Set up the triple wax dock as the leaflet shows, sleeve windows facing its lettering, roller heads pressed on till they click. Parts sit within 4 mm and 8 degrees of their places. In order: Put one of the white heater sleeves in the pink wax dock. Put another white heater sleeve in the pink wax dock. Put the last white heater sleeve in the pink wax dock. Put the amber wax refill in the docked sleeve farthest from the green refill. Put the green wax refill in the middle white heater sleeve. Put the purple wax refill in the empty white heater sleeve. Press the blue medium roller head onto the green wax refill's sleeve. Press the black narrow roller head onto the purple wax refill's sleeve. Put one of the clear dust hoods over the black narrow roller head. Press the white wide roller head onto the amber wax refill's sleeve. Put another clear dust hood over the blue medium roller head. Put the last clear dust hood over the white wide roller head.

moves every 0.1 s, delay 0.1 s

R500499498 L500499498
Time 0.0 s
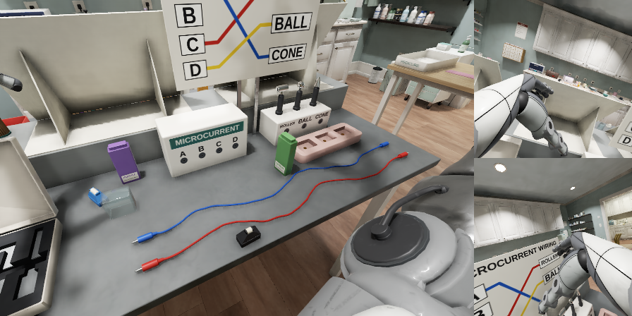C539 R528490366453548574560457567104t509490633i525612635m507613635r489613631e614514321 L414521332542549576575528440104t509510633i525388635m507387635r489387631e357549229 E463539

E508499
E529497
E560494
E593490
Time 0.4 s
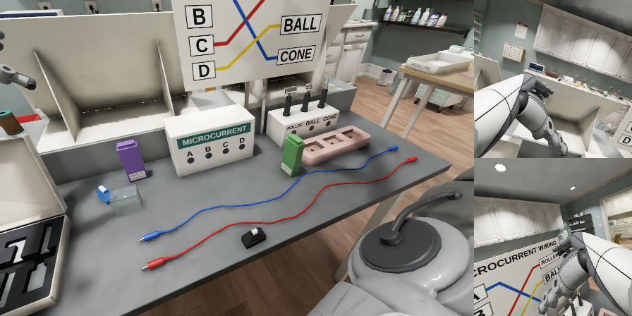C538 R541490363460548578566457561104t509490633i525612635m507613635r489613631e622514310 L424521340549549572569528433104t509510633i525388635m507387635r489387631e357550242 E468538

E622487
E643484
E654483
E655483
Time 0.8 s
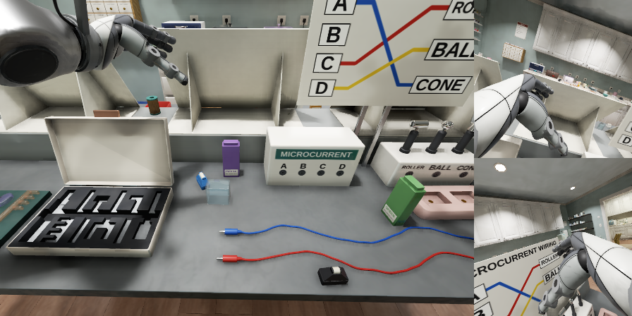C535 R598491330499548587587457525104t509490633i525612635m507613635r489613631e646515246 L483522362576549542531528409104t509510633i525388635m507387635r489387631e379551305 E495535

E644485
E623487
E593490
E557494
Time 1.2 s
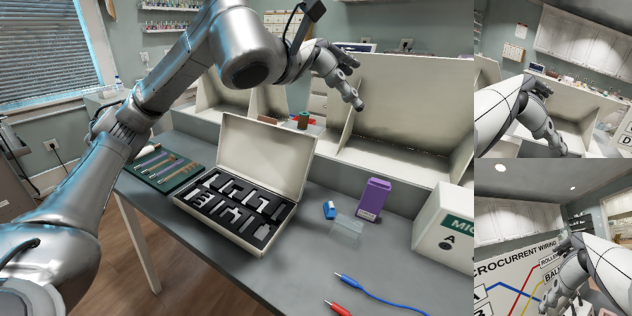C531 R640493251551548571584457468104t509490633i525612635m507613635r489613631e628516155 L566524346586549488471528408104t509510633i525388635m507387635r489387631e450552362 E532531

hold
hold
hold
hold
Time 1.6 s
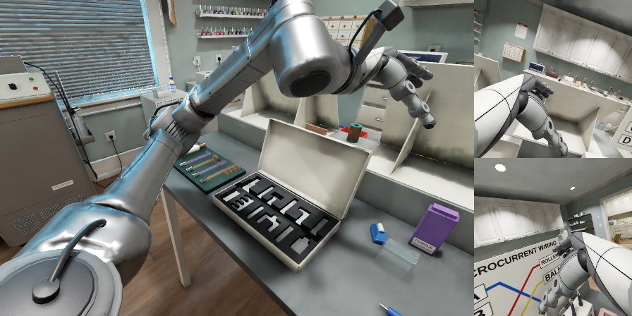C531 R641493238558548565581457460104t509490633i525612635m507613635r489613631e621517143 L578524339585549480462528412104t509510633i525388635m507387635r489387631e463553366 E537531

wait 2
L486499500500499501500
L472499500499498503500
L457501500499496506500
L448504500498494509500
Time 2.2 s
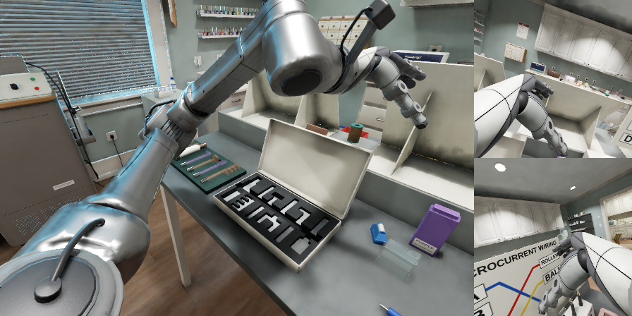C531 R641493237558548565581457460104t509490633i525612635m507613635r489613631e621517143 L571524339584551481463526411104t509510633i525388635m507387635r489387631e455550366 E537531

L444507500497492513500
L443508500497491515500
L444509500497490517500
L444510500496489518500
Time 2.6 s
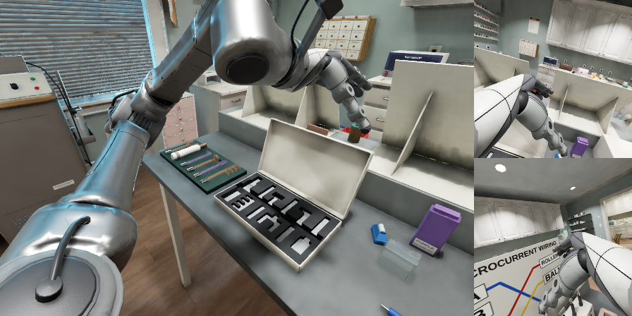C531 R641493238558548565581457460104t509490633i525612635m507613635r489613631e621517143 L551527339577563487470518407104t509510633i525388635m506387635r489387631e442544364 E537531

L445511501496489518500
L445512501496489518500
L445514500497490517500e459480479
L446516500497490516500e454480474
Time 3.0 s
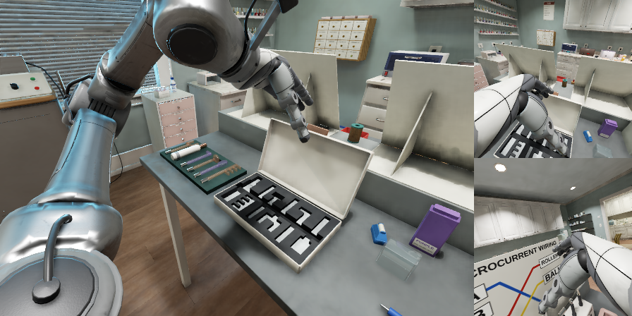C531 R642493238558548565581457460104t509490633i525612635m507613635r489613631e621517143 L527533340562579495482507402104t509510633i525388635m506387635r489387631e427535358 E537531

L448518500497492514500e453487471
L452519501497493511500e454494469
L464520501498495508500e461496471
L477518500499498506500
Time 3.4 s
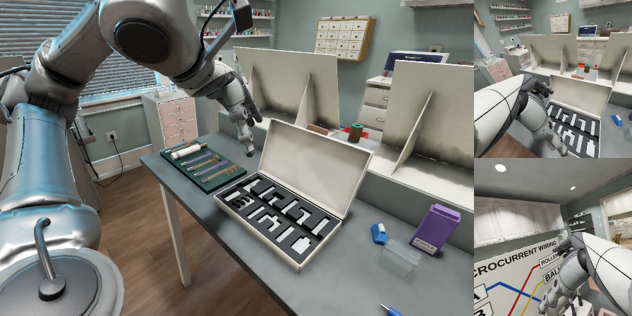C531 R642493238558548565581457460104t509490633i525612635m507613635r489613631e621517143 L504542341546589498495501400104t509510633i525388635m506387635r489387631e402529343 E537531

L489511500
hold
hold
L500499499
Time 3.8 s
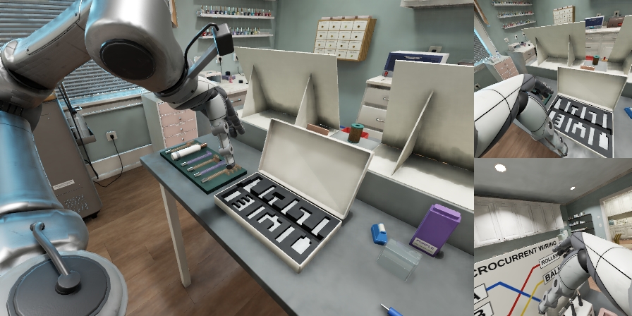C531 R642493238558548565581457460104t509490633i525612635m507613635r489613631e621516143 L500546341542591498495500400104t509510633i525388635m506387635r489387631e398528339 E537531

hold
hold
hold
hold
L498499499
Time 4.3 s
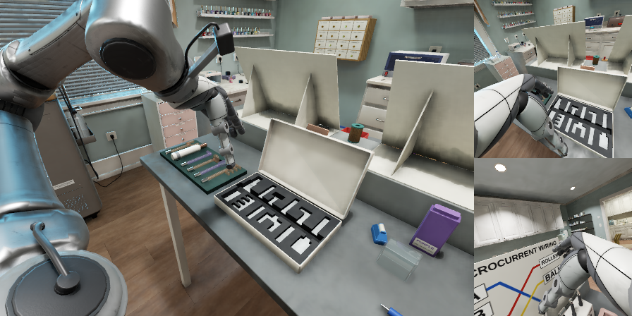C531 R642493238558548565581457460104t509490633i525612635m507613635r489613631e621516143 L500546341542591498495500400104t509510633i525388635m506387635r489387631e399528339 E537531

hold
hold
L499499499
hold
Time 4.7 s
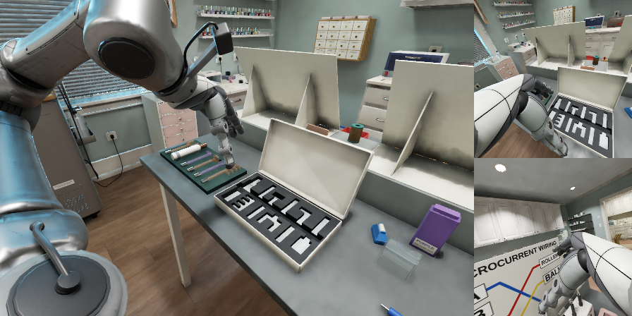C531 R642493238558548565581457460104t509490633i525612635m507613635r489613631e621516143 L500546341542591498495500400104t509510633i525388635m506387635r489387631e398528338 E537531

hold
E492500
E468499
E435498
E404498
E387497
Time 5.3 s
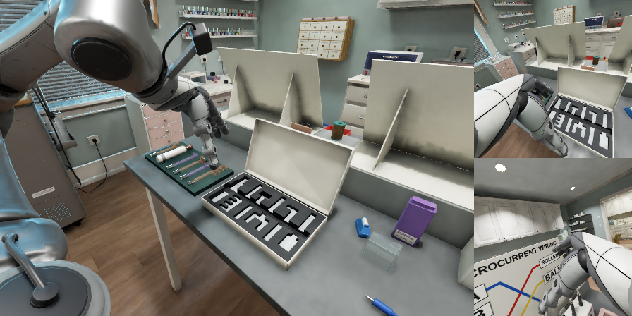C531 R638493259548548573586457473104t509490633i525612635m507613635r489613631e632516162 L482546339542591504511500401104t509510633i525388635m506387635r489387631e382528321 E529530

E388498
E410498
E443499
hold
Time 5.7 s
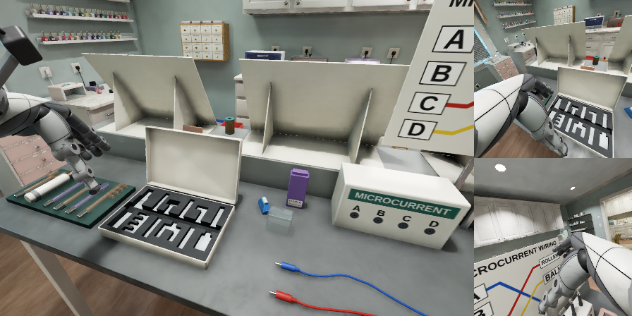C530 R615493310515548586590457509104t509490633i525612635m507613635r489613631e647517219 L439546323537591520549500413104t509510633i525388635m506387635r489387631e355528267 E506530

hold
hold
hold
hold
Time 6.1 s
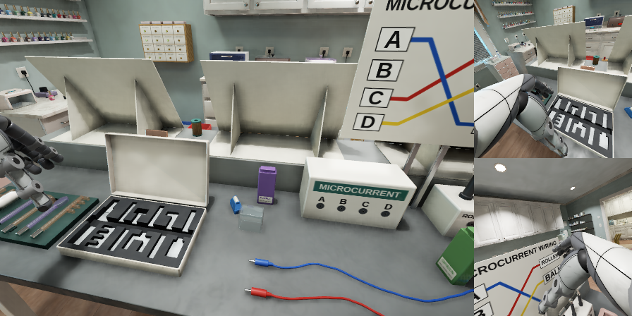C530 R606493321506548587588457517104t509490633i525612635m507613635r489613631e647517233 L430546316535591524557500418104t509510633i525388635m506387635r489387631e351528253 E500530

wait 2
B499497500
B499492499
B498485498
B497479497
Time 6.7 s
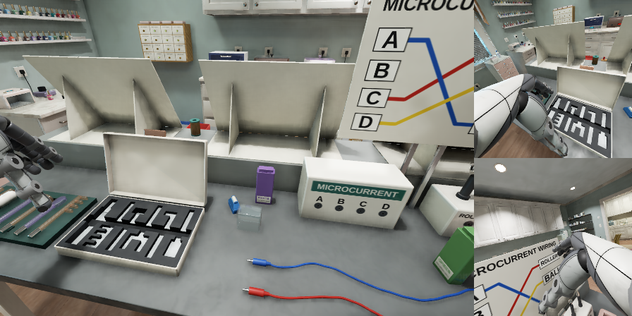C530 R606493321507548587588457517104t509490633i525612635m507613635r489613631e647517233 L431546316535591524557500418104t509510633i525388635m506387635r489387631e351528252 E500530

B495474497
B495469496
B494463495
B493458495
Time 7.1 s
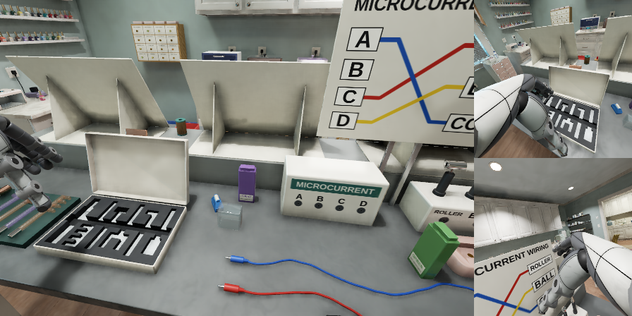C530 R606493321507548587588457517104t509490633i525612635m507613635r489613631e648517233 L431546316535591524557500418104t509510633i525388635m506387635r489387631e352528252 E500530

B492453494
B492449493
L501499499 B491444493
B490441493
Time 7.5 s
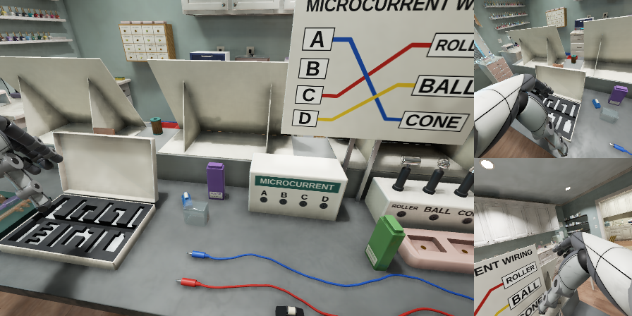C530 R606493321506548587588457517104t509490633i525612635m507613635r489613631e645517234 L430546316535591524557500418104t509510633i525388635m506387635r489387631e349528252 E500530

B489437492
B489434491
B489431491
R502500499 B488429491
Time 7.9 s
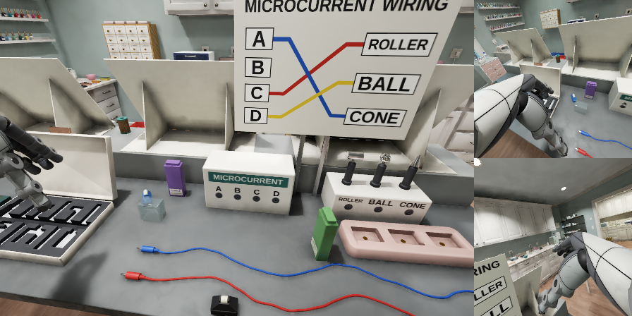C530 R606493321506548587588457517104t509490633i525612635m507613635r489613631e647517233 L430546316535591524557500418104t509510633i525388635m506387635r489387631e352528253 E500530

B488427491
B488426490
B487425490
B487424490
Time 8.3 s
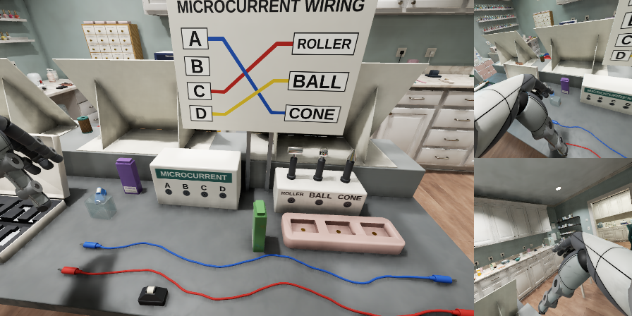C530 R606493321506548587589457517104t509490633i525612635m507613635r489613631e643517235 L430546316535591524557500418104t509510633i525388635m506387635r489387631e347528252 E500530

B487423491
B487424491
B487425490
B488427490
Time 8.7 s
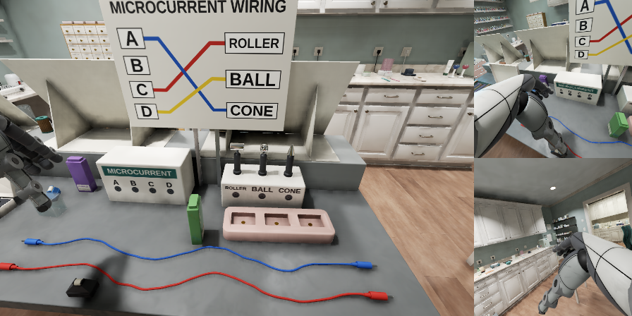C530 R606493321506548587589457518104t509490633i525612635m507613635r489613631e643517234 L430546316534591524557500418104t509510633i525388635m506387635r489387631e347528252 E500530

B488429491
B489431491
B489433491
B489436492
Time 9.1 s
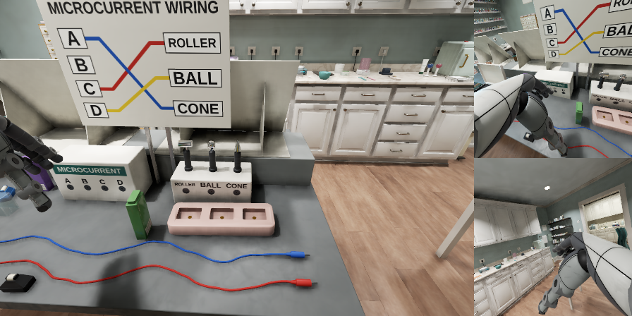C530 R606493321506548587589457518104t509490633i525612635m507613635r489613631e644517235 L430546316534591524557500418104t509510633i525388635m506387635r489387631e348528253 E500530

B490439493
B491444493
B492448493
B492452494
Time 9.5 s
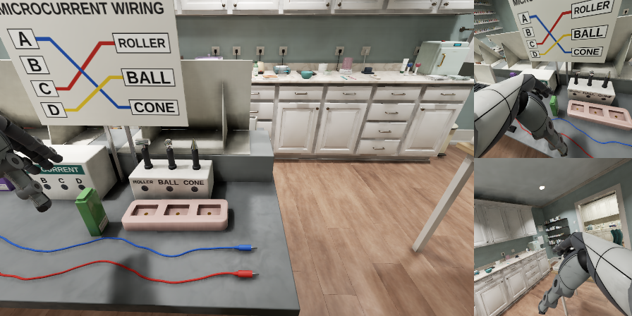C530 R606493321506548587589457518104t509490633i525612635m507613635r489613631e647517234 L430546316534591524557500418104t509510633i525388635m506387635r489387631e351528253 E500530

B493457495
B493462495
B494467495
B496473496
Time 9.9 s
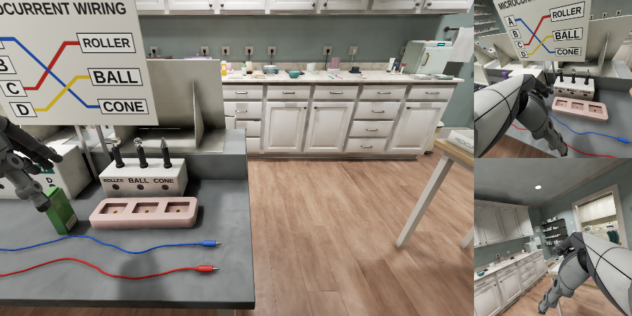C530 R606493321506548587589457518104t509490633i525612635m507613635r489613631e645517234 L430546316534591524557500418104t509510633i525388635m506387635r489387631e349528253 E500530

B497479498
B497484498
B498490499
hold
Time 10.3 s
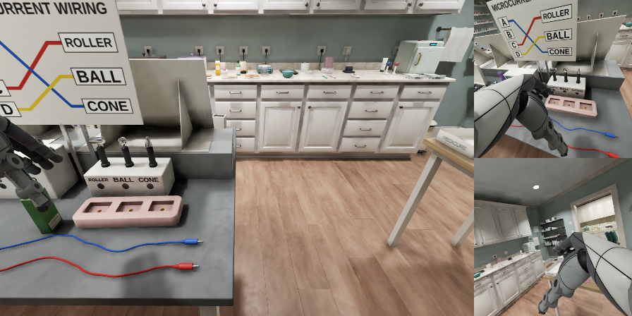C530 R606493321506549587589457518104t509490633i525612635m507613635r489613631e646517233 L430546316534591524557500418104t509510633i525388635m506387635r489387631e350528252 E500530

hold
hold
B500499501
B502496503
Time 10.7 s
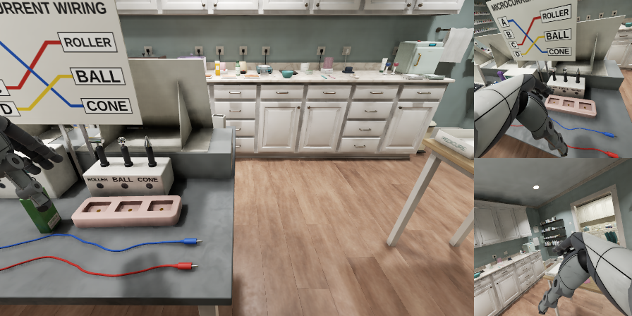C530 R606493321506548587588457518104t509490633i525612635m507613635r489613631e648517233 L430546316535591524557500418104t509510633i525388635m506387635r489387631e352528253 E500530

B504493506
B505489509
B507485512
B509481516
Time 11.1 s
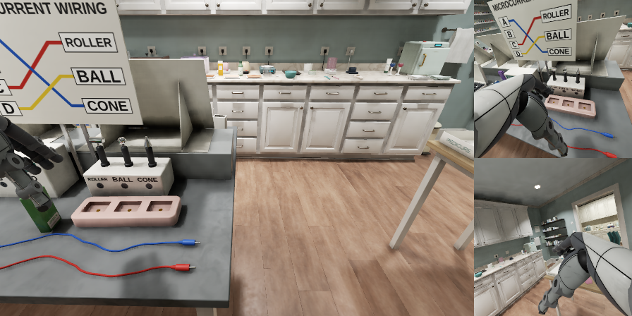C530 R606493321506548587588457517104t509490633i525612635m507613635r489613631e648517233 L430546317535591524557500418104t509510633i525388635m506387635r489387631e352529253 E500530

B511477519
B513473522
B515470525
B516467528
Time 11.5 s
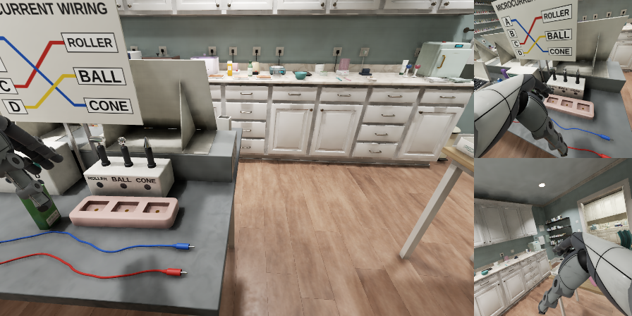C530 R606493321506548587588457517104t509490633i525612635m507613635r489613631e648517234 L430546317535591524557500418104t509510633i525388635m506387635r489387631e352529253 E500530

B518463531
B520459534
B522457537
B523454539
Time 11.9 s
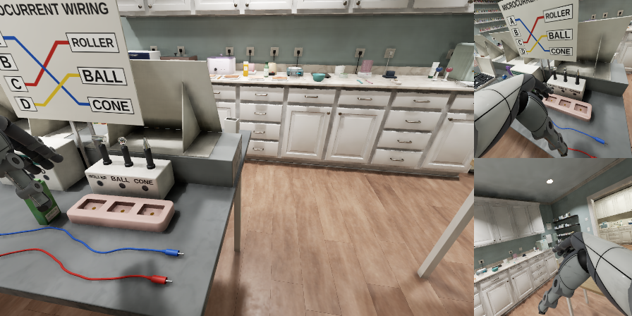C530 R606493321506548587588457517104t509490633i525612635m507613635r489613631e646517231 L430546317535591524557500418104t509510633i525388635m506387635r489387631e350528254 E500530

B525451541
B526448544
B528446546
B529443548
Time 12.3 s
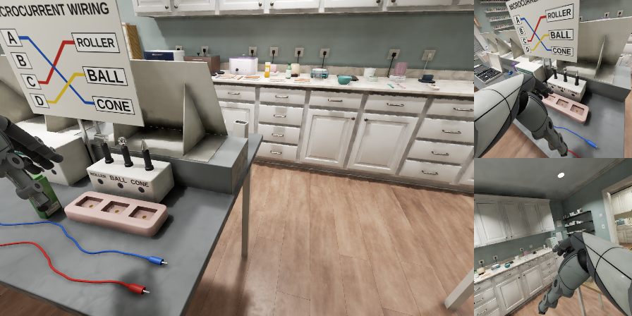C530 R606493321506548587588457517104t509490633i525612635m507613635r489613631e645517230 L430546317535591524557500418104t509510633i525388635m506387635r489387631e349529254 E500530

B530441550
B531439552
B533437553
B534435554
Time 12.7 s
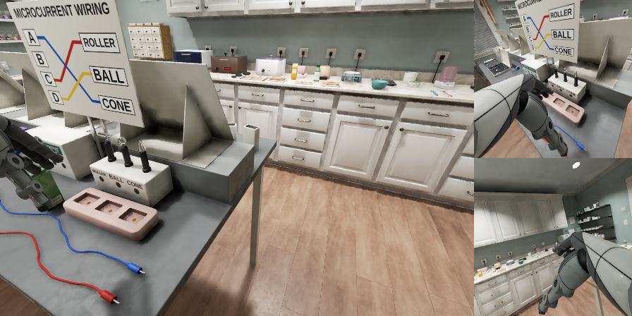C530 R606493321506548587588457517104t509490633i525612635m507613635r489613631e644517229 L430546317535591524557500418104t509510633i525388635m506387635r489387631e349529254 E500530

B534434556
B535433557
B536432558
B536431558
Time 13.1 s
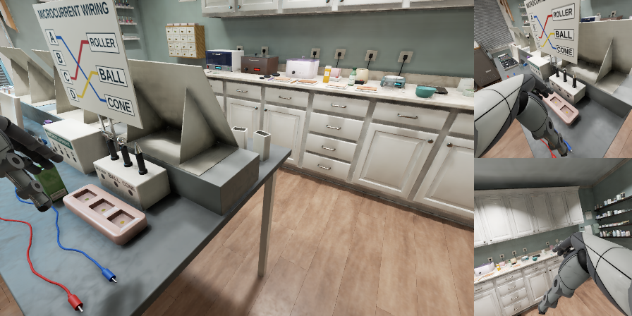C530 R606493321506548587589457517104t509490633i525612635m507613635r489613631e647517234 L430546317535591524557500418104t509510633i525388635m506387635r489387631e351529253 E500530

B536431559
B537431559
B537430560
B537430559
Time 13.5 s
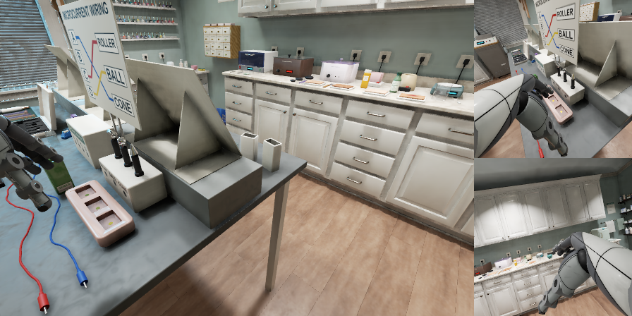C530 R606493321506548587589457517104t509490633i525612635m507613635r489613631e644517229 L430546317535591524557500418104t509510633i525388635m506387635r489387631e348529254 E500530

B537430559
B536431559
B536431559
B535433557
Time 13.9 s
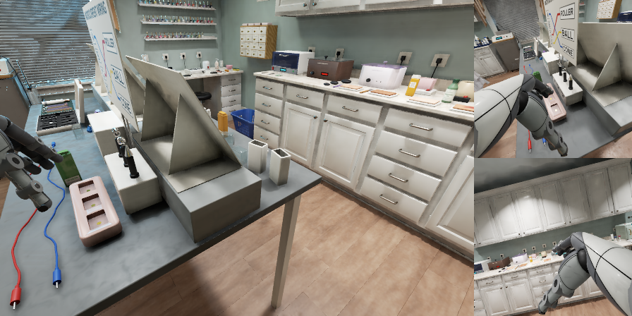C530 R606493321506548587589457518104t509490633i525612635m507613635r489613631e647517233 L430546317535591524557500418104t509510633i525388635m506387635r489387631e351528253 E500530

B535433556
B534435555
B533436554
B532438553
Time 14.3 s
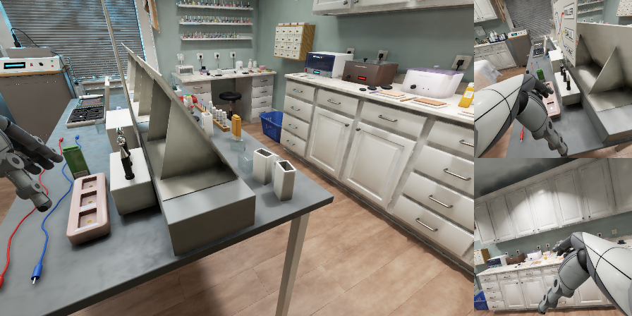C530 R606493321506549587589457518104t509490633i525612635m507613635r489613631e647517233 L430546316534591524557500418104t509510633i525388635m506387635r489387631e351528253 E500530

B531440551
B530442549
B529444547
B527447545
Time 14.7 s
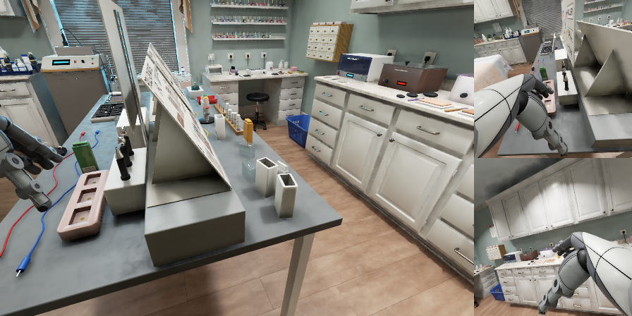C530 R606493321506548587589457518104t509490633i525612635m507613635r489613631e644517229 L430546316535591524557500418104t509510633i525388635m506387635r489387631e349528254 E500530

B526449543
B524452541
B523455538
B521458535
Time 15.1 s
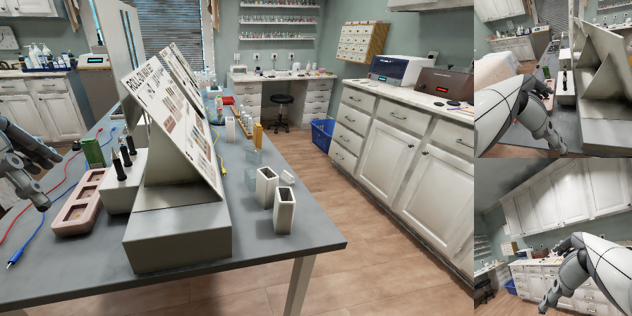C530 R606493321506548587589457518104t509490633i525612635m507613635r489613631e645517230 L430546316534591524557500418104t509510633i525388635m506387635r489387631e349528253 E500530

B520461533
B518464530
B516468527
B513471524
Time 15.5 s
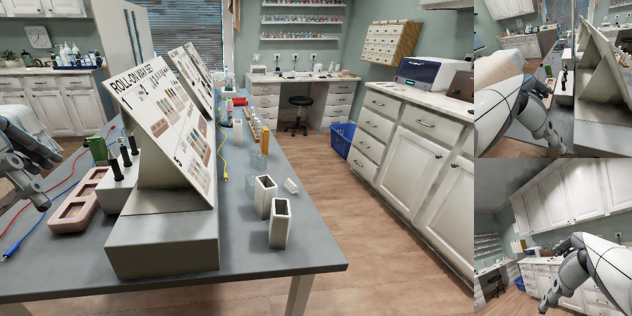C530 R606493321506549587589457518104t509490633i525612635m507613635r489613631e646517231 L430546316535591524557500418104t509510633i525388635m506387635r489387631e350528253 E500530

B512475521
B510478518
B509483515
B507486512
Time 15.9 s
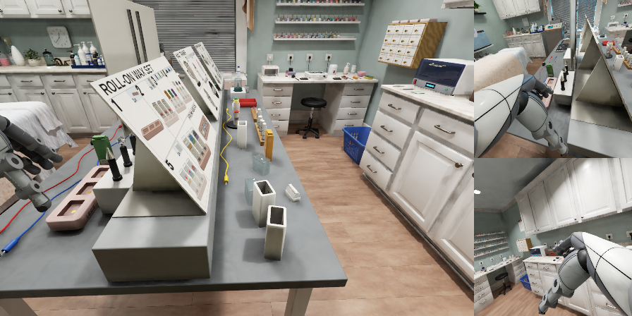C530 R606493321506548587589457518104t509490633i525612635m507613635r489613631e647517233 L430546316534591524557500418104t509510633i525388635m506387635r489387631e351528252 E500530

B505490508
B502494505
hold
hold
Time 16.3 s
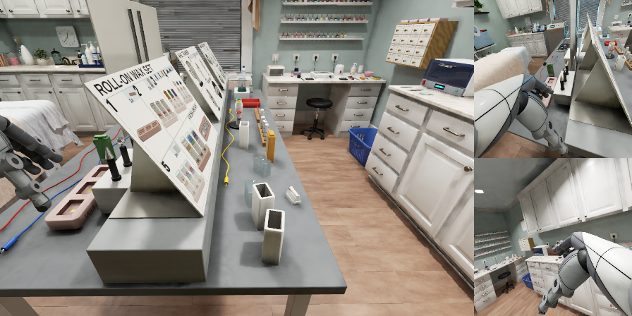C530 R606493321506548587589457518104t509490633i525612635m507613635r489613631e647517233 L430546316534591524557500418104t509510633i525388635m506387635r489387631e351528252 E500530

hold
hold
hold
hold
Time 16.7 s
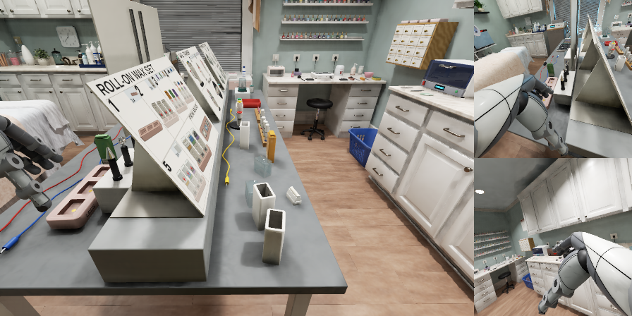C530 R606493321506548587588457518104t509490633i525612635m507613635r489613631e647517233 L430546316535591524557500418104t509510633i525388635m506387635r489387631e352528253 E500530

hold
hold
B499495504
B498483515
B497467528
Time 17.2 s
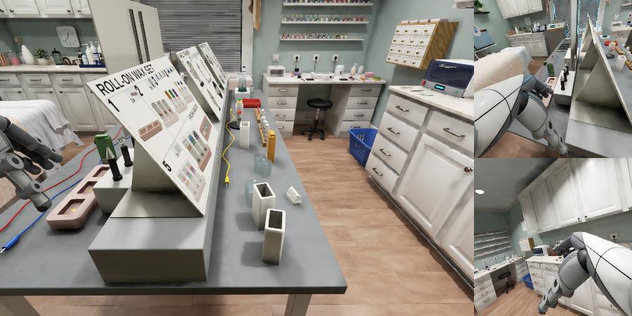C530 R606493321506548587588457518104t509490633i525612635m507613635r489613631e648517233 L430547316535591524557500418104t509510633i525388635m506387635r489387631e352528252 E500530

B496454539
B495445546
B495441549
B495442548
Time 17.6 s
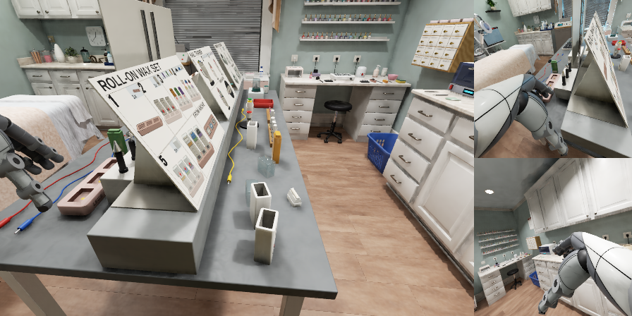C530 R606493321506548587589457517104t509490633i525612635m507613635r489613631e650517236 L431546316535591524557500418104t509510633i525388635m506387635r489387631e354529250 E500530

B495448544
B496459535
B497473522
B499488510
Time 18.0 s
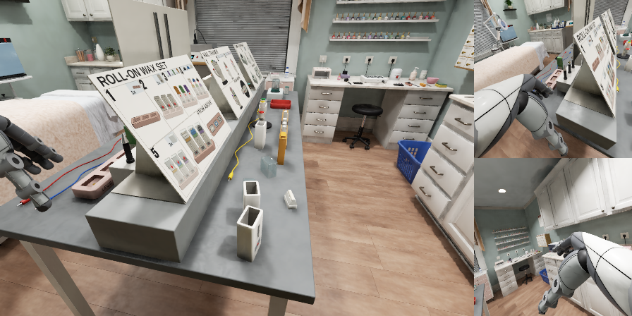C530 R606494321506548587589457518104t509490633i525612635m507613635r489613631e647517234 L430546317534591524557500418104t509510633i525388635m506387635r489387631e351528252 E500530

hold
hold
hold
hold
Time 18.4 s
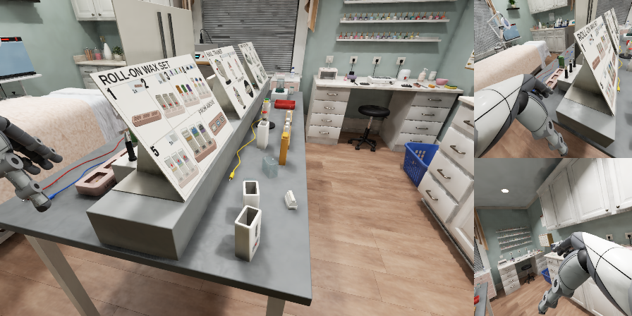C530 R606493321507548587588457518104t509490633i525612635m507613635r489613631e648516233 L430547317535591524557500418104t509510633i525388635m506387635r489387631e352528252 E500530

hold
hold
hold
hold
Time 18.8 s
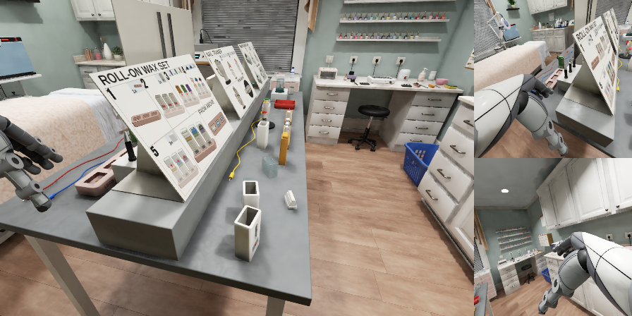C530 R606493321506548587589457518104t509490633i525612635m507613635r489613631e647517233 L430546316534591524557500418104t509510633i525388635m506387635r489387631e351528253 E500530

hold
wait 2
Lr499511501
Lr499545493
Li501500500r500563468
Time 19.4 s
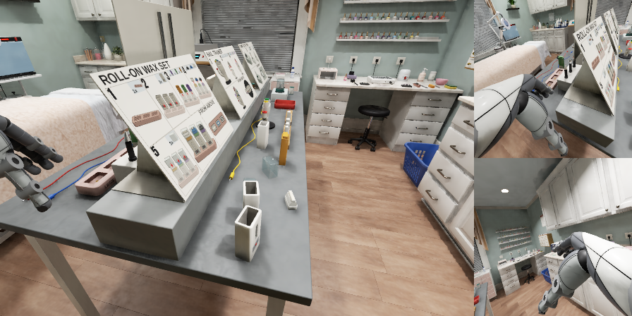C530 R606493321506548587589457517104t509490633i525612635m507613635r489613631e647517233 L430546316535591524557500418104t509510633i525388635m506387635r488390632e351528253 E500530

Lr501551444
Lr502522452
hold
Lr500500492
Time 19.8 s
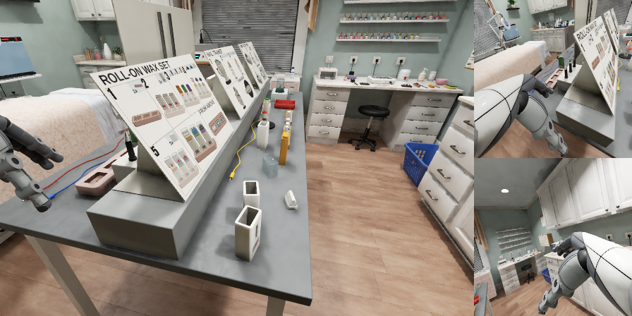C530 R606493321506548587589457517104t509490633i525612635m507613635r489613631e647517233 L430546316535591524557500418104t509510633i526388635m506387635r489457576e351528253 E500530

Lt500498501i500501500
L507500499500499500500t501494501i500504501m500504500
L519499500500498500500t501491501i500507501m500507500
L533500502500497500500t502490500i500510500m500510500
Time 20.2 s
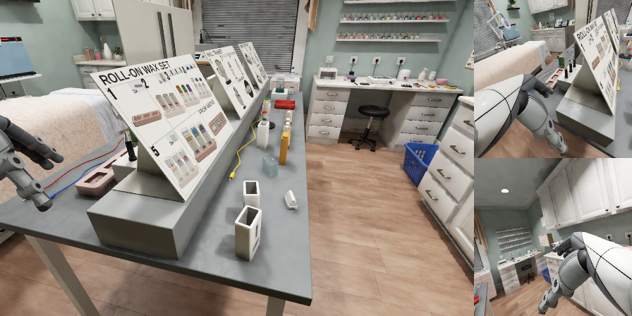C530 R606493321506548587588457517104t509490633i525612635m507613635r489613631e648517234 L432546317535591524558500419101t509507634i526391636m506390635r489457571e353530262 E500530

L546502503500494500500i500510500m500510500e536484579
L553505501501492500500i500509499m500511500e550465571
L556506499501490500500t500498499i500509500m500511500e559455562
L555509499501489500500t501494500i500510500m500511500e566453552
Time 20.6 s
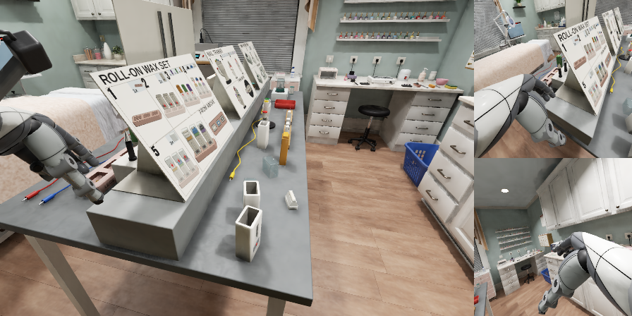C530 R606493321507549587588457517104t509490633i525612635m507613635r489613631e647517233 L448548318533590527564500423079t511497634i526403636m506402635r489457571e366523285 E500530

L554510500501488500500t501491500i500505500m500505500e571452542
L553513501501488499500t502490500i500505500m500505500e575454531
L552514501500487499500t500495500m500504500e576457521
L551516501500488499500t501482498i499512499m500512498r500499498e576460512
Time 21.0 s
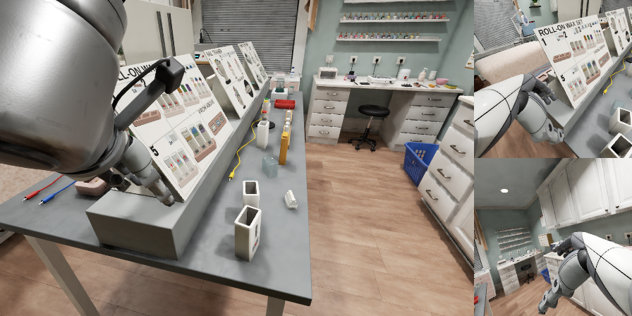C530 R606493321507549587589457517104t509490633i525612635m507613635r489613631e647517233 L474553319527590535578501437059t512488634i526412636m506413635r489457571e404499306 E500530

L550518502501489499500t500499500i500501500m501500500r500499500e575465504
L547521503501490498500t500501500e571470497
L543523505500492498500m500495501e565478495
L533521506500495499500e549492500
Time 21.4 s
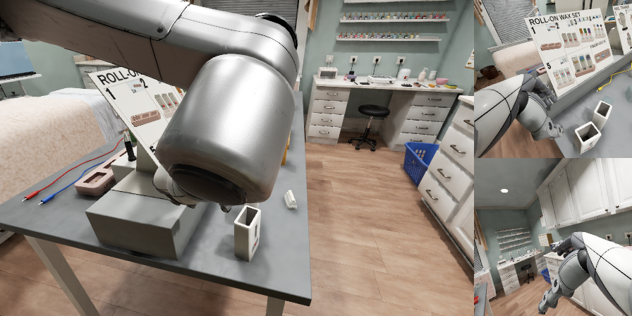C530 R606493321507549587589457517104t509490633i525612635m507613635r489613631e647516233 L494562320521589540587501451053t513483634i525415636m507414635r489456571e434485306 E500530

L521518506500497499500t500501500
L510513505
hold
hold
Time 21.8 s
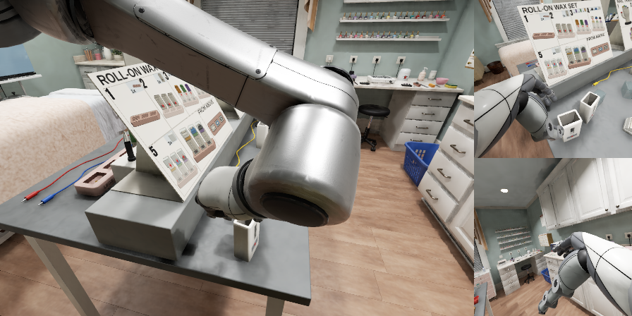C530 R606493321506549587589457517104t509490633i525612635m507613635r489613631e646516232 L502568323520589541589501455054t513484634i526414636m507414635r489456571e443487307 E500530

hold
L500501500
L502514505
L504526511500499499500
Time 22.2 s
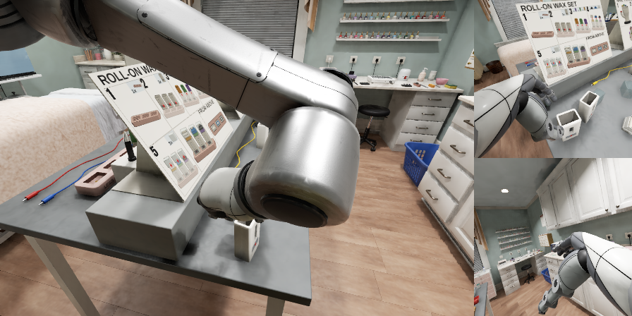C530 R606493321506548587589457517104t509490633i525612635m507613635r489613631e647517233 L502569324520589540589500455054t513485634i526414636m507414635r489456571e444489309 E500530

L506529513
L505524512
L504516508
L502509504
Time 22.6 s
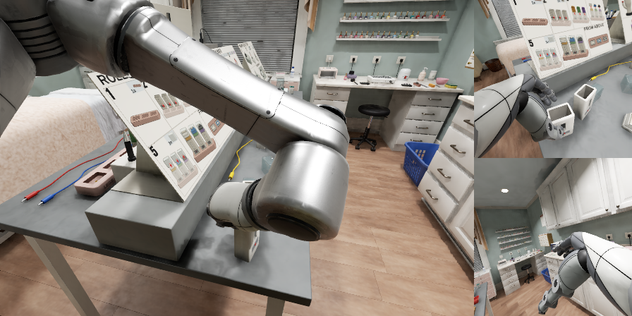C530 R606493321506549587589457518104t509490633i525612635m507613635r489613631e647516232 L505580328520589540590500456054t513485634i526414636m507414635r489456571e448494313 E500530

L500503501
L499501500
hold
Lt501496500i500504500m500504500
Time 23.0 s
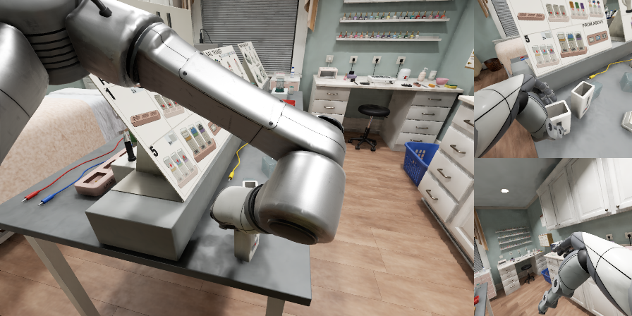C530 R606493321506548587589457517104t509490633i525612635m507613635r489613631e647517233 L506582330521589541590500456054t513485634i526414636m507414635r489456571e449496314 E500530

Lt501493500i500507500m500507500
Lt502490500i500510500m500510500
Lt502490500i500510500m500510500
Lt502490500i500506500
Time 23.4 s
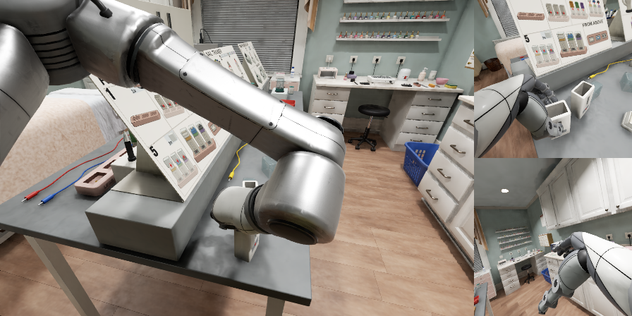C530 R606493321506548587589457517104t509490633i525612635m507613635r489613631e647517233 L506582330521589541590500456041t514478634i526421636m507421635r489456571e449496314 E500530

Lt500499499i500502499m500502499
Lt501489497i499506498m500506497r500500498
Lt502479494i498511497m500510496r500500497
Lt502475493i498512497m500511496r500500497
Lt502475493i499513497m499512496r500500497
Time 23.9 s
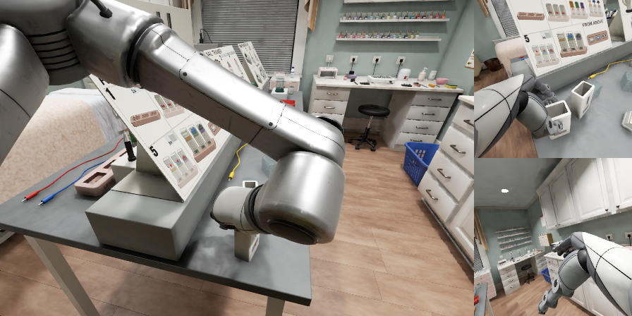C530 R606493321506548587589457518104t509490633i525612635m507613635r489613631e647517233 L506582330521589540590500456033t514475633i525426635m507425635r489456569e449496314 E500530

Lt502476493r500500497
Lt502476493r500500497
L499492499t502475493r500499497
L499482499t502476493r500499497
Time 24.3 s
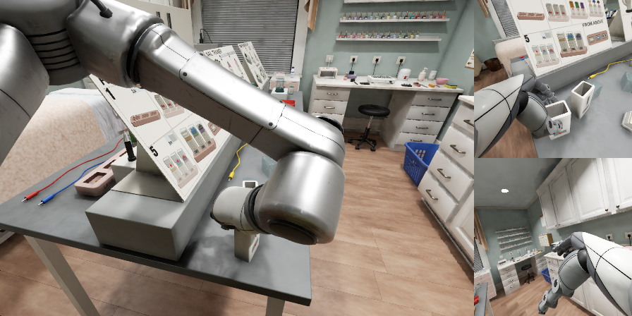C530 R606493321506548587589457518104t509490633i525612635m507613635r489613631e647517233 L506582330521589541590500456033t515474634i526426635m507426635r489456565e449496314 E500530

L499475499t502475493r500499497
L499474498t502475493r500499497
L499480499t502475493
L499490499t502475493r500499499
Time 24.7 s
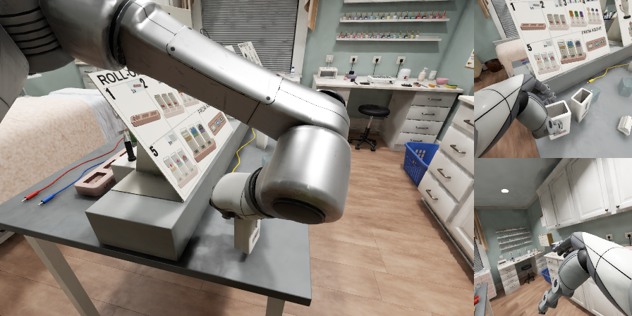C530 R606493321506548587589457517104t509490633i525612635m507613635r489613631e647517233 L506574330521589540590499456033t515474634i526426635m506426635r489454561e446492311 E500530

Lt502475493
Lt502475493
Lt502475493
L495493498t502475493e497494495
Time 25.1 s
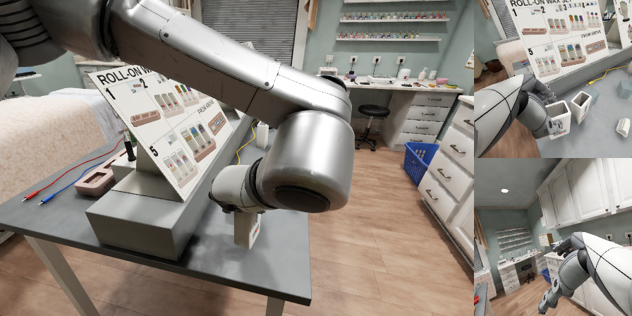C530 R606493321506548587589457518104t509490633i525612635m507613635r489613631e647517233 L506572330521589540590499456033t515474634i526426635m506426635r489454560e445491311 E500530

L489482497t502475493
L479470495t502475493
L468463493500500499500t502475493
L458461493499500498500t502475493
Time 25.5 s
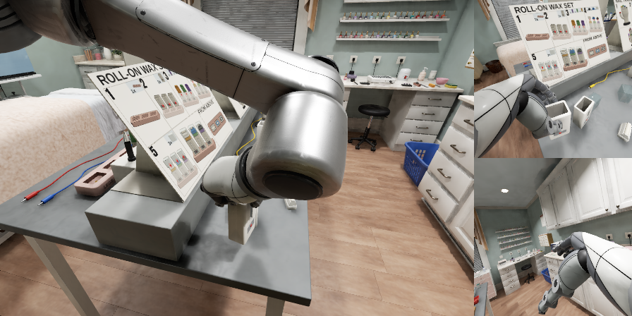C530 R606493321506548587589457518104t509490633i525612635m507613635r489613631e646517233 L501565329521589541590500455033t515474634i526426635m506426635r489454560e438487307 E500530

L452464493499501497500t501475493
L448470495499501497500t501475493
L445476497499501497500t501475493e432505470
L443482499499500497500t501475493e432512467
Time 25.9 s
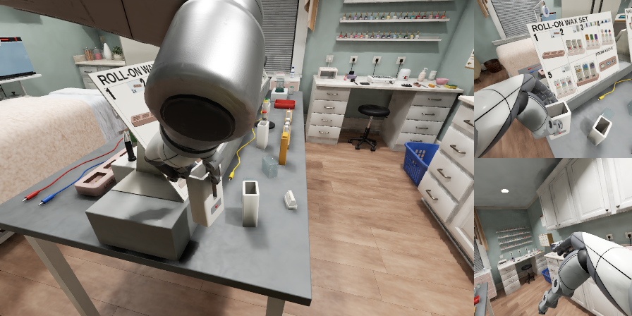C530 R606493321506548587588457518104t509490633i525612635m507613635r489613631e647517233 L480550327526588539589495454033t515474634i526426635m506426635r489454560e405484294 E500530

L441488501499499496500t501475493e433519465
L440494505499499496500t501475493e438526465
L440498509499498497500t501476493e443529464
L442501513499497498500t501476493e450530465
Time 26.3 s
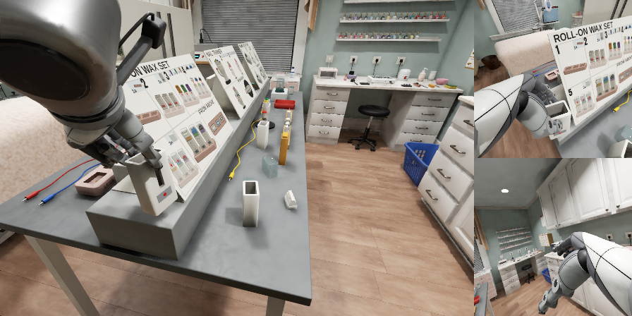C530 R606493321506548587589457518104t509490633i525612635m507613635r489613631e647517234 L456546328531587538588489454033t515474634i526426635m506426635r489454560e378494278 E500530

L443501517499497498500t501475493e460529466
L446500523499496498500t501475493e469525471
L449498528499496499500t501475493e478520478
L452497533500495500500t501475493
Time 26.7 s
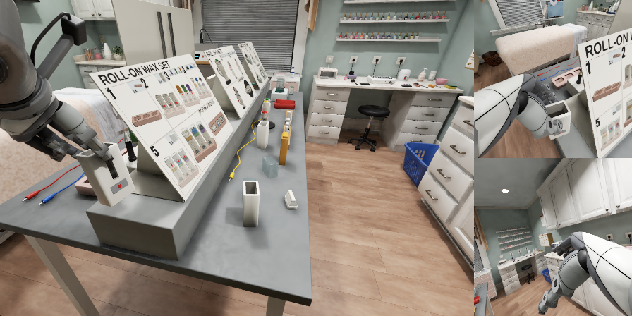C530 R606493321506548587588457518104t509490633i525612635m507613635r489613631e648517234 L436546335532587537589485458033t515474634i526426635m506426635r489454560e367503268 E500530

L455497537501495501500t501476493
L459498540501495502500t501476493
L462500543501494503500t501475493
L464503545502494503500t501475493
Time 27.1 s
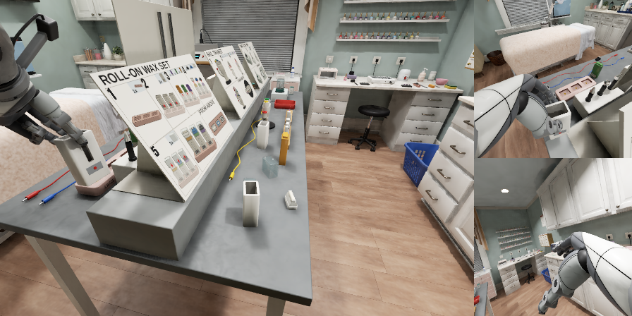C530 R606493321506548587588457518104t509490633i525612635m507613635r489613631e648517233 L415546353529588538592485464033t515474634i526426635m506426635r489454560e362509266 E500530

L465507545502494504500t501475493e506501517
L467511545502494504500t501475493e508501520
L470513546503495504500t501475493e510502524
L473517547503495504500t501475493
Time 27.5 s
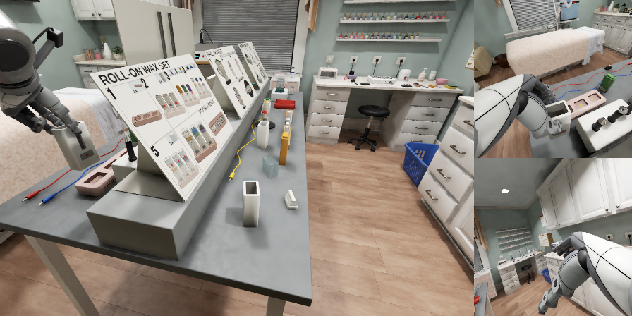C530 R606493321506548587588457517104t509490633i525612635m507613635r489613631e648517233 L401549369522589541595489471033t515474634i526426635m506426635r489454560e364510271 E500530

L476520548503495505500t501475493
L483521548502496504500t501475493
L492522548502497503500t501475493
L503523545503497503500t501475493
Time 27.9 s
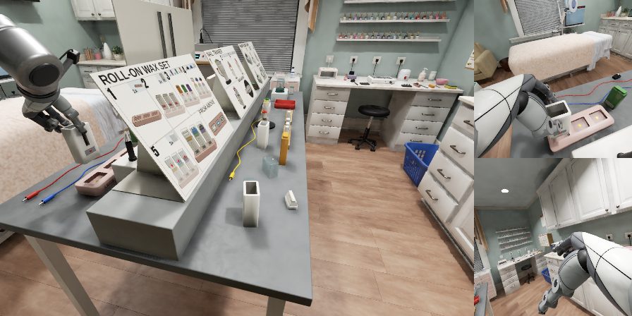C530 R606493321506548587588457517104t509490633i525612635m507613635r489613631e648517233 L390558392514589543597495477033t515474634i526426635m506426635r489454560e371514287 E500530

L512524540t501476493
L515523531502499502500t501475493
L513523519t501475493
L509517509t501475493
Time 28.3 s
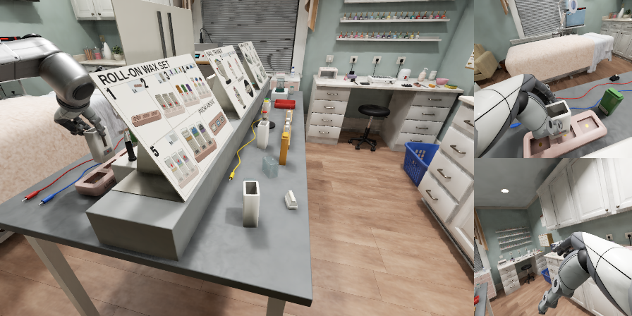C530 R606493321506548587589457517104t509490633i525612635m507613635r489613631e647517233 L392569407511589545598499479024t515469633i525431634m506428634r489454560e379518299 E500530

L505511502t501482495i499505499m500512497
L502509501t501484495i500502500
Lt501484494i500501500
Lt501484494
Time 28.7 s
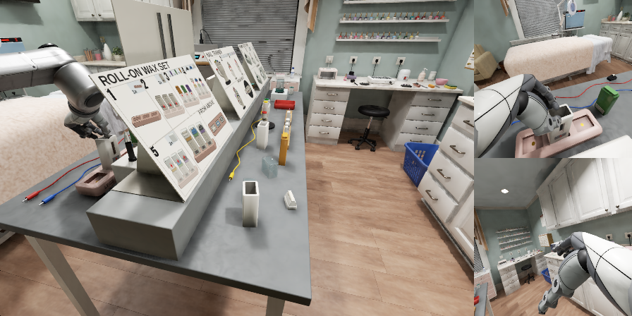C530 R606493321506548587589457517104t509490633i525612635m507613635r489613631e647517234 L393570409510588546598500479017t516465632i524440632m508425635r489454560e379519301 E500530

L501507500t500487496i500498501m498512497
L501504500t498500500i501488503m499503499r500502504
L502502500t497515501i501477503m499491500r501503507
L502501500t497521502i501477502m499487501r500501506
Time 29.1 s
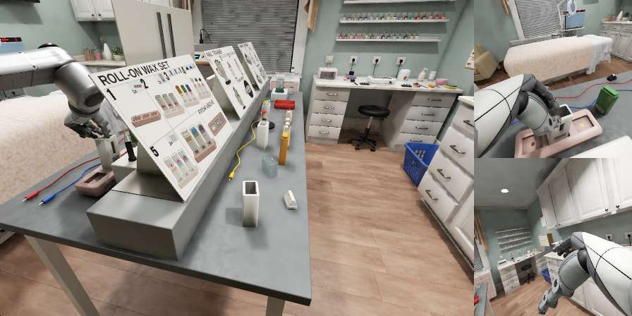C530 R606493321506548587589457517104t509490633i525612635m507613635r489613631e647517233 L393570409510588546598500479022t516466632i525432635m507425635r489455563e380519300 E500530

L502500500t496521501m500487501r500501506
Lm500495500r500500505
Lt500503500
Lt500499500r500500501
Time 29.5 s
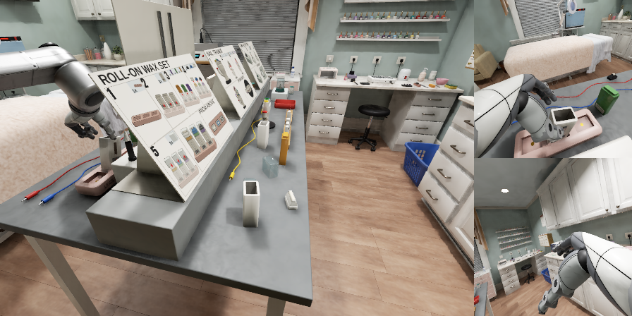C530 R606493321506548587589457517104t509490633i525612635m507613635r489613631e647517233 L394570409511588546598499479060t512488634i526413636m507412635r489456571e380519300 E500530

Lt500498500
L500499499
Lt500499500
L501503501499501501500t500497500i500501500m500501500
L502512506496502502500t500493500i500503500m500503500r500500499
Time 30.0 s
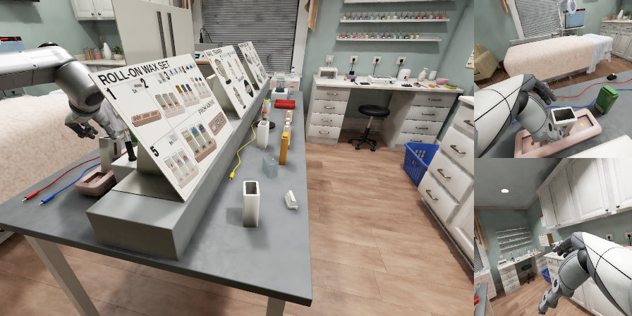C530 R606493321506548587589457517104t509490633i525612635m507613635r489613631e647517233 L394571409510589545598499479057t513486634i526413636m507412635r489456571e380519301 E500530

L503517509495503502500t500499500i500501500m500501500r500500501
L502515508r500500501
L501510504i500499500
L500503500500500501500
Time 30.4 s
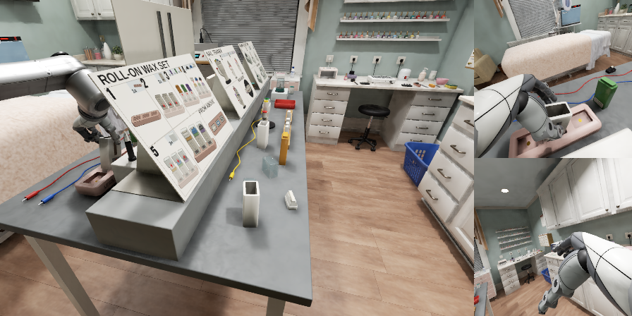C530 R606493321506549587589457518104t509490633i525612635m507613635r489613631e647517233 L395577412510591540597500476054t513484634i526414636m507414635r489456572e383521304 E500530

Le504499503
hold
Lt501496500i500504500m500503500
Lt501493500i500507500m500507500
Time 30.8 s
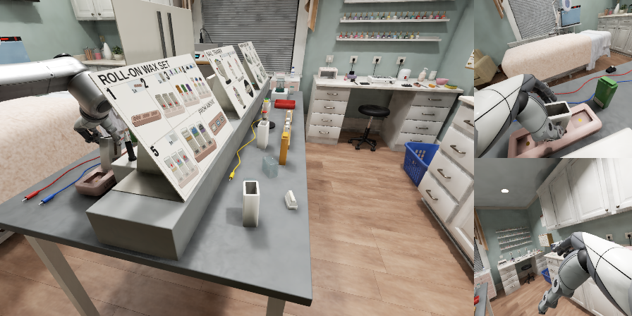C530 R606493321506548587589457518104t509490633i525612635m507613635r489613631e647517233 L395577412509591540597501476054t513484634i526415636m507414635r489456572e384521305 E500530

Lt502490500i500510500m500510500
Lt502490500i500511499m500511500
Lt502490500i500506499m500510500
Lt500502500i500501500m500501500
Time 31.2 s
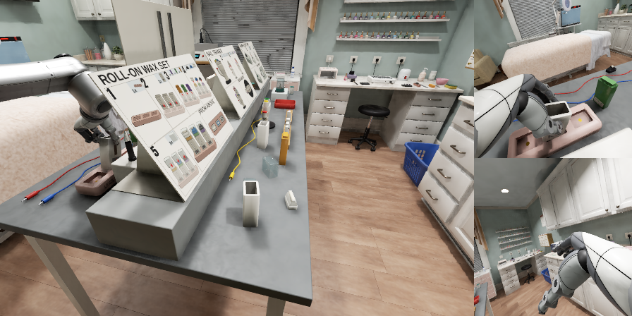C530 R606493321506548587589457517104t509490633i525612635m507613635r489613631e647517233 L395577412509591540597501476035t514476635i526425635m507425636r489456572e384521305 E500530

Lt501491498i499505499m500503498r500500498
Lt502479494i498511497m499509496r500500497
Lt503471491i498514496m499513495r500500497
Lt502473491r500500497
L500499499t502473491i499515496m500514495r500500497
Lt502473492r500500497
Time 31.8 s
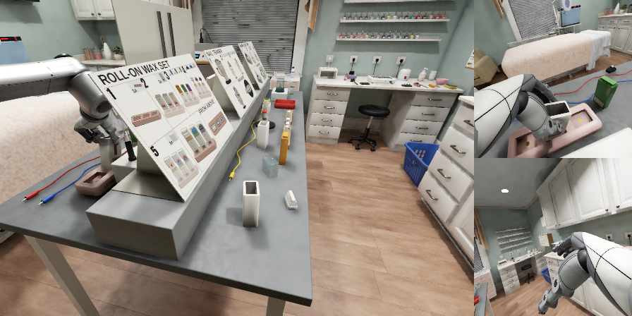C530 R606493321506548587589457517104t509490633i525612635m507613635r489613631e647517233 L395577412509591540597501476033t515474634i525425635m506425635r489456568e384521305 E500530

Lt502473492r500500497
Lt502473492r500499497
L499495498502500499500t502472491r500499497
L499488497505500499500t502472491r500499497
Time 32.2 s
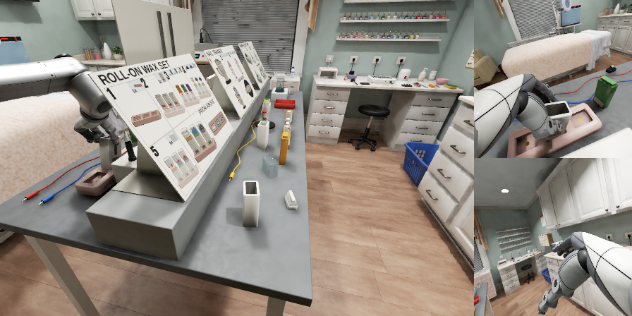C530 R606493321506548587589457517104t509490633i525612635m507613635r489613631e647517233 L395577412509591540597501476032t515474634i526426635m507426635r489456564e383521304 E500530

L498486495509499498500t502472491
L498490491513498497500t502472491r500499498
L497495489515498496500t502472491
L497499488515498496500t502472491r500499499
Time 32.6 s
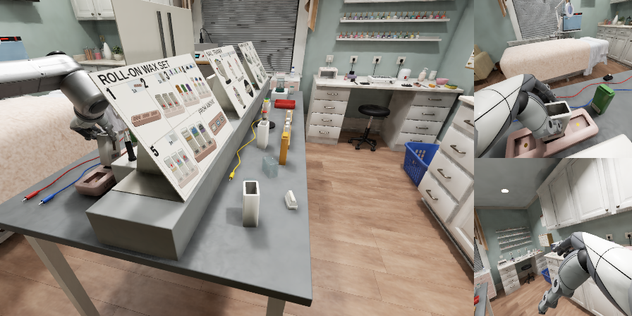C530 R606493321506548587589457518104t509490633i525612635m507613635r489613631e647517233 L395573411511585551597501478032t515474634i526426635m507426635r489455561e379520300 E500530

L498500490511499496500t502473491
Lt502473491r500499500
Lt502473491
L501499499500500500500t502473492
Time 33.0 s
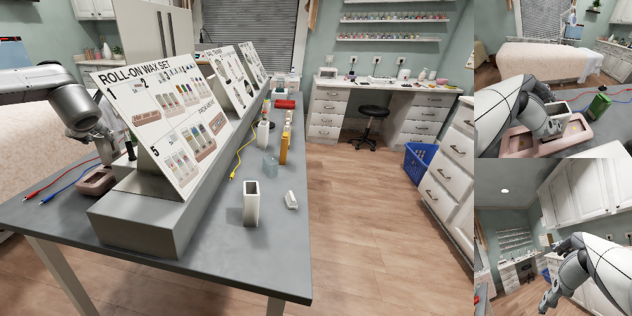C530 R606493321506548587588457518104t509490633i525612635m507613635r489613631e648517233 L394573408514576564598500479032t515474634i526426635m507426635r489454560e374520294 E500530

L500499499t502473492
Lt502473492
L499501498t502472492
L500504498501499500500t502472491
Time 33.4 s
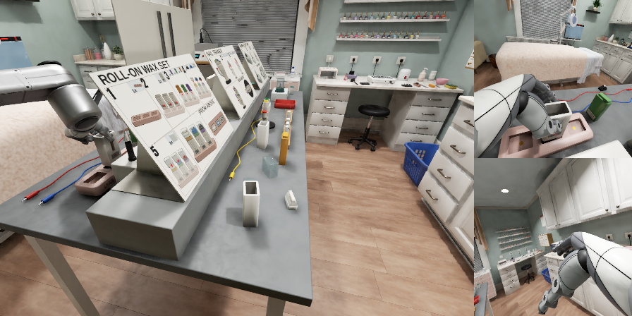C530 R606493321506548587589457517104t509490633i525612635m507613635r489613631e647517233 L394573408514576564598500479032t515474634i526426635m507426635r489453560e374520294 E500530

L500507498502498500500t502472491
L500508498t502472491
L500509498t502472491
L500509499t502472491
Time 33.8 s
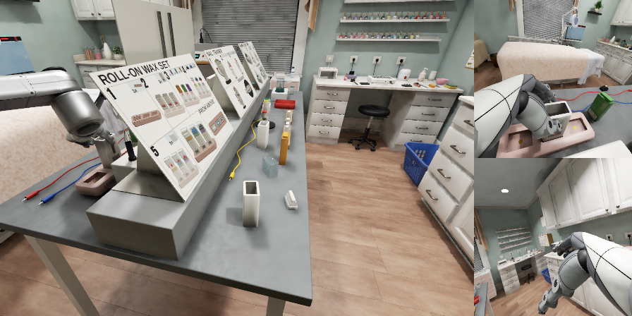C530 R606493321506548587589457518104t509490633i525612635m507613635r489613631e647517233 L394576408513574566598500481032t515474634i526426635m507426635r489453560e374522295 E500530

L500507499t502472491
Lt502472491
Lt502472491
Lt502473491
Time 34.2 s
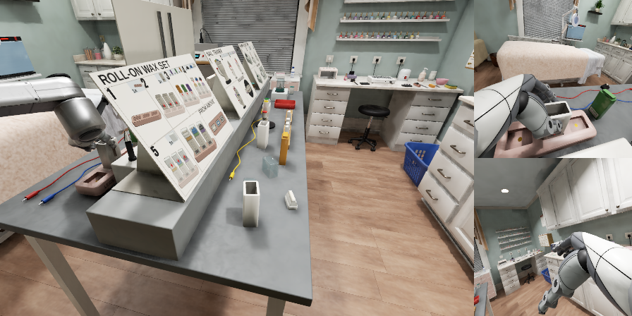C530 R606493321506548587589457518104t509490633i525612635m507613635r489613631e647517233 L394579408513574565598500481032t515474633i526426635m507426635r489453560e374522295 E500530

Lt502473491
Lt501486497i499507499m499507498
L500500499t500500501i500501500m500501500
Lt500501500i500499500m500499500
hold
Lt500500499i500499500m500499500
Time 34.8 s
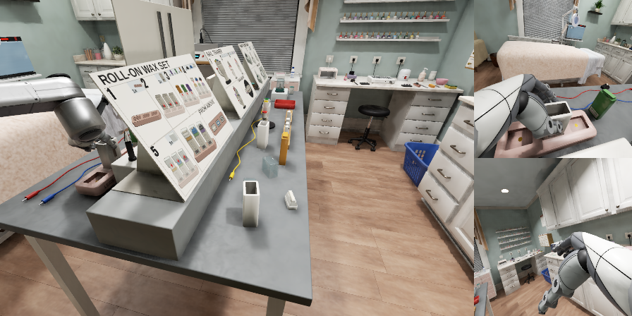C530 R606493321506548587589457517104t509490633i525612635m507613635r489613631e647517233 L394579408513575565598500481036t514476634i526424635m507424635r489453560e374523296 E500530

Li500499500m500499500
Lt499504500i500495500m500495500
Lt499507500i499493500m500493500r500502505
hold
Lt500502501r500501506
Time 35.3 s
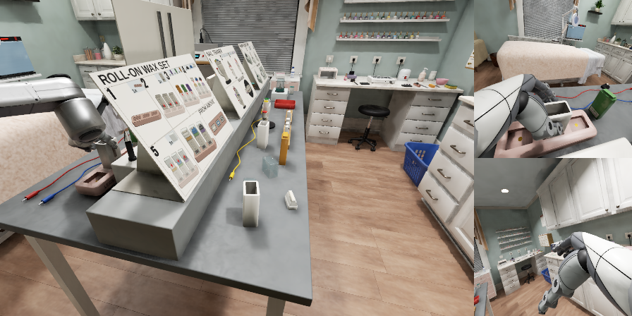C530 R606493321506548587589457517104t509490633i525612635m507613635r489613631e647517233 L394579408513575565598500481048t513481634i526418636m507418635r489455563e374523296 E500530

Lm499499500r500501506
Lr500501505
hold
Lr500501502
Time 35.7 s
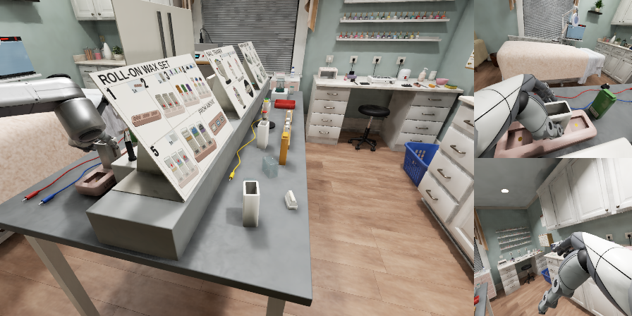C530 R606493321506548587589457517104t509490633i525612635m507613635r489613631e647517233 L394579408513575565598500481050t513482634i526417636m507416635r489456571e374523295 E500530

hold
hold
L499487499e502493499
L499475498t500501500i500498500m500499500
L498468491t500502500i500497500m500498500
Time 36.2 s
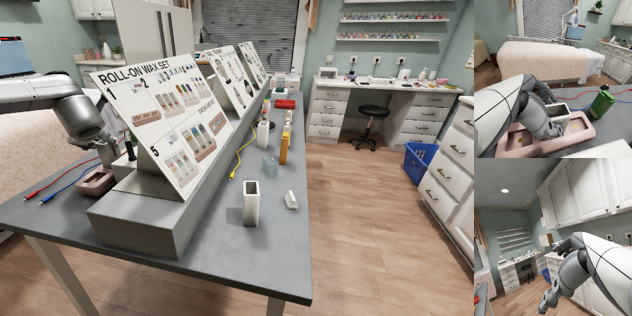C530 R606493321506548587588457517104t509490633i525612635m507613635r489613631e648517233 L394576408513574566598500481050t513482634i526417636m506416635r489457572e374522295 E500530

L496469482
L494472469500501499500
L494476457499501498500
L497479450498501497500
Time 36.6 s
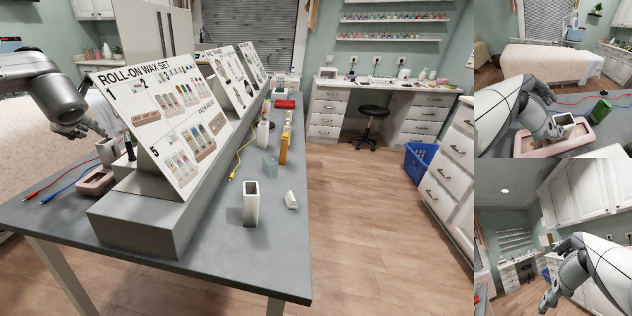C530 R606493321506548587589457518104t509490633i525612635m507613635r489613631e647517233 L392564399514574565598499480054t513484634i526414636m507414635r489457572e370517287 E500530

L502482447497501496500
L510485446497501496500
L517487447496501496500
L523490449495501495500e493495475
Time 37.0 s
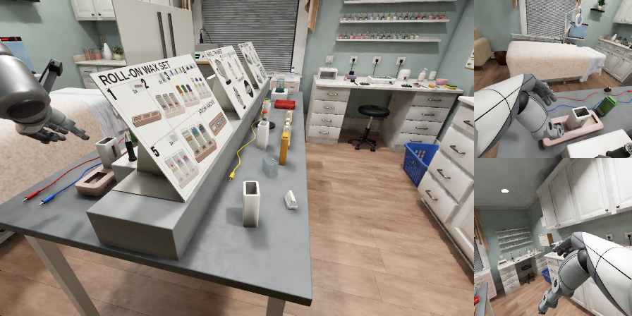C530 R606493321506548587588457518104t509490633i525612635m507613635r489613631e648517234 L395557377518575563598494480054t513484634i526414636m507414635r489457572e362515271 E500530

L528492452495501495500e496494480
L533495454494501495500e498495488
L536496456494501495500e501494495
L540498459494501496500
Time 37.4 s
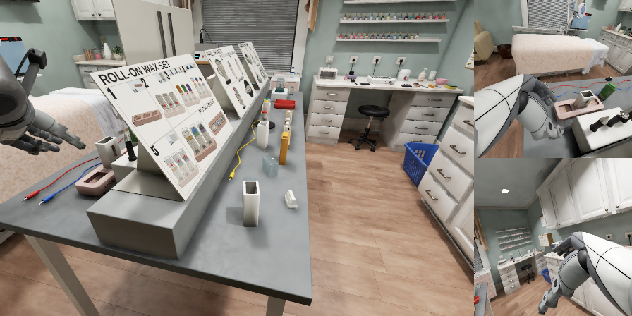C530 R606493321506548587589457517104t509490633i525612635m507613635r489613631e647517233 L409554355525578558597485479054t513484634i526414636m507414635r489457572e359512262 E500530

L543499462494500497500
L546501465495499498500
L548502468495499499500
L551505472495499501500e530477536
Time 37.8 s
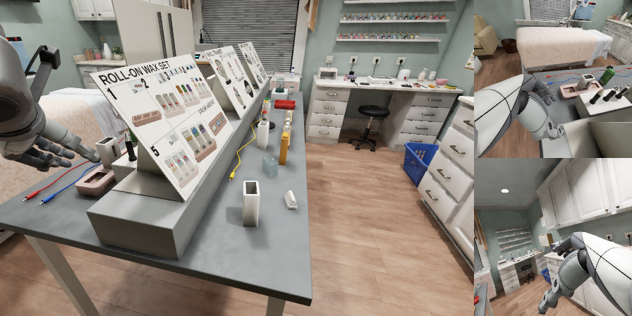C530 R606493321506548587589457517104t509490633i525612635m507613635r489613631e647517233 L427554340526580553596481481054t513484634i526414636m507414635r489457572e365507269 E500530

L553506477496498502500e539473543
L556507481496498502500e550473548
L557508484497497503500
L557509488497497504500e568473545
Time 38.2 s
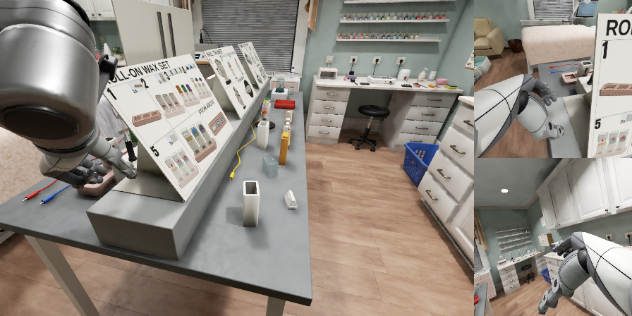C530 R606493321507548587589457517104t509490633i525612635m507613635r489613631e647517233 L446557333522583551597483485054t513484634i526414636m507414635r489457572e378498282 E500530

L558509492498497505500e576472538
L558509497498496505500e581473530
L557508502498496505500e581479522
L556508508499496505500e577488518
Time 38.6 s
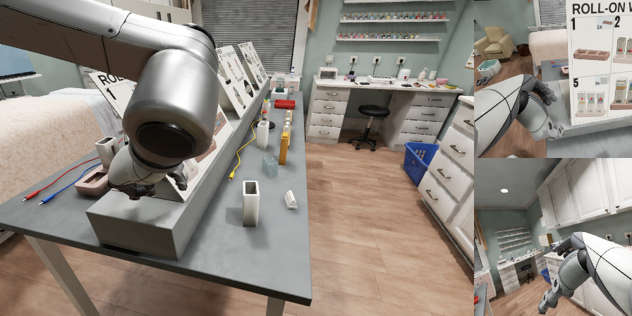C530 R606493321507548587589457517104t509490633i525612635m507613635r489613631e647517233 L470561331512586550599491492054t513484634i526414636m507414635r489457572e408487298 E500530

L555508513499497505500e575492511
L553509517500497504500e570499509
L551510519500498503500e563508510
L546513519500498502500
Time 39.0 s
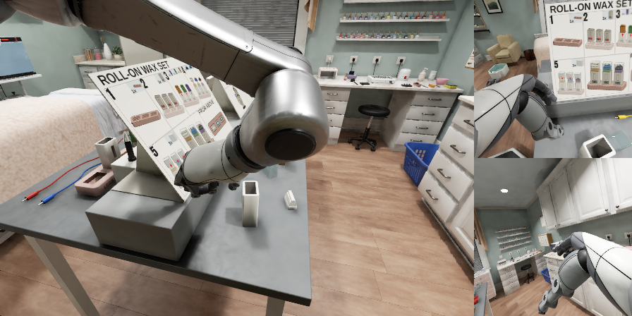C530 R606493321507549587589457517104t509490633i525612635m507613635r489613631e646516233 L495565338502587549600499498054t513484634i526414636m507414635r489457572e446484305 E500530

L540515520500499501500
L528516518
L515515514
L505509508
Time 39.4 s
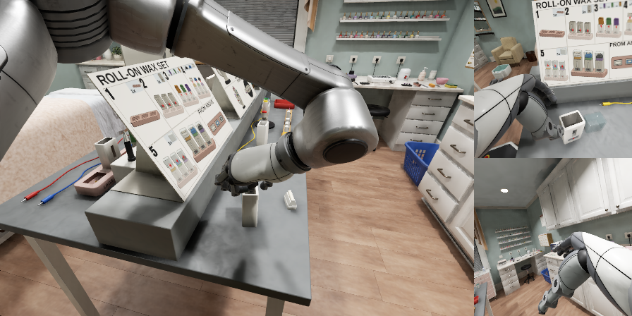C530 R606493321506549587589457517104t509490633i525612635m507613635r489613631e646516232 L507572345499588548600501499054t513484634i526414636m507414635r489457572e460491309 E500530

hold
hold
hold
L500506505
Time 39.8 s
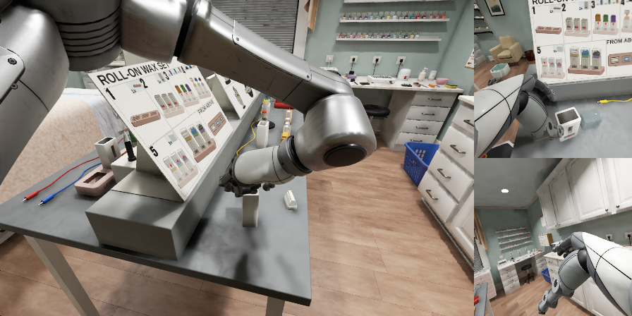C530 R606493321506548587589457517104t509490633i525612635m507613635r489613631e646516233 L508572346500587549600500499054t513484634i526414636m507414635r489457572e461492309 E500530

L500514510
L499519513
L499520513
L499516510
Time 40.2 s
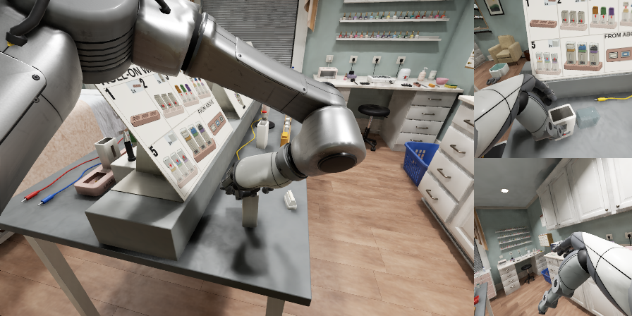C530 R606493321506548587589457518104t509490633i525612635m507613635r489613631e646516232 L508580351500588548600500499054t513484634i526414636m507414635r489457572e462497313 E500530

L499510506
hold
L499500500
Lt501497500i500502500m500502500
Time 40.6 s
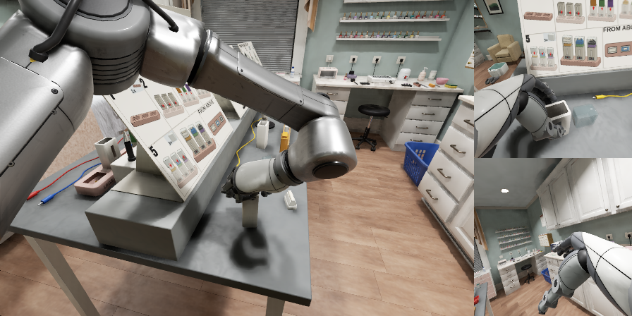C530 R606493321506548587589457517104t509490633i525612635m507613635r489613631e646516233 L508582353500587549600500499054t513484634i526414636m507414635r489457572e463499314 E500530

Lt501494500i500505500m500505500
Lt502491500i500508500m500508500
Lt502490500i500510500m500510500
Lt502489500i500511500m500511500
Lt500499500i500501500m500501500
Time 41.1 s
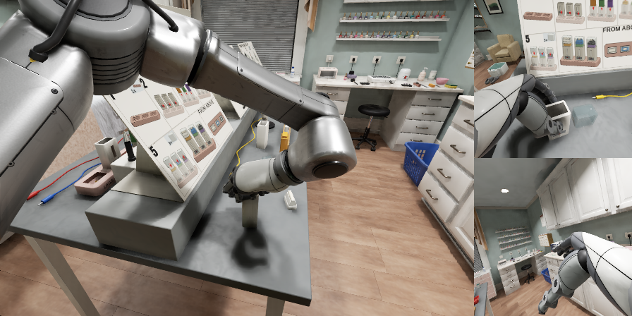C530 R606493321506548587589457518104t509490633i525612635m507613635r489613631e646516232 L508583353500587549600500499037t514475635i526422636m506423635r489457572e463499314 E500530

Lt501489497i499503499m500503498r500499498
Lt502478493i499507497m500507496r500500497
Lt502474492i499511497m500511496r500500497
Lt502477493i499512497r500500497
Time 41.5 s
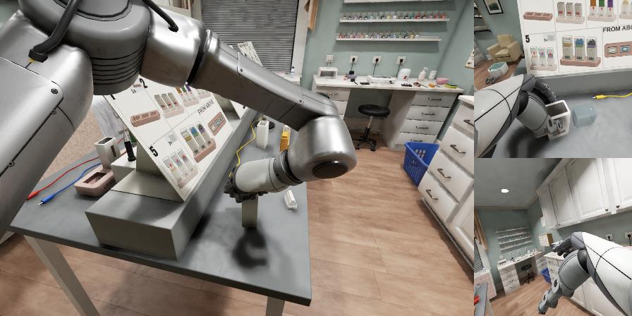C530 R606493321506548587589457518104t509490633i525612635m507613635r489613631e646516232 L508583353500587549600500499034t515473634i525423635m507423635r489456570e463499314 E500530

Lt502476493i498515497m499514496r500500497
Lt502476493r500500497
L499497499t502476493r500500497
L499488499t502475492r500499497
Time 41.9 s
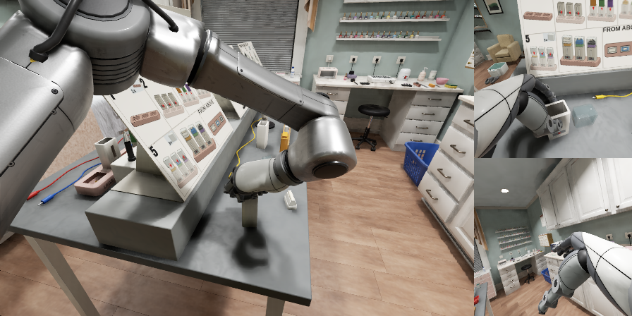C530 R606493321506548587589457517104t509490633i525612635m507613635r489613631e646516232 L508583353500587549600500499033t515473634i525424636m506424635r489457566e463499314 E500530

L499477498t502475492i499513496r500499497
L499473498t502475492
L499476499t502475492r500499498
L499486499t502475492i499513497
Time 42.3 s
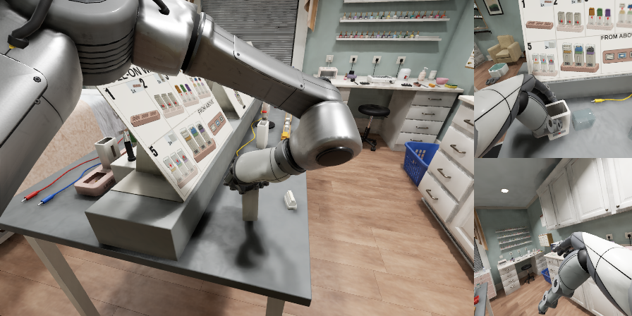C530 R606493321506548587589457517104t509490633i525612635m507613635r489613631e647517233 L508574353501587549600500499033t515473634i525424635m506424635r489456562e461495311 E500530

L499495499t502475492r500499499
Lt502475492r500498499
Lt502475493
L498497498t501475493
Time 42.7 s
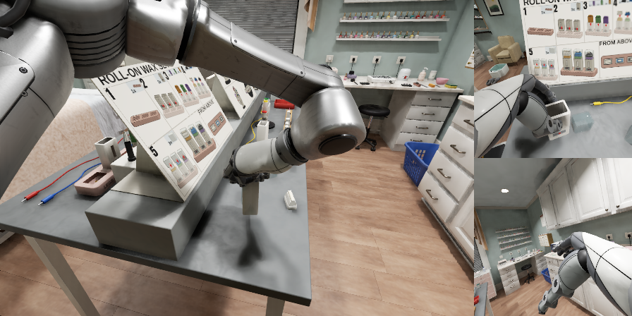C530 R606493321506548587589457518104t509490633i525612635m507613635r489613631e646516232 L508572353500587548600500499033t515473634i526424635m506424635r489454561e460494311 E500530

L494487497t501475493
L489475495t501475492
L482466488t502474492e482477485
L477463479500501500500t501474492e480466473
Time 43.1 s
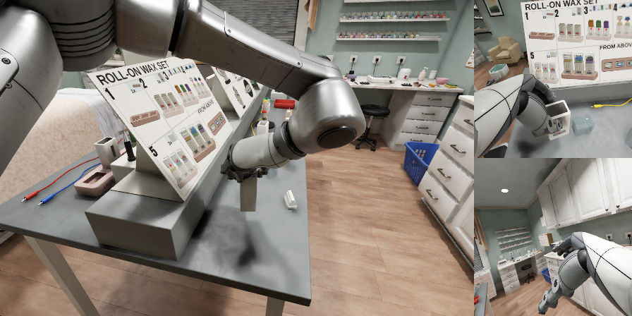C530 R606493321506548587589457518104t509490633i525612635m507613635r489613631e646516232 L506566352501587549600500499033t515473634i526425635m506425635r489453560e455488307 E500530

L472463470t501474492e475464469
L469466464500502500500t501475492e469471472
L463471464499502501500t501475492e461477476
L458475467499502501500t501475492e456483476
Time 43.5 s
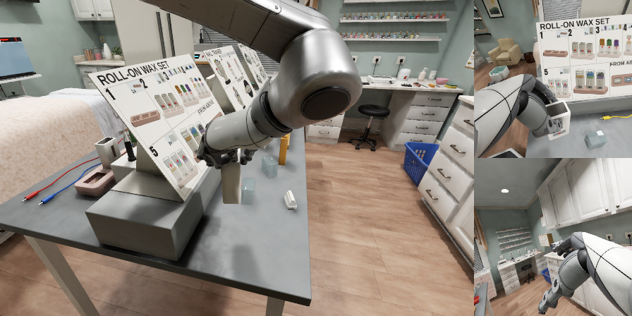C530 R606493321506548587589457518104t509490633i525612635m507613635r489613631e647517233 L494551340502587549600500496033t515473634i526425635m506425635r489453560e441475295 E500530

L453477473499502501500t501475492e451487476
L450478479499503501500t501475492e446492476
L446480485500503501500t501475492e442498476
L444483491500503501500t501475493e441504476
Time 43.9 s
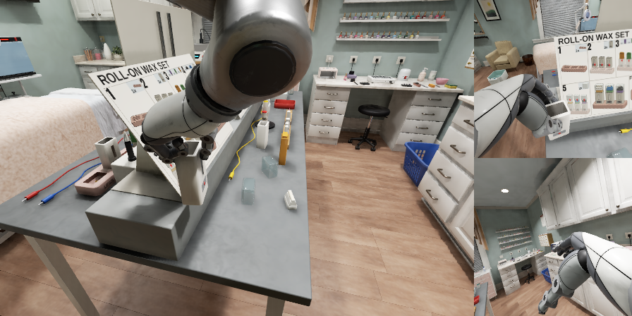C530 R606493321506548587589457518104t509490633i525612635m507613635r489613631e647517233 L475542330504587549600500491033t515473634i526425635m506425635r489453560e419471285 E500530

L443485495499502501500t501475493e440509475
L442487499499502501500t501475492e441514474
L442489503500503501500t501475492e443520473
L441490505500503501500t501474492e445524473
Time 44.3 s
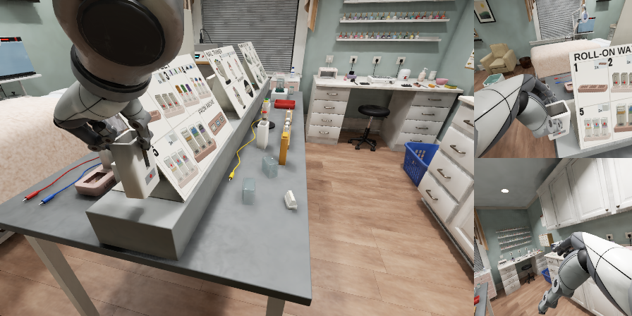C530 R606493321506548587589457518104t509490633i525612635m507613635r489613631e647517233 L452536328506588548599501487033t515473634i526425635m506425635r489453560e394477273 E500530

L441493508500502501500t501475492e449528473
L442496510500502501500t501475492e453530474
L443499513501502501500t501475492e458532475
L443502516501502501500t501475493e464532477
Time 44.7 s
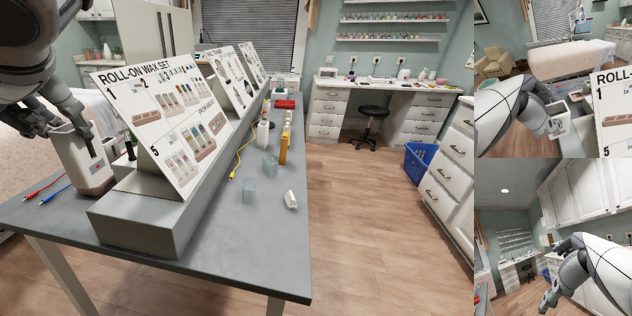C530 R606493321506548587589457518104t509490633i525612635m507613635r489613631e647517234 L429534332508588547598501482033t515473634i526425635m506425635r489453560e374490262 E500530

L445506521t501475493e470531481
L448509525500501500500t501475492e477528486
L452514529t501475492e484522492
L457518533501500501500t501475492e488519499
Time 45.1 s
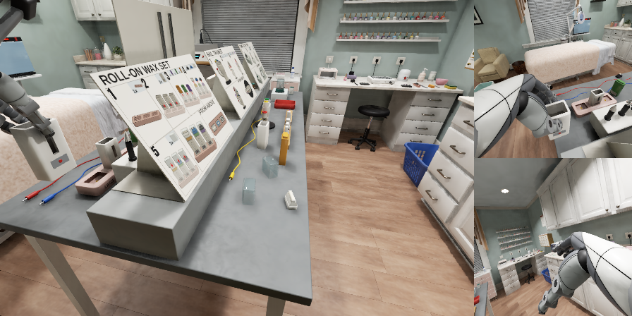C530 R606493321506548587588457518104t509490633i525612635m507613635r489613631e648517234 L407537342510588547598500479033t515473634i526425635m506425635r489453560e364501255 E500530

L464522537t501475493
L471526541t501475493
L479528544t501475493
L485531545t501475492
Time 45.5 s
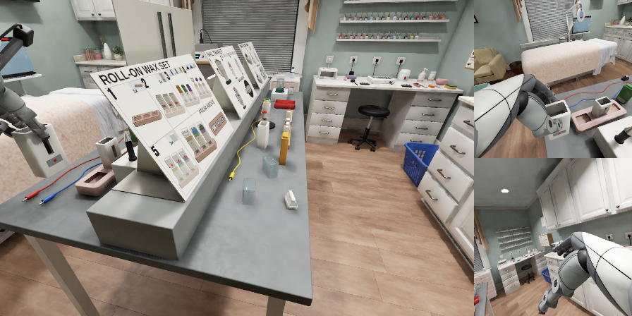C530 R606493321506548587588457518104t509490633i525612635m507613635r489613631e648517233 L394546356509588547598501480033t515473634i526425635m506425635r489453560e362505258 E500530

L490533545t501475492
L494534545t501475492e516500537
L498534543t501475493e518501538
L501533539t501475493
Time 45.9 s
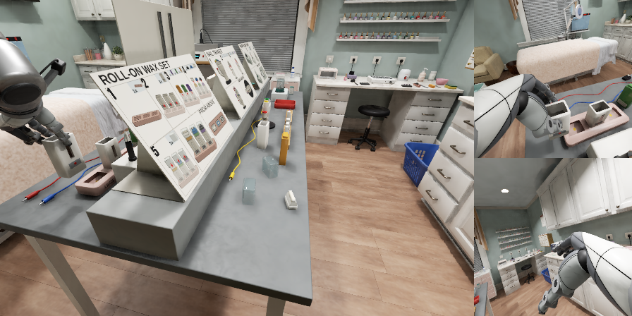C530 R606493321506548587588457518104t509490633i525612635m507613635r489613631e648517233 L389560374509588546598501480033t515473634i526425635m506425635r489453560e367505271 E500530

L501528529t501475493
L501521518t501475492
L500511508t501474492m500512495
Lt500475492
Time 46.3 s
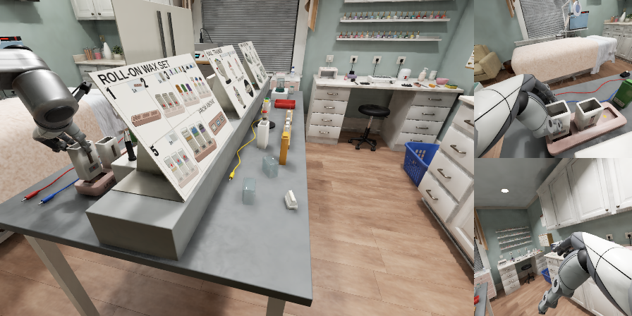C530 R606493321506549587589457518104t509490633i525612635m507613635r489613631e647517233 L390571387509588547598501480033t515473634i526425635m506425635r489453560e372508283 E500530

L500499500t500475492
Lt500475493
Lt500475493
Lt500475493
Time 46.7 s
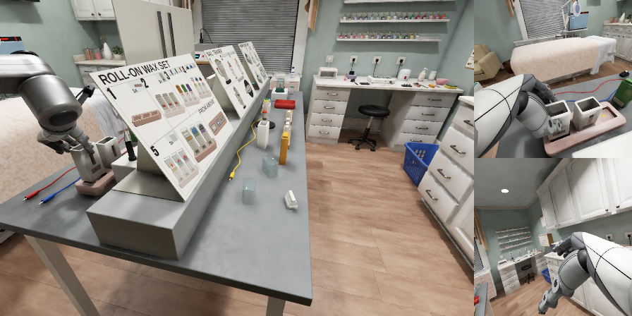C530 R606493321506548587588457518104t509490633i525612635m507613635r489613631e647517233 L390573388509588547598501480033t515473634i526425635m507425635r489453560e373508284 E500530

L500500499t500475493
L501503499501499499500t500474492
L501506500t500474492
L500508500501500499500t500474492
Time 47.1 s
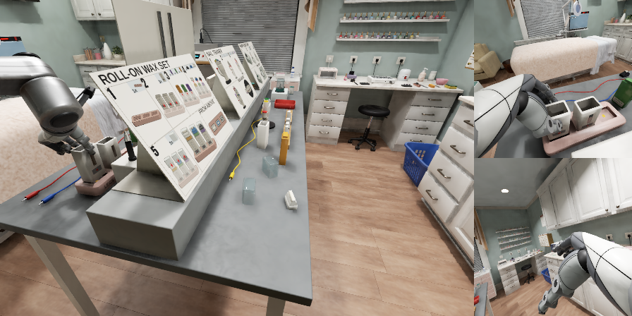C530 R606493321506548587589457517104t509490633i525612635m507613635r489613631e647517233 L390574388509587548598501481033t515474634i526425635m507425635r489453560e373508284 E500530

L500508499t500474493
L500508498t500474493
L500506499t500474492
Lt500474492
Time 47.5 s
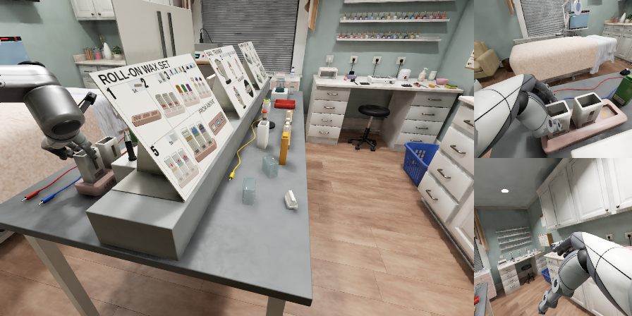C530 R606493321506548587588457518104t509490633i525612635m507613635r489613631e647517233 L390578389510587549598500480033t515473634i526425635m507425635r489453560e372510285 E500530

Lt500474492
L500500499t500474492
Lt500474492
Lt500487497i499506499m500506498
Lt500501500i500501500m500501500
Li500499500m500499500
hold
Lt500500499i500499500m500499500
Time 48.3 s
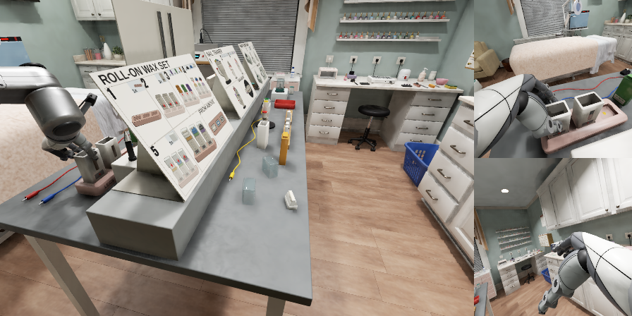C530 R606493321506548587589457517104t509490633i525612635m507613635r489613631e647517233 L390578389509587549598500480036t514476634i526423635m507423635r489453560e372510285 E500530

Lt500501500i500499500m500499500
Lt499505500i500495500m500495500
Lt499508500i500493500m500493500r500502505
Lt499505500i500495500
Lm500498500r500501506
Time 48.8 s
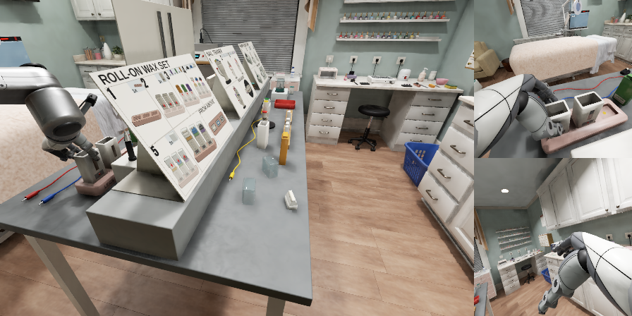C530 R606493321506548587589457517104t509490633i525612635m507613635r489613631e647517233 L390578389509587548598500480050t513482634i526417636m507416635r489455564e372510285 E500530

Lr500501506
Li499500500r500501505
hold
Lr500501502
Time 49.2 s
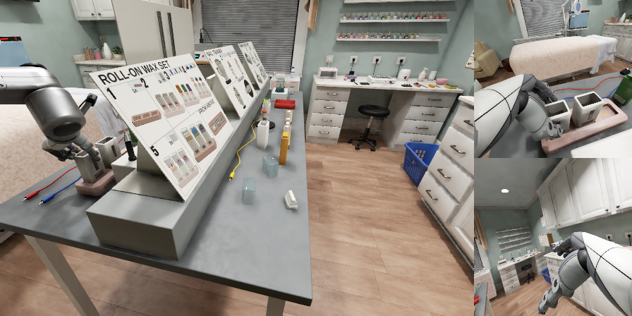C530 R606493321506548587589457517104t509490633i525612635m507613635r489613631e647517233 L390578389509587548598500480050t513482634i525416636m507416635r489457571e372510285 E500530

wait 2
L500487499
L500476497
L500470489500503500500
L499473479499507500500
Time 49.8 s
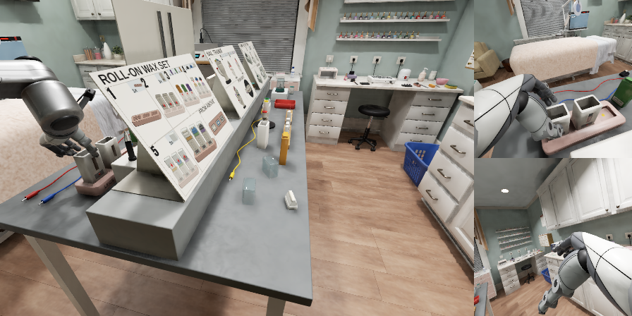C530 R606493321506548587589457518104t509490633i525612635m507613635r489613631e647517233 L390573388509587549598500480050t513482634i525416636m507416635r489457571e372509284 E500530

L499478465498513501500e479498461
L498483453498518501500e472505448
L498488446498523501500e468516439
L498492444497526501500
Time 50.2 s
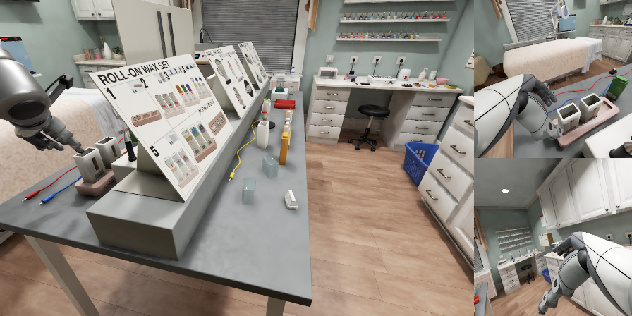C530 R606493321506548587589457518104t509490633i525612635m507613635r489613631e647517233 L390564372518588544592501460050t513482634i525416636m507416635r489457571e360511261 E500530

L498496444497527501500
L498497445497526500500
L499499446497523500500
L500501449497520500500
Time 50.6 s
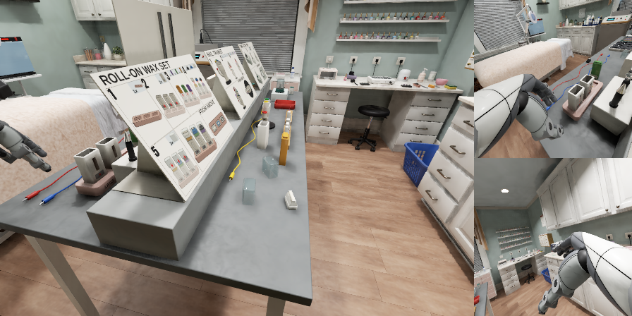C530 R606493321506548587588457518104t509490633i525612635m507613635r489613631e648517234 L390562349530590532571501430050t513482634i525416636m507416635r489457571e351525236 E500530

L501504460498514500500e495529463
L500505472499508500500e498522475
L500504485499504500500e499512487
hold
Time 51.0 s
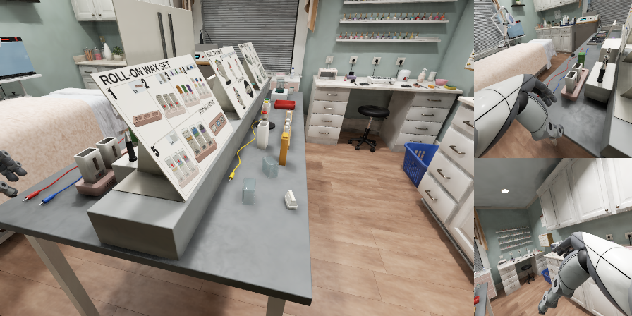C530 R606493321506548587588457518104t509490633i525612635m507613635r489613631e648517233 L390563335534591525559501419050t513482634i525416636m507416635r489457571e350533225 E500530

hold
hold
hold
B500496503
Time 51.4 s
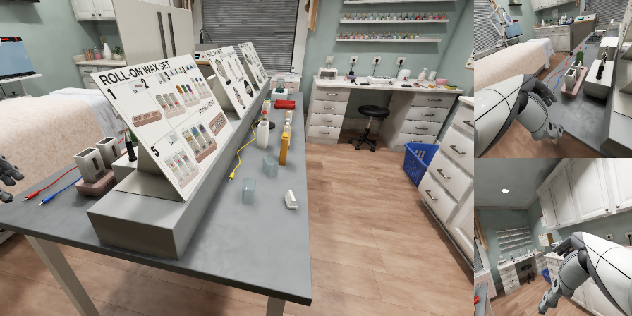C530 R606493321506548587588457518104t509490633i525612635m507613635r489613631e648517233 L390564334534591524558500418050t513482634i525416636m507416635r489457571e350534224 E500530

B500490509
B501482516
B501475522
B502468528
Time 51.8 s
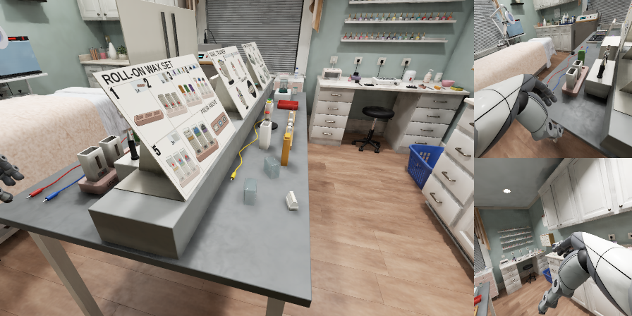C530 R606493321507548587588457517104t509490633i525612635m507613635r489613631e650517235 L391564334535591524558499418050t513482634i525416636m507416635r489457571e352534223 E500530

B502461535
L501499499 B503454541
B503449546
B504443550
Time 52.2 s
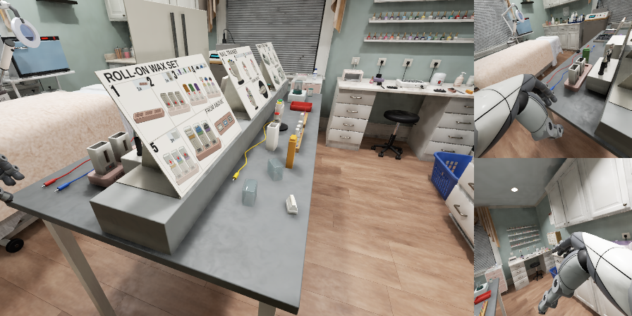C530 R606493321507548587588457517104t509490633i525612635m507613635r489613631e651517237 L391564334535591524558500418050t513482634i525416636m507416635r489457571e353534221 E500530

B504439555
B505435559
B505432561
B505428564
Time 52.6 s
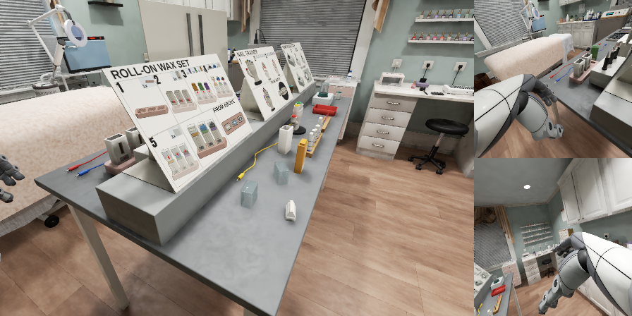C530 R606493321506548587588457517104t509490633i525612635m507613635r489613631e648517234 L390564334534591524558500418050t513482634i525416636m507416635r489457571e350534224 E500530

B506426566
B506425567
B506425567
B506426567
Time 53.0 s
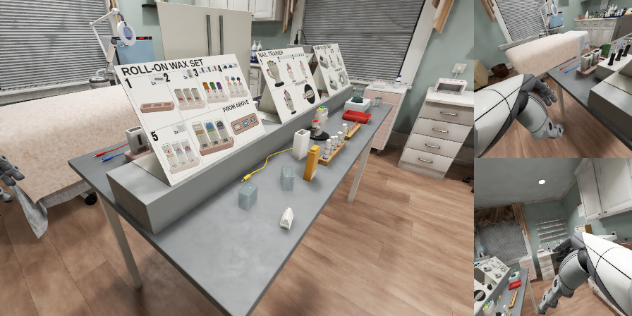C530 R606493321506548587589457517104t509490633i525612635m507613635r489613631e651517237 L390564334534591524558500418050t513482634i525416636m507416635r489457571e353534221 E500530

B506427565
B506429563
B506431561
B505435558
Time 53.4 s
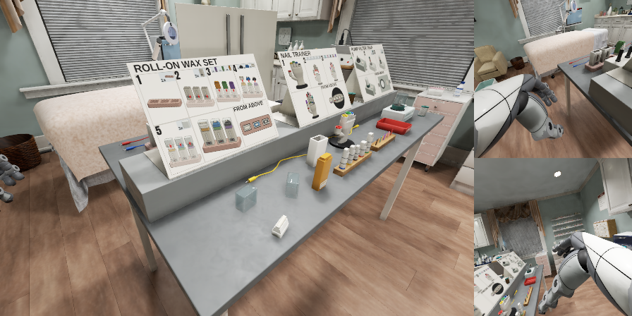C530 R606493321506548587589457517104t509490633i525612635m507613635r489613631e650517237 L390564334534591524558500418050t513482634i525416636m507416635r489457571e353534221 E500530

B504439555
B504444550
B504449546
B503455540
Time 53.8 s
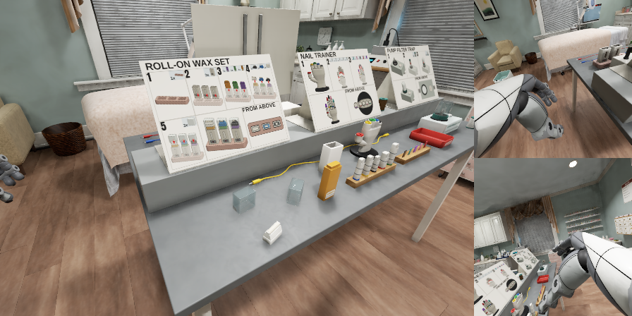C530 R606493321506548587589457518104t509490633i525612635m507613635r489613631e647517234 L390564334534591524558500418050t513482634i525416636m507416635r489457571e349534224 E500530

B502462534
B501469528
B501476522
B501483516
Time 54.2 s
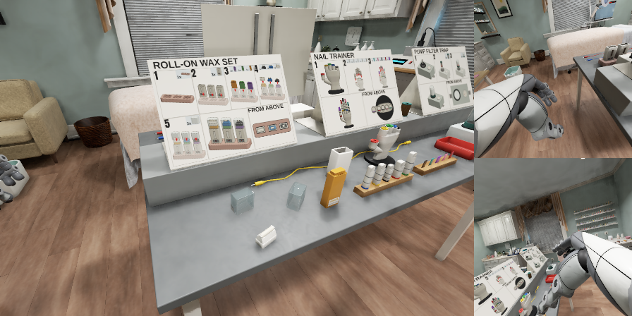C530 R606493321506548587589457518104t509490633i525612635m507613635r489613631e648517235 L390564334534591524558500418050t513482634i525416636m507416635r489457571e350534223 E500530

B500490509
B501494503
B506488500
B513476500
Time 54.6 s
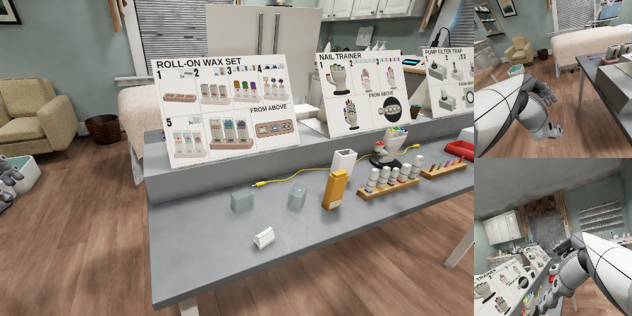C530 R606493321506548587588457517104t509490633i525612635m507613635r489613631e649517234 L390564334534591524558500418050t513482634i525416636m507416635r489457571e351534225 E500530

B520463500
B525454500
B528448501
B529448501
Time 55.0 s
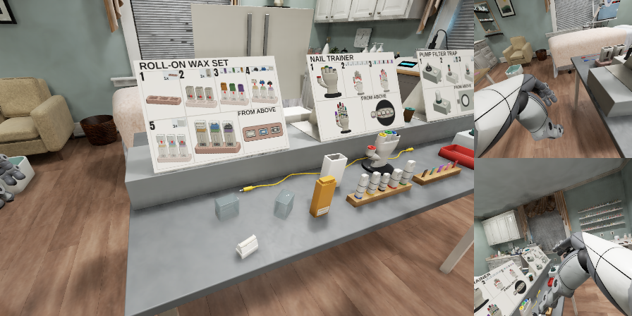C530 R607493321506548587589457517104t509490633i525612635m507613635r489613631e649518235 L391564334535591524558500418050t513482634i525416636m507416635r489457571e350534225 E500530

B526452500
B522459500
B516470500
B509484500
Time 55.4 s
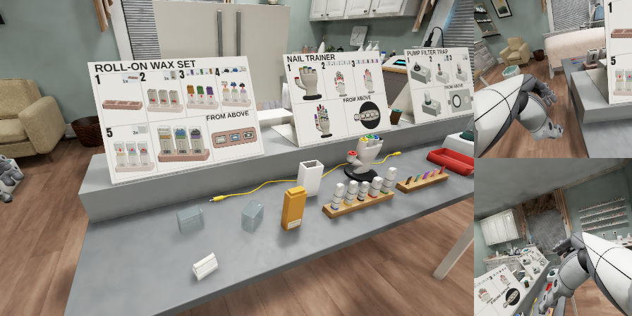C530 R606494321506549587589457518104t509490633i525612635m507613635r489613631e648517234 L390564334534591524558500418050t513482634i525416636m507416635r489457571e350534224 E500530

hold
hold
hold
hold
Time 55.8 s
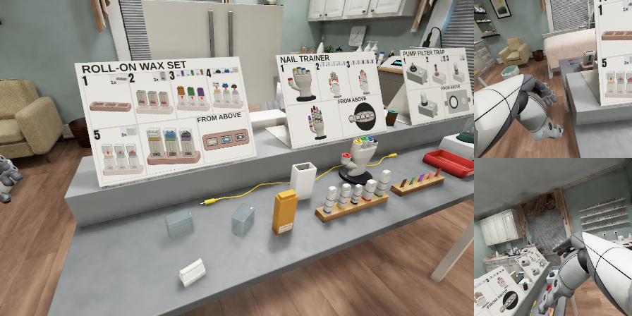C530 R606493321507548587588456517104t509490633i525612635m507613635r489613631e648517234 L390564334535591524558500418050t513482634i525416636m507416635r489457571e350535224 E500530

hold
hold
hold
hold
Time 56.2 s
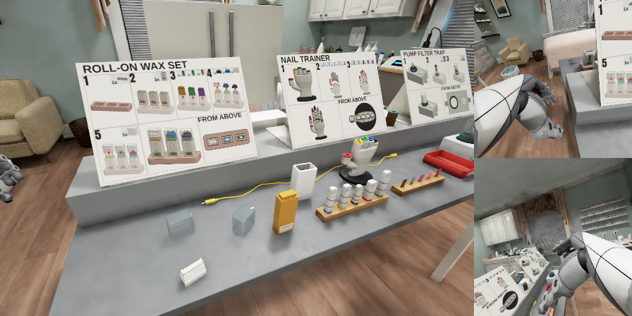C530 R606493321506549587589457518104t509490633i525612635m507613635r489613631e647517233 L390564334534591524558500418050t513482634i525416636m507416635r489457571e349534224 E500530

hold
hold
hold
Rr500498500
Rr499474500
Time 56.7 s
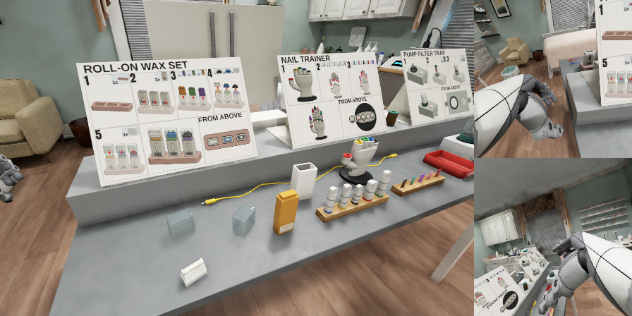C530 R606493321506548587588457518104t509490633i525612635m507613635r489613631e648517233 L390564334534591524558500418050t513482634i525416636m507416635r489457571e350534224 E500530

Ri501500500r499442481
Rr500439454
Rr501465447
Rr502489466
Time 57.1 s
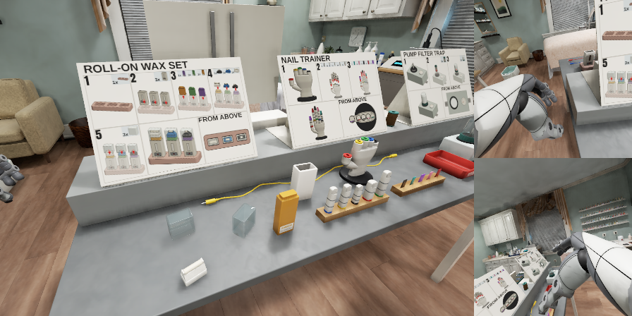C530 R606493321506548587588457517104t509490633i526612635m507613635r488547597e648517233 L390564334534591524558500418050t513482634i525416636m507416635r489457571e350534224 E500530

Rr501498488
Rr501499494
hold
R501501500499500500500
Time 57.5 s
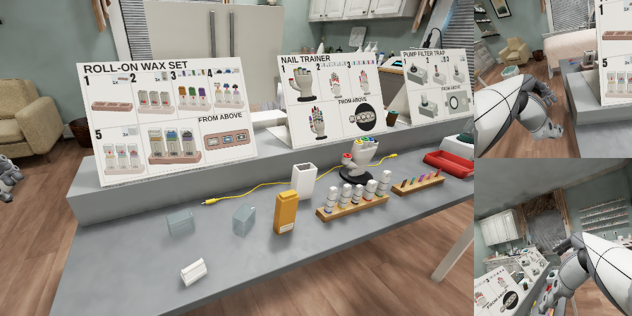C530 R606493321506548587588457517104t509490633i526612635m507613635r490543573e648517233 L390564334534591524558500418050t513482634i525416636m507416635r489457571e350534224 E500530

R502505504497499500500
R504510509495497500500
R505515515493496500500
R505521521490494500500e505514518
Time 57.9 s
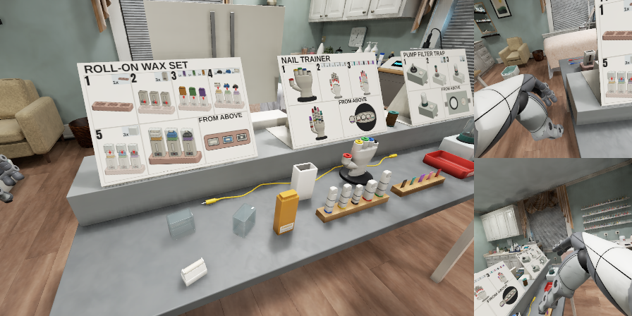C530 R607496324504553585588458522104t509490633i526612635m507613635r490543572e648519235 L390564334534591524558500418050t513482634i525416636m507416635r489457571e350534224 E500530

R501525525487492499500e506517525
R496530530486490498500e505519532
R490535535484487496500e503518535
R482538538483484494500e500517540
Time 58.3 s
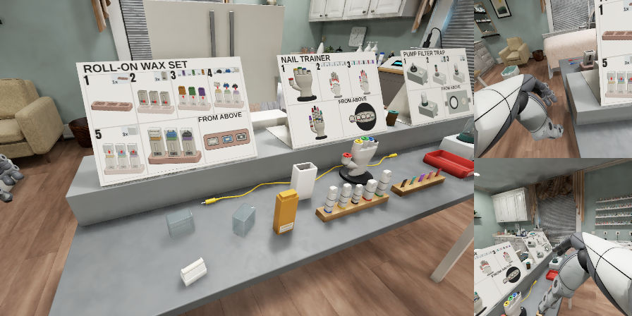C530 R606509335496568573583462540104t509490633i526612635m507613635r490543572e650525245 L390564334534591524558500418050t513482634i525416636m507416635r489457571e350534224 E500530

R473540540482482492500e495514547
R464541540482480490500e490510550
R456541539482478488500e486506551
R449540535482476486500e481500551
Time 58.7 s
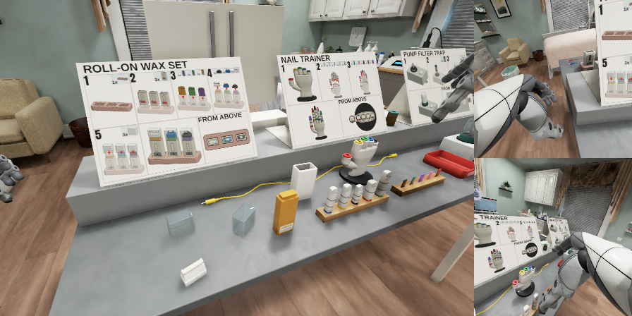C530 R593527352489586550564468570104t509490633i526612635m507613635r490543572e648531263 L390564334534591524558500418050t513482634i525416636m507416635r489457571e350534224 E500530

R445538531483475483500e476494550
R444536526485475481500e471490548
R445533521487475480500e468486544
R449530516489477479500e465482540
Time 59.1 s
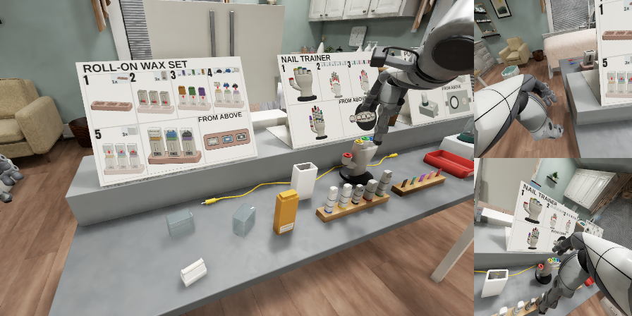C530 R571543363501597524527477593104t509490633i526612635m507613635r490543572e639529285 L390564334534591524558500418050t513482634i525416636m507416635r489457571e350534223 E500530

R455527512490479478500e465479534
R462524509491480478500e465479529
R469519508493483480500e467479523
R476516506495486482500e470480518
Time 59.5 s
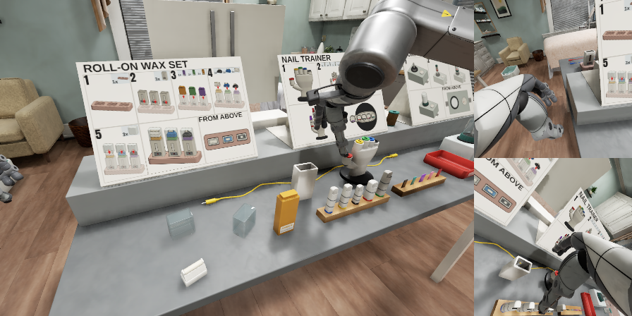C530 R553556369530595513489490599104t509490633i526612635m507613635r490543572e621518302 L390564334534591524558500418050t513482634i525416636m507416635r489457571e350535223 E500530

R482512504496488484500e474482513
R487508502497491487500e479485509
R492505501498494491500e484489506
R496503500499496495500e491494504
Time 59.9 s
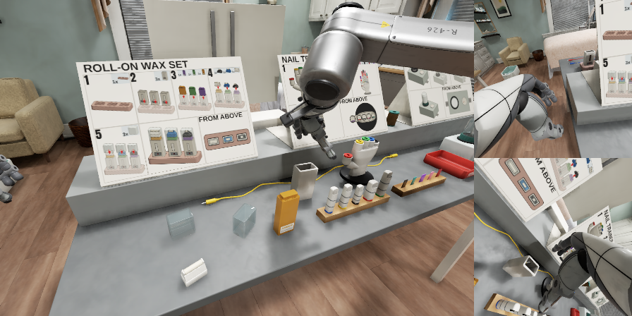C530 R548560370546588513474499597104t509490633i526612635m507613635r490543572e611511306 L390564334534591524558500418050t513482634i525416636m507416635r489457571e350535223 E500530

hold
hold
R502499499500500500500
R501499499
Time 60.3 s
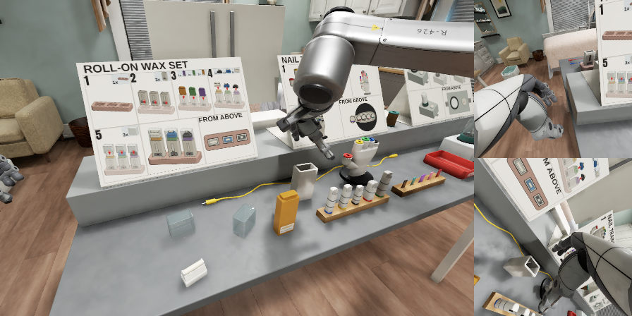C530 R547560371548587514473500596104t509490633i526612635m507613635r490543572e611511306 L390564334534591524558500418050t513482634i525416636m507416635r489457571e350535223 E500530

hold
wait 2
R502499498
hold
hold
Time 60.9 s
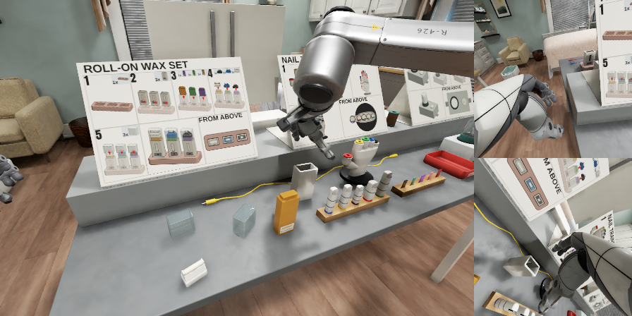C530 R547560370548587514473500596104t509490633i526612635m507613635r490543572e611511306 L390564334534591524558500418050t513482634i525416636m507416635r489457571e350535223 E500530

hold
R501505506t501504501i500497501m500498500
R501512512t501508501i500494501m500494500
R502520515t502510500i500491500m500491500
R502524515t502510500i500490499m500490500
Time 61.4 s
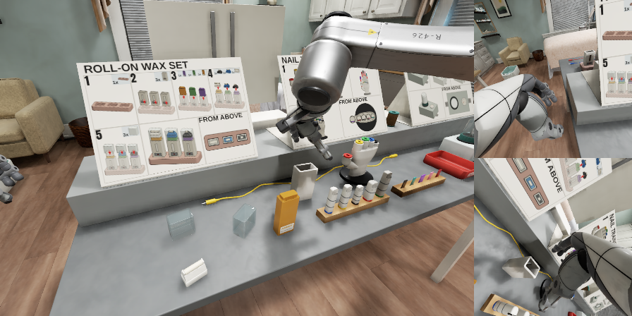C530 R547563373548587513473500596099t509494634i526609636m506610635r490543572e610512307 L390564334534591524558500418050t513482634i525416636m507416635r489457571e350535223 E500530

R501522510t502510500i500491499m500490500
R501517505t502510500i500491500m500489500
R501509501t502510500i500490500m500489500
Rt501504500i500494500m500490500
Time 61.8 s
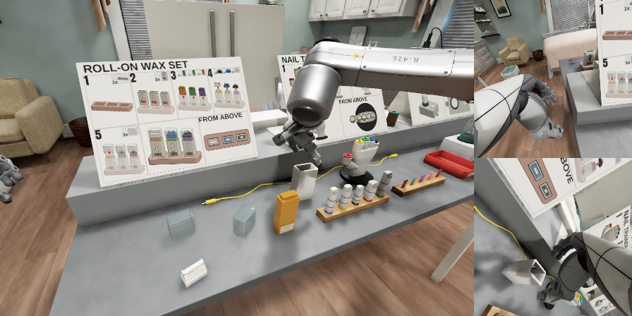C530 R547572378548587513473500596069t512509634i526594635m506594635r490543572e609517310 L390564334534591524558500418050t513482634i525416636m507416635r489457571e350535223 E500530

Rt501503500i500495500m500495500
Rt500503500i500498500m500499500
Rt501515499i499492500m500494499r500501498
R501501499t500501500i500498500m500498500r500500499
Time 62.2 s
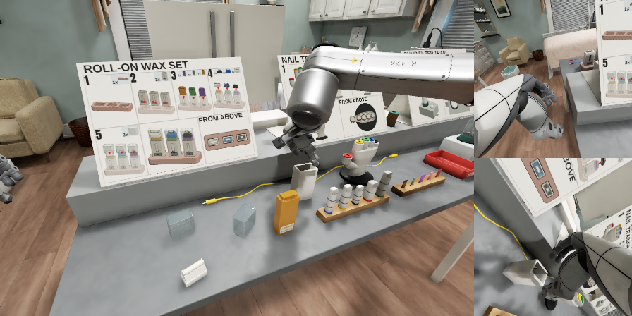C530 R547572378548587514473500596057t513515634i526588635m506588635r490543572e609517310 L390564334534591524558500418050t513482634i525416636m507416635r489457571e350535223 E500530

R502507498500499500500t500506500i500496500m500496500r500500499
R504515498t499494500i500502500m500502500r500500501
R504520498i500502500
R502521499
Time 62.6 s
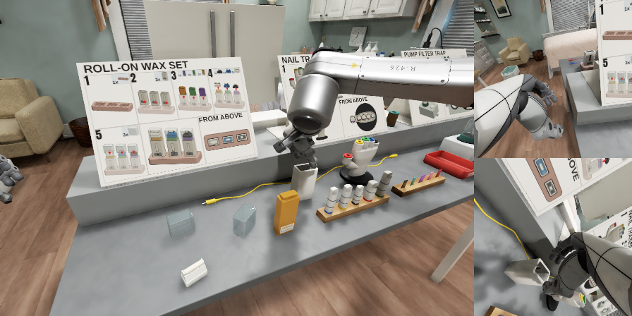C530 R548576378548587514472500596048t514520634i525584635m506584635r490543571e610519311 L390564334534591524558500418050t513482634i525416636m507416635r489457571e350535223 E500530

R501516499
R501510499
hold
hold
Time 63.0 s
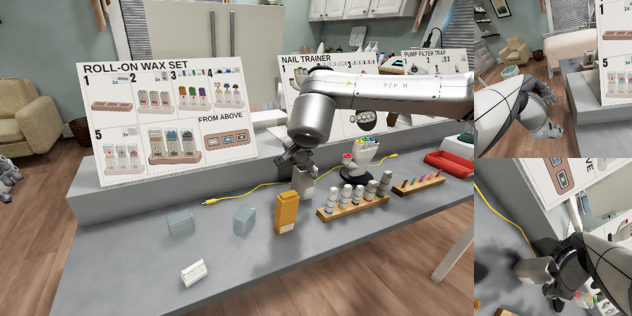C530 R548583378548587514472500596055t513515634i525586635m506586635r490544572e610522312 L390564334534591524558500418050t513482634i525416636m507416635r489457571e350535223 E500530

R501499499t500502500i500498500m500499500
Rt501506500i500495500m500495500
Rt501509500i500492500m500492500
Rt502510500i500490500m500490500
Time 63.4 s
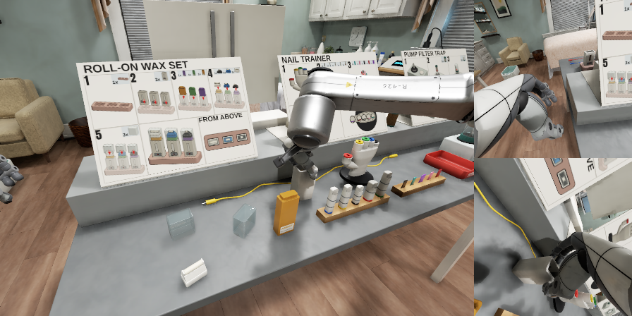C530 R548583378548587514472500596048t513519634i525583635m506583635r490544572e610522312 L390564334534591524558500418050t513482634i525416636m507416635r489457571e350535223 E500530

Rt502510500i500489500m500490500
Rt501509500i500495500
Rt500503499i500499499m500499499
R501500499t501513497i499495498m500496498r500500497
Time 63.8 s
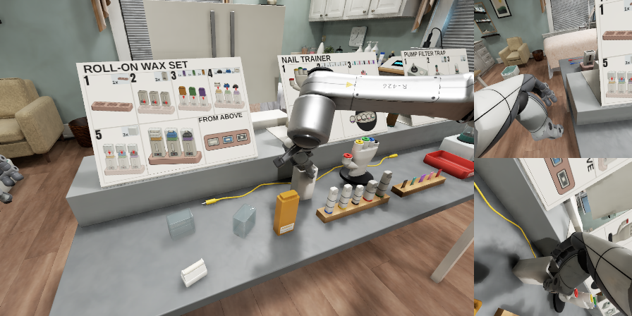C530 R548583378548587514472500596035t514524635i526575636m506575636r490544572e610522312 L390564334534591524558500418050t513482634i525416636m507416635r489457571e350535223 E500530

Rt502523493i499489497m500491496
Rt502524493i499488497m500489496r500500497
Rt502525493i498486497m500487496r500500497
Rt502524493i498486497r500500497
Rt502524493r500500497
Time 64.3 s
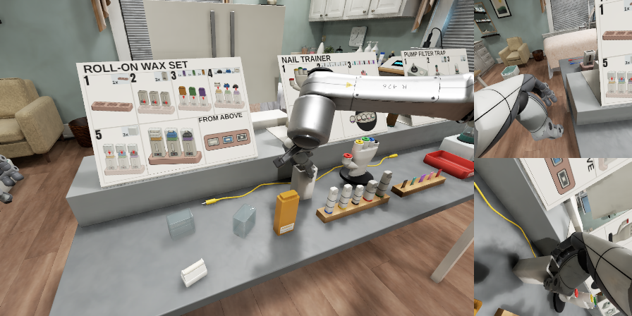C530 R548583378548587514472500596033t515526634i526575635m507575635r490544567e610522312 L390564334534591524558500418050t513482634i525416636m507416635r489457571e350535223 E500530

Rt502525493m499488496r500500497
R501497499t502525493r500501497
R501488498t502525493r500501497
R501478499t502525493
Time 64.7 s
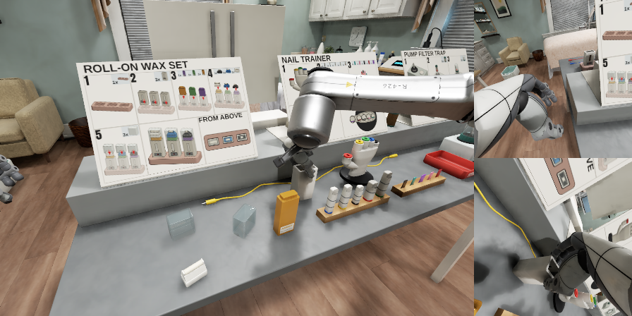C530 R548582378548587514472500596033t515526634i526574635m507575635r490544563e610522312 L390564334534591524558500418050t513482634i525416636m507416635r489457571e350535223 E500530

R501473499t502525493r499501498
R500476499t502525492
R501485499t502525492r500502499
Rt502525493
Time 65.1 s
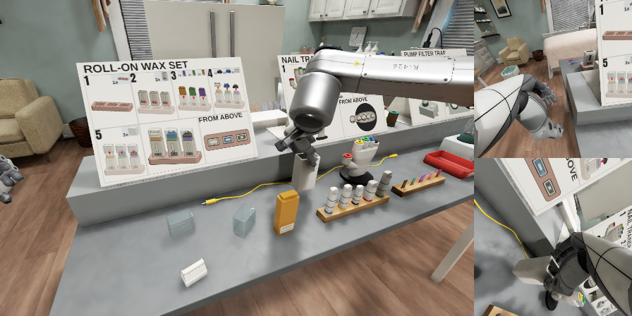C530 R548573378548587514472500596033t515526634i526574635m507575635r489546560e610518310 L390564334534591524558500418050t513482634i525416636m507416635r489457571e350535223 E500530

Rt502525493
Rt502525493
R501497498t502525493 L503498499t500498500i500502500m500502500
R501487497t502525493 L514497499t500499500i500501500m500501500
R502474495500501500500t502525493 L528495500500501501500t500493499i500503499m500503499r500500499
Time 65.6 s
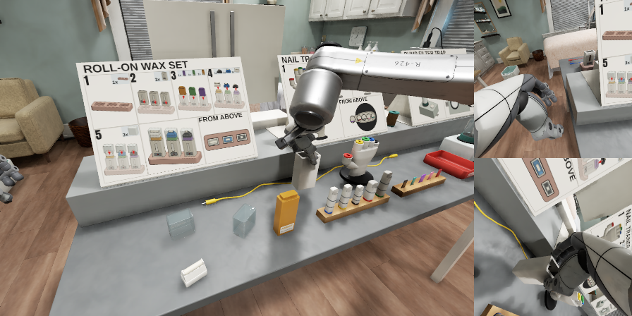C530 R548572378548587514472500596033t515526634i526574635m507575635r489547560e610517310 L391564334534591524558500418049t513482634i525417636m507417635r489457571e350534223 E500530

R504462488500502500500t502525493 L543495502t500499500i500502500m500501500r500499500
R506456480500502500500t502525492 L553497503499502501500t500498500r500499500
R509456471500503500500t502525492 L559498503499502501500t500490498i500505499m500505499r500500498
R511460464500503500500t502525493 L560498503499503501500t500499500i500501500m500501500r500501500
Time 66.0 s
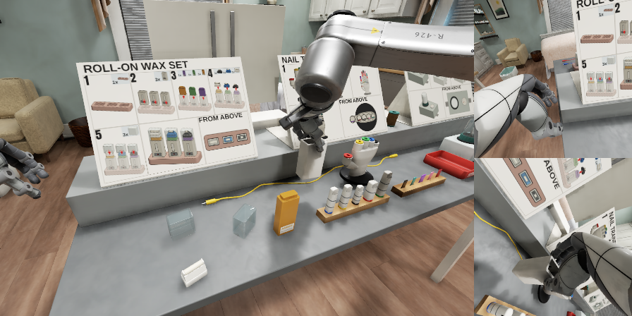C530 R550557372548587513474500597033t515526634i526574635m507575635r489547560e612509303 L409563335534591522556500417043t514478634i525420635m507419635r489456571e352523237 E500530

R512465457500504500500t502525493 L560499503499503502500t500498500i500502500m500501500
R513470454500504500500t502525493 L560500503499504502500t499505501i500498501m500499501r500500501e525460551
R514475452499505500500t502525493e512485475 L560500503499504502500e532458552
R515478449499505499500t502525493 L559499503500504502500e537461551
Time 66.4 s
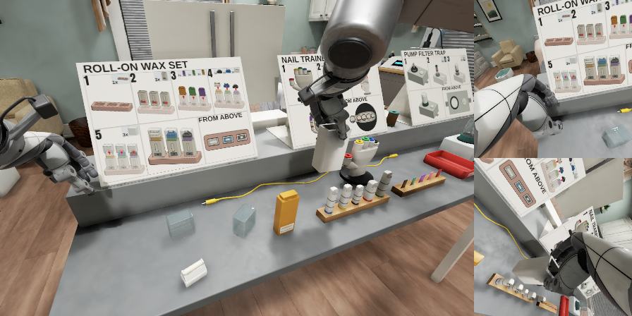C530 R555543355548587511479499598033t515526634i526574635m507575635r489547560e618502293 L434563337532593520553500415040t514476634i525421635m507420635r489457571e362506258 E500530

R515481448499505499500t502525493 L559500503499504502500e542465552
R514484448499505500500t502525492 L559501503499504502500e547468550
R514487447499505500500t502525492 L560501504499504502500e551472548
R515489446499506500500t502525492e512488469 L559501504499504501500e554476543
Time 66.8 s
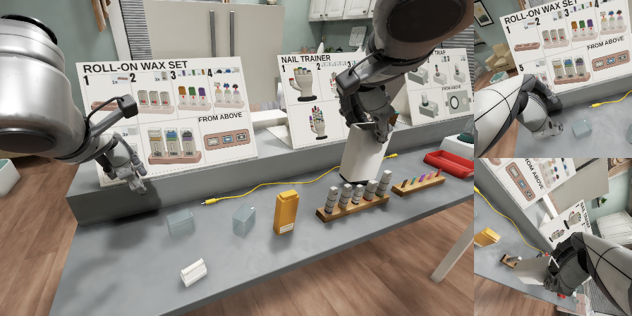C530 R560536336549587508485499599033t515526634i525574635m507575635r489547560e623499285 L455564338530594517549500413042t514478634i525420636m507420635r489457571e375495274 E500530

R515490446499505500500t502525493e512488466 L559501503499504501500
R514491445499505500500t502525493e512489463 L558501503500504502500
R514494445499505500500t502525493e512494466 L558502503500503502500
R514496446499504500500t502525493e512499470 L558503503499503501500
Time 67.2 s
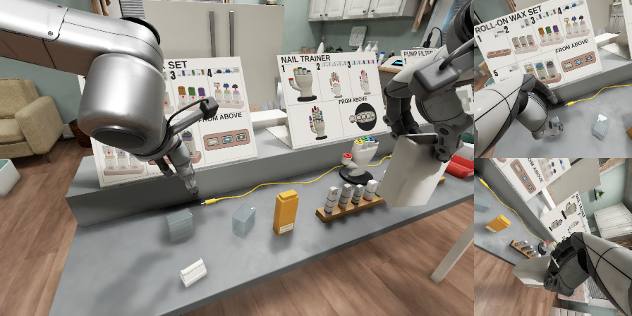C530 R567532311549587505492499600033t515526634i526574635m507575635r489547560e629494266 L483565340527595514543501410042t514478634i525420636m507420635r489457571e405485294 E500530

R514498448498503499500t502525493e512503474 L558503504499503501500
R513500452498503499500t502525493e511504477 L558504504500503501500
R510502461t502525492 L556504504500503500500
R506503472499502500500t502525492 L551504504500502500500
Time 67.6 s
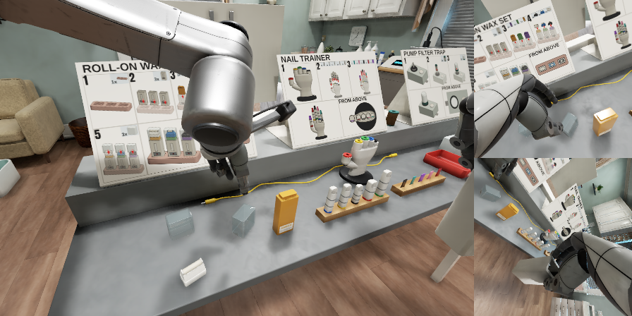C530 R572532293550587503495499600033t515526634i525574635m507575635r489547560e633495258 L505566342525596511540500408042t514478634i525420636m507420635r489457571e424483301 E500530

R501502485t502525493 L539506504
R499500495t502525493 L527506503500501499500
Rt502525493 L513503501
Rt502525493
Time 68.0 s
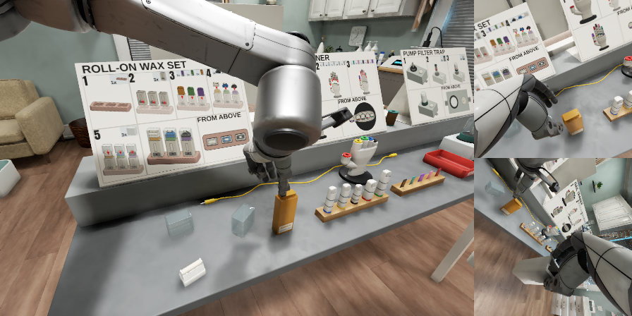C530 R574533286550587502497500600033t515526634i525574635m507575635r489547560e634496255 L523569343525596510538499408042t514478634i525420636m507420635r489457571e441486307 E500530

Rt502525493
Rt502525492
Rt502525492
Rt502525493 L499499500
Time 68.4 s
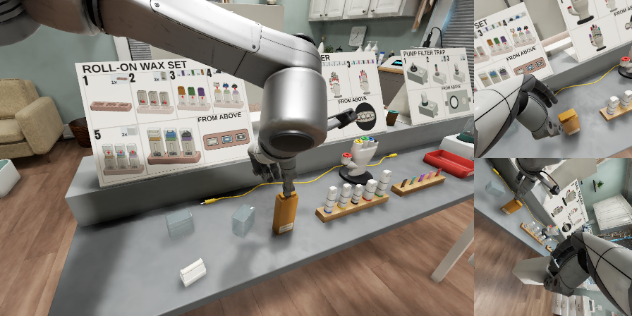C530 R574533286550587501497500600033t515526634i525574635m507575635r489547560e635496255 L524569343525596510538500408042t514478634i525420636m507420635r489457571e442486307 E500530

R497499499t502525493
Rt502525493 L498498500
R497498499t502525493
Rt502525493
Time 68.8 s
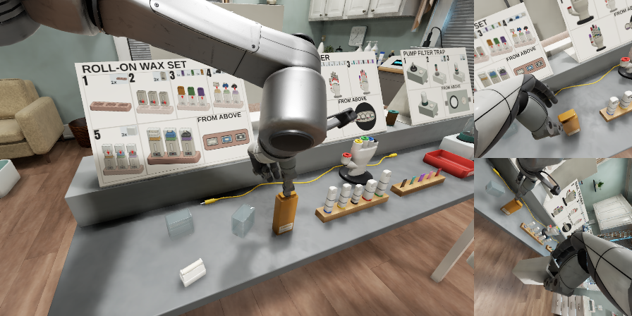C530 R573533286550587501497500600033t515526634i525574635m507575635r489547560e634496255 L523569344525596510538500408042t514478634i525420636m507420635r489457571e441486307 E500530

Rt502525492
Rt502525492
Rt502525493 L501504500501500500500
Rt501525493 L504512501
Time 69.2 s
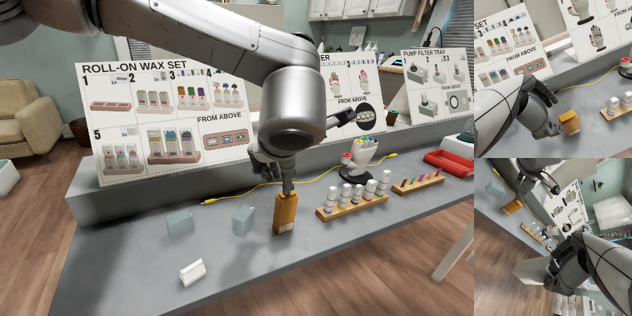C530 R573533286550587501497500600032t515526634i525574635m507575635r489547560e634496255 L523569344526596510538500408042t514478634i525420636m507420635r489457571e441486307 E500530

Rt501525493 L507519501
Rt501525493 L509522503
Rt501525493 L508519502
Rt501525493 L506513501
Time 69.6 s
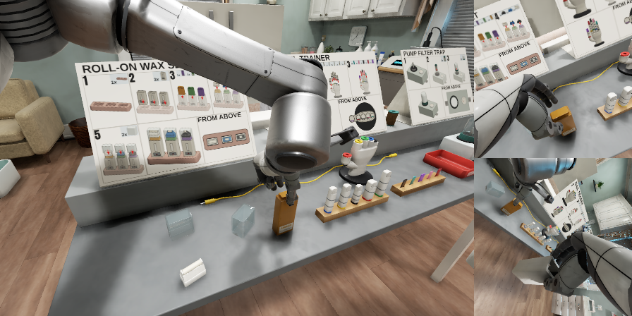C530 R573533286550587501497500600033t515526634i525574635m507575635r489547560e634496255 L527577345525596511538500408042t514478634i525420636m507420635r489457571e446490309 E500530

Rt501525493 L502507500
Rt501525492 L500502500
Rt501525492
Rt501525493 L499499499t500498500i500503500m500502500
Rt501525493 Lt501495500i500506500m500505500
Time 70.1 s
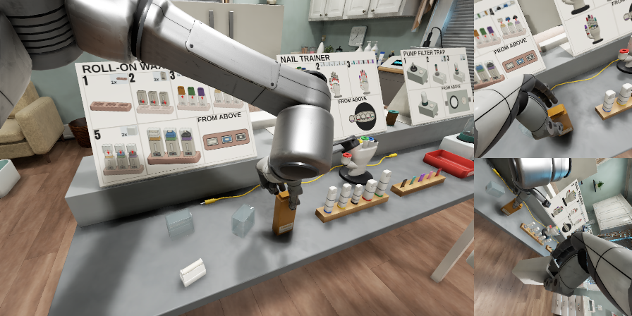C530 R573533286550587501497500600033t515526634i525574635m507575635r489547560e634496255 L528580346525596511538500408042t514478634i525420636m507420635r489457571e449492311 E500530

Rt501525493 Lt501492500i500509500m500508500
Rt501525493 Lt502490500i500510500m500510500
Rt501525493 Lt502490501i500510500m500511500
Rt501525493 Lt501491501m500505500
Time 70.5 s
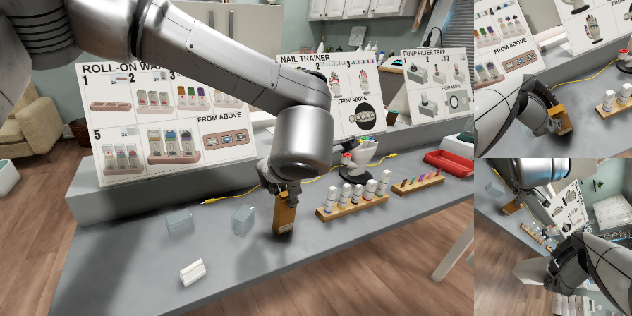C530 R573533286550587501497500600033t515526634i525574635m507575635r489547560e634496255 L528580346525596511538500408025t515470634i525430636m507429635r489457571e449492311 E500530

Rt501525493 Lt500496499i500503499m500501499
Rt501525493 Lt501486495i499507497m499505497r500500498
Rt501525493 Lt502478491i498512495m499510495r500500497
Rt501525493 Lt502476491i498513495m499511495r500500497
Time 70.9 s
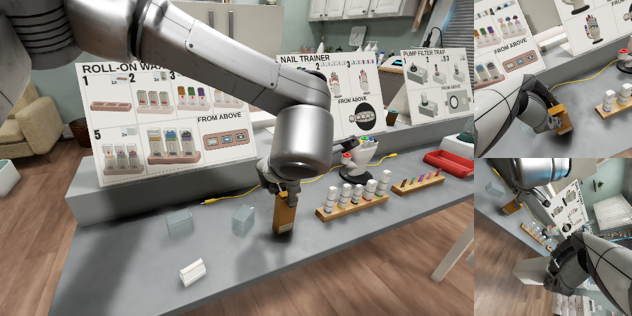C530 R573533286550587501497500600033t515526634i525574635m507575635r489547560e634496255 L528580346525596511538500408021t515469635i526432636m507432635r489457570e449492311 E500530

Rt501525493 Lt503475491i498515495m499513495r500500497
Rt501525493 Lt502475492r500500497
Rt501525493 Lt502475492r500500497
Rt501525493 Lt502475492r500499497
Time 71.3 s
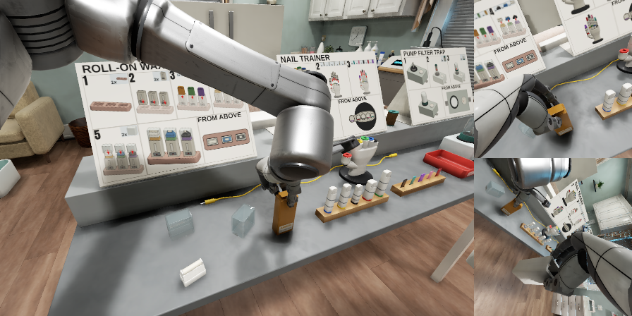C530 R573533286550587501497500600033t515526634i525574635m507575635r489547560e634496255 L528580346525596511538500408020t515468634i526433636m506433635r489456566e449492311 E500530

Rt501525493 L499497499t502475492m500511496r500499497
Rt501525493 L499489499t503475491i497513496r500499497e500494496
Rt501525493 L499480499t503474491
Rt501525493 L499473498t503474491r500499498
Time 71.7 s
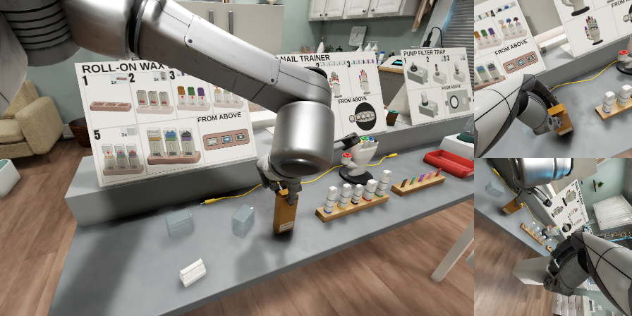C530 R573533286550587501497500600033t515526634i525574635m507575635r489547560e634496255 L528578346525596511538500408020t515468634i526433636m507433636r489455562e449491310 E500530

Rt501525493 L499470498t502475491i498514495
Rt501525493 L499473499t502475491r500498499
Rt501525493 L499479499t502475491
Rt501525493 L499488499t502475491
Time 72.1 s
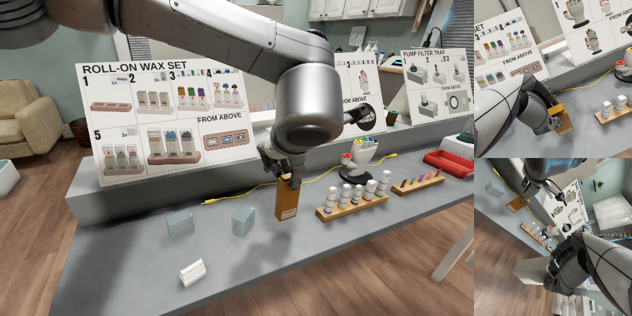C530 R573533286550587501497500600033t515526634i525574635m507575635r489547560e634496255 L528567346525596511538500408020t515468634i525433636m507433636r489454560e446487307 E500530

Rt501525493 L499495499t502475492
Rt501525493 Lt502475492m499512495
Rt501525493 Lt502475491
Rt501525493 Lt502475491
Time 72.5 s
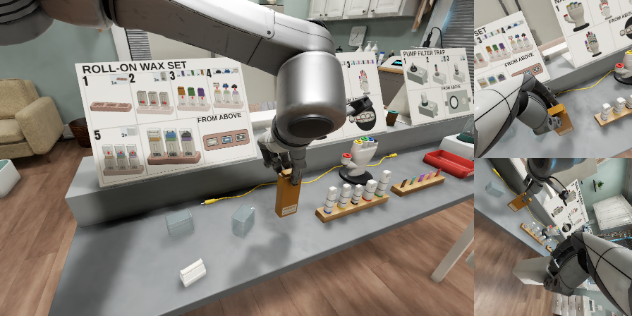C530 R573533286550587501497500600033t515526634i525574635m507575635r489547560e634496255 L528565346525596511538500408020t515468634i525433636m506433635r489453560e445486306 E500530

Rt501525493 Lt502474491m500511495
Rt501525493 L499499498t502475491
Rt501525493 Lt502475491
Rt501525493 L499499498t502475491
Rt501525493 Lt502475491
Rt501525493 Lt502475491
Rt501525493 Lt502475491
Rt501525493 L497492497t502475491
Rt501525493 L493481493500501500500t502475491
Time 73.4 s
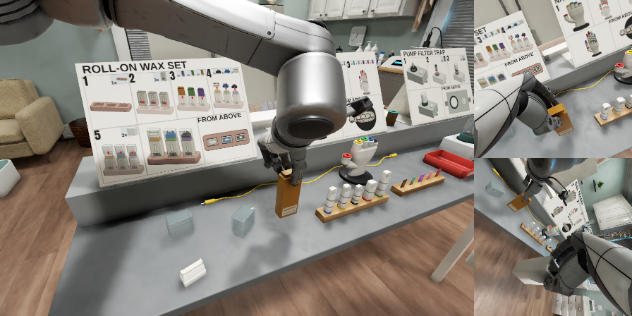C530 R573533286550587501497500600033t515526634i525574635m507575635r489547560e634496255 L528566345525596511538500408020t515468634i525433636m507433635r489453560e445486306 E500530

Rt501525493 L488468488500502500500t502475491
Rt501525493 L483457484500503500500t502475492
Rt501525493 L479451480500504500500t502475492e469482478
Rt501525493 L477450477500505500500t502475492e466484476
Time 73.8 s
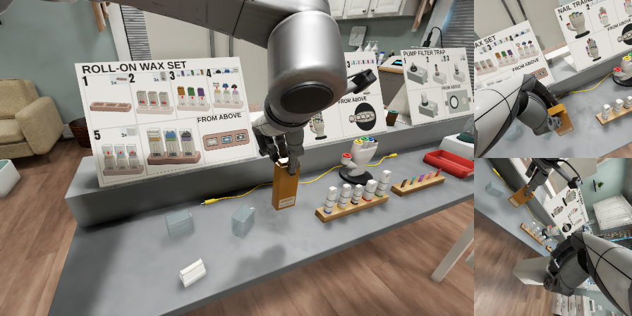C530 R573533286550587501497500600033t515526634i525574635m507575635r489547560e634496255 L524554341526596510536500407020t515468634i525433636m507433635r489453560e438481301 E500530

Rt501525493 L475451475500506500500t502474491i498513496e464487476
Rt501525493 L473453474500507500500t502474491e462491477
Rt501525493 L471456473500507500500t502474491e461494477
Rt501525493 L469458471499507500500t502474491e461497477
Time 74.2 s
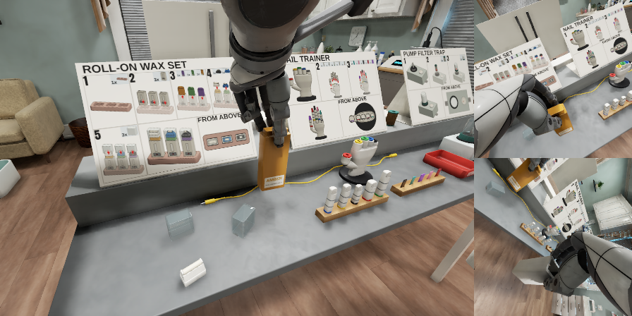C530 R573533286550587501497500600033t515526634i525574635m507575635r489547560e634496255 L513532330527596509527501404020t515469634i525433636m507433635r489453560e418474288 E500530

Rt501525493 L467460469499507501500t502474491e461500476
Rt501525493 L465463467500508501500t502474491e460502475
Rt501525493 L464467466500508500500t502474491e460505475
Rt501525493 L463469464499507500500t502474491
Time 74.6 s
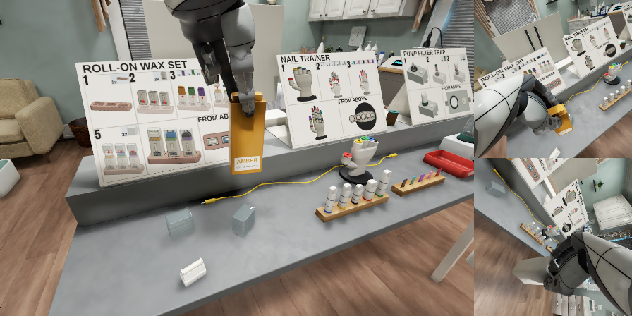C530 R573533286550587501497500600033t515526634i525574635m507575635r489547560e635496255 L500516317527596506516502401020t515469634i525433636m507433635r489453560e401475278 E500530

Rt501525493 L462473463499506501500t502474491
Rt501525493 L460476462499506501500t502474491
Rt501525493 L460480462499506500500t502474491
Rt501525493 L460485462499505500500t502474491e466516472
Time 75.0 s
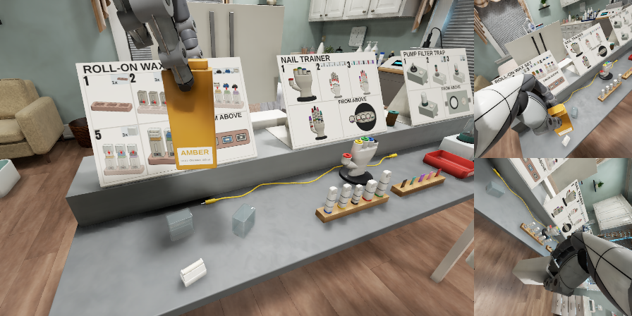C530 R573533286550587501497500600033t515526634i525574635m507575635r489547560e635496255 L486507304528596504509501400020t515469634i525433636m507433635r489453560e390478270 E500530

Rt501525493 L465491467499503501500t502474491e472515474
Rt501525493 L474496473499502501500t502474491
Rt501525493 L485500484t502474491
Rt501525493 L494500493t501474491
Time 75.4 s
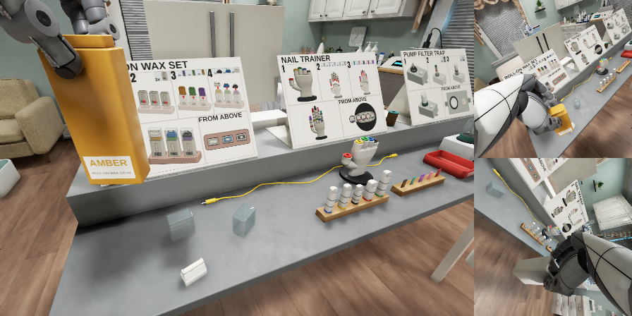C530 R574533286550587501497500600033t515526634i525574635m507575635r489547560e635496256 L472502291528596502503501400020t515469634i525433636m507433635r489453560e378485259 E500530

Rt501525493 L498500498t501474491
Rt501525493 Lt501474491
Rt501525493 Lt501474491
Rt501525493 Lt501474491 B499503504
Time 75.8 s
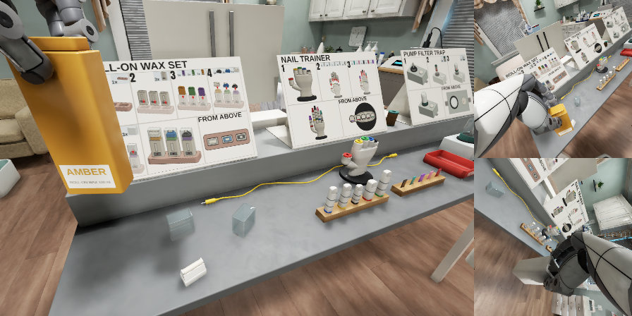C530 R573533286550587501497500600033t515526634i525574635m507575635r489547560e635496255 L470503289528596501503500400020t515469634i525433636m507433635r489453560e376486258 E500530

Rt501525493 Lt501474491 B497513516
Rt501525493 Lt501474491 B495528533
Rt501525493 Lt501474491 B492541548
Rt501525493 Lt501474491 B488551560
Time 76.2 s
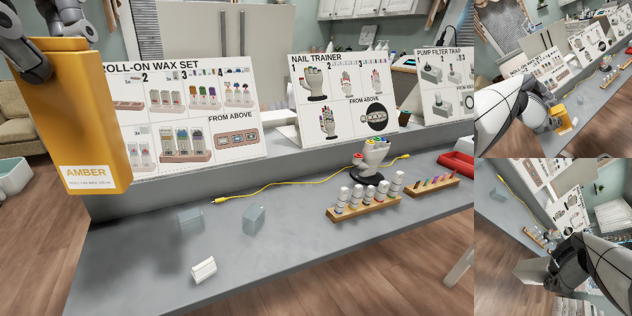C530 R573533286549587502497500600033t515526634i525574635m507575635r489547560e628495258 L470503289527596501503500400020t515469634i525433636m507433635r489453560e370486254 E500530

Rt501525493 Lt501474491 B486557567
Rt501525493 Lt501474491 B486558569
Rt501525493 Lt501474491 B487554565
Rt501525493 Lt501474491 B489546557
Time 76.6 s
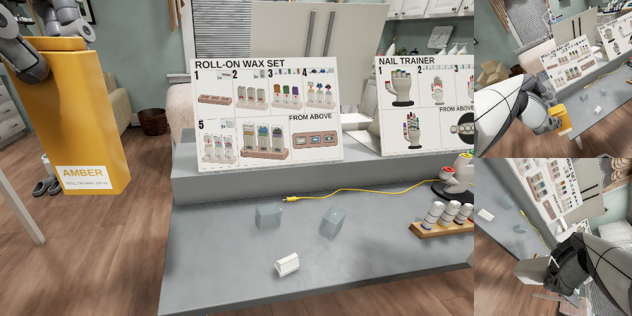C530 R574533286550587501497500600033t515526634i525574635m507575635r489547560e632496258 L470503289528596501503500400020t515469634i525433636m507433635r489453560e373486255 E500530

Rt500525493 Lt501474491 B492536543
Rt500525493 Lt501474491 B496522526
Rt500525493 Lt501474491 B498509509
Rt500525493 Lt501474491 B500504497
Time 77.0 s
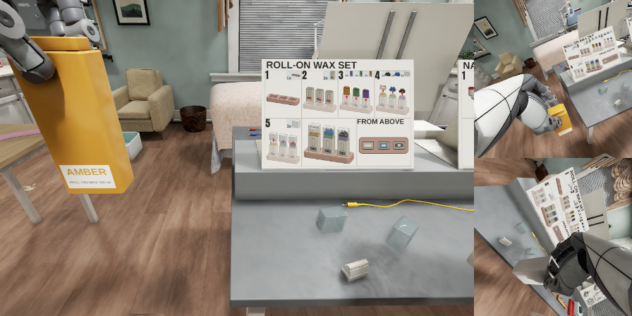C530 R574532286550586501497500600033t515526634i525574635m507575635r489547560e637496256 L471503289528596501503500400020t515469634i525433636m507433635r489453560e378486259 E500530

Rt500525493 Lt501474491 B500507488
Rt500525493 Lt501474491 B501512480
Rt500525493m500489497 Lt501474491 B500517473
Rt500525493 Lt501474491 B501522466
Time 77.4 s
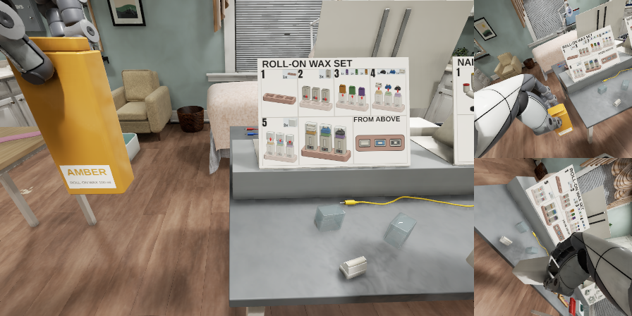C530 R573533286549587501497500600033t515526634i525574635m507575635r489547560e634496255 L470503289527596501503500400020t515469634i525433636m507433635r489453560e375486258 E500530

Rt500525492 Lt501474491 B501527459
Rt500525493 L501499499t501474491 B501531453
Rt500525493m499488496 Lt501474491 B501534447
Rt500525493 Lt501474491 B502538442
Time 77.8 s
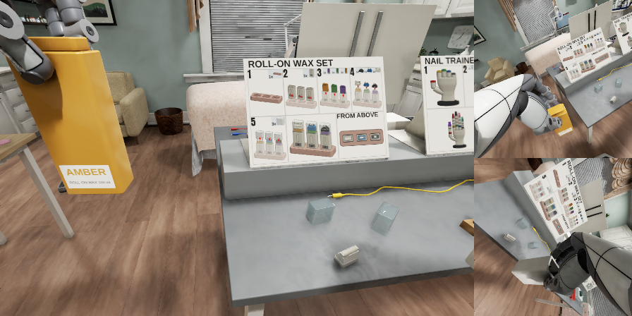C530 R573533286550587501497500600033t515526634i526574635m507575635r489547560e634496255 L470503289527596501503500400020t515469634i525433636m507433635r489453560e376486258 E500530

Rt500525493 Lt501474491 B503542436
Rt500525493 Lt501474491 B503545431
Rt500525493 Lt501474491 B503548427
Rt500525493 Lt501474491 B503550423
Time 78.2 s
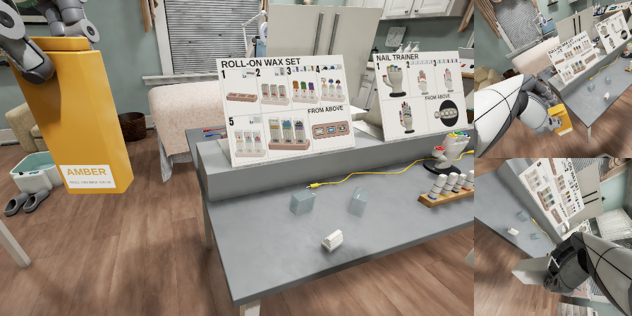C530 R573533286550587501497500600033t515526634i526574635m506575635r489547560e633496252 L470503289527596501503500400020t515469634i525433636m507433635r489453560e375486262 E500530

Rt500525493 Lt501474491 B504552420
Rt500525493 Lt501474491 B504554417
Rt500525493 Lt501474491 B504556415
Rt500525493 Lt501474491 B505557413
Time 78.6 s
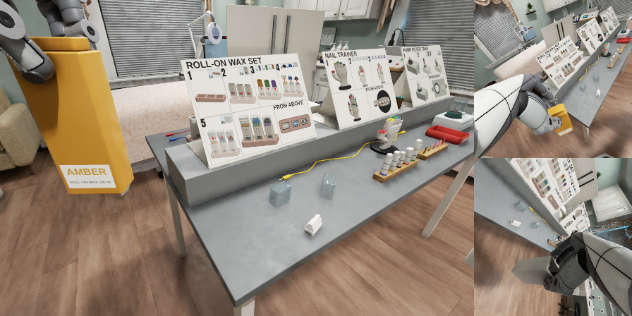C530 R573533286550587501497500600033t515526634i526574635m506575635r489547560e633496252 L470503289527596501503500400020t515469634i525433636m507433635r489453560e374486262 E500530

Rt500525493 Lt501474491 B505558412
Rt500525493 Lt501474491 B505557412
Rt500525493 Lt501474491 B504557413
Rt500525493 Lt501474491 B504557413
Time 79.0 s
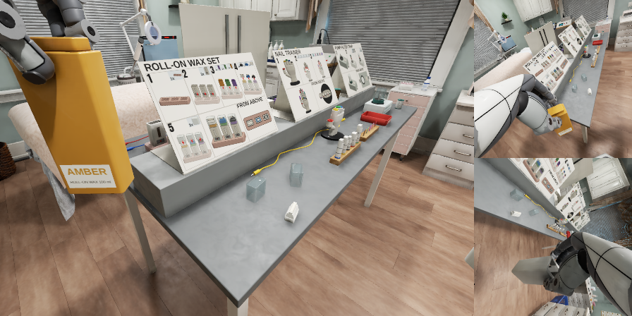C530 R574533286550587501497500600033t515526634i526574635m506575635r489547560e635496256 L470503289528596501503500400020t515469634i525433636m507433635r489453560e376486259 E500530

Rt500525493 Lt501474491 B504556414
Rt500525493 Lt501474491 B505554417
Rt500525493 Lt501474491 B504552420
Rt500525493 Lt501474491 B504550423
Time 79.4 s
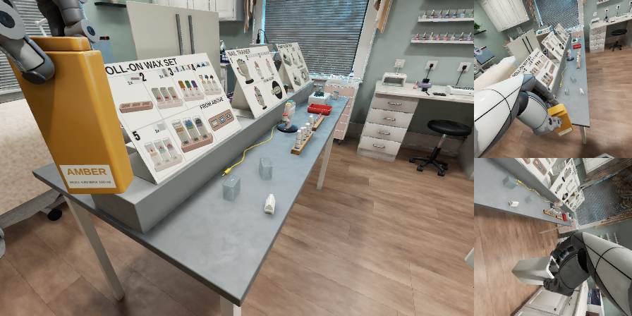C530 R574533286550587502497500600033t515526634i526574635m506575635r489547560e633496252 L470503289528596501503500400020t515469634i525433636m507433635r489453560e375486262 E500530

Rt500525493 Lt500474491 B503547427
Rt500525493 Lt500474491 B503545431
Rt500525493 Lt500474491 B502542437
Rt500525493 Lt500474491 B502538442
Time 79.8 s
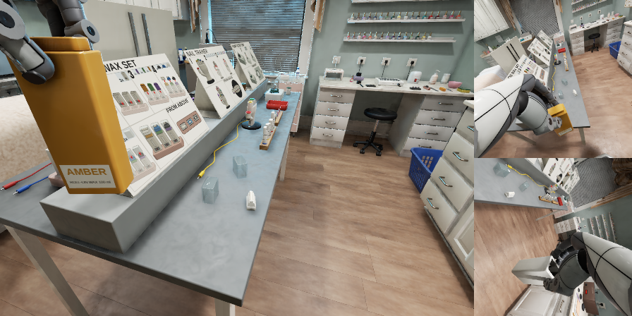C530 R574533286550587501497500600033t515526634i526574635m506575635r489547560e635496256 L470503289528596501503500400020t515469634i525433636m507433635r489453560e376486258 E500530

Rt500525493 Lt500474491 B502534448
Rt500525493 Lt500474491 B501530453
Rt500525493 Lt500474491 B501526460
Rt500525493 Lt500474491 B501522467
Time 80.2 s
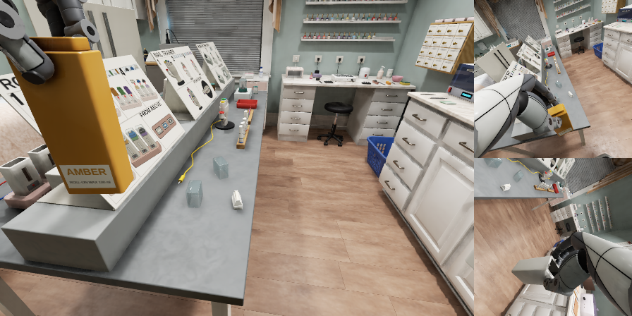C530 R574533286550587501497500600033t515526634i526574635m506575635r489547560e634496254 L470503289528596501503500400020t515469634i525433636m507433635r489453560e376486260 E500530

Rt500525493 Lt500474491 B501517474
Rt500525493 Lt500474491 B500512481
Rt500525493 Lt500474491 B500508489
Rt500525493 Lt500474491
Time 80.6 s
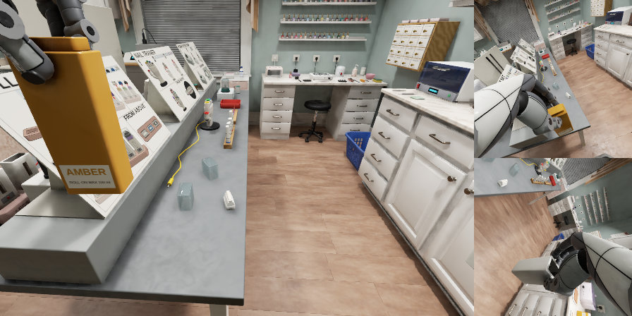C530 R574533286550587501497500600033t515526634i526574635m506575635r489547560e635496255 L470503289528596501503500400020t515469634i525433636m507433635r489453560e377486258 E500530

Rt500525493 Lt500474491 B500503499
Rt500525493 Lt500474491 B500508500
Rt500525493 Lt500474491 B500514500
Rt500525493 Lt500474491 B500520500
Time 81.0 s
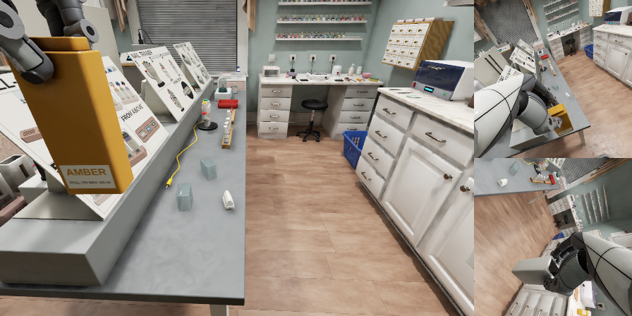C530 R573533286549587501497500600033t515526634i525574635m506575635r489547560e634496256 L470503289527596501503500400020t515469634i525433636m507433635r489453560e375486258 E500530

Rt500525493 Lt500474491 B500526500
Rt500525493 Lt500474491 B500532499
Rt500525493 Lt500474491 B500537499
Rt500525493 Lt500474491 B500542500
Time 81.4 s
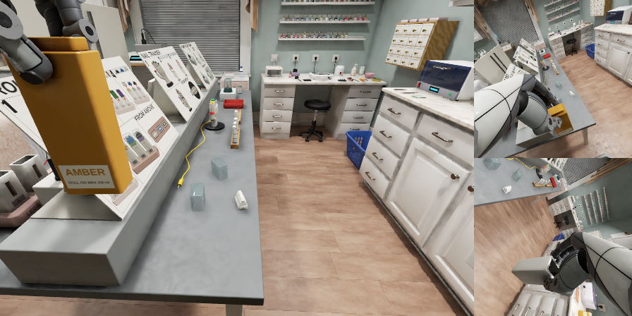C530 R573533286550587501497500600033t515526634i525574635m506575635r489547560e632496256 L470503289527596501503500400020t515469634i525433636m507433635r489453560e374486258 E500530

Rt500525493 Lt500474491 B500546500
Rt500525493 Lt500474491 B500551499
Rt500525493 Lt500474491 B500555499
Rt500525493 Lt500474491 B500560499
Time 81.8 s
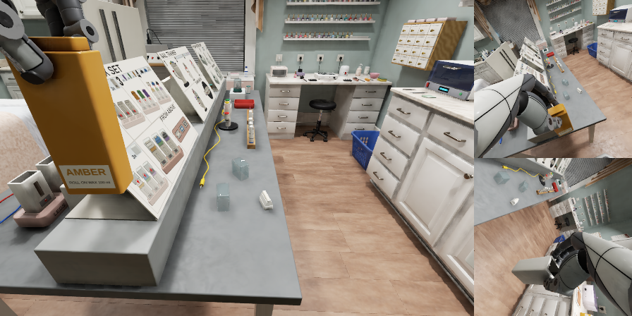C530 R573533286550587501497500600033t515526634i525574635m506575635r489547560e631496255 L470503289527596501503500400020t515469634i525433636m507433635r489453560e373486258 E500530

Rt500525493i499488497 Lt500474491 B500563499
Rt500525493 Lt500474491i499513496 B500567499
Rt500525493 Lt500474491 B500569500
Rt500525493 Lt500474491 B500572499
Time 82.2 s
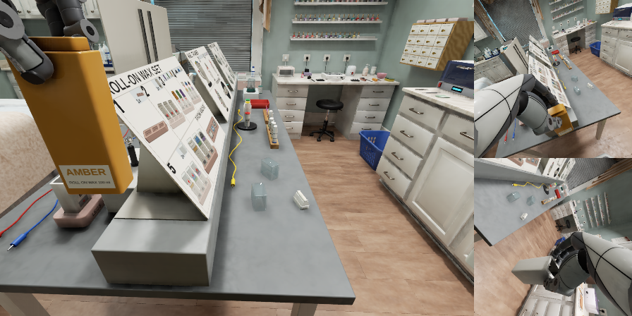C530 R573533286550587501497500600033t515526634i526574635m506575635r489547560e635496255 L470503289527596501503500400020t515469634i526433636m507433635r489453560e376486258 E500530

Rt500525493 Lt500474491 B500573499
Rt500525493 Lt500474491 B500575499
Rt500525493 Lt500474491 B500577499
Rt500525493 Lt500474491 B500578499
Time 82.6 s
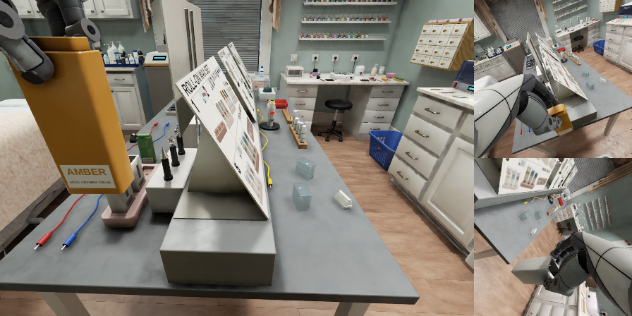C530 R573533286550587501497500600033t515526634i526574635m506575635r489547560e630496255 L470503289527596501503500400020t515469634i526433636m507433635r489453560e372486258 E500530

Rt500525493 Lt500474491 B500578499
Rt500525493 Lt500474491 B500577499
Rt500525493 Lt500474491 B500576499
Rt500525493m500488495 Lt500474491 B500575499
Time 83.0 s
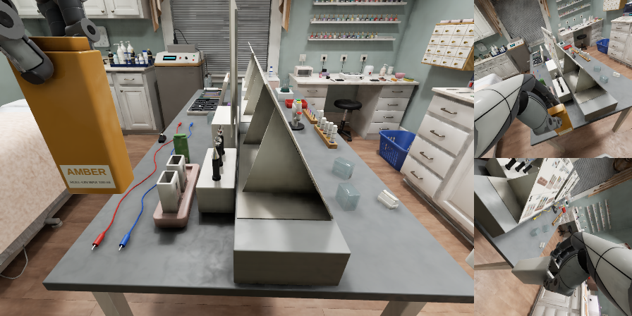C530 R574533286550587501497500600033t515526634i526574635m506575635r489547560e635496256 L470503289528596501503500400020t515469634i526433636m507433635r489453560e376486258 E500530

Rt500525493 Lt500474491 B500574499
Rt500525493 Lt500474491 B500572499
Rt500525493 Lt500474491 B500569499
Rt500525493 Lt500474491 B500566499
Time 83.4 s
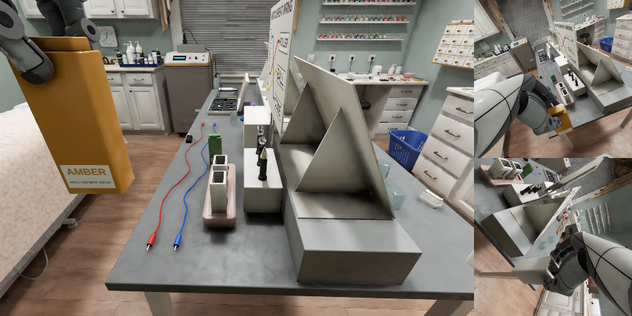C530 R574533286550587501497500600033t515526634i526574635m507575635r489547560e632496255 L470503289528596501503500400020t515469634i526433636m507433635r489453560e373486258 E500530

Rt500525493 Lt500474491 B500563499
Rt500525493 Lt500474491 B500560500
Rt500525493 Lt501474491 B500556500
Rt500525493 Lt501474491 B500551499
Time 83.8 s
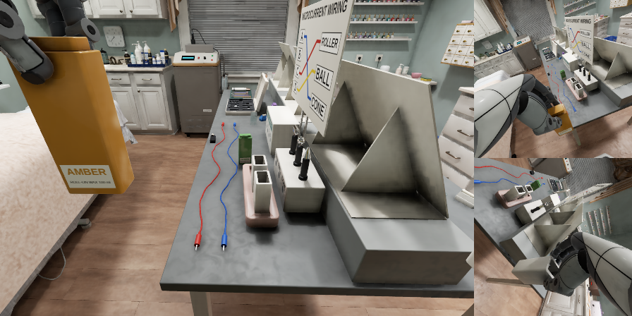C530 R574533286550587501497500600033t515526634i526574635m507575635r489547560e635496256 L470503289528596501503500400020t515469634i526433636m507433635r489453560e376486258 E500530

Rt500525493 Lt501474491 B500546499
Rt500525493 Lt501474491 B500542500
Rt500525493 Lt501474491 B500537500
Rt500525493 Lt501474491 B500532499
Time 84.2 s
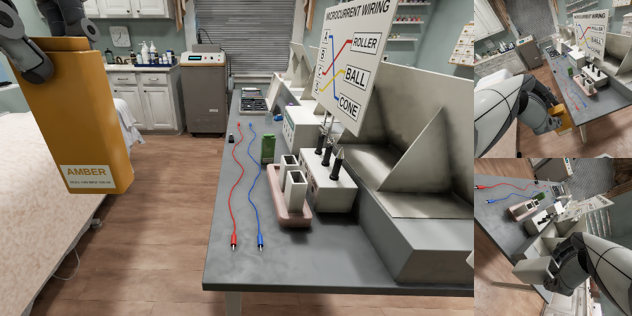C530 R574533286550587501497500600033t515526634i526574635m507575635r489547560e633496255 L470503289528596501503500400020t515469634i526433636m507433635r489453560e375486258 E500530

Rt500525493 Lt501474491 B500526499
Rt501525493 Lt501474491 B500520500
Rt501525493 Lt501474491 B500514500
Rt501525493 Lt501474491 B500509500
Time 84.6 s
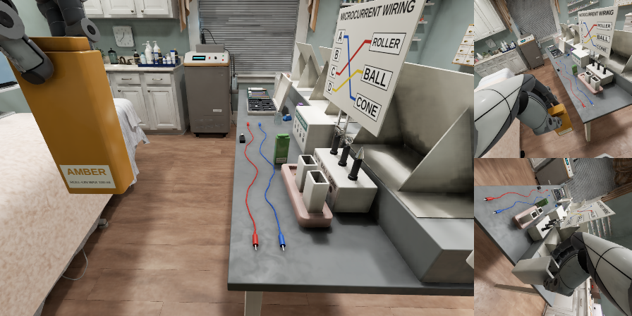C530 R574533286550587501497500600033t515526634i526574635m507575635r489547560e635496255 L470503289528596501503500400020t515469634i526433636m507433635r489453560e376486258 E500530

Rt501525493 Lt501474491
Rt501525493 Lt501474491
Rt501525493 Lt501474491
Rt501525493 Lt501474491
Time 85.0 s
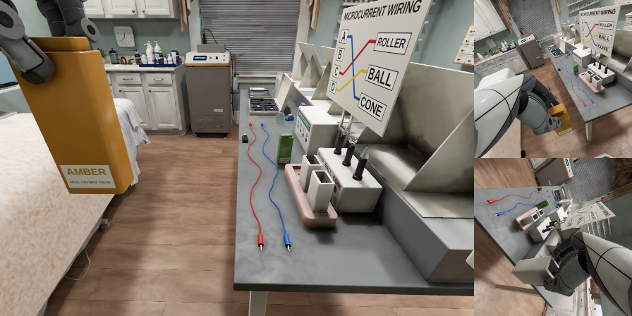C530 R573533286550587501497500600033t515526634i526574635m507575635r489547560e635496255 L470503289528596501503500400020t515469634i526433636m507433635r489453560e376486258 E500530

Rt501525493 Lt501474491
Rt501525493 Lt501474491
Rt501525493 Lt501474491
Rt501525493 Lt501474491
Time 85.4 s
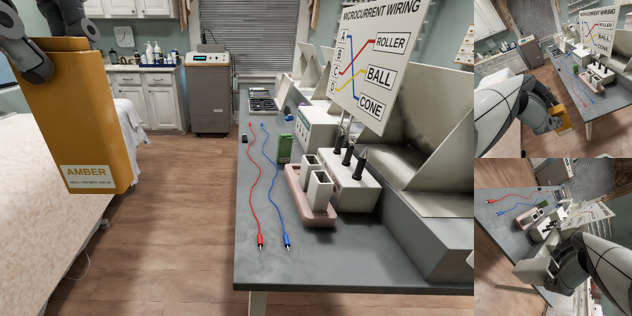C530 R573533286550587501497500600033t515526634i526574635m507575635r489547560e635496255 L470503289528596501503500400020t515469634i526433636m507433635r489453560e376486258 E500530

Rt501525493 Lt501474491
Rt501525493 Lt501474491
Rt501525493 Lt501474491
Rt501525493 Lt502474491 B500501498
Rt501525493 Lt502474491 B500505493
Rt501525493 Lt502474491 B500510486
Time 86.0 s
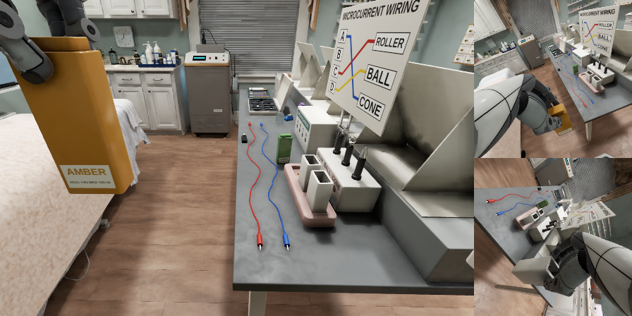C530 R573533286550587501497500600033t515526634i526574635m507575635r489547560e635496256 L470503289527596501503500400020t515469634i526433636m507433635r489453560e376486258 E500530

Rt501525493 Lt502474491i497514495 B501515478
Rt501525493 Lt502474491 B501519471
Rt501525493 Lt502474491 B502524465
Rt502525493 Lt502474491 B502528458
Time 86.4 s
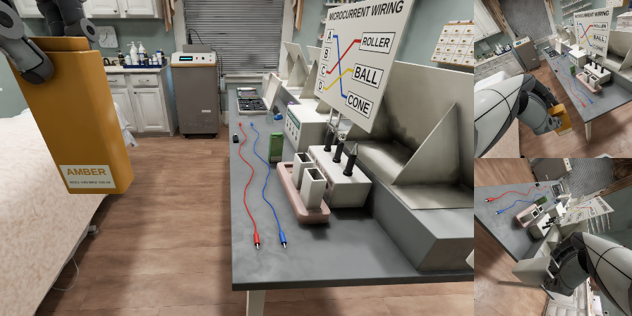C530 R573533286550587501497500600033t515526634i526574635m507575635r489547560e635496257 L470503289527596501503500400020t515469634i526433636m507433635r489453560e377486257 E500530

Rt502525493 Lt502474491 B503532452
Rt502525493 Lt502474491 B503536446
Rt502525493 Lt502474491 B503540441
Rt502525493 Lt502474491 B504543435
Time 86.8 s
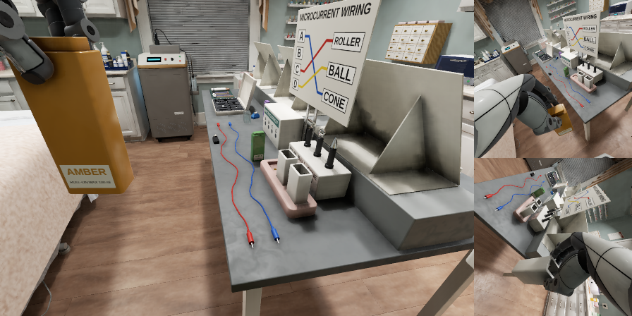C530 R573533286550587501497500600033t515526634i526574635m507575635r489547560e636496258 L470503289527596501503500400020t515469634i526433636m507433635r489453560e377486256 E500530

Rt502525493 Lt502474491 B504546431
Rt502525493 Lt502474491 B505549427
Rt502525493 Lt502474491 B505552423
Rt502525493 Lt502474491 B506554419
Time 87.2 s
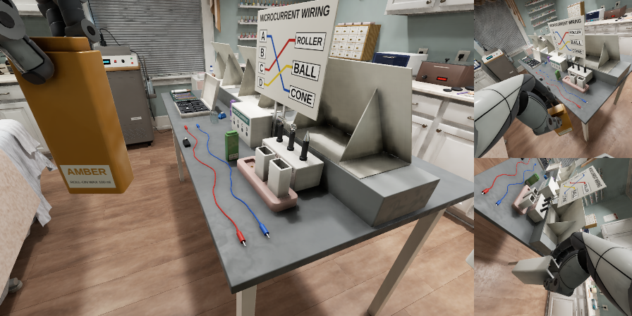C530 R573533286550587501497500600033t515526634i526574635m507575635r489547560e635496256 L470503289527596501503500400020t515469634i526433636m507433635r489453560e376486259 E500530

Rt502525493 Lt502474491 B506555417
Rt502525493 Lt502474491 B507557415
Rt502525493 Lt502474491 B506558413
Rt502525493 Lt502474491 B506558412
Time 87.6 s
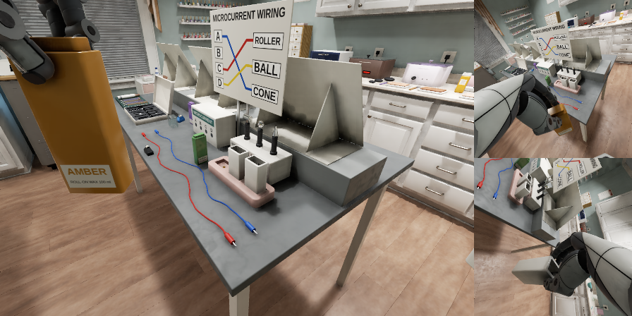C530 R573533286550587501497500600033t515526634i526574635m507575635r489547560e635496256 L470503289527596501503500400020t515469634i526433636m507433635r489453560e376486258 E500530

Rt502525493 Lt502474491 B507559411
Rt502525493 Lt502474491 B507559412
Rt502525493 Lt502474491 B507558413
Rt502525493 Lt502474491 B506557415
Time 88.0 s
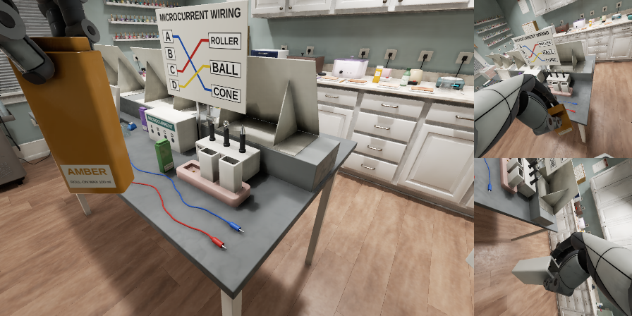C530 R574533286550587501497500600033t515526634i526574635m507575635r489547560e635496256 L470503289528596501503500400020t515469634i526433636m507433635r489453560e376486259 E500530

Rt502525493 Lt502474491 B506556416
Rt502525493 Lt502474491 B506554418
Rt502525493 Lt502474491 B506552422
Rt503525493 Lt502474491 B505550426
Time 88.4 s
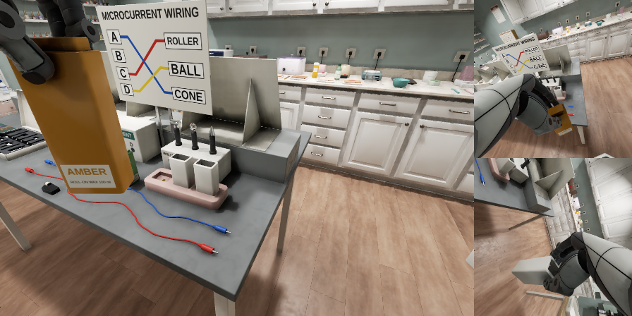C530 R574533286550587502497500600033t515526634i526574635m507575635r489547560e636496260 L470503289528596501503500400020t515469634i526433636m507433635r489453560e378486255 E500530

Rt503525493 Lt502474491 B505547429
Rt503525493 Lt502474491 B504544434
Rt503525493 Lt502474491 B503541439
Rt503525493 Lt502474491 B503537444
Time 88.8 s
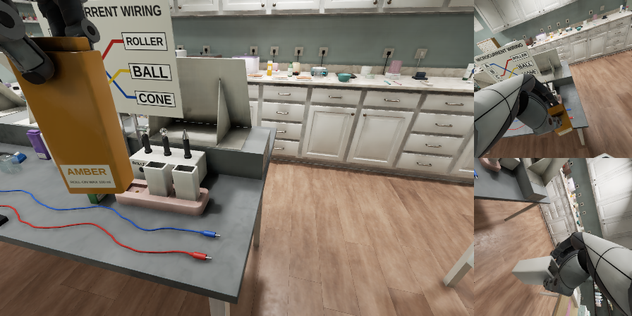C530 R574533286550587501497500600033t515526634i526574635m507575635r489547560e636496258 L470503289528596501503500400020t515469634i526433636m507433635r489453560e378486256 E500530

Rt503525493 Lt502474491 B503533450
Rt503525493 Lt502474491 B502529457
Rt503525493 Lt502474491 B502525463
Rt503525493 Lt502474491 B502521469
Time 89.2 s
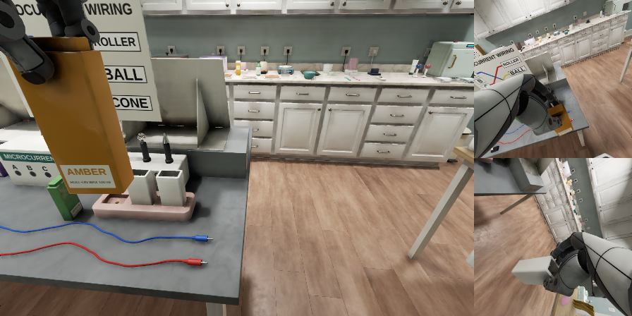C530 R574533286550587501497500600033t515526634i526574635m507575635r489547560e636496257 L470503289528596501503500400020t515469634i526433636m507433635r489453560e377486256 E500530

Rt503525493i498487497 Lt502474491 B501516476
Rt503525493 Lt502474491 B500511483
Rt503525493m499488496 Lt502474491 B500506490
Rt503525493 Lt502474491 B500504496
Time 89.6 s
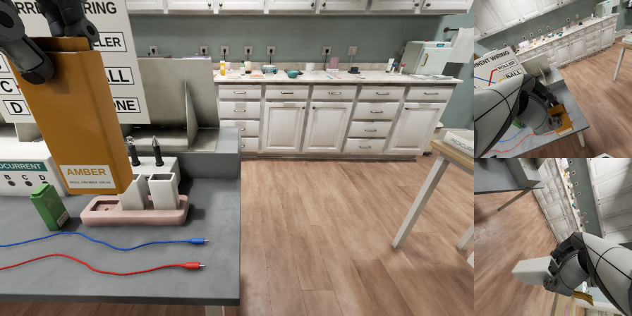C530 R574533286550587501497500600032t515526634i526574636m507575635r489547560e635496256 L470503289528596501503500400020t515469634i526433636m507433635r489453560e377486258 E500530

Rt503525493 Lt502474491 B500507500
Rt503525493 Lt502474491 B501516501
Rt503525493 Lt502474491 B502526501
Rt503525493 Lt502474491 B502535500
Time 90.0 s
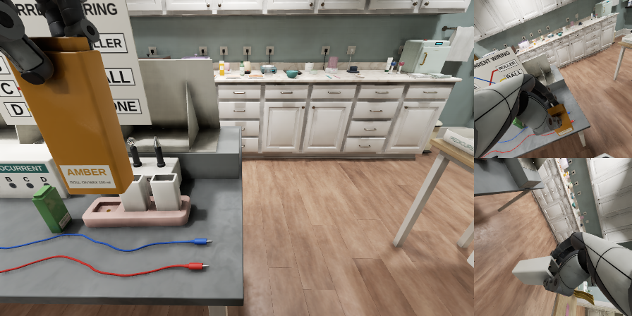C530 R573533286549587501497500600033t515526634i526574636m507575635r489547560e633496256 L470503289527596501503500400020t515469634i526433636m507433635r489453560e375486258 E500530

Rt503525493 Lt502474491 B502543500
Rt503525493 Lt502474491 B503551501
Rt503525493 Lt502474491 B503557501
Rt503525493 Lt502474491 B503563501
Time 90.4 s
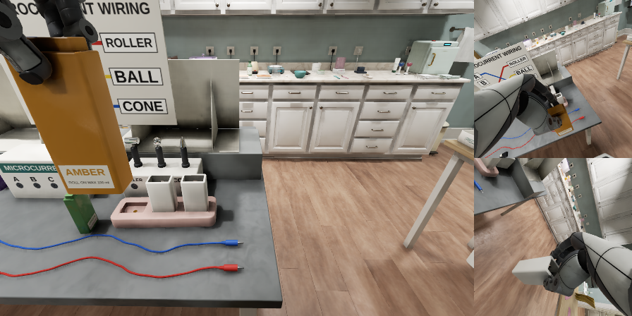C530 R573533286550587501497500600033t515526634i526574636m507575635r489547560e637496256 L470503289527596501503500400020t515469634i526433636m507433635r489453560e378486258 E500530

Rt503525493 Lt502474491 B504567500
Rt503525493 Lt502474491 B504570501
Rt503525493 Lt502474491 B504572501
Rt503525493 Lt502474491 B504572501
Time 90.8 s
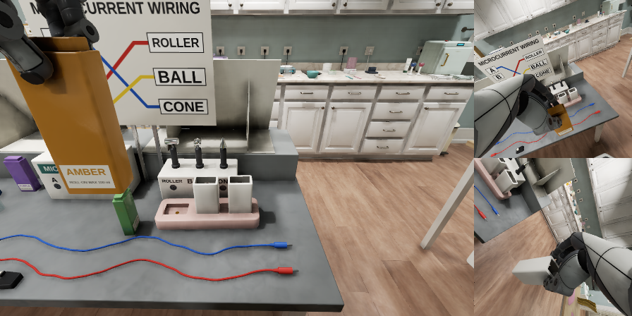C530 R573533286550587501497500600033t515526634i526574636m507575635r489547560e635496255 L470503289527596501503500400020t515469634i526433636m507433635r489453560e376486258 E500530

Rt503525493 Lt502474491 B504571500
Rt503525493 Lt502474491 B504568501
Rt503525493 Lt502474491 B504565501
Rt503525493 Lt502474491 B503560501
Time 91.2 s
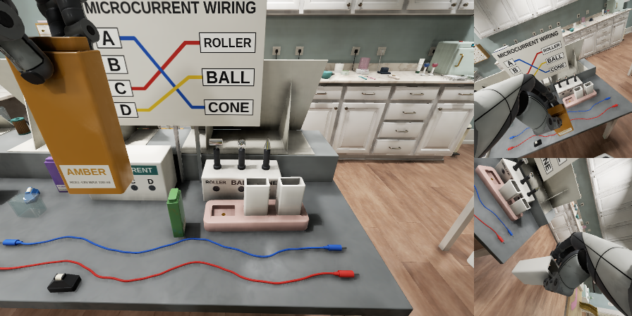C530 R574533286550587501497500600033t515526634i526574636m507575635r489547560e635496256 L471503289528596501503500400020t515469634i526433636m507433635r489453560e376486258 E500530

Rt503525493 Lt502474491 B503553500
Rt503525493 Lt502474491 B502546500
Rt503525493 Lt502474491 B502538500
Rt503525493 Lt502474491m499510496 B502529501
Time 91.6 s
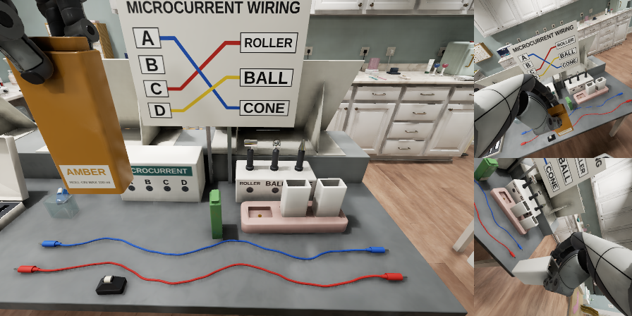C530 R574533286550587501497500600033t515526634i526574636m507575635r489547560e636496255 L471503289528596501503500400020t515469634i526433636m507433635r489453560e377486258 E500530

Rt503525493 Lt502474491 B501519501
Rt503525493 Lt502474491 B500510500
Rt503525493 Lt503474491
Rt503525493 Lt503474491
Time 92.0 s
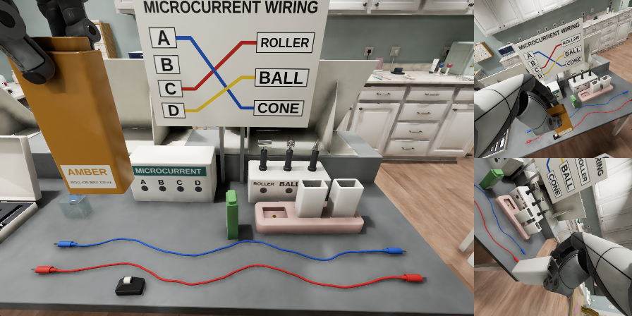C530 R574533286550587501497500600033t515526634i526574636m507575635r489547560e635496255 L471503289528596501503500400020t515469634i526433636m507433635r489453560e377485258 E500530

Rt503525493 Lt502474491
Rt503525493 Lt502474491
Rt503525493 Lt502474491
Rt503525493 Lt502474491
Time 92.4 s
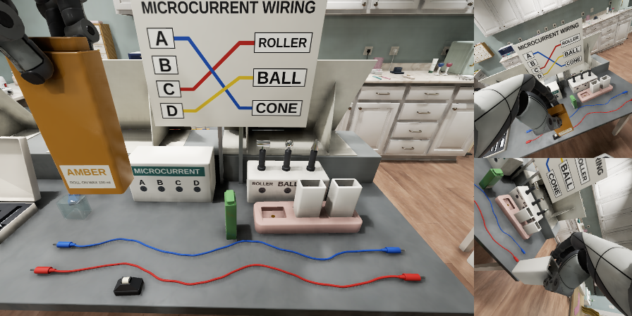C530 R573533286550587501497500600033t515526634i526574636m507575635r489547560e635496255 L470503289528596501503500400020t515469634i526433636m507433635r489453560e376486258 E500530

Rt503525493 Lt502474491
Lt502474491
Lt502474491
Lt502474491
R496498500 Lt502474491
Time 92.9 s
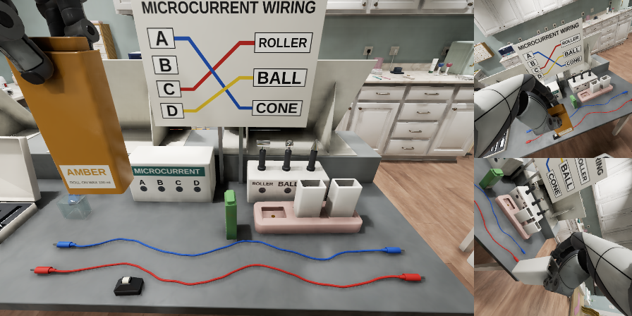C530 R573533286550587501497500600033t515526634i526574636m507575635r489547560e635496256 L470503289528596501503500400020t515469634i526433636m507433635r489453560e376486258 E500530

R486496502 Lt502474491
R475495507e477476515 Lt502474491
R464497515e467469520 Lt502474491
R458500522e460467522 Lt502474491
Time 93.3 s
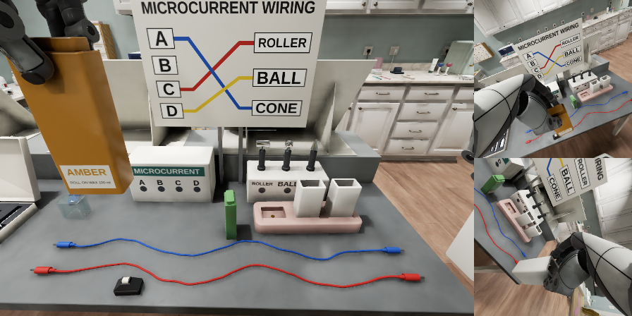C530 R564532290550587501497500600033t515526634i526574636m507575635r489547560e626487262 L471503289527596501503500400020t515469634i526433636m507433635r489453560e376486258 E500530

R457505529501500501500e458472525 Lt502474491
R461510534e460480529 Lt502474491
R465514537e463488533 Lt502474491
R467517538501500501500e465495535 Lt502474491
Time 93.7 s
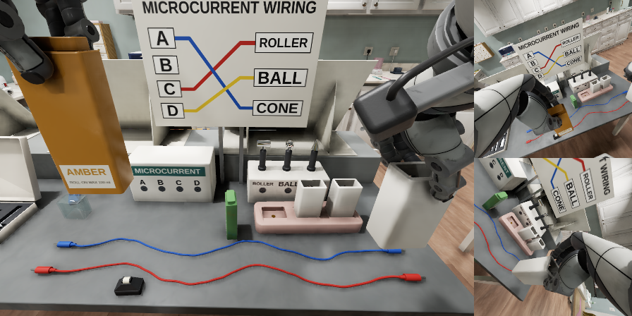C530 R548536303550587501498500600033t515526634i526574636m507575635r489547560e609478274 L470503289527596501503500400020t515469634i526433636m507433635r489453560e376486258 E500530

R470520538e467500534 Lt502474491
R472521539e470503533 Lt502474491
R474522539502500502500 Lt502474490
R475525539 Lt502474490
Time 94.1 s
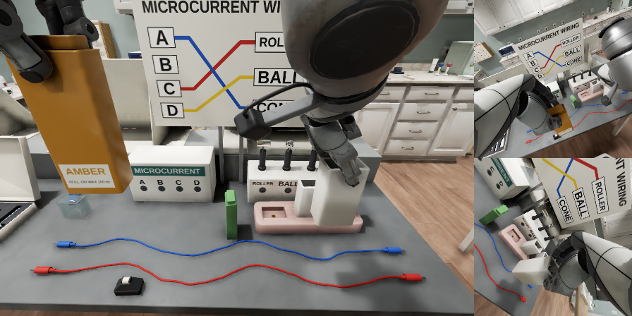C530 R536544320549587501499500600033t515526634i526574636m507575635r489547560e595478288 L470503289527596501503500400019t515468634i526433636m507433635r489453560e377486258 E500530

R478527540 Lt502474491
R480528540 Lt502474491
R483530539e478516528 Lt502474491
R486532538e481518526 Lt502474491
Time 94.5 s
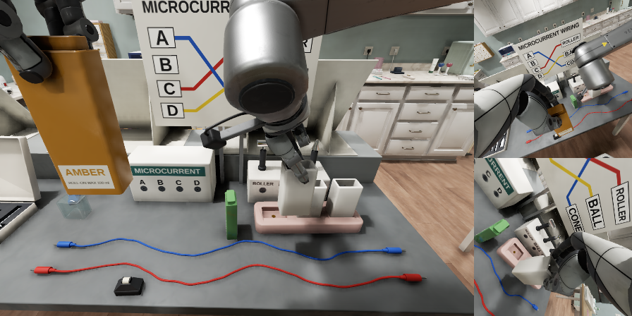C530 R527557337549587501499499600033t515526634i526574636m507575635r489547560e584484300 L470503289527596501503500400019t515468634i526433636m507433635r489453560e377486258 E500530

R490533535502500502500e485520524 Lt502474491
R494533530 Lt502474491
R499527521 Lt502474491
R502519513 Lt502474491
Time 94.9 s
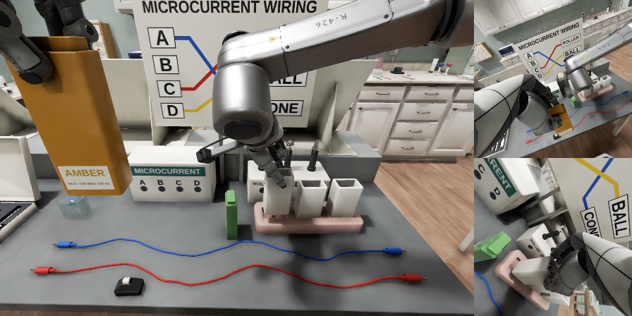C530 R523570349548588501500498600033t515526634i526574636m507575635r489547560e579492309 L470503289528596501503500400019t515468634i526433636m507433635r489453560e377486258 E500530

R502508505 Lt502474491
Lt502474491
Lt502474491
R501499499 Lt502474491
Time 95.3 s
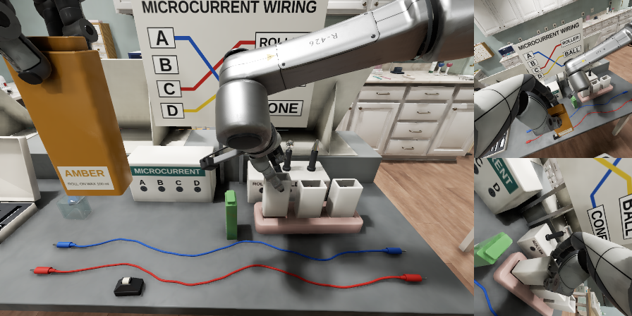C530 R524572351548588502499498600033t515526634i526574636m507575635r489547560e579494310 L470503289528596501503500400019t515468634i526433636m507433635r489453560e376486258 E500530

Lt502474491m500511495
Lt502474491
R502499499 Lt502474491
R503499499 Lt502474491
Lt502474491m499510496
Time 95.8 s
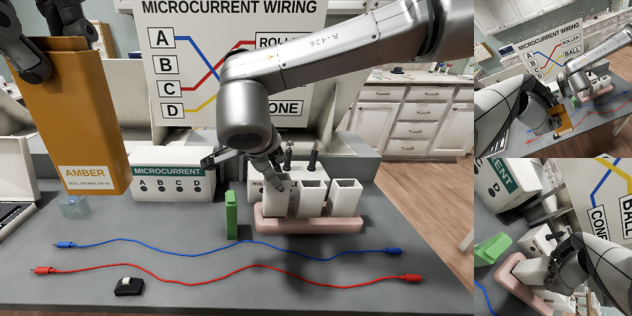C530 R524573351547588502499498600033t515526634i526574636m507575635r489547560e579494310 L470503289528596501503500400019t515468634i526433636m508433635r489453560e376486258 E500530

Lt502474491
Lt502474491
Lt502474491
R500502499 Lt502474491
R500506499 Lt502474491
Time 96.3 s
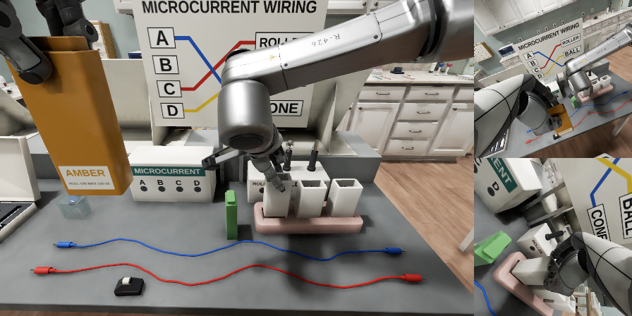C530 R524573351547588502499498600033t515526634i526574636m507575635r489547560e579494310 L470503289528596501503500400019t515468634i526433636m508433636r489453560e376486258 E500530

R500510500 Lt502474491
R501512500 Lt502474491
R501509499 Lt502474491
Lt502474491m499511495
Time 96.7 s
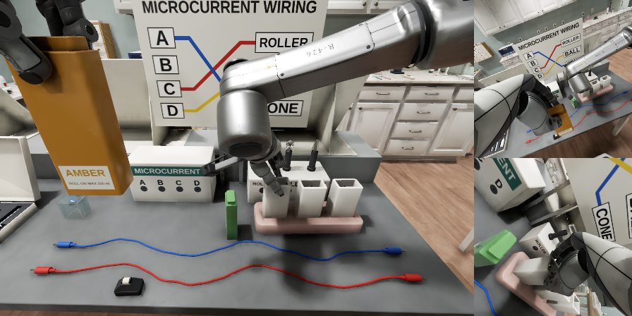C530 R524577352548588502499498600033t515526634i526574636m507575635r489547560e578496312 L470503289528596501503500400019t515468634i526433636m508433636r489453560e377486258 E500530

Lt503474491
Lt503474491
Rt503522494i499488496m499489496 Lt503474491
Rt501510498i499495499m500495499 Lt503474491
Rt500499500i500501500m501500500 Lt503474491
Rm500501500 Lt503474491
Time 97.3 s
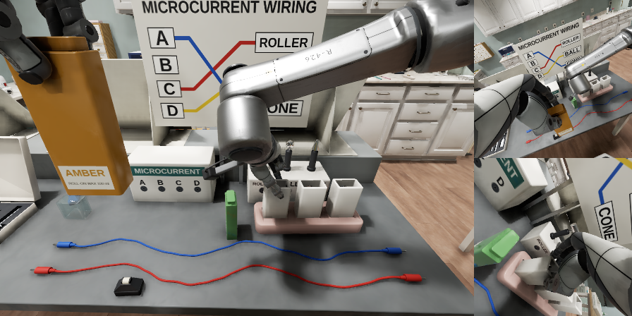C530 R524578352548588502499498600034t514525634i526575636m507575635r489547560e578496312 L470503289528596501503500400019t515468634i526433636m508433635r489453560e376486258 E500530

Ri500501500 Lt503474491
Rt500500499i500501500m500501500 Lt503474491
Rt500499500i500502500m500502500 Lt503474491
Rt499495500i500506500m500506500r500499502 Lt503474491
Rt499493501i500507500m500507500r500498505 Lt503474491
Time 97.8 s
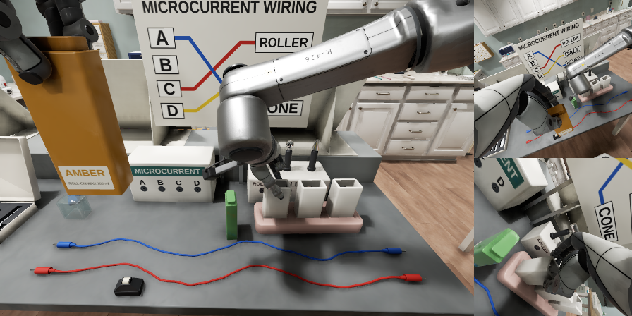C530 R524578352547588502499498600041t514522634i526579636m507579635r489547561e578496312 L470503289528596501503500400019t515468634i526433636m508433635r489453560e376486258 E500530

Rt499496500m500505500r500497507 Lt503474491
Rr500498507 Lt503474491
Rr500499505 Lt503474491
Rr500500503 Lt503474491
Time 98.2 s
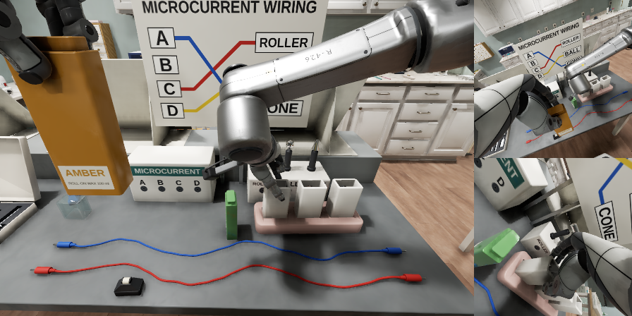C530 R524578352547588502499498600050t513518634i526584636m507584635r489543569e578496312 L470503289528596501503500400019t515468634i526433636m508433635r489453560e376486258 E500530

Rr500500502 Lt503474491
Lt503474491
Lt503474491
Lt503474491i497514495
Lt503474491
R501491499 Lt503474491
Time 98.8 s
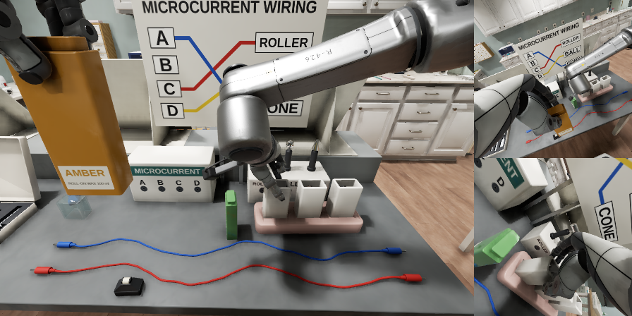C530 R524578352547588502499498600050t513518634i526584636m507584635r489543571e578496312 L470503289528596501503500400019t515468634i525433636m508433635r489453560e376486258 E500530

R501480499 Lt503474491
R508474494500501502500 Lt503474491
R517474488501503505500 Lt503474491
R529474481503506510500 L509499503t503474491
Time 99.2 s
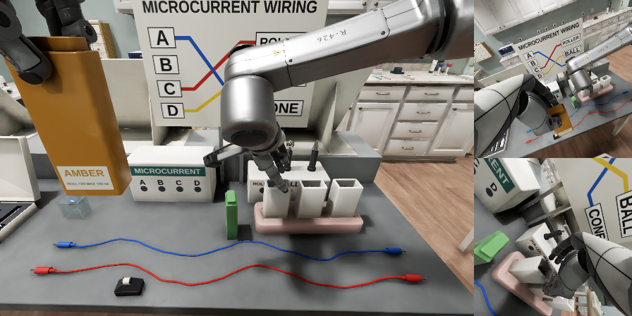C530 R526570350546589502500498600050t513518634i526584636m507584635r489543571e581493309 L470503289528596501503500400019t515468634i525433636m508433635r489453560e377486258 E500530

R539473475505510516500 L519500510t503474491
R545474471506513521500e566498457 L532503518t503474491
R547477469506515524500e569505450 L540507524t503474491
R547480468506516525500e570514445 L544510527t503474491
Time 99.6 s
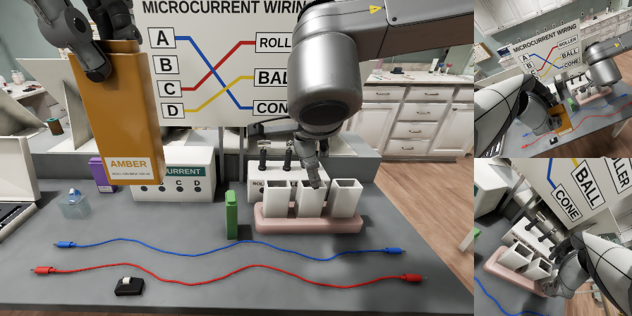C530 R542559339519598505519491598050t513518634i526584636m507584635r489543571e611491290 L481504296527596501503500400019t515468634i525433636m508433635r489453560e385480265 E500530

R547483469506516525500e568523440 L545511528t503474491
R547486468506516525500 L545512529t503474491
R547487466506516525500 L544513528t503474491
R547490466506515523500 L544514528502500499500t503474491e540491524
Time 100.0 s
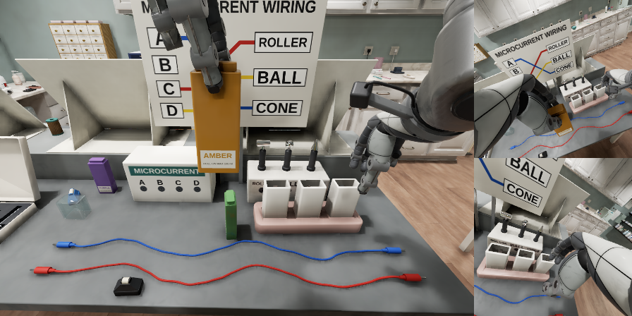C530 R558553328488598513541493591050t513518634i526584636m507584635r489543571e632499270 L498509307527596500503499400019t515468634i525433636m508433635r489453560e397476274 E500530

R545493467505512519500 L543515528t503474491e541493522
R537497472503509514500 L543515528t503475491e541496523
R526501480501506509500 L542516528501499499500t503475491e542500523
R513502490 L541516529t503474491e543502522
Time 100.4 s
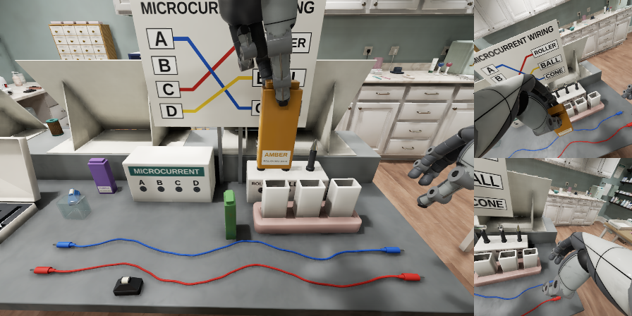C530 R574551316466591523556500583050t513518634i526584636m507584635r489543571e648519240 L516516319527596501503500400019t515468634i525433636m508433635r489453560e413473284 E500530

R504501496500501501500 L541517529t503474491e543504521
L541518529t503475491
L542518527502500499500t503475491
L542519526t503475491
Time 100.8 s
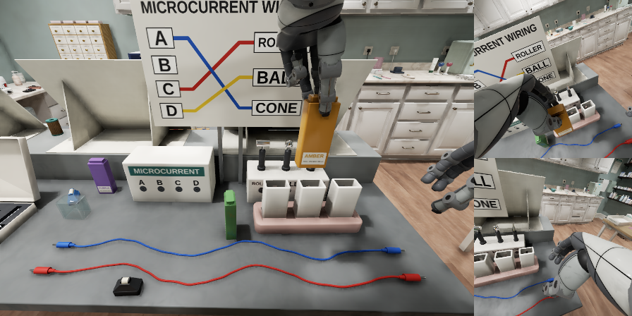C530 R577552314465591524557501582050t513518634i526584636m507584635r489543571e650524233 L534523331527596501504500400019t515468634i525433636m508433635r489453560e432474293 E500530

L542520526t503475491
L541522527t503475491
L539525526t503475491
L536527524t503475491
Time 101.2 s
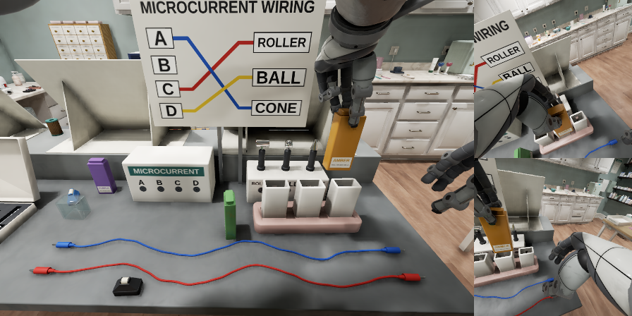C530 R577552314465591524557501582050t513518634i526584636m507584635r489543571e650524233 L554534344526596502503501400019t515468634i525433636m508433635r489453560e454482302 E500530

L532529522502499498500t503475491
L523527515t503475491
L513523508t503475491e517512505
L505513503501500499500t503475491e509506502
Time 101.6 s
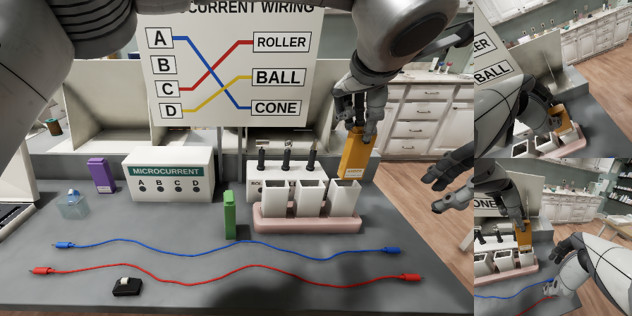C530 R576552314465591524557501582050t513518634i526584636m507584635r489543571e649524233 L564546351527596503504502400019t515468634i525433636m508433635r489453560e465490306 E500530

L500505500t503475491
Lt503475491
Lt503475491
Lt503475491
L499498499t503475491
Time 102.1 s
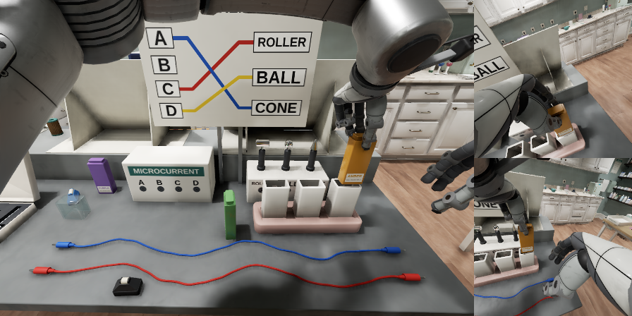C530 R576552314465591524557501582050t513518634i526584636m507584635r489543571e650524233 L565547352528596503504502400019t515468634i525433636m508433635r489453560e466490306 E500530

Lt503475491
R497498498 L499497499t503475491
Lt503475491i499513495
Lt503475491
Lt503475491
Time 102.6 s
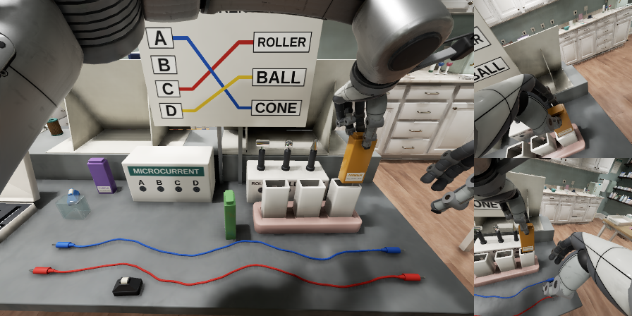C530 R576551314465591524557501582050t513518634i526584636m507584635r489543571e650523234 L565547352528596504504502400019t515468634i526433636m508433635r489453560e466490306 E500530

R499499499 Lt503475492i498513496
L498500499t503475491
L495502499t503475491
L494504500500501500500t503474491
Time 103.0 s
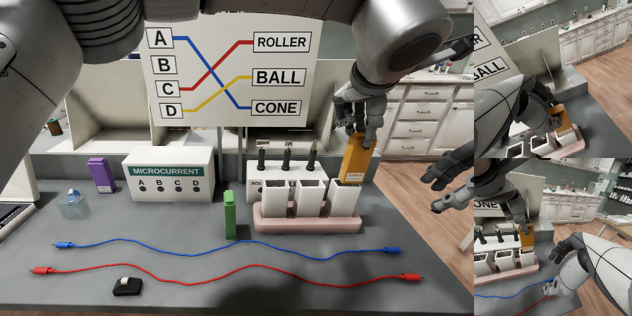C530 R576551314465591524557501582050t513518634i526584636m507584635r489543571e649523234 L564547352528596504504503400020t515468634i526433636m508433635r489453560e466490306 E500530

L495507500t503475491
L497512499t503475491
L499516498t503475491
L499521499t503474491
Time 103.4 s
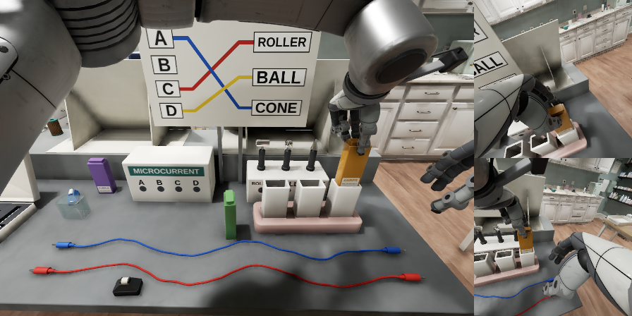C530 R576551314465591524557501582050t513518634i526584636m507584635r489543571e650523233 L563552352528596503503502400020t515468634i526433636m508432635r489453560e465491307 E500530

L499527499t503474491
L499531499t503475491
L499532499t503475491
L498529498t503475491
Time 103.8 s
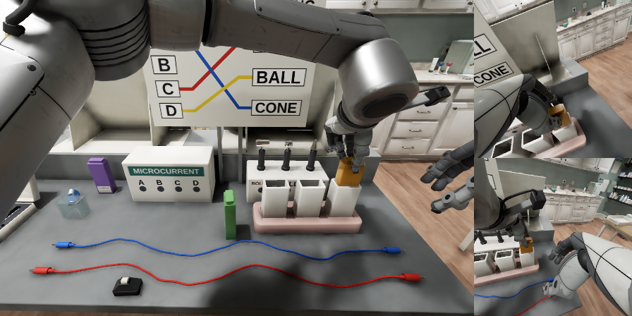C530 R576551314465591524557501582050t513518634i526584636m507584635r489543571e649523233 L563564352528596503503502400020t515468634i526433636m508432635r489453560e466494310 E500530

L499520498t503474491
L499512499t503474491
Lt503475491
Lt503475492
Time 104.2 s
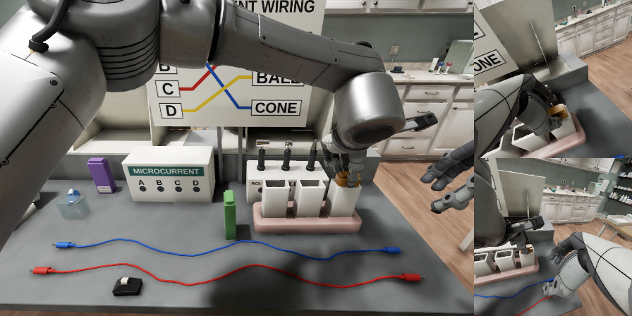C530 R576551314465591524557501582050t513518634i526584636m507584635r489543571e650523234 L563572352528596503503503400019t515468634i526433636m508433635r489453560e467498312 E500530

L498501499t503475492
Lt503475492
Lt502483495i498509497m499507497
Lt500496499i500502499m500502499
Lt500501500i500499500m500499500
L499501499
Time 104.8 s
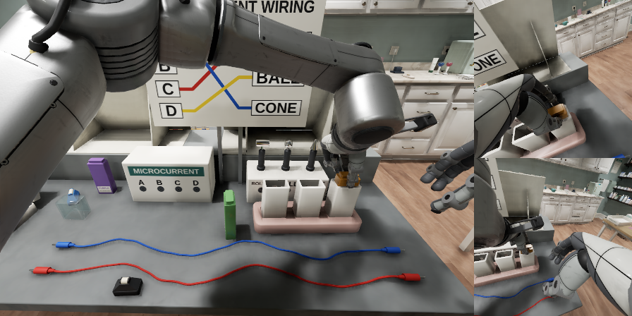C530 R576551314465591524557501582050t513518634i526584636m507584635r489543571e649523234 L563572352528596503503503400021t515470634i526433636m508432634r489453560e467498312 E500530

Li500499500m500499501
Lt500500499i500499500m500498501
Lt500503500i500496500m500495501
Lt499507500i500492500m499490501r500502504
Li500492499m499488501r500503507
Lt500502500m499489502r500503507
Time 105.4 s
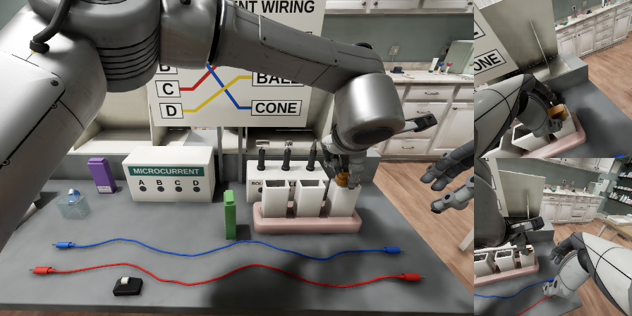C530 R576551314465591524557501582050t513518634i526584636m507584635r489543571e649523234 L563572352528596503503503400030t515474634i526427636m508429634r489454561e468498312 E500530

Li500499500m499492502r500501506
Lr500500504
hold
hold
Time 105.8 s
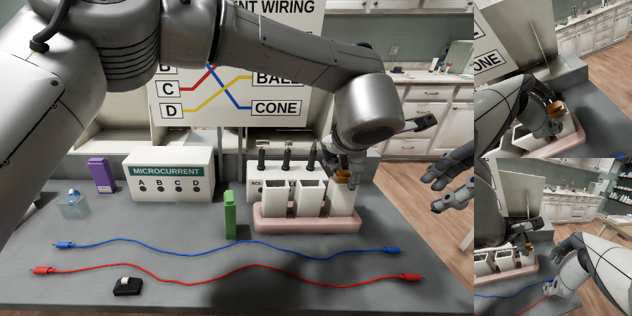C530 R576551314465591524557501582050t513518634i526584636m507584635r489543571e650523234 L563572352528596504503503400039t514476634i526422636m507420635r489456570e468498312 E500530

L499488499m500501501r500500501
L497475498m500505500
L490469496500499500500m500505499
L481471493e483483492
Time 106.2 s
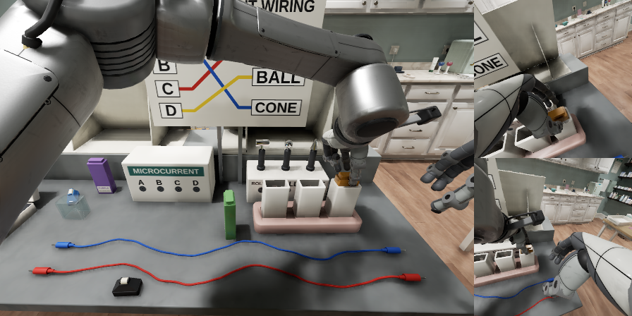C530 R576551314465591524557501582050t513518634i526584636m507584635r489543571e649523233 L563567352528596503503502400039t514476634i526423636m506420636r489456571e466496311 E500530

L468474489500498500500
L457479485500498500500
L450483483500497499500
L447487482500497499500
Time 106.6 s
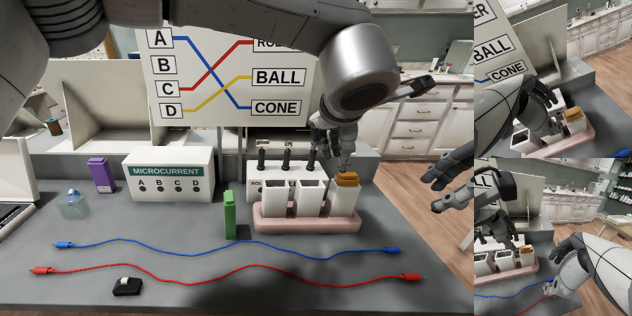C530 R576551314465590524557501582050t513518634i526584636m507584635r489543571e649523234 L551557348528596505506503400037t514476634i526423636m506422635r489456571e455488307 E500530

L446490482499497500500
L447491482499496500500e454488486
L446493482499495500500e454490483
L446494481500495500500e453493482
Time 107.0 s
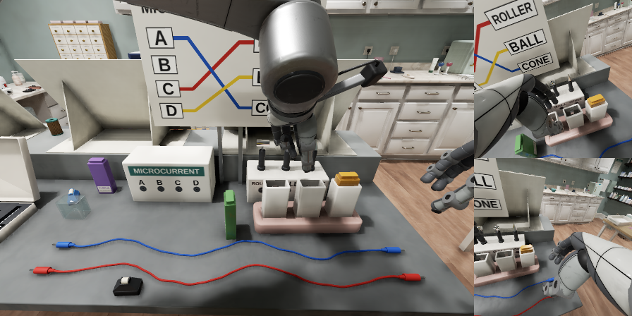C530 R576551314465590524557501582050t513518634i526584636m507584635r489543571e650524233 L527552341530595507512503401037t514476634i526423636m506422635r489456571e429480299 E500530

L446495481500495500500e452497482
L446495482499496499500e452499479
L445497482499495499500
L445497481499495500500
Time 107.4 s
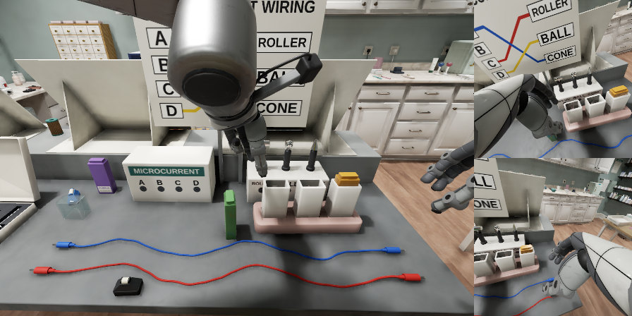C530 R576551314465590524557501582050t513518634i526584636m507584635r489543571e650524233 L508550334531595509517503402037t514476634i526423636m506422635r489456571e414479293 E500530

L445497481499495500500
L446498482500496500500e450512470
L446499482500496500500e451515466
L446499481499496500500e451521464
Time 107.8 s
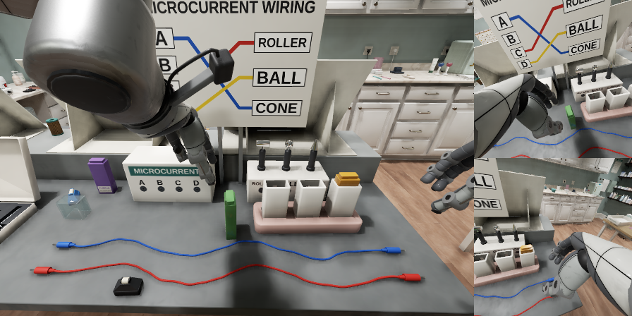C530 R576552314465590524557501582050t513518634i526584636m507584635r489543571e650524233 L486550327532594511524503403037t514476634i526423636m506422635r489456571e392483281 E500530

L445500481499496500500e450527462
L446500482500496500500e451532460
L447501483500497500500e456535457
L451502484499498500500
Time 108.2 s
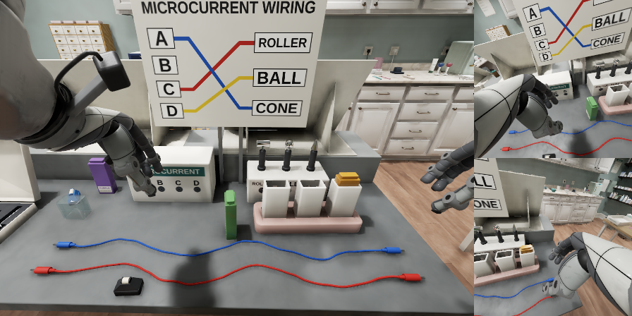C530 R577551314465590524557501582050t513518634i526584636m507584635r489543571e650524233 L461550319533594513530503405037t514476634i526423636m506422635r489456571e367498260 E500530

L461503486
R498499500t500501500i500497500m500498500 L473504490499499501500
R487499503499502499500i500499500m500499500 L487503495
R474499506499504499500t500507499i500496499m500496499r500500499
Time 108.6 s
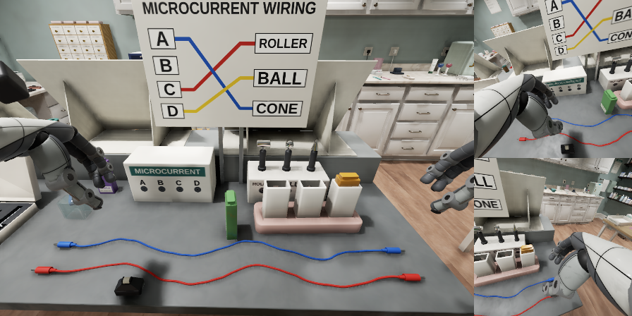C530 R576551315465591524558501582048t513518634i526582636m507583635r489543571e650521237 L447551314533594513532502405037t514476634i526423636m506422635r489456571e358509249 E500530

R458501511498508498500t500501500i500497500m500498500r499500500 L499500500
R448504513496512497500t500501500i500499500m500499500r500500501e457441580
R441506514495516497500t500509499i499495499m500496499r500500499e437437587
R440507514495519496500t500500501i500499500m500499500r501500500e422444584
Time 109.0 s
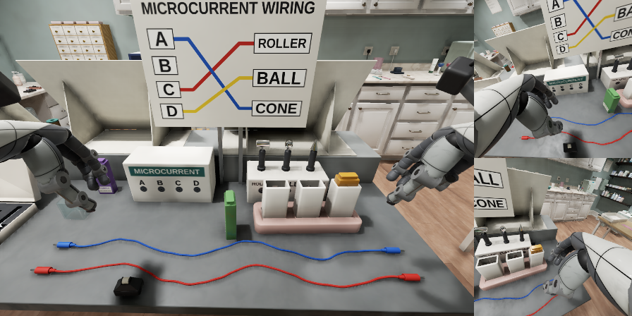C530 R558553319471593524568502573043t514521634i526580636m507581635r489543571e633499267 L446551314532594513532502405037t514476634i526423636m506422635r489456571e358508249 E500530

R441508515494521496500t500503500i500498500m500498500e412456576
R442509515493521496500t499496501i500502501m500501501r500500501e409469565
R442511515494521496500i500502500e409481555
R443512515494521496500e413493546
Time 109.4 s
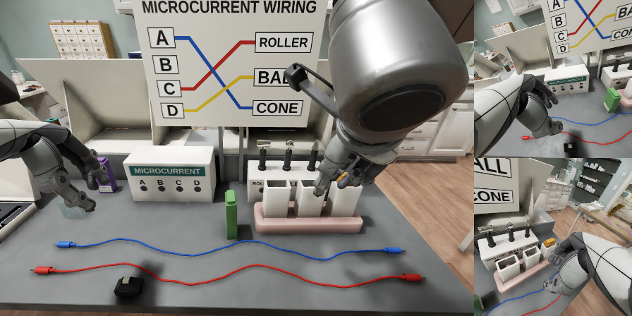C530 R537556325482596523585503552038t514524634i525578635m507579635r490543571e606486289 L447551314532594513532502405037t514476634i526423636m506422635r489456571e359508249 E500530

R444513516494520496500t500499500e417501536
R445514517494518497500e420501523 L501499499
R447515517496516498500e426505517
R452516516497513499500e435509511
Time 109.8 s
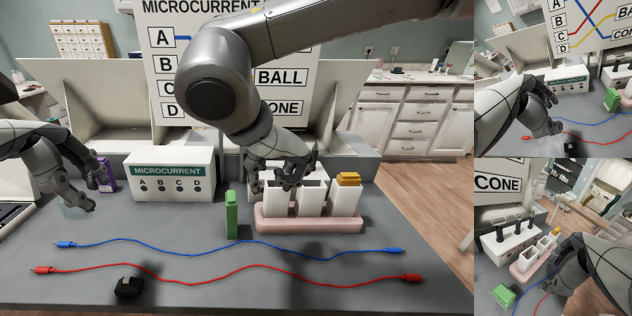C530 R511562333496599516598500521042t514522634i525580635m507579635r489543572e562485305 L447551314532594513532502405037t514476634i526423636m506422635r489456571e359508248 E500530

R465517515498508500500e451509506
R478514512499504500500e468508504
R491507506
hold
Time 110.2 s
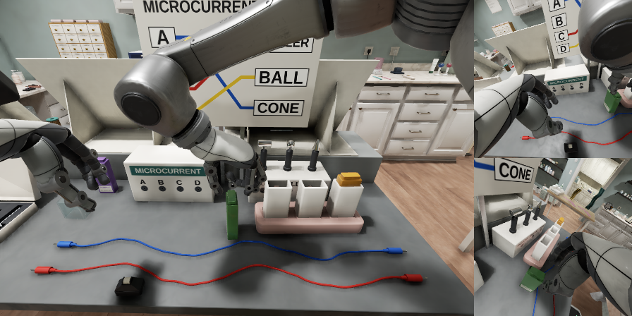C530 R497569338500599513600499510042t514522634i525580635m507579635r489543572e547488307 L447551314532594513532502405037t514476634i526423636m506422635r489456571e359508249 E500530

hold
R502499499
hold
hold
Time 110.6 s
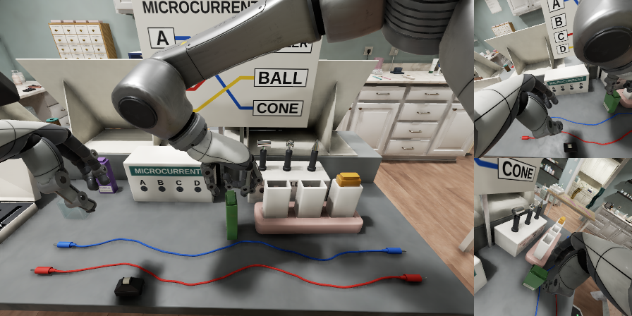C530 R497569339499599514599499510042t514522634i525580635m507579635r489543572e547488308 L447551314532594513532502405037t514476634i526423636m506422635r489456571e359508249 E500530

R502500500
R503500500 L503500499
hold
hold
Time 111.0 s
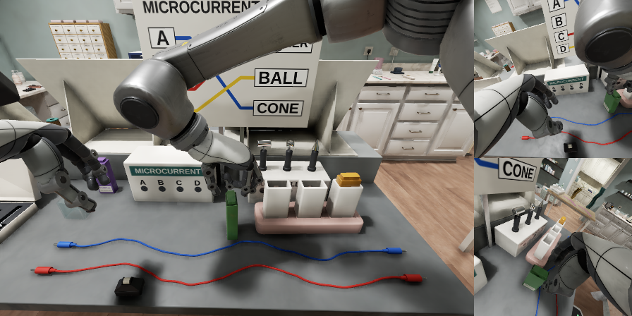C530 R498569339499599514599499511042t514522634i525580635m507579635r489543572e548488308 L447552314532594513532502405037t514476634i526423636m506422635r489456571e359508249 E500530

hold
R501506501
R502514503501500501500
R502520506
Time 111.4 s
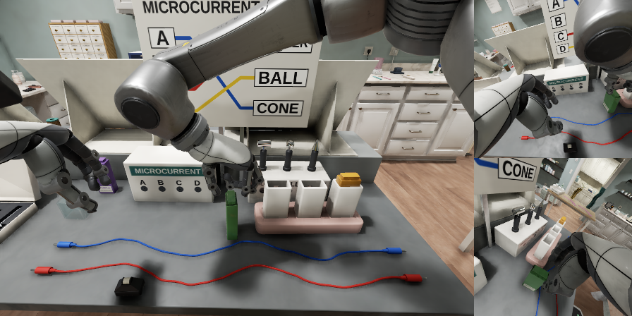C530 R498571340499599514599499511042t514522634i525580635m507579635r489543572e547490309 L447552314532594513532502405037t514476634i526423636m506422635r489456571e359508249 E500530

R501520507
R500515506 L501499499
R500510503
R501504500
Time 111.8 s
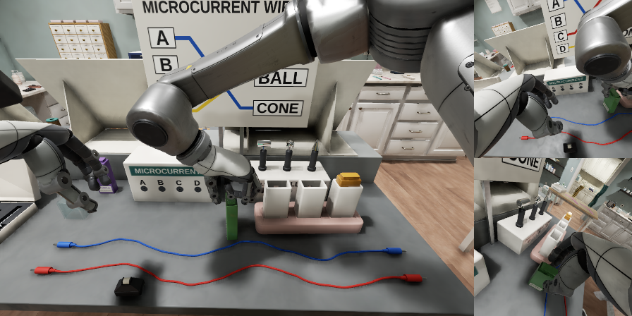C530 R498579343499599514599500510042t514522634i525580635m507579635r489543572e546494312 L447552314532594513532502405037t514476634i526423636m506422635r489456571e359508249 E500530

hold
hold
Rt500503500i500499500m500498500
Rt501506500i500495500m500494500
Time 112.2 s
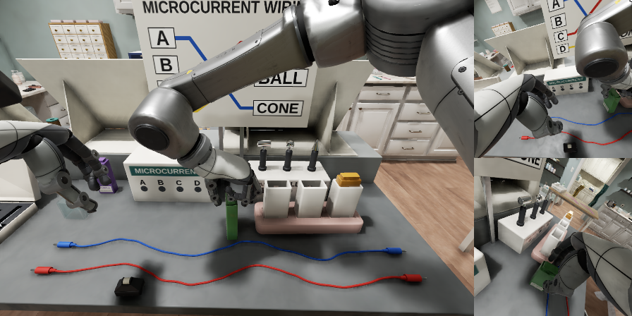C530 R498580343498599514599500511041t514522634i525580635m507579635r489543572e546494312 L447552314532594513532502405037t514476634i526423636m506422635r489456571e359508249 E500530

Rt501509500i500492500m500491500
Rt502510500i500490500m500490500
Rt502511500i500489500m500490500
Rt500501500i500495500m500499500
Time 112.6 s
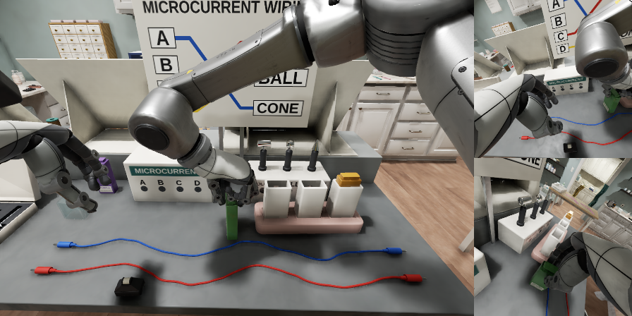C530 R498580343498599514599500510022t515531635i526570636m507569636r489543572e546494312 L447552314532594513532502405037t514476634i526423636m506422635r489456571e359508249 E500530

Rt500505498i500499499m500497498
Rt502516495i499495498m500493497r500500497
Rt503524491i498491496m500489495
Rt502525491i498489496m499488494r500500497
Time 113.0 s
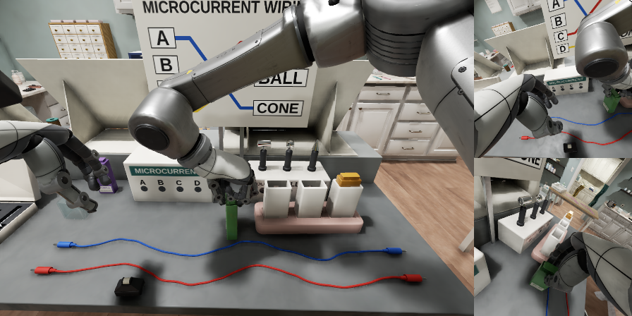C530 R498580343498599514599500510021t516532634i526569635m507569636r489544570e546494312 L447552314532594513532502405037t514476634i526423636m506422635r489456571e359508249 E500530

R501499499t502524492i498488497m499487495r500500497
Rt502523492i499488497m499487495r500500497
Rt502523492r500500497
Rt502524492r500501497
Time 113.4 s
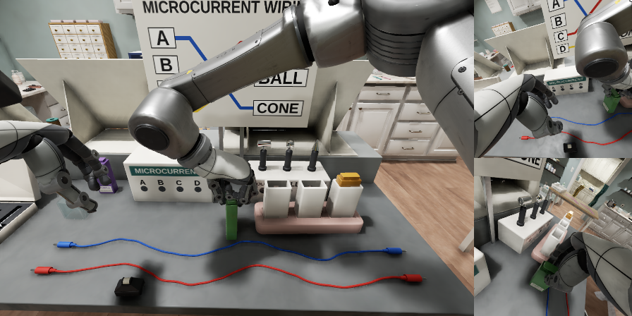C530 R498580343498599514599500510020t516533634i526569635m507569635r489544566e546494312 L447552314532594513532502405037t514476634i526423636m506422635r489456571e359508249 E500530

R501498499t502524492r500501497
R501490499t502524492r500501497
R501480499t502524492
R501472499t502524492r500501498
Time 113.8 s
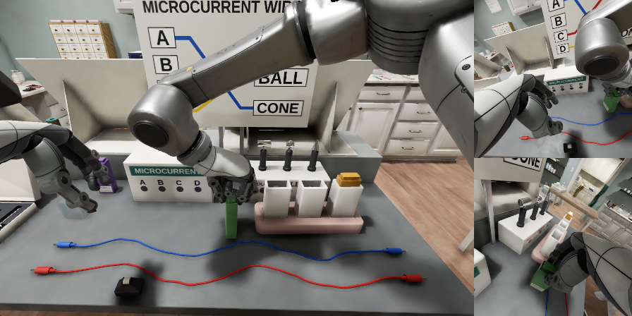C530 R498576343498599514599500510020t516533634i526569635m507569636r489545562e547492311 L447552314532594513532502405037t514476634i526423636m506422635r489456571e359508249 E500530

R501470498t502524492e502488490
R501474499t502524492i498488496r500501499e501489491
R501480499t502524492
R501489499t502524492
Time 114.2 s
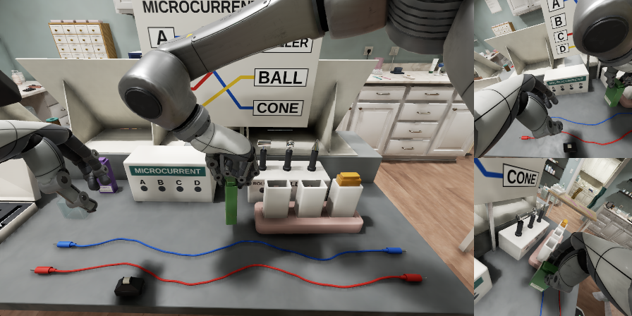C530 R498566343498599514599500511020t516533634i526569635m507569636r489546560e548488308 L447551314532594513532502405037t514476634i526423636m506422635r489456571e359508249 E500530

Rt502524492
Rt502524492
Rt502524492
R501497498t502524492
R502487492500496500500t502524492
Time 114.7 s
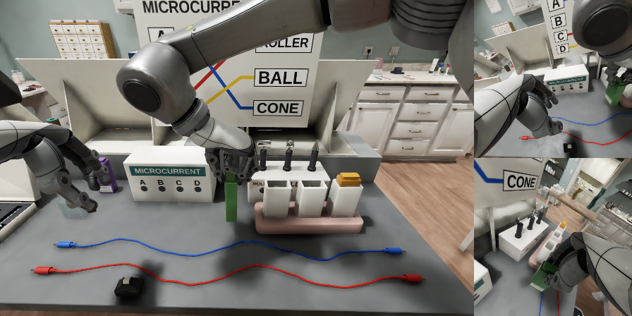C530 R498565343498599514599500511020t516533634i526569635m507568635r489546560e548487307 L447552314532594513532502405037t514476634i526423636m506422635r489456571e359508249 E500530

R504476485500490500500t502524492
R511467482500482500500t502524492
R520463484500476500500t502524492
R528467491500472500500t502524492
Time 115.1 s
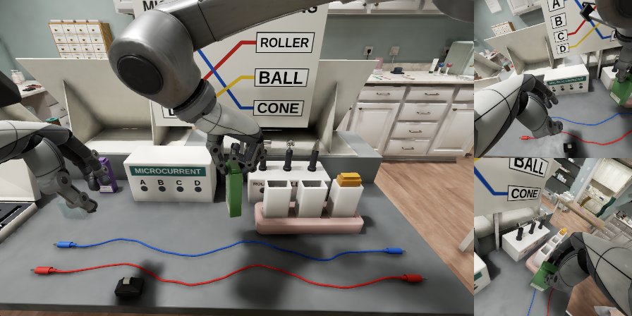C530 R501555338496599514596500529020t516533634i526569635m507568635r489546560e554482302 L447552314532594513532502405037t514476634i526423636m506422635r489456571e359508249 E500530

R533474498500470500500t502524492e557490482
R535481505500469500500t502524492e561498483
R536484508501468500500t502524492
R537488510501468500500t502524492
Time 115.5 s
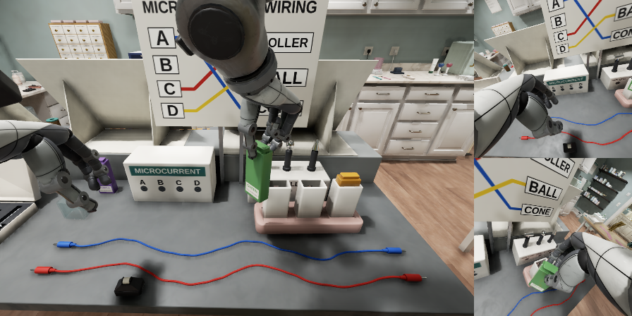C530 R513545338490599511574500567020t516533634i526569635m507568635r489546560e577477294 L447551314532594513532502405037t514476634i526423636m506422635r489456571e359508249 E500530

R538491512501468500500t502524492
R539495515500468500500t502524492 L501499499
R540498517500468500500t502524492e562532482
R542502519501469500500t502524492e557535481
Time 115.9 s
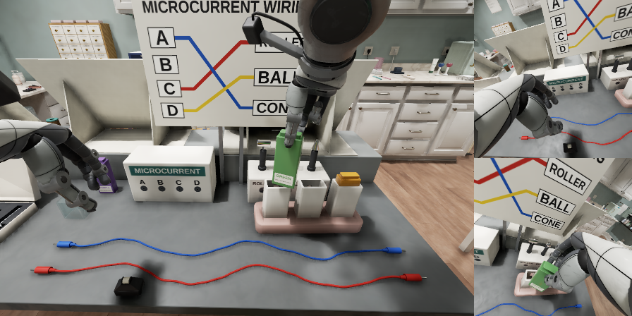C530 R530542345486599505530500595020t516533634i526569635m507568635r489546560e611489286 L447551314532594513532502405037t514476634i526423636m506422635r489456571e359508249 E500530

R542505519501472500500t502524492e550536482
R534510516501480501500t502524492e536530487
R523513511500488501500t502524492
R511509505t502524492
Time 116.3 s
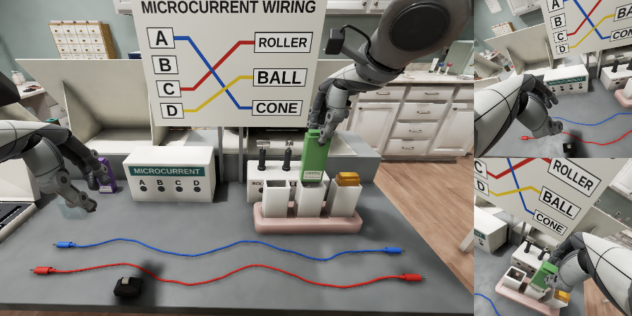C530 R544546351485599501499499600020t516533634i526569635m507568635r489546560e627501281 L447551314532594513532502405037t514476634i526423636m506422635r489456571e358508249 E500530

R503503501500498500500t502524492
Rt502524492
Rt502524492
Rt502524492
Rt502524492
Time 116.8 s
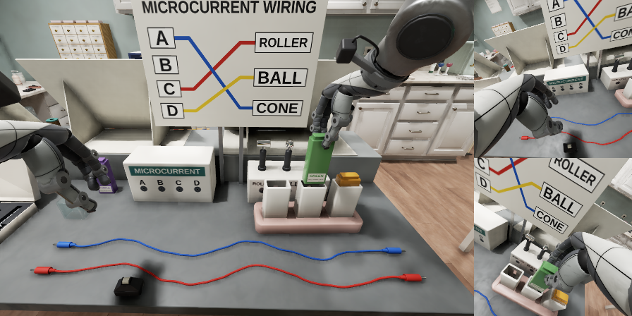C530 R545547352485599501498499600020t516533634i526569635m507568635r489546560e628502280 L447551314532594513532502405037t514476634i526423636m506422635r489456571e359508249 E500530

R499499498t502524492
Rt502524492
Rt502524492
Rt502524492
Rt502524492
Rt502524492
R500501499t502524492
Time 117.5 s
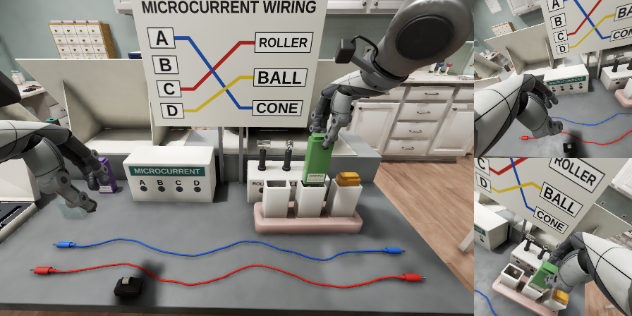C530 R545547352485599501498499600020t516533634i526569635m507568635r489546560e628502280 L447551314532594513532502405037t514476634i526423636m506422635r489456571e359508249 E500530

R499506499500501499500t502524492
R499511499t502524492
R500515499t502524492
R500521499t502524492
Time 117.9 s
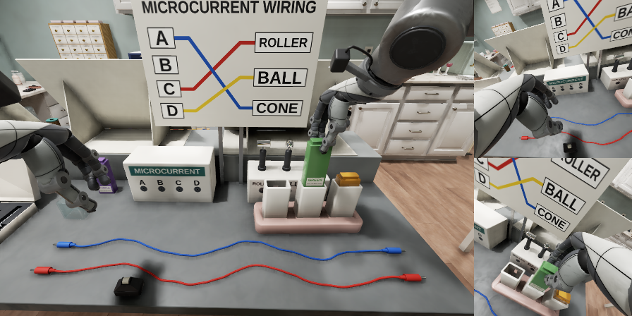C530 R545551352486599501498499600020t516533634i526569635m507568635r489546560e628503281 L447551314532594513532502405037t514476634i526423636m506422635r489456571e359508249 E500530

R500528499t502524492
R500534499t502524492
R500536499t502524492e500507507
R500531498t502524492
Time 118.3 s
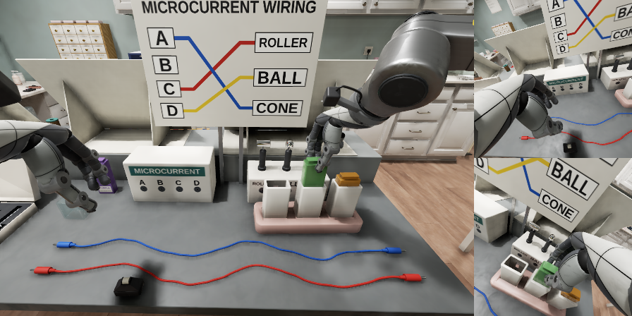C530 R545565352486599501498499600020t516533634i526569635m507568635r489546560e628506284 L447551314532594513532502405037t514476634i526423636m506422635r489456571e358508249 E500530

R500522498t502524492
R501512498t502524492
R501504499t502524492
Rt502524492
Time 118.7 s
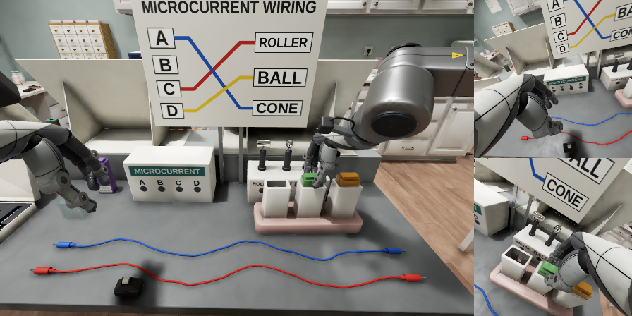C530 R545572352486599501498499600020t516533634i526569635m507568635r489546560e628508285 L447551314532594513532502405037t514476634i526423636m506422635r489456571e359508249 E500530

Rt502524492
Rt502524492
Rt501512497i499494498m500494498
Rt500501500i500500501m500499500
Rt500499500i500501500m500501500
hold
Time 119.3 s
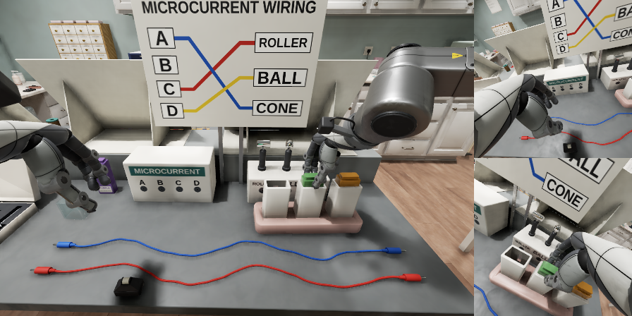C530 R545572352486599501498499600022t515531635i526569636m507569636r489546560e628508285 L447551314532594513532502405037t514476634i526423636m506422635r489456571e359508249 E500530

Ri500501500m500501500
R500500499t500500499i500502500m500502500
Rt499496500i500505500m500506500r500500501
Rt499492500i500507500m500509500r500498505
Rt499494500i500505500m500509500r500497507
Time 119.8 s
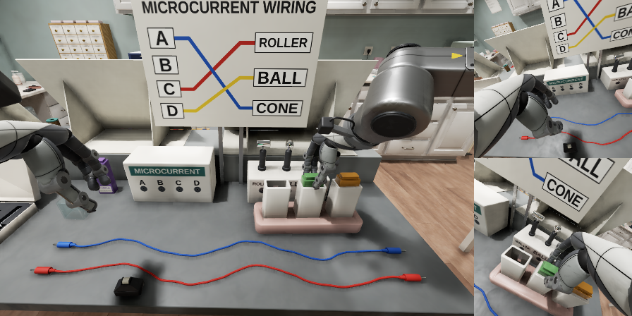C530 R545572352486599501498499600026t515529634i526572636m507571635r489546561e628508285 L447551314532594513532502405037t514476634i526423636m506422635r489456571e359508249 E500530

Rt500497500m500503500r500498507
Rm500499500r500500505
Rr500500503
Rt500501500r500500502
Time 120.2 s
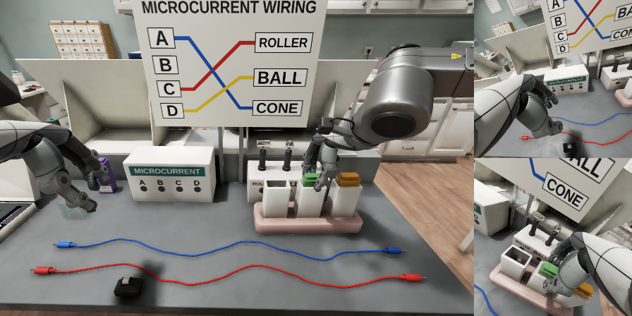C530 R545572352486599501498499600038t514524634i526577636m507578635r489544570e628508285 L447551314532594513532502405037t514476634i526423636m506422635r489456571e359508249 E500530

hold
Rr500500501
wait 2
R500489499 L492499507t500502500i500497500m500498500
R501478498 L483499517500501500500
R505472493501502501500 L474502527500502500500i500498500
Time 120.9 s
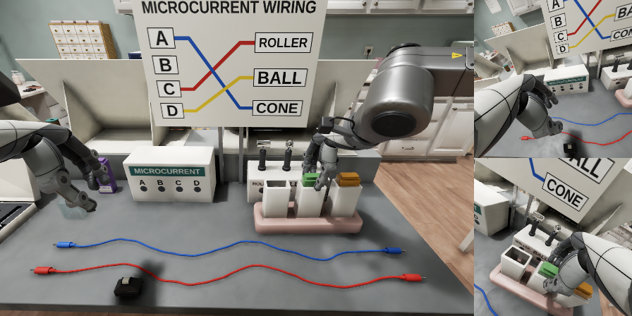C530 R545569352486599501499499600037t514524634i526577636m507577635r489543571e628507284 L445551316532594513531502405039t514477634i526421636m506421635r489456571e357510248 E500530

R511471488501505502500 L468504534500504501500t500501500
R520471479501511505500 L466505539500505501500
R527471473502515507500 L466506541501505501500
R530476469502516508500 L467507541501506502500
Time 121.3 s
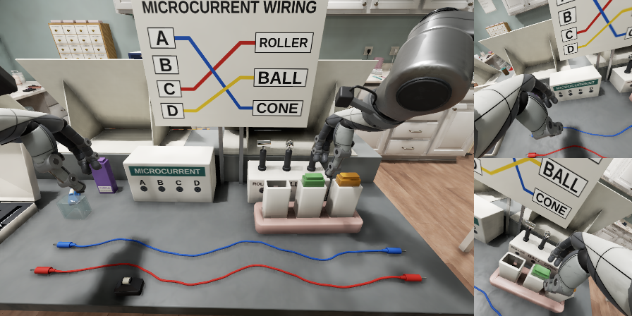C530 R551557346481598505510497599037t514524634i526577636m507577635r489543571e635506272 L432553331532594509525501403042t514478634i526420636m506420635r489456571e355516246 E500530

R529482470501515507500 L468508541500507502500
R523491476501511505500 L468509542500507502500
R516499484500506502500 L467510543501507502500e504497516
R509502491 L468510543501507502500
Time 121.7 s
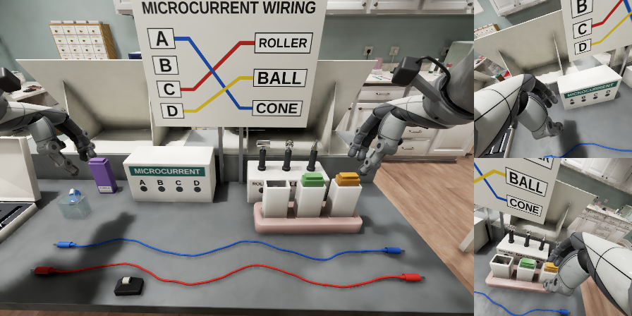C530 R561551336474596512528496596037t514524634i526577636m507577635r489543571e642510259 L418557349530595505515500401042t514478634i526420636m506420635r489456571e355516252 E500530

L469509543501506501500
L470512543500506501500
L471512543501505501500
L474513541501504501500
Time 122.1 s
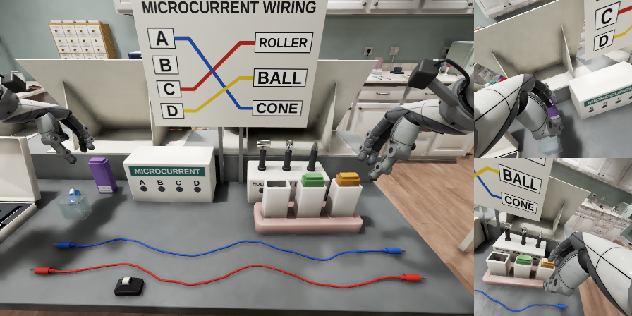C530 R562552334474596511529497596037t514524634i526577636m507577635r489543571e643510258 L406561365529596502506500400042t514478634i526420636m506420635r489456571e357516259 E500530

L478514538501504501500
L485513531
L492511522501501501500e503517522
L498505511e499518512
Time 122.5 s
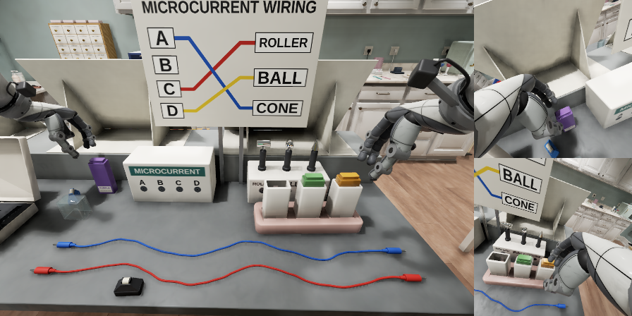C530 R562552334474596511529497596037t514524634i526577636m507577635r489543571e643510258 L397567380528596500500499400042t514478634i526420636m506420635r489456571e360519271 E500530

hold
hold
hold
hold
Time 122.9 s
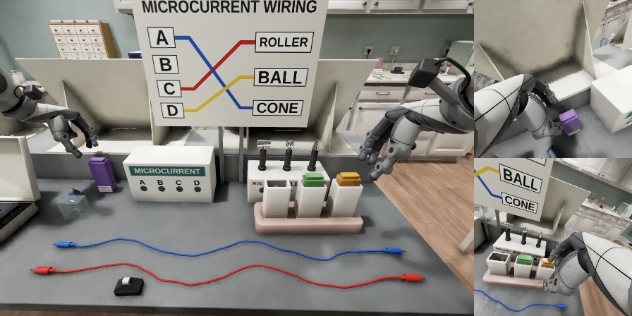C530 R562552334474596511529497596037t514524634i526577636m507577635r489543571e643510258 L396569383528596500500500400042t514478634i526420636m506420635r489456571e360523274 E500530

hold
L504507499
L508515499
L510521499
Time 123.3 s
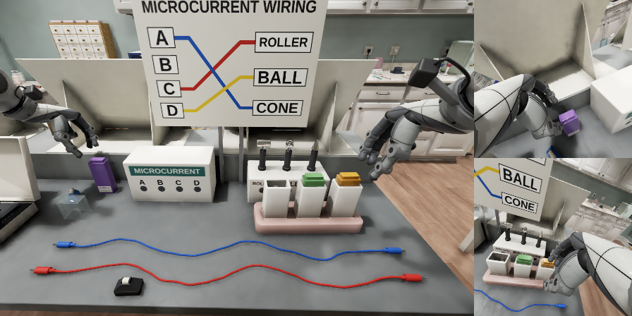C530 R562552334474596511529497596037t514524634i526577636m507577635r489543571e643510258 L396570383528596500500500400042t514478634i526420636m506420635r489456571e360523274 E500530

L511521499
L509517499
L506510499
L503504499
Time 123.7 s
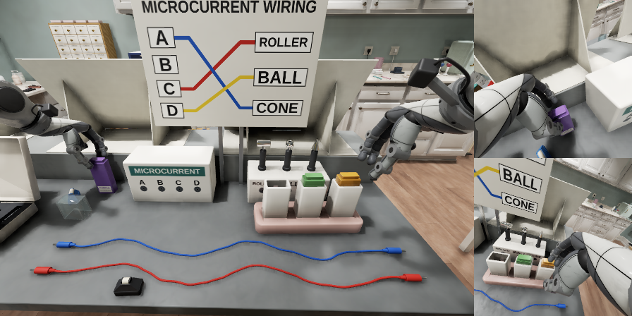C530 R562552334474596511529497596037t514524634i526577636m507577635r489543571e643510258 L400578383528596500500500400042t514478634i526420636m506420635r489456571e360525275 E500530

hold
hold
Lt500498500i500503500m500502500
Lt501495500i500506500m500505500
Lt501492500i500509500m500508500
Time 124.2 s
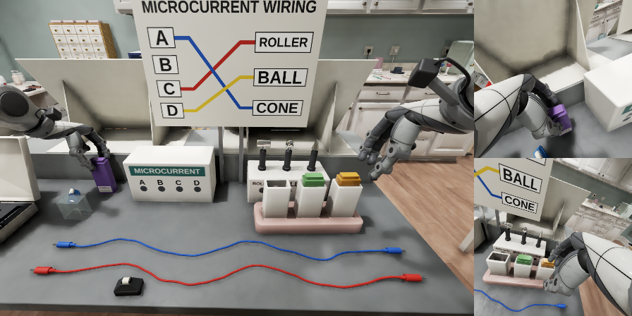C530 R562552334474596511529497596037t514524634i526577636m507577635r489543571e643510258 L401580383528596500500500400041t514478634i526421636m506421635r489456571e360526276 E500530

Lt502490500i500510500m500510500
Lt502490500i500510500m500511500
Lt501491500m500505500
Lt500496499i499503499m500501499
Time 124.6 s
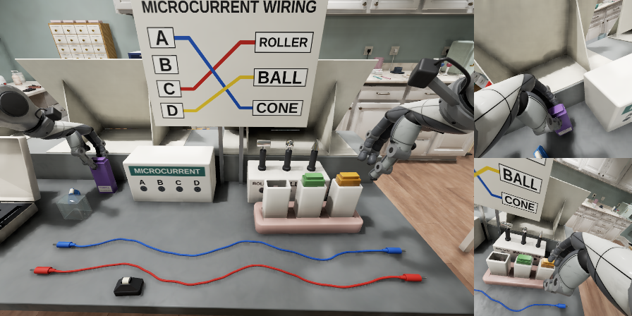C530 R562552334474596511529497596037t514524634i526577636m507577635r489543571e643510258 L401580383528596500500500400022t515469635i526431636m506431636r489456571e360526276 E500530

Lt501486495i498507497m500505497r500500497
Lt502478492i498511496m500510495
Lt502476491i498512495m500511495r500500497
Lt502476491i498514495m499512495r500500497
Lt502476492r500500497
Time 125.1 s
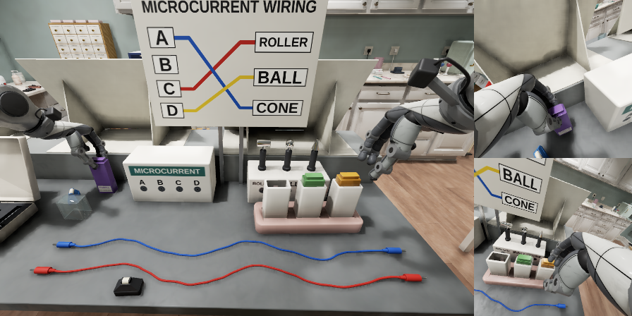C530 R562552334474596511529497596037t514524634i526577636m507577635r489543571e643510258 L401580383528596500500500400020t516468634i526432635m507432635r489456568e360526276 E500530

Lt502476492i498514496r500500497
Lt502476492r500499497
L500497499t502476492r500499497
L500489499t502476492r500499497
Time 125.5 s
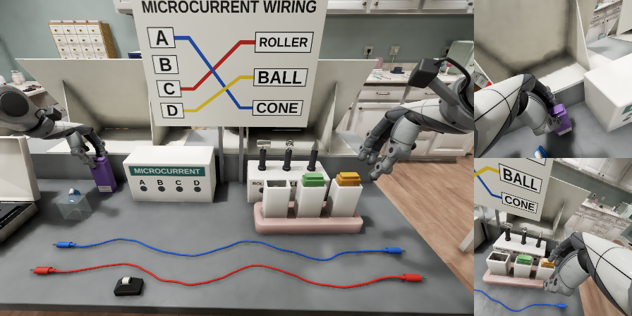C530 R562552334474596511529497596037t514524634i526577636m507577635r489543571e643510258 L401580383528596500500500400020t515468634i526433636m506432635r489456564e360526276 E500530

L501480499t502475492
L501472499t502475492r500499498
L501469498t502475492
L501472498t502475492r500499499e504491502
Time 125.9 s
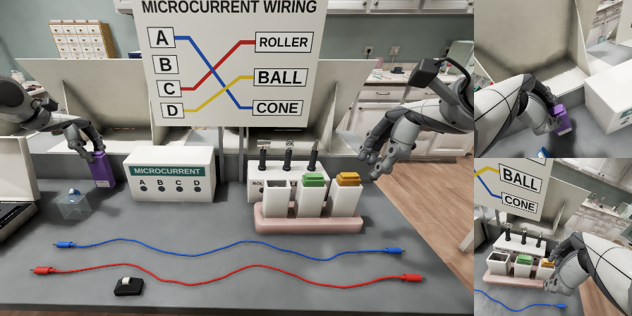C530 R562552334474596511529497596037t514524634i526577636m507577635r489543571e643510258 L401573383528596500500500400020t515468634i526433636m506432635r489455561e360524275 E500530

L500479499t502475492e504492503
L500488500t502475492
Lt502475492
Lt502475492
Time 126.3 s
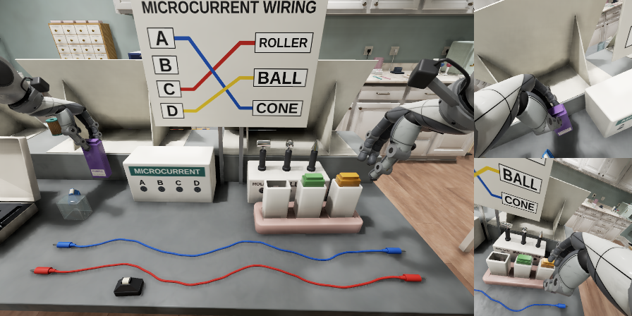C530 R562552334474596511529497596037t514524634i526577636m507577635r489543571e642510258 L401565384528596500500500400020t515468634i526433636m506432635r489454560e361521275 E500530

Lt502475492
Lt502475492m500511496
Lt502475492
L501498498t502476491
Lt502476491
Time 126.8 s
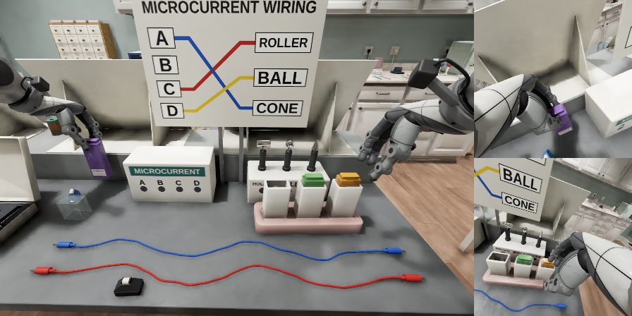C530 R562552334474596511529497596037t514524634i526577636m507577635r489543571e643510258 L401565384528596500500500400020t515468634i526433636m507432635r489454560e361521275 E500530

L500498498t502476491
Lt502476491
Lt502476492
Lt502476492
L502493497t502476492
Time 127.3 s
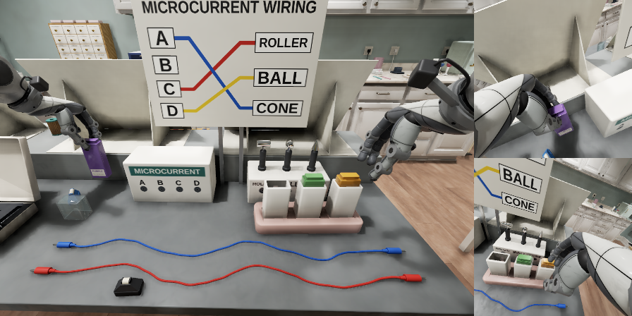C530 R562552334474596511529497596037t514524634i526577636m507577635r489543571e643510258 L401565383528596500500500400020t516468634i526433636m507432635r489454560e361521275 E500530

L505482494t502476492
L511469489t502476492
L518459484t502476492
L524455481t502476492
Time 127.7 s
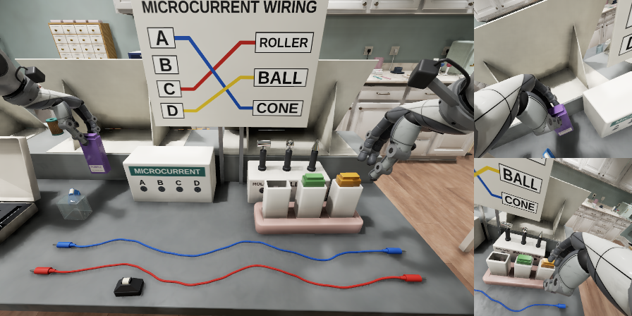C530 R562552334474596511529497596037t514524634i526577636m507577635r489543571e643510258 L403559381528596500500500400020t516468634i526433636m507432635r489454560e361519274 E500530

L528455479t502476492
L533458478t502476492e508481498
L537462478t502476492e510481500
L542467478t502476492e511482503
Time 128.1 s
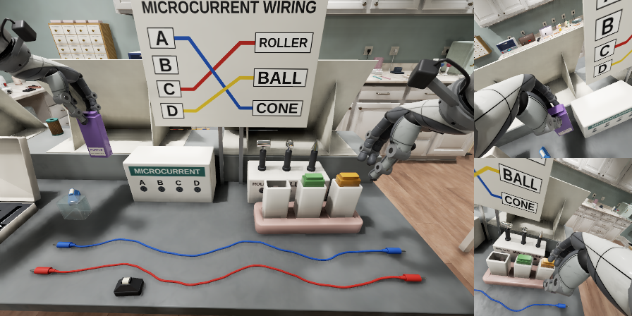C530 R562552334474596511529497596037t514524634i526577636m507577635r489543571e643510258 L414541373528596501501501400020t516468634i526433636m507432635r489454560e363513271 E500530

L546473479t502476492e512484507
L548479481t502476492e514483509
L551485482t502476492e516483511
L552490483500500500500t502476492
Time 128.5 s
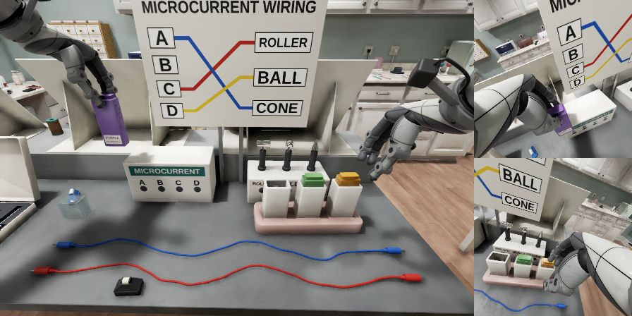C530 R562552334474596511529497596037t514524634i526577636m507577635r489543571e642510258 L435529364528596501501501400020t516468634i526433636m507432635r489454560e369504273 E500530

L554494484t502476492
L554498485500499500500t502476492
L554501485t502476492e524482516
L554504484501500499500t502476492m499512495e526482515
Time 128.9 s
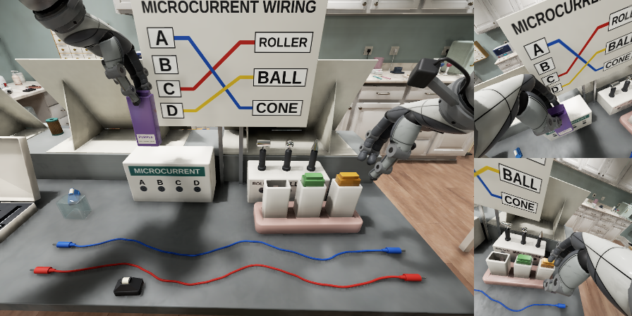C530 R562552334474596511529497596037t514524634i526577636m507577635r489543571e642510258 L455527359527596501501501400020t516468634i526433636m507432635r489454560e375498278 E500530

L554506484501500499500t502476492e528482516
L553509485t502476492
L552512488t502476492
L552514490t502476492
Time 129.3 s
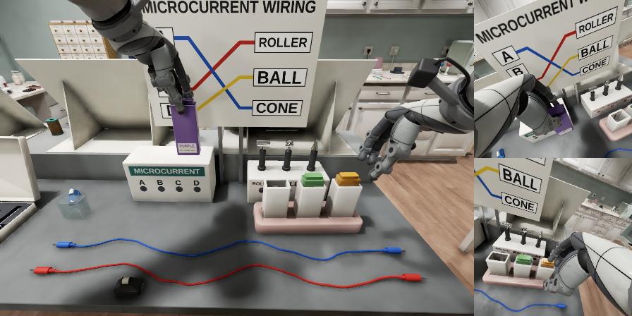C530 R562552334474596511529497596037t514524634i526577636m507577635r489543571e642510258 L477530353528596502502501400020t515468634i526433636m507432635r489454560e387491285 E500530

L552514493t502476492e542486521
L552515495501499500500t502476492
L552516497t502476492
L551516499t502476492
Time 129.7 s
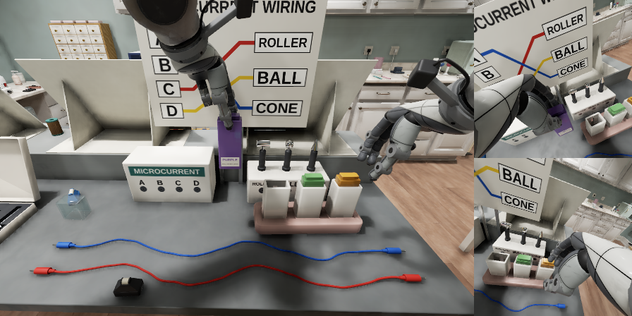C530 R562552334474596511529497596037t514524634i526577636m507577635r489543571e642510258 L499537350527596502503502400020t515468634i526433636m507432635r489454560e404485293 E500530

L548517501t502476492
L539517501t502476492e540501515
L527515501t502476492e529502510
L515510500t502476492e517502507
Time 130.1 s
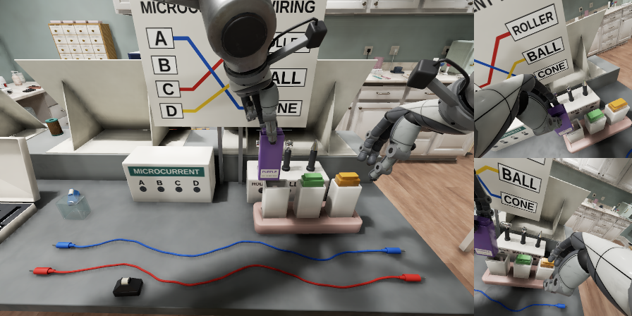C530 R562552334474596511529497596037t514524634i526577636m507577635r489543571e642510258 L519545351527596502503502400020t515468634i526433636m507432635r489454560e422484301 E500530

L505504499500500499500t502476492e507502504
Lt502476492
Lt502476492
Lt502476492
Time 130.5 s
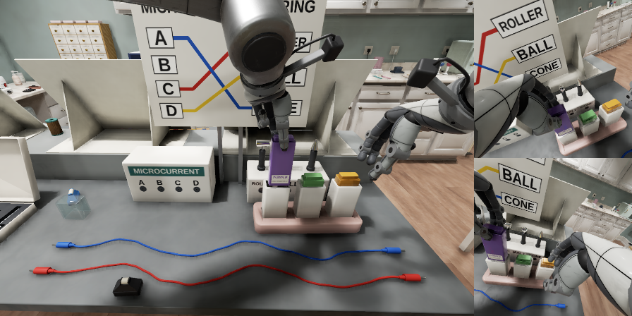C530 R562552334474596511529497596037t514524634i526577636m507577635r489543571e642510258 L524547351528596502503502400020t515468634i526433636m507432635r489454560e427484302 E500530

Lt502476492
Lt502476492
L497499500t502476492
Lt502476492
Lt502476492
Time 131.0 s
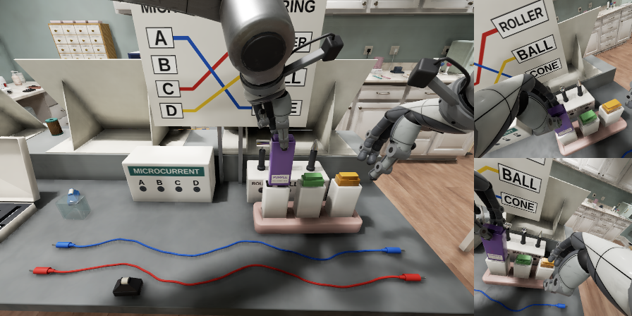C530 R562552334474596511529497596037t514524634i526577636m507577635r489543571e642510258 L523547351528596502503502400020t515468634i526433636m507432635r489454560e426484302 E500530

Lt502476492
Lt502476492
Lt502476492
L498503500t502476492
L498508500t502476492
L498513500t502476492
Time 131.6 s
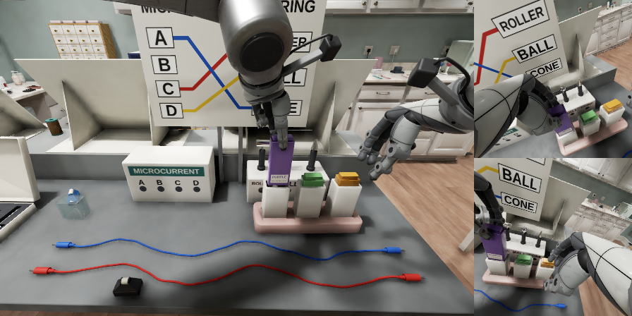C530 R562552334474596511529497596037t514524634i526577636m507577635r489543571e642510258 L523549351528596502503502400020t515468634i526433636m507432635r489454560e426485303 E500530

L499517499501499500500t502476492
L499525499t502476492
L499532499500500500500t502476492
L499535499t502476492
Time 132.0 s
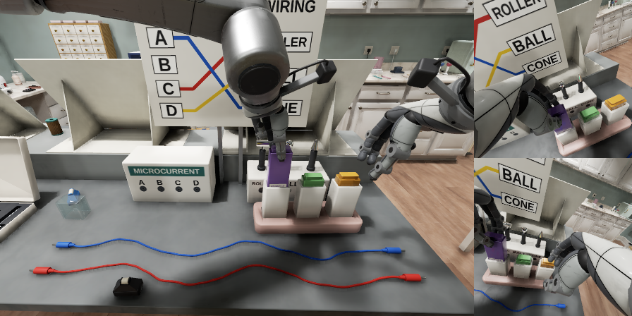C530 R562552334474596511529497596037t514524634i526577636m507577635r489543571e642510258 L523556352527596503504502400020t515468634i526433636m507432635r489454560e428486305 E500530

L498534499t502476492e508509510
L499526499t502476492
L499516499t502476492
L499507498t502476492
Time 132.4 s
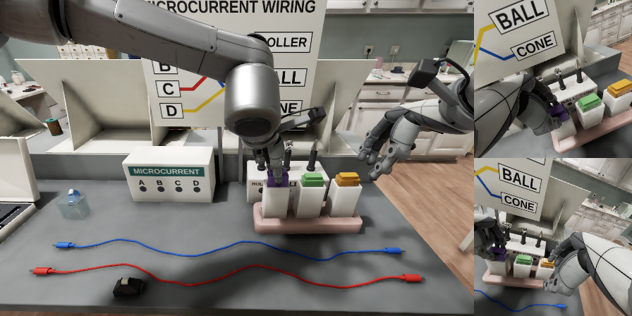C530 R562552334474596511529497596037t514524634i526577636m507577635r489543571e642510258 L523571352528596503503502400020t515468634i526433636m507432635r489454560e431490309 E500530

Lt502476492
Lt502476492
Lt502476492
Lt502482495i498510497m499508497
Lt500494499i499503499m500503499
Lt500500499i500499500m500499500
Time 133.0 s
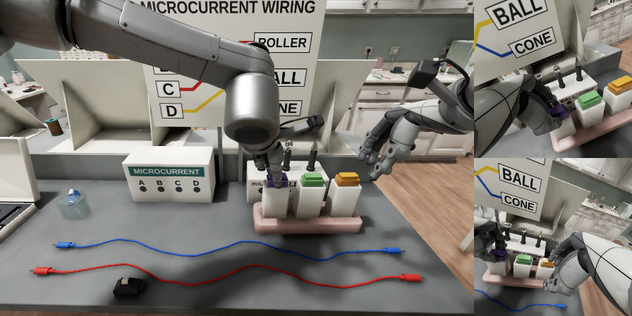C530 R562552334474596511529497596037t514524634i526577636m507577635r489543571e642510258 L523572352527596503503502400020t515469634i526433636m507433635r489454560e431491309 E500530

Lt500500499
Li500499500m500499500
Lt500499500i500499500m500498500
Lt500502500i500497500m500496501
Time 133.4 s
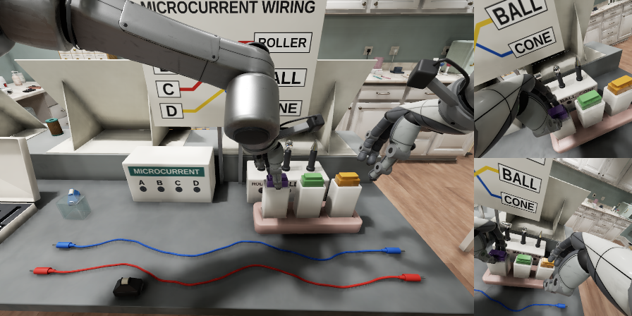C530 R562552334474596511529497596037t514524634i526577636m507577635r489543571e642510258 L523572352527596503503502400023t515471634i526432636m507432635r489454560e431491309 E500530

Lt499506500i500492500m500491501r500501503
Lt499507500i500492500m500489501r500502506
Lt499503500m500489501r500503507
Lm500492501r500501506
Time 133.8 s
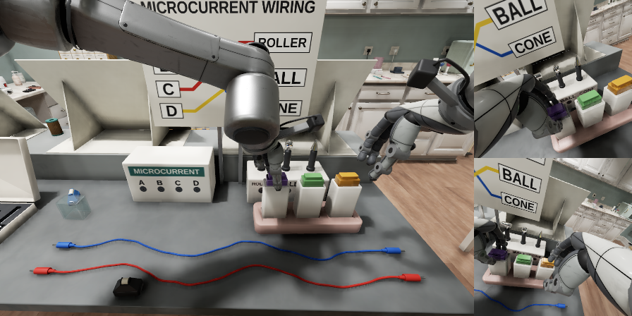C530 R562552334474596511529497596037t514524634i526577636m507577635r489543571e642510258 L523572352527596503503502400038t514477634i526423636m507423635r489455565e431491309 E500530

Lt500499500r500500505
Lm500502500r500500503
Lm500505500
hold
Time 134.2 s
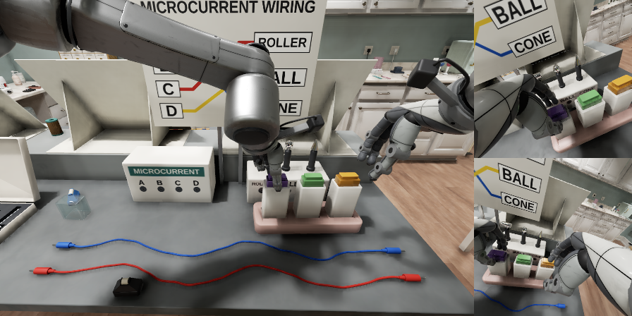C530 R562552334474596511529497596037t514524634i526577636m507577635r489543571e642510258 L523572352527596503503502400039t514476634i526423636m507419636r489456571e431491309 E500530

hold
hold
R504491499500503501500 L499487499
R510484498501506503500 L497476499t500502501i500498500m500498500
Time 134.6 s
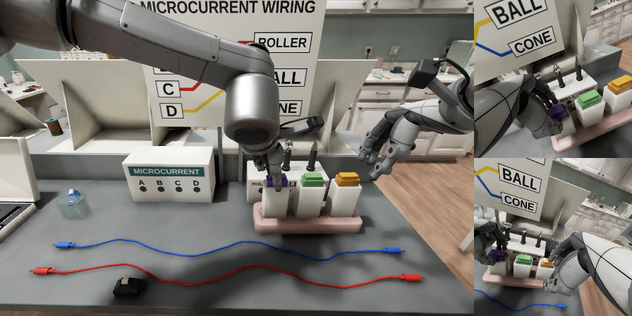C530 R562552334474596511529497596037t514524634i526577636m507577635r489543571e642510258 L523572352527596503503502400038t514476634i526423636m507422636r489457571e430490309 E500530

R519477497502511506500 L488473500500498500500m500497500
R525474497502515508500 L477477501500495500500t500502500
R528477498501516508500 L463479503499492500500
R527482499501515507500 L451479505499489501500e467493482
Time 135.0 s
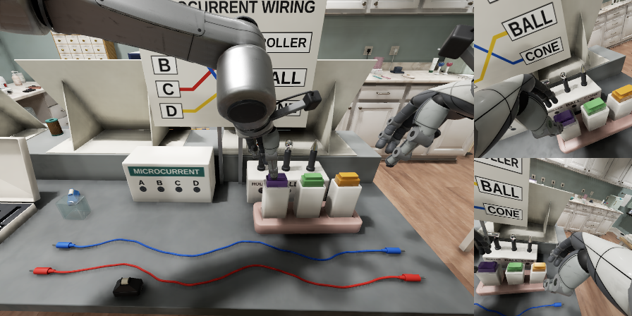C530 R571542334467593518546498589037t514524634i526577636m507577635r489543571e645513250 L517561352527596504508502400042t514478634i526421636m507420636r489457571e422487304 E500530

R521491499501511504500 L444480505499485501500e467492479
R515497498501506502500 L443482504498482501500e469493479
R508501498 L442485505498480501500e472495481
R502500499500501500500 L442488505498478502500e476497483
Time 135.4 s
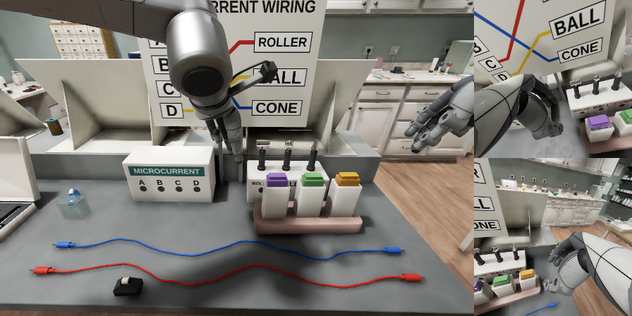C530 R579539334465590524557501582037t514524634i526577636m507577635r489543571e647515246 L497554355526596507526500404043t514479634i526421636m507420636r489457571e411485297 E500530

L440491505498476502500e479498484
L440494505497475502500e482499485
R499499499 L440496505497474502500e485500488
L441498505498473502500e487501491
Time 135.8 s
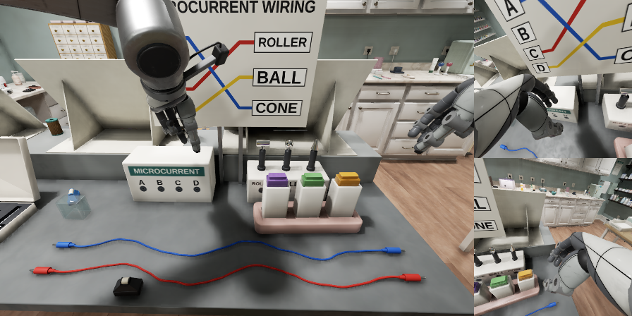C530 R580539334465590524557501582037t514524634i526577636m507577635r489543571e647516246 L470550357521597512560497420043t514479634i526421636m507420636r489457571e399484288 E500530

L441500505498472502500e489502493
L440503505497471502500e491503496
L440505505497471502500
L441508505497471502500
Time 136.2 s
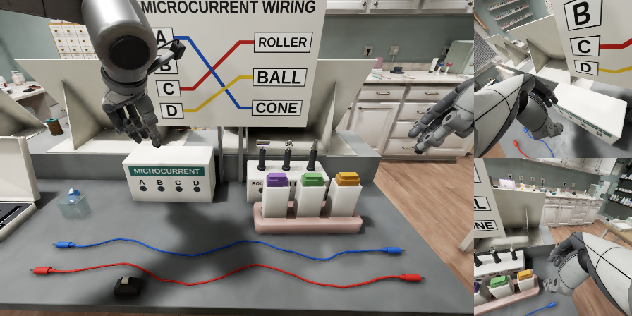C530 R580539334465590524557501582037t514524634i526577636m507577635r489543571e647516246 L448551360515598516584496445043t514479634i526421636m507420636r489457571e395485285 E500530

L442511506497471502500
L442513506498472502500e495509506
L443517506498473502500e496510507
L444520506498474502500
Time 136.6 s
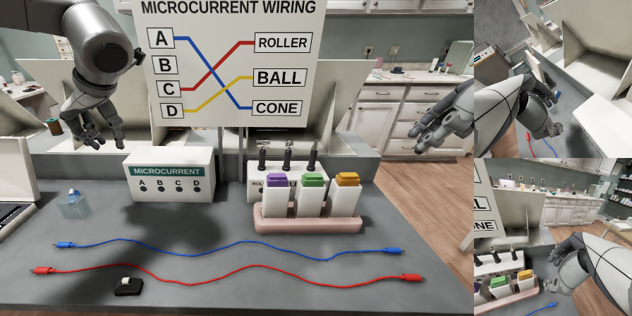C530 R580539334465590524557501582037t514524634i526577636m507577635r489543571e647516246 L424555362507598516598496483043t514479634i526421636m507420636r489457571e390488285 E500530

L446524507498476502500
L448528507498477502500
L452534507498479502500
L457538507499482502500
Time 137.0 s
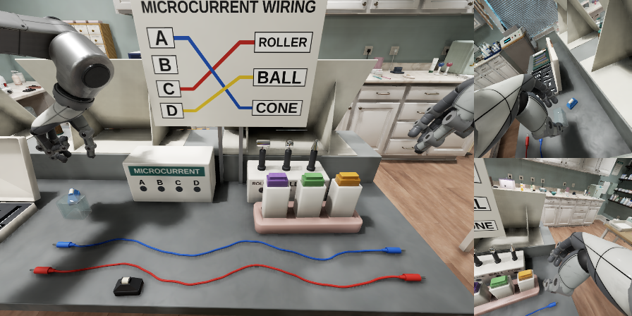C530 R580539334465590524557501582037t514524634i526577636m507577635r489543571e647516246 L399567366499599514597498523043t514479634i526421636m507420636r489457571e386497291 E500530

L465542507499485502500
L474544507499487501500e496530520
L484538505500491501500
L492528503500495500500
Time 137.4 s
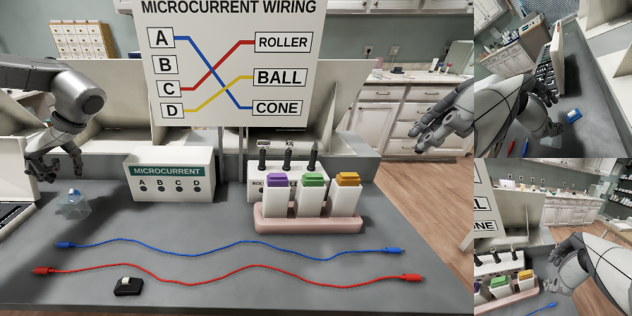C530 R580539334465590524557501582037t514524634i526577636m507577635r489543571e647516246 L386582368496599511591500541043t514479634i526421636m507420636r489457571e385505297 E500530

L498514501501498500500
L500504499
hold
hold
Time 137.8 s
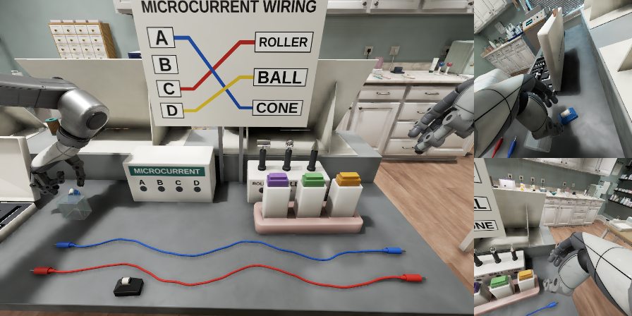C530 R580539334465591524557501582037t514524634i526577636m507577635r489543571e647516245 L384590369495599511589500545043t514479634i526421636m507420636r489457571e385510299 E500530

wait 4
L500499499
hold
hold
L500508501
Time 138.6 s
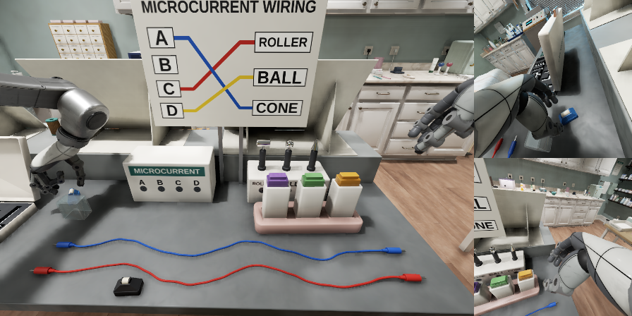C530 R580539334465591524557501582037t514524634i526577636m507577635r489543571e647516245 L384590369495599511589500545043t514479634i526421636m507420636r489457571e385510299 E500530

L499517503499499500500
L497522505
L496523506
L497519505
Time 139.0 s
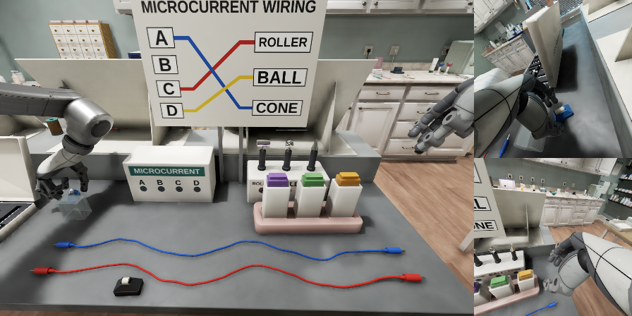C530 R580539334465591524557501582037t514524634i526577636m507577635r489543571e647516245 L384599372495599510589500546043t514479634i526421636m507420636r489457571e386515303 E500530

L498513503
L499507501r500500501
L499503500
hold
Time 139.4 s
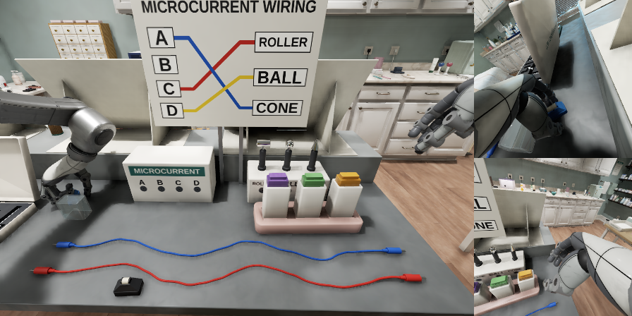C530 R580539334465591524557501582037t514524634i526577636m507577635r489543571e647516245 L383603373495599510589500546043t514479634i526421636m507420635r489457571e386517305 E500530

hold
Lt500498500i500504499m500501500
L500501499t501495500i500507499m500505500
Lt501492500i500510500m500508500
Lt502490500i500510500m500511500
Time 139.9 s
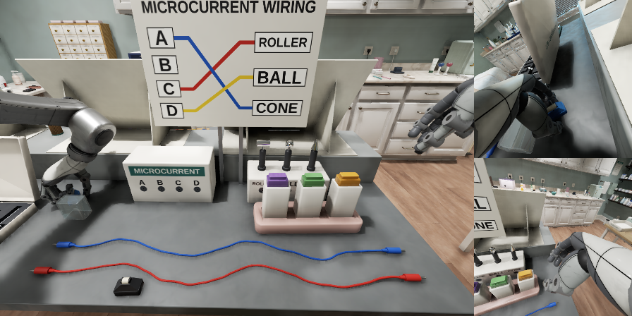C530 R580539334465591524557501582037t514524634i526577636m507577635r489543571e647516246 L383603373494599510589500546032t515474634i526428635m507424635r489457572e386517305 E500530

Lt502490500i500510500m500511500
Lt502490500i500505500m500511500
Lt500492497i499505498m500501499r500500499
Lt502481493i498509496m499504497r500500497
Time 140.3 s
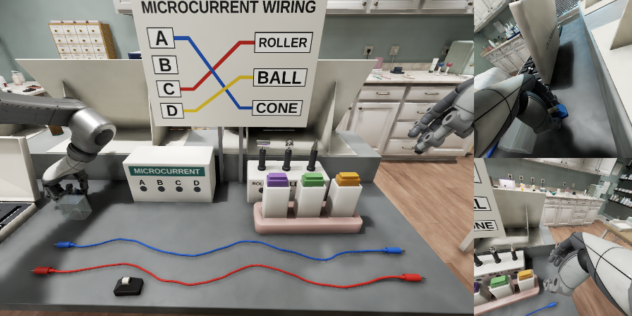C530 R580539334465590524557501582037t514524634i526577636m507577635r489543571e647516246 L383603373494599510589500546021t515469635i527433636m507431636r489457572e386517305 E500530

Lt503472489i497514495m499509495
Lt502474490i497514495r500500497
Lt502474491i497517495m500512496r500500497
Lt502475491i497517494r500500497
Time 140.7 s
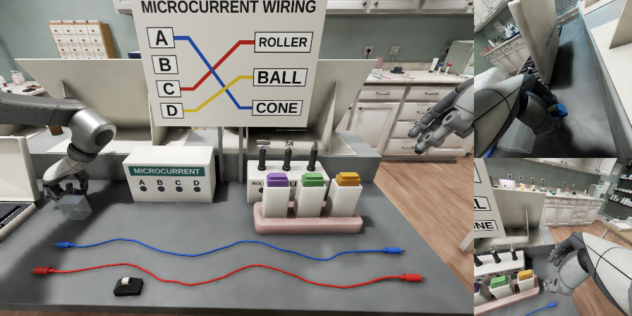C530 R580539334465591524557501582037t514524634i526577636m507577635r489543571e647516246 L383603373494599510589500546020t516467634i526432636m507431634r489456567e386517305 E500530

L500498499t502475491r500500497
L500489499t502474490r500499497
L500478499t502474490r500499497
L500474499t502474490r500499497
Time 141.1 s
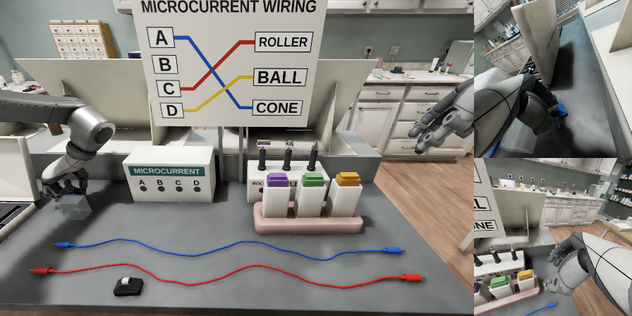C530 R580539334465591524557501582037t514524634i526577636m507577635r489543571e647516245 L383599373495599510589500546019t516468634i525433636m507431635r489456563e386515303 E500530

L500477499t502474490
L500486499t502474490r500499498
Lt502474490
L499499499t502474490r500498499
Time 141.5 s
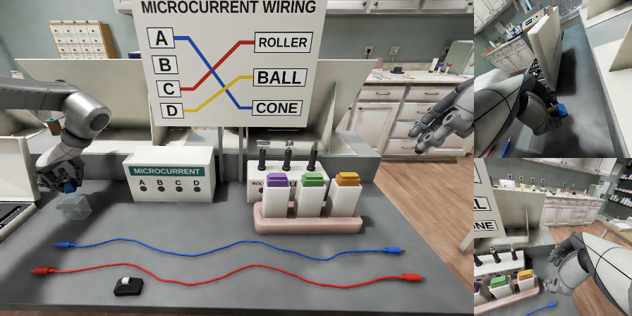C530 R580539334465591524557501582037t514524634i526577636m507577635r489543571e647516246 L383593373495599510589500546019t516468634i525433636m507431635r489454561e386513302 E500530

Lt502474491
Lt502474491
Lt502474491
L502493498t502474491
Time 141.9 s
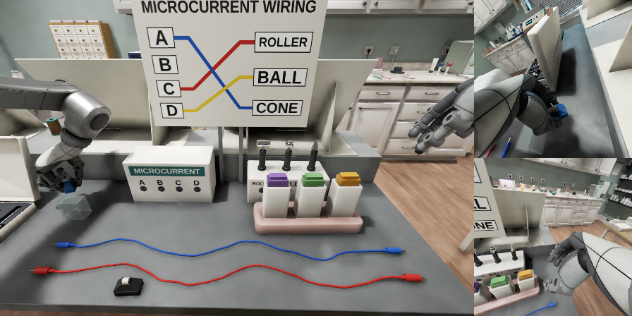C530 R580539334465591524557501582037t514524634i526577636m507577635r489543571e647516245 L383593373495599510589500546020t516468634i525433636m507431635r489453560e386513302 E500530

L506481497500501500500t502473491m499510496
L514469495500504500500t502473491e506482494
L524461492501508501500t502473491
L533458488501513501500t502473490
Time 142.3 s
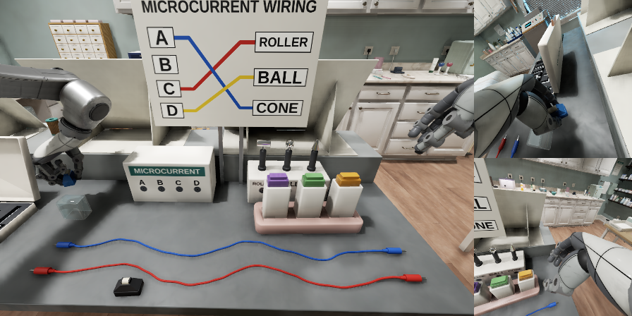C530 R580539334465591524557501582037t514524634i526577636m507577635r489543571e647516245 L389582371495599511591500541020t516468634i525433636m507431635r489453560e387506299 E500530

L539460487500517500500t502473490
L543464486499520500500t501473490
L545467486499523500500t501473490
L547470485500525500500t501473490i498515495
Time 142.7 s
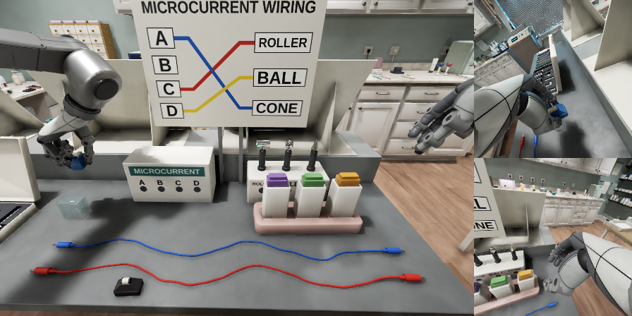C530 R580539334465591524557501582037t514524634i526577636m507577635r489543571e647516246 L404568367497599512598501518020t516468634i525433636m507431635r489453560e388499294 E500530

L549472484500527500500t501473490e507481487
L550476484500529500500t501473490
L551480484500530500500t501474490
L552485485500531500500t501474490
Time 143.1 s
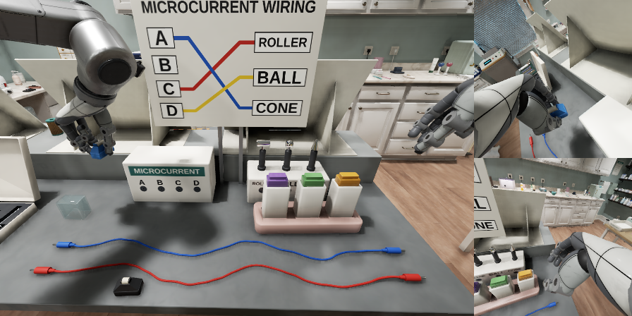C530 R580539334465590524557501582037t514524634i526577636m507577635r489543571e647516246 L425557361501599513597502478019t516468634i526433636m507431635r489453560e390490288 E500530

L553489485499532500500t501474490
L554494486499532500500t501474490e509492499
L555498487500531499500t501474490e511494502
L556501489500530499500t501474490e512497507
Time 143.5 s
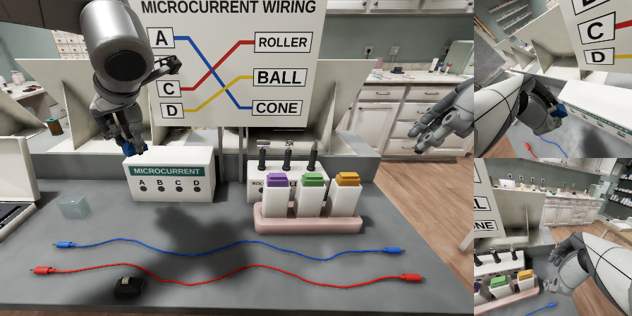C530 R580539334465591524557501582037t514524634i526577636m507577635r489543571e647516246 L447553355505599511578503437019t516467634i526433636m507431635r489453560e393486286 E500530

L557501493500530499500t501474490e514499512
L557500497500529499500t500474490e517500515
L557499500500527499500t500474490e520501517
L557500502500525499500t500474491e523503520
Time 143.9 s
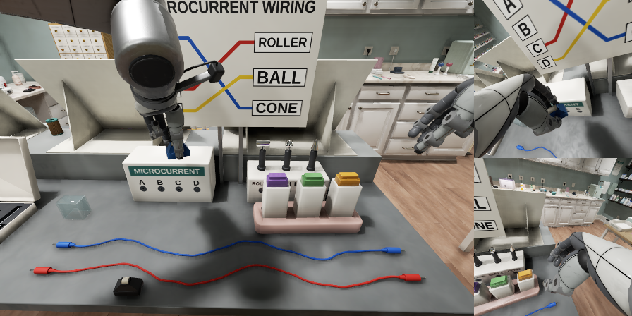C530 R580539334465591524557501582037t514524634i526577636m507577635r489543571e647516246 L475554353508599507541503409019t516467634i526433636m507431635r489453560e402485292 E500530

L557501502500522498500t500474491e526504521
L557503501500519498500t500474491e530504521
L556505500500516499500t500474490e535504521
L557507499500512499500t500474490e541504521
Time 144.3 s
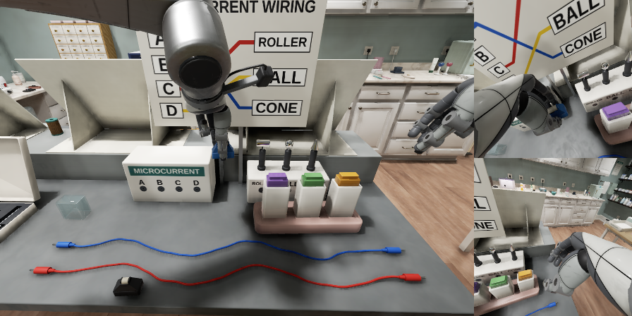C530 R580539334465591524557501582037t514524634i526577636m507577635r489543571e647516246 L499555353510599504513503401020t516468634i526433636m507431635r489453560e415485300 E500530

L557508499500506498500t500474491e547503519
L557509498t500474491
L556510497t500474491
L555512497501500499500t500474491
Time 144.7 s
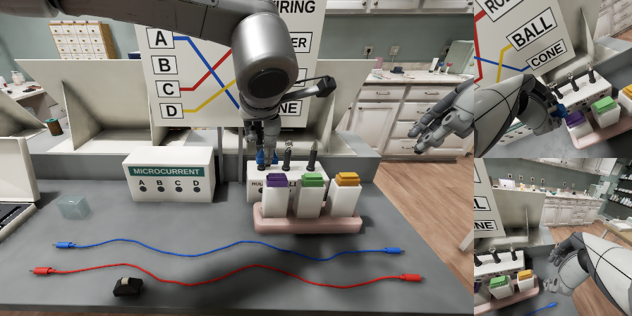C530 R580539334465591524557501582037t514524634i526577636m507577635r489543571e647516246 L520558352511599503507502400020t516468634i526433636m507431635r489453560e431486305 E500530

L553513497t500474491
L545513498t500474491
L533512498t500474490
L519509499t500474490
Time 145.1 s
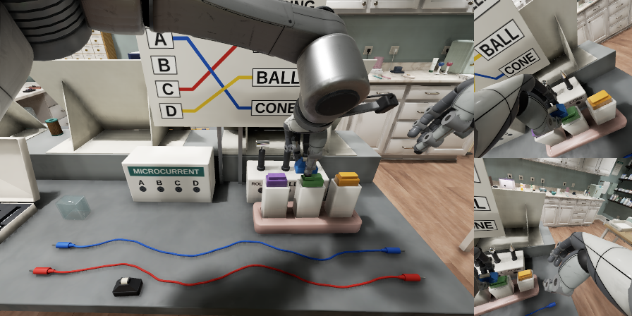C530 R579540334465591524557501582037t514524634i526577636m507577635r489543571e646516246 L541564351510599503507503400020t516468634i526433636m507431635r489453560e454490309 E500530

Lt500474491
Lt500474491
Lt500474491
Lt499474491
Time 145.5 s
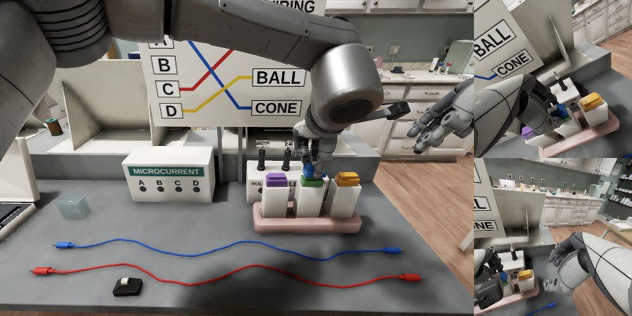C530 R579539334465591524557501582037t514524634i526577636m507577635r489543571e646515246 L543565351511599504507503400020t516468634i526433636m507431635r489453560e457491309 E500530

Lt499474491
L500500499t499474491
L499503500500500498500t499474491e501501501
L498505501t499474491
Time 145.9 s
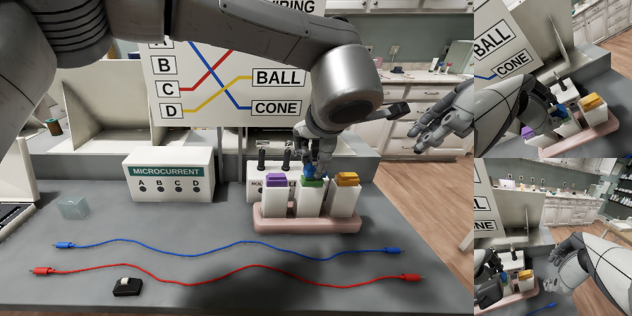C530 R579539334465590524557501582037t514524634i526577636m507577635r489543571e646516246 L544566351512599504507503400020t516468634i526433636m507431635r489453560e457491309 E500530

L498506501499500498500t499474491
L499508500t499474490
L499511499t499474490
L499512499t499474490i498516494
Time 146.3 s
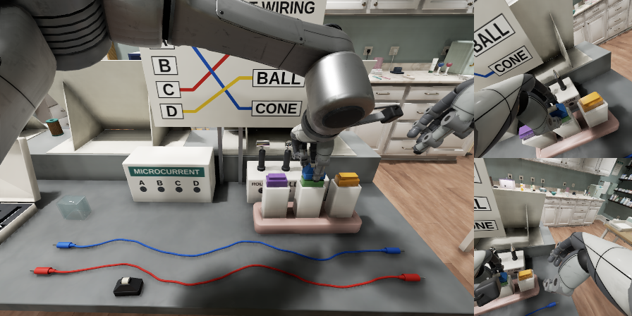C530 R580540334465590524557501582037t514524634i526577636m507577635r489543571e647516246 L543568352514599503507502400019t516468634i526433636m507432634r489453560e456492311 E500530

Lt499474491
Lt499474491
Lt499474491i497514495
Lt499474491
Lt499474491
Lt499474491i497515495
Lt499474491
L499503499t499474491
L499499499t499474491m499509497
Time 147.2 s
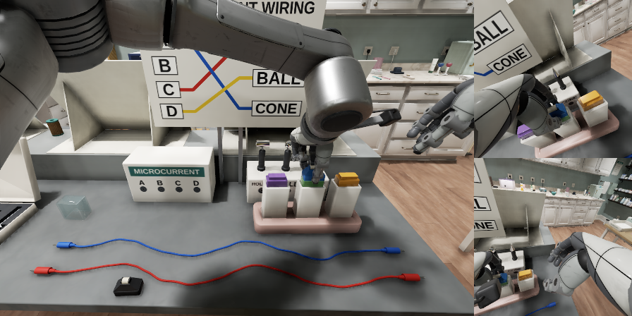C530 R580540334465590524557501582037t514524634i526577636m507577635r489543571e646516246 L543569352514599503508502400019t516468634i526434635m507432634r489453560e456493311 E500530

L500496499t499474491
L499494499t499474491
L499494498t499474491
Lt499474491
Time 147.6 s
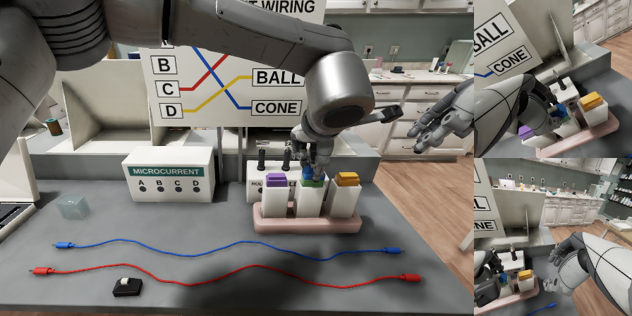C530 R579539334465590524557501582037t514524634i526577636m507577635r489543571e646516246 L543567352514599503507502400020t516468634i526433636m506431635r489453560e456492310 E500530

Lt499474491
Lt499474491
Lt498474491
L499502499t498474491
L499505499t498480494i498512496m500507497
L499505499t499493498i499504499m500503499
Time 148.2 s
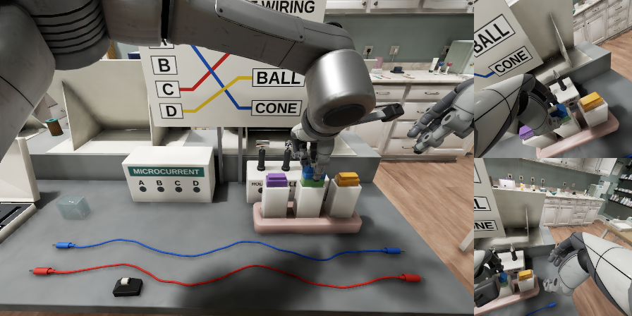C530 R579539334465590524557501582037t514524634i526577636m507577635r489543571e646516246 L543567352514599503507502400020t516468634i526433636m506431635r489453560e456492310 E500530

Lt500501500i500499500m500499500
L499501499
Li500499500m500499500
Lt500501500i500499500m500499500
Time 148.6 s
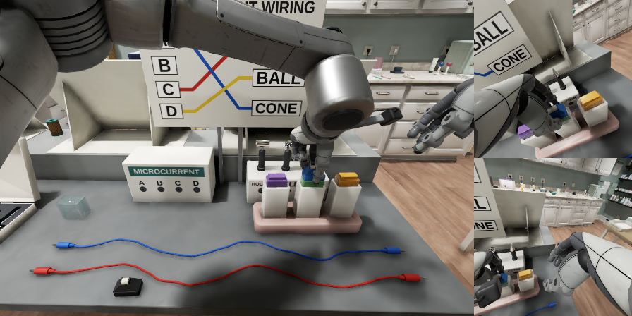C530 R579540334465590524557501582037t514524634i526577636m507577635r489543571e646516246 L543569352514599503508502400023t515470634i526432636m506430635r489453560e456492311 E500530

Lt500502500i500497500m500497500
Lt499506500i500492500m500493501r500502503
Lt499506500i500492500r500503507
Lt499503500r500503507
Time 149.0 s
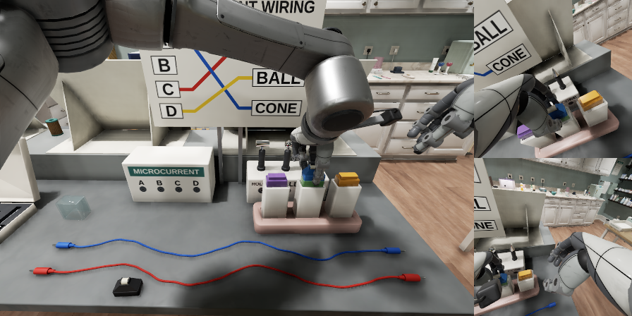C530 R579540334465590524557501582037t514524634i526577636m507577635r489543571e646516246 L543569352514599503507502400033t515474634i526426636m506425635r489454562e456493310 E500530

Li499498500r500501506
Lr500500504
Lr500500503
hold
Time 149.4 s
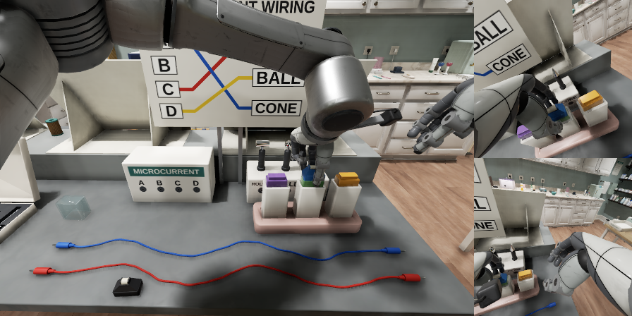C530 R579540334465590524557501582037t514524634i526577636m507577635r489543571e646516246 L543569352514599503507502400037t514476634i525422636m506423636r489456570e456492310 E500530

hold
hold
hold
L498499499
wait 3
L499486498
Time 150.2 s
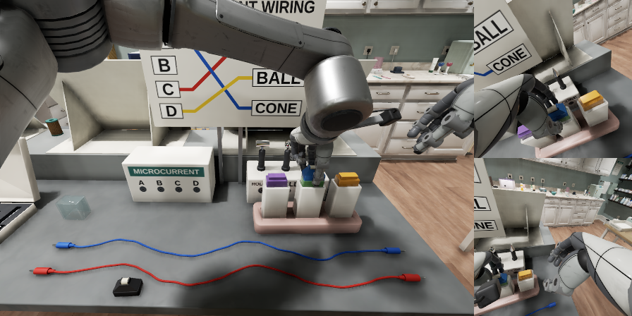C530 R579540334465590524557501582037t514524634i526577636m507577635r489543571e646516246 L543569352514599503507502400037t514476634i525422636m506423636r489456571e456492310 E500530

L498474498
L494471496
L487475494
L474477489501498499500
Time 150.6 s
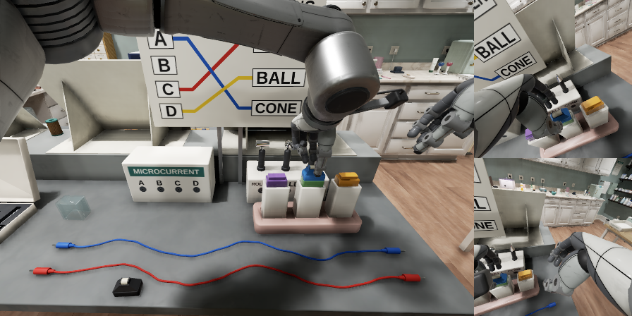C530 R579540334465590524557501582037t514524634i526577636m507577635r489543571e646516246 L542560351514599503507502400037t514476634i525422636m506423636r489456571e452488308 E500530

L462478483501497499500
L453479479501496498500e457482482
L448480477500495498500e453484480
L447481476500494498500e452487479
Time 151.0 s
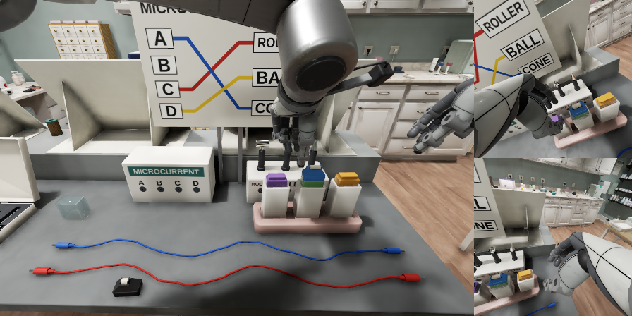C530 R579539334465590524557501582037t514524634i526577636m507577635r489543571e646516246 L529552346516599505511503401037t514476634i525422636m506423636r489456571e439483303 E500530

L446483476500493498500e451490478
L446485476500493497500e451493476
L446486476500492497500e451497474
L445487476501492497500e451500471
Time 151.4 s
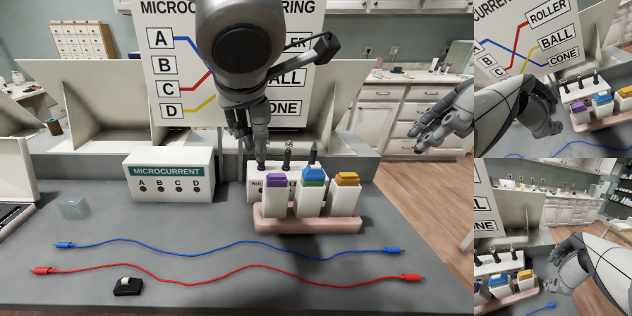C530 R580539334465590524557501582037t514524634i526577636m507577635r489543571e647516246 L507545336520598508520504402037t514476634i525422636m506423636r489456571e418478293 E500530

L445489476501491497500e451504469
L445489475500491497500e451507468
L445491475500491497500e451512467
L444492476501491497500e451516464
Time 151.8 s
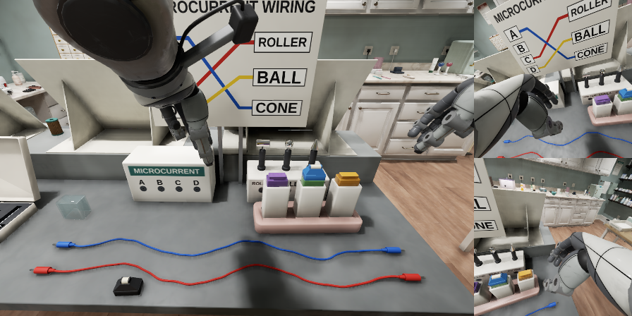C530 R580539334465590524557501582037t514524634i526577636m507577635r489543571e647516246 L485540327524596513532504405037t514476634i525422636m506423636r489456571e397479280 E500530

L444493476501491497500e452522462
L445493475500491497500e453527461
L445495475500491497500e455532460
L444496476501491497500e457537458
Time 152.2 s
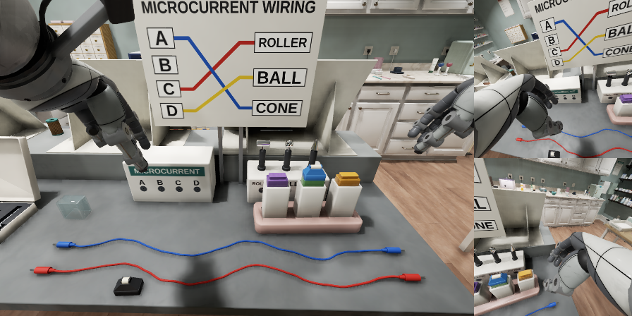C530 R580539334465590524557501582037t514524634i526577636m507577635r489543571e647516246 L460537316528594518546503411037t514476634i525422636m506423636r489456571e371492259 E500530

L444497475500491497500
L445499475500492497500
L445500476500493497500
L445503476500493498500
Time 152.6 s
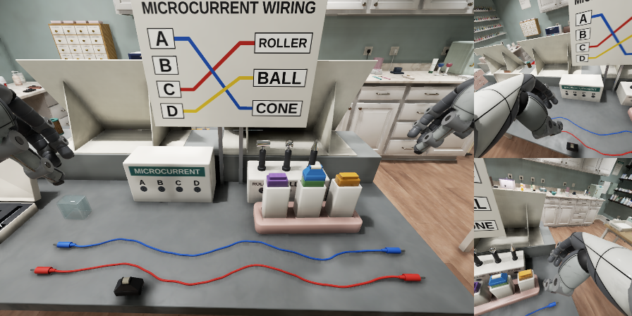C530 R580539334465590524557501582037t514524634i526577636m507577635r489543571e647516246 L440536308531592523555502416037t514476634i525422636m506423636r489456571e359506245 E500530

L445505476500493498500
L449509477500495499500e487559462
L455512480500496499500e493554463
L467515485500497500500e499540469
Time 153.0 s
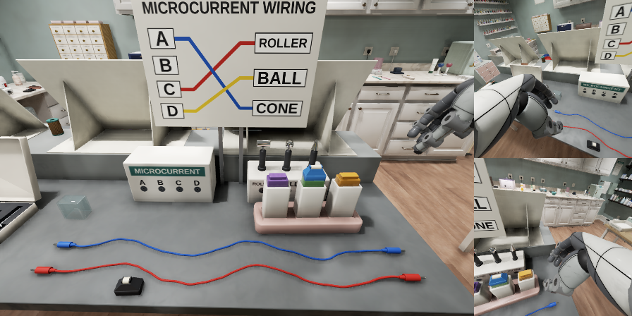C530 R580539334465590524557501582037t514524634i526577636m507577635r489543571e647516246 L418538298533591526562500421037t514476634i525422636m506423636r489456571e350532227 E500530

L479516490e501528476
L491511495500499501500e501515488
Le500505496
hold
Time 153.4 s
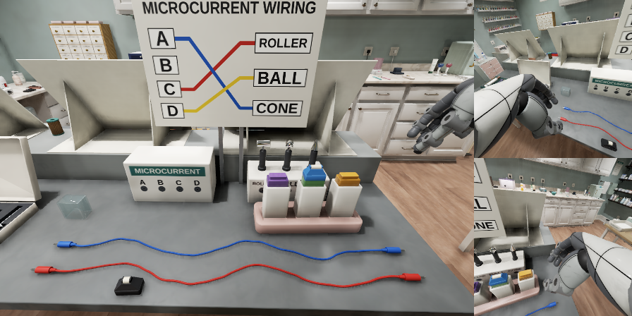C530 R580539335465591524557501582037t514524634i526577636m507577635r489543571e647516247 L408544294532591527564500423037t514476634i525422636m506423636r489456571e350545217 E500530

hold
hold
hold
L501499499
hold
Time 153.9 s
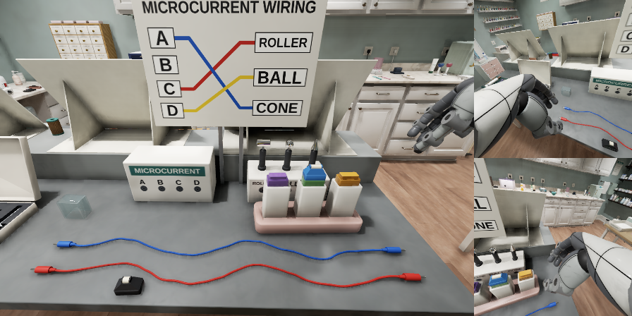C530 R580539335465591524557501582037t514524634i526577636m507577635r489543571e647516246 L408544294532591527564500423037t514476634i525422636m506423636r489456571e350545217 E500530

hold
hold
B500505505
B500517518
B499532534
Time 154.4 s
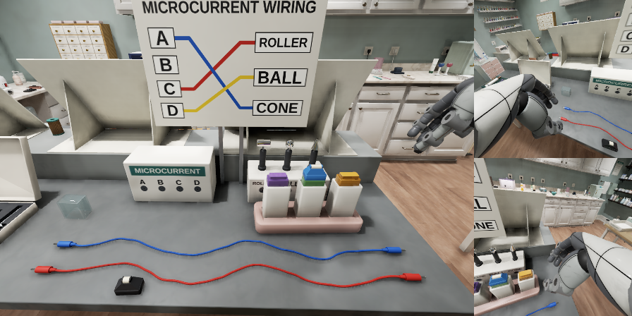C530 R580539335464590524557501582037t514524634i526577636m507577635r489543571e644516248 L408544294532591527564501423037t514476634i525422636m506423636r489456571e347545215 E500530

B499540544
B499538542
B499526528
hold
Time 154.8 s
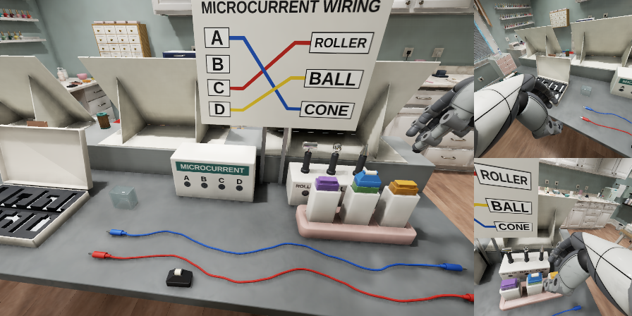C530 R580539334466591524557500582037t514524634i526577636m507577635r489543571e648515247 L408545294533590527564500423037t514476634i525422636m506423636r489456571e351545216 E500530

hold
hold
hold
hold
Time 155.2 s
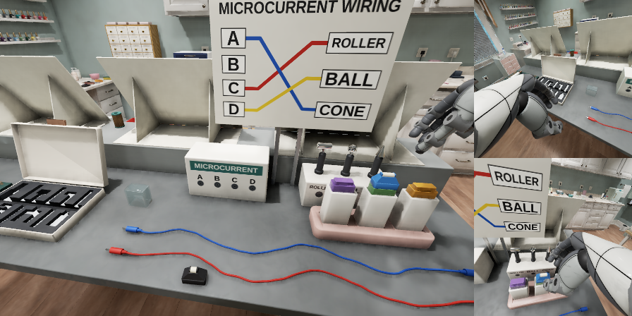C530 R580540335464590524558501582037t514524634i526577636m507577635r489543571e646516246 L409543294531591527564501423037t514476634i525422636m506423636r489456571e348544217 E500530

hold
hold
hold
hold
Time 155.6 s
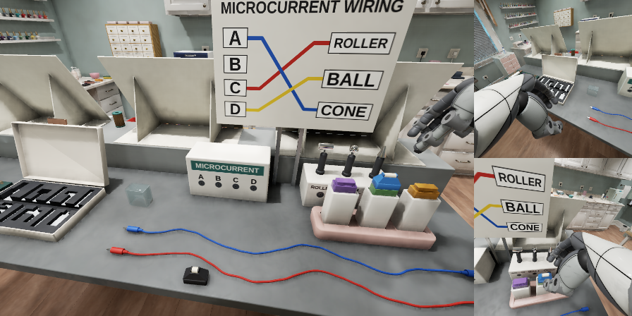C530 R580539334465591524557501582037t514524634i526577636m507577635r489543571e647516246 L408544294532591527564500423037t514476634i525422636m506423636r489456571e350545217 E500530

hold
R488501496500499499500t500499500i500501500m500501500
R475503493500498499500t500497500i500502500m500502500
R463507491499497498500i500502500m500502500
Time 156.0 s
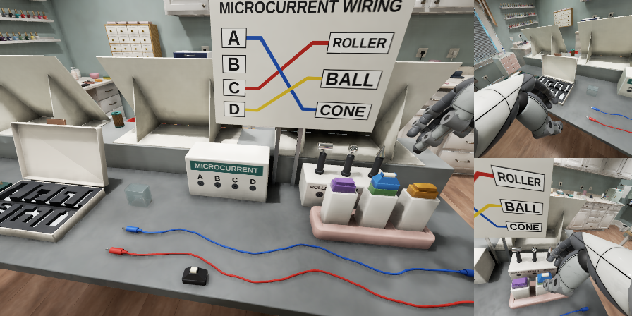C530 R577540334465591523557500582038t514524634i526578636m507578635r489543571e646514249 L408544294532591527564501423037t514476634i525422636m506423636r489456571e350545217 E500530

R455511490499496498500
R450515489499494497500
R450517488499493496500e477476536
R450518488498492496500e472475538
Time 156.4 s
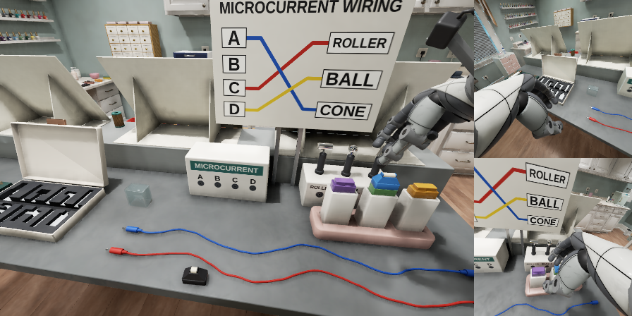C530 R561544330467592521552499585042t514522634i526579636m507580635r489543571e641508259 L408544294532591527564501423037t514476634i525422636m506423636r489456571e350545217 E500530

R450518488498492496500e468476540
R450519488498491495500e463477542
R451520488498490495500e458479543
R451521488498490495500e454481542
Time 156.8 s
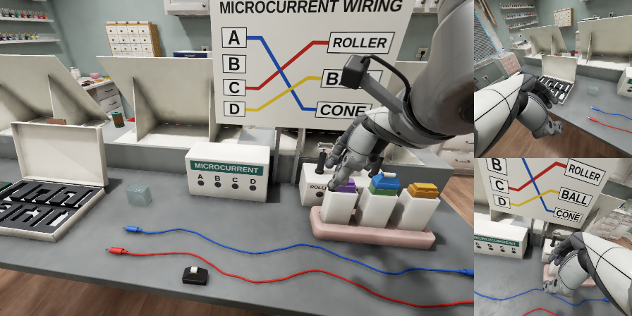C530 R540552325472595515542498591042t514522634i526579636m507580635r489543571e628497276 L408544294532591527564501423037t514476634i525422636m506423636r489456571e350544217 E500530

R451522489498490495500e449484541
R452522489498491495500e446487539
R453523489498491496500e444491536
R454525489498491496500e442495533
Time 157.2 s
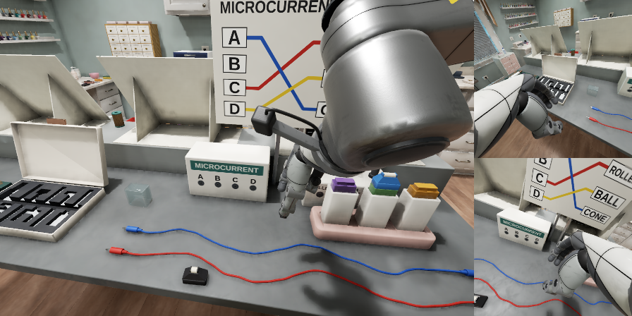C530 R519562321478597509529498596042t514522634i526579636m507580635r489543571e606490293 L408544294532591527564500423037t514476634i525422636m506423636r489456571e350545217 E500530

R455527489498491496500e441499531
R456529490499492496500e439503528
R458531491499493497500e441508525
R463533492499494497500
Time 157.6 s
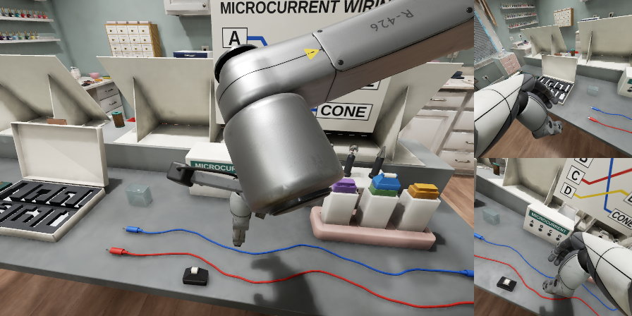C530 R498575316485599503515499599042t514522634i526579636m507580635r489543571e574490308 L408544294532591527564500423037t514476634i525422636m506423636r489456571e350544217 E500530

R469533493499495498500
R479529495
R488522497500498500500
R496512499
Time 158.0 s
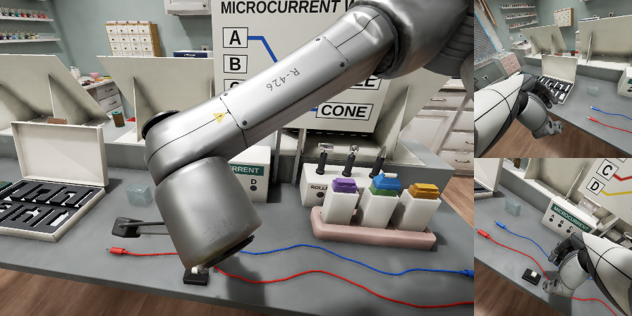C530 R486588314488599501510500600042t514522634i526579636m507580635r489543571e559496315 L409544294532591527564500423037t514476634i525422636m506423636r489456571e351544217 E500530

hold
hold
hold
hold
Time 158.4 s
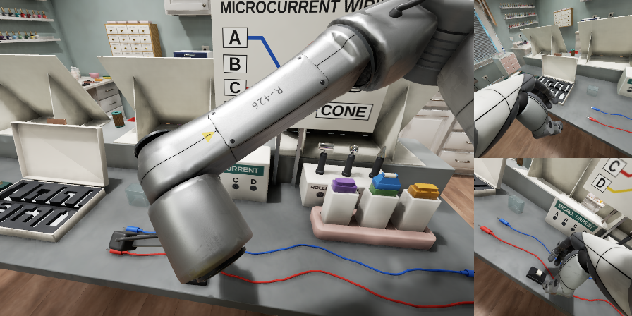C530 R485590314488599501509500600042t514522634i526579636m507580635r489543571e558497315 L409544294532591527564500423037t514476634i525422636m506423636r489456571e350544217 E500530

hold
hold
R502499499
hold
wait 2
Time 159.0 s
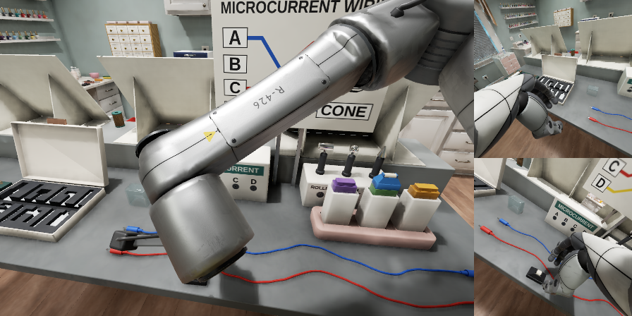C530 R486590314488599501509500600042t514522634i526579636m507580635r489543571e558497315 L409544294532591527564500423037t514476634i525422636m506423636r489456571e350544217 E500530

R498508500
R494517500
R492523500
R493523500
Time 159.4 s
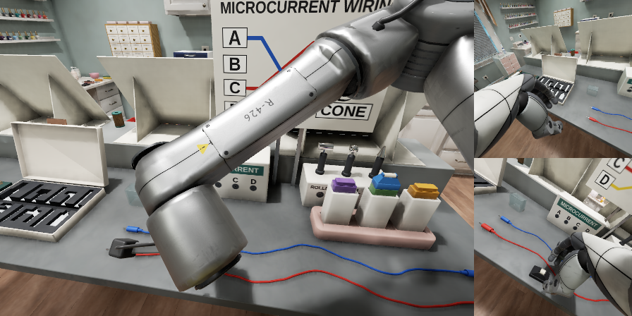C530 R484595314488599501509500600042t514522634i526579636m507580635r489543571e555499317 L409544294532591527564500423037t514476634i525422636m506423636r489456571e350544217 E500530

R494519499e484511505
R496514499
R498508499
R500504499
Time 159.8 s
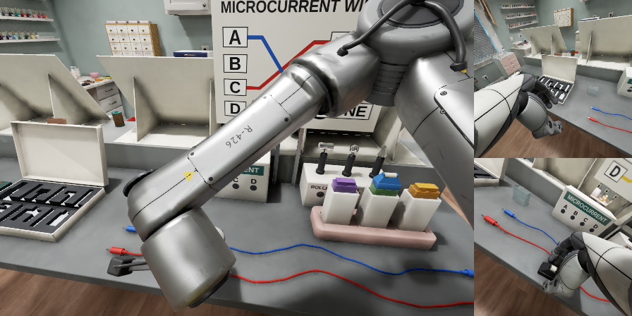C530 R481602314488599501509500600042t514522634i526579636m507579635r489543571e549504319 L409544294532591527564500423037t514476634i525422636m506423636r489456571e350544217 E500530

hold
hold
Rt500503500i500498500m500500501
Rt501506500i500494500m500496501
hold
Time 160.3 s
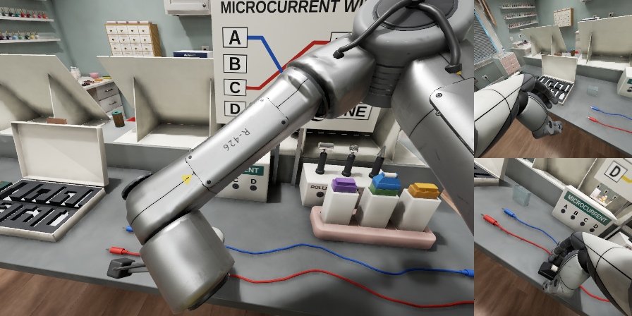C530 R481603314488599502509499600041t514522634i526579636m507579634r489543571e548504319 L409544294532591527564500423037t514476634i525422636m506423636r489456571e350544217 E500530

Rt501505500i500494500
Rt501504500i500494500m500496501
Rt501504500i500494500m500496501
Rt501504500i500494500m500496500
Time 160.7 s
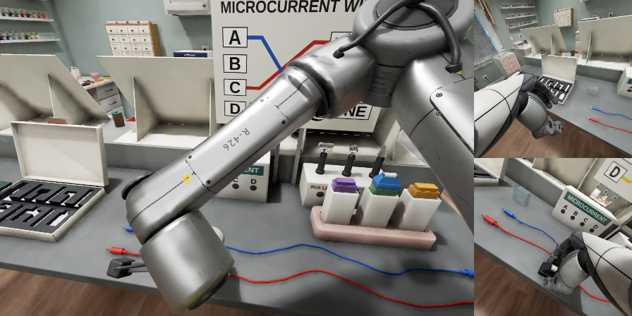C530 R481602315488599502509499600028t515529634i526570636m507577635r489543571e548504319 L409544294532591527564500423037t514476634i525422636m506423636r489456571e350544217 E500530

Rt500499500m500495500
Ri499499499m500495500
hold
R501500498m500496501
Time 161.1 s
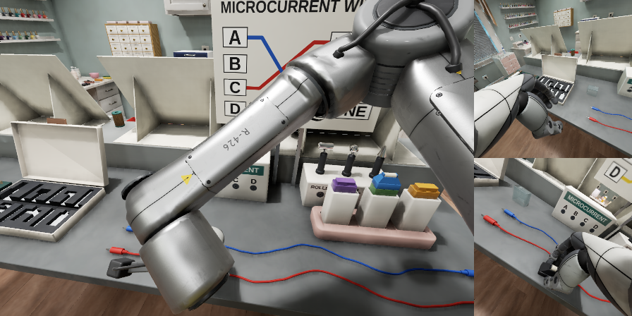C530 R481602314488599502509499600026t515528634i526567636m507573635r489543571e548504319 L409544294532591527564500423037t514476634i525422636m506423636r489456571e350544217 E500530

R501490498
R501480498m500495500
R501474499i500501500m500494500
R501477499m500494500
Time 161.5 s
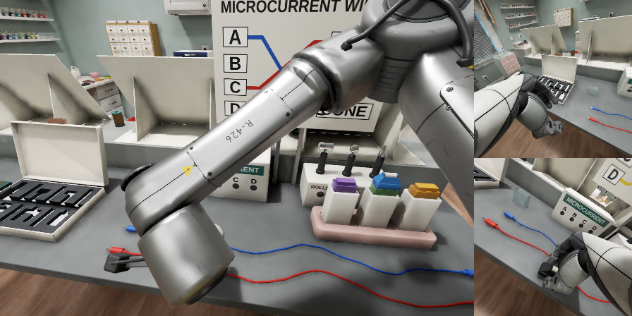C530 R481597314488599501509500600024t515528634i525568635m507569635r489543571e551500317 L409544294532591527564500423037t514476634i525422636m506423636r489456571e350544217 E500530

R501486499t500503500m500499500
R501495499t501514497i500495499m500496497r500500498
Rt502524493i499489497m499491495r500500497
Rt503528490i498486496m499486493r500500497
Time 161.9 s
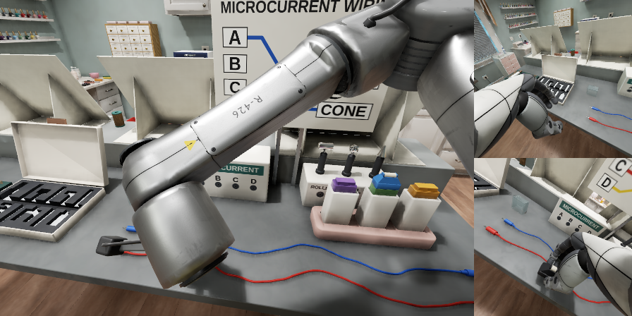C530 R481593314488599501509500600021t515531634i526568635m507567635r489543570e553498316 L409544294532591527564500423037t514476634i525422636m506423636r489456571e350544217 E500530

R502498500t502527490r500500497
R509490502t503527490i498486495m499485493r500500497
R519480506t502527490r500500497
R530471511500500501500t502527491r500500497
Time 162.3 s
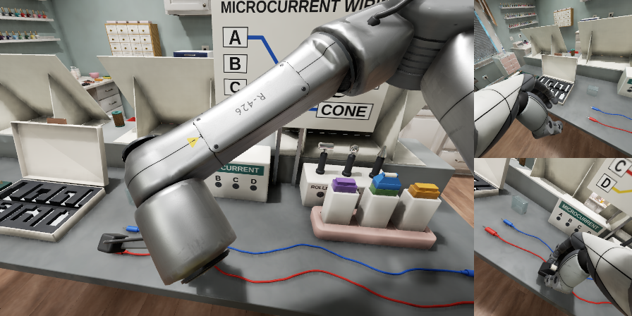C530 R483590315488599501509500600019t515532634i526567635m507567635r489543566e559496315 L409544294532591527564500423037t514476634i525422636m506423636r489456571e351544217 E500530

R538466514t502527490m499486494r500501497e557486485
R544466517t502527490r500501497e563488480
R546469517501501500500t502528490
R548472518501501501500t502528490r500501498
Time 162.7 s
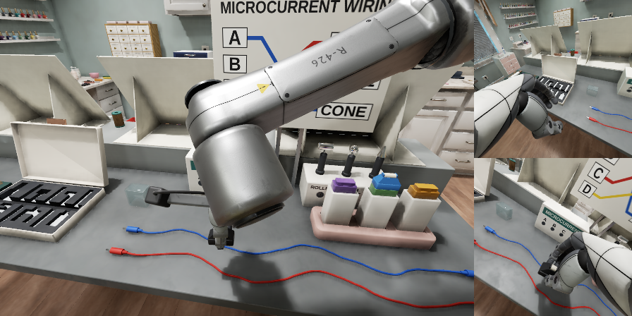C530 R496579321487599501509500600019t515531634i526567635m506567635r489544563e578492310 L409544294532591527564500423037t514476634i525422636m506423636r489456571e350545217 E500530

R549475519t502528490
R551478520500501501500t502528490r500502499
R552480520t502528490e556512468
R553483521501501500500t502528490e552514466
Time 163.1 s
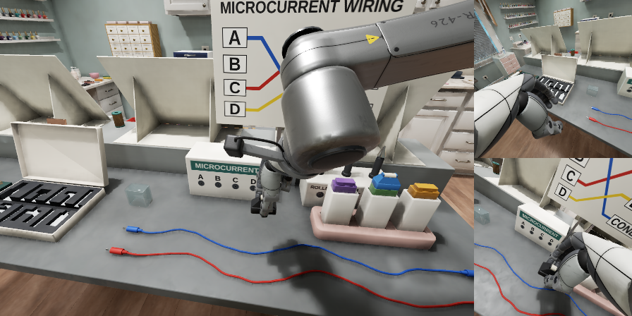C530 R519567330485599502510500599019t515531634i526567635m506567635r489546560e611496295 L408544294532591527564500423037t514476634i525422636m506423636r489456571e350545216 E500530

R553485521501501500500t502527490e547517465
R553489521501501501500t502527490e543520466
R554492521t502528490e538521467
R552497520t502528490e532520470
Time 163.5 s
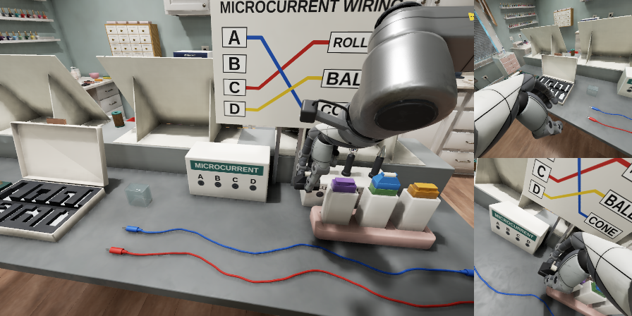C530 R541561339484599503511499599019t515531634i526567635m506567635r489547560e630504280 L408544294532591527564500423037t514476634i525422636m506423636r489456571e350545217 E500530

R548501518501501500500t502527490
R537506514t501527490m500486494
R524510509t501527490
R511508504t501528490
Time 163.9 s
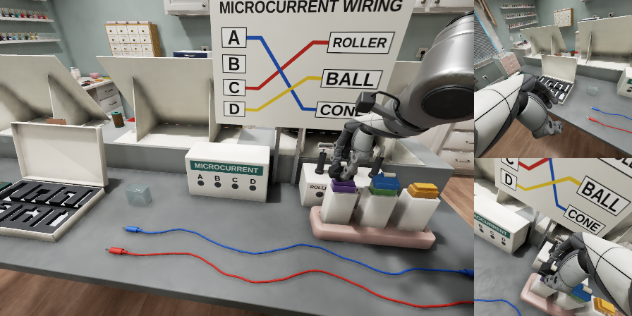C530 R557562346484599504511498599019t515531634i526567635m506567635r489547560e637510273 L408544294532591527564500423037t514476634i525422636m506423636r489456571e350545217 E500530

Rt501527490
Rt501527490
Rt501527490
R501499499t501527490
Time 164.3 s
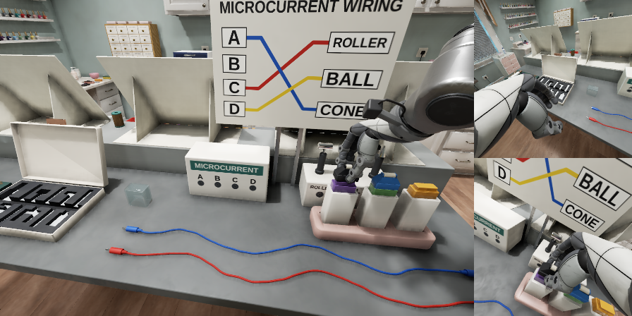C530 R560564347484599504512498599019t515531634i526567635m507567635r489547560e638511271 L408544294532591527564500423037t514476634i525422636m506423636r489456571e350545217 E500530

Rt501527490
R501501499500500501500t501527490
R501505498t501527490
R501508497500499501500t501527490
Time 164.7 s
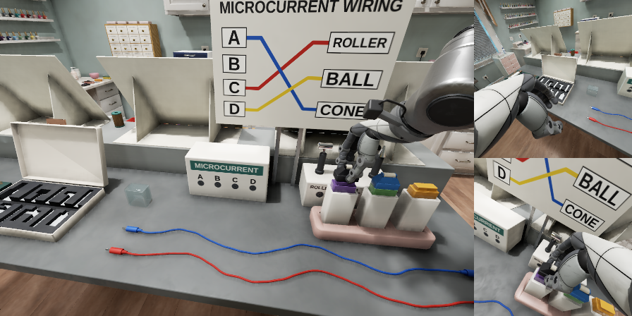C530 R560565347483599504512498599019t515531634i526567635m507567635r489547560e639512271 L408544294532591527564500423037t514476634i525422636m506423636r489456571e350545217 E500530

R500508498t501527490
R501509499t501527490
R501511499t501527490
R501511499t501527490
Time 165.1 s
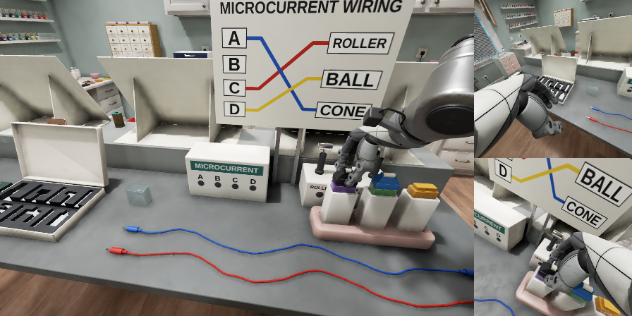C530 R560567347483598504511498599019t515531634i526566635m507567635r489547560e639512271 L408544294532591527564500423037t514476634i525422636m506423636r489456571e350545217 E500530

R501508499500500500500t501527490
Rt501528491m499487495
Rt501528491
Rt501528491
Rt501528490
Rt501528490
R501505499t501528490
R501501499t501528490
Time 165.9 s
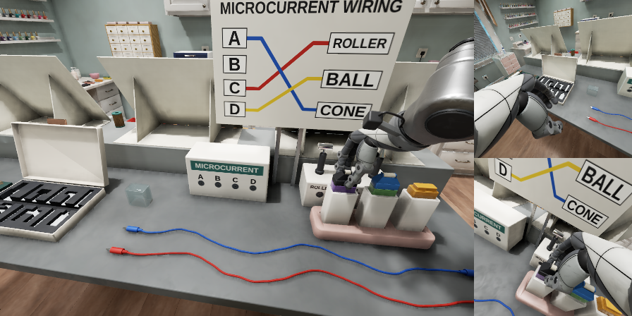C530 R560568347483598505511497599019t515531634i526566635m507566635r489547560e639513272 L408544294532591527564500423037t514476634i525422636m506423636r489456571e350545217 E500530

R501497499t501528490
R501495498t501528490
R500494498t501528490
R500495498t501528490
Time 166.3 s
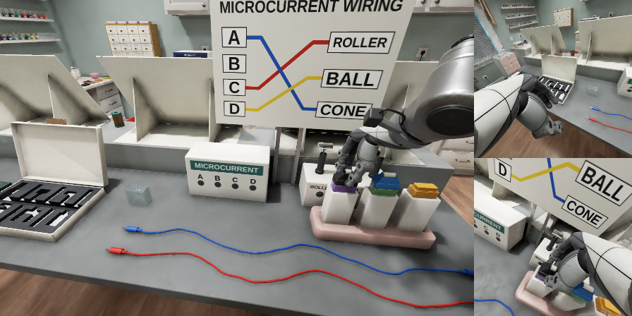C530 R560567347483598504511498599019t515531634i526566635m507567635r489547560e639512271 L408544294532591527564500423037t514476634i525422636m506423636r489456571e350545217 E500530

Rt501528490
Rt501528490
Rt501528490
R500501499t501528490
R500504499t501528490
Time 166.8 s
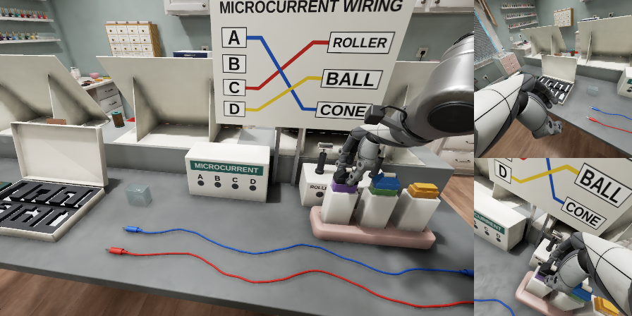C530 R560566347483598504511498599019t515531634i526566635m507567635r489547560e639512271 L408544294532591527564500423037t514476634i525422636m506423636r489456571e350545217 E500530

R500505499t500514496i499493498m500493497
Rt500500501i500499500m500499500
Rt500499500i500501500m500501500
R501501499
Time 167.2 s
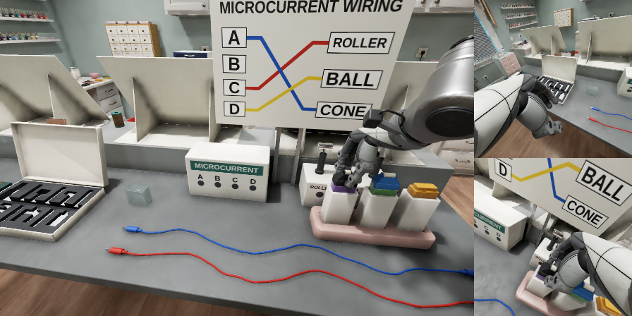C530 R560568347483598504511498599022t515529635i526567635m507567635r489547560e639513271 L408544294532591527564500423037t514476634i525422636m506423636r489456571e350545217 E500530

Rt500500499i500501500m500501500
Ri500501500m500501500
Rt499496500i500505500m500506500
Rt499493500i500508500m500509500r500498505
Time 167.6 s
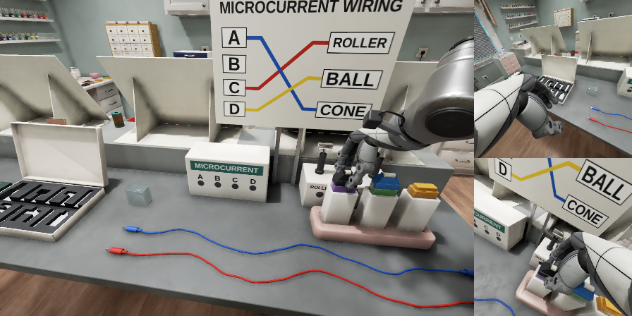C530 R560568347483598504511498599025t515528634i526569635m507569635r489547560e639513271 L408544294532591527564500423037t514476634i525422636m506423636r489456571e350545217 E500530

Rt499495500i500507500r500497507
Rt500499500r500497507
Rr500499505
Ri500501500r500500504
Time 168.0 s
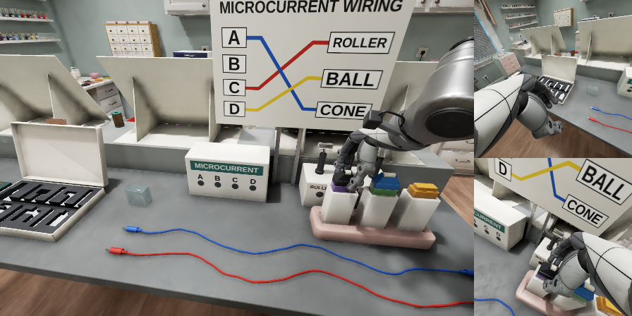C530 R560568347483598504511498599038t514523634i526576635m507577635r489543568e639513271 L408544294532591527564500423037t514476634i525422636m506423636r489456571e350545217 E500530

Rt500501500
hold
hold
R501487499
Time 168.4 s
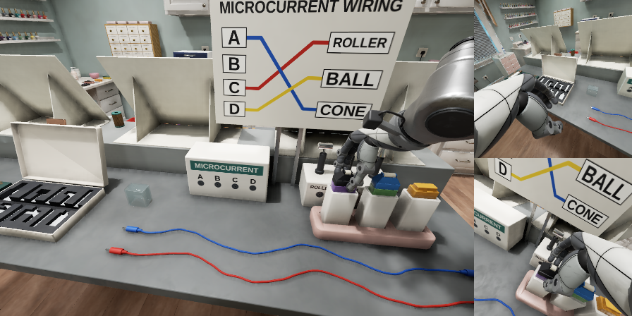C530 R560568347483598504511498599037t514524634i526577635m507577635r489543571e639513271 L408544294532591527564500423037t514476634i525422636m506423636r489456571e350545217 E500530

R500475499t500498500i500502500m499502500e498492496
R496472497t499495500i500506500m499505500
R490477496500500501500t499493500i500507500m500507500
R477482493t499494500
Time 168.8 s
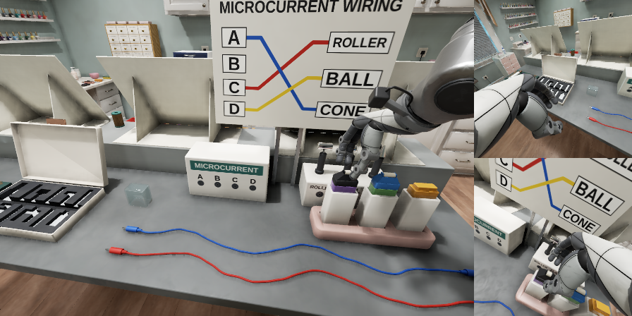C530 R559559346483598504511498599044t514521634i526581635m507581636r489543571e638510270 L408544294532591527564500423037t514476634i525422636m506423636r489456571e350545217 E500530

R464484491500500502500m500503500
R453486491500501503500
R447488493501501504500e469478530
R444491495501501504500e464478532
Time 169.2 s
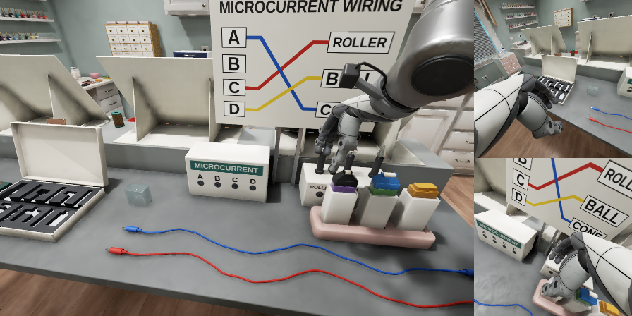C530 R540553343479598505512498599052t513516634i526585635m507585636r489543571e628502281 L408544294532591527564500423037t514476634i525422636m506423636r489456571e350545217 E500530

R444494498501501505500e462481532
R445497501500501506500e460485531
R445499503501501507500e458487530
R445502505501501507500e457491530
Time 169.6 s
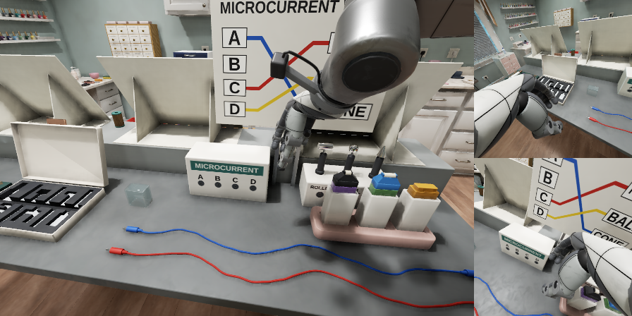C530 R516551344472596506514498599052t513516634i526585635m507585636r489543571e612495293 L408544294532591527564500423037t514476634i525422636m506423636r489456571e350545217 E500530

R446504507501501507500e456494529
R447506508501501507500e456497527
R447508509501501507500e455501526
R448510511502502508500e455505525
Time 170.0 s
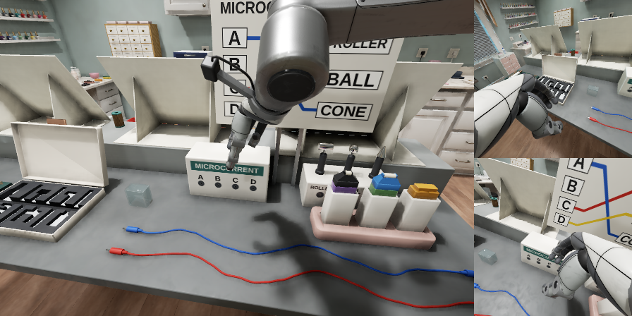C530 R496553347464593507515499599052t513516634i526585635m507585636r489543571e597493302 L408544294532591527564500423037t514476634i525422636m506423636r489456571e350545216 E500530

R449512513502502508500e455507523
R449515514501501507500e454510522
R451517515501501507500e455513520
R452520516502502507500
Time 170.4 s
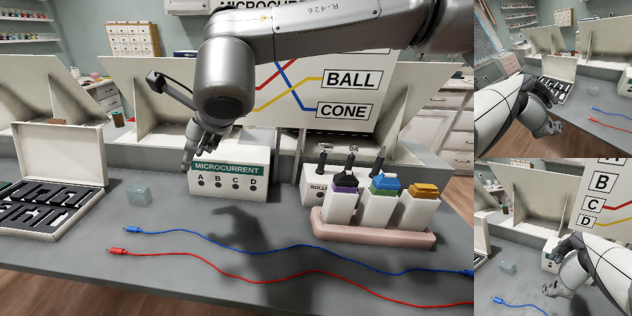C530 R473559353456589508518500598053t513516634i526585635m507585636r489543571e578495312 L408544294532591527564500423037t514476634i525422636m506423636r489456571e350544217 E500530

R454523517502502507500
R456526518501501506500
R459528520501501505500
R463532520502501505500
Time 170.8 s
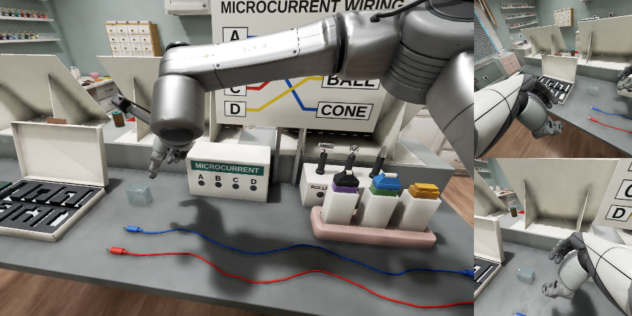C530 R451570361449585510520501598053t513516634i526585635m507585636r489543571e556506321 L409544294532591527564500423037t514476634i525422636m506423636r489456571e350544217 E500530

R469533519502501504500
R478529515501501503500
R488522511
R496511506
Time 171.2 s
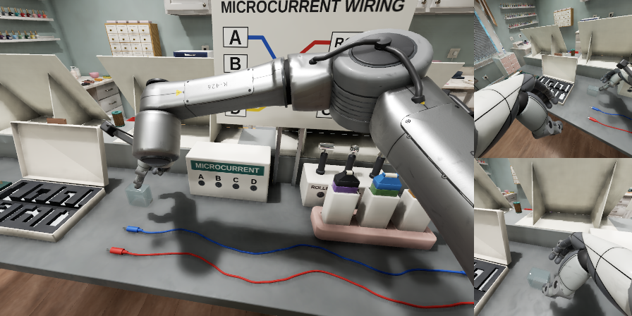C530 R440583367446583511520501598053t513516634i526585635m507585636r489543571e545516324 L409544294532591527564500423037t514476634i525422636m506423636r489456571e351544217 E500530

R501503502501500501500
hold
hold
R496507501501499500500
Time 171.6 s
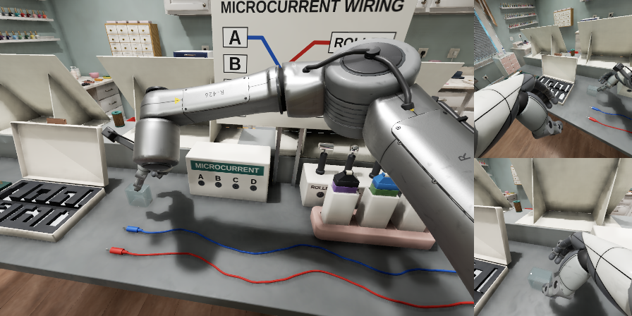C530 R440584368445583511520500598053t513516634i526585635m507585636r489543571e545517324 L409544294532591527564500423037t514476634i525422636m506423636r489456571e350544217 E500530

R491516502
R487522502
R486521503
R489516502
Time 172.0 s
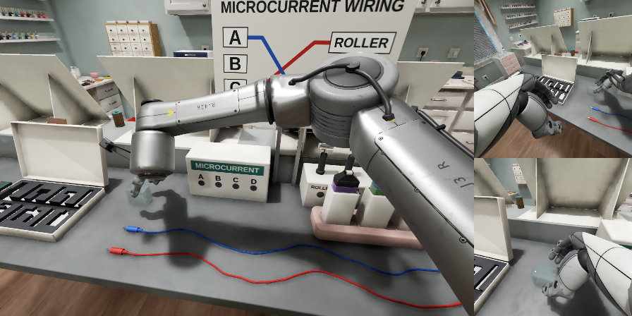C530 R436591369445583511519500598053t513516634i526585635m507585636r489543571e541521325 L409544294532591527564500423037t514476634i525422636m506423636r489456571e350544217 E500530

R493509500
R498503499
hold
R501499499
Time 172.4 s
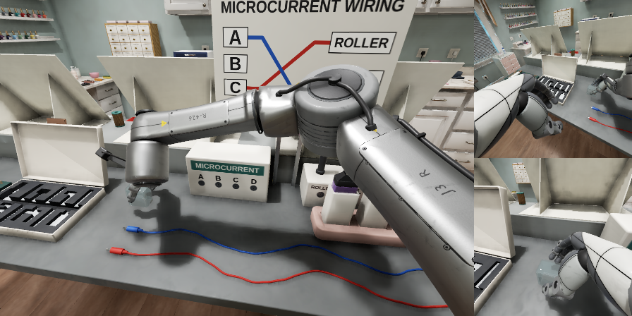C530 R433595370445583511519500598053t513516634i526585635m507585636r489543571e537525325 L409544294532591527564500423037t514476634i525422636m506423636r489456571e350544217 E500530

Rt500503500i500498500m500498500
Rt501506500i500495500m500494500
Rt501509500i500492500m500491500
Rt502510500i500490500m500490500
Rt502510500i500490500m500490500
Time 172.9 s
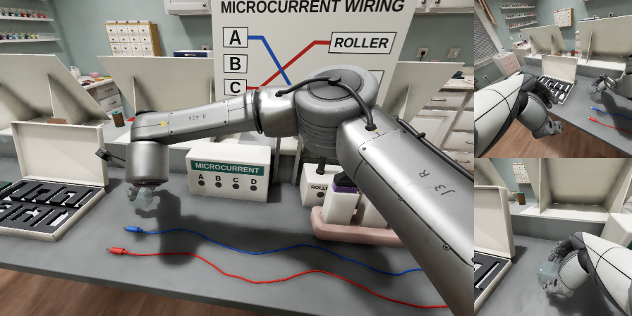C530 R433595370445583511520500598038t514524634i526578635m507578636r489543571e536525325 L409544294532591527564500423037t514476634i525422636m506423636r489456571e350544217 E500530

Rt501505500i500496500m500498500
Rt500503499i499500500m500498499
Rt501511497i499497499m500495497r500500498
Rt501517496i499493498m500492497r500500497
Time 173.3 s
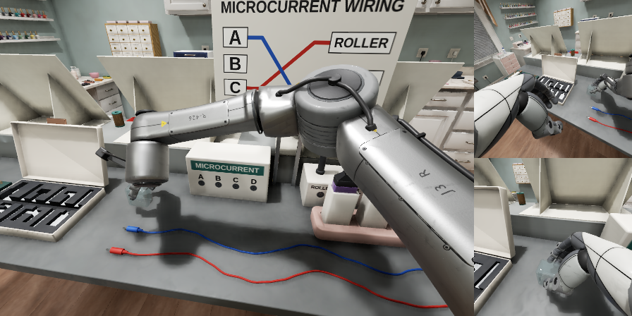C530 R433595370445583511520500598033t514526634i526575636m507575636r489543571e536525325 L409544294532591527564500423037t514476634i525422636m506423636r489456571e350544217 E500530

Rt501517496i499492498m500492497r500500497
Rt501517496i499491498m499490497r500500497
Rt501517496r500500497
Rt501517496r500500497
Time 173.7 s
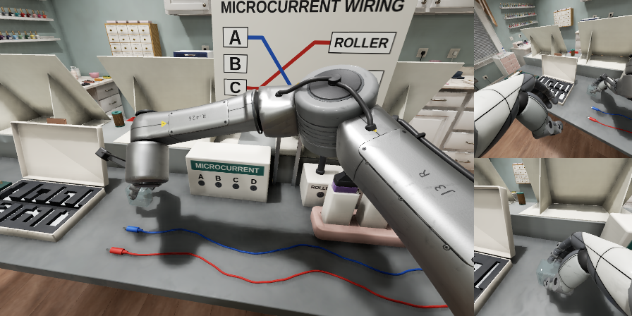C530 R433595370445583511520500598031t515527634i526574635m506574635r489544566e536525325 L409544294532591527564500423037t514476634i525422636m506423636r489456571e350544217 E500530

Rt501518495m500491497r500500497
R501497499t501518495r500501497
R501488499t501518495r500501497
R501477499t501517496
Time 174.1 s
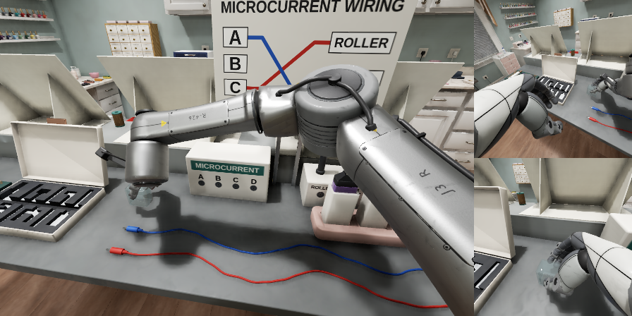C530 R433594370445583511520500598031t515527634i526574635m507574635r489544563e536525325 L409544294532591527564500423037t514476634i525422636m506423636r489456571e350544217 E500530

R501473499t501517496r500501498
R501476499t501518496
R501486499t501518496r500502499
Rt501518495
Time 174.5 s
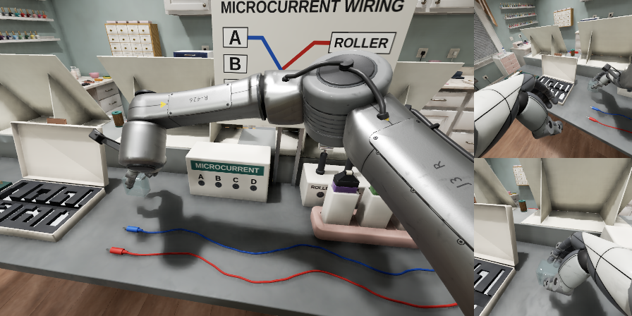C530 R433584370445583511520500598031t515527634i526574635m507574635r489546560e538520324 L409544294532591527564500423037t514476634i525422636m506423636r489456571e350544217 E500530

Rt501518495
Rt501518495
R503497498t501517496
R508488495t501517496
R514478490500502500500t501518496e510482495
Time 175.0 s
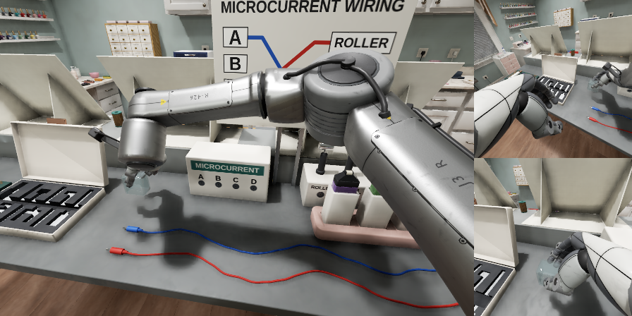C530 R433584370445583511520500598031t515527634i526574635m507574635r489547560e538519324 L409544294532591527564500423037t514476634i525422636m506423636r489456571e351544217 E500530

R522467485500504500500t501518496
R528461481500506500500t501518495
R533458478500507500500t501518495
R535459477500508500500t501518495
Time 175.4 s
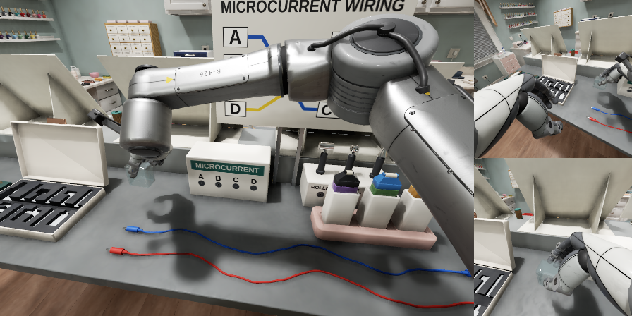C530 R443570364446582515526499597031t515527634i526574635m507574635r489547560e549505320 L409544294532591527564500423037t514476634i525422636m506423636r489456571e350544217 E500530

R537460476499509499500t501517496
R538462475499510499500t501517496
R539464474499511499500t501517496
R540467473500512499500t501518495
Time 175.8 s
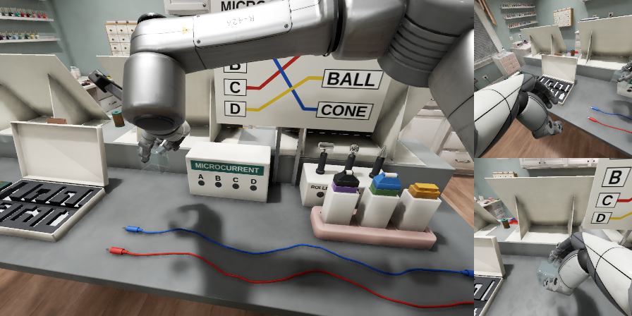C530 R458554354448582522539500592031t515527634i526574635m507574635r489547560e560493312 L409544294532591527564500423037t514476634i525422636m506423636r489456571e350544217 E500530

R541469472500513499500t501518495
R542470471499513499500t501517496e522474476
R543472471499513500500t501517496e522476475
R544474471499514500500t501517496
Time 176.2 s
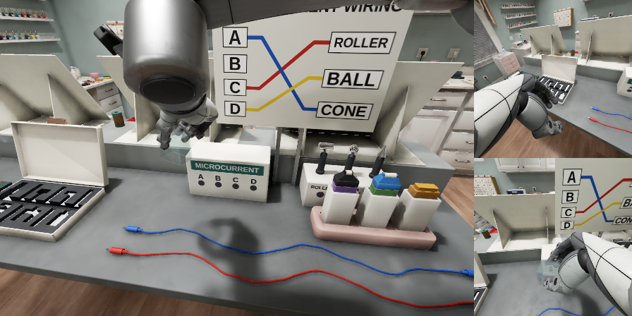C530 R473543345452582530553499585031t515527634i526574635m507574635r489547560e567485305 L409544294532591527564500423037t514476634i525422636m506423636r489456571e350544217 E500530

R545477470499515499500t501518496
R545478470499515499500t500518495
R545479470499514499500t500518495
R546481469499514499500t500518495
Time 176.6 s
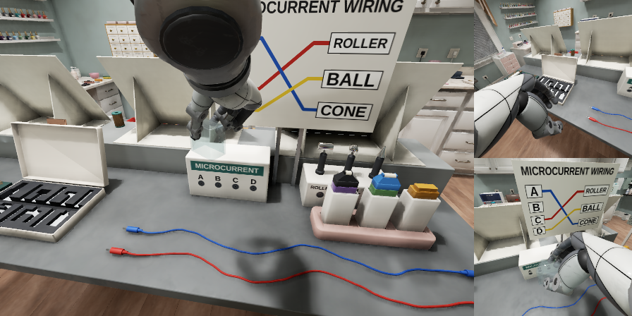C530 R493532332459582540570500571031t515527634i526574635m507574635r489547560e581476292 L408544294532591527564500423037t514476634i525422636m506423636r489456571e350545217 E500530

R547484469499515499500t500517496e524489473
R547486469499515499500t500517496e524491472
R547487469499514499500t500517496e526494473
R548489469499513499500t500518495
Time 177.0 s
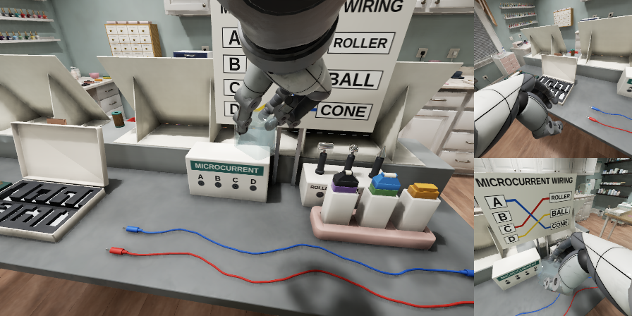C530 R510526321467582546582500557031t515527634i526574635m507574635r489547560e589473283 L408544294532591527564500423037t514476634i525422636m506423636r489456571e350545217 E500530

R549492468500513499500t500518495
R549495468500513499500t500518496
R548497468499512499500t500517496e531505474
R548500469499511499500t500517496e533508473
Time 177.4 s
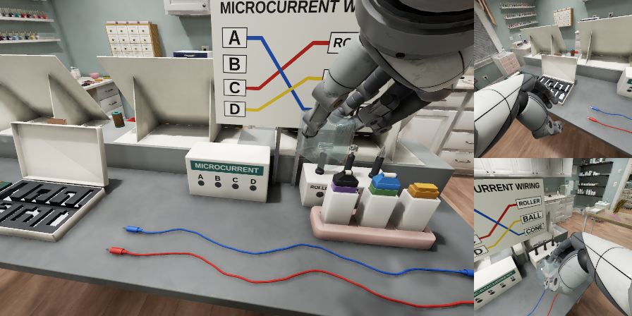C530 R533523307477582552592500540031t515527634i526574635m507574635r489547560e606474270 L408544294532591527564500423037t514476634i525422636m506423636r489456571e350545217 E500530

R549504469499510499500t500518495e534513475
R548509469499509500500t500518495e535517477
R542515473499508500500t500518496e531518480
R535519478499506499500t500517496e524516484
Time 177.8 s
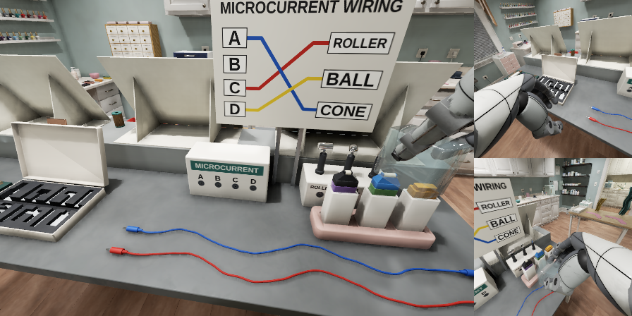C530 R552525295483582555596501528031t515527634i526574635m507574635r489547560e620480259 L408544294532591527564500423037t514476634i525422636m506423636r489456571e350545217 E500530

R523522485499504499500t500517496e515512492
R513521491499503499500t500518496e507506498
R506513496t500518496e501502501
R502504498499501500500t500518496
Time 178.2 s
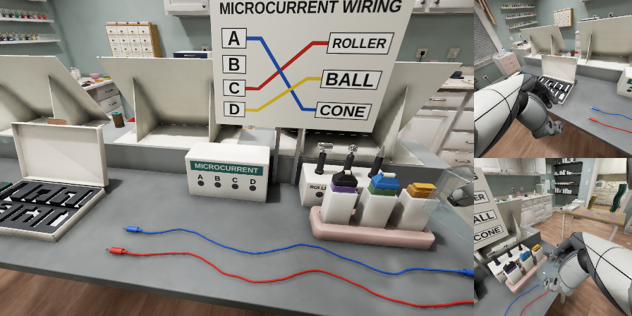C530 R561533290487582555597500523031t515526634i526574635m507574635r489547560e624484257 L408544294532591527564500423037t514476634i525422636m506423636r489456571e350545217 E500530

R501500498t500518495
Rt500518495
Rt500518495
Rt500517496
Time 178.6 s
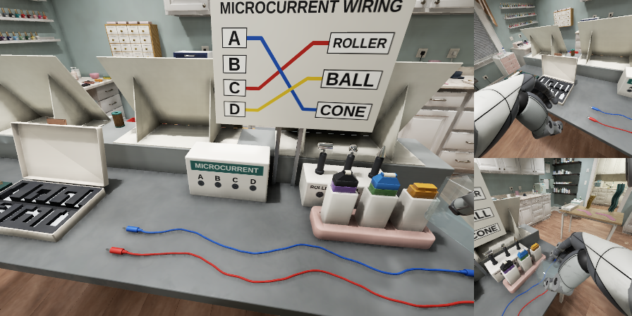C530 R561534290487583555597500523031t515527634i526574635m507574635r489547560e625484257 L408544294532591527564500423037t514476634i525422636m506423636r489456571e350545217 E500530

Rt500517496 B500498500
Rt500517496 B499493499
Rt500518496 B498484497
Rt500518496 B497475495
Rt500518496 B496466494
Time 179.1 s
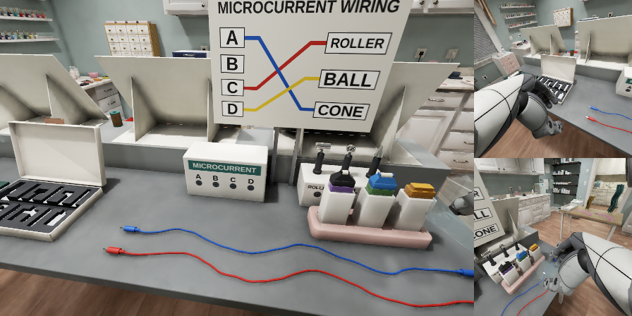C530 R561534290488583554597500522031t515527634i526574635m507574635r489547560e626484257 L409544294532591527564500423037t514476634i525422636m506423636r489456571e351544217 E500530

Rt500518495 B495459493
Rt500518495 B495451492
Rt500518495 B494445491
Rt500517496 B493440489
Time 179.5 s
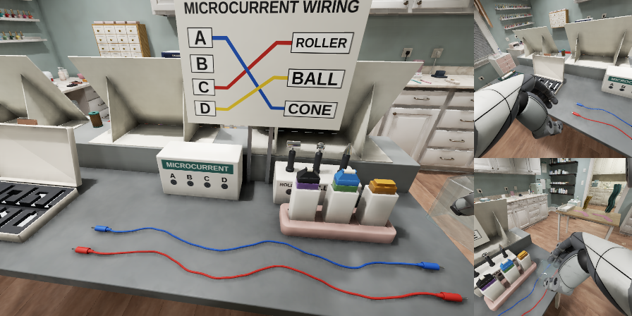C530 R561534290487583555597500522031t515527634i526574635m507574635r489547560e625484257 L409544294532591527564500423037t514476634i525422636m506423636r489456571e350544217 E500530

Rt500517496 B492436488
Rt500517496 B492432488
Rt500518496 B492429488
Rt500518496 B491427487
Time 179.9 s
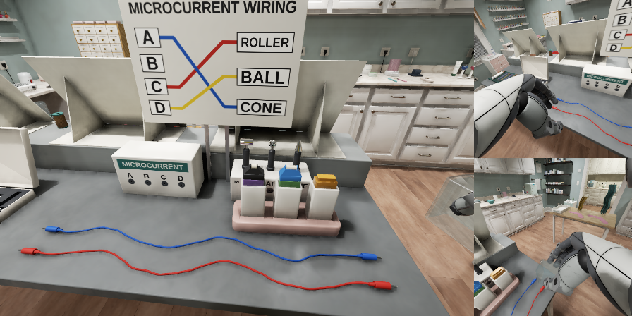C530 R561534290487583555597500523031t515527634i526574635m507574635r489547560e625484257 L408544294532591527564500423037t514476634i525422636m506423636r489456571e350544217 E500530

Rt500518495m500492498 B491427487
Rt500518495 B491428487
Rt499518495 B492430488
Rt499517496m499491497 B492433488
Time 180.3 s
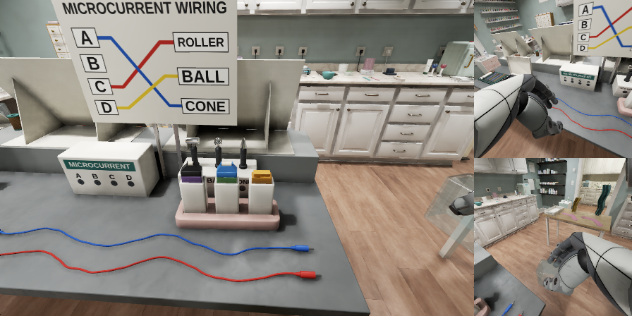C530 R561534290487583555597500523031t515527634i526574635m507574636r489547560e628484256 L408544294532591527564500423037t514476634i525422636m506423636r489456571e353545217 E500530

Rt499517496 B493437489
Rt499517496 B493442490
Rt499517495 B494448491
Rt499517495 B495455492
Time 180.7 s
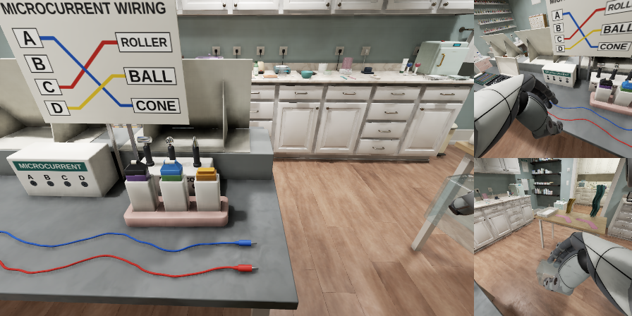C530 R561534290487583555597500523031t515527634i526574635m506574636r489547560e624484257 L408544294532591527564501423037t514476634i525422636m506423636r489456571e349545217 E500530

Rt499517495 B496462493
Rt499517496 B497470495
Rt499517496 B498479496
Rt499517496 B498488498
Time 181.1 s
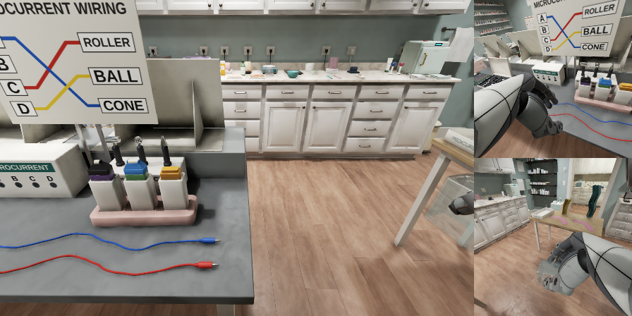C530 R561534290487583555597500523031t515527634i526574635m506574636r489547560e625484257 L408544294532591527564501423037t514476634i525422636m506423636r489456571e350544217 E500530

Rt499517496 B499495500
Rt499517496 B500496505
Rt499517496 B500493512
Rt499517496 B500489519
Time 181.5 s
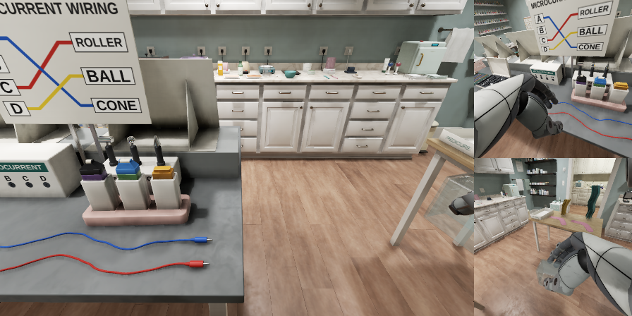C530 R561534290487583555597500523031t515527634i526574635m506574636r489547560e625484257 L408544294532591527564500423037t514476634i525422636m506423636r489456571e350545217 E500530

Rt499517496 B501484526
Rt499517496 B501479533
Rt499517496 B501475540
Rt499517496 B501471546
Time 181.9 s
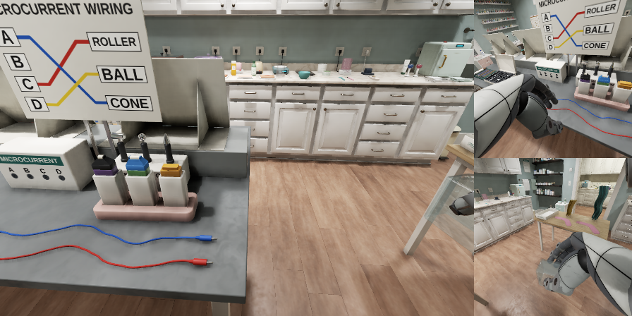C530 R561534290487583555597500523031t515527634i526574635m506574636r489547560e626484259 L408544294532591527564500423037t514476634i525422636m506423636r489456571e352544215 E500530

Rt499517496 B501467551
Rt499517496 B502463557
Rt499517496 B502461563
Rt499517496 B503458568
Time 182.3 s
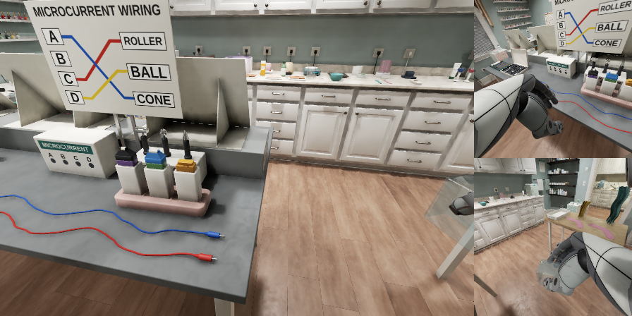C530 R561534290487583555597500523031t515527634i526574635m506574636r489547560e625484257 L408544294532591527564500423037t514476634i525422636m506423636r489456571e350545217 E500530

Rt499517496 B503454572
Rt499517496 B503451576
Rt499517496 B503450580
Rt499517496 B504448583
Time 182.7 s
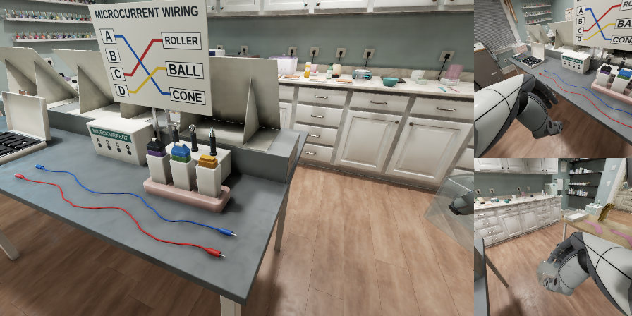C530 R561534290487583554597500523031t515527634i526574635m506574636r489547560e626484261 L408544294532591527564500423037t514476634i525422636m506423636r489456571e353545213 E500530

Rt499517496 B504447585
Rt498517496 B504446586
Rt498517496 B505445587
Rt498517496 B505444588
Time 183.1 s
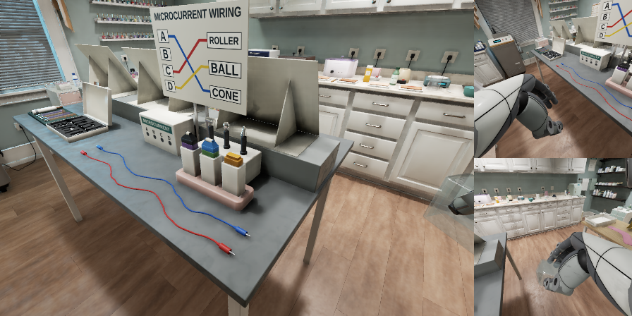C530 R561534290487583555597500523031t515527634i526574635m506574636r489547560e625484257 L408544294532591527564500423037t514476634i525422636m506423636r489456571e350545217 E500530

Rt498517496 B504444588
Rt498517496 B504445587
Rt498517496 B504446586
Rt498517496 B504447585
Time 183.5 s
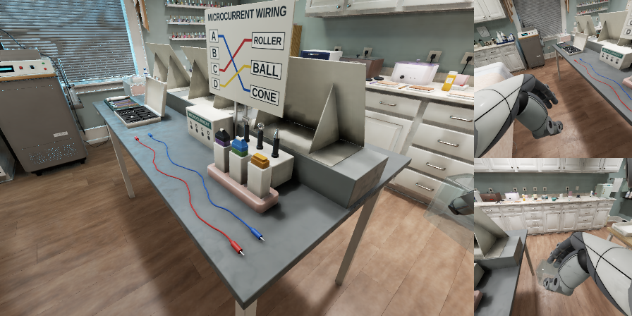C530 R561534290487583555597500523031t515526634i526574635m506574636r489547560e626484262 L408544295532591527564501423037t514476634i525422636m506423636r489456571e353545213 E500530

Rt498517496 B504448582
Rt498517496 B504450579
Rt498517496 B504452575
Rt498517496 B503455571
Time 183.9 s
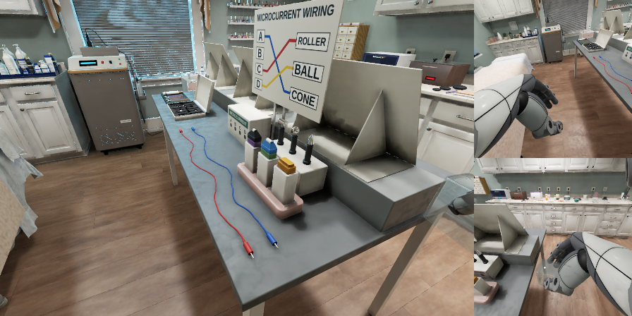C530 R561534290487583555597500523031t515526634i526574635m506574636r489547560e626484261 L408544294532591527564501423037t514476634i525422636m506423636r489456571e352545213 E500530

Rt498517496 B502458567
Rt498517496 B502461562
Rt498517496 B502464557
Rt498517496 B502468551
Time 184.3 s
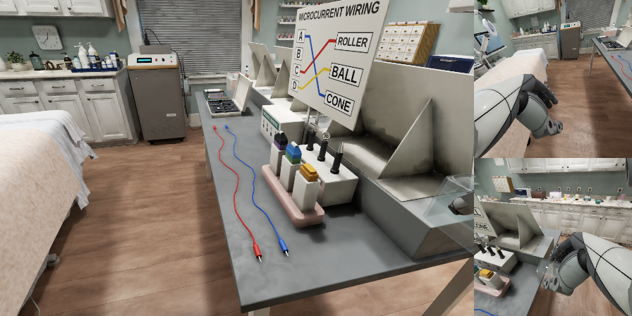C530 R561534290487583555597500523031t515526634i526574635m506574636r489547560e625484260 L408544294532591527564501423037t514476634i525422636m506423636r489456571e352545214 E500530

Rt498517496 B501472545
Rt498517496 B501475538
Rt498517496 B500480532
Rt498517496 B500484525
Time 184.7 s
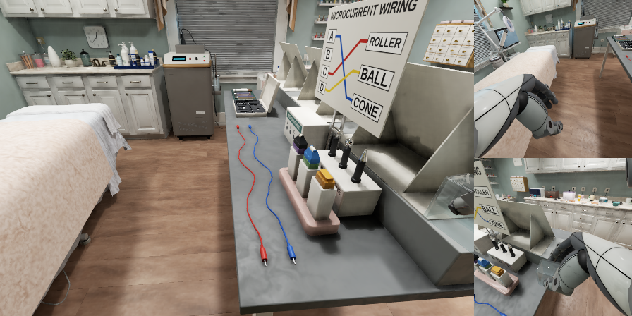C530 R561534290487583554597500523031t515526634i526574635m506574636r489547560e624484257 L408544294532591527564500423037t514476634i525422636m506423636r489456571e350545217 E500530

Rt498517496 B500489518
Rt498517496 B501493510
Rt498517496
Rt498517496
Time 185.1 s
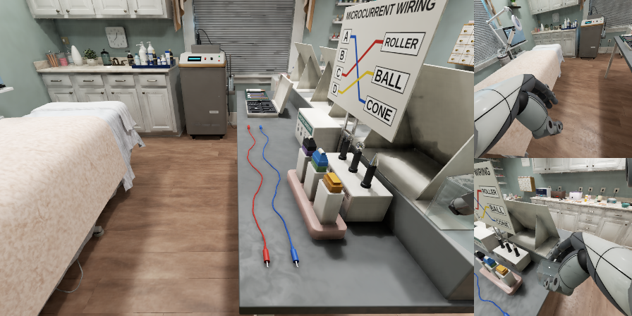C530 R561534290487583555597500523031t515526634i526574635m506574636r489547560e624484257 L408544294532591527564501423037t514476634i525422636m506423636r489456571e350545217 E500530

Rt498517496
Rt497517496
Rt497517496
Rt497517496
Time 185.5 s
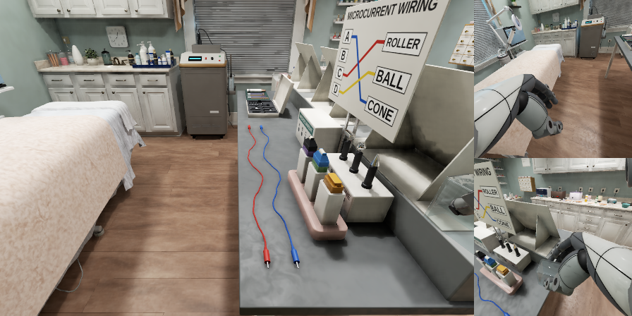C530 R561534290487583555597500523031t515526634i526574635m506574636r489547560e625484257 L408544294532591527564500423037t514476634i525422636m506423636r489456571e350545217 E500530

Rt497517496
Rt497517496
Rt497517496
Rt497517496
Rt497517496
Rt497517496 B500498500
Rt497517496 B500495500
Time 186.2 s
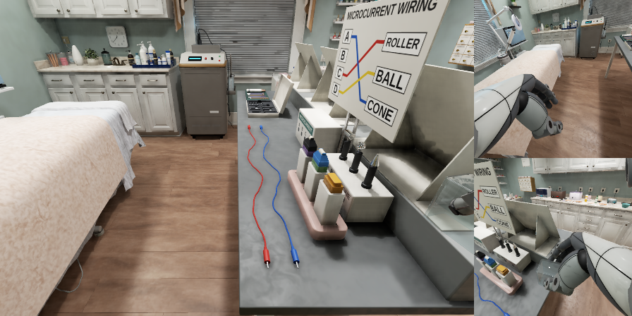C530 R561534290487583555597500523031t515526634i526574635m506574636r489547560e625484257 L408544294532591527564500423037t514476634i525422636m506423636r489456571e350545217 E500530

Rt497517496 B499490501
Rt497517496 B498484501
Rt497517496 B498479501
Rt497517496 B498474501
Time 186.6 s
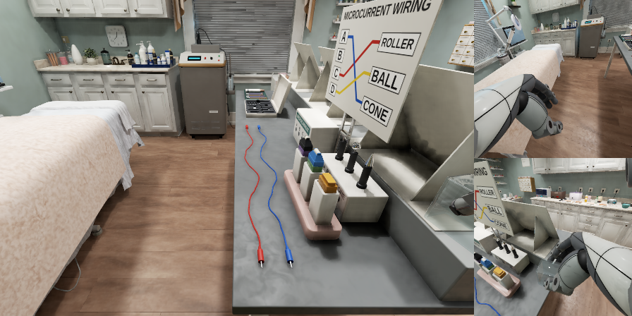C530 R561534290487583555597500522031t515526634i526574635m506574636r489547560e625484257 L409544294532591527564500423037t514476634i525422636m506423636r489456571e350544217 E500530

Rt497517496 B498470502
Rt497517496 B497465502
Rt497517496 B497461502
Rt497517496 B496456502
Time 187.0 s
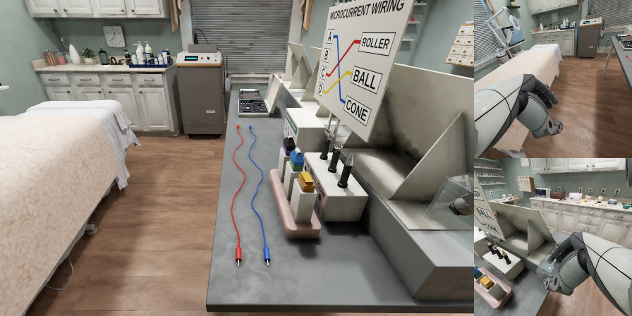C530 R561534290487583554597500523031t515526634i526574635m506574636r489547560e623484257 L408544294532591527564500423037t514476634i525422636m506423636r489456571e348544217 E500530

Rt497517496 B496452503
Rt497517496 B495448503
Rt497517496 B495444503
Rt497517496 B495440503
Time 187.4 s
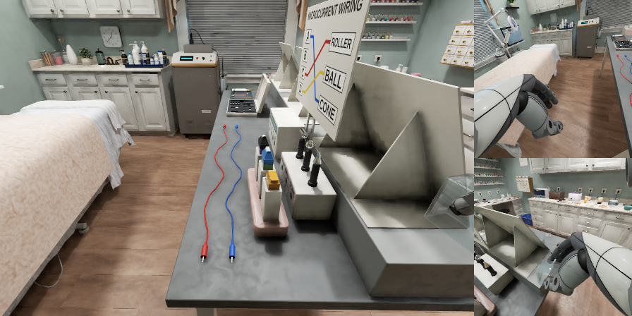C530 R561534290487583555597500523031t515526634i526574635m506574636r489547560e625484257 L408544294532591527564500423037t514476634i525422636m506423636r489456571e350544217 E500530

Rt497517496 B495437504
Rt497517496 B495435504
Rt497517496 B495432504
Rt497517496 B494429503
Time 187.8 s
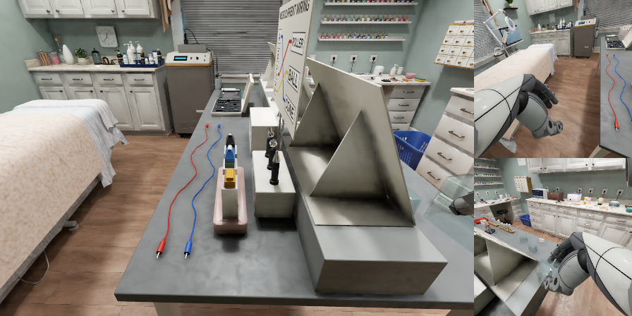C530 R561534290487583555597500523031t515526634i526574635m506574636r489547560e621484257 L408544294532591527564500423037t514476634i525422636m506423636r489456571e346545217 E500530

Rt496517496 B494427504
Rt496517496 B494426504
Rt496517496 B494425504
Rt496517496 B493423504
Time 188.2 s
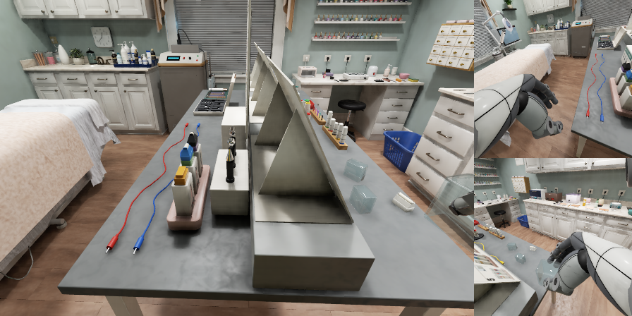C530 R561534290487583555597500523031t515526634i526574635m506574636r489547560e625484257 L408544294532591527564500423037t514476634i525422636m506423636r489456571e350545217 E500530

Rt496517496 B493423504
Rt496517496 B494422504
Rt496517496 B494422504
Rt496517496 B494423505
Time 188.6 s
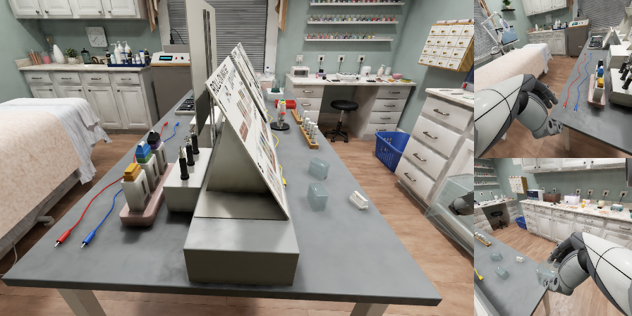C530 R561534290487583555597500523031t515526634i526574635m506574636r489547560e621484257 L408544294532591527564500423037t514476634i525422636m506423636r489456571e346545218 E500530

Rt496517496 B494423505
Rt496517496 B494424504
Rt496517496 B493425504
Rt496517496 B494428504
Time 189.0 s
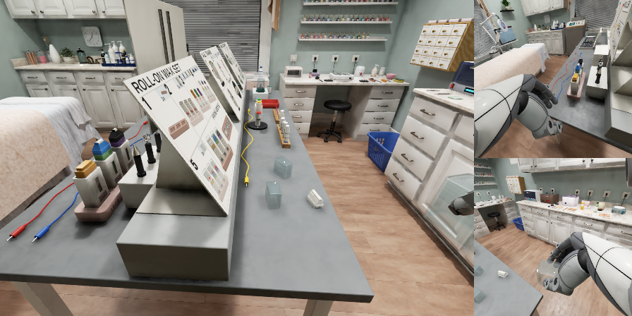C530 R561534290487583554597500523031t515526634i526574635m506574636r489547560e624484257 L408544294532591527564500423037t514476634i525422636m506423636r489456571e350545217 E500530

Rt496517496 B494429504
Rt496517496 B494432504
Rt496517496 B494434504
Rt496517496 B495437503
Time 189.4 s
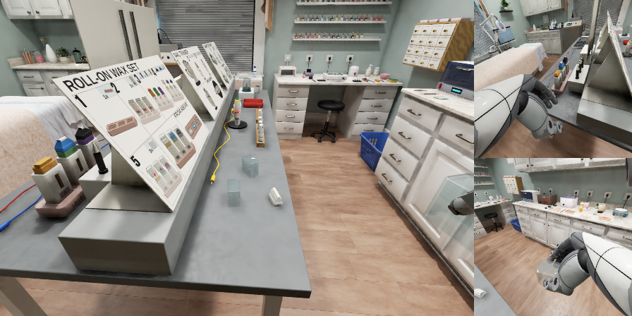C530 R561534290487583554597500523031t515526634i526574635m506574636r489547560e624484257 L408544294532591527564500423037t514476634i525422636m506423636r489456571e350545217 E500530

Rt496517496 B495440503
Rt496517496 B496444503
Rt496517496 B496447503
Rt496517496 B496451503
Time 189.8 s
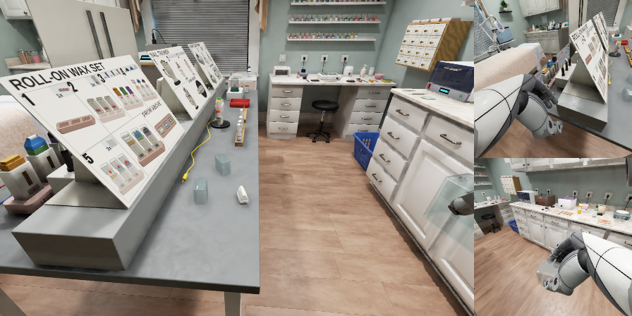C530 R561534290487583555597500523031t515526634i526574635m506574636r489547560e621484257 L408544294532591527564501423037t514476634i525422636m506423636r489456571e347545217 E500530

Rt496517496 B496455502
Rt496517496 B496459502
Rt496517496 B497464502
Rt496517496 B498469502
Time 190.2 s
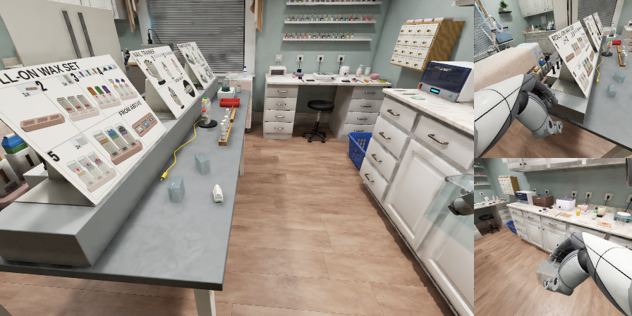C530 R561534290487583555597500523031t515526634i526574635m506574636r489547560e622484257 L408544294532591527564501423037t514476634i525422636m506423636r489456571e348545217 E500530

Rt496517496 B498473501
Rt496517496 B498478501
Rt495517496 B498483501
Rt495517496 B499489501
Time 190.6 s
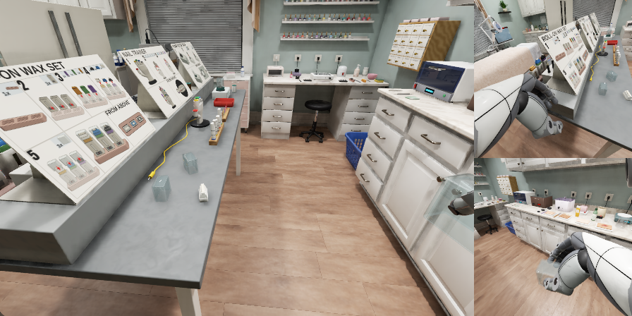C530 R561534290487583554597500523031t515526634i526574635m506574636r489547560e623484257 L408544294532591527564501423037t514476634i525422636m506423636r489456571e349545217 E500530

Rt495517496 B499494501
Rt495517496
Rt495517496
Rt495517495
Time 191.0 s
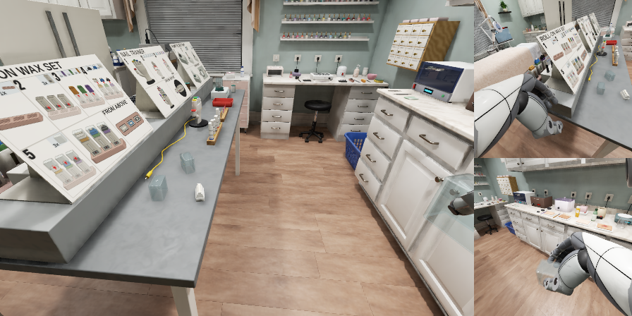C530 R561534290487583555597500523031t515526634i526573635m506574636r489547560e625484257 L408544294532591527564500423037t514476634i525422636m506423636r489456571e350545217 E500530

Rt495517495
Rt495517496
Rt495517496
Rt495517496
Rt495517496
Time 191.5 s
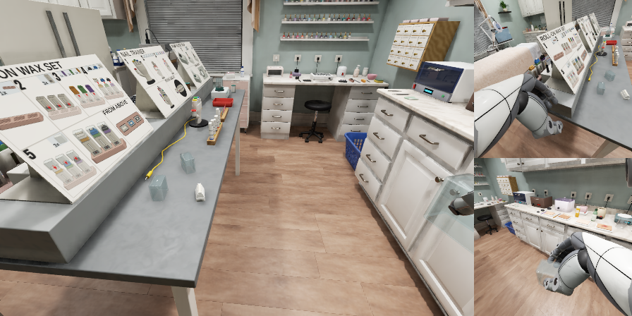C530 R561534290487583555597500523031t515526634i526573635m506574636r489547560e625484257 L408544294532591527564500423037t514476634i525422636m506423636r489456571e350545217 E500530

Rt495517496
Rt495517496
Rt495517496 E502500
Rt495517496 E517499
Rt495517496 E545498
Rt495517495 E577497
Rt495517495m500492498 E597496
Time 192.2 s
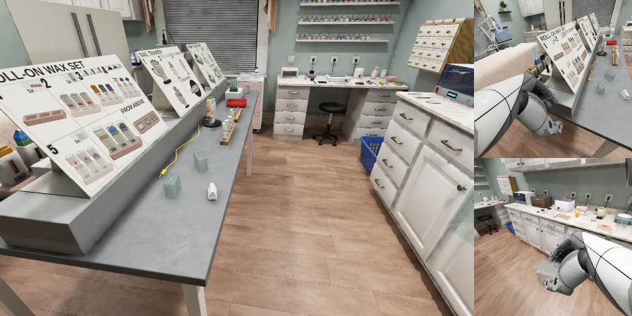C530 R569534281495583556600500508031t515526634i526573635m506574636r489547560e628484239 L419544307536591522553500415037t514476634i525422636m506423636r489456571e350545238 E508529

Rt495517496 E596496
Rt495517496 E572497
Rt495517495m500492497
Rt495517495
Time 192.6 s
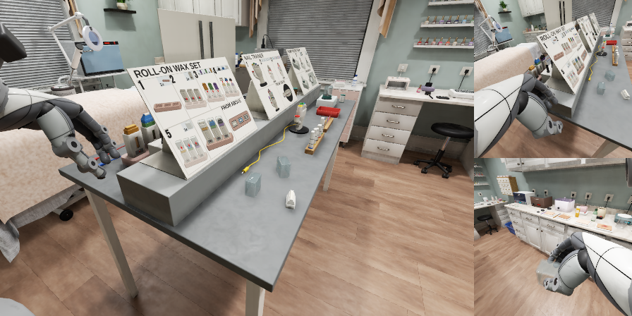C529 R583535256513583554597500476031t515526634i526573635m507574636r489547560e625484198 L448544329541591510523500403037t514476634i525422636m506423636r489456571e362545286 E527529

Rt495517495
Rt495517496
Rt495517496
Rt495517496
Rt495517496
Rt495517496 L507498501500499500500t500502501i500498500m500498500
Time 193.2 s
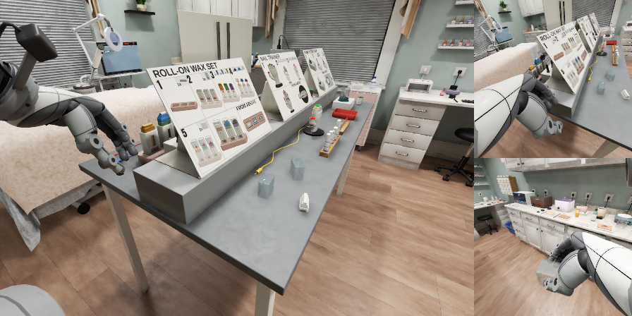C529 R584535253515583554596500473031t515526634i526573635m507573636r489547560e624484194 L452544331541591508519500402037t514476634i525422636m506423636r489456571e364545291 E529529

Rt495517496 L518496504500497501500
Rt495517496 L532498509499495501500t500502500
Rt495517496 L543503512498493502500
Rt495517496 L549509514498490502500
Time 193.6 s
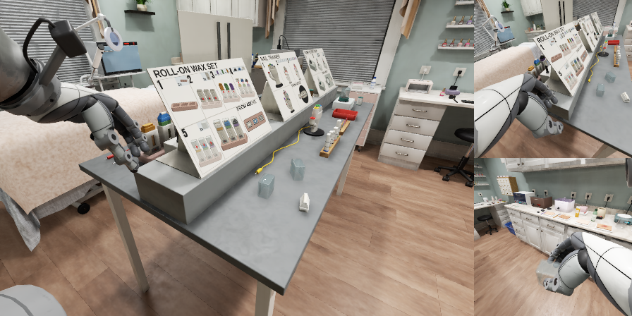C529 R584535253515583554596500473031t515526634i526573635m507573636r489547560e624484194 L459544333540591509523500403041t514478635i525421636m506421636r489456571e367535297 E529529

Rt495517496 L551513515498487503500
Rt495517496 L551515515498485503500
Rt495517496 L552516515497483503500e573443544
Rt495517496 L551517515497482504500e580451539
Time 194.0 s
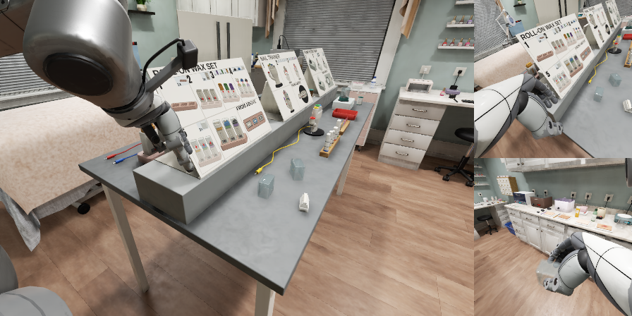C529 R584535253515583554596500473031t515526634i526573635m507573636r489547560e624484194 L482550341533594512543497410042t514478634i525420636m506421636r489456571e395503320 E529529

Rt495517496 L551518515497482504500e584462535
Rt495517496 L550520515497481504500
Rt495517496 L549521516497481504500
Rt495517496 L549521517497481504500
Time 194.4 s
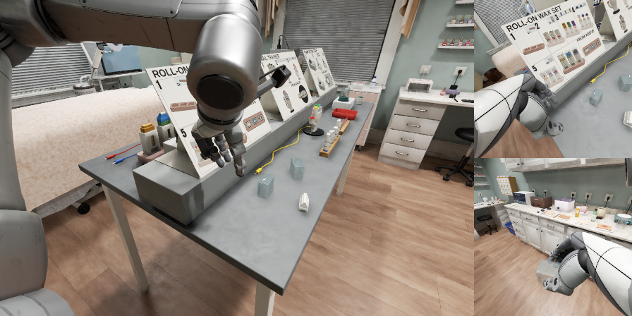C529 R584535253515583554596500473031t515526634i526573635m507573636r489547560e623484194 L500557347524596515563496422042t514478634i525420636m506421636r489456571e421493330 E529529

Rt495517496 L548522517497481504500
Rt495517496 L547524516497482503500
Rt495517496 L546525517497483503500e567515511
Rt495517496 L544527518497484502500e563520508
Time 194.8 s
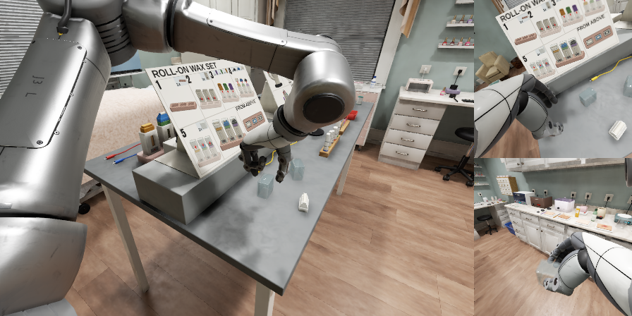C529 R584535253515583554596500473031t515526634i526573635m507573636r489547560e623484193 L523569355512598515584498446042t514478634i525420636m506421636r489456571e461495340 E529529

Rt495517496 L543529517497485502500e561519502
Rt495517496 L539531517498488502500e557520498
Rt495517496 L535532517499490501500e549526500
Rt495517496i500492498 L525530515499493500500e535528503
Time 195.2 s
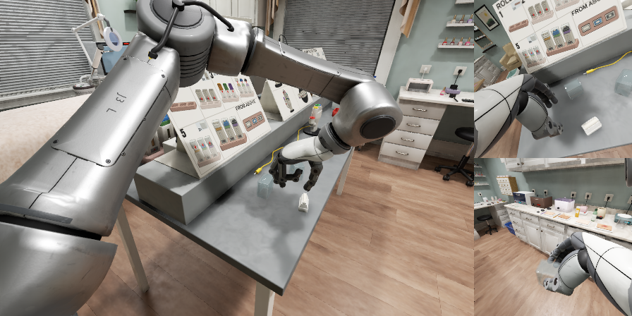C529 R584535252515583554596500473031t515526634i526573635m507573636r489547560e623484193 L538580361505599513593500463042t514478634i525420636m506421636r489456571e480502340 E529529

Rt495517496 L514525511499496500500
Rt495517495 L505515506500498499500
Rt495518495i499493498 L500505502
Rt495518495
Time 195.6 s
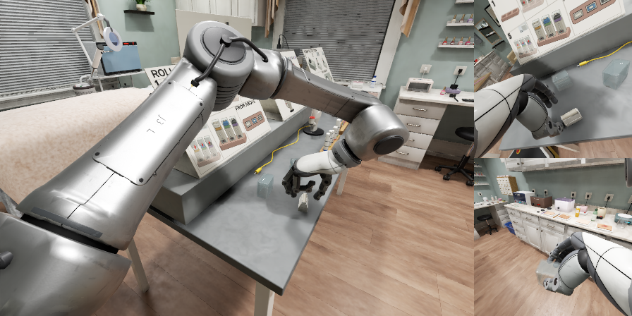C529 R584535252515583554596500473031t515526634i527573635m507573636r489547560e623484193 L546590366503599511595501470042t514478634i525420636m506421636r489456571e491511341 E529529

Rt495517495
Rt495517495 L499499500
Rt495517495
Rt495517496
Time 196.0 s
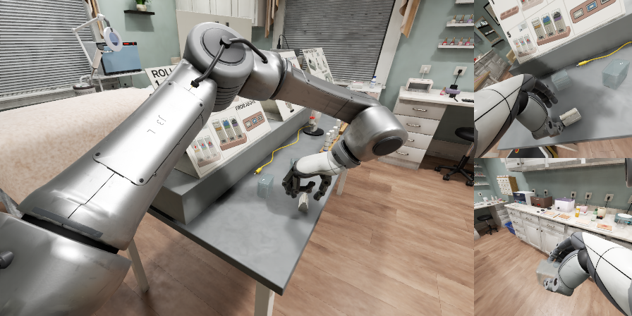C529 R584535252515583554596500473031t515526634i527573635m507574636r489547560e623484193 L546591366504599512595500470042t514478634i525420636m506421636r489456571e491511341 E529529

Rt495517496 L498499501
Rt495517496
Rt495517495
Rt495517495
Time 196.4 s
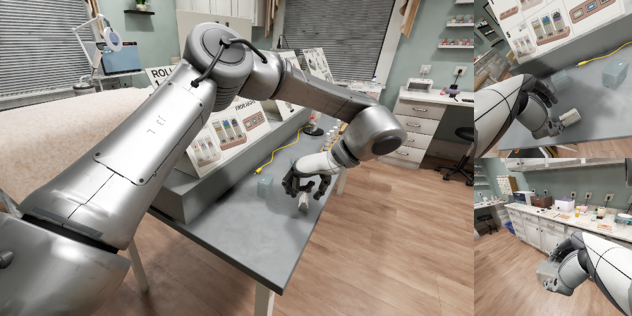C529 R584535252515583554596500473031t515526634i527573635m507573636r489547560e623484193 L546591367504599512595500470042t514478634i525420636m506421636r489456571e491511341 E529529

Rt495517496
Rt495517496 L499501500
Rt495517496 L500508503500501500500
Rt496517496 L502516506500502500500
Rt496517496 L502522508
Rt496517496 L501523508
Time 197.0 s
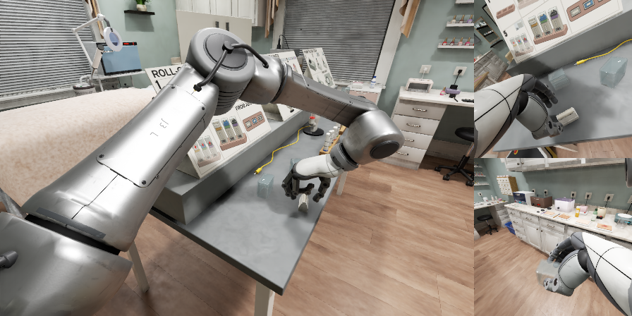C529 R584535252515583554596500473031t515526634i527573635m507573636r489547560e623484193 L547594368504599512595500469042t514478634i525420636m506421636r489456571e492513342 E529529

Rt496517496 L501519506
Rt496517496 L500513504
Rt496517496 L499507502
Rt496517496
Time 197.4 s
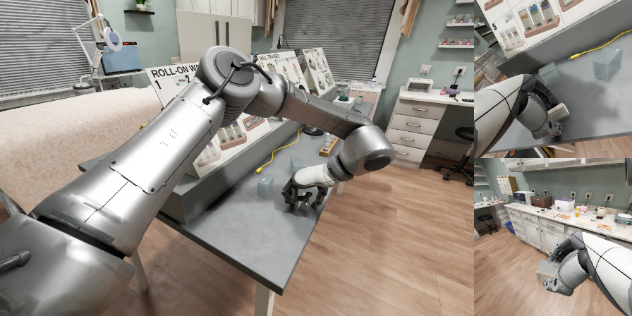C529 R584535252515583554596500473031t515526634i527573635m507573636r489547560e623484193 L548603371504599512595500469042t514478634i525420636m506421635r489456571e494519343 E529529

Rt496517496 L499501500m501499500
Rt496517496 Lt500497500i500504500m501502500
Rt496517496 Lt501494500i500507499m500505500
Rt496517496 Lt501491500i500510499m500509500
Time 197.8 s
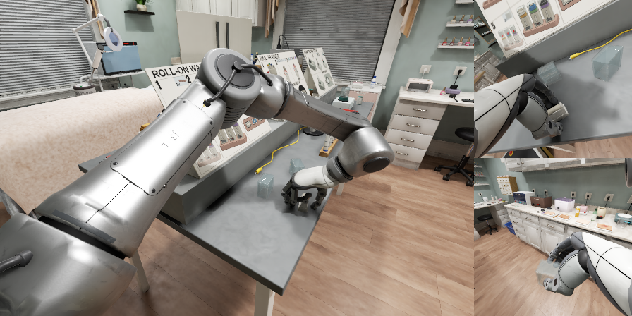C529 R584535252515583554596500473031t515526634i527573635m507573636r489547560e623484193 L548603371504599512595500469038t514477634i525423636m507422635r489456571e494519343 E529529

Rt496517496 Lt502490500i500510500m500511500
Rt496517496 Lt502490500i500510500m500511500
Rt496517496 Lt500496499i500501500m500501500
Rt496517496 Lt501485495i499505497m499503498r500500498
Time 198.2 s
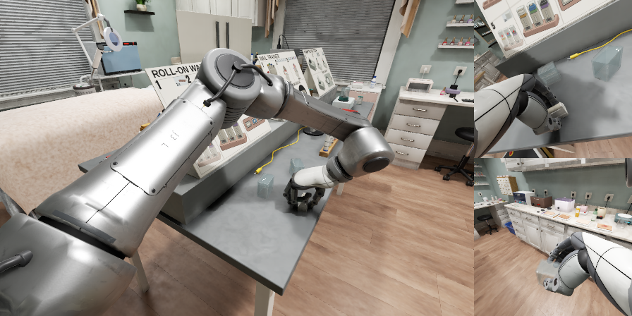C529 R584535252515583554596500473031t515526634i527573635m507573636r489547560e623484193 L548603371504599512595500468022t515469635i526432636m507431635r489456571e494519343 E529529

Rt496517496 Lt502475490i498510495m499508495r500500497
Rt496517496 Lt502474490i498512495m499510495r500500497
Rt497517496 Lt502475491i498515496m500513496r500500497
Rt497517496 Lt501480493i498513496m500510497r500500497
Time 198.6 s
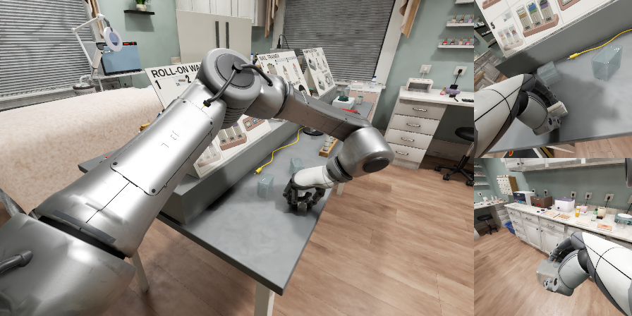C529 R584535252515583554596500473031t515526634i527573635m507573636r489547560e623484193 L548603371504599512595500468020t516466633i525431635m507430634r489456568e494519343 E529529

Rt497517496 Lt501484495i499511497m500508498r500500497
Rt497517496 L499497500t501480494i498512497m499509497r500499497
Rt497517496 L499488500t501483495i499510497m499508497r500499497
Rt497517496 L499478499t501482495r500499497
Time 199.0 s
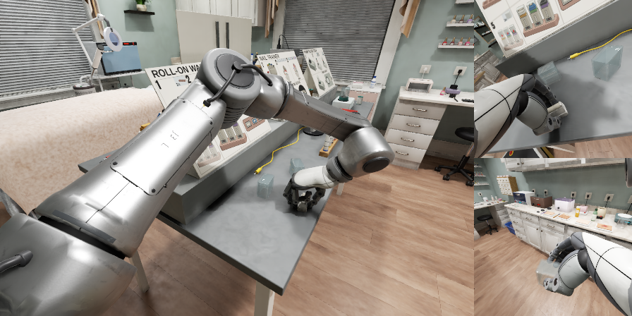C529 R584535252515583554596500473031t515526634i527573635m507573636r489547560e623484193 L548603371504599512595500468020t516467634i526432635m507431635r489456564e494519343 E529529

Rt497517496 L499473499t501482494
Rt497517496 L499477499t501482494r500499498
Rt497517496 L499487500t501482494
Rt497517496 L499495500t501482494r499498499
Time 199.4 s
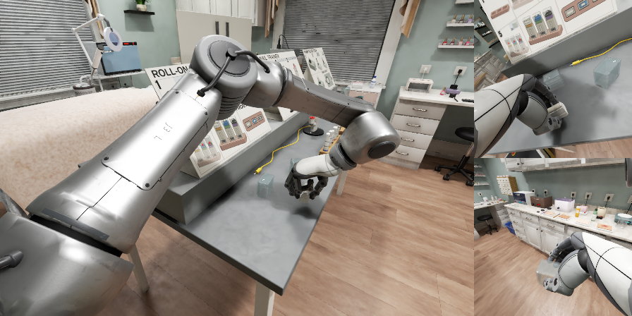C529 R584535252515583554596500473031t515526634i527573635m507573636r489547560e623484193 L548593371504599512595500468020t516468634i526432635m507431634r489455561e492514342 E529529

Rt497517496 Lt501482494
Rt497517496i498492498 Lt501482494
Rt497517496 Lt501482494
Rt497517496 Lt501482494
Rt497517496 Lt501482494
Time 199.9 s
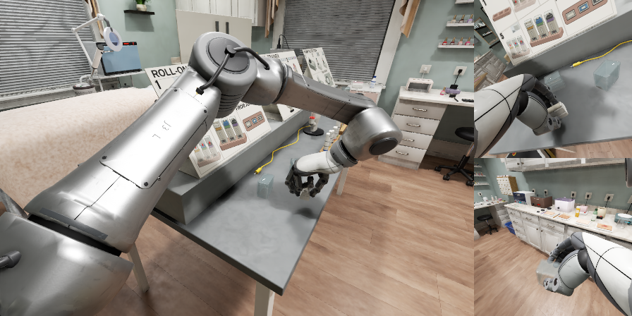C529 R584535252515583554596500473031t515526634i526573635m507573636r489547560e623484193 L548593371504599512595500469020t516468634i526432635m507431634r488453560e492514342 E529529

Rt497517496 Lt501482494
Rt497517496 L498499499t501482495
Rt497517496 Lt501482495
Rt497517496 Lt501482495i498510497
Rt497517496 Lt501482494
Rt497517496 L496492502t501482494
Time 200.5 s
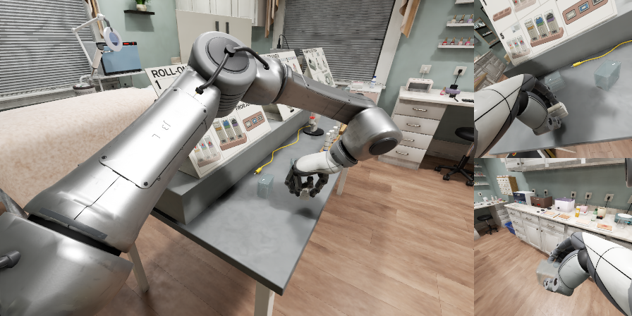C529 R584535252515583554596500473031t515526634i526573635m507573636r489547560e623484193 L548593371504599512595500468020t516468634i526432635m507431634r488453560e492514342 E529529

Rt497517496 L492480505t501482494
Rt497517496 L485467509500501500500t500482495
Rt497517496 L478457513t500482495
Rt497517496 L474452517500501500500t500482495
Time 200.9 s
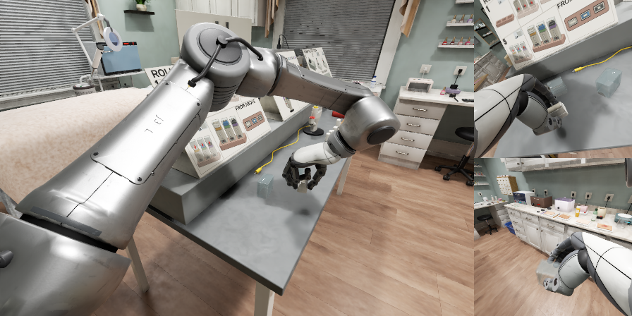C529 R584535252515583554596500473031t515526634i526573635m507573636r489547560e623484193 L545586373504599512595500468020t516468634i525432635m507431634r488453560e488510341 E529529

Rt498517496 L471452518t500482494e474476495
Rt498517496 L470454519500501500500t500480493e474478494
Rt498517496 L469454520500502501500t500482494e475479493
Rt498517496 L468454520500502501500t500481494e477477489
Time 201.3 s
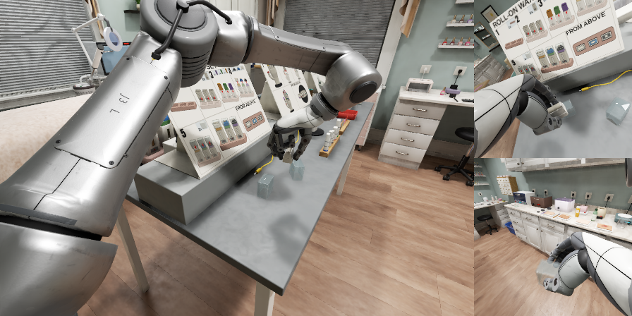C529 R584535252515583554596500473031t515526634i526573635m507573636r489547560e623484193 L532564382504599511594500466020t516467634i525432635m507431634r488453560e474497339 E529529

Rt498517496 L467454519500502500500t500481494i498511496e478477488
Rt498517496 L466455518501502500500t500482495i499510497
Rt498517496 L465455518501502501500t500482495
Rt498517496m499492497 L465456518500503501500t500481494i499511497
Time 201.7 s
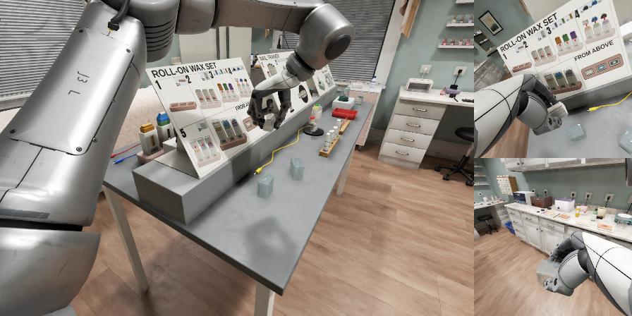C529 R584535252515583554596500473031t515526634i526573635m507573636r489547560e623484193 L520547389505599511593500464020t516468634i525432635m507431634r488453560e466490335 E529529

Rt498517496 L464456516t500478492i498512496m500509497
Rt498517496 L462458515501502500500t501475491i498513495m500510496
Rt498517496 L460458513501503500500t501474490i498514495m500511495
Rt498517496 L459460512501503501500t501474490
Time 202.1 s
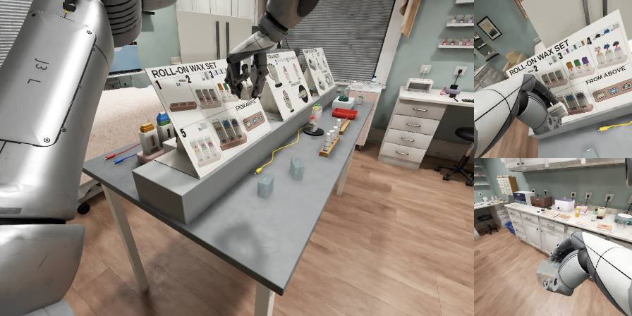C529 R584535252515583554596500473031t515526634i526573635m506573635r489547560e623484193 L504527397505599511592500460020t516467634i526432635m507431635r488453560e453485331 E529529

Rt498517496 L457461512501502501500t501475490
Rt498517496 L455464512501502501500t501475491
Rt497517496 L453468511501503501500t501475491
Rt497517496 L450471511t501475491
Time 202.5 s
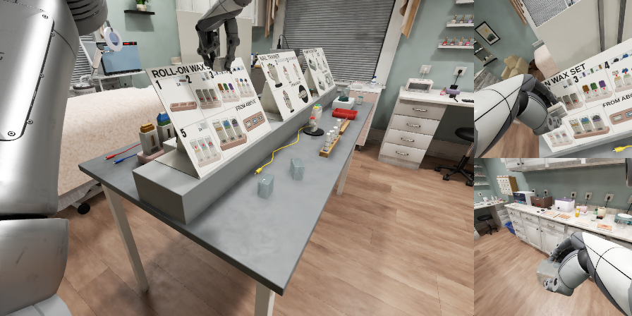C529 R584535252515583554596500473031t515526634i526573635m506573635r489547560e623484193 L485511402504599511590501456019t516467634i526432635m508431634r488453560e443482328 E529529

Rt497517496 L448476511500502500500t501474491e478497492
Rt497517496 L446482512500502500500t501474491e478500494
Rt497517496 L445488514501502501500t501474491e475506498
Rt497517496 L445494516501502501500t501474491
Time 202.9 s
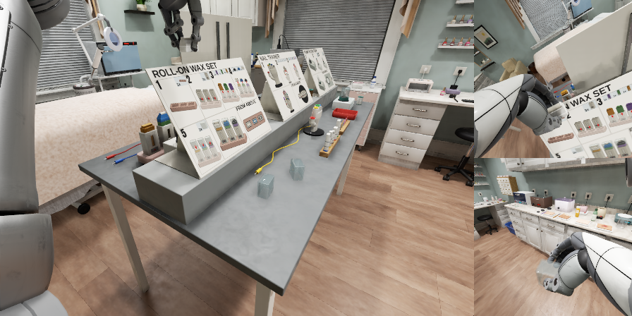C529 R584535253515583554596500473031t515526634i526573635m506573635r489547560e623484193 L467503407505599510588500453019t516467634i526432635m508431634r488453560e436481325 E529529

Rt497517496 L445499518t501474491
Rt497517496 L445504519501501500500t501474491
Rt497517496 L447509519501502501500t501474490
Rt497517496 L449514520t501474490
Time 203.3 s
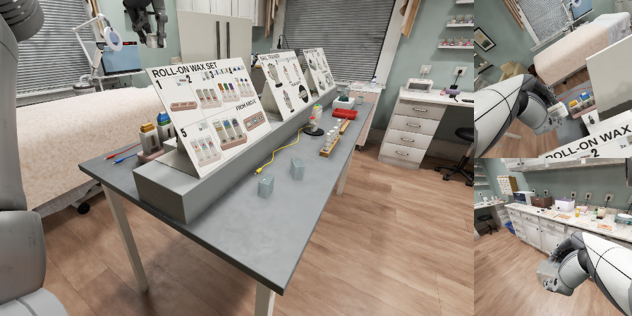C529 R584535253515583554596500473031t515526634i526573635m506573635r489547560e624484193 L441503416505599510587501451019t516467634i526432635m508431634r488453560e423487326 E529529

Rt497517496 L451519521t501474490
Rt497517496 L454525522501500500500t501474491i497514495
Rt497517496 L460530522t501475491
Rt497517496 L467536522t501475491
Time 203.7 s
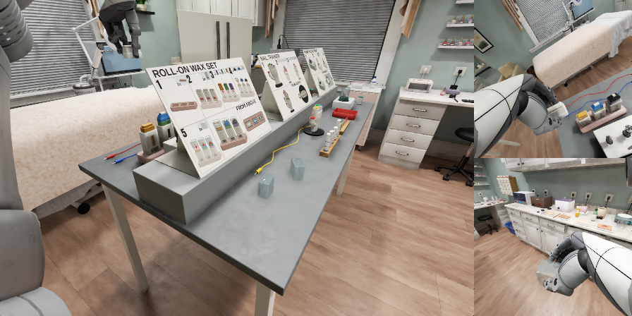C529 R584535253515583554596500473031t515526634i526573635m506573635r489547560e624484193 L420512425505599510586501450019t516467634i526432635m508431634r488453560e417494329 E529529

Rt497517496 L475541521t501475491m498511496
Rt497517496 L484545520t501474491
Rt497517496 L493549518t501474491m499511496
Rt497517496 L501553517t501475491
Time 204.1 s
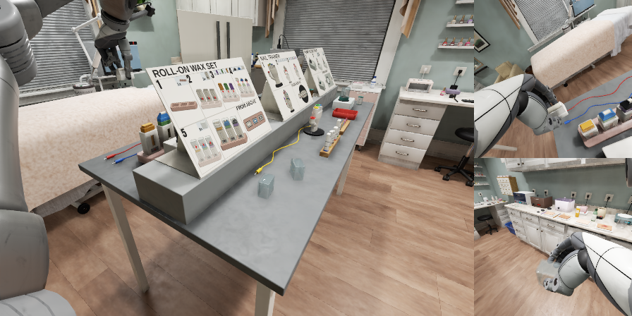C529 R584535253515583554596500473031t515526634i526573635m506573635r489547560e624484193 L411530434505599510587501450020t516467634i525432635m506431634r488453560e413503333 E529529

Rt497517496 L507555515t501474490
Rt497517496 L511554512t501474490e502516511
Rt497517496 L514551510t501474490
Rt497517496 L515543507t501475491
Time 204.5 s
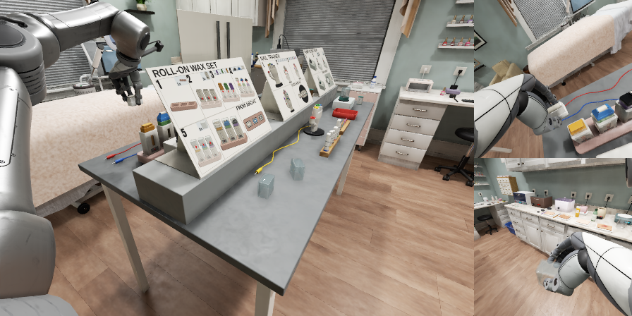C529 R584535252515583554596500473031t515526634i526573635m506573635r489547560e624484193 L413553441504599510587502450019t516467634i525432635m507431635r488453560e413510337 E529529

Rt497517496 L511534503t501475491
Rt497517496 L507520501t501475491
Rt497517496 L503507499t500475490
Rt497517496 Lt499483495i499510497m500507498
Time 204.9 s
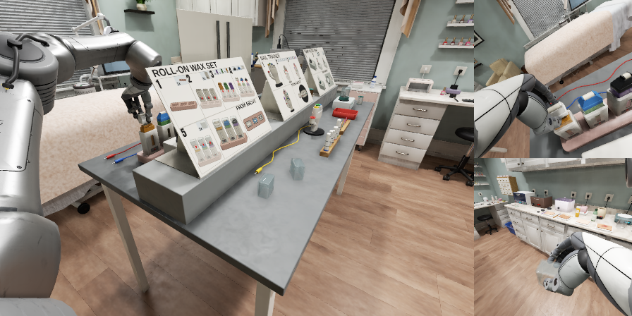C529 R584535252515583554596500473031t515526634i526573635m506573635r489547560e624484193 L416565443504599511587502450019t516467634i525432635m507431635r488453560e413513339 E529529

Rt497517496 Lt499483495
Rt497517496 Lt499483495
Rt497517496 Lt499482494m499507497
Rt497517496 Lt499482494
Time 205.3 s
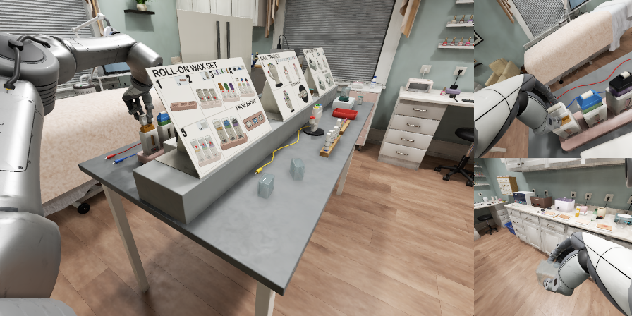C529 R584535252515583554596500473031t515526634i526573635m506573635r489547560e624484193 L416565443505599511587501450020t516468634i525432635m507431635r488453560e413513339 E529529

Rt497517496 L502498498t499482495
Rt497517496 Lt499482495
Rt496517496 L502498498t499482495
Rt496517496 Lt499482494
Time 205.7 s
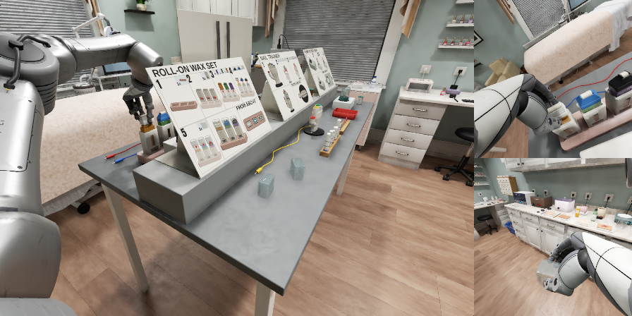C529 R584535252515583554596500473031t515526634i526573635m506573635r489547560e624484193 L417565443505599511587501450020t516468634i525432635m507431635r488453560e413513339 E529529

Rt496517496 Lt499482494
Rt496517496 Lt499482494
Rt496517496 L499499496t499482494
Rt496517496 L499500495t499482494
Rt496517496 L499503495t499482494
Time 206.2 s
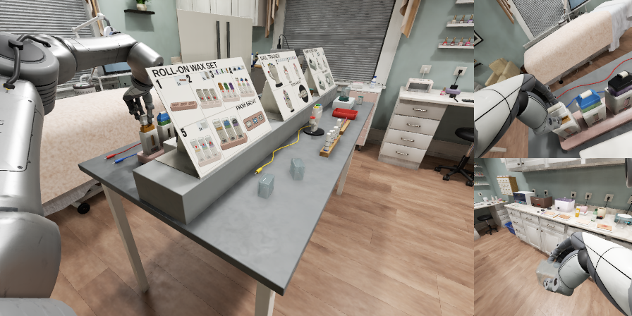C529 R584535252515583554596500473031t515526634i526573635m506573635r489547560e624484193 L417565443505599511587501450020t516468634i525432635m507431635r488453560e413513339 E529529

Rt496517496 L499505497t499482494
Rt496517496 L499506498t499482495
Rt496517496 L500507499t499481494m500508497
Rt496517496 L500508499t499478493i498512496m500509496
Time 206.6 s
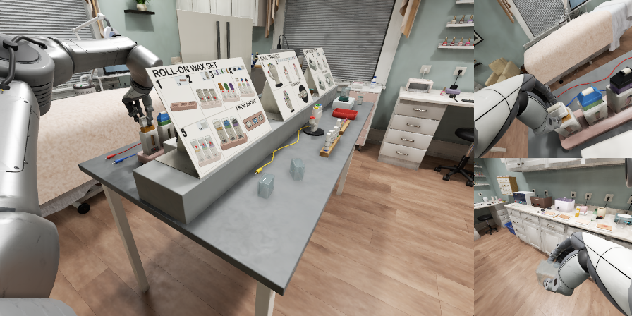C529 R584535253515583554596500473031t515526634i526573635m506573635r489547560e624484193 L416567442505599511587502450020t516467634i525432635m507431635r488453560e412513339 E529529

Rt496517496 L500509499t499476492i498513496m500511496
Rt496517496 L500508499t500474491i498514496m499511496
Rt496517496 Lt500474491
Rt496517496 Lt500475491i498514495
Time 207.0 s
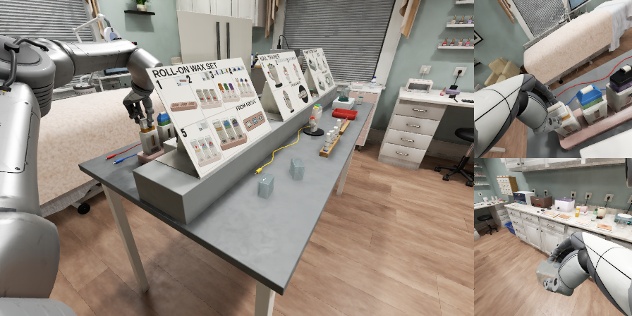C529 R584535253515583554596500473031t515526634i526573635m506573635r489547560e624484194 L416569442505599512587502450019t516467634i525432635m507431634r488453560e412514339 E529529

Rt496517496 Lt500475491
Rt496517496 Lt499475491
Rt496517496 Lt499475491
Rt496517496 Lt499475491
Rt496517496 L500501499t499475491
Rt496517496 L500498499t499475491
Rt496517496 L500495499t499475491
Rt496517496 L500493498t499475491
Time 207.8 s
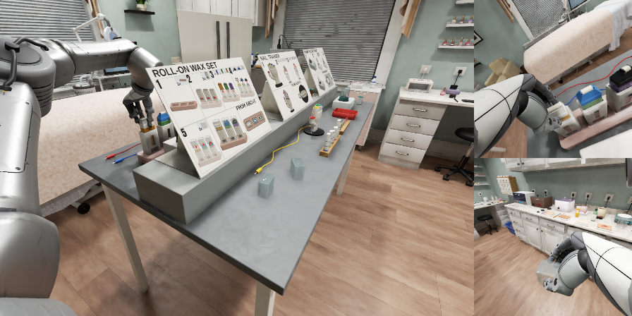C529 R584535253515583554596500473031t515526634i526573635m506573635r489547560e624484193 L416568442505599511587501450020t516467634i525432635m507431635r488453560e412514339 E529529

Rt496517496 L501493498t498482494i499510497m500507497
Rt496517496 Lt498483494
Rt496517496 Lt498483494
Rt496517496 Lt498482494i498509497
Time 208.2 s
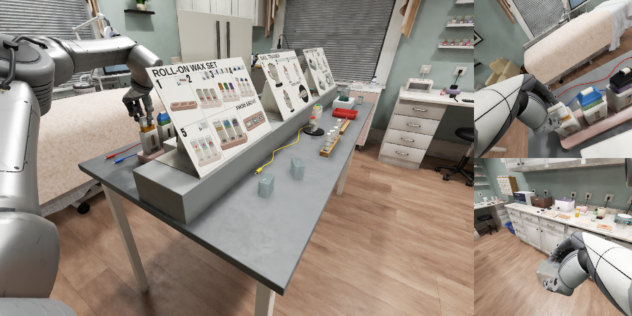C529 R584534252515583554596500473031t515526634i526573635m506573635r489547560e624484193 L417567442505599511587501450020t516468634i526432635m507431634r488453560e412513339 E529529

Rt496517496 Lt498482495
Rt496517496 L500501498t498482495
Rt496517496 L500504498t498486496i499507498m500505498
Rt496517496 L500503498t499495499i500502500m500502500
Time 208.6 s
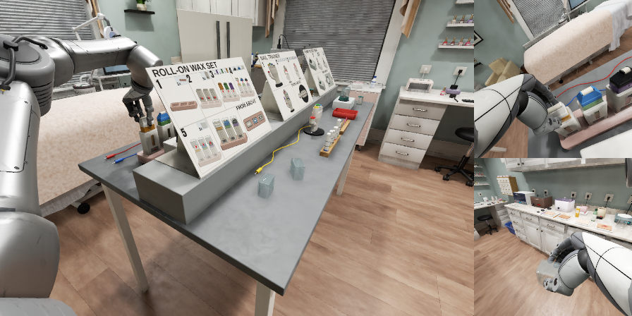C529 R584535252515583554596500473031t515526634i526573635m506573635r489547560e624484193 L416568442505599511587501450020t516468634i525432635m507431634r488453560e412513339 E529529

Rt496517496 Lt500500499i500499500m500499500
Rt496517496 Lt500501500
Rt496517496 Li500499500
Rt495517496 Lt500501500i500499500m500499500
Rt495517496 Lt500503500i500497500m500497500
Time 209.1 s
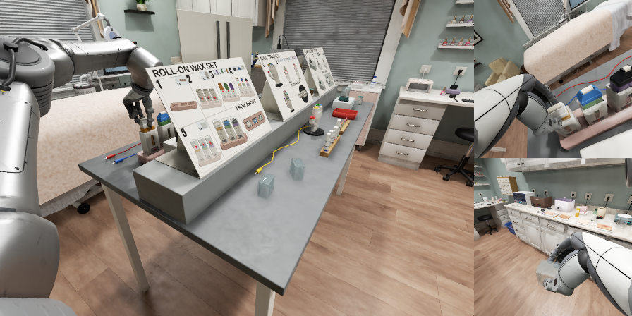C529 R584535252515583554596500473031t515526634i526573635m506573635r489547560e624484193 L416568442505599511587501450024t515470634i526430635m507430635r488453560e412514339 E529529

Rt495517496m500493498 Lt499506500i500494500m500493500r500502503
Rt495518496 Lt499505500i500494500r500501505
Rt495518496 Lr501501506
Rt495517496 Lr501501506
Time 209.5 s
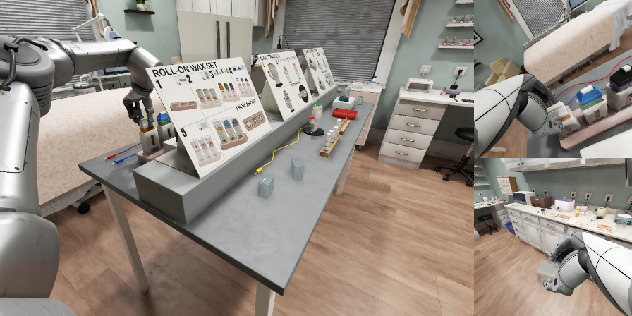C529 R584535252515583554596500473031t515526634i526573635m507573636r489547560e624484193 L416568442505599511587501450036t514475634i526424635m507423635r488454564e412514339 E529529

Rt495517495 Lr500501505
Rt495517495 Lr500502504
Rt495517495
Rt495517496
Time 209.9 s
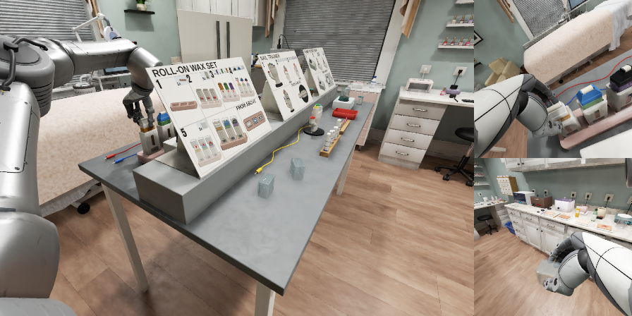C529 R584535252515583554596500473031t515526634i526573635m507573636r489547560e624484193 L416568442505599511587501450037t514476634i526423635m507423635r489457571e412514339 E529529

Rt495517496m500492497 L501497499
Rt495517496 L500486499
Rt495517496 L500474497t500502500i500497500m499498500
Rt495517496 L497466493t499506500i500494500m499494500
Rt495517496 L494465486t499507500i500492500m500493500
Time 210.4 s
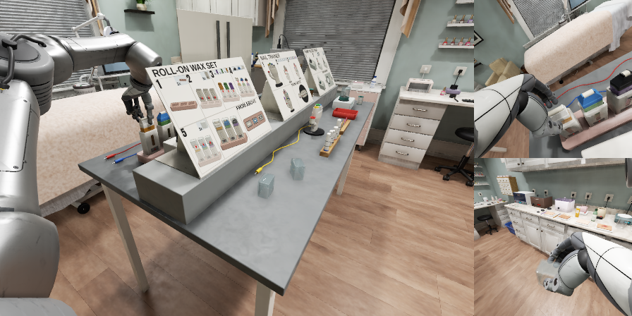C529 R584535252515583554596500473031t515526634i526573635m507573635r489547560e624484193 L416564442505599511586501450038t514476634i526423635m507422635r489457571e412512338 E529529

Rt495517496 L489467475501500499500
Rt495517496 L486470465
Rt495518496 L488473455502499498500
Rt495518496 L495477449502499498500
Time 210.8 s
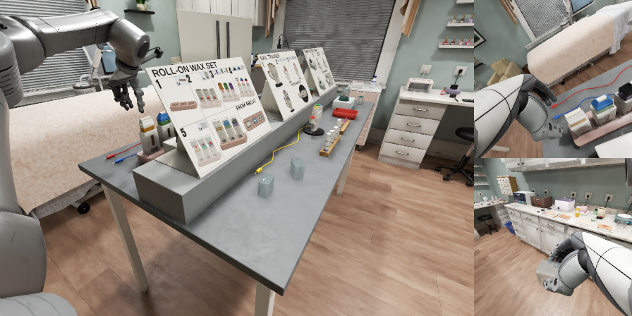C529 R584535252515583554596500473031t514526634i526573635m507573635r489547560e624484193 L411549431506599513587501450052t513483634i526415635m507415635r489457571e399508327 E529529

Rt495517496 L505482445502499498500
Rt495517495 L513486444502499497500
Rt495517495 L521490445502498497500
Rt495517495 L526492446502498496500
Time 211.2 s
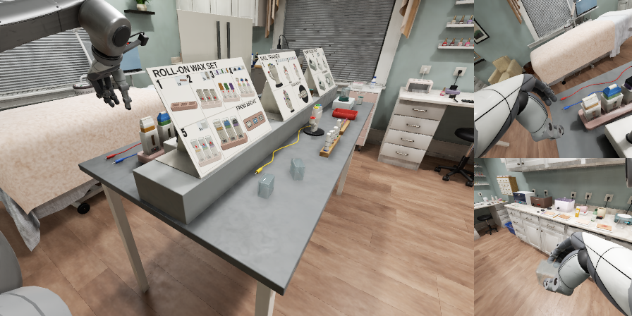C529 R584535253515583554596500473031t515526634i526573635m507573635r489547560e624484193 L414542409509598519587501452052t513483634i526415635m507415635r489457571e385513314 E529529

Rt495517496 L531495447503498496500
Rt495517496 L534496449503498496500
Rt495517496 L538497452503498496500
Rt495517496i500493498 L541498454502497496500
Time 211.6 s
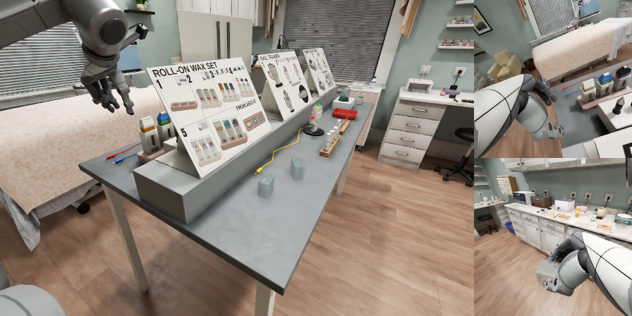C529 R584535253515583554596500473031t515526634i526573635m507573635r489547560e624484193 L427540388514596525589499454052t513483634i526415635m507415635r489457571e380517310 E529529

Rt495518496 L545500457503497496500
Rt495518496 L548502461503497496500
Rt495518496 L551504466503496496500e523470510
Rt496518496m499492498 L553505470503495496500e531463512
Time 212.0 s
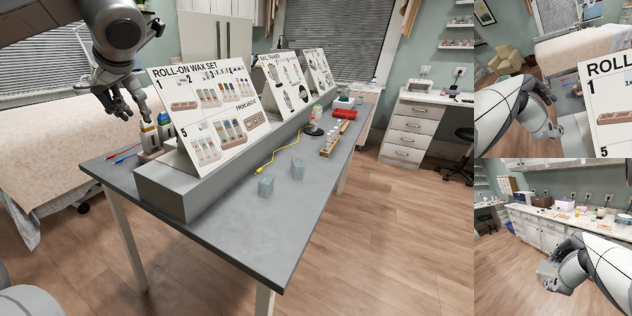C529 R584535253515583554596500473031t515526634i527573635m507573635r489547560e624484194 L446541372518593532591497458052t513483634i526415635m507415635r489457571e385509313 E529529

Rt496517496 L555507475503495497500e540461515
Rt496517495 L557511481502495497500e549463519
Rt496517495 L559513489502494497500e557465521
Rt496517495 L559515494502493498500e564469522
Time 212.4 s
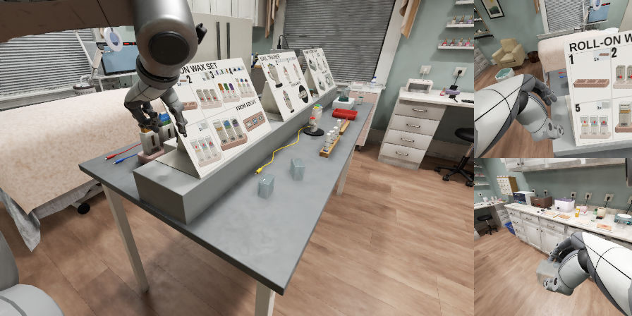C529 R584535253515583554596500473031t515526634i527573635m507574636r489547560e624484194 L466544364518591538593496465052t513483634i526415635m507415635r489457571e398498318 E529529

Rt496517496 L558517500503493498500e568476523
Rt496517496 L557518506503493498500e569484522
Rt496517496 L555519511503493499500e570492521
Rt496517496 L554520515503493500500e570499520
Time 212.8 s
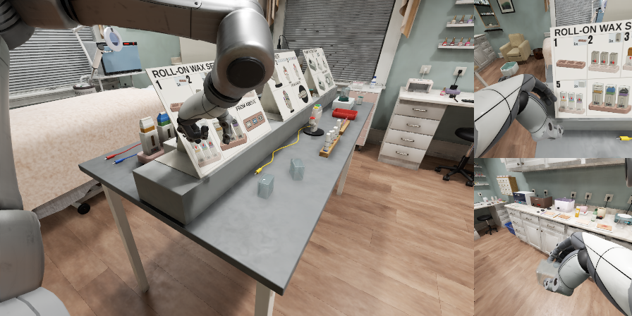C529 R584535253515583554596500473031t515526634i527573635m507573636r489547560e623484194 L492551365515588545597496476052t513483634i526415635m507415635r489457571e433486329 E529529

Rt496517496 L553521519503493500500e569505518
Rt496517496 L553522522502493499500e567511516
Rt496517496i498493498 L551523524503493499500
Rt496517496 L549523525503493500500
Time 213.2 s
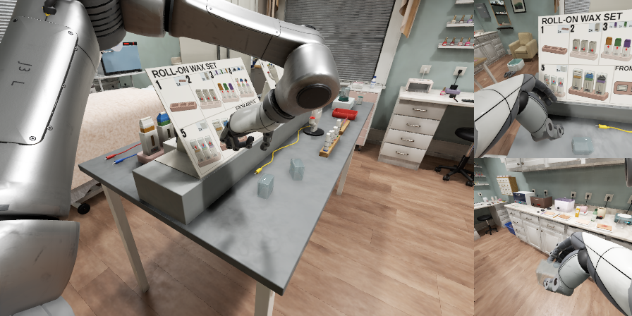C529 R584535253515583554596500473031t515526634i527573635m507573636r489547560e623484193 L514560374509587549599497487052t513483634i526415635m507415635r489457571e460490335 E529529

Rt496517496 L548523527503494500500
Rt496517496m500492497 L547524528503495500500
Rt496517496 L545525529503495500500
Rt496517496 L543526530503496500500
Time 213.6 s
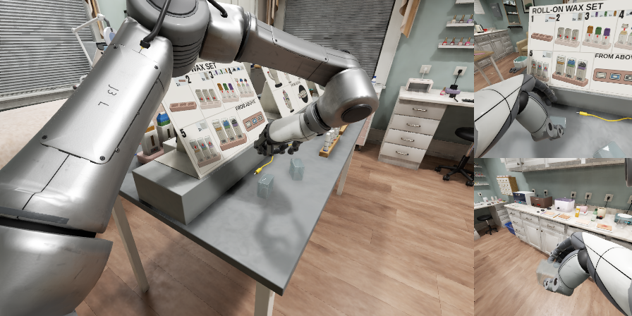C529 R584535252515583554596500473031t515526634i526573635m507573636r489547560e623484193 L531568384503585552600499495052t513483634i526415635m507415635r489457571e478498338 E529529

Rt496517495 L540527531502497500500
Rt496517495 L535528530502498500500
Rt496517496 L525525525
Rt496517496 L516519518
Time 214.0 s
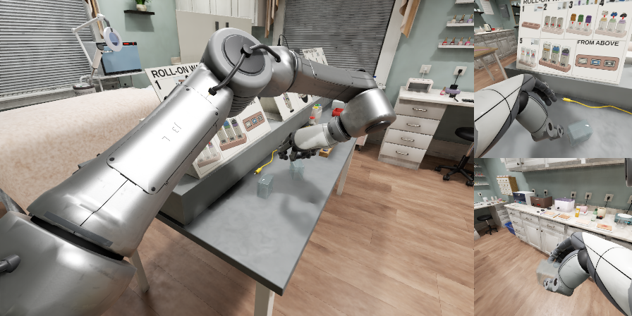C529 R584535252515583554596500473031t515526634i526573635m507573636r489547560e623484193 L549580399498584554600501502052t513483634i526415635m507415635r489457571e503519338 E529529

Rt496517496 L506510509
Rt496517496 L501504503
Rt496517496
Rt496517496
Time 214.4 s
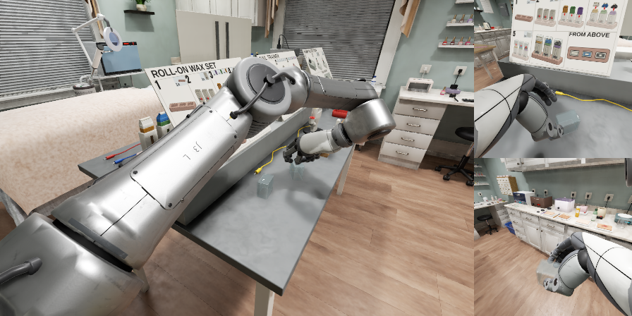C529 R583535252515583554596500473031t515526634i526573635m507573636r489547560e623484193 L552583402499584555600500501052t513483634i526415635m507415635r489457571e505522338 E529529

Rt496517496
Rt496517496 L499500499
Rt496517496 L498500499
Rt496517496 L497501500
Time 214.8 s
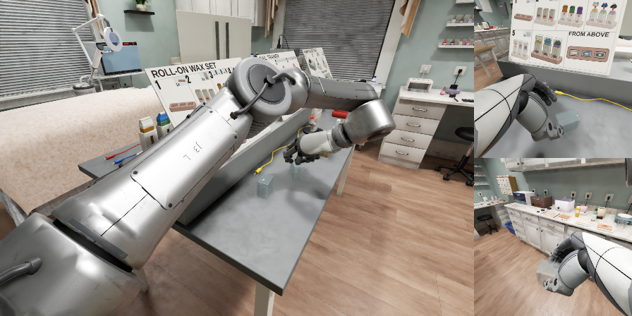C529 R584535252515583554596500473031t515526634i526573635m507573636r489547560e623484193 L552584402499584555600500501052t513483634i526415635m507415635r489457571e505522338 E529529

Rt496517496
Rt496517496
Rt496517496
Rt496517496
Rt496517496 L499503502500499500500
Rt496517496 L499512508500497500500
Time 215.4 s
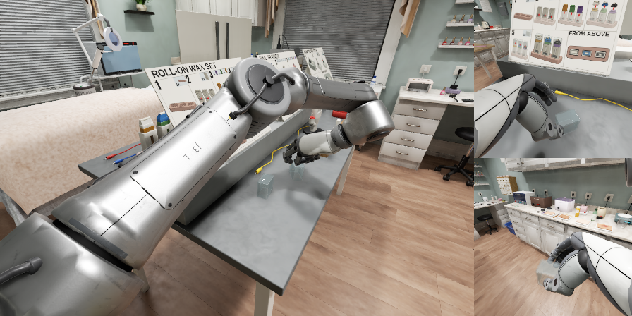C529 R584535252515583554596500473031t515526634i526573635m507573636r489547560e623484193 L552584403499584555600500501052t513483634i526415635m507415635r489457571e505523338 E529529

Rt496517496 L499520514
Rt496517496 L498523517
Rt496517496 L498519514501500499500
Rt496517496 L498512509
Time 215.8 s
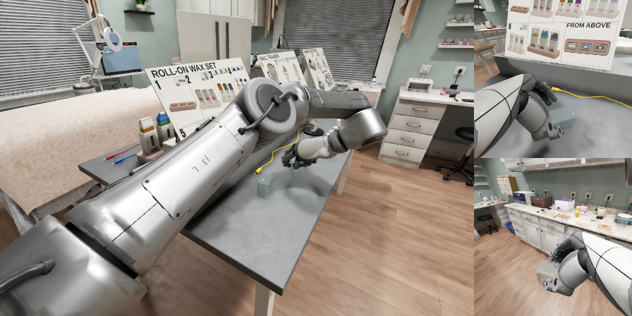C529 R584535252515583554596500473031t515526634i526573635m507573636r489547560e623484193 L552591408498584554600500504052t513483634i526415635m507415635r489457571e509531338 E529529

Rt496517496i500493499 L498506504
Rt496517496
Rt496517496
Rt496517496
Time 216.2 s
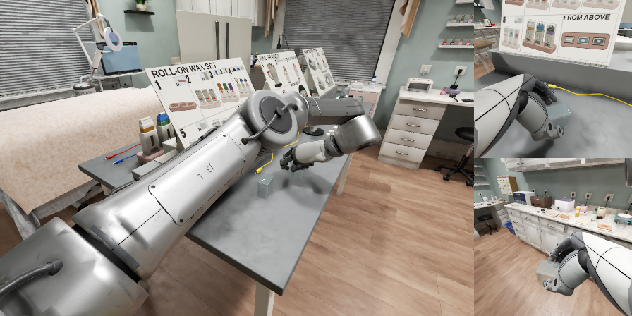C529 R584535252515583554596500473031t515526634i527573635m507573636r489547560e623484193 L552595410498583555600500504052t513483634i526415635m507415635r489457571e509534339 E529529

Rt496517496 Lt501496500i500503500m500503500
Rt496517496 Lt501493500i500507500m500506500
Rt496517496 Lt502490500i500510500m500509500
Rt496517496 Lt502490500i500511500m500510500
Rt496517496 Lt502491500i500510500m500511500
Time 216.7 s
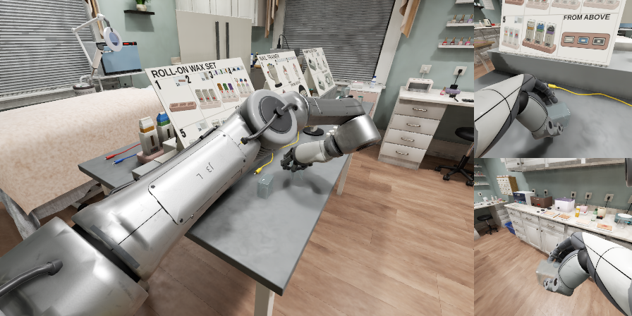C529 R584535252515583554596500473031t515526634i527573635m507573636r489547560e623484193 L552595410498583555600499504036t514475634i526423635m507423635r489457571e509534339 E529529

Rt496517496 Lt500499500i500500499m500499500
Rt496517496 Lt500492498i499501499m499500499r500499498
Rt497517496 Lt501485495i499504498m499503497r500500497
Rt497517496 Lt501485496i499507498m499506497r500500497
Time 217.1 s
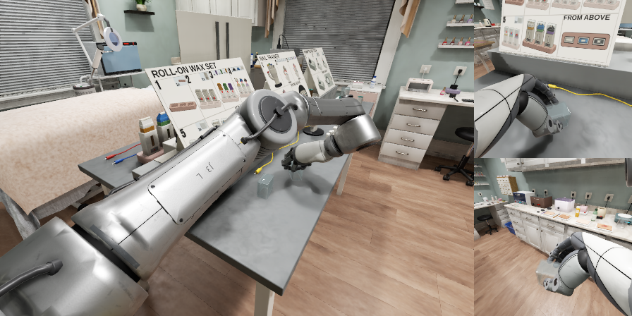C529 R584535252515583554596500473031t515526634i527573635m507573636r489547560e623484193 L552595410498583555600499504033t515473634i525424635m507424635r489456570e509534339 E529529

Rt497517496 Lt501485497i499510498m500509498r500500497
Rt497517496 Lt501486497m500509498r500500497
Rt497517496 Lt501485496r500500497
Rt497517496 L499493500t501484496r500499497
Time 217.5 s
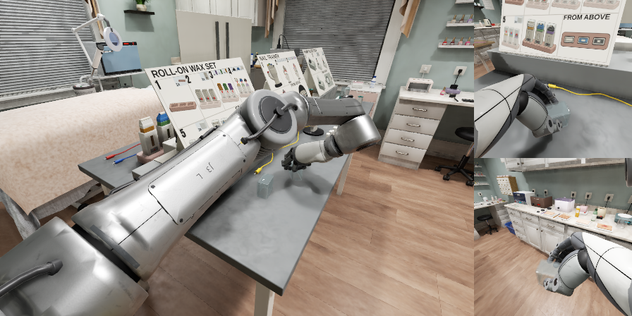C529 R584535252515583554596500473031t515526634i527573635m507573636r489547560e623484193 L552595410498583555600499504031t515473634i525426635m507425635r489456566e509534339 E529529

Rt497517496 L499482500t501484496r500499497
Rt497517496 L498475499t501484496r500499497
Rt497517496 L498474498t501484496
Rt497517496 L498481499t501484496r500499498
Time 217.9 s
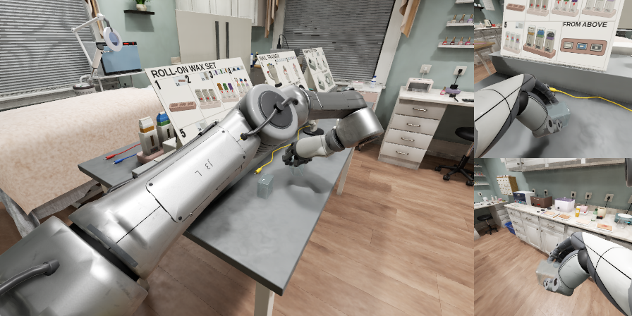C529 R584535252515583554596500473031t515526634i527573635m507573636r489547560e623484193 L552589411498583555600499504031t515473634i525426635m507425635r489455562e509531338 E529529

Rt497517496 Lt500484496
Rt497517496 Lt500484496r500498499
Rt497517496 Lt500484496
Rt497517496 L498499499t500484496
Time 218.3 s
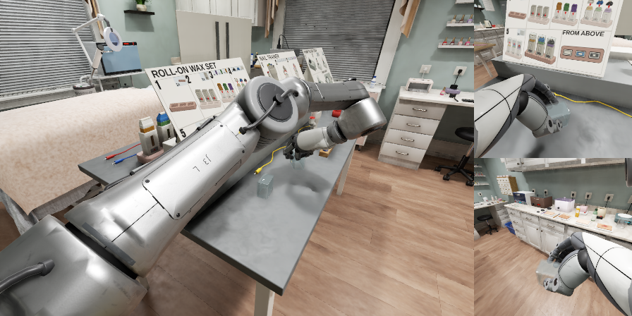C529 R584535252515583554596500473031t515526634i527573635m507573636r489547560e623484193 L552585411498583555600499504031t515473634i525426635m507425635r489453560e509529338 E529529

Rt497517496 L494493500t500484496
Rt497517496 L488482502t500484496
Rt497517496 L480470504t500484496
Rt498517496 L473460504t500484496
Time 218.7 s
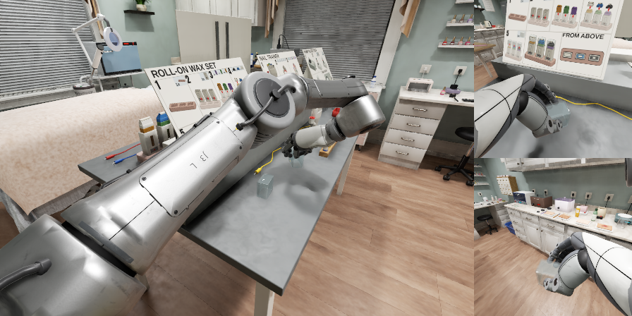C529 R584535252515583554596500473031t515526634i527573635m507573636r489547560e623484193 L550582411498583555600500504031t515473634i525426635m507425635r489453560e507526338 E529529

Rt498517496 L469453502t500484496
Rt498517496i498493498 L467451499t500484496
Rt498517496 L467451497500501500500t500484496
Rt498517496 L466451495500502500500t500484496e468464494
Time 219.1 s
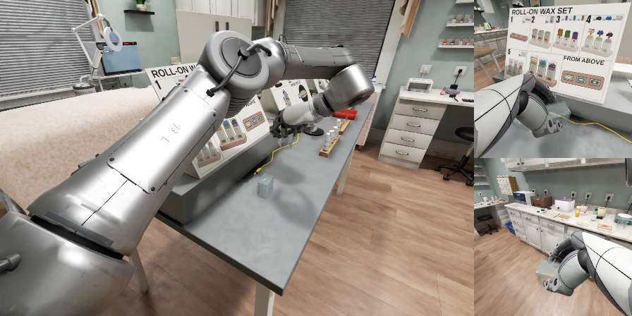C529 R584535252515583554596500473031t515526634i527573635m507573636r489547560e623484193 L538564412499583555600499503031t515473634i525426635m507425635r489453560e494511340 E529529

Rt498517496 L466451492499503500500t500484496
Rt498517496 L465452490499504500500t500484496
Rt498517496 L464453490500504501500t500484496
Rt498517496 L464454491500504501500t500484496
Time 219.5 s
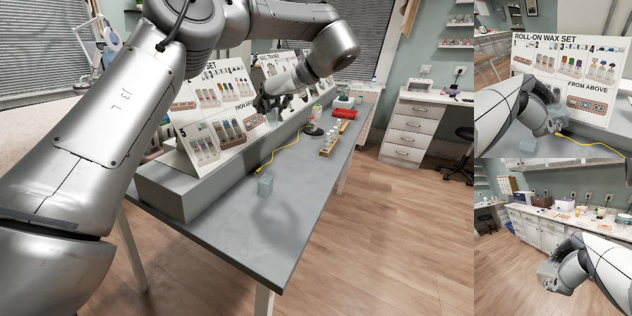C529 R584535252515583554596500473031t515526634i526573635m507573636r489547560e623484193 L523541409502583555600499498031t515473634i525426635m507425635r489453560e474492335 E529529

Rt498517496 L463455492500505500500t500484496
Rt498517496 L462456493500505500500t499484496
Rt498517496 L460457495500505500500t499484496
Rt498517496 L458458497500505500500t499484496
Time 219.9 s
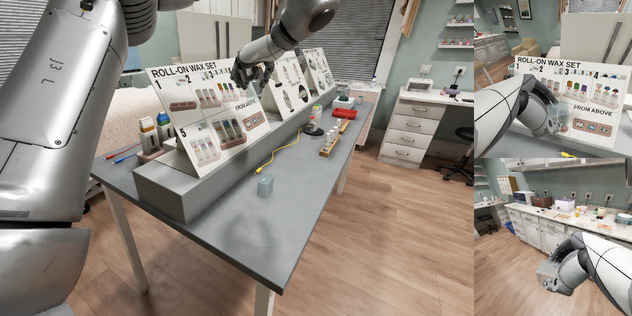C529 R584535252515583554596500473031t515526634i526573635m507573636r489547560e623484193 L510525406506583555600499491031t515473634i525426635m507425635r489453560e461485331 E529529

Rt498517496 L456460500500506500500t499484496
Rt498517496 L454462502500506500500t499484496
Rt498517496 L452466504500506501500t499484496
Rt498517496 L450470506500507501500t499484496e463497488
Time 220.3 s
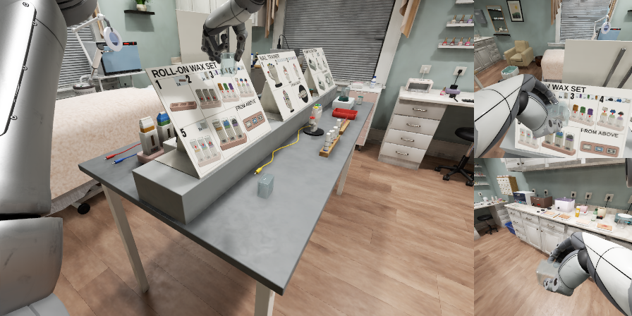C529 R584535252515583554596500473031t515526634i526573635m507573636r489547560e623484193 L490506406511583554598499481031t515473634i525426635m507425635r489453560e439480324 E529529

Rt498517496m499491497 L448475509500507500500t499484496
Rt498517496 L446479510501506500500t499484496
Rt498517496 L445486513501506500500t499484496
Rt498517496m500492497 L445492514501506500500t499484496
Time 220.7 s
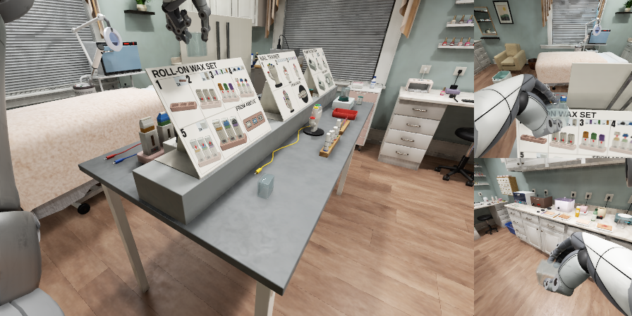C529 R584535253515583554596500473031t515526634i526573635m506573636r489547560e623484193 L471498410516583553596499473031t515473634i525426635m507425635r489453560e427481321 E529529

Rt498517496 L444497516501506500500t499484496
Rt498517496 L445502518501506500500t499484496
Rt498517496 L447508520501506500500t499484496
Rt498517496 L449514522501506500500t499484496e474519499
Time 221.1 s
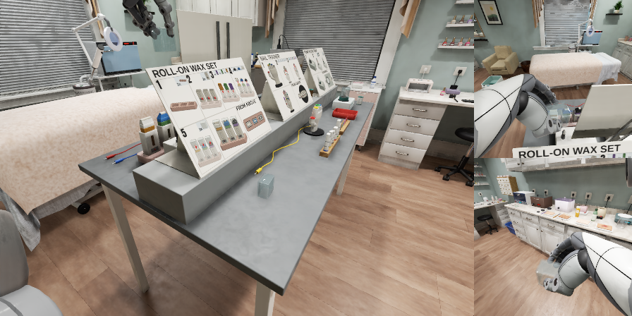C529 R584535253515583554596500473031t515526634i526573635m507573636r489547560e624484193 L446497418522583551593499463031t515473634i525426635m507425635r489453560e408490319 E529529

Rt498517496 L454520524501506500500t499484496
Rt498517496 L460524525501505500500t499484496
Rt498517496 L468530527501504500500t498484496
Rt498517496 L476535530501504500500t498484496
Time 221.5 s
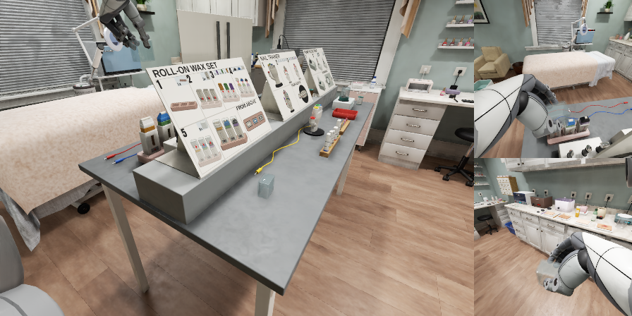C529 R584535253515583554596500473031t515526634i526573635m507573636r489547560e624484193 L429504427525583549590499456031t515473634i525426635m507425635r489453560e402496320 E529529

Rt498517496 L485540531501504500500t498484496
Rt497517496i500493498 L492543532501504500500t498484496
Rt497517496 L499545532501503500500t498484496
Rt497517496 L505546531501502500500t498484496
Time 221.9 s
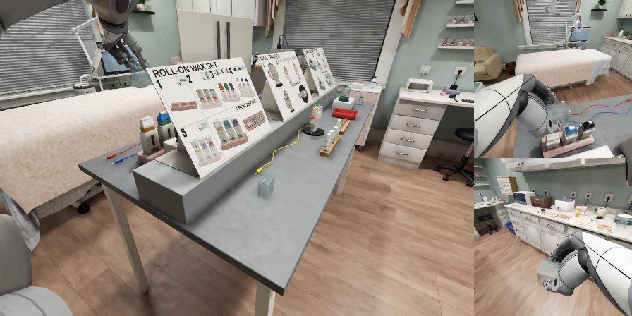C529 R584535253515583554596500473031t515526634i526573635m507573636r489547560e624484193 L421524443528583547586499450031t515473634i525426635m507425635r489453560e402505327 E529529

Rt497517496 L510546529t498484496e517512521
Rt498517496 L512545526501501499500t498484496e518512521
Rt498517496 L512539521t498484496
Rt498517496 L509530514t498484496
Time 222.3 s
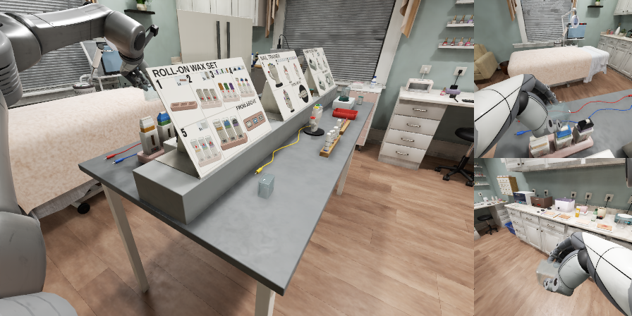C529 R584535252515583554596500473031t515526634i527573635m507573636r489547560e624484193 L424543455529583547585499448031t515473634i525426635m507425635r489453560e408510334 E529529

Rt498517496 L507519507t498484496
Rt498517496 Lt498484496
Rt498517496 Lt498484496
Rt498517496 Lt498484496
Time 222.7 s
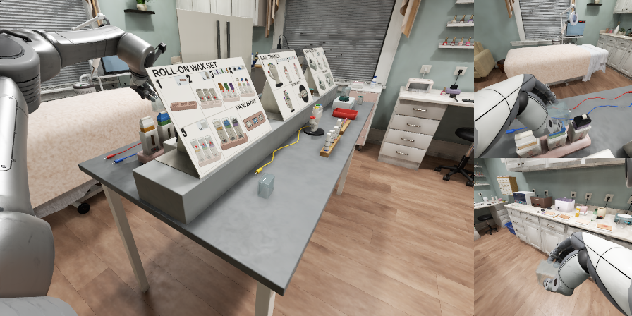C529 R584535252515583554596500473031t514526634i527573635m507573636r489547560e624484193 L426550458530583547585499448031t515473634i525426635m507425635r489453560e409512336 E529529

Rt498517496 Lt498484496
Rt498517496 L501499499t498484496
Rt498517496 Lt498484496
Rt498517496 L502498498t498484496
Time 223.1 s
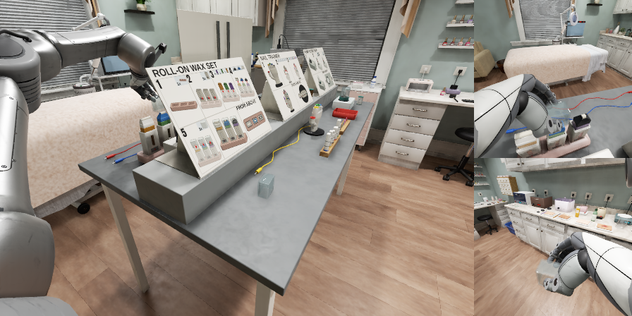C529 R584535252515583554596500473031t515526634i527573635m507573636r489547560e624484193 L426550458530583547585499448031t515473634i525426635m507425635r489453560e409512336 E529529

Rt498517496 L502497498t497484496
Rt498517496 Lt497484496
Rt498517496 Lt497484496
Rt498517496 Lt497484496
Rt498517496 Lt497484496
Rt498517496 L501502499500500501500t497484496
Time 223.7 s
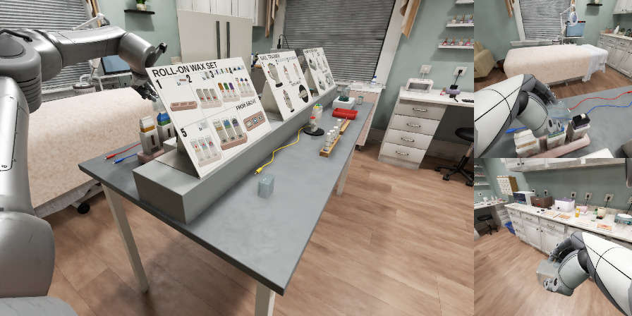C529 R584535252515583554596500473031t514526634i527573635m507573636r489547560e624484193 L427550458530583547585499448031t515473634i525426635m507425635r489453560e410512336 E529529

Rt498517496 L501507500t497484496
Rt498517496 L501511500500500501500t497484496
Rt498517496 L501514499t497484496
Rt498517496 L500519498t497484496
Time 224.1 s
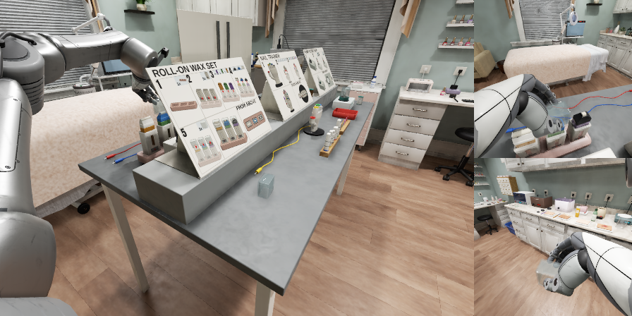C529 R584535252515583554596500473031t515526634i527573635m507573636r489547560e624484193 L427553459529583547585500448031t515473634i525426635m507425635r489453560e410512337 E529529

Rt498517496 L500524498t497484496
Rt498517496 L500521498t497484496
Rt498517496m499491497 L501515498t497484496
Rt498517496 L501506498t497484496
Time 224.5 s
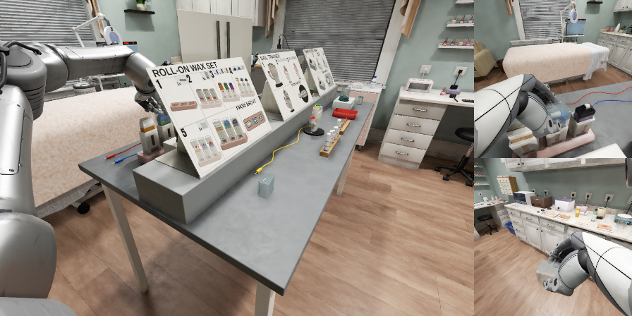C529 R584535252515583554596500473031t514526634i527573635m507573636r489547560e624484193 L427564459529583547585500448031t515473634i525426635m507425635r489453560e409515338 E529529

Rt498518496 Lt497484496
Rt498518496 Lt497484496
Rt498518496 Lt497484496
Rt498518496 L500499499t497488497i500506499m500506498
Rt498517496 Lt499496499i500502499m500502499
Rt499518496 Lt500501500i499500500m500499500
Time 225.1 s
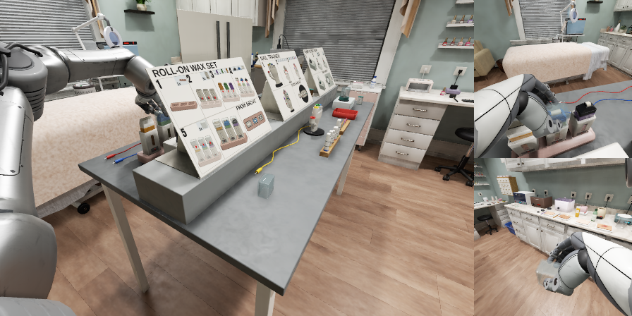C529 R584535252515583554596500473031t514526634i527573635m506573636r489547560e624484193 L427564459529583547585500448033t515474634i526425635m507425635r489453560e409516338 E529529

Rt499518496 Li500499500
Rt499518496 Li500499500m500499500
Rt499518496 Lt500501500i500499500m500499500
Rt499518496 Lt500503500i500497500m500497500
Rt499518496 Lt499507500i500494500m500494500r500502503
Rt499518496 Lt499506500r500503507
Rt499518496 Lt499503500r500503507
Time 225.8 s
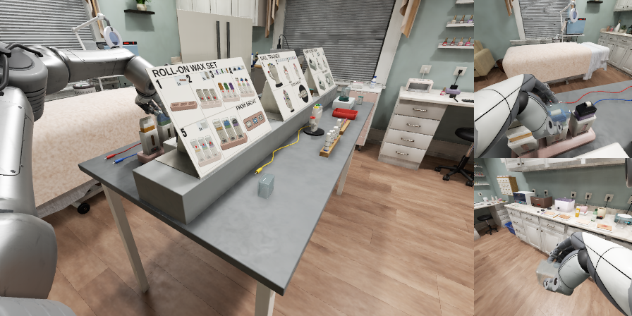C529 R584535252515583554596500473031t514526634i527573635m506573636r489547560e624484193 L427564459529583547585500448041t514478634i526421635m507421635r489454561e409516338 E529529

Rt499518496 Lr500501506
Rt499518496 Lr500500504
Rt499518496 Lr500500503
Rt499518496
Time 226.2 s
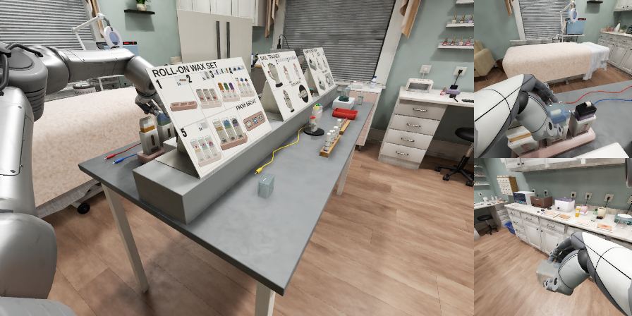C529 R584535252515583554596500473031t514526634i527573635m506573636r489547560e624484193 L427564459529583547585500448047t513481634i526418635m507418635r489456570e409516338 E529529

Rt499518496
Rt499518496
Rt499518496
Rt499518496 L500498498
Rt499518496
Rt499518496i498493499
Rt499518495 L501498498
Rt499518495
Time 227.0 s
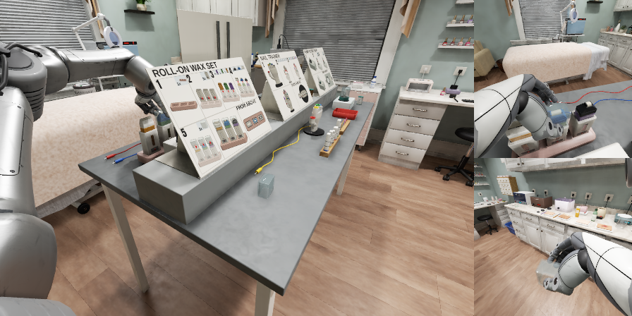C529 R584535252515583554596500473031t514526634i526573635m506573636r489547560e624484193 L427564459529583547585500448047t513481634i526418635m507418635r489456571e408515338 E529529

Rt499518496i499492498
Rt498517496 L500492498
Rt498517496 L500480498
Rt498518496 L498472494t500502500i500497500m500497500
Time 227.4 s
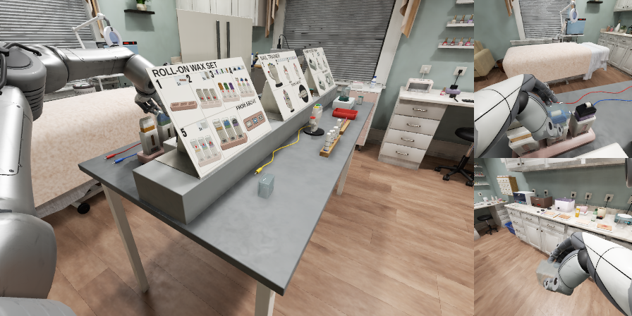C529 R584535252515583554596500473031t514526634i526573635m506573636r489547560e624484193 L426562458529583547585500448047t513481634i526418635m507418635r489456571e408515337 E529529

Rt498518496 L493471486
Rt498518496m500492497 L486472474t500502500
Rt498518495 L481474462499500500500
Rt498518495 L481477453
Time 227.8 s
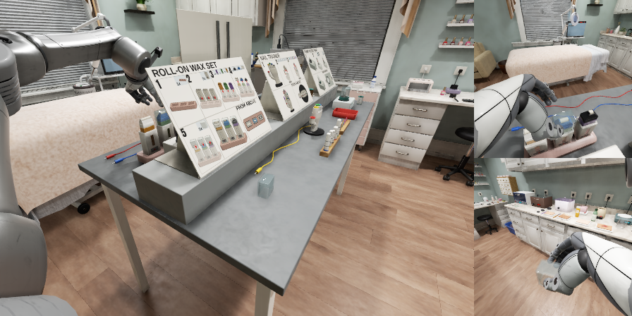C529 R584535252515583554596500473031t514526635i526573635m506573636r489547560e623484193 L422551451529583548585500448052t513483634i526415635m507415635r489456571e403512332 E529529

Rt498518495 L485481447498500499500
Rt498517496 L493485444
Rt498517496 L500489444497501499500
Rt498517496 L507492444
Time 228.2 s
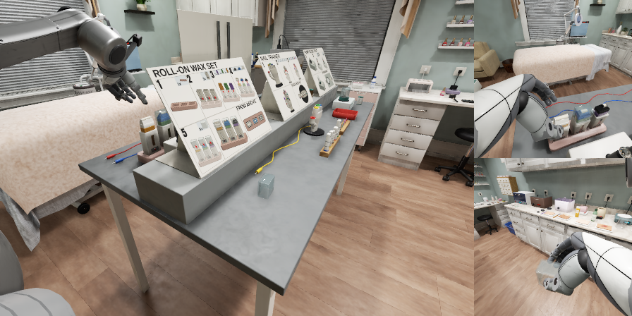C529 R584535253515583554596500473031t515526634i526573635m506573636r489547560e624484193 L418544430530583547586499448052t513483634i526415635m507415635r489456571e387514318 E529529

Rt498517496 L513495444497500499500
Rt498517496 L518497444496500499500
Rt498517496 L522499445
Rt498517496 L526501447496500500500
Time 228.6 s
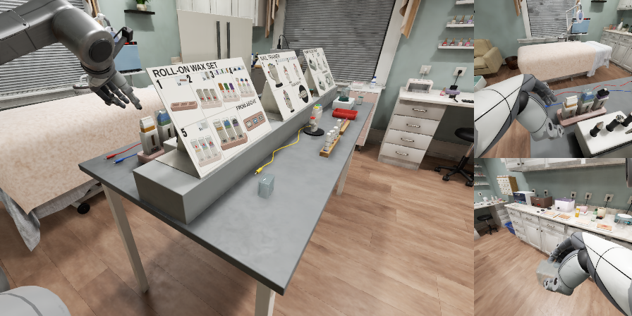C529 R584535253515583554596500473031t515526634i526573635m506573636r489547560e624484193 L424542404531584544585496448052t513483634i526415635m507415635r489456571e375524307 E529529

Rt498517496 L528502448
Rt498517496 L530503450497500499500
Rt498517496 L532504451497500500500
Rt497517496 L536505453497500500500
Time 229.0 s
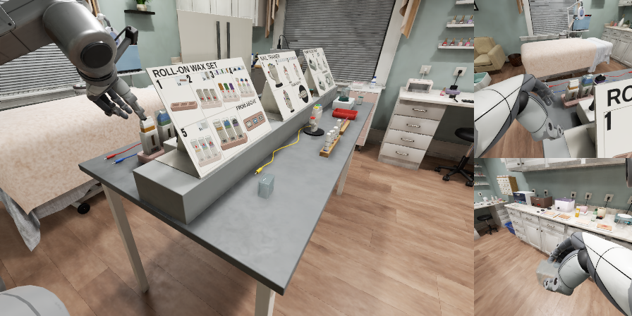C529 R584535253515583554596500473031t515526634i526573635m506573636r489547560e624484194 L435543386531585543586494449052t513483634i526415635m507415635r489456571e373526305 E529529

Rt497517496 L539506455
Rt497517496 L542507460497500501500
Rt497517496 L547507464e526464518
Rt497517496 L551508470498499501500e535455520
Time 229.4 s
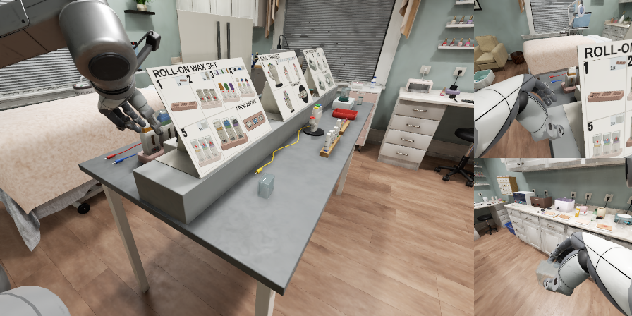C529 R584535253515583554596500473031t514526634i526573635m506573636r489547560e624484194 L454547367530586541586494450052t513483634i526415635m507415635r489456571e380516311 E529529

Rt497517496 L552509475499499501500e544452521
Rt497517496 L554514482499499502500
Rt497517495 L554518491
Rt497517495 L553522500500499501500
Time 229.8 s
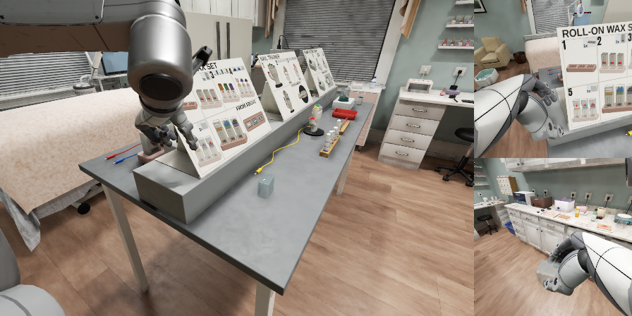C529 R584535253515583554596500473031t514526634i526573635m506573636r489547560e623484194 L475552361527587542587496451052t513483634i526415635m507415635r489456571e401498320 E529529

Rt497517496 L551525507500499501500e567476527
Rt497517496 L550528512500499501500e567484526
Rt497517496 L548529515500499501500
Rt497518496 L545530518
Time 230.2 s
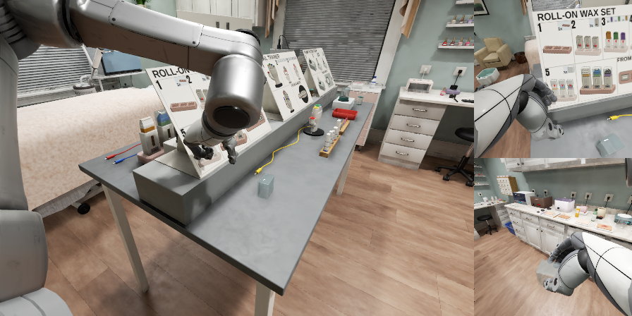C529 R584535253515583554596500473031t514526634i526573635m506573636r489547560e623484194 L495564365524587543589499454052t513483634i526415635m507415635r489456571e428490331 E529529

Rt497518496 L543531521501500500500
Rt497518496 L540533522501500500500
Rt497518496 L537534522
Rt497518495 L530530521500500500500e539517514
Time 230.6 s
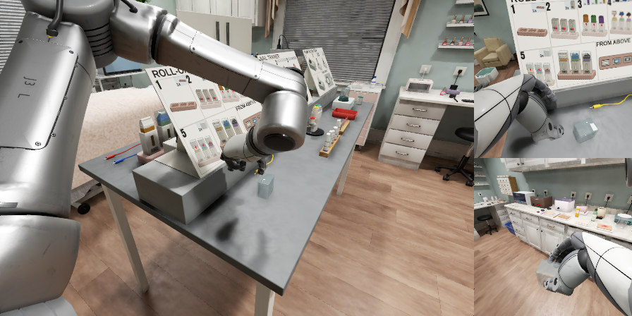C529 R584535253515583554596500473031t514526634i526573635m506573636r489547560e623484193 L512577375522587544589500454052t513483634i526415635m507415635r489456571e449496340 E529529

Rt497518495 L520524516
Rt497518495 L511515509
Rt497517496 L504507504501500499500
Rt496517496
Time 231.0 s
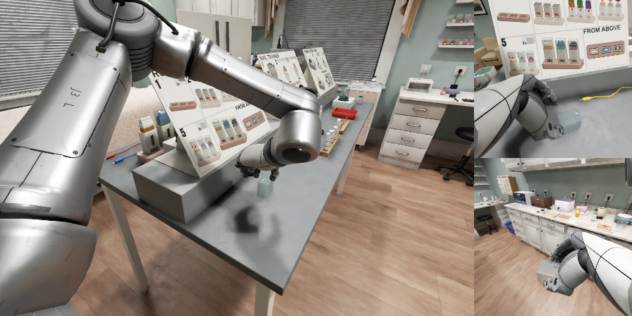C529 R584535252515583554596500473031t515526634i526573635m506573636r489547560e623484193 L518584379522587544589500455052t513483634i526415635m507415635r489456571e457499342 E529529

Rt496517496
Rt496517495
Rt496518495
Rt496518496
Rt496517496 L498500500
Rt496517496
Rt496518496
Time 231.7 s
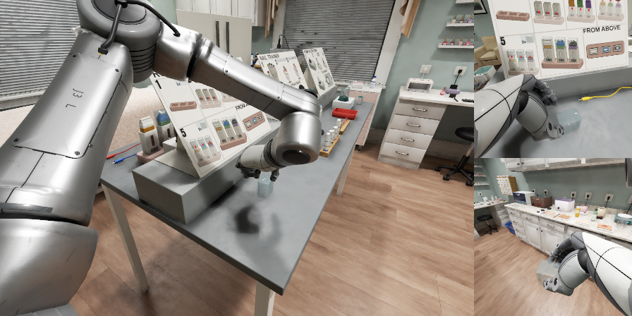C529 R584535252515583554596500473031t514526634i526573635m506573636r489547560e623484193 L518584380522587544589500455052t513483634i526415635m507415635r489456571e457500343 E529529

Rt496518496
Rt496518496
Rt496518495 L500501500
Rt496518495 L503508505
Rt496518495 L507515510500501500500
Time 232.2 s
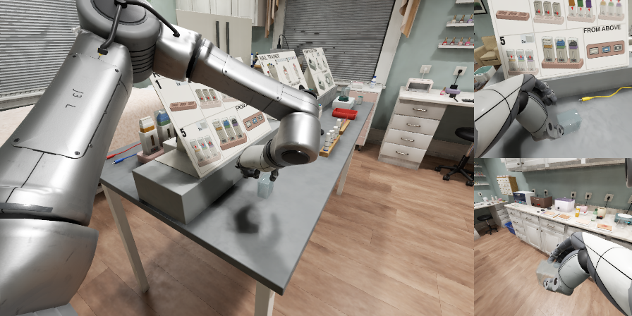C529 R584535252515583554596500473031t514526634i526573635m506573636r489547560e623484193 L518584380522587544589500455052t513483634i526415635m507415635r489456571e457500343 E529529

Rt496517496 L508520513
Rt496517496 L507521512
Rt496517496 L505516509
Rt496517495 L502509505
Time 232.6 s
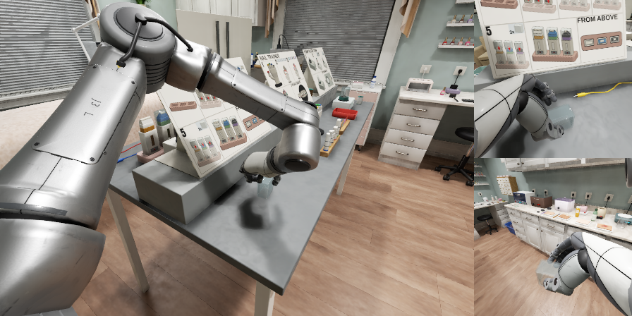C529 R584535252515583554596500473031t514526634i526573635m506573636r489547560e623484193 L521593385522587543589500454052t513483634i526415635m507415635r489456571e462506346 E529529

Rt496518495 L500503502
Rt496517496
Rt496517496
Rt496517496 Lt500498500i500502500m500501500
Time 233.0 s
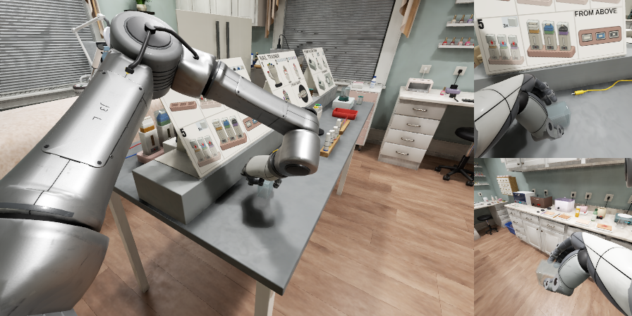C529 R584535252515583554596500473031t514526634i526573635m506573636r489547560e623484193 L522595387522587544589500454052t513483634i526415635m507415635r489456571e463507347 E529529

Rt496518496 Lt501494500i500505500m500505500
Rt495518496 Lt501491500i500508500m500508500
Rt495518496 Lt502490500i500510500m500510500
Rt495518495 Lt502490500i500510500m500510500
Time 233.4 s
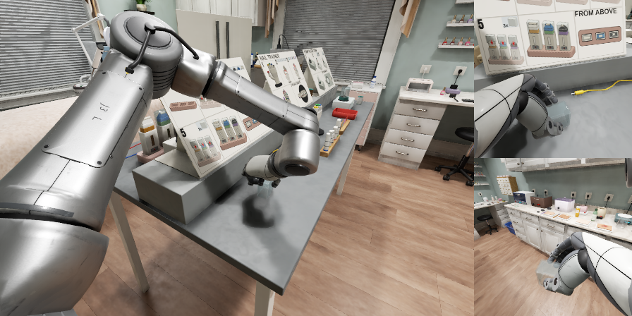C529 R584535252515583554596500473031t514526634i526573635m506573636r489547560e623484193 L522595386523587544589500454039t514476634i526422635m507421635r489456571e463507347 E529529

Rt495518495 Lt500497500i500504500m500504500
Rt495518495 Lt500496498i499501499m500500499r500500499
Rt495517496 Lt501488497i499503499m499502498r500500497
Rt495517496 Lt501484496i499506498m499505498
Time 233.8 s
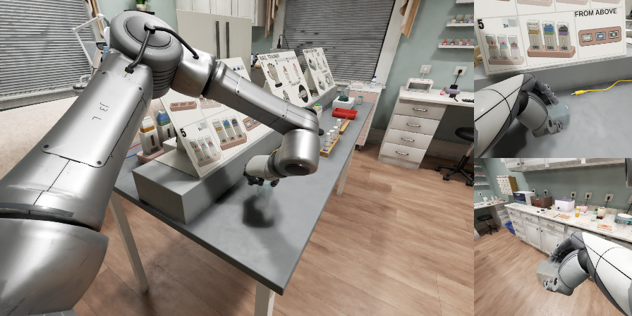C529 R584535252515583554596500473031t515526634i526573635m506573636r489547560e623484193 L522595386523587544589500454033t515473634i525425635m507424635r489456570e463507347 E529529

Rt495517496 Lt501486497r500500497
Rt495518496 Lt501485497i499510498m500509498r500500497
Rt495518496 Lt501485496r500500497
Rt495518495 L499497499t501485496m500508498r500499497
Rt495518495 L499488499t501484496i499508498r500499497
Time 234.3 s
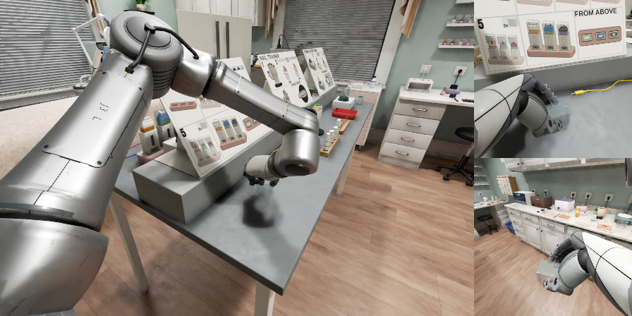C529 R584535252515583554596500473031t514526634i526573635m506573636r489547560e623484193 L522595386523587544589500454031t515473634i525425635m507425635r489456565e463507347 E529529

Rt495518495 L499478499t501484496r500499497
Rt495517496 L499474499t501484496r500499497
Rt495517496 L500477499t501484496
Rt495517496 L500486500t500484496r500499499
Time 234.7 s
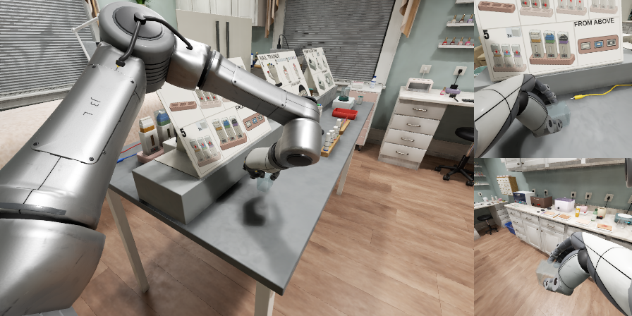C529 R584535252515583554596500473031t514526634i526573635m506573636r489547560e623484193 L522588386523587544589500454031t515473634i525426635m507425635r489455562e460503345 E529529

Rt495518495 Lt500484496
Rt495518495 Lt500484496
Rt495518495 L499499499t500484496
Rt495517496 Lt500484496
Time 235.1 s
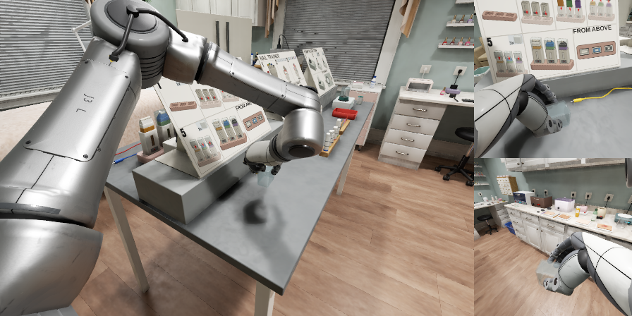C529 R584535252515583554596500473031t515526634i526573635m506573636r489547560e623484193 L522584386523587544589500454031t515473634i525426635m507425635r489454561e459502344 E529529

Rt495517496 Lt500484496
Rt495517496 Lt500484496
Rt495518495 Lt500484496
Rt495518495 L499499499t500484496
Rt495518495 Lt500484496
Rt495517496 Lt500484496
Rt495517496 Lt500484496
Rt495517496 L497492501t500484496
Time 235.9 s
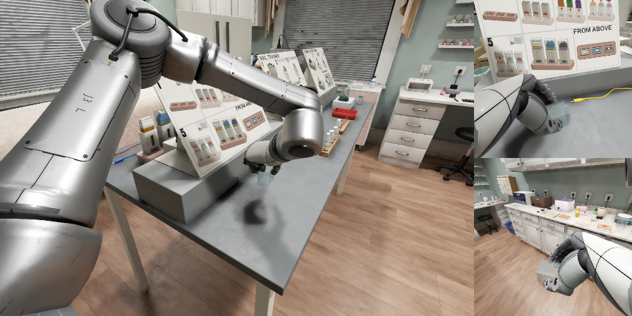C529 R584535252515583554596500473031t514526634i526573635m506573636r489547560e623484193 L522584386523587544589500454031t515473634i525426635m507425635r489454561e459502344 E529529

Rt495518495m500493498 L494481504t500484496e492491495
Rt495518495 L489468507t500484496e485486492
Rt495518495 L486457511t500484496e479484490
Rt494517496i500492498 L483451514t499484496e475485489
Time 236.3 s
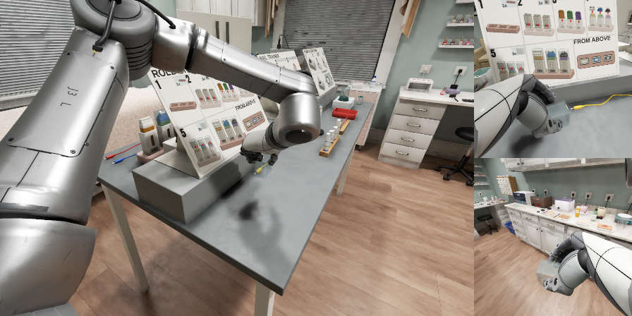C529 R584535252515583554596500473031t515526634i526573635m507573636r489547560e623484193 L519575389523587544589500454031t515473634i525426635m507425635r489454561e455499342 E529529

Rt494517496 L483449516t499484496e476487489
Rt494517495m500492497 L482449517500501500500t499484496e477488489
Rt495517495i499493498 L481448517t499484496e479489489
Rt495518495 L480449517t499484496e482490489
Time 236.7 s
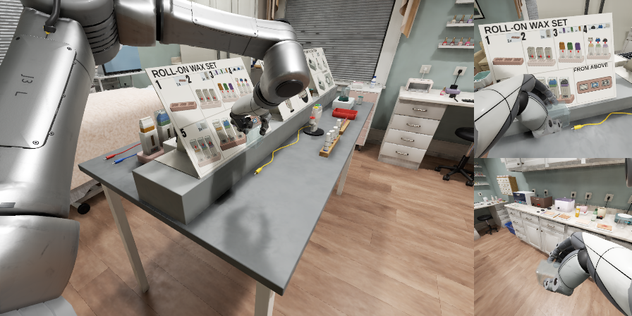C529 R584535252515583554596500473031t515526634i527573635m507573636r489547560e623484193 L512554396523587543588500453031t515473634i525426635m507425635r489454561e445493337 E529529

Rt495518496 L480449516501500500500t499484496e485491489
Rt495517496 L479449516t499484496e486492490
Rt495517495 L478450516501501500500t499484496e487493491
Rt495518495 L475451515t499484496e488493491
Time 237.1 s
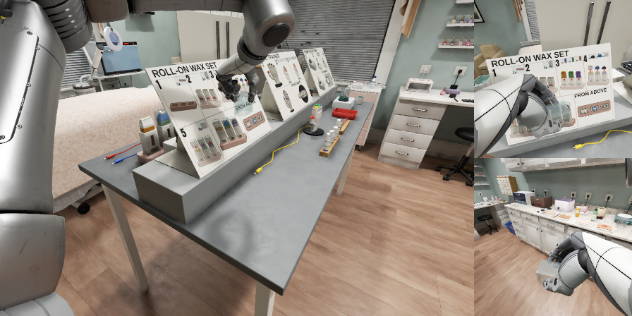C529 R584535252515583554596500473031t515526634i527573635m507573636r489547560e623484193 L502530404524587543588500452031t515473634i525426635m507425635r489454561e436488331 E529529

Rt495518495 L473451513t499484496
Rt495517496 L470453512501501500500t499484496
Rt495517496 L468454511t499484496
Rt495517496 L464457509t499484496
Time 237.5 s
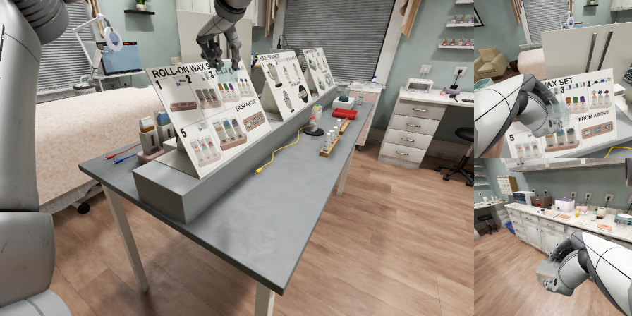C529 R584535252515583554596500473031t515526634i527573635m507573636r489547560e623484193 L490511410524587542587500451031t515473634i525426635m507425635r489454561e431485327 E529529

Rt495517496 L460461507501500500500t499484496
Rt495518496 L455467506t499484496
Rt495518496 L451473506501501500500t499484496
Rt495518495 L449483507t498484496
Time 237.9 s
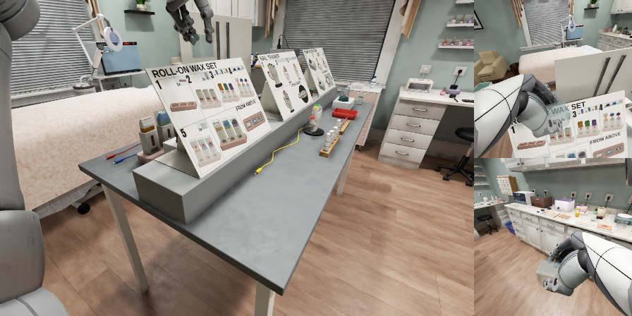C529 R584535253515583554596500473031t514526634i527573635m507573636r489547560e623484193 L475498412525587542587500450031t515473634i525426635m507425635r489454561e425485325 E529529

Rt495518495 L449494510t498484496e475508493
Rt495518495 L451505513t498484496
Rt495517495 L453514516t498484496
Rt495517496 L456523519501501501500t498484496
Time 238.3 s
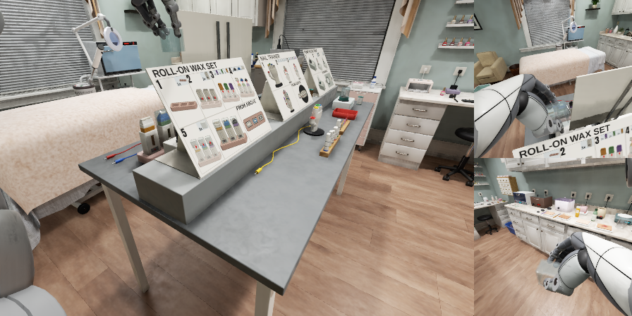C529 R584535253515583554596500473031t515526634i527573635m507573636r489547560e624484193 L454497418525587542586500449031t515473634i525426635m507425635r489454561e414488322 E529529

Rt495517496 L459530521t498484496
Rt495517496 L463534521t498485496
Rt495517496 L466537520t498485496
Rt495517496 L469540518t498484496
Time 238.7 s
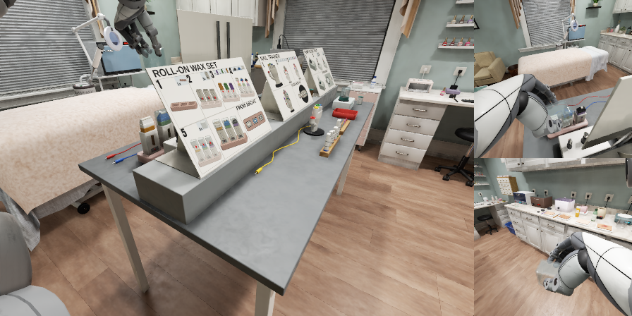C529 R584535253515583554596500473031t515526634i527573635m507573636r489547560e624484193 L437510427525587542586501449031t515473634i525426635m507425635r489454561e404497323 E529529

Rt495517496 L471542518t498484496i500508498
Rt495517496 L472543517t498484496e488517502
Rt495517496 L473545517t498484496e490515502
Rt496517496 L476545515t498484496
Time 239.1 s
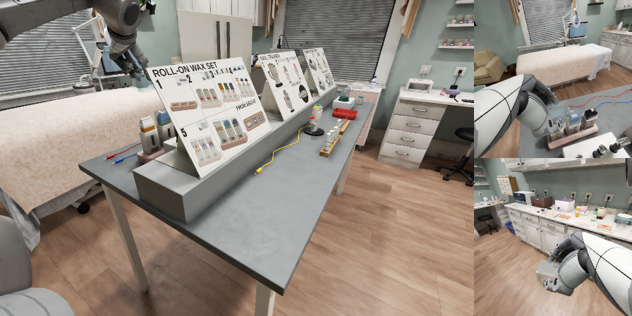C529 R584535253515583554596500473031t515526634i527573635m507573636r489547560e624484193 L423531436525587542586501449031t515473634i526426635m507425635r489454561e397507324 E529529

Rt496517496 L479544513t498484496
Rt496517496 L484539510t498484496
Rt496517496 L489530506t498484496
Rt496517496 L495518502t498484496
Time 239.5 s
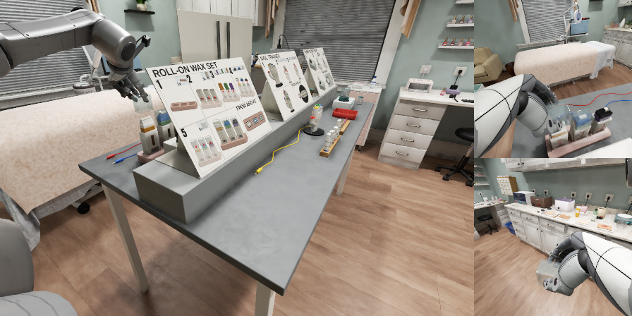C529 R584535253515583554596500473031t515526634i527573635m507573636r489547560e624484193 L416548441525587543586501449031t515473634i526426635m507425635r489454561e394512325 E529529

Rt496517496 L499507499t498484496
Rt496517496 Lt498484496
Rt496517496 Lt498484496
Rt496518496 Lt498484496
Rt496518496 Lt498484496
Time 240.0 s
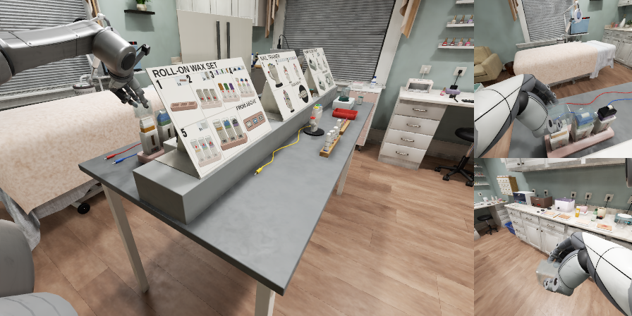C529 R584535253515583554596500473031t515526634i527573635m507573636r489547560e624484193 L416550441525587543586501449031t515473634i526426635m507425635r489454561e394513325 E529529

Rt496517496 Lt498484496
Rt496517495 L502498498t498484496
Rt496517495 Lt498484496
Rt496517495 Lt498484496
Rt496517496 Lt498484496
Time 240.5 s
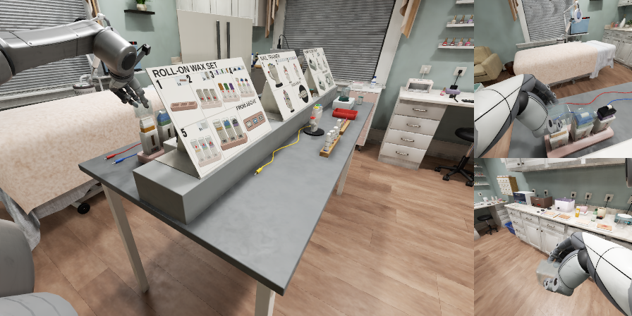C529 R584535253515583554596500473031t515526634i527573635m507573636r489547560e624484193 L416550441525587543586501449031t515473634i526426635m507425635r489454561e394513325 E529529

Rt496517496 Lt498484496
Rt496517496 Lt498484496
Rt496517496 L501502498500500499500t498484496
Rt496517496 L501507498t498484496
Rt496517496 L501512498t498484496
Rt496517496 L500515499499501500500t498484496
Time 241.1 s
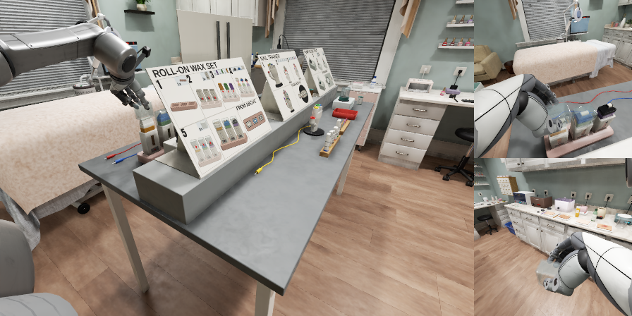C529 R584535253515583554596500473031t515526634i527573635m507573636r489547560e624484193 L416553441526587543586500449031t515473634i526426635m507425635r489454561e393514325 E529529

Rt496517496 L500519499t498484496
Rt496517496 L500521498500500500500t498484496
Rt496517496i498492498 L501519498t498484496
Rt497517496 L501512498t498484496
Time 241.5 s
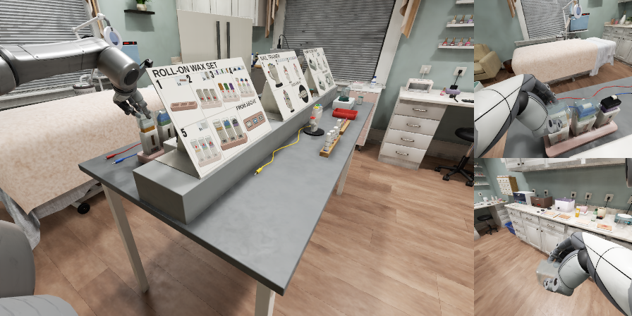C529 R584535253515583554596500473031t515526634i526573635m507573636r489547560e624484193 L416562441526587542586500448031t515473634i526426635m507425635r489454561e393516325 E529529

Rt497518496 L501505498t498484496
Rt497518496 L500500498t498484496
Rt497517496 Lt498484496
Rt497517496 Lt498484496
Rt497517496 Lt498488497i499506499m500506498
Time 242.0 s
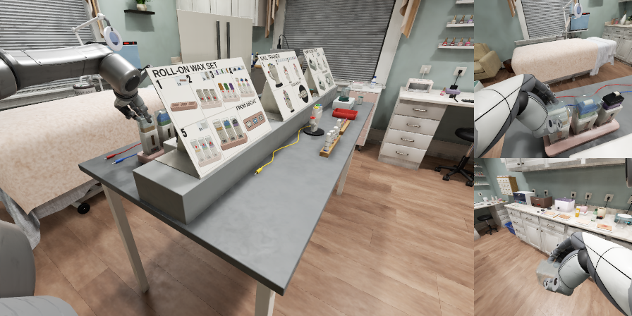C529 R584535253515583554596500473031t515526634i526573635m507573636r489547560e624484193 L416564441526587542586500448031t515473634i526426635m507425635r489454561e392516325 E529529

Rt497517496 Lt499496499i500502499m500502499
Rt497517496 Lt500501500i500499500m500499500
Rt497517496
Rt497517496 Li500499500m500499500
Rt496517496 Lt500501500i500499500m500499500
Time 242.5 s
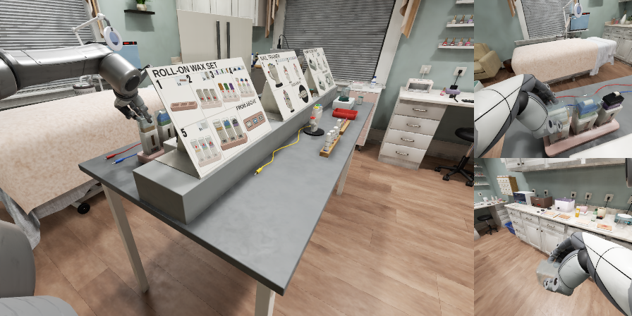C529 R584535253515583554596500473031t515526634i526573635m507573636r489547560e624484193 L416564441526587542586500448035t514475634i526425635m507424635r489454561e392516325 E529529

Rt496517496 Lt500503500i500497500m500497500
Rt496517496 Lt499507500i500494500m500494500r500501503
Rt496518496 Lt499505500r500501506
Rt496518496 Li499497500r500501506
Rt496518496 Lr500501506
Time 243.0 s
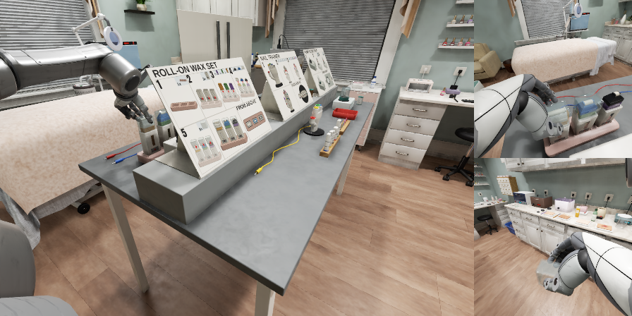C529 R584535253515583554596500473031t515526634i526573635m507573636r489547560e624484193 L416564441526587542586500448047t513480634i526418635m507418635r489455565e392516325 E529529

Rt496517495 Lr500501505
Rt496517495
Rt496517495
Rt496517496
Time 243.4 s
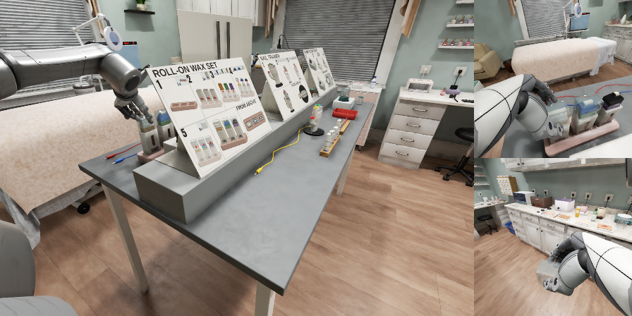C529 R584535253515583554596500473031t515526634i526573635m507573636r489547560e624484193 L416564441526587542586500448047t513481634i525418635m507417635r489456571e392516325 E529529

Rt496517496
Rt496517496
Rt496518496 L501497499
Rt496518496 L501486499
Rt496517496 L501473497e503492498
Rt496517496 L502465489500501500500e499490493
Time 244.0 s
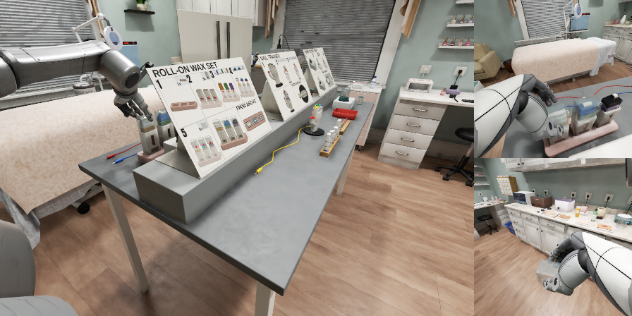C529 R584535253515583554596500473031t515526634i526573635m507573636r489547560e624484193 L416560441526587542586500448047t513481634i525418635m507417635r489456571e393516325 E529529

Rt496518496 L503464480500503501500
Rt496518496 L505467466500505501500
Rt496518495 L507472455499506501500
Rt496518495 L508478447498507501500
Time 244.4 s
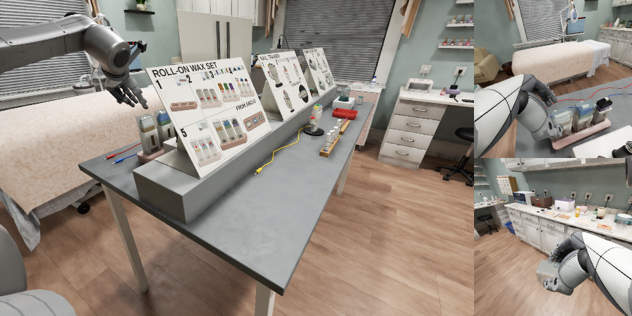C529 R584535253515583554596500473031t514526634i526573635m507573636r489547560e624484193 L418547431527587541583500444047t513481634i525418635m507417635r489456571e388514320 E529529

Rt496518495 L509482444498509501500
Rt496517496 L510487442498510501500
Rt496517496 L510490442498511501500
Rt496517496 L510491442497511501500
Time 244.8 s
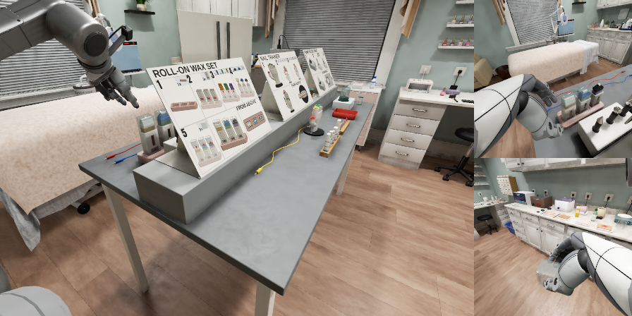C529 R584535253515583554596500473031t515526634i526573635m507573636r489547560e624484193 L422540405531588536574501433047t513481634i525418635m507417635r489456571e374525306 E529529

Rt496517495 L509492441497511501500
Rt496518495 L510494441497511502500e486527484
Rt496518495 L510496441498511502500
Rt496517496i500492498 L510497441498510501500
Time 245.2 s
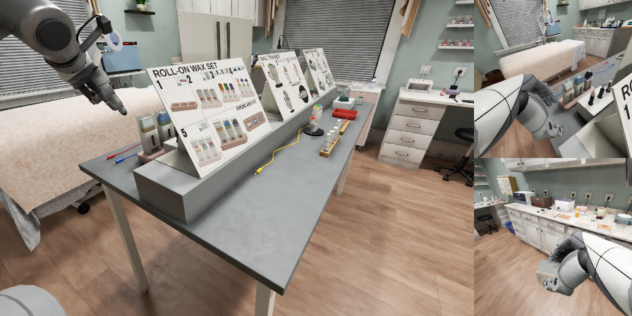C529 R584535253515583554596500473031t515526634i526573635m507573636r489547560e624484194 L426538381534589530563502423047t513481634i525418635m507417635r489456571e368537298 E529529

Rt496517496 L510499441497509501500
Rt496517496 L510500442497508501500e493512484
Rt496518495i499493498 L509501446497507501500e493507482
Rt496518495 L507503456498505501500e494503482
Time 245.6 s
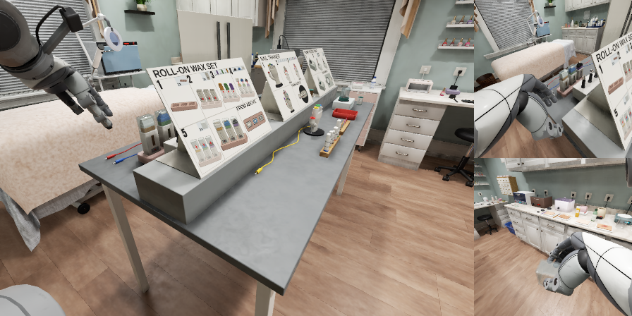C529 R584535253515583554596500473031t515526634i527573635m507573636r489547560e624484194 L430538358536590524555501416047t513481634i525418635m507417635r489456571e364543291 E529529

Rt496518495 L505504469e495501485
Rt496517496 L503503483498502500500e497500491
Rt496517496
Rt496517496
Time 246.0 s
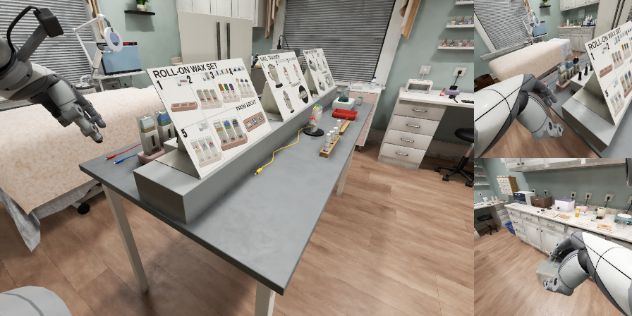C529 R584535253515583554596500473031t515526634i527573635m507574636r489547560e624484194 L431539350536591522552500415047t513481634i525418635m507417635r489456571e363544287 E529529

Rt497517496
Rt497517496
Rt497518496 B500502499
Rt497518496 B499506498
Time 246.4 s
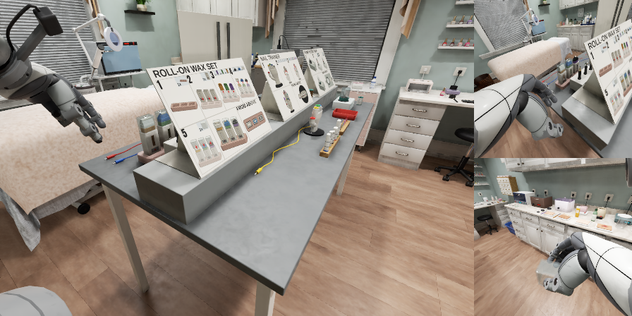C529 R584535253515583554596500473031t515526634i527573635m507573636r489547560e624484194 L431539350536591522552500415047t513481634i525418635m507417635r489456571e363544287 E529529

Rt497518496 L500500499 B499511497
Rt497517495 B498516496
Rt497517495 B498521495
Rt497517495 B498526494
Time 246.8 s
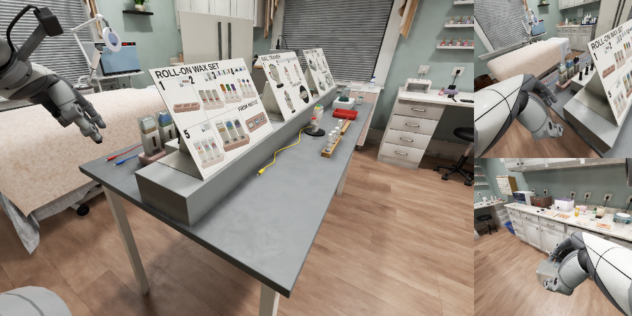C529 R584535253515583554596500473031t515526634i527573635m507573636r489547560e624484194 L431539350536591522552500415047t513481634i525418635m507417635r489456571e362544287 E529529

Rt497517496 B497530493
Rt497517496 B496535492
Rt497517496 B496539490
Rt497518496 B496543489
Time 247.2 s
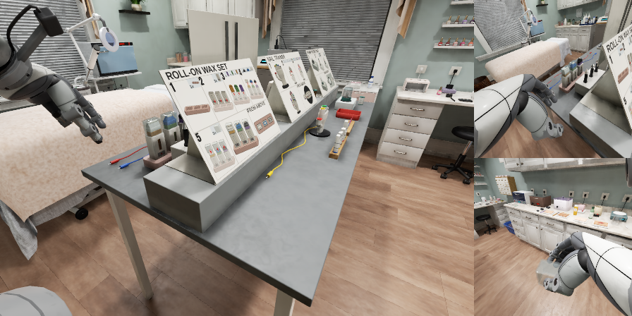C529 R584535253515583554596500473031t515526634i527573635m507573636r489547560e624484194 L431539350536591522552500415047t513481634i525418635m507417635r489456571e363544287 E529529

Rt497518496 B496547488
Rt497518496 B496551488
Rt497517495 B495554487
Rt497517495 B495557486
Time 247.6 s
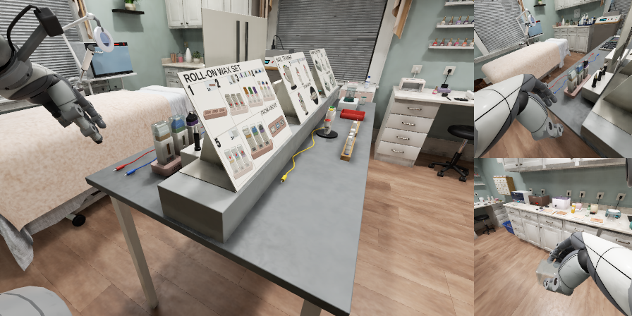C529 R584535253515583554596500473031t515526634i527573635m507574636r489547560e626484193 L431539350536591522552500415047t513481634i525418635m507417635r489456571e365544286 E529529

Rt497518495 B494560484
Rt497517496 B494564484
Rt497517496 B494567484
Rt497517496 B494569483
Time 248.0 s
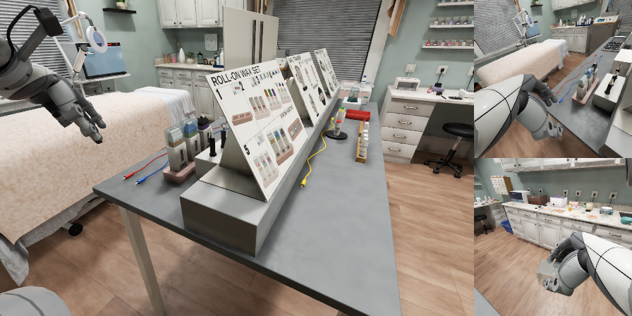C529 R584535253515583554596500473031t515526634i527573635m507573636r489547560e624484194 L431539350536591522552500415047t513481634i525418635m507417635r489456571e363544288 E529529

Rt498518496 B494571482
Rt498518496 B494573482
Rt498518496 B494574482
Rt498517496 B493576481
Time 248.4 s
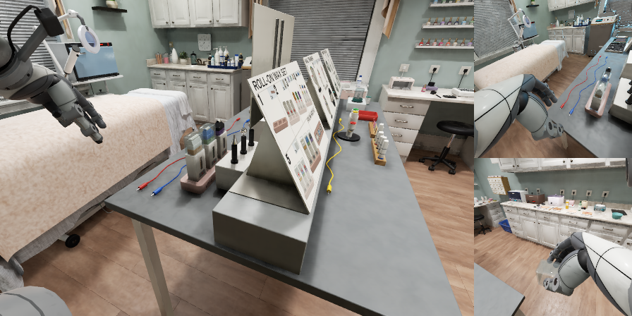C529 R584535253515583554596500473031t515526634i527573635m507574636r489547560e624484194 L432539350536591522552500415047t513481634i525418635m507417635r489456571e363544287 E529529

Rt498517495 B493577481
Rt498518495 B493578481
Rt498518496 B494578480
Rt498517496i498492498 B494578480
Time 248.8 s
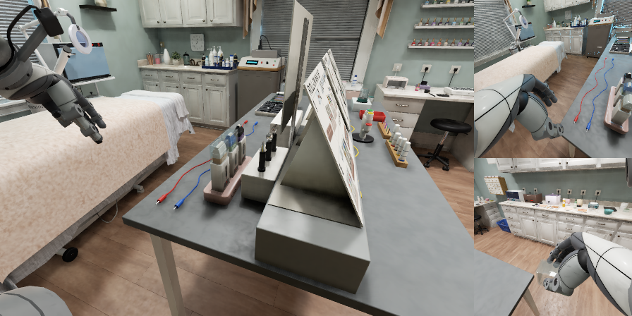C529 R584535253515583554596500473031t515526634i527573635m507574636r489547560e628484193 L432539350536591522552500415047t513481634i525418635m507417635r489456571e366544285 E529529

Rt498517496 B493578481
Rt498518496 B493577481
Rt498518496 B493577481
Rt498518495 B494576481
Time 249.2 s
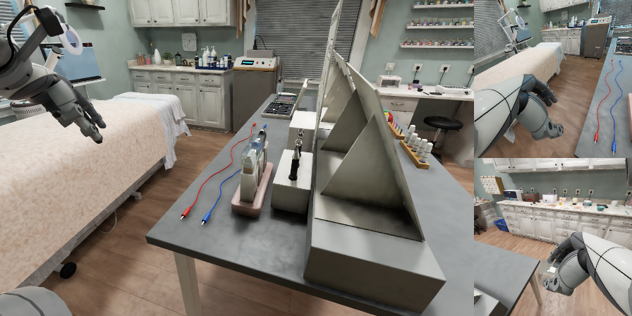C529 R584535253515583554596500473031t515526634i526573635m507573636r489547560e628484193 L432539350536591522552500415047t513481634i525418635m507417635r489456571e366544285 E529529

Rt498517495 B494574481
Rt498517495 B494572482
Rt498517496 B493571483
Rt498517496 B494568483
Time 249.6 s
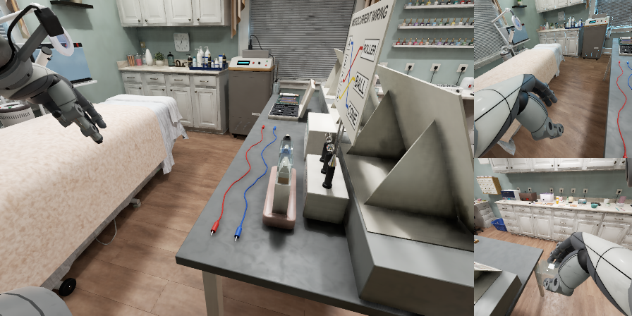C529 R584535253515583554596500473031t515526634i526573635m507573636r489547560e624484194 L432539350536591521552500415047t513481634i525418635m507417635r489456571e363544287 E529529

Rt498517496 B494566483
Rt498518496 B494564484
Rt498518496 B495560485
Rt498517496 B495557486
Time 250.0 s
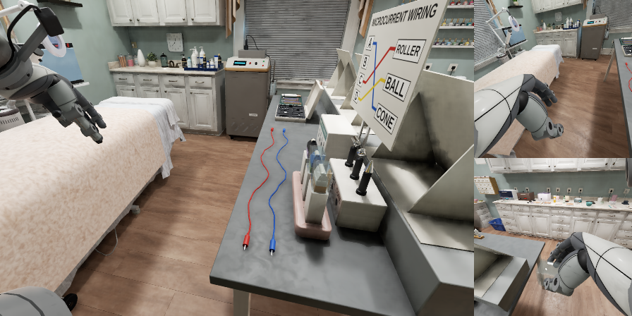C529 R584535253515583554596500473031t515526634i526573635m507573636r489547560e624484194 L432539350536591521552500415047t513481634i525418635m507417635r489456571e363544287 E529529

Rt498517495 B495553487
Rt498517495 B495550488
Rt498517496 B496546489
Rt498517496 B496542489
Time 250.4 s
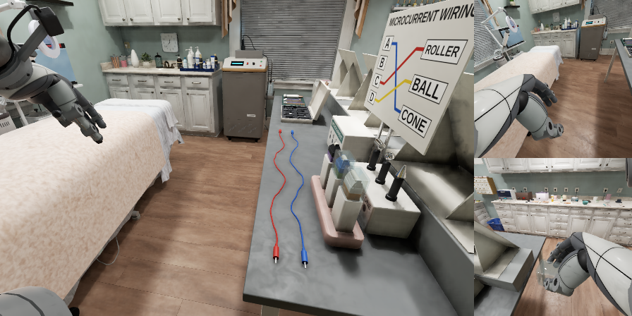C529 R584535253515583554596500473031t515526634i526573635m507573636r489547560e624484194 L432539350536591522552500415047t513481634i525418635m507417635r489456571e363544287 E529529

Rt498517496 B496538490
Rt498518496 B497534492
Rt498518496 B498529493
Rt498517496 B498524494
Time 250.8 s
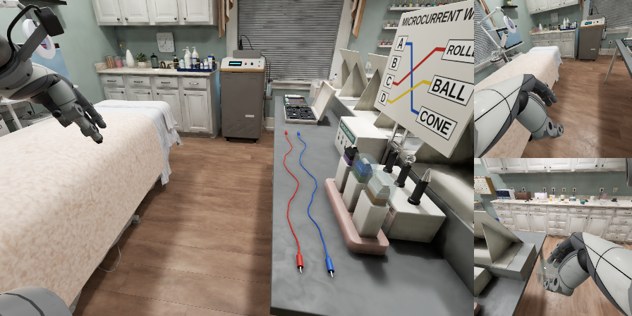C529 R584535253515583554596500473031t515526634i526573635m507573636r489547560e625484194 L432539350536591521552500415047t513481634i525418635m507417635r489456571e363544287 E529529

Rt498517496 B498520495
Rt498517496 B498515496
Rt498517496 B499510497
Rt498518496 B499506499
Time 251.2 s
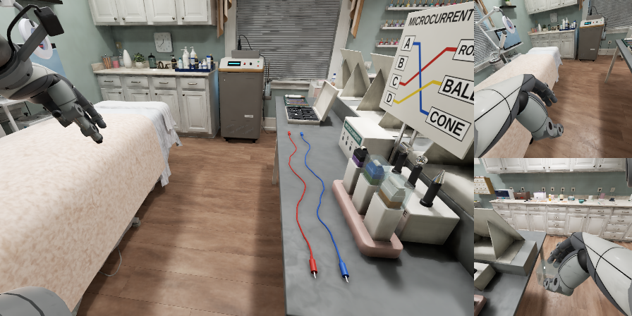C529 R584535253515583554596500473031t515526634i526573635m507573636r489547560e625484193 L432539350536591521552500415047t513481634i525418635m507417635r489456571e363544287 E529529

Rt498518496
Rt498518495
Rt498517495
Rt498517495
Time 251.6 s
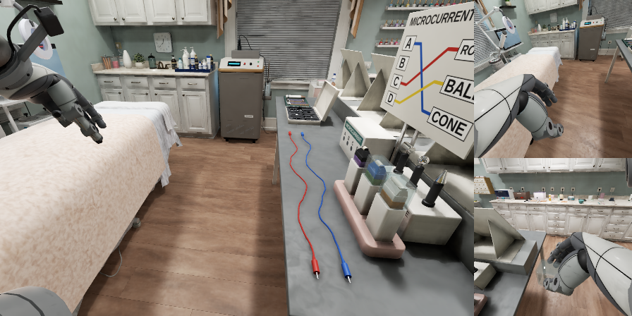C529 R584535253515583554596500473031t515526634i526573635m507574636r489547560e624484194 L432539350536591522552500415047t513481634i525418635m507417635r489456571e363544287 E529529

Rt498517496
Rt498517496
Rt498517496
Rt498518496
Rt498518496
Rt498517496
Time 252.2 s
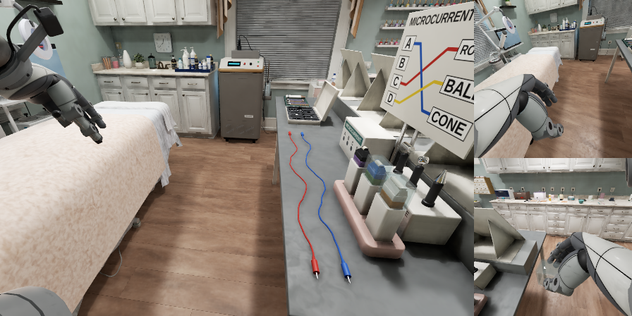C529 R584535253515583554596500473031t515526634i526573635m507573636r489547560e624484194 L431539350536591522552500415047t513481634i525418635m507417635r489456571e363544287 E529529

R500499501t498517495
R501498511t498517495
R501498525t498517496
R501497540499499500500t498517496
R501497550t498517496e491489531
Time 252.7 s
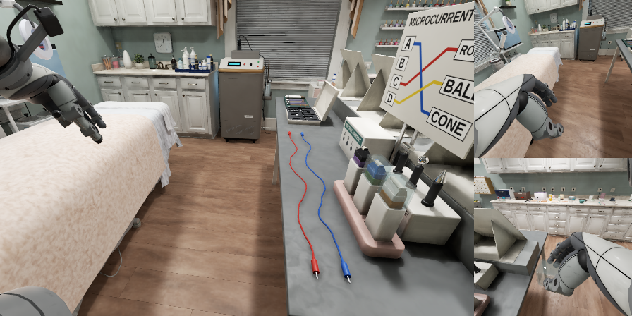C529 R584534260515583553596500473031t515526634i526573635m507573636r489547560e623482202 L432539350536591522552500415047t513481634i525418635m507417635r489456571e363544288 E529529

R502497555500498500500t498518496i499493498e487487529
R502498555500498500500t498518496e488490532
R502499555500497500500t498517496e489493536
R502500557500497500500t498517496e485492533
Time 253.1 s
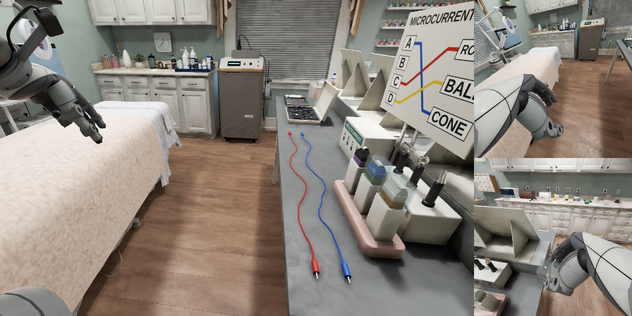C529 R585534283514585551597500475031t515526634i526573635m507574636r489547560e618478216 L431539350536591522552500415047t513481634i525418635m507417635r489456571e363544287 E529529

R502500557499497500500t498517496e483493533
R502500556499497500500t498517496e486498536
R502501556500497500500t498517496e489502539
R503502557500497500500t498517496e489505540
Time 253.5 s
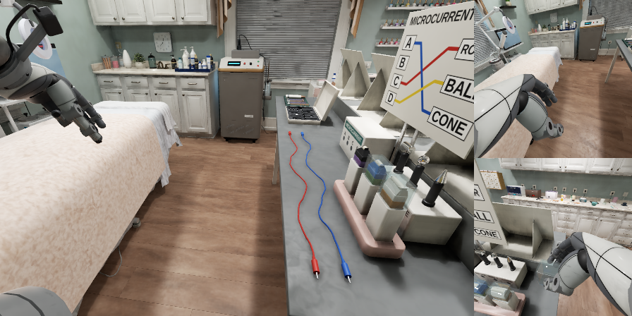C529 R585534307512586549598499478031t515526634i526573635m507573636r489547560e612477231 L432539350536591522552500415047t513481634i525418635m507417635r489456571e363544287 E529529

R502503557500497500500t498517496e487507540
R502504556500497500500t498517496e486509539
R502504556500497500500t498517496e486511540
R502505556499497500500t498517496e485513540
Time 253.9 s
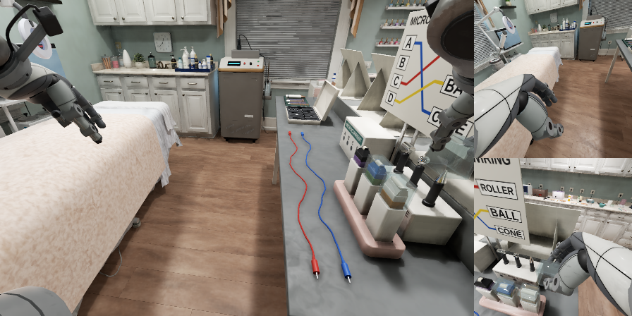C529 R586536328510587548598499481031t515526634i526573635m507573636r489547560e608479243 L432539350536591522552500415047t513481634i525418635m507417635r489456571e363544287 E529529

R502506557500497500500t498517496e483515540
R502507556500497500500t498517496
R502508556500498500500t498517496
R502509555500498500500t498517496
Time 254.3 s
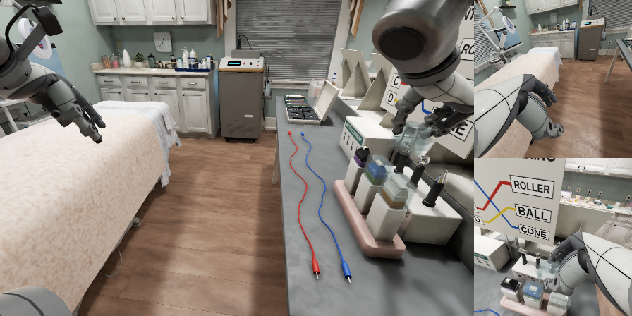C529 R587539352508589545599499485031t515526634i526573635m507573636r489547560e601485260 L432539350536591522552500415047t513481634i525418635m507417635r489456571e363544287 E529529

R501512553501498500500t498517496
R501515548501498500500t498517496
R501517535t498517496
R501515521t498517496
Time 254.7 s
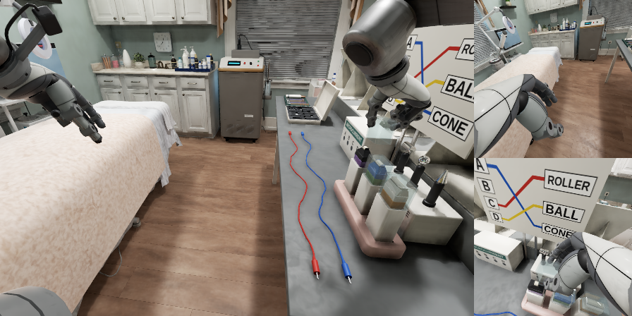C529 R587545377507590543599499487031t515526634i526573635m507573636r489547560e590498279 L432539349536591522552500415047t513481634i525418635m507417635r489456571e363544287 E529529

R501508509502499500500t498517496
Rt498517496
R500499498t498517496
Rt498517496
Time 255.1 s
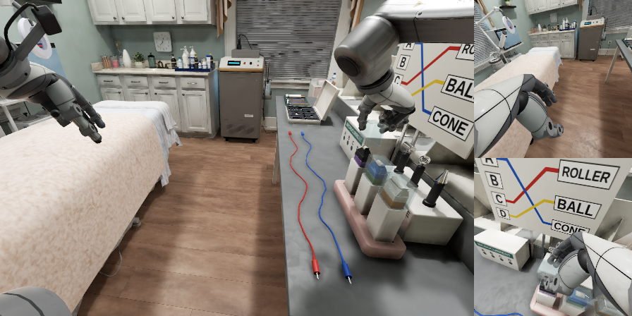C529 R588549381506590544599499488031t515526634i526573635m507573636r489547560e589500280 L432539349536591522552500415047t513481634i525418635m507417635r489456571e363544287 E529529

R500500499t498517496
R500503500t498517496
R499507501501499500500t498517496
R500511500t498517496
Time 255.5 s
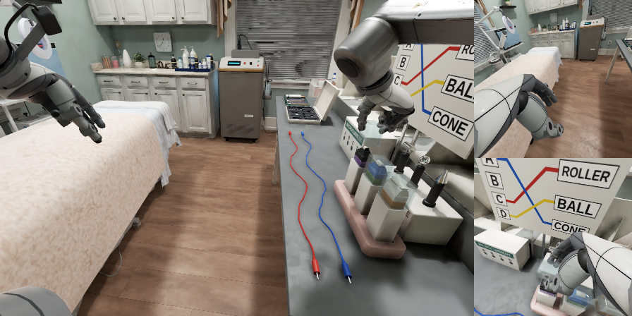C529 R587549381506589544599499488031t515526634i526573635m507573636r489547560e589500281 L432539349536591522552500415047t513481634i525418635m507417635r489456571e363544287 E529529

R500515499t498517496
R501520498500500501500t498517496
R500524498t498517496
R501521498t498517496
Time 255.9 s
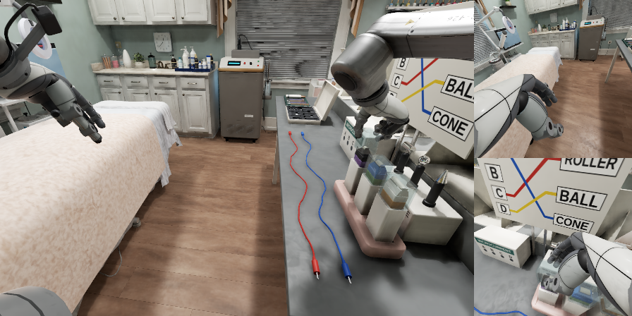C529 R587556382506589545599499489031t515526634i526573635m507573636r489547560e591502282 L432539349536591522552500415047t513481634i525418635m507417635r489456571e363544287 E529529

R500516498t498517496i500493499
R500507498t498517496
R500501499t498517496
Rt498517495m499491497
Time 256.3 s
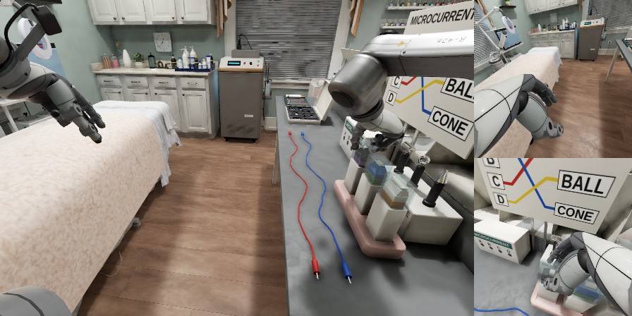C529 R587563381505589545599500489031t515526634i527573635m507574636r489547560e592505283 L432539349536591522552500415047t513481634i525418635m507417635r489456571e363544287 E529529

Rt498517495
Rt498513497i499495499m499493498
Rt499504499i500498499m500498499
Rt500499500i500501500m501500500
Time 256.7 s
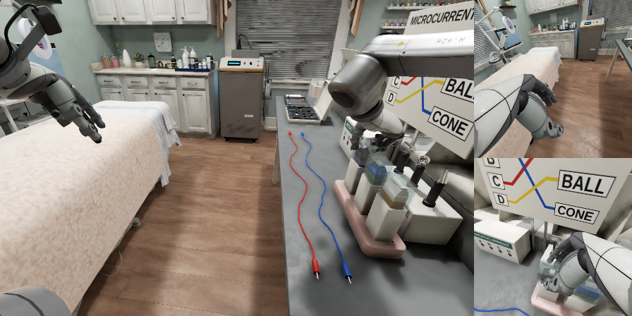C529 R587563382505589545599500489032t514526634i527573635m506574636r489547560e592505283 L432539349536591522552500415047t513481634i525418635m507417635r489456571e363544287 E529529

Rm501501500
Ri500501500m500501500
Rt500499500i500501500m500501500
Rt500497500i500503500m500503500
Rt499494500i500507500m500508499r500499503
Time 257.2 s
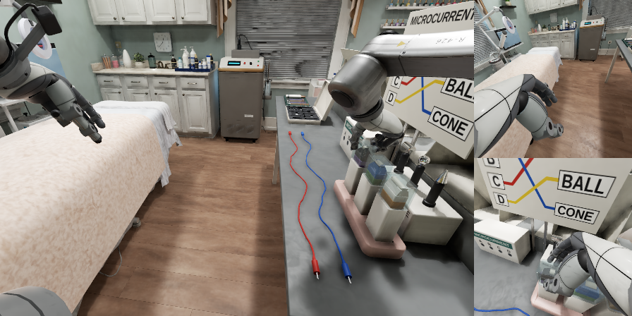C529 R587563382505589545599500489035t514524634i527575635m507576636r489547560e592505283 L432539349536591522552500415047t513481634i525418635m507417635r489456571e363544287 E529529

Ri499507500r500499506
Rm500504500r500499506
Rt500499500r500499506
Rr500498505
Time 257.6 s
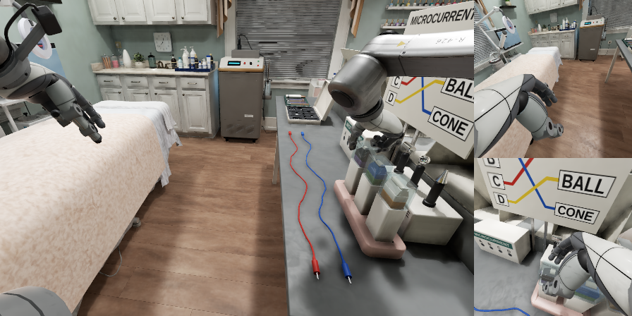C529 R587563382505589545599500489048t513519634i526582635m507583635r489545566e592505283 L432539349536591522552500415047t513481634i525418635m507417635r489456571e363544287 E529529

hold
Rr500499502
hold
hold
R501488498
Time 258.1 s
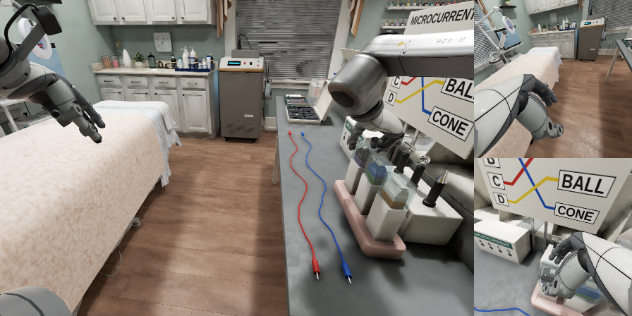C529 R587563382505589545599500489049t513518634i526583635m507583636r490543571e592505283 L432539349536591522552500415047t513481634i525418635m507417635r489456571e363544287 E529529

R499475497t500498500i500502500m500502500
R492466493t499495500i500505500m500505500
R482465488t499492500i500508500m500508500
R472464483t498490500i500510500m500510500
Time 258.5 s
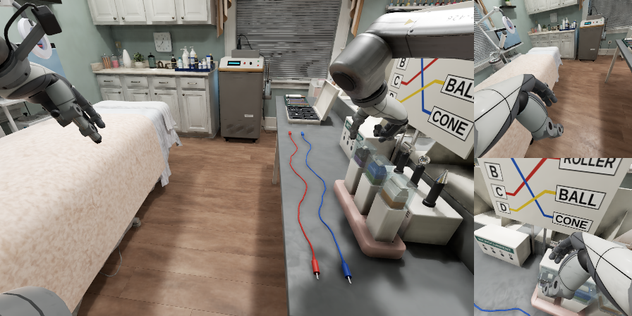C529 R583551379505589545599500489058t513514634i526588635m507588636r490543571e589500280 L432539349536591522552500415047t513481634i525418635m507417635r489456571e363544287 E529529

R466466479t498490500i500511500m500510500
R462471477t499493500
R462478476
R469488480e483487496
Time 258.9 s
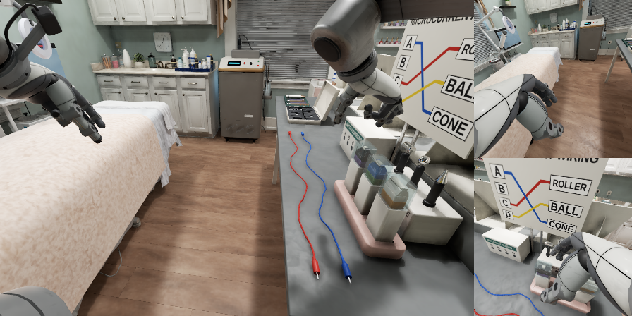C529 R570540372505589546599500489078t511504634i526598635m507598636r490543571e585493277 L432539349536591522552500415047t513481634i525418635m507417635r489456571e363544287 E529529

R478497486
R489501492
hold
hold
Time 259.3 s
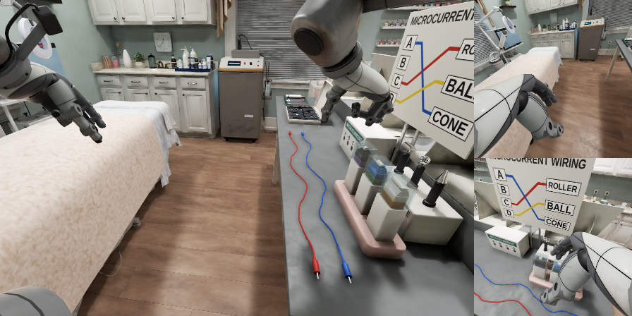C529 R562539367505589545599500489079t511503634i526599635m507598636r490543571e581489275 L432539350536591521552500415047t513481634i525418635m507417635r489456571e363544287 E529529

hold
hold
hold
hold
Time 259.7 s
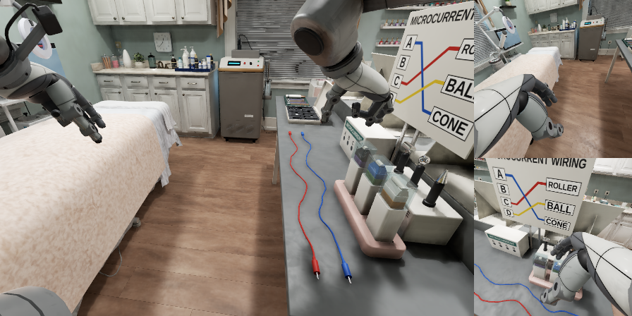C529 R562539367505589545599500489079t511503634i526599635m507598636r490543571e581489275 L432539349536591522552500415047t513481634i525418635m507417635r489456571e363544287 E529529

hold
hold
hold
hold
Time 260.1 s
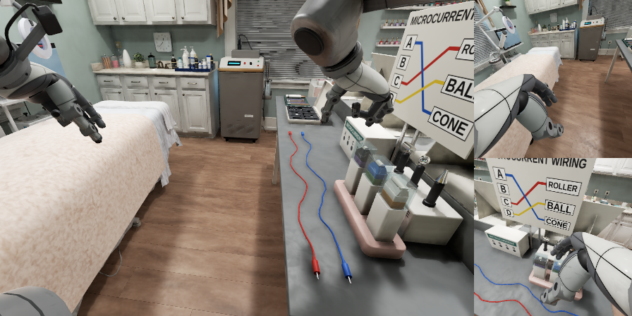C529 R563539367505589545599500489079t511503634i526599635m507598636r490543571e581489275 L432539349536591522552500415047t513481634i525418635m507417635r489456571e363544287 E529529

done
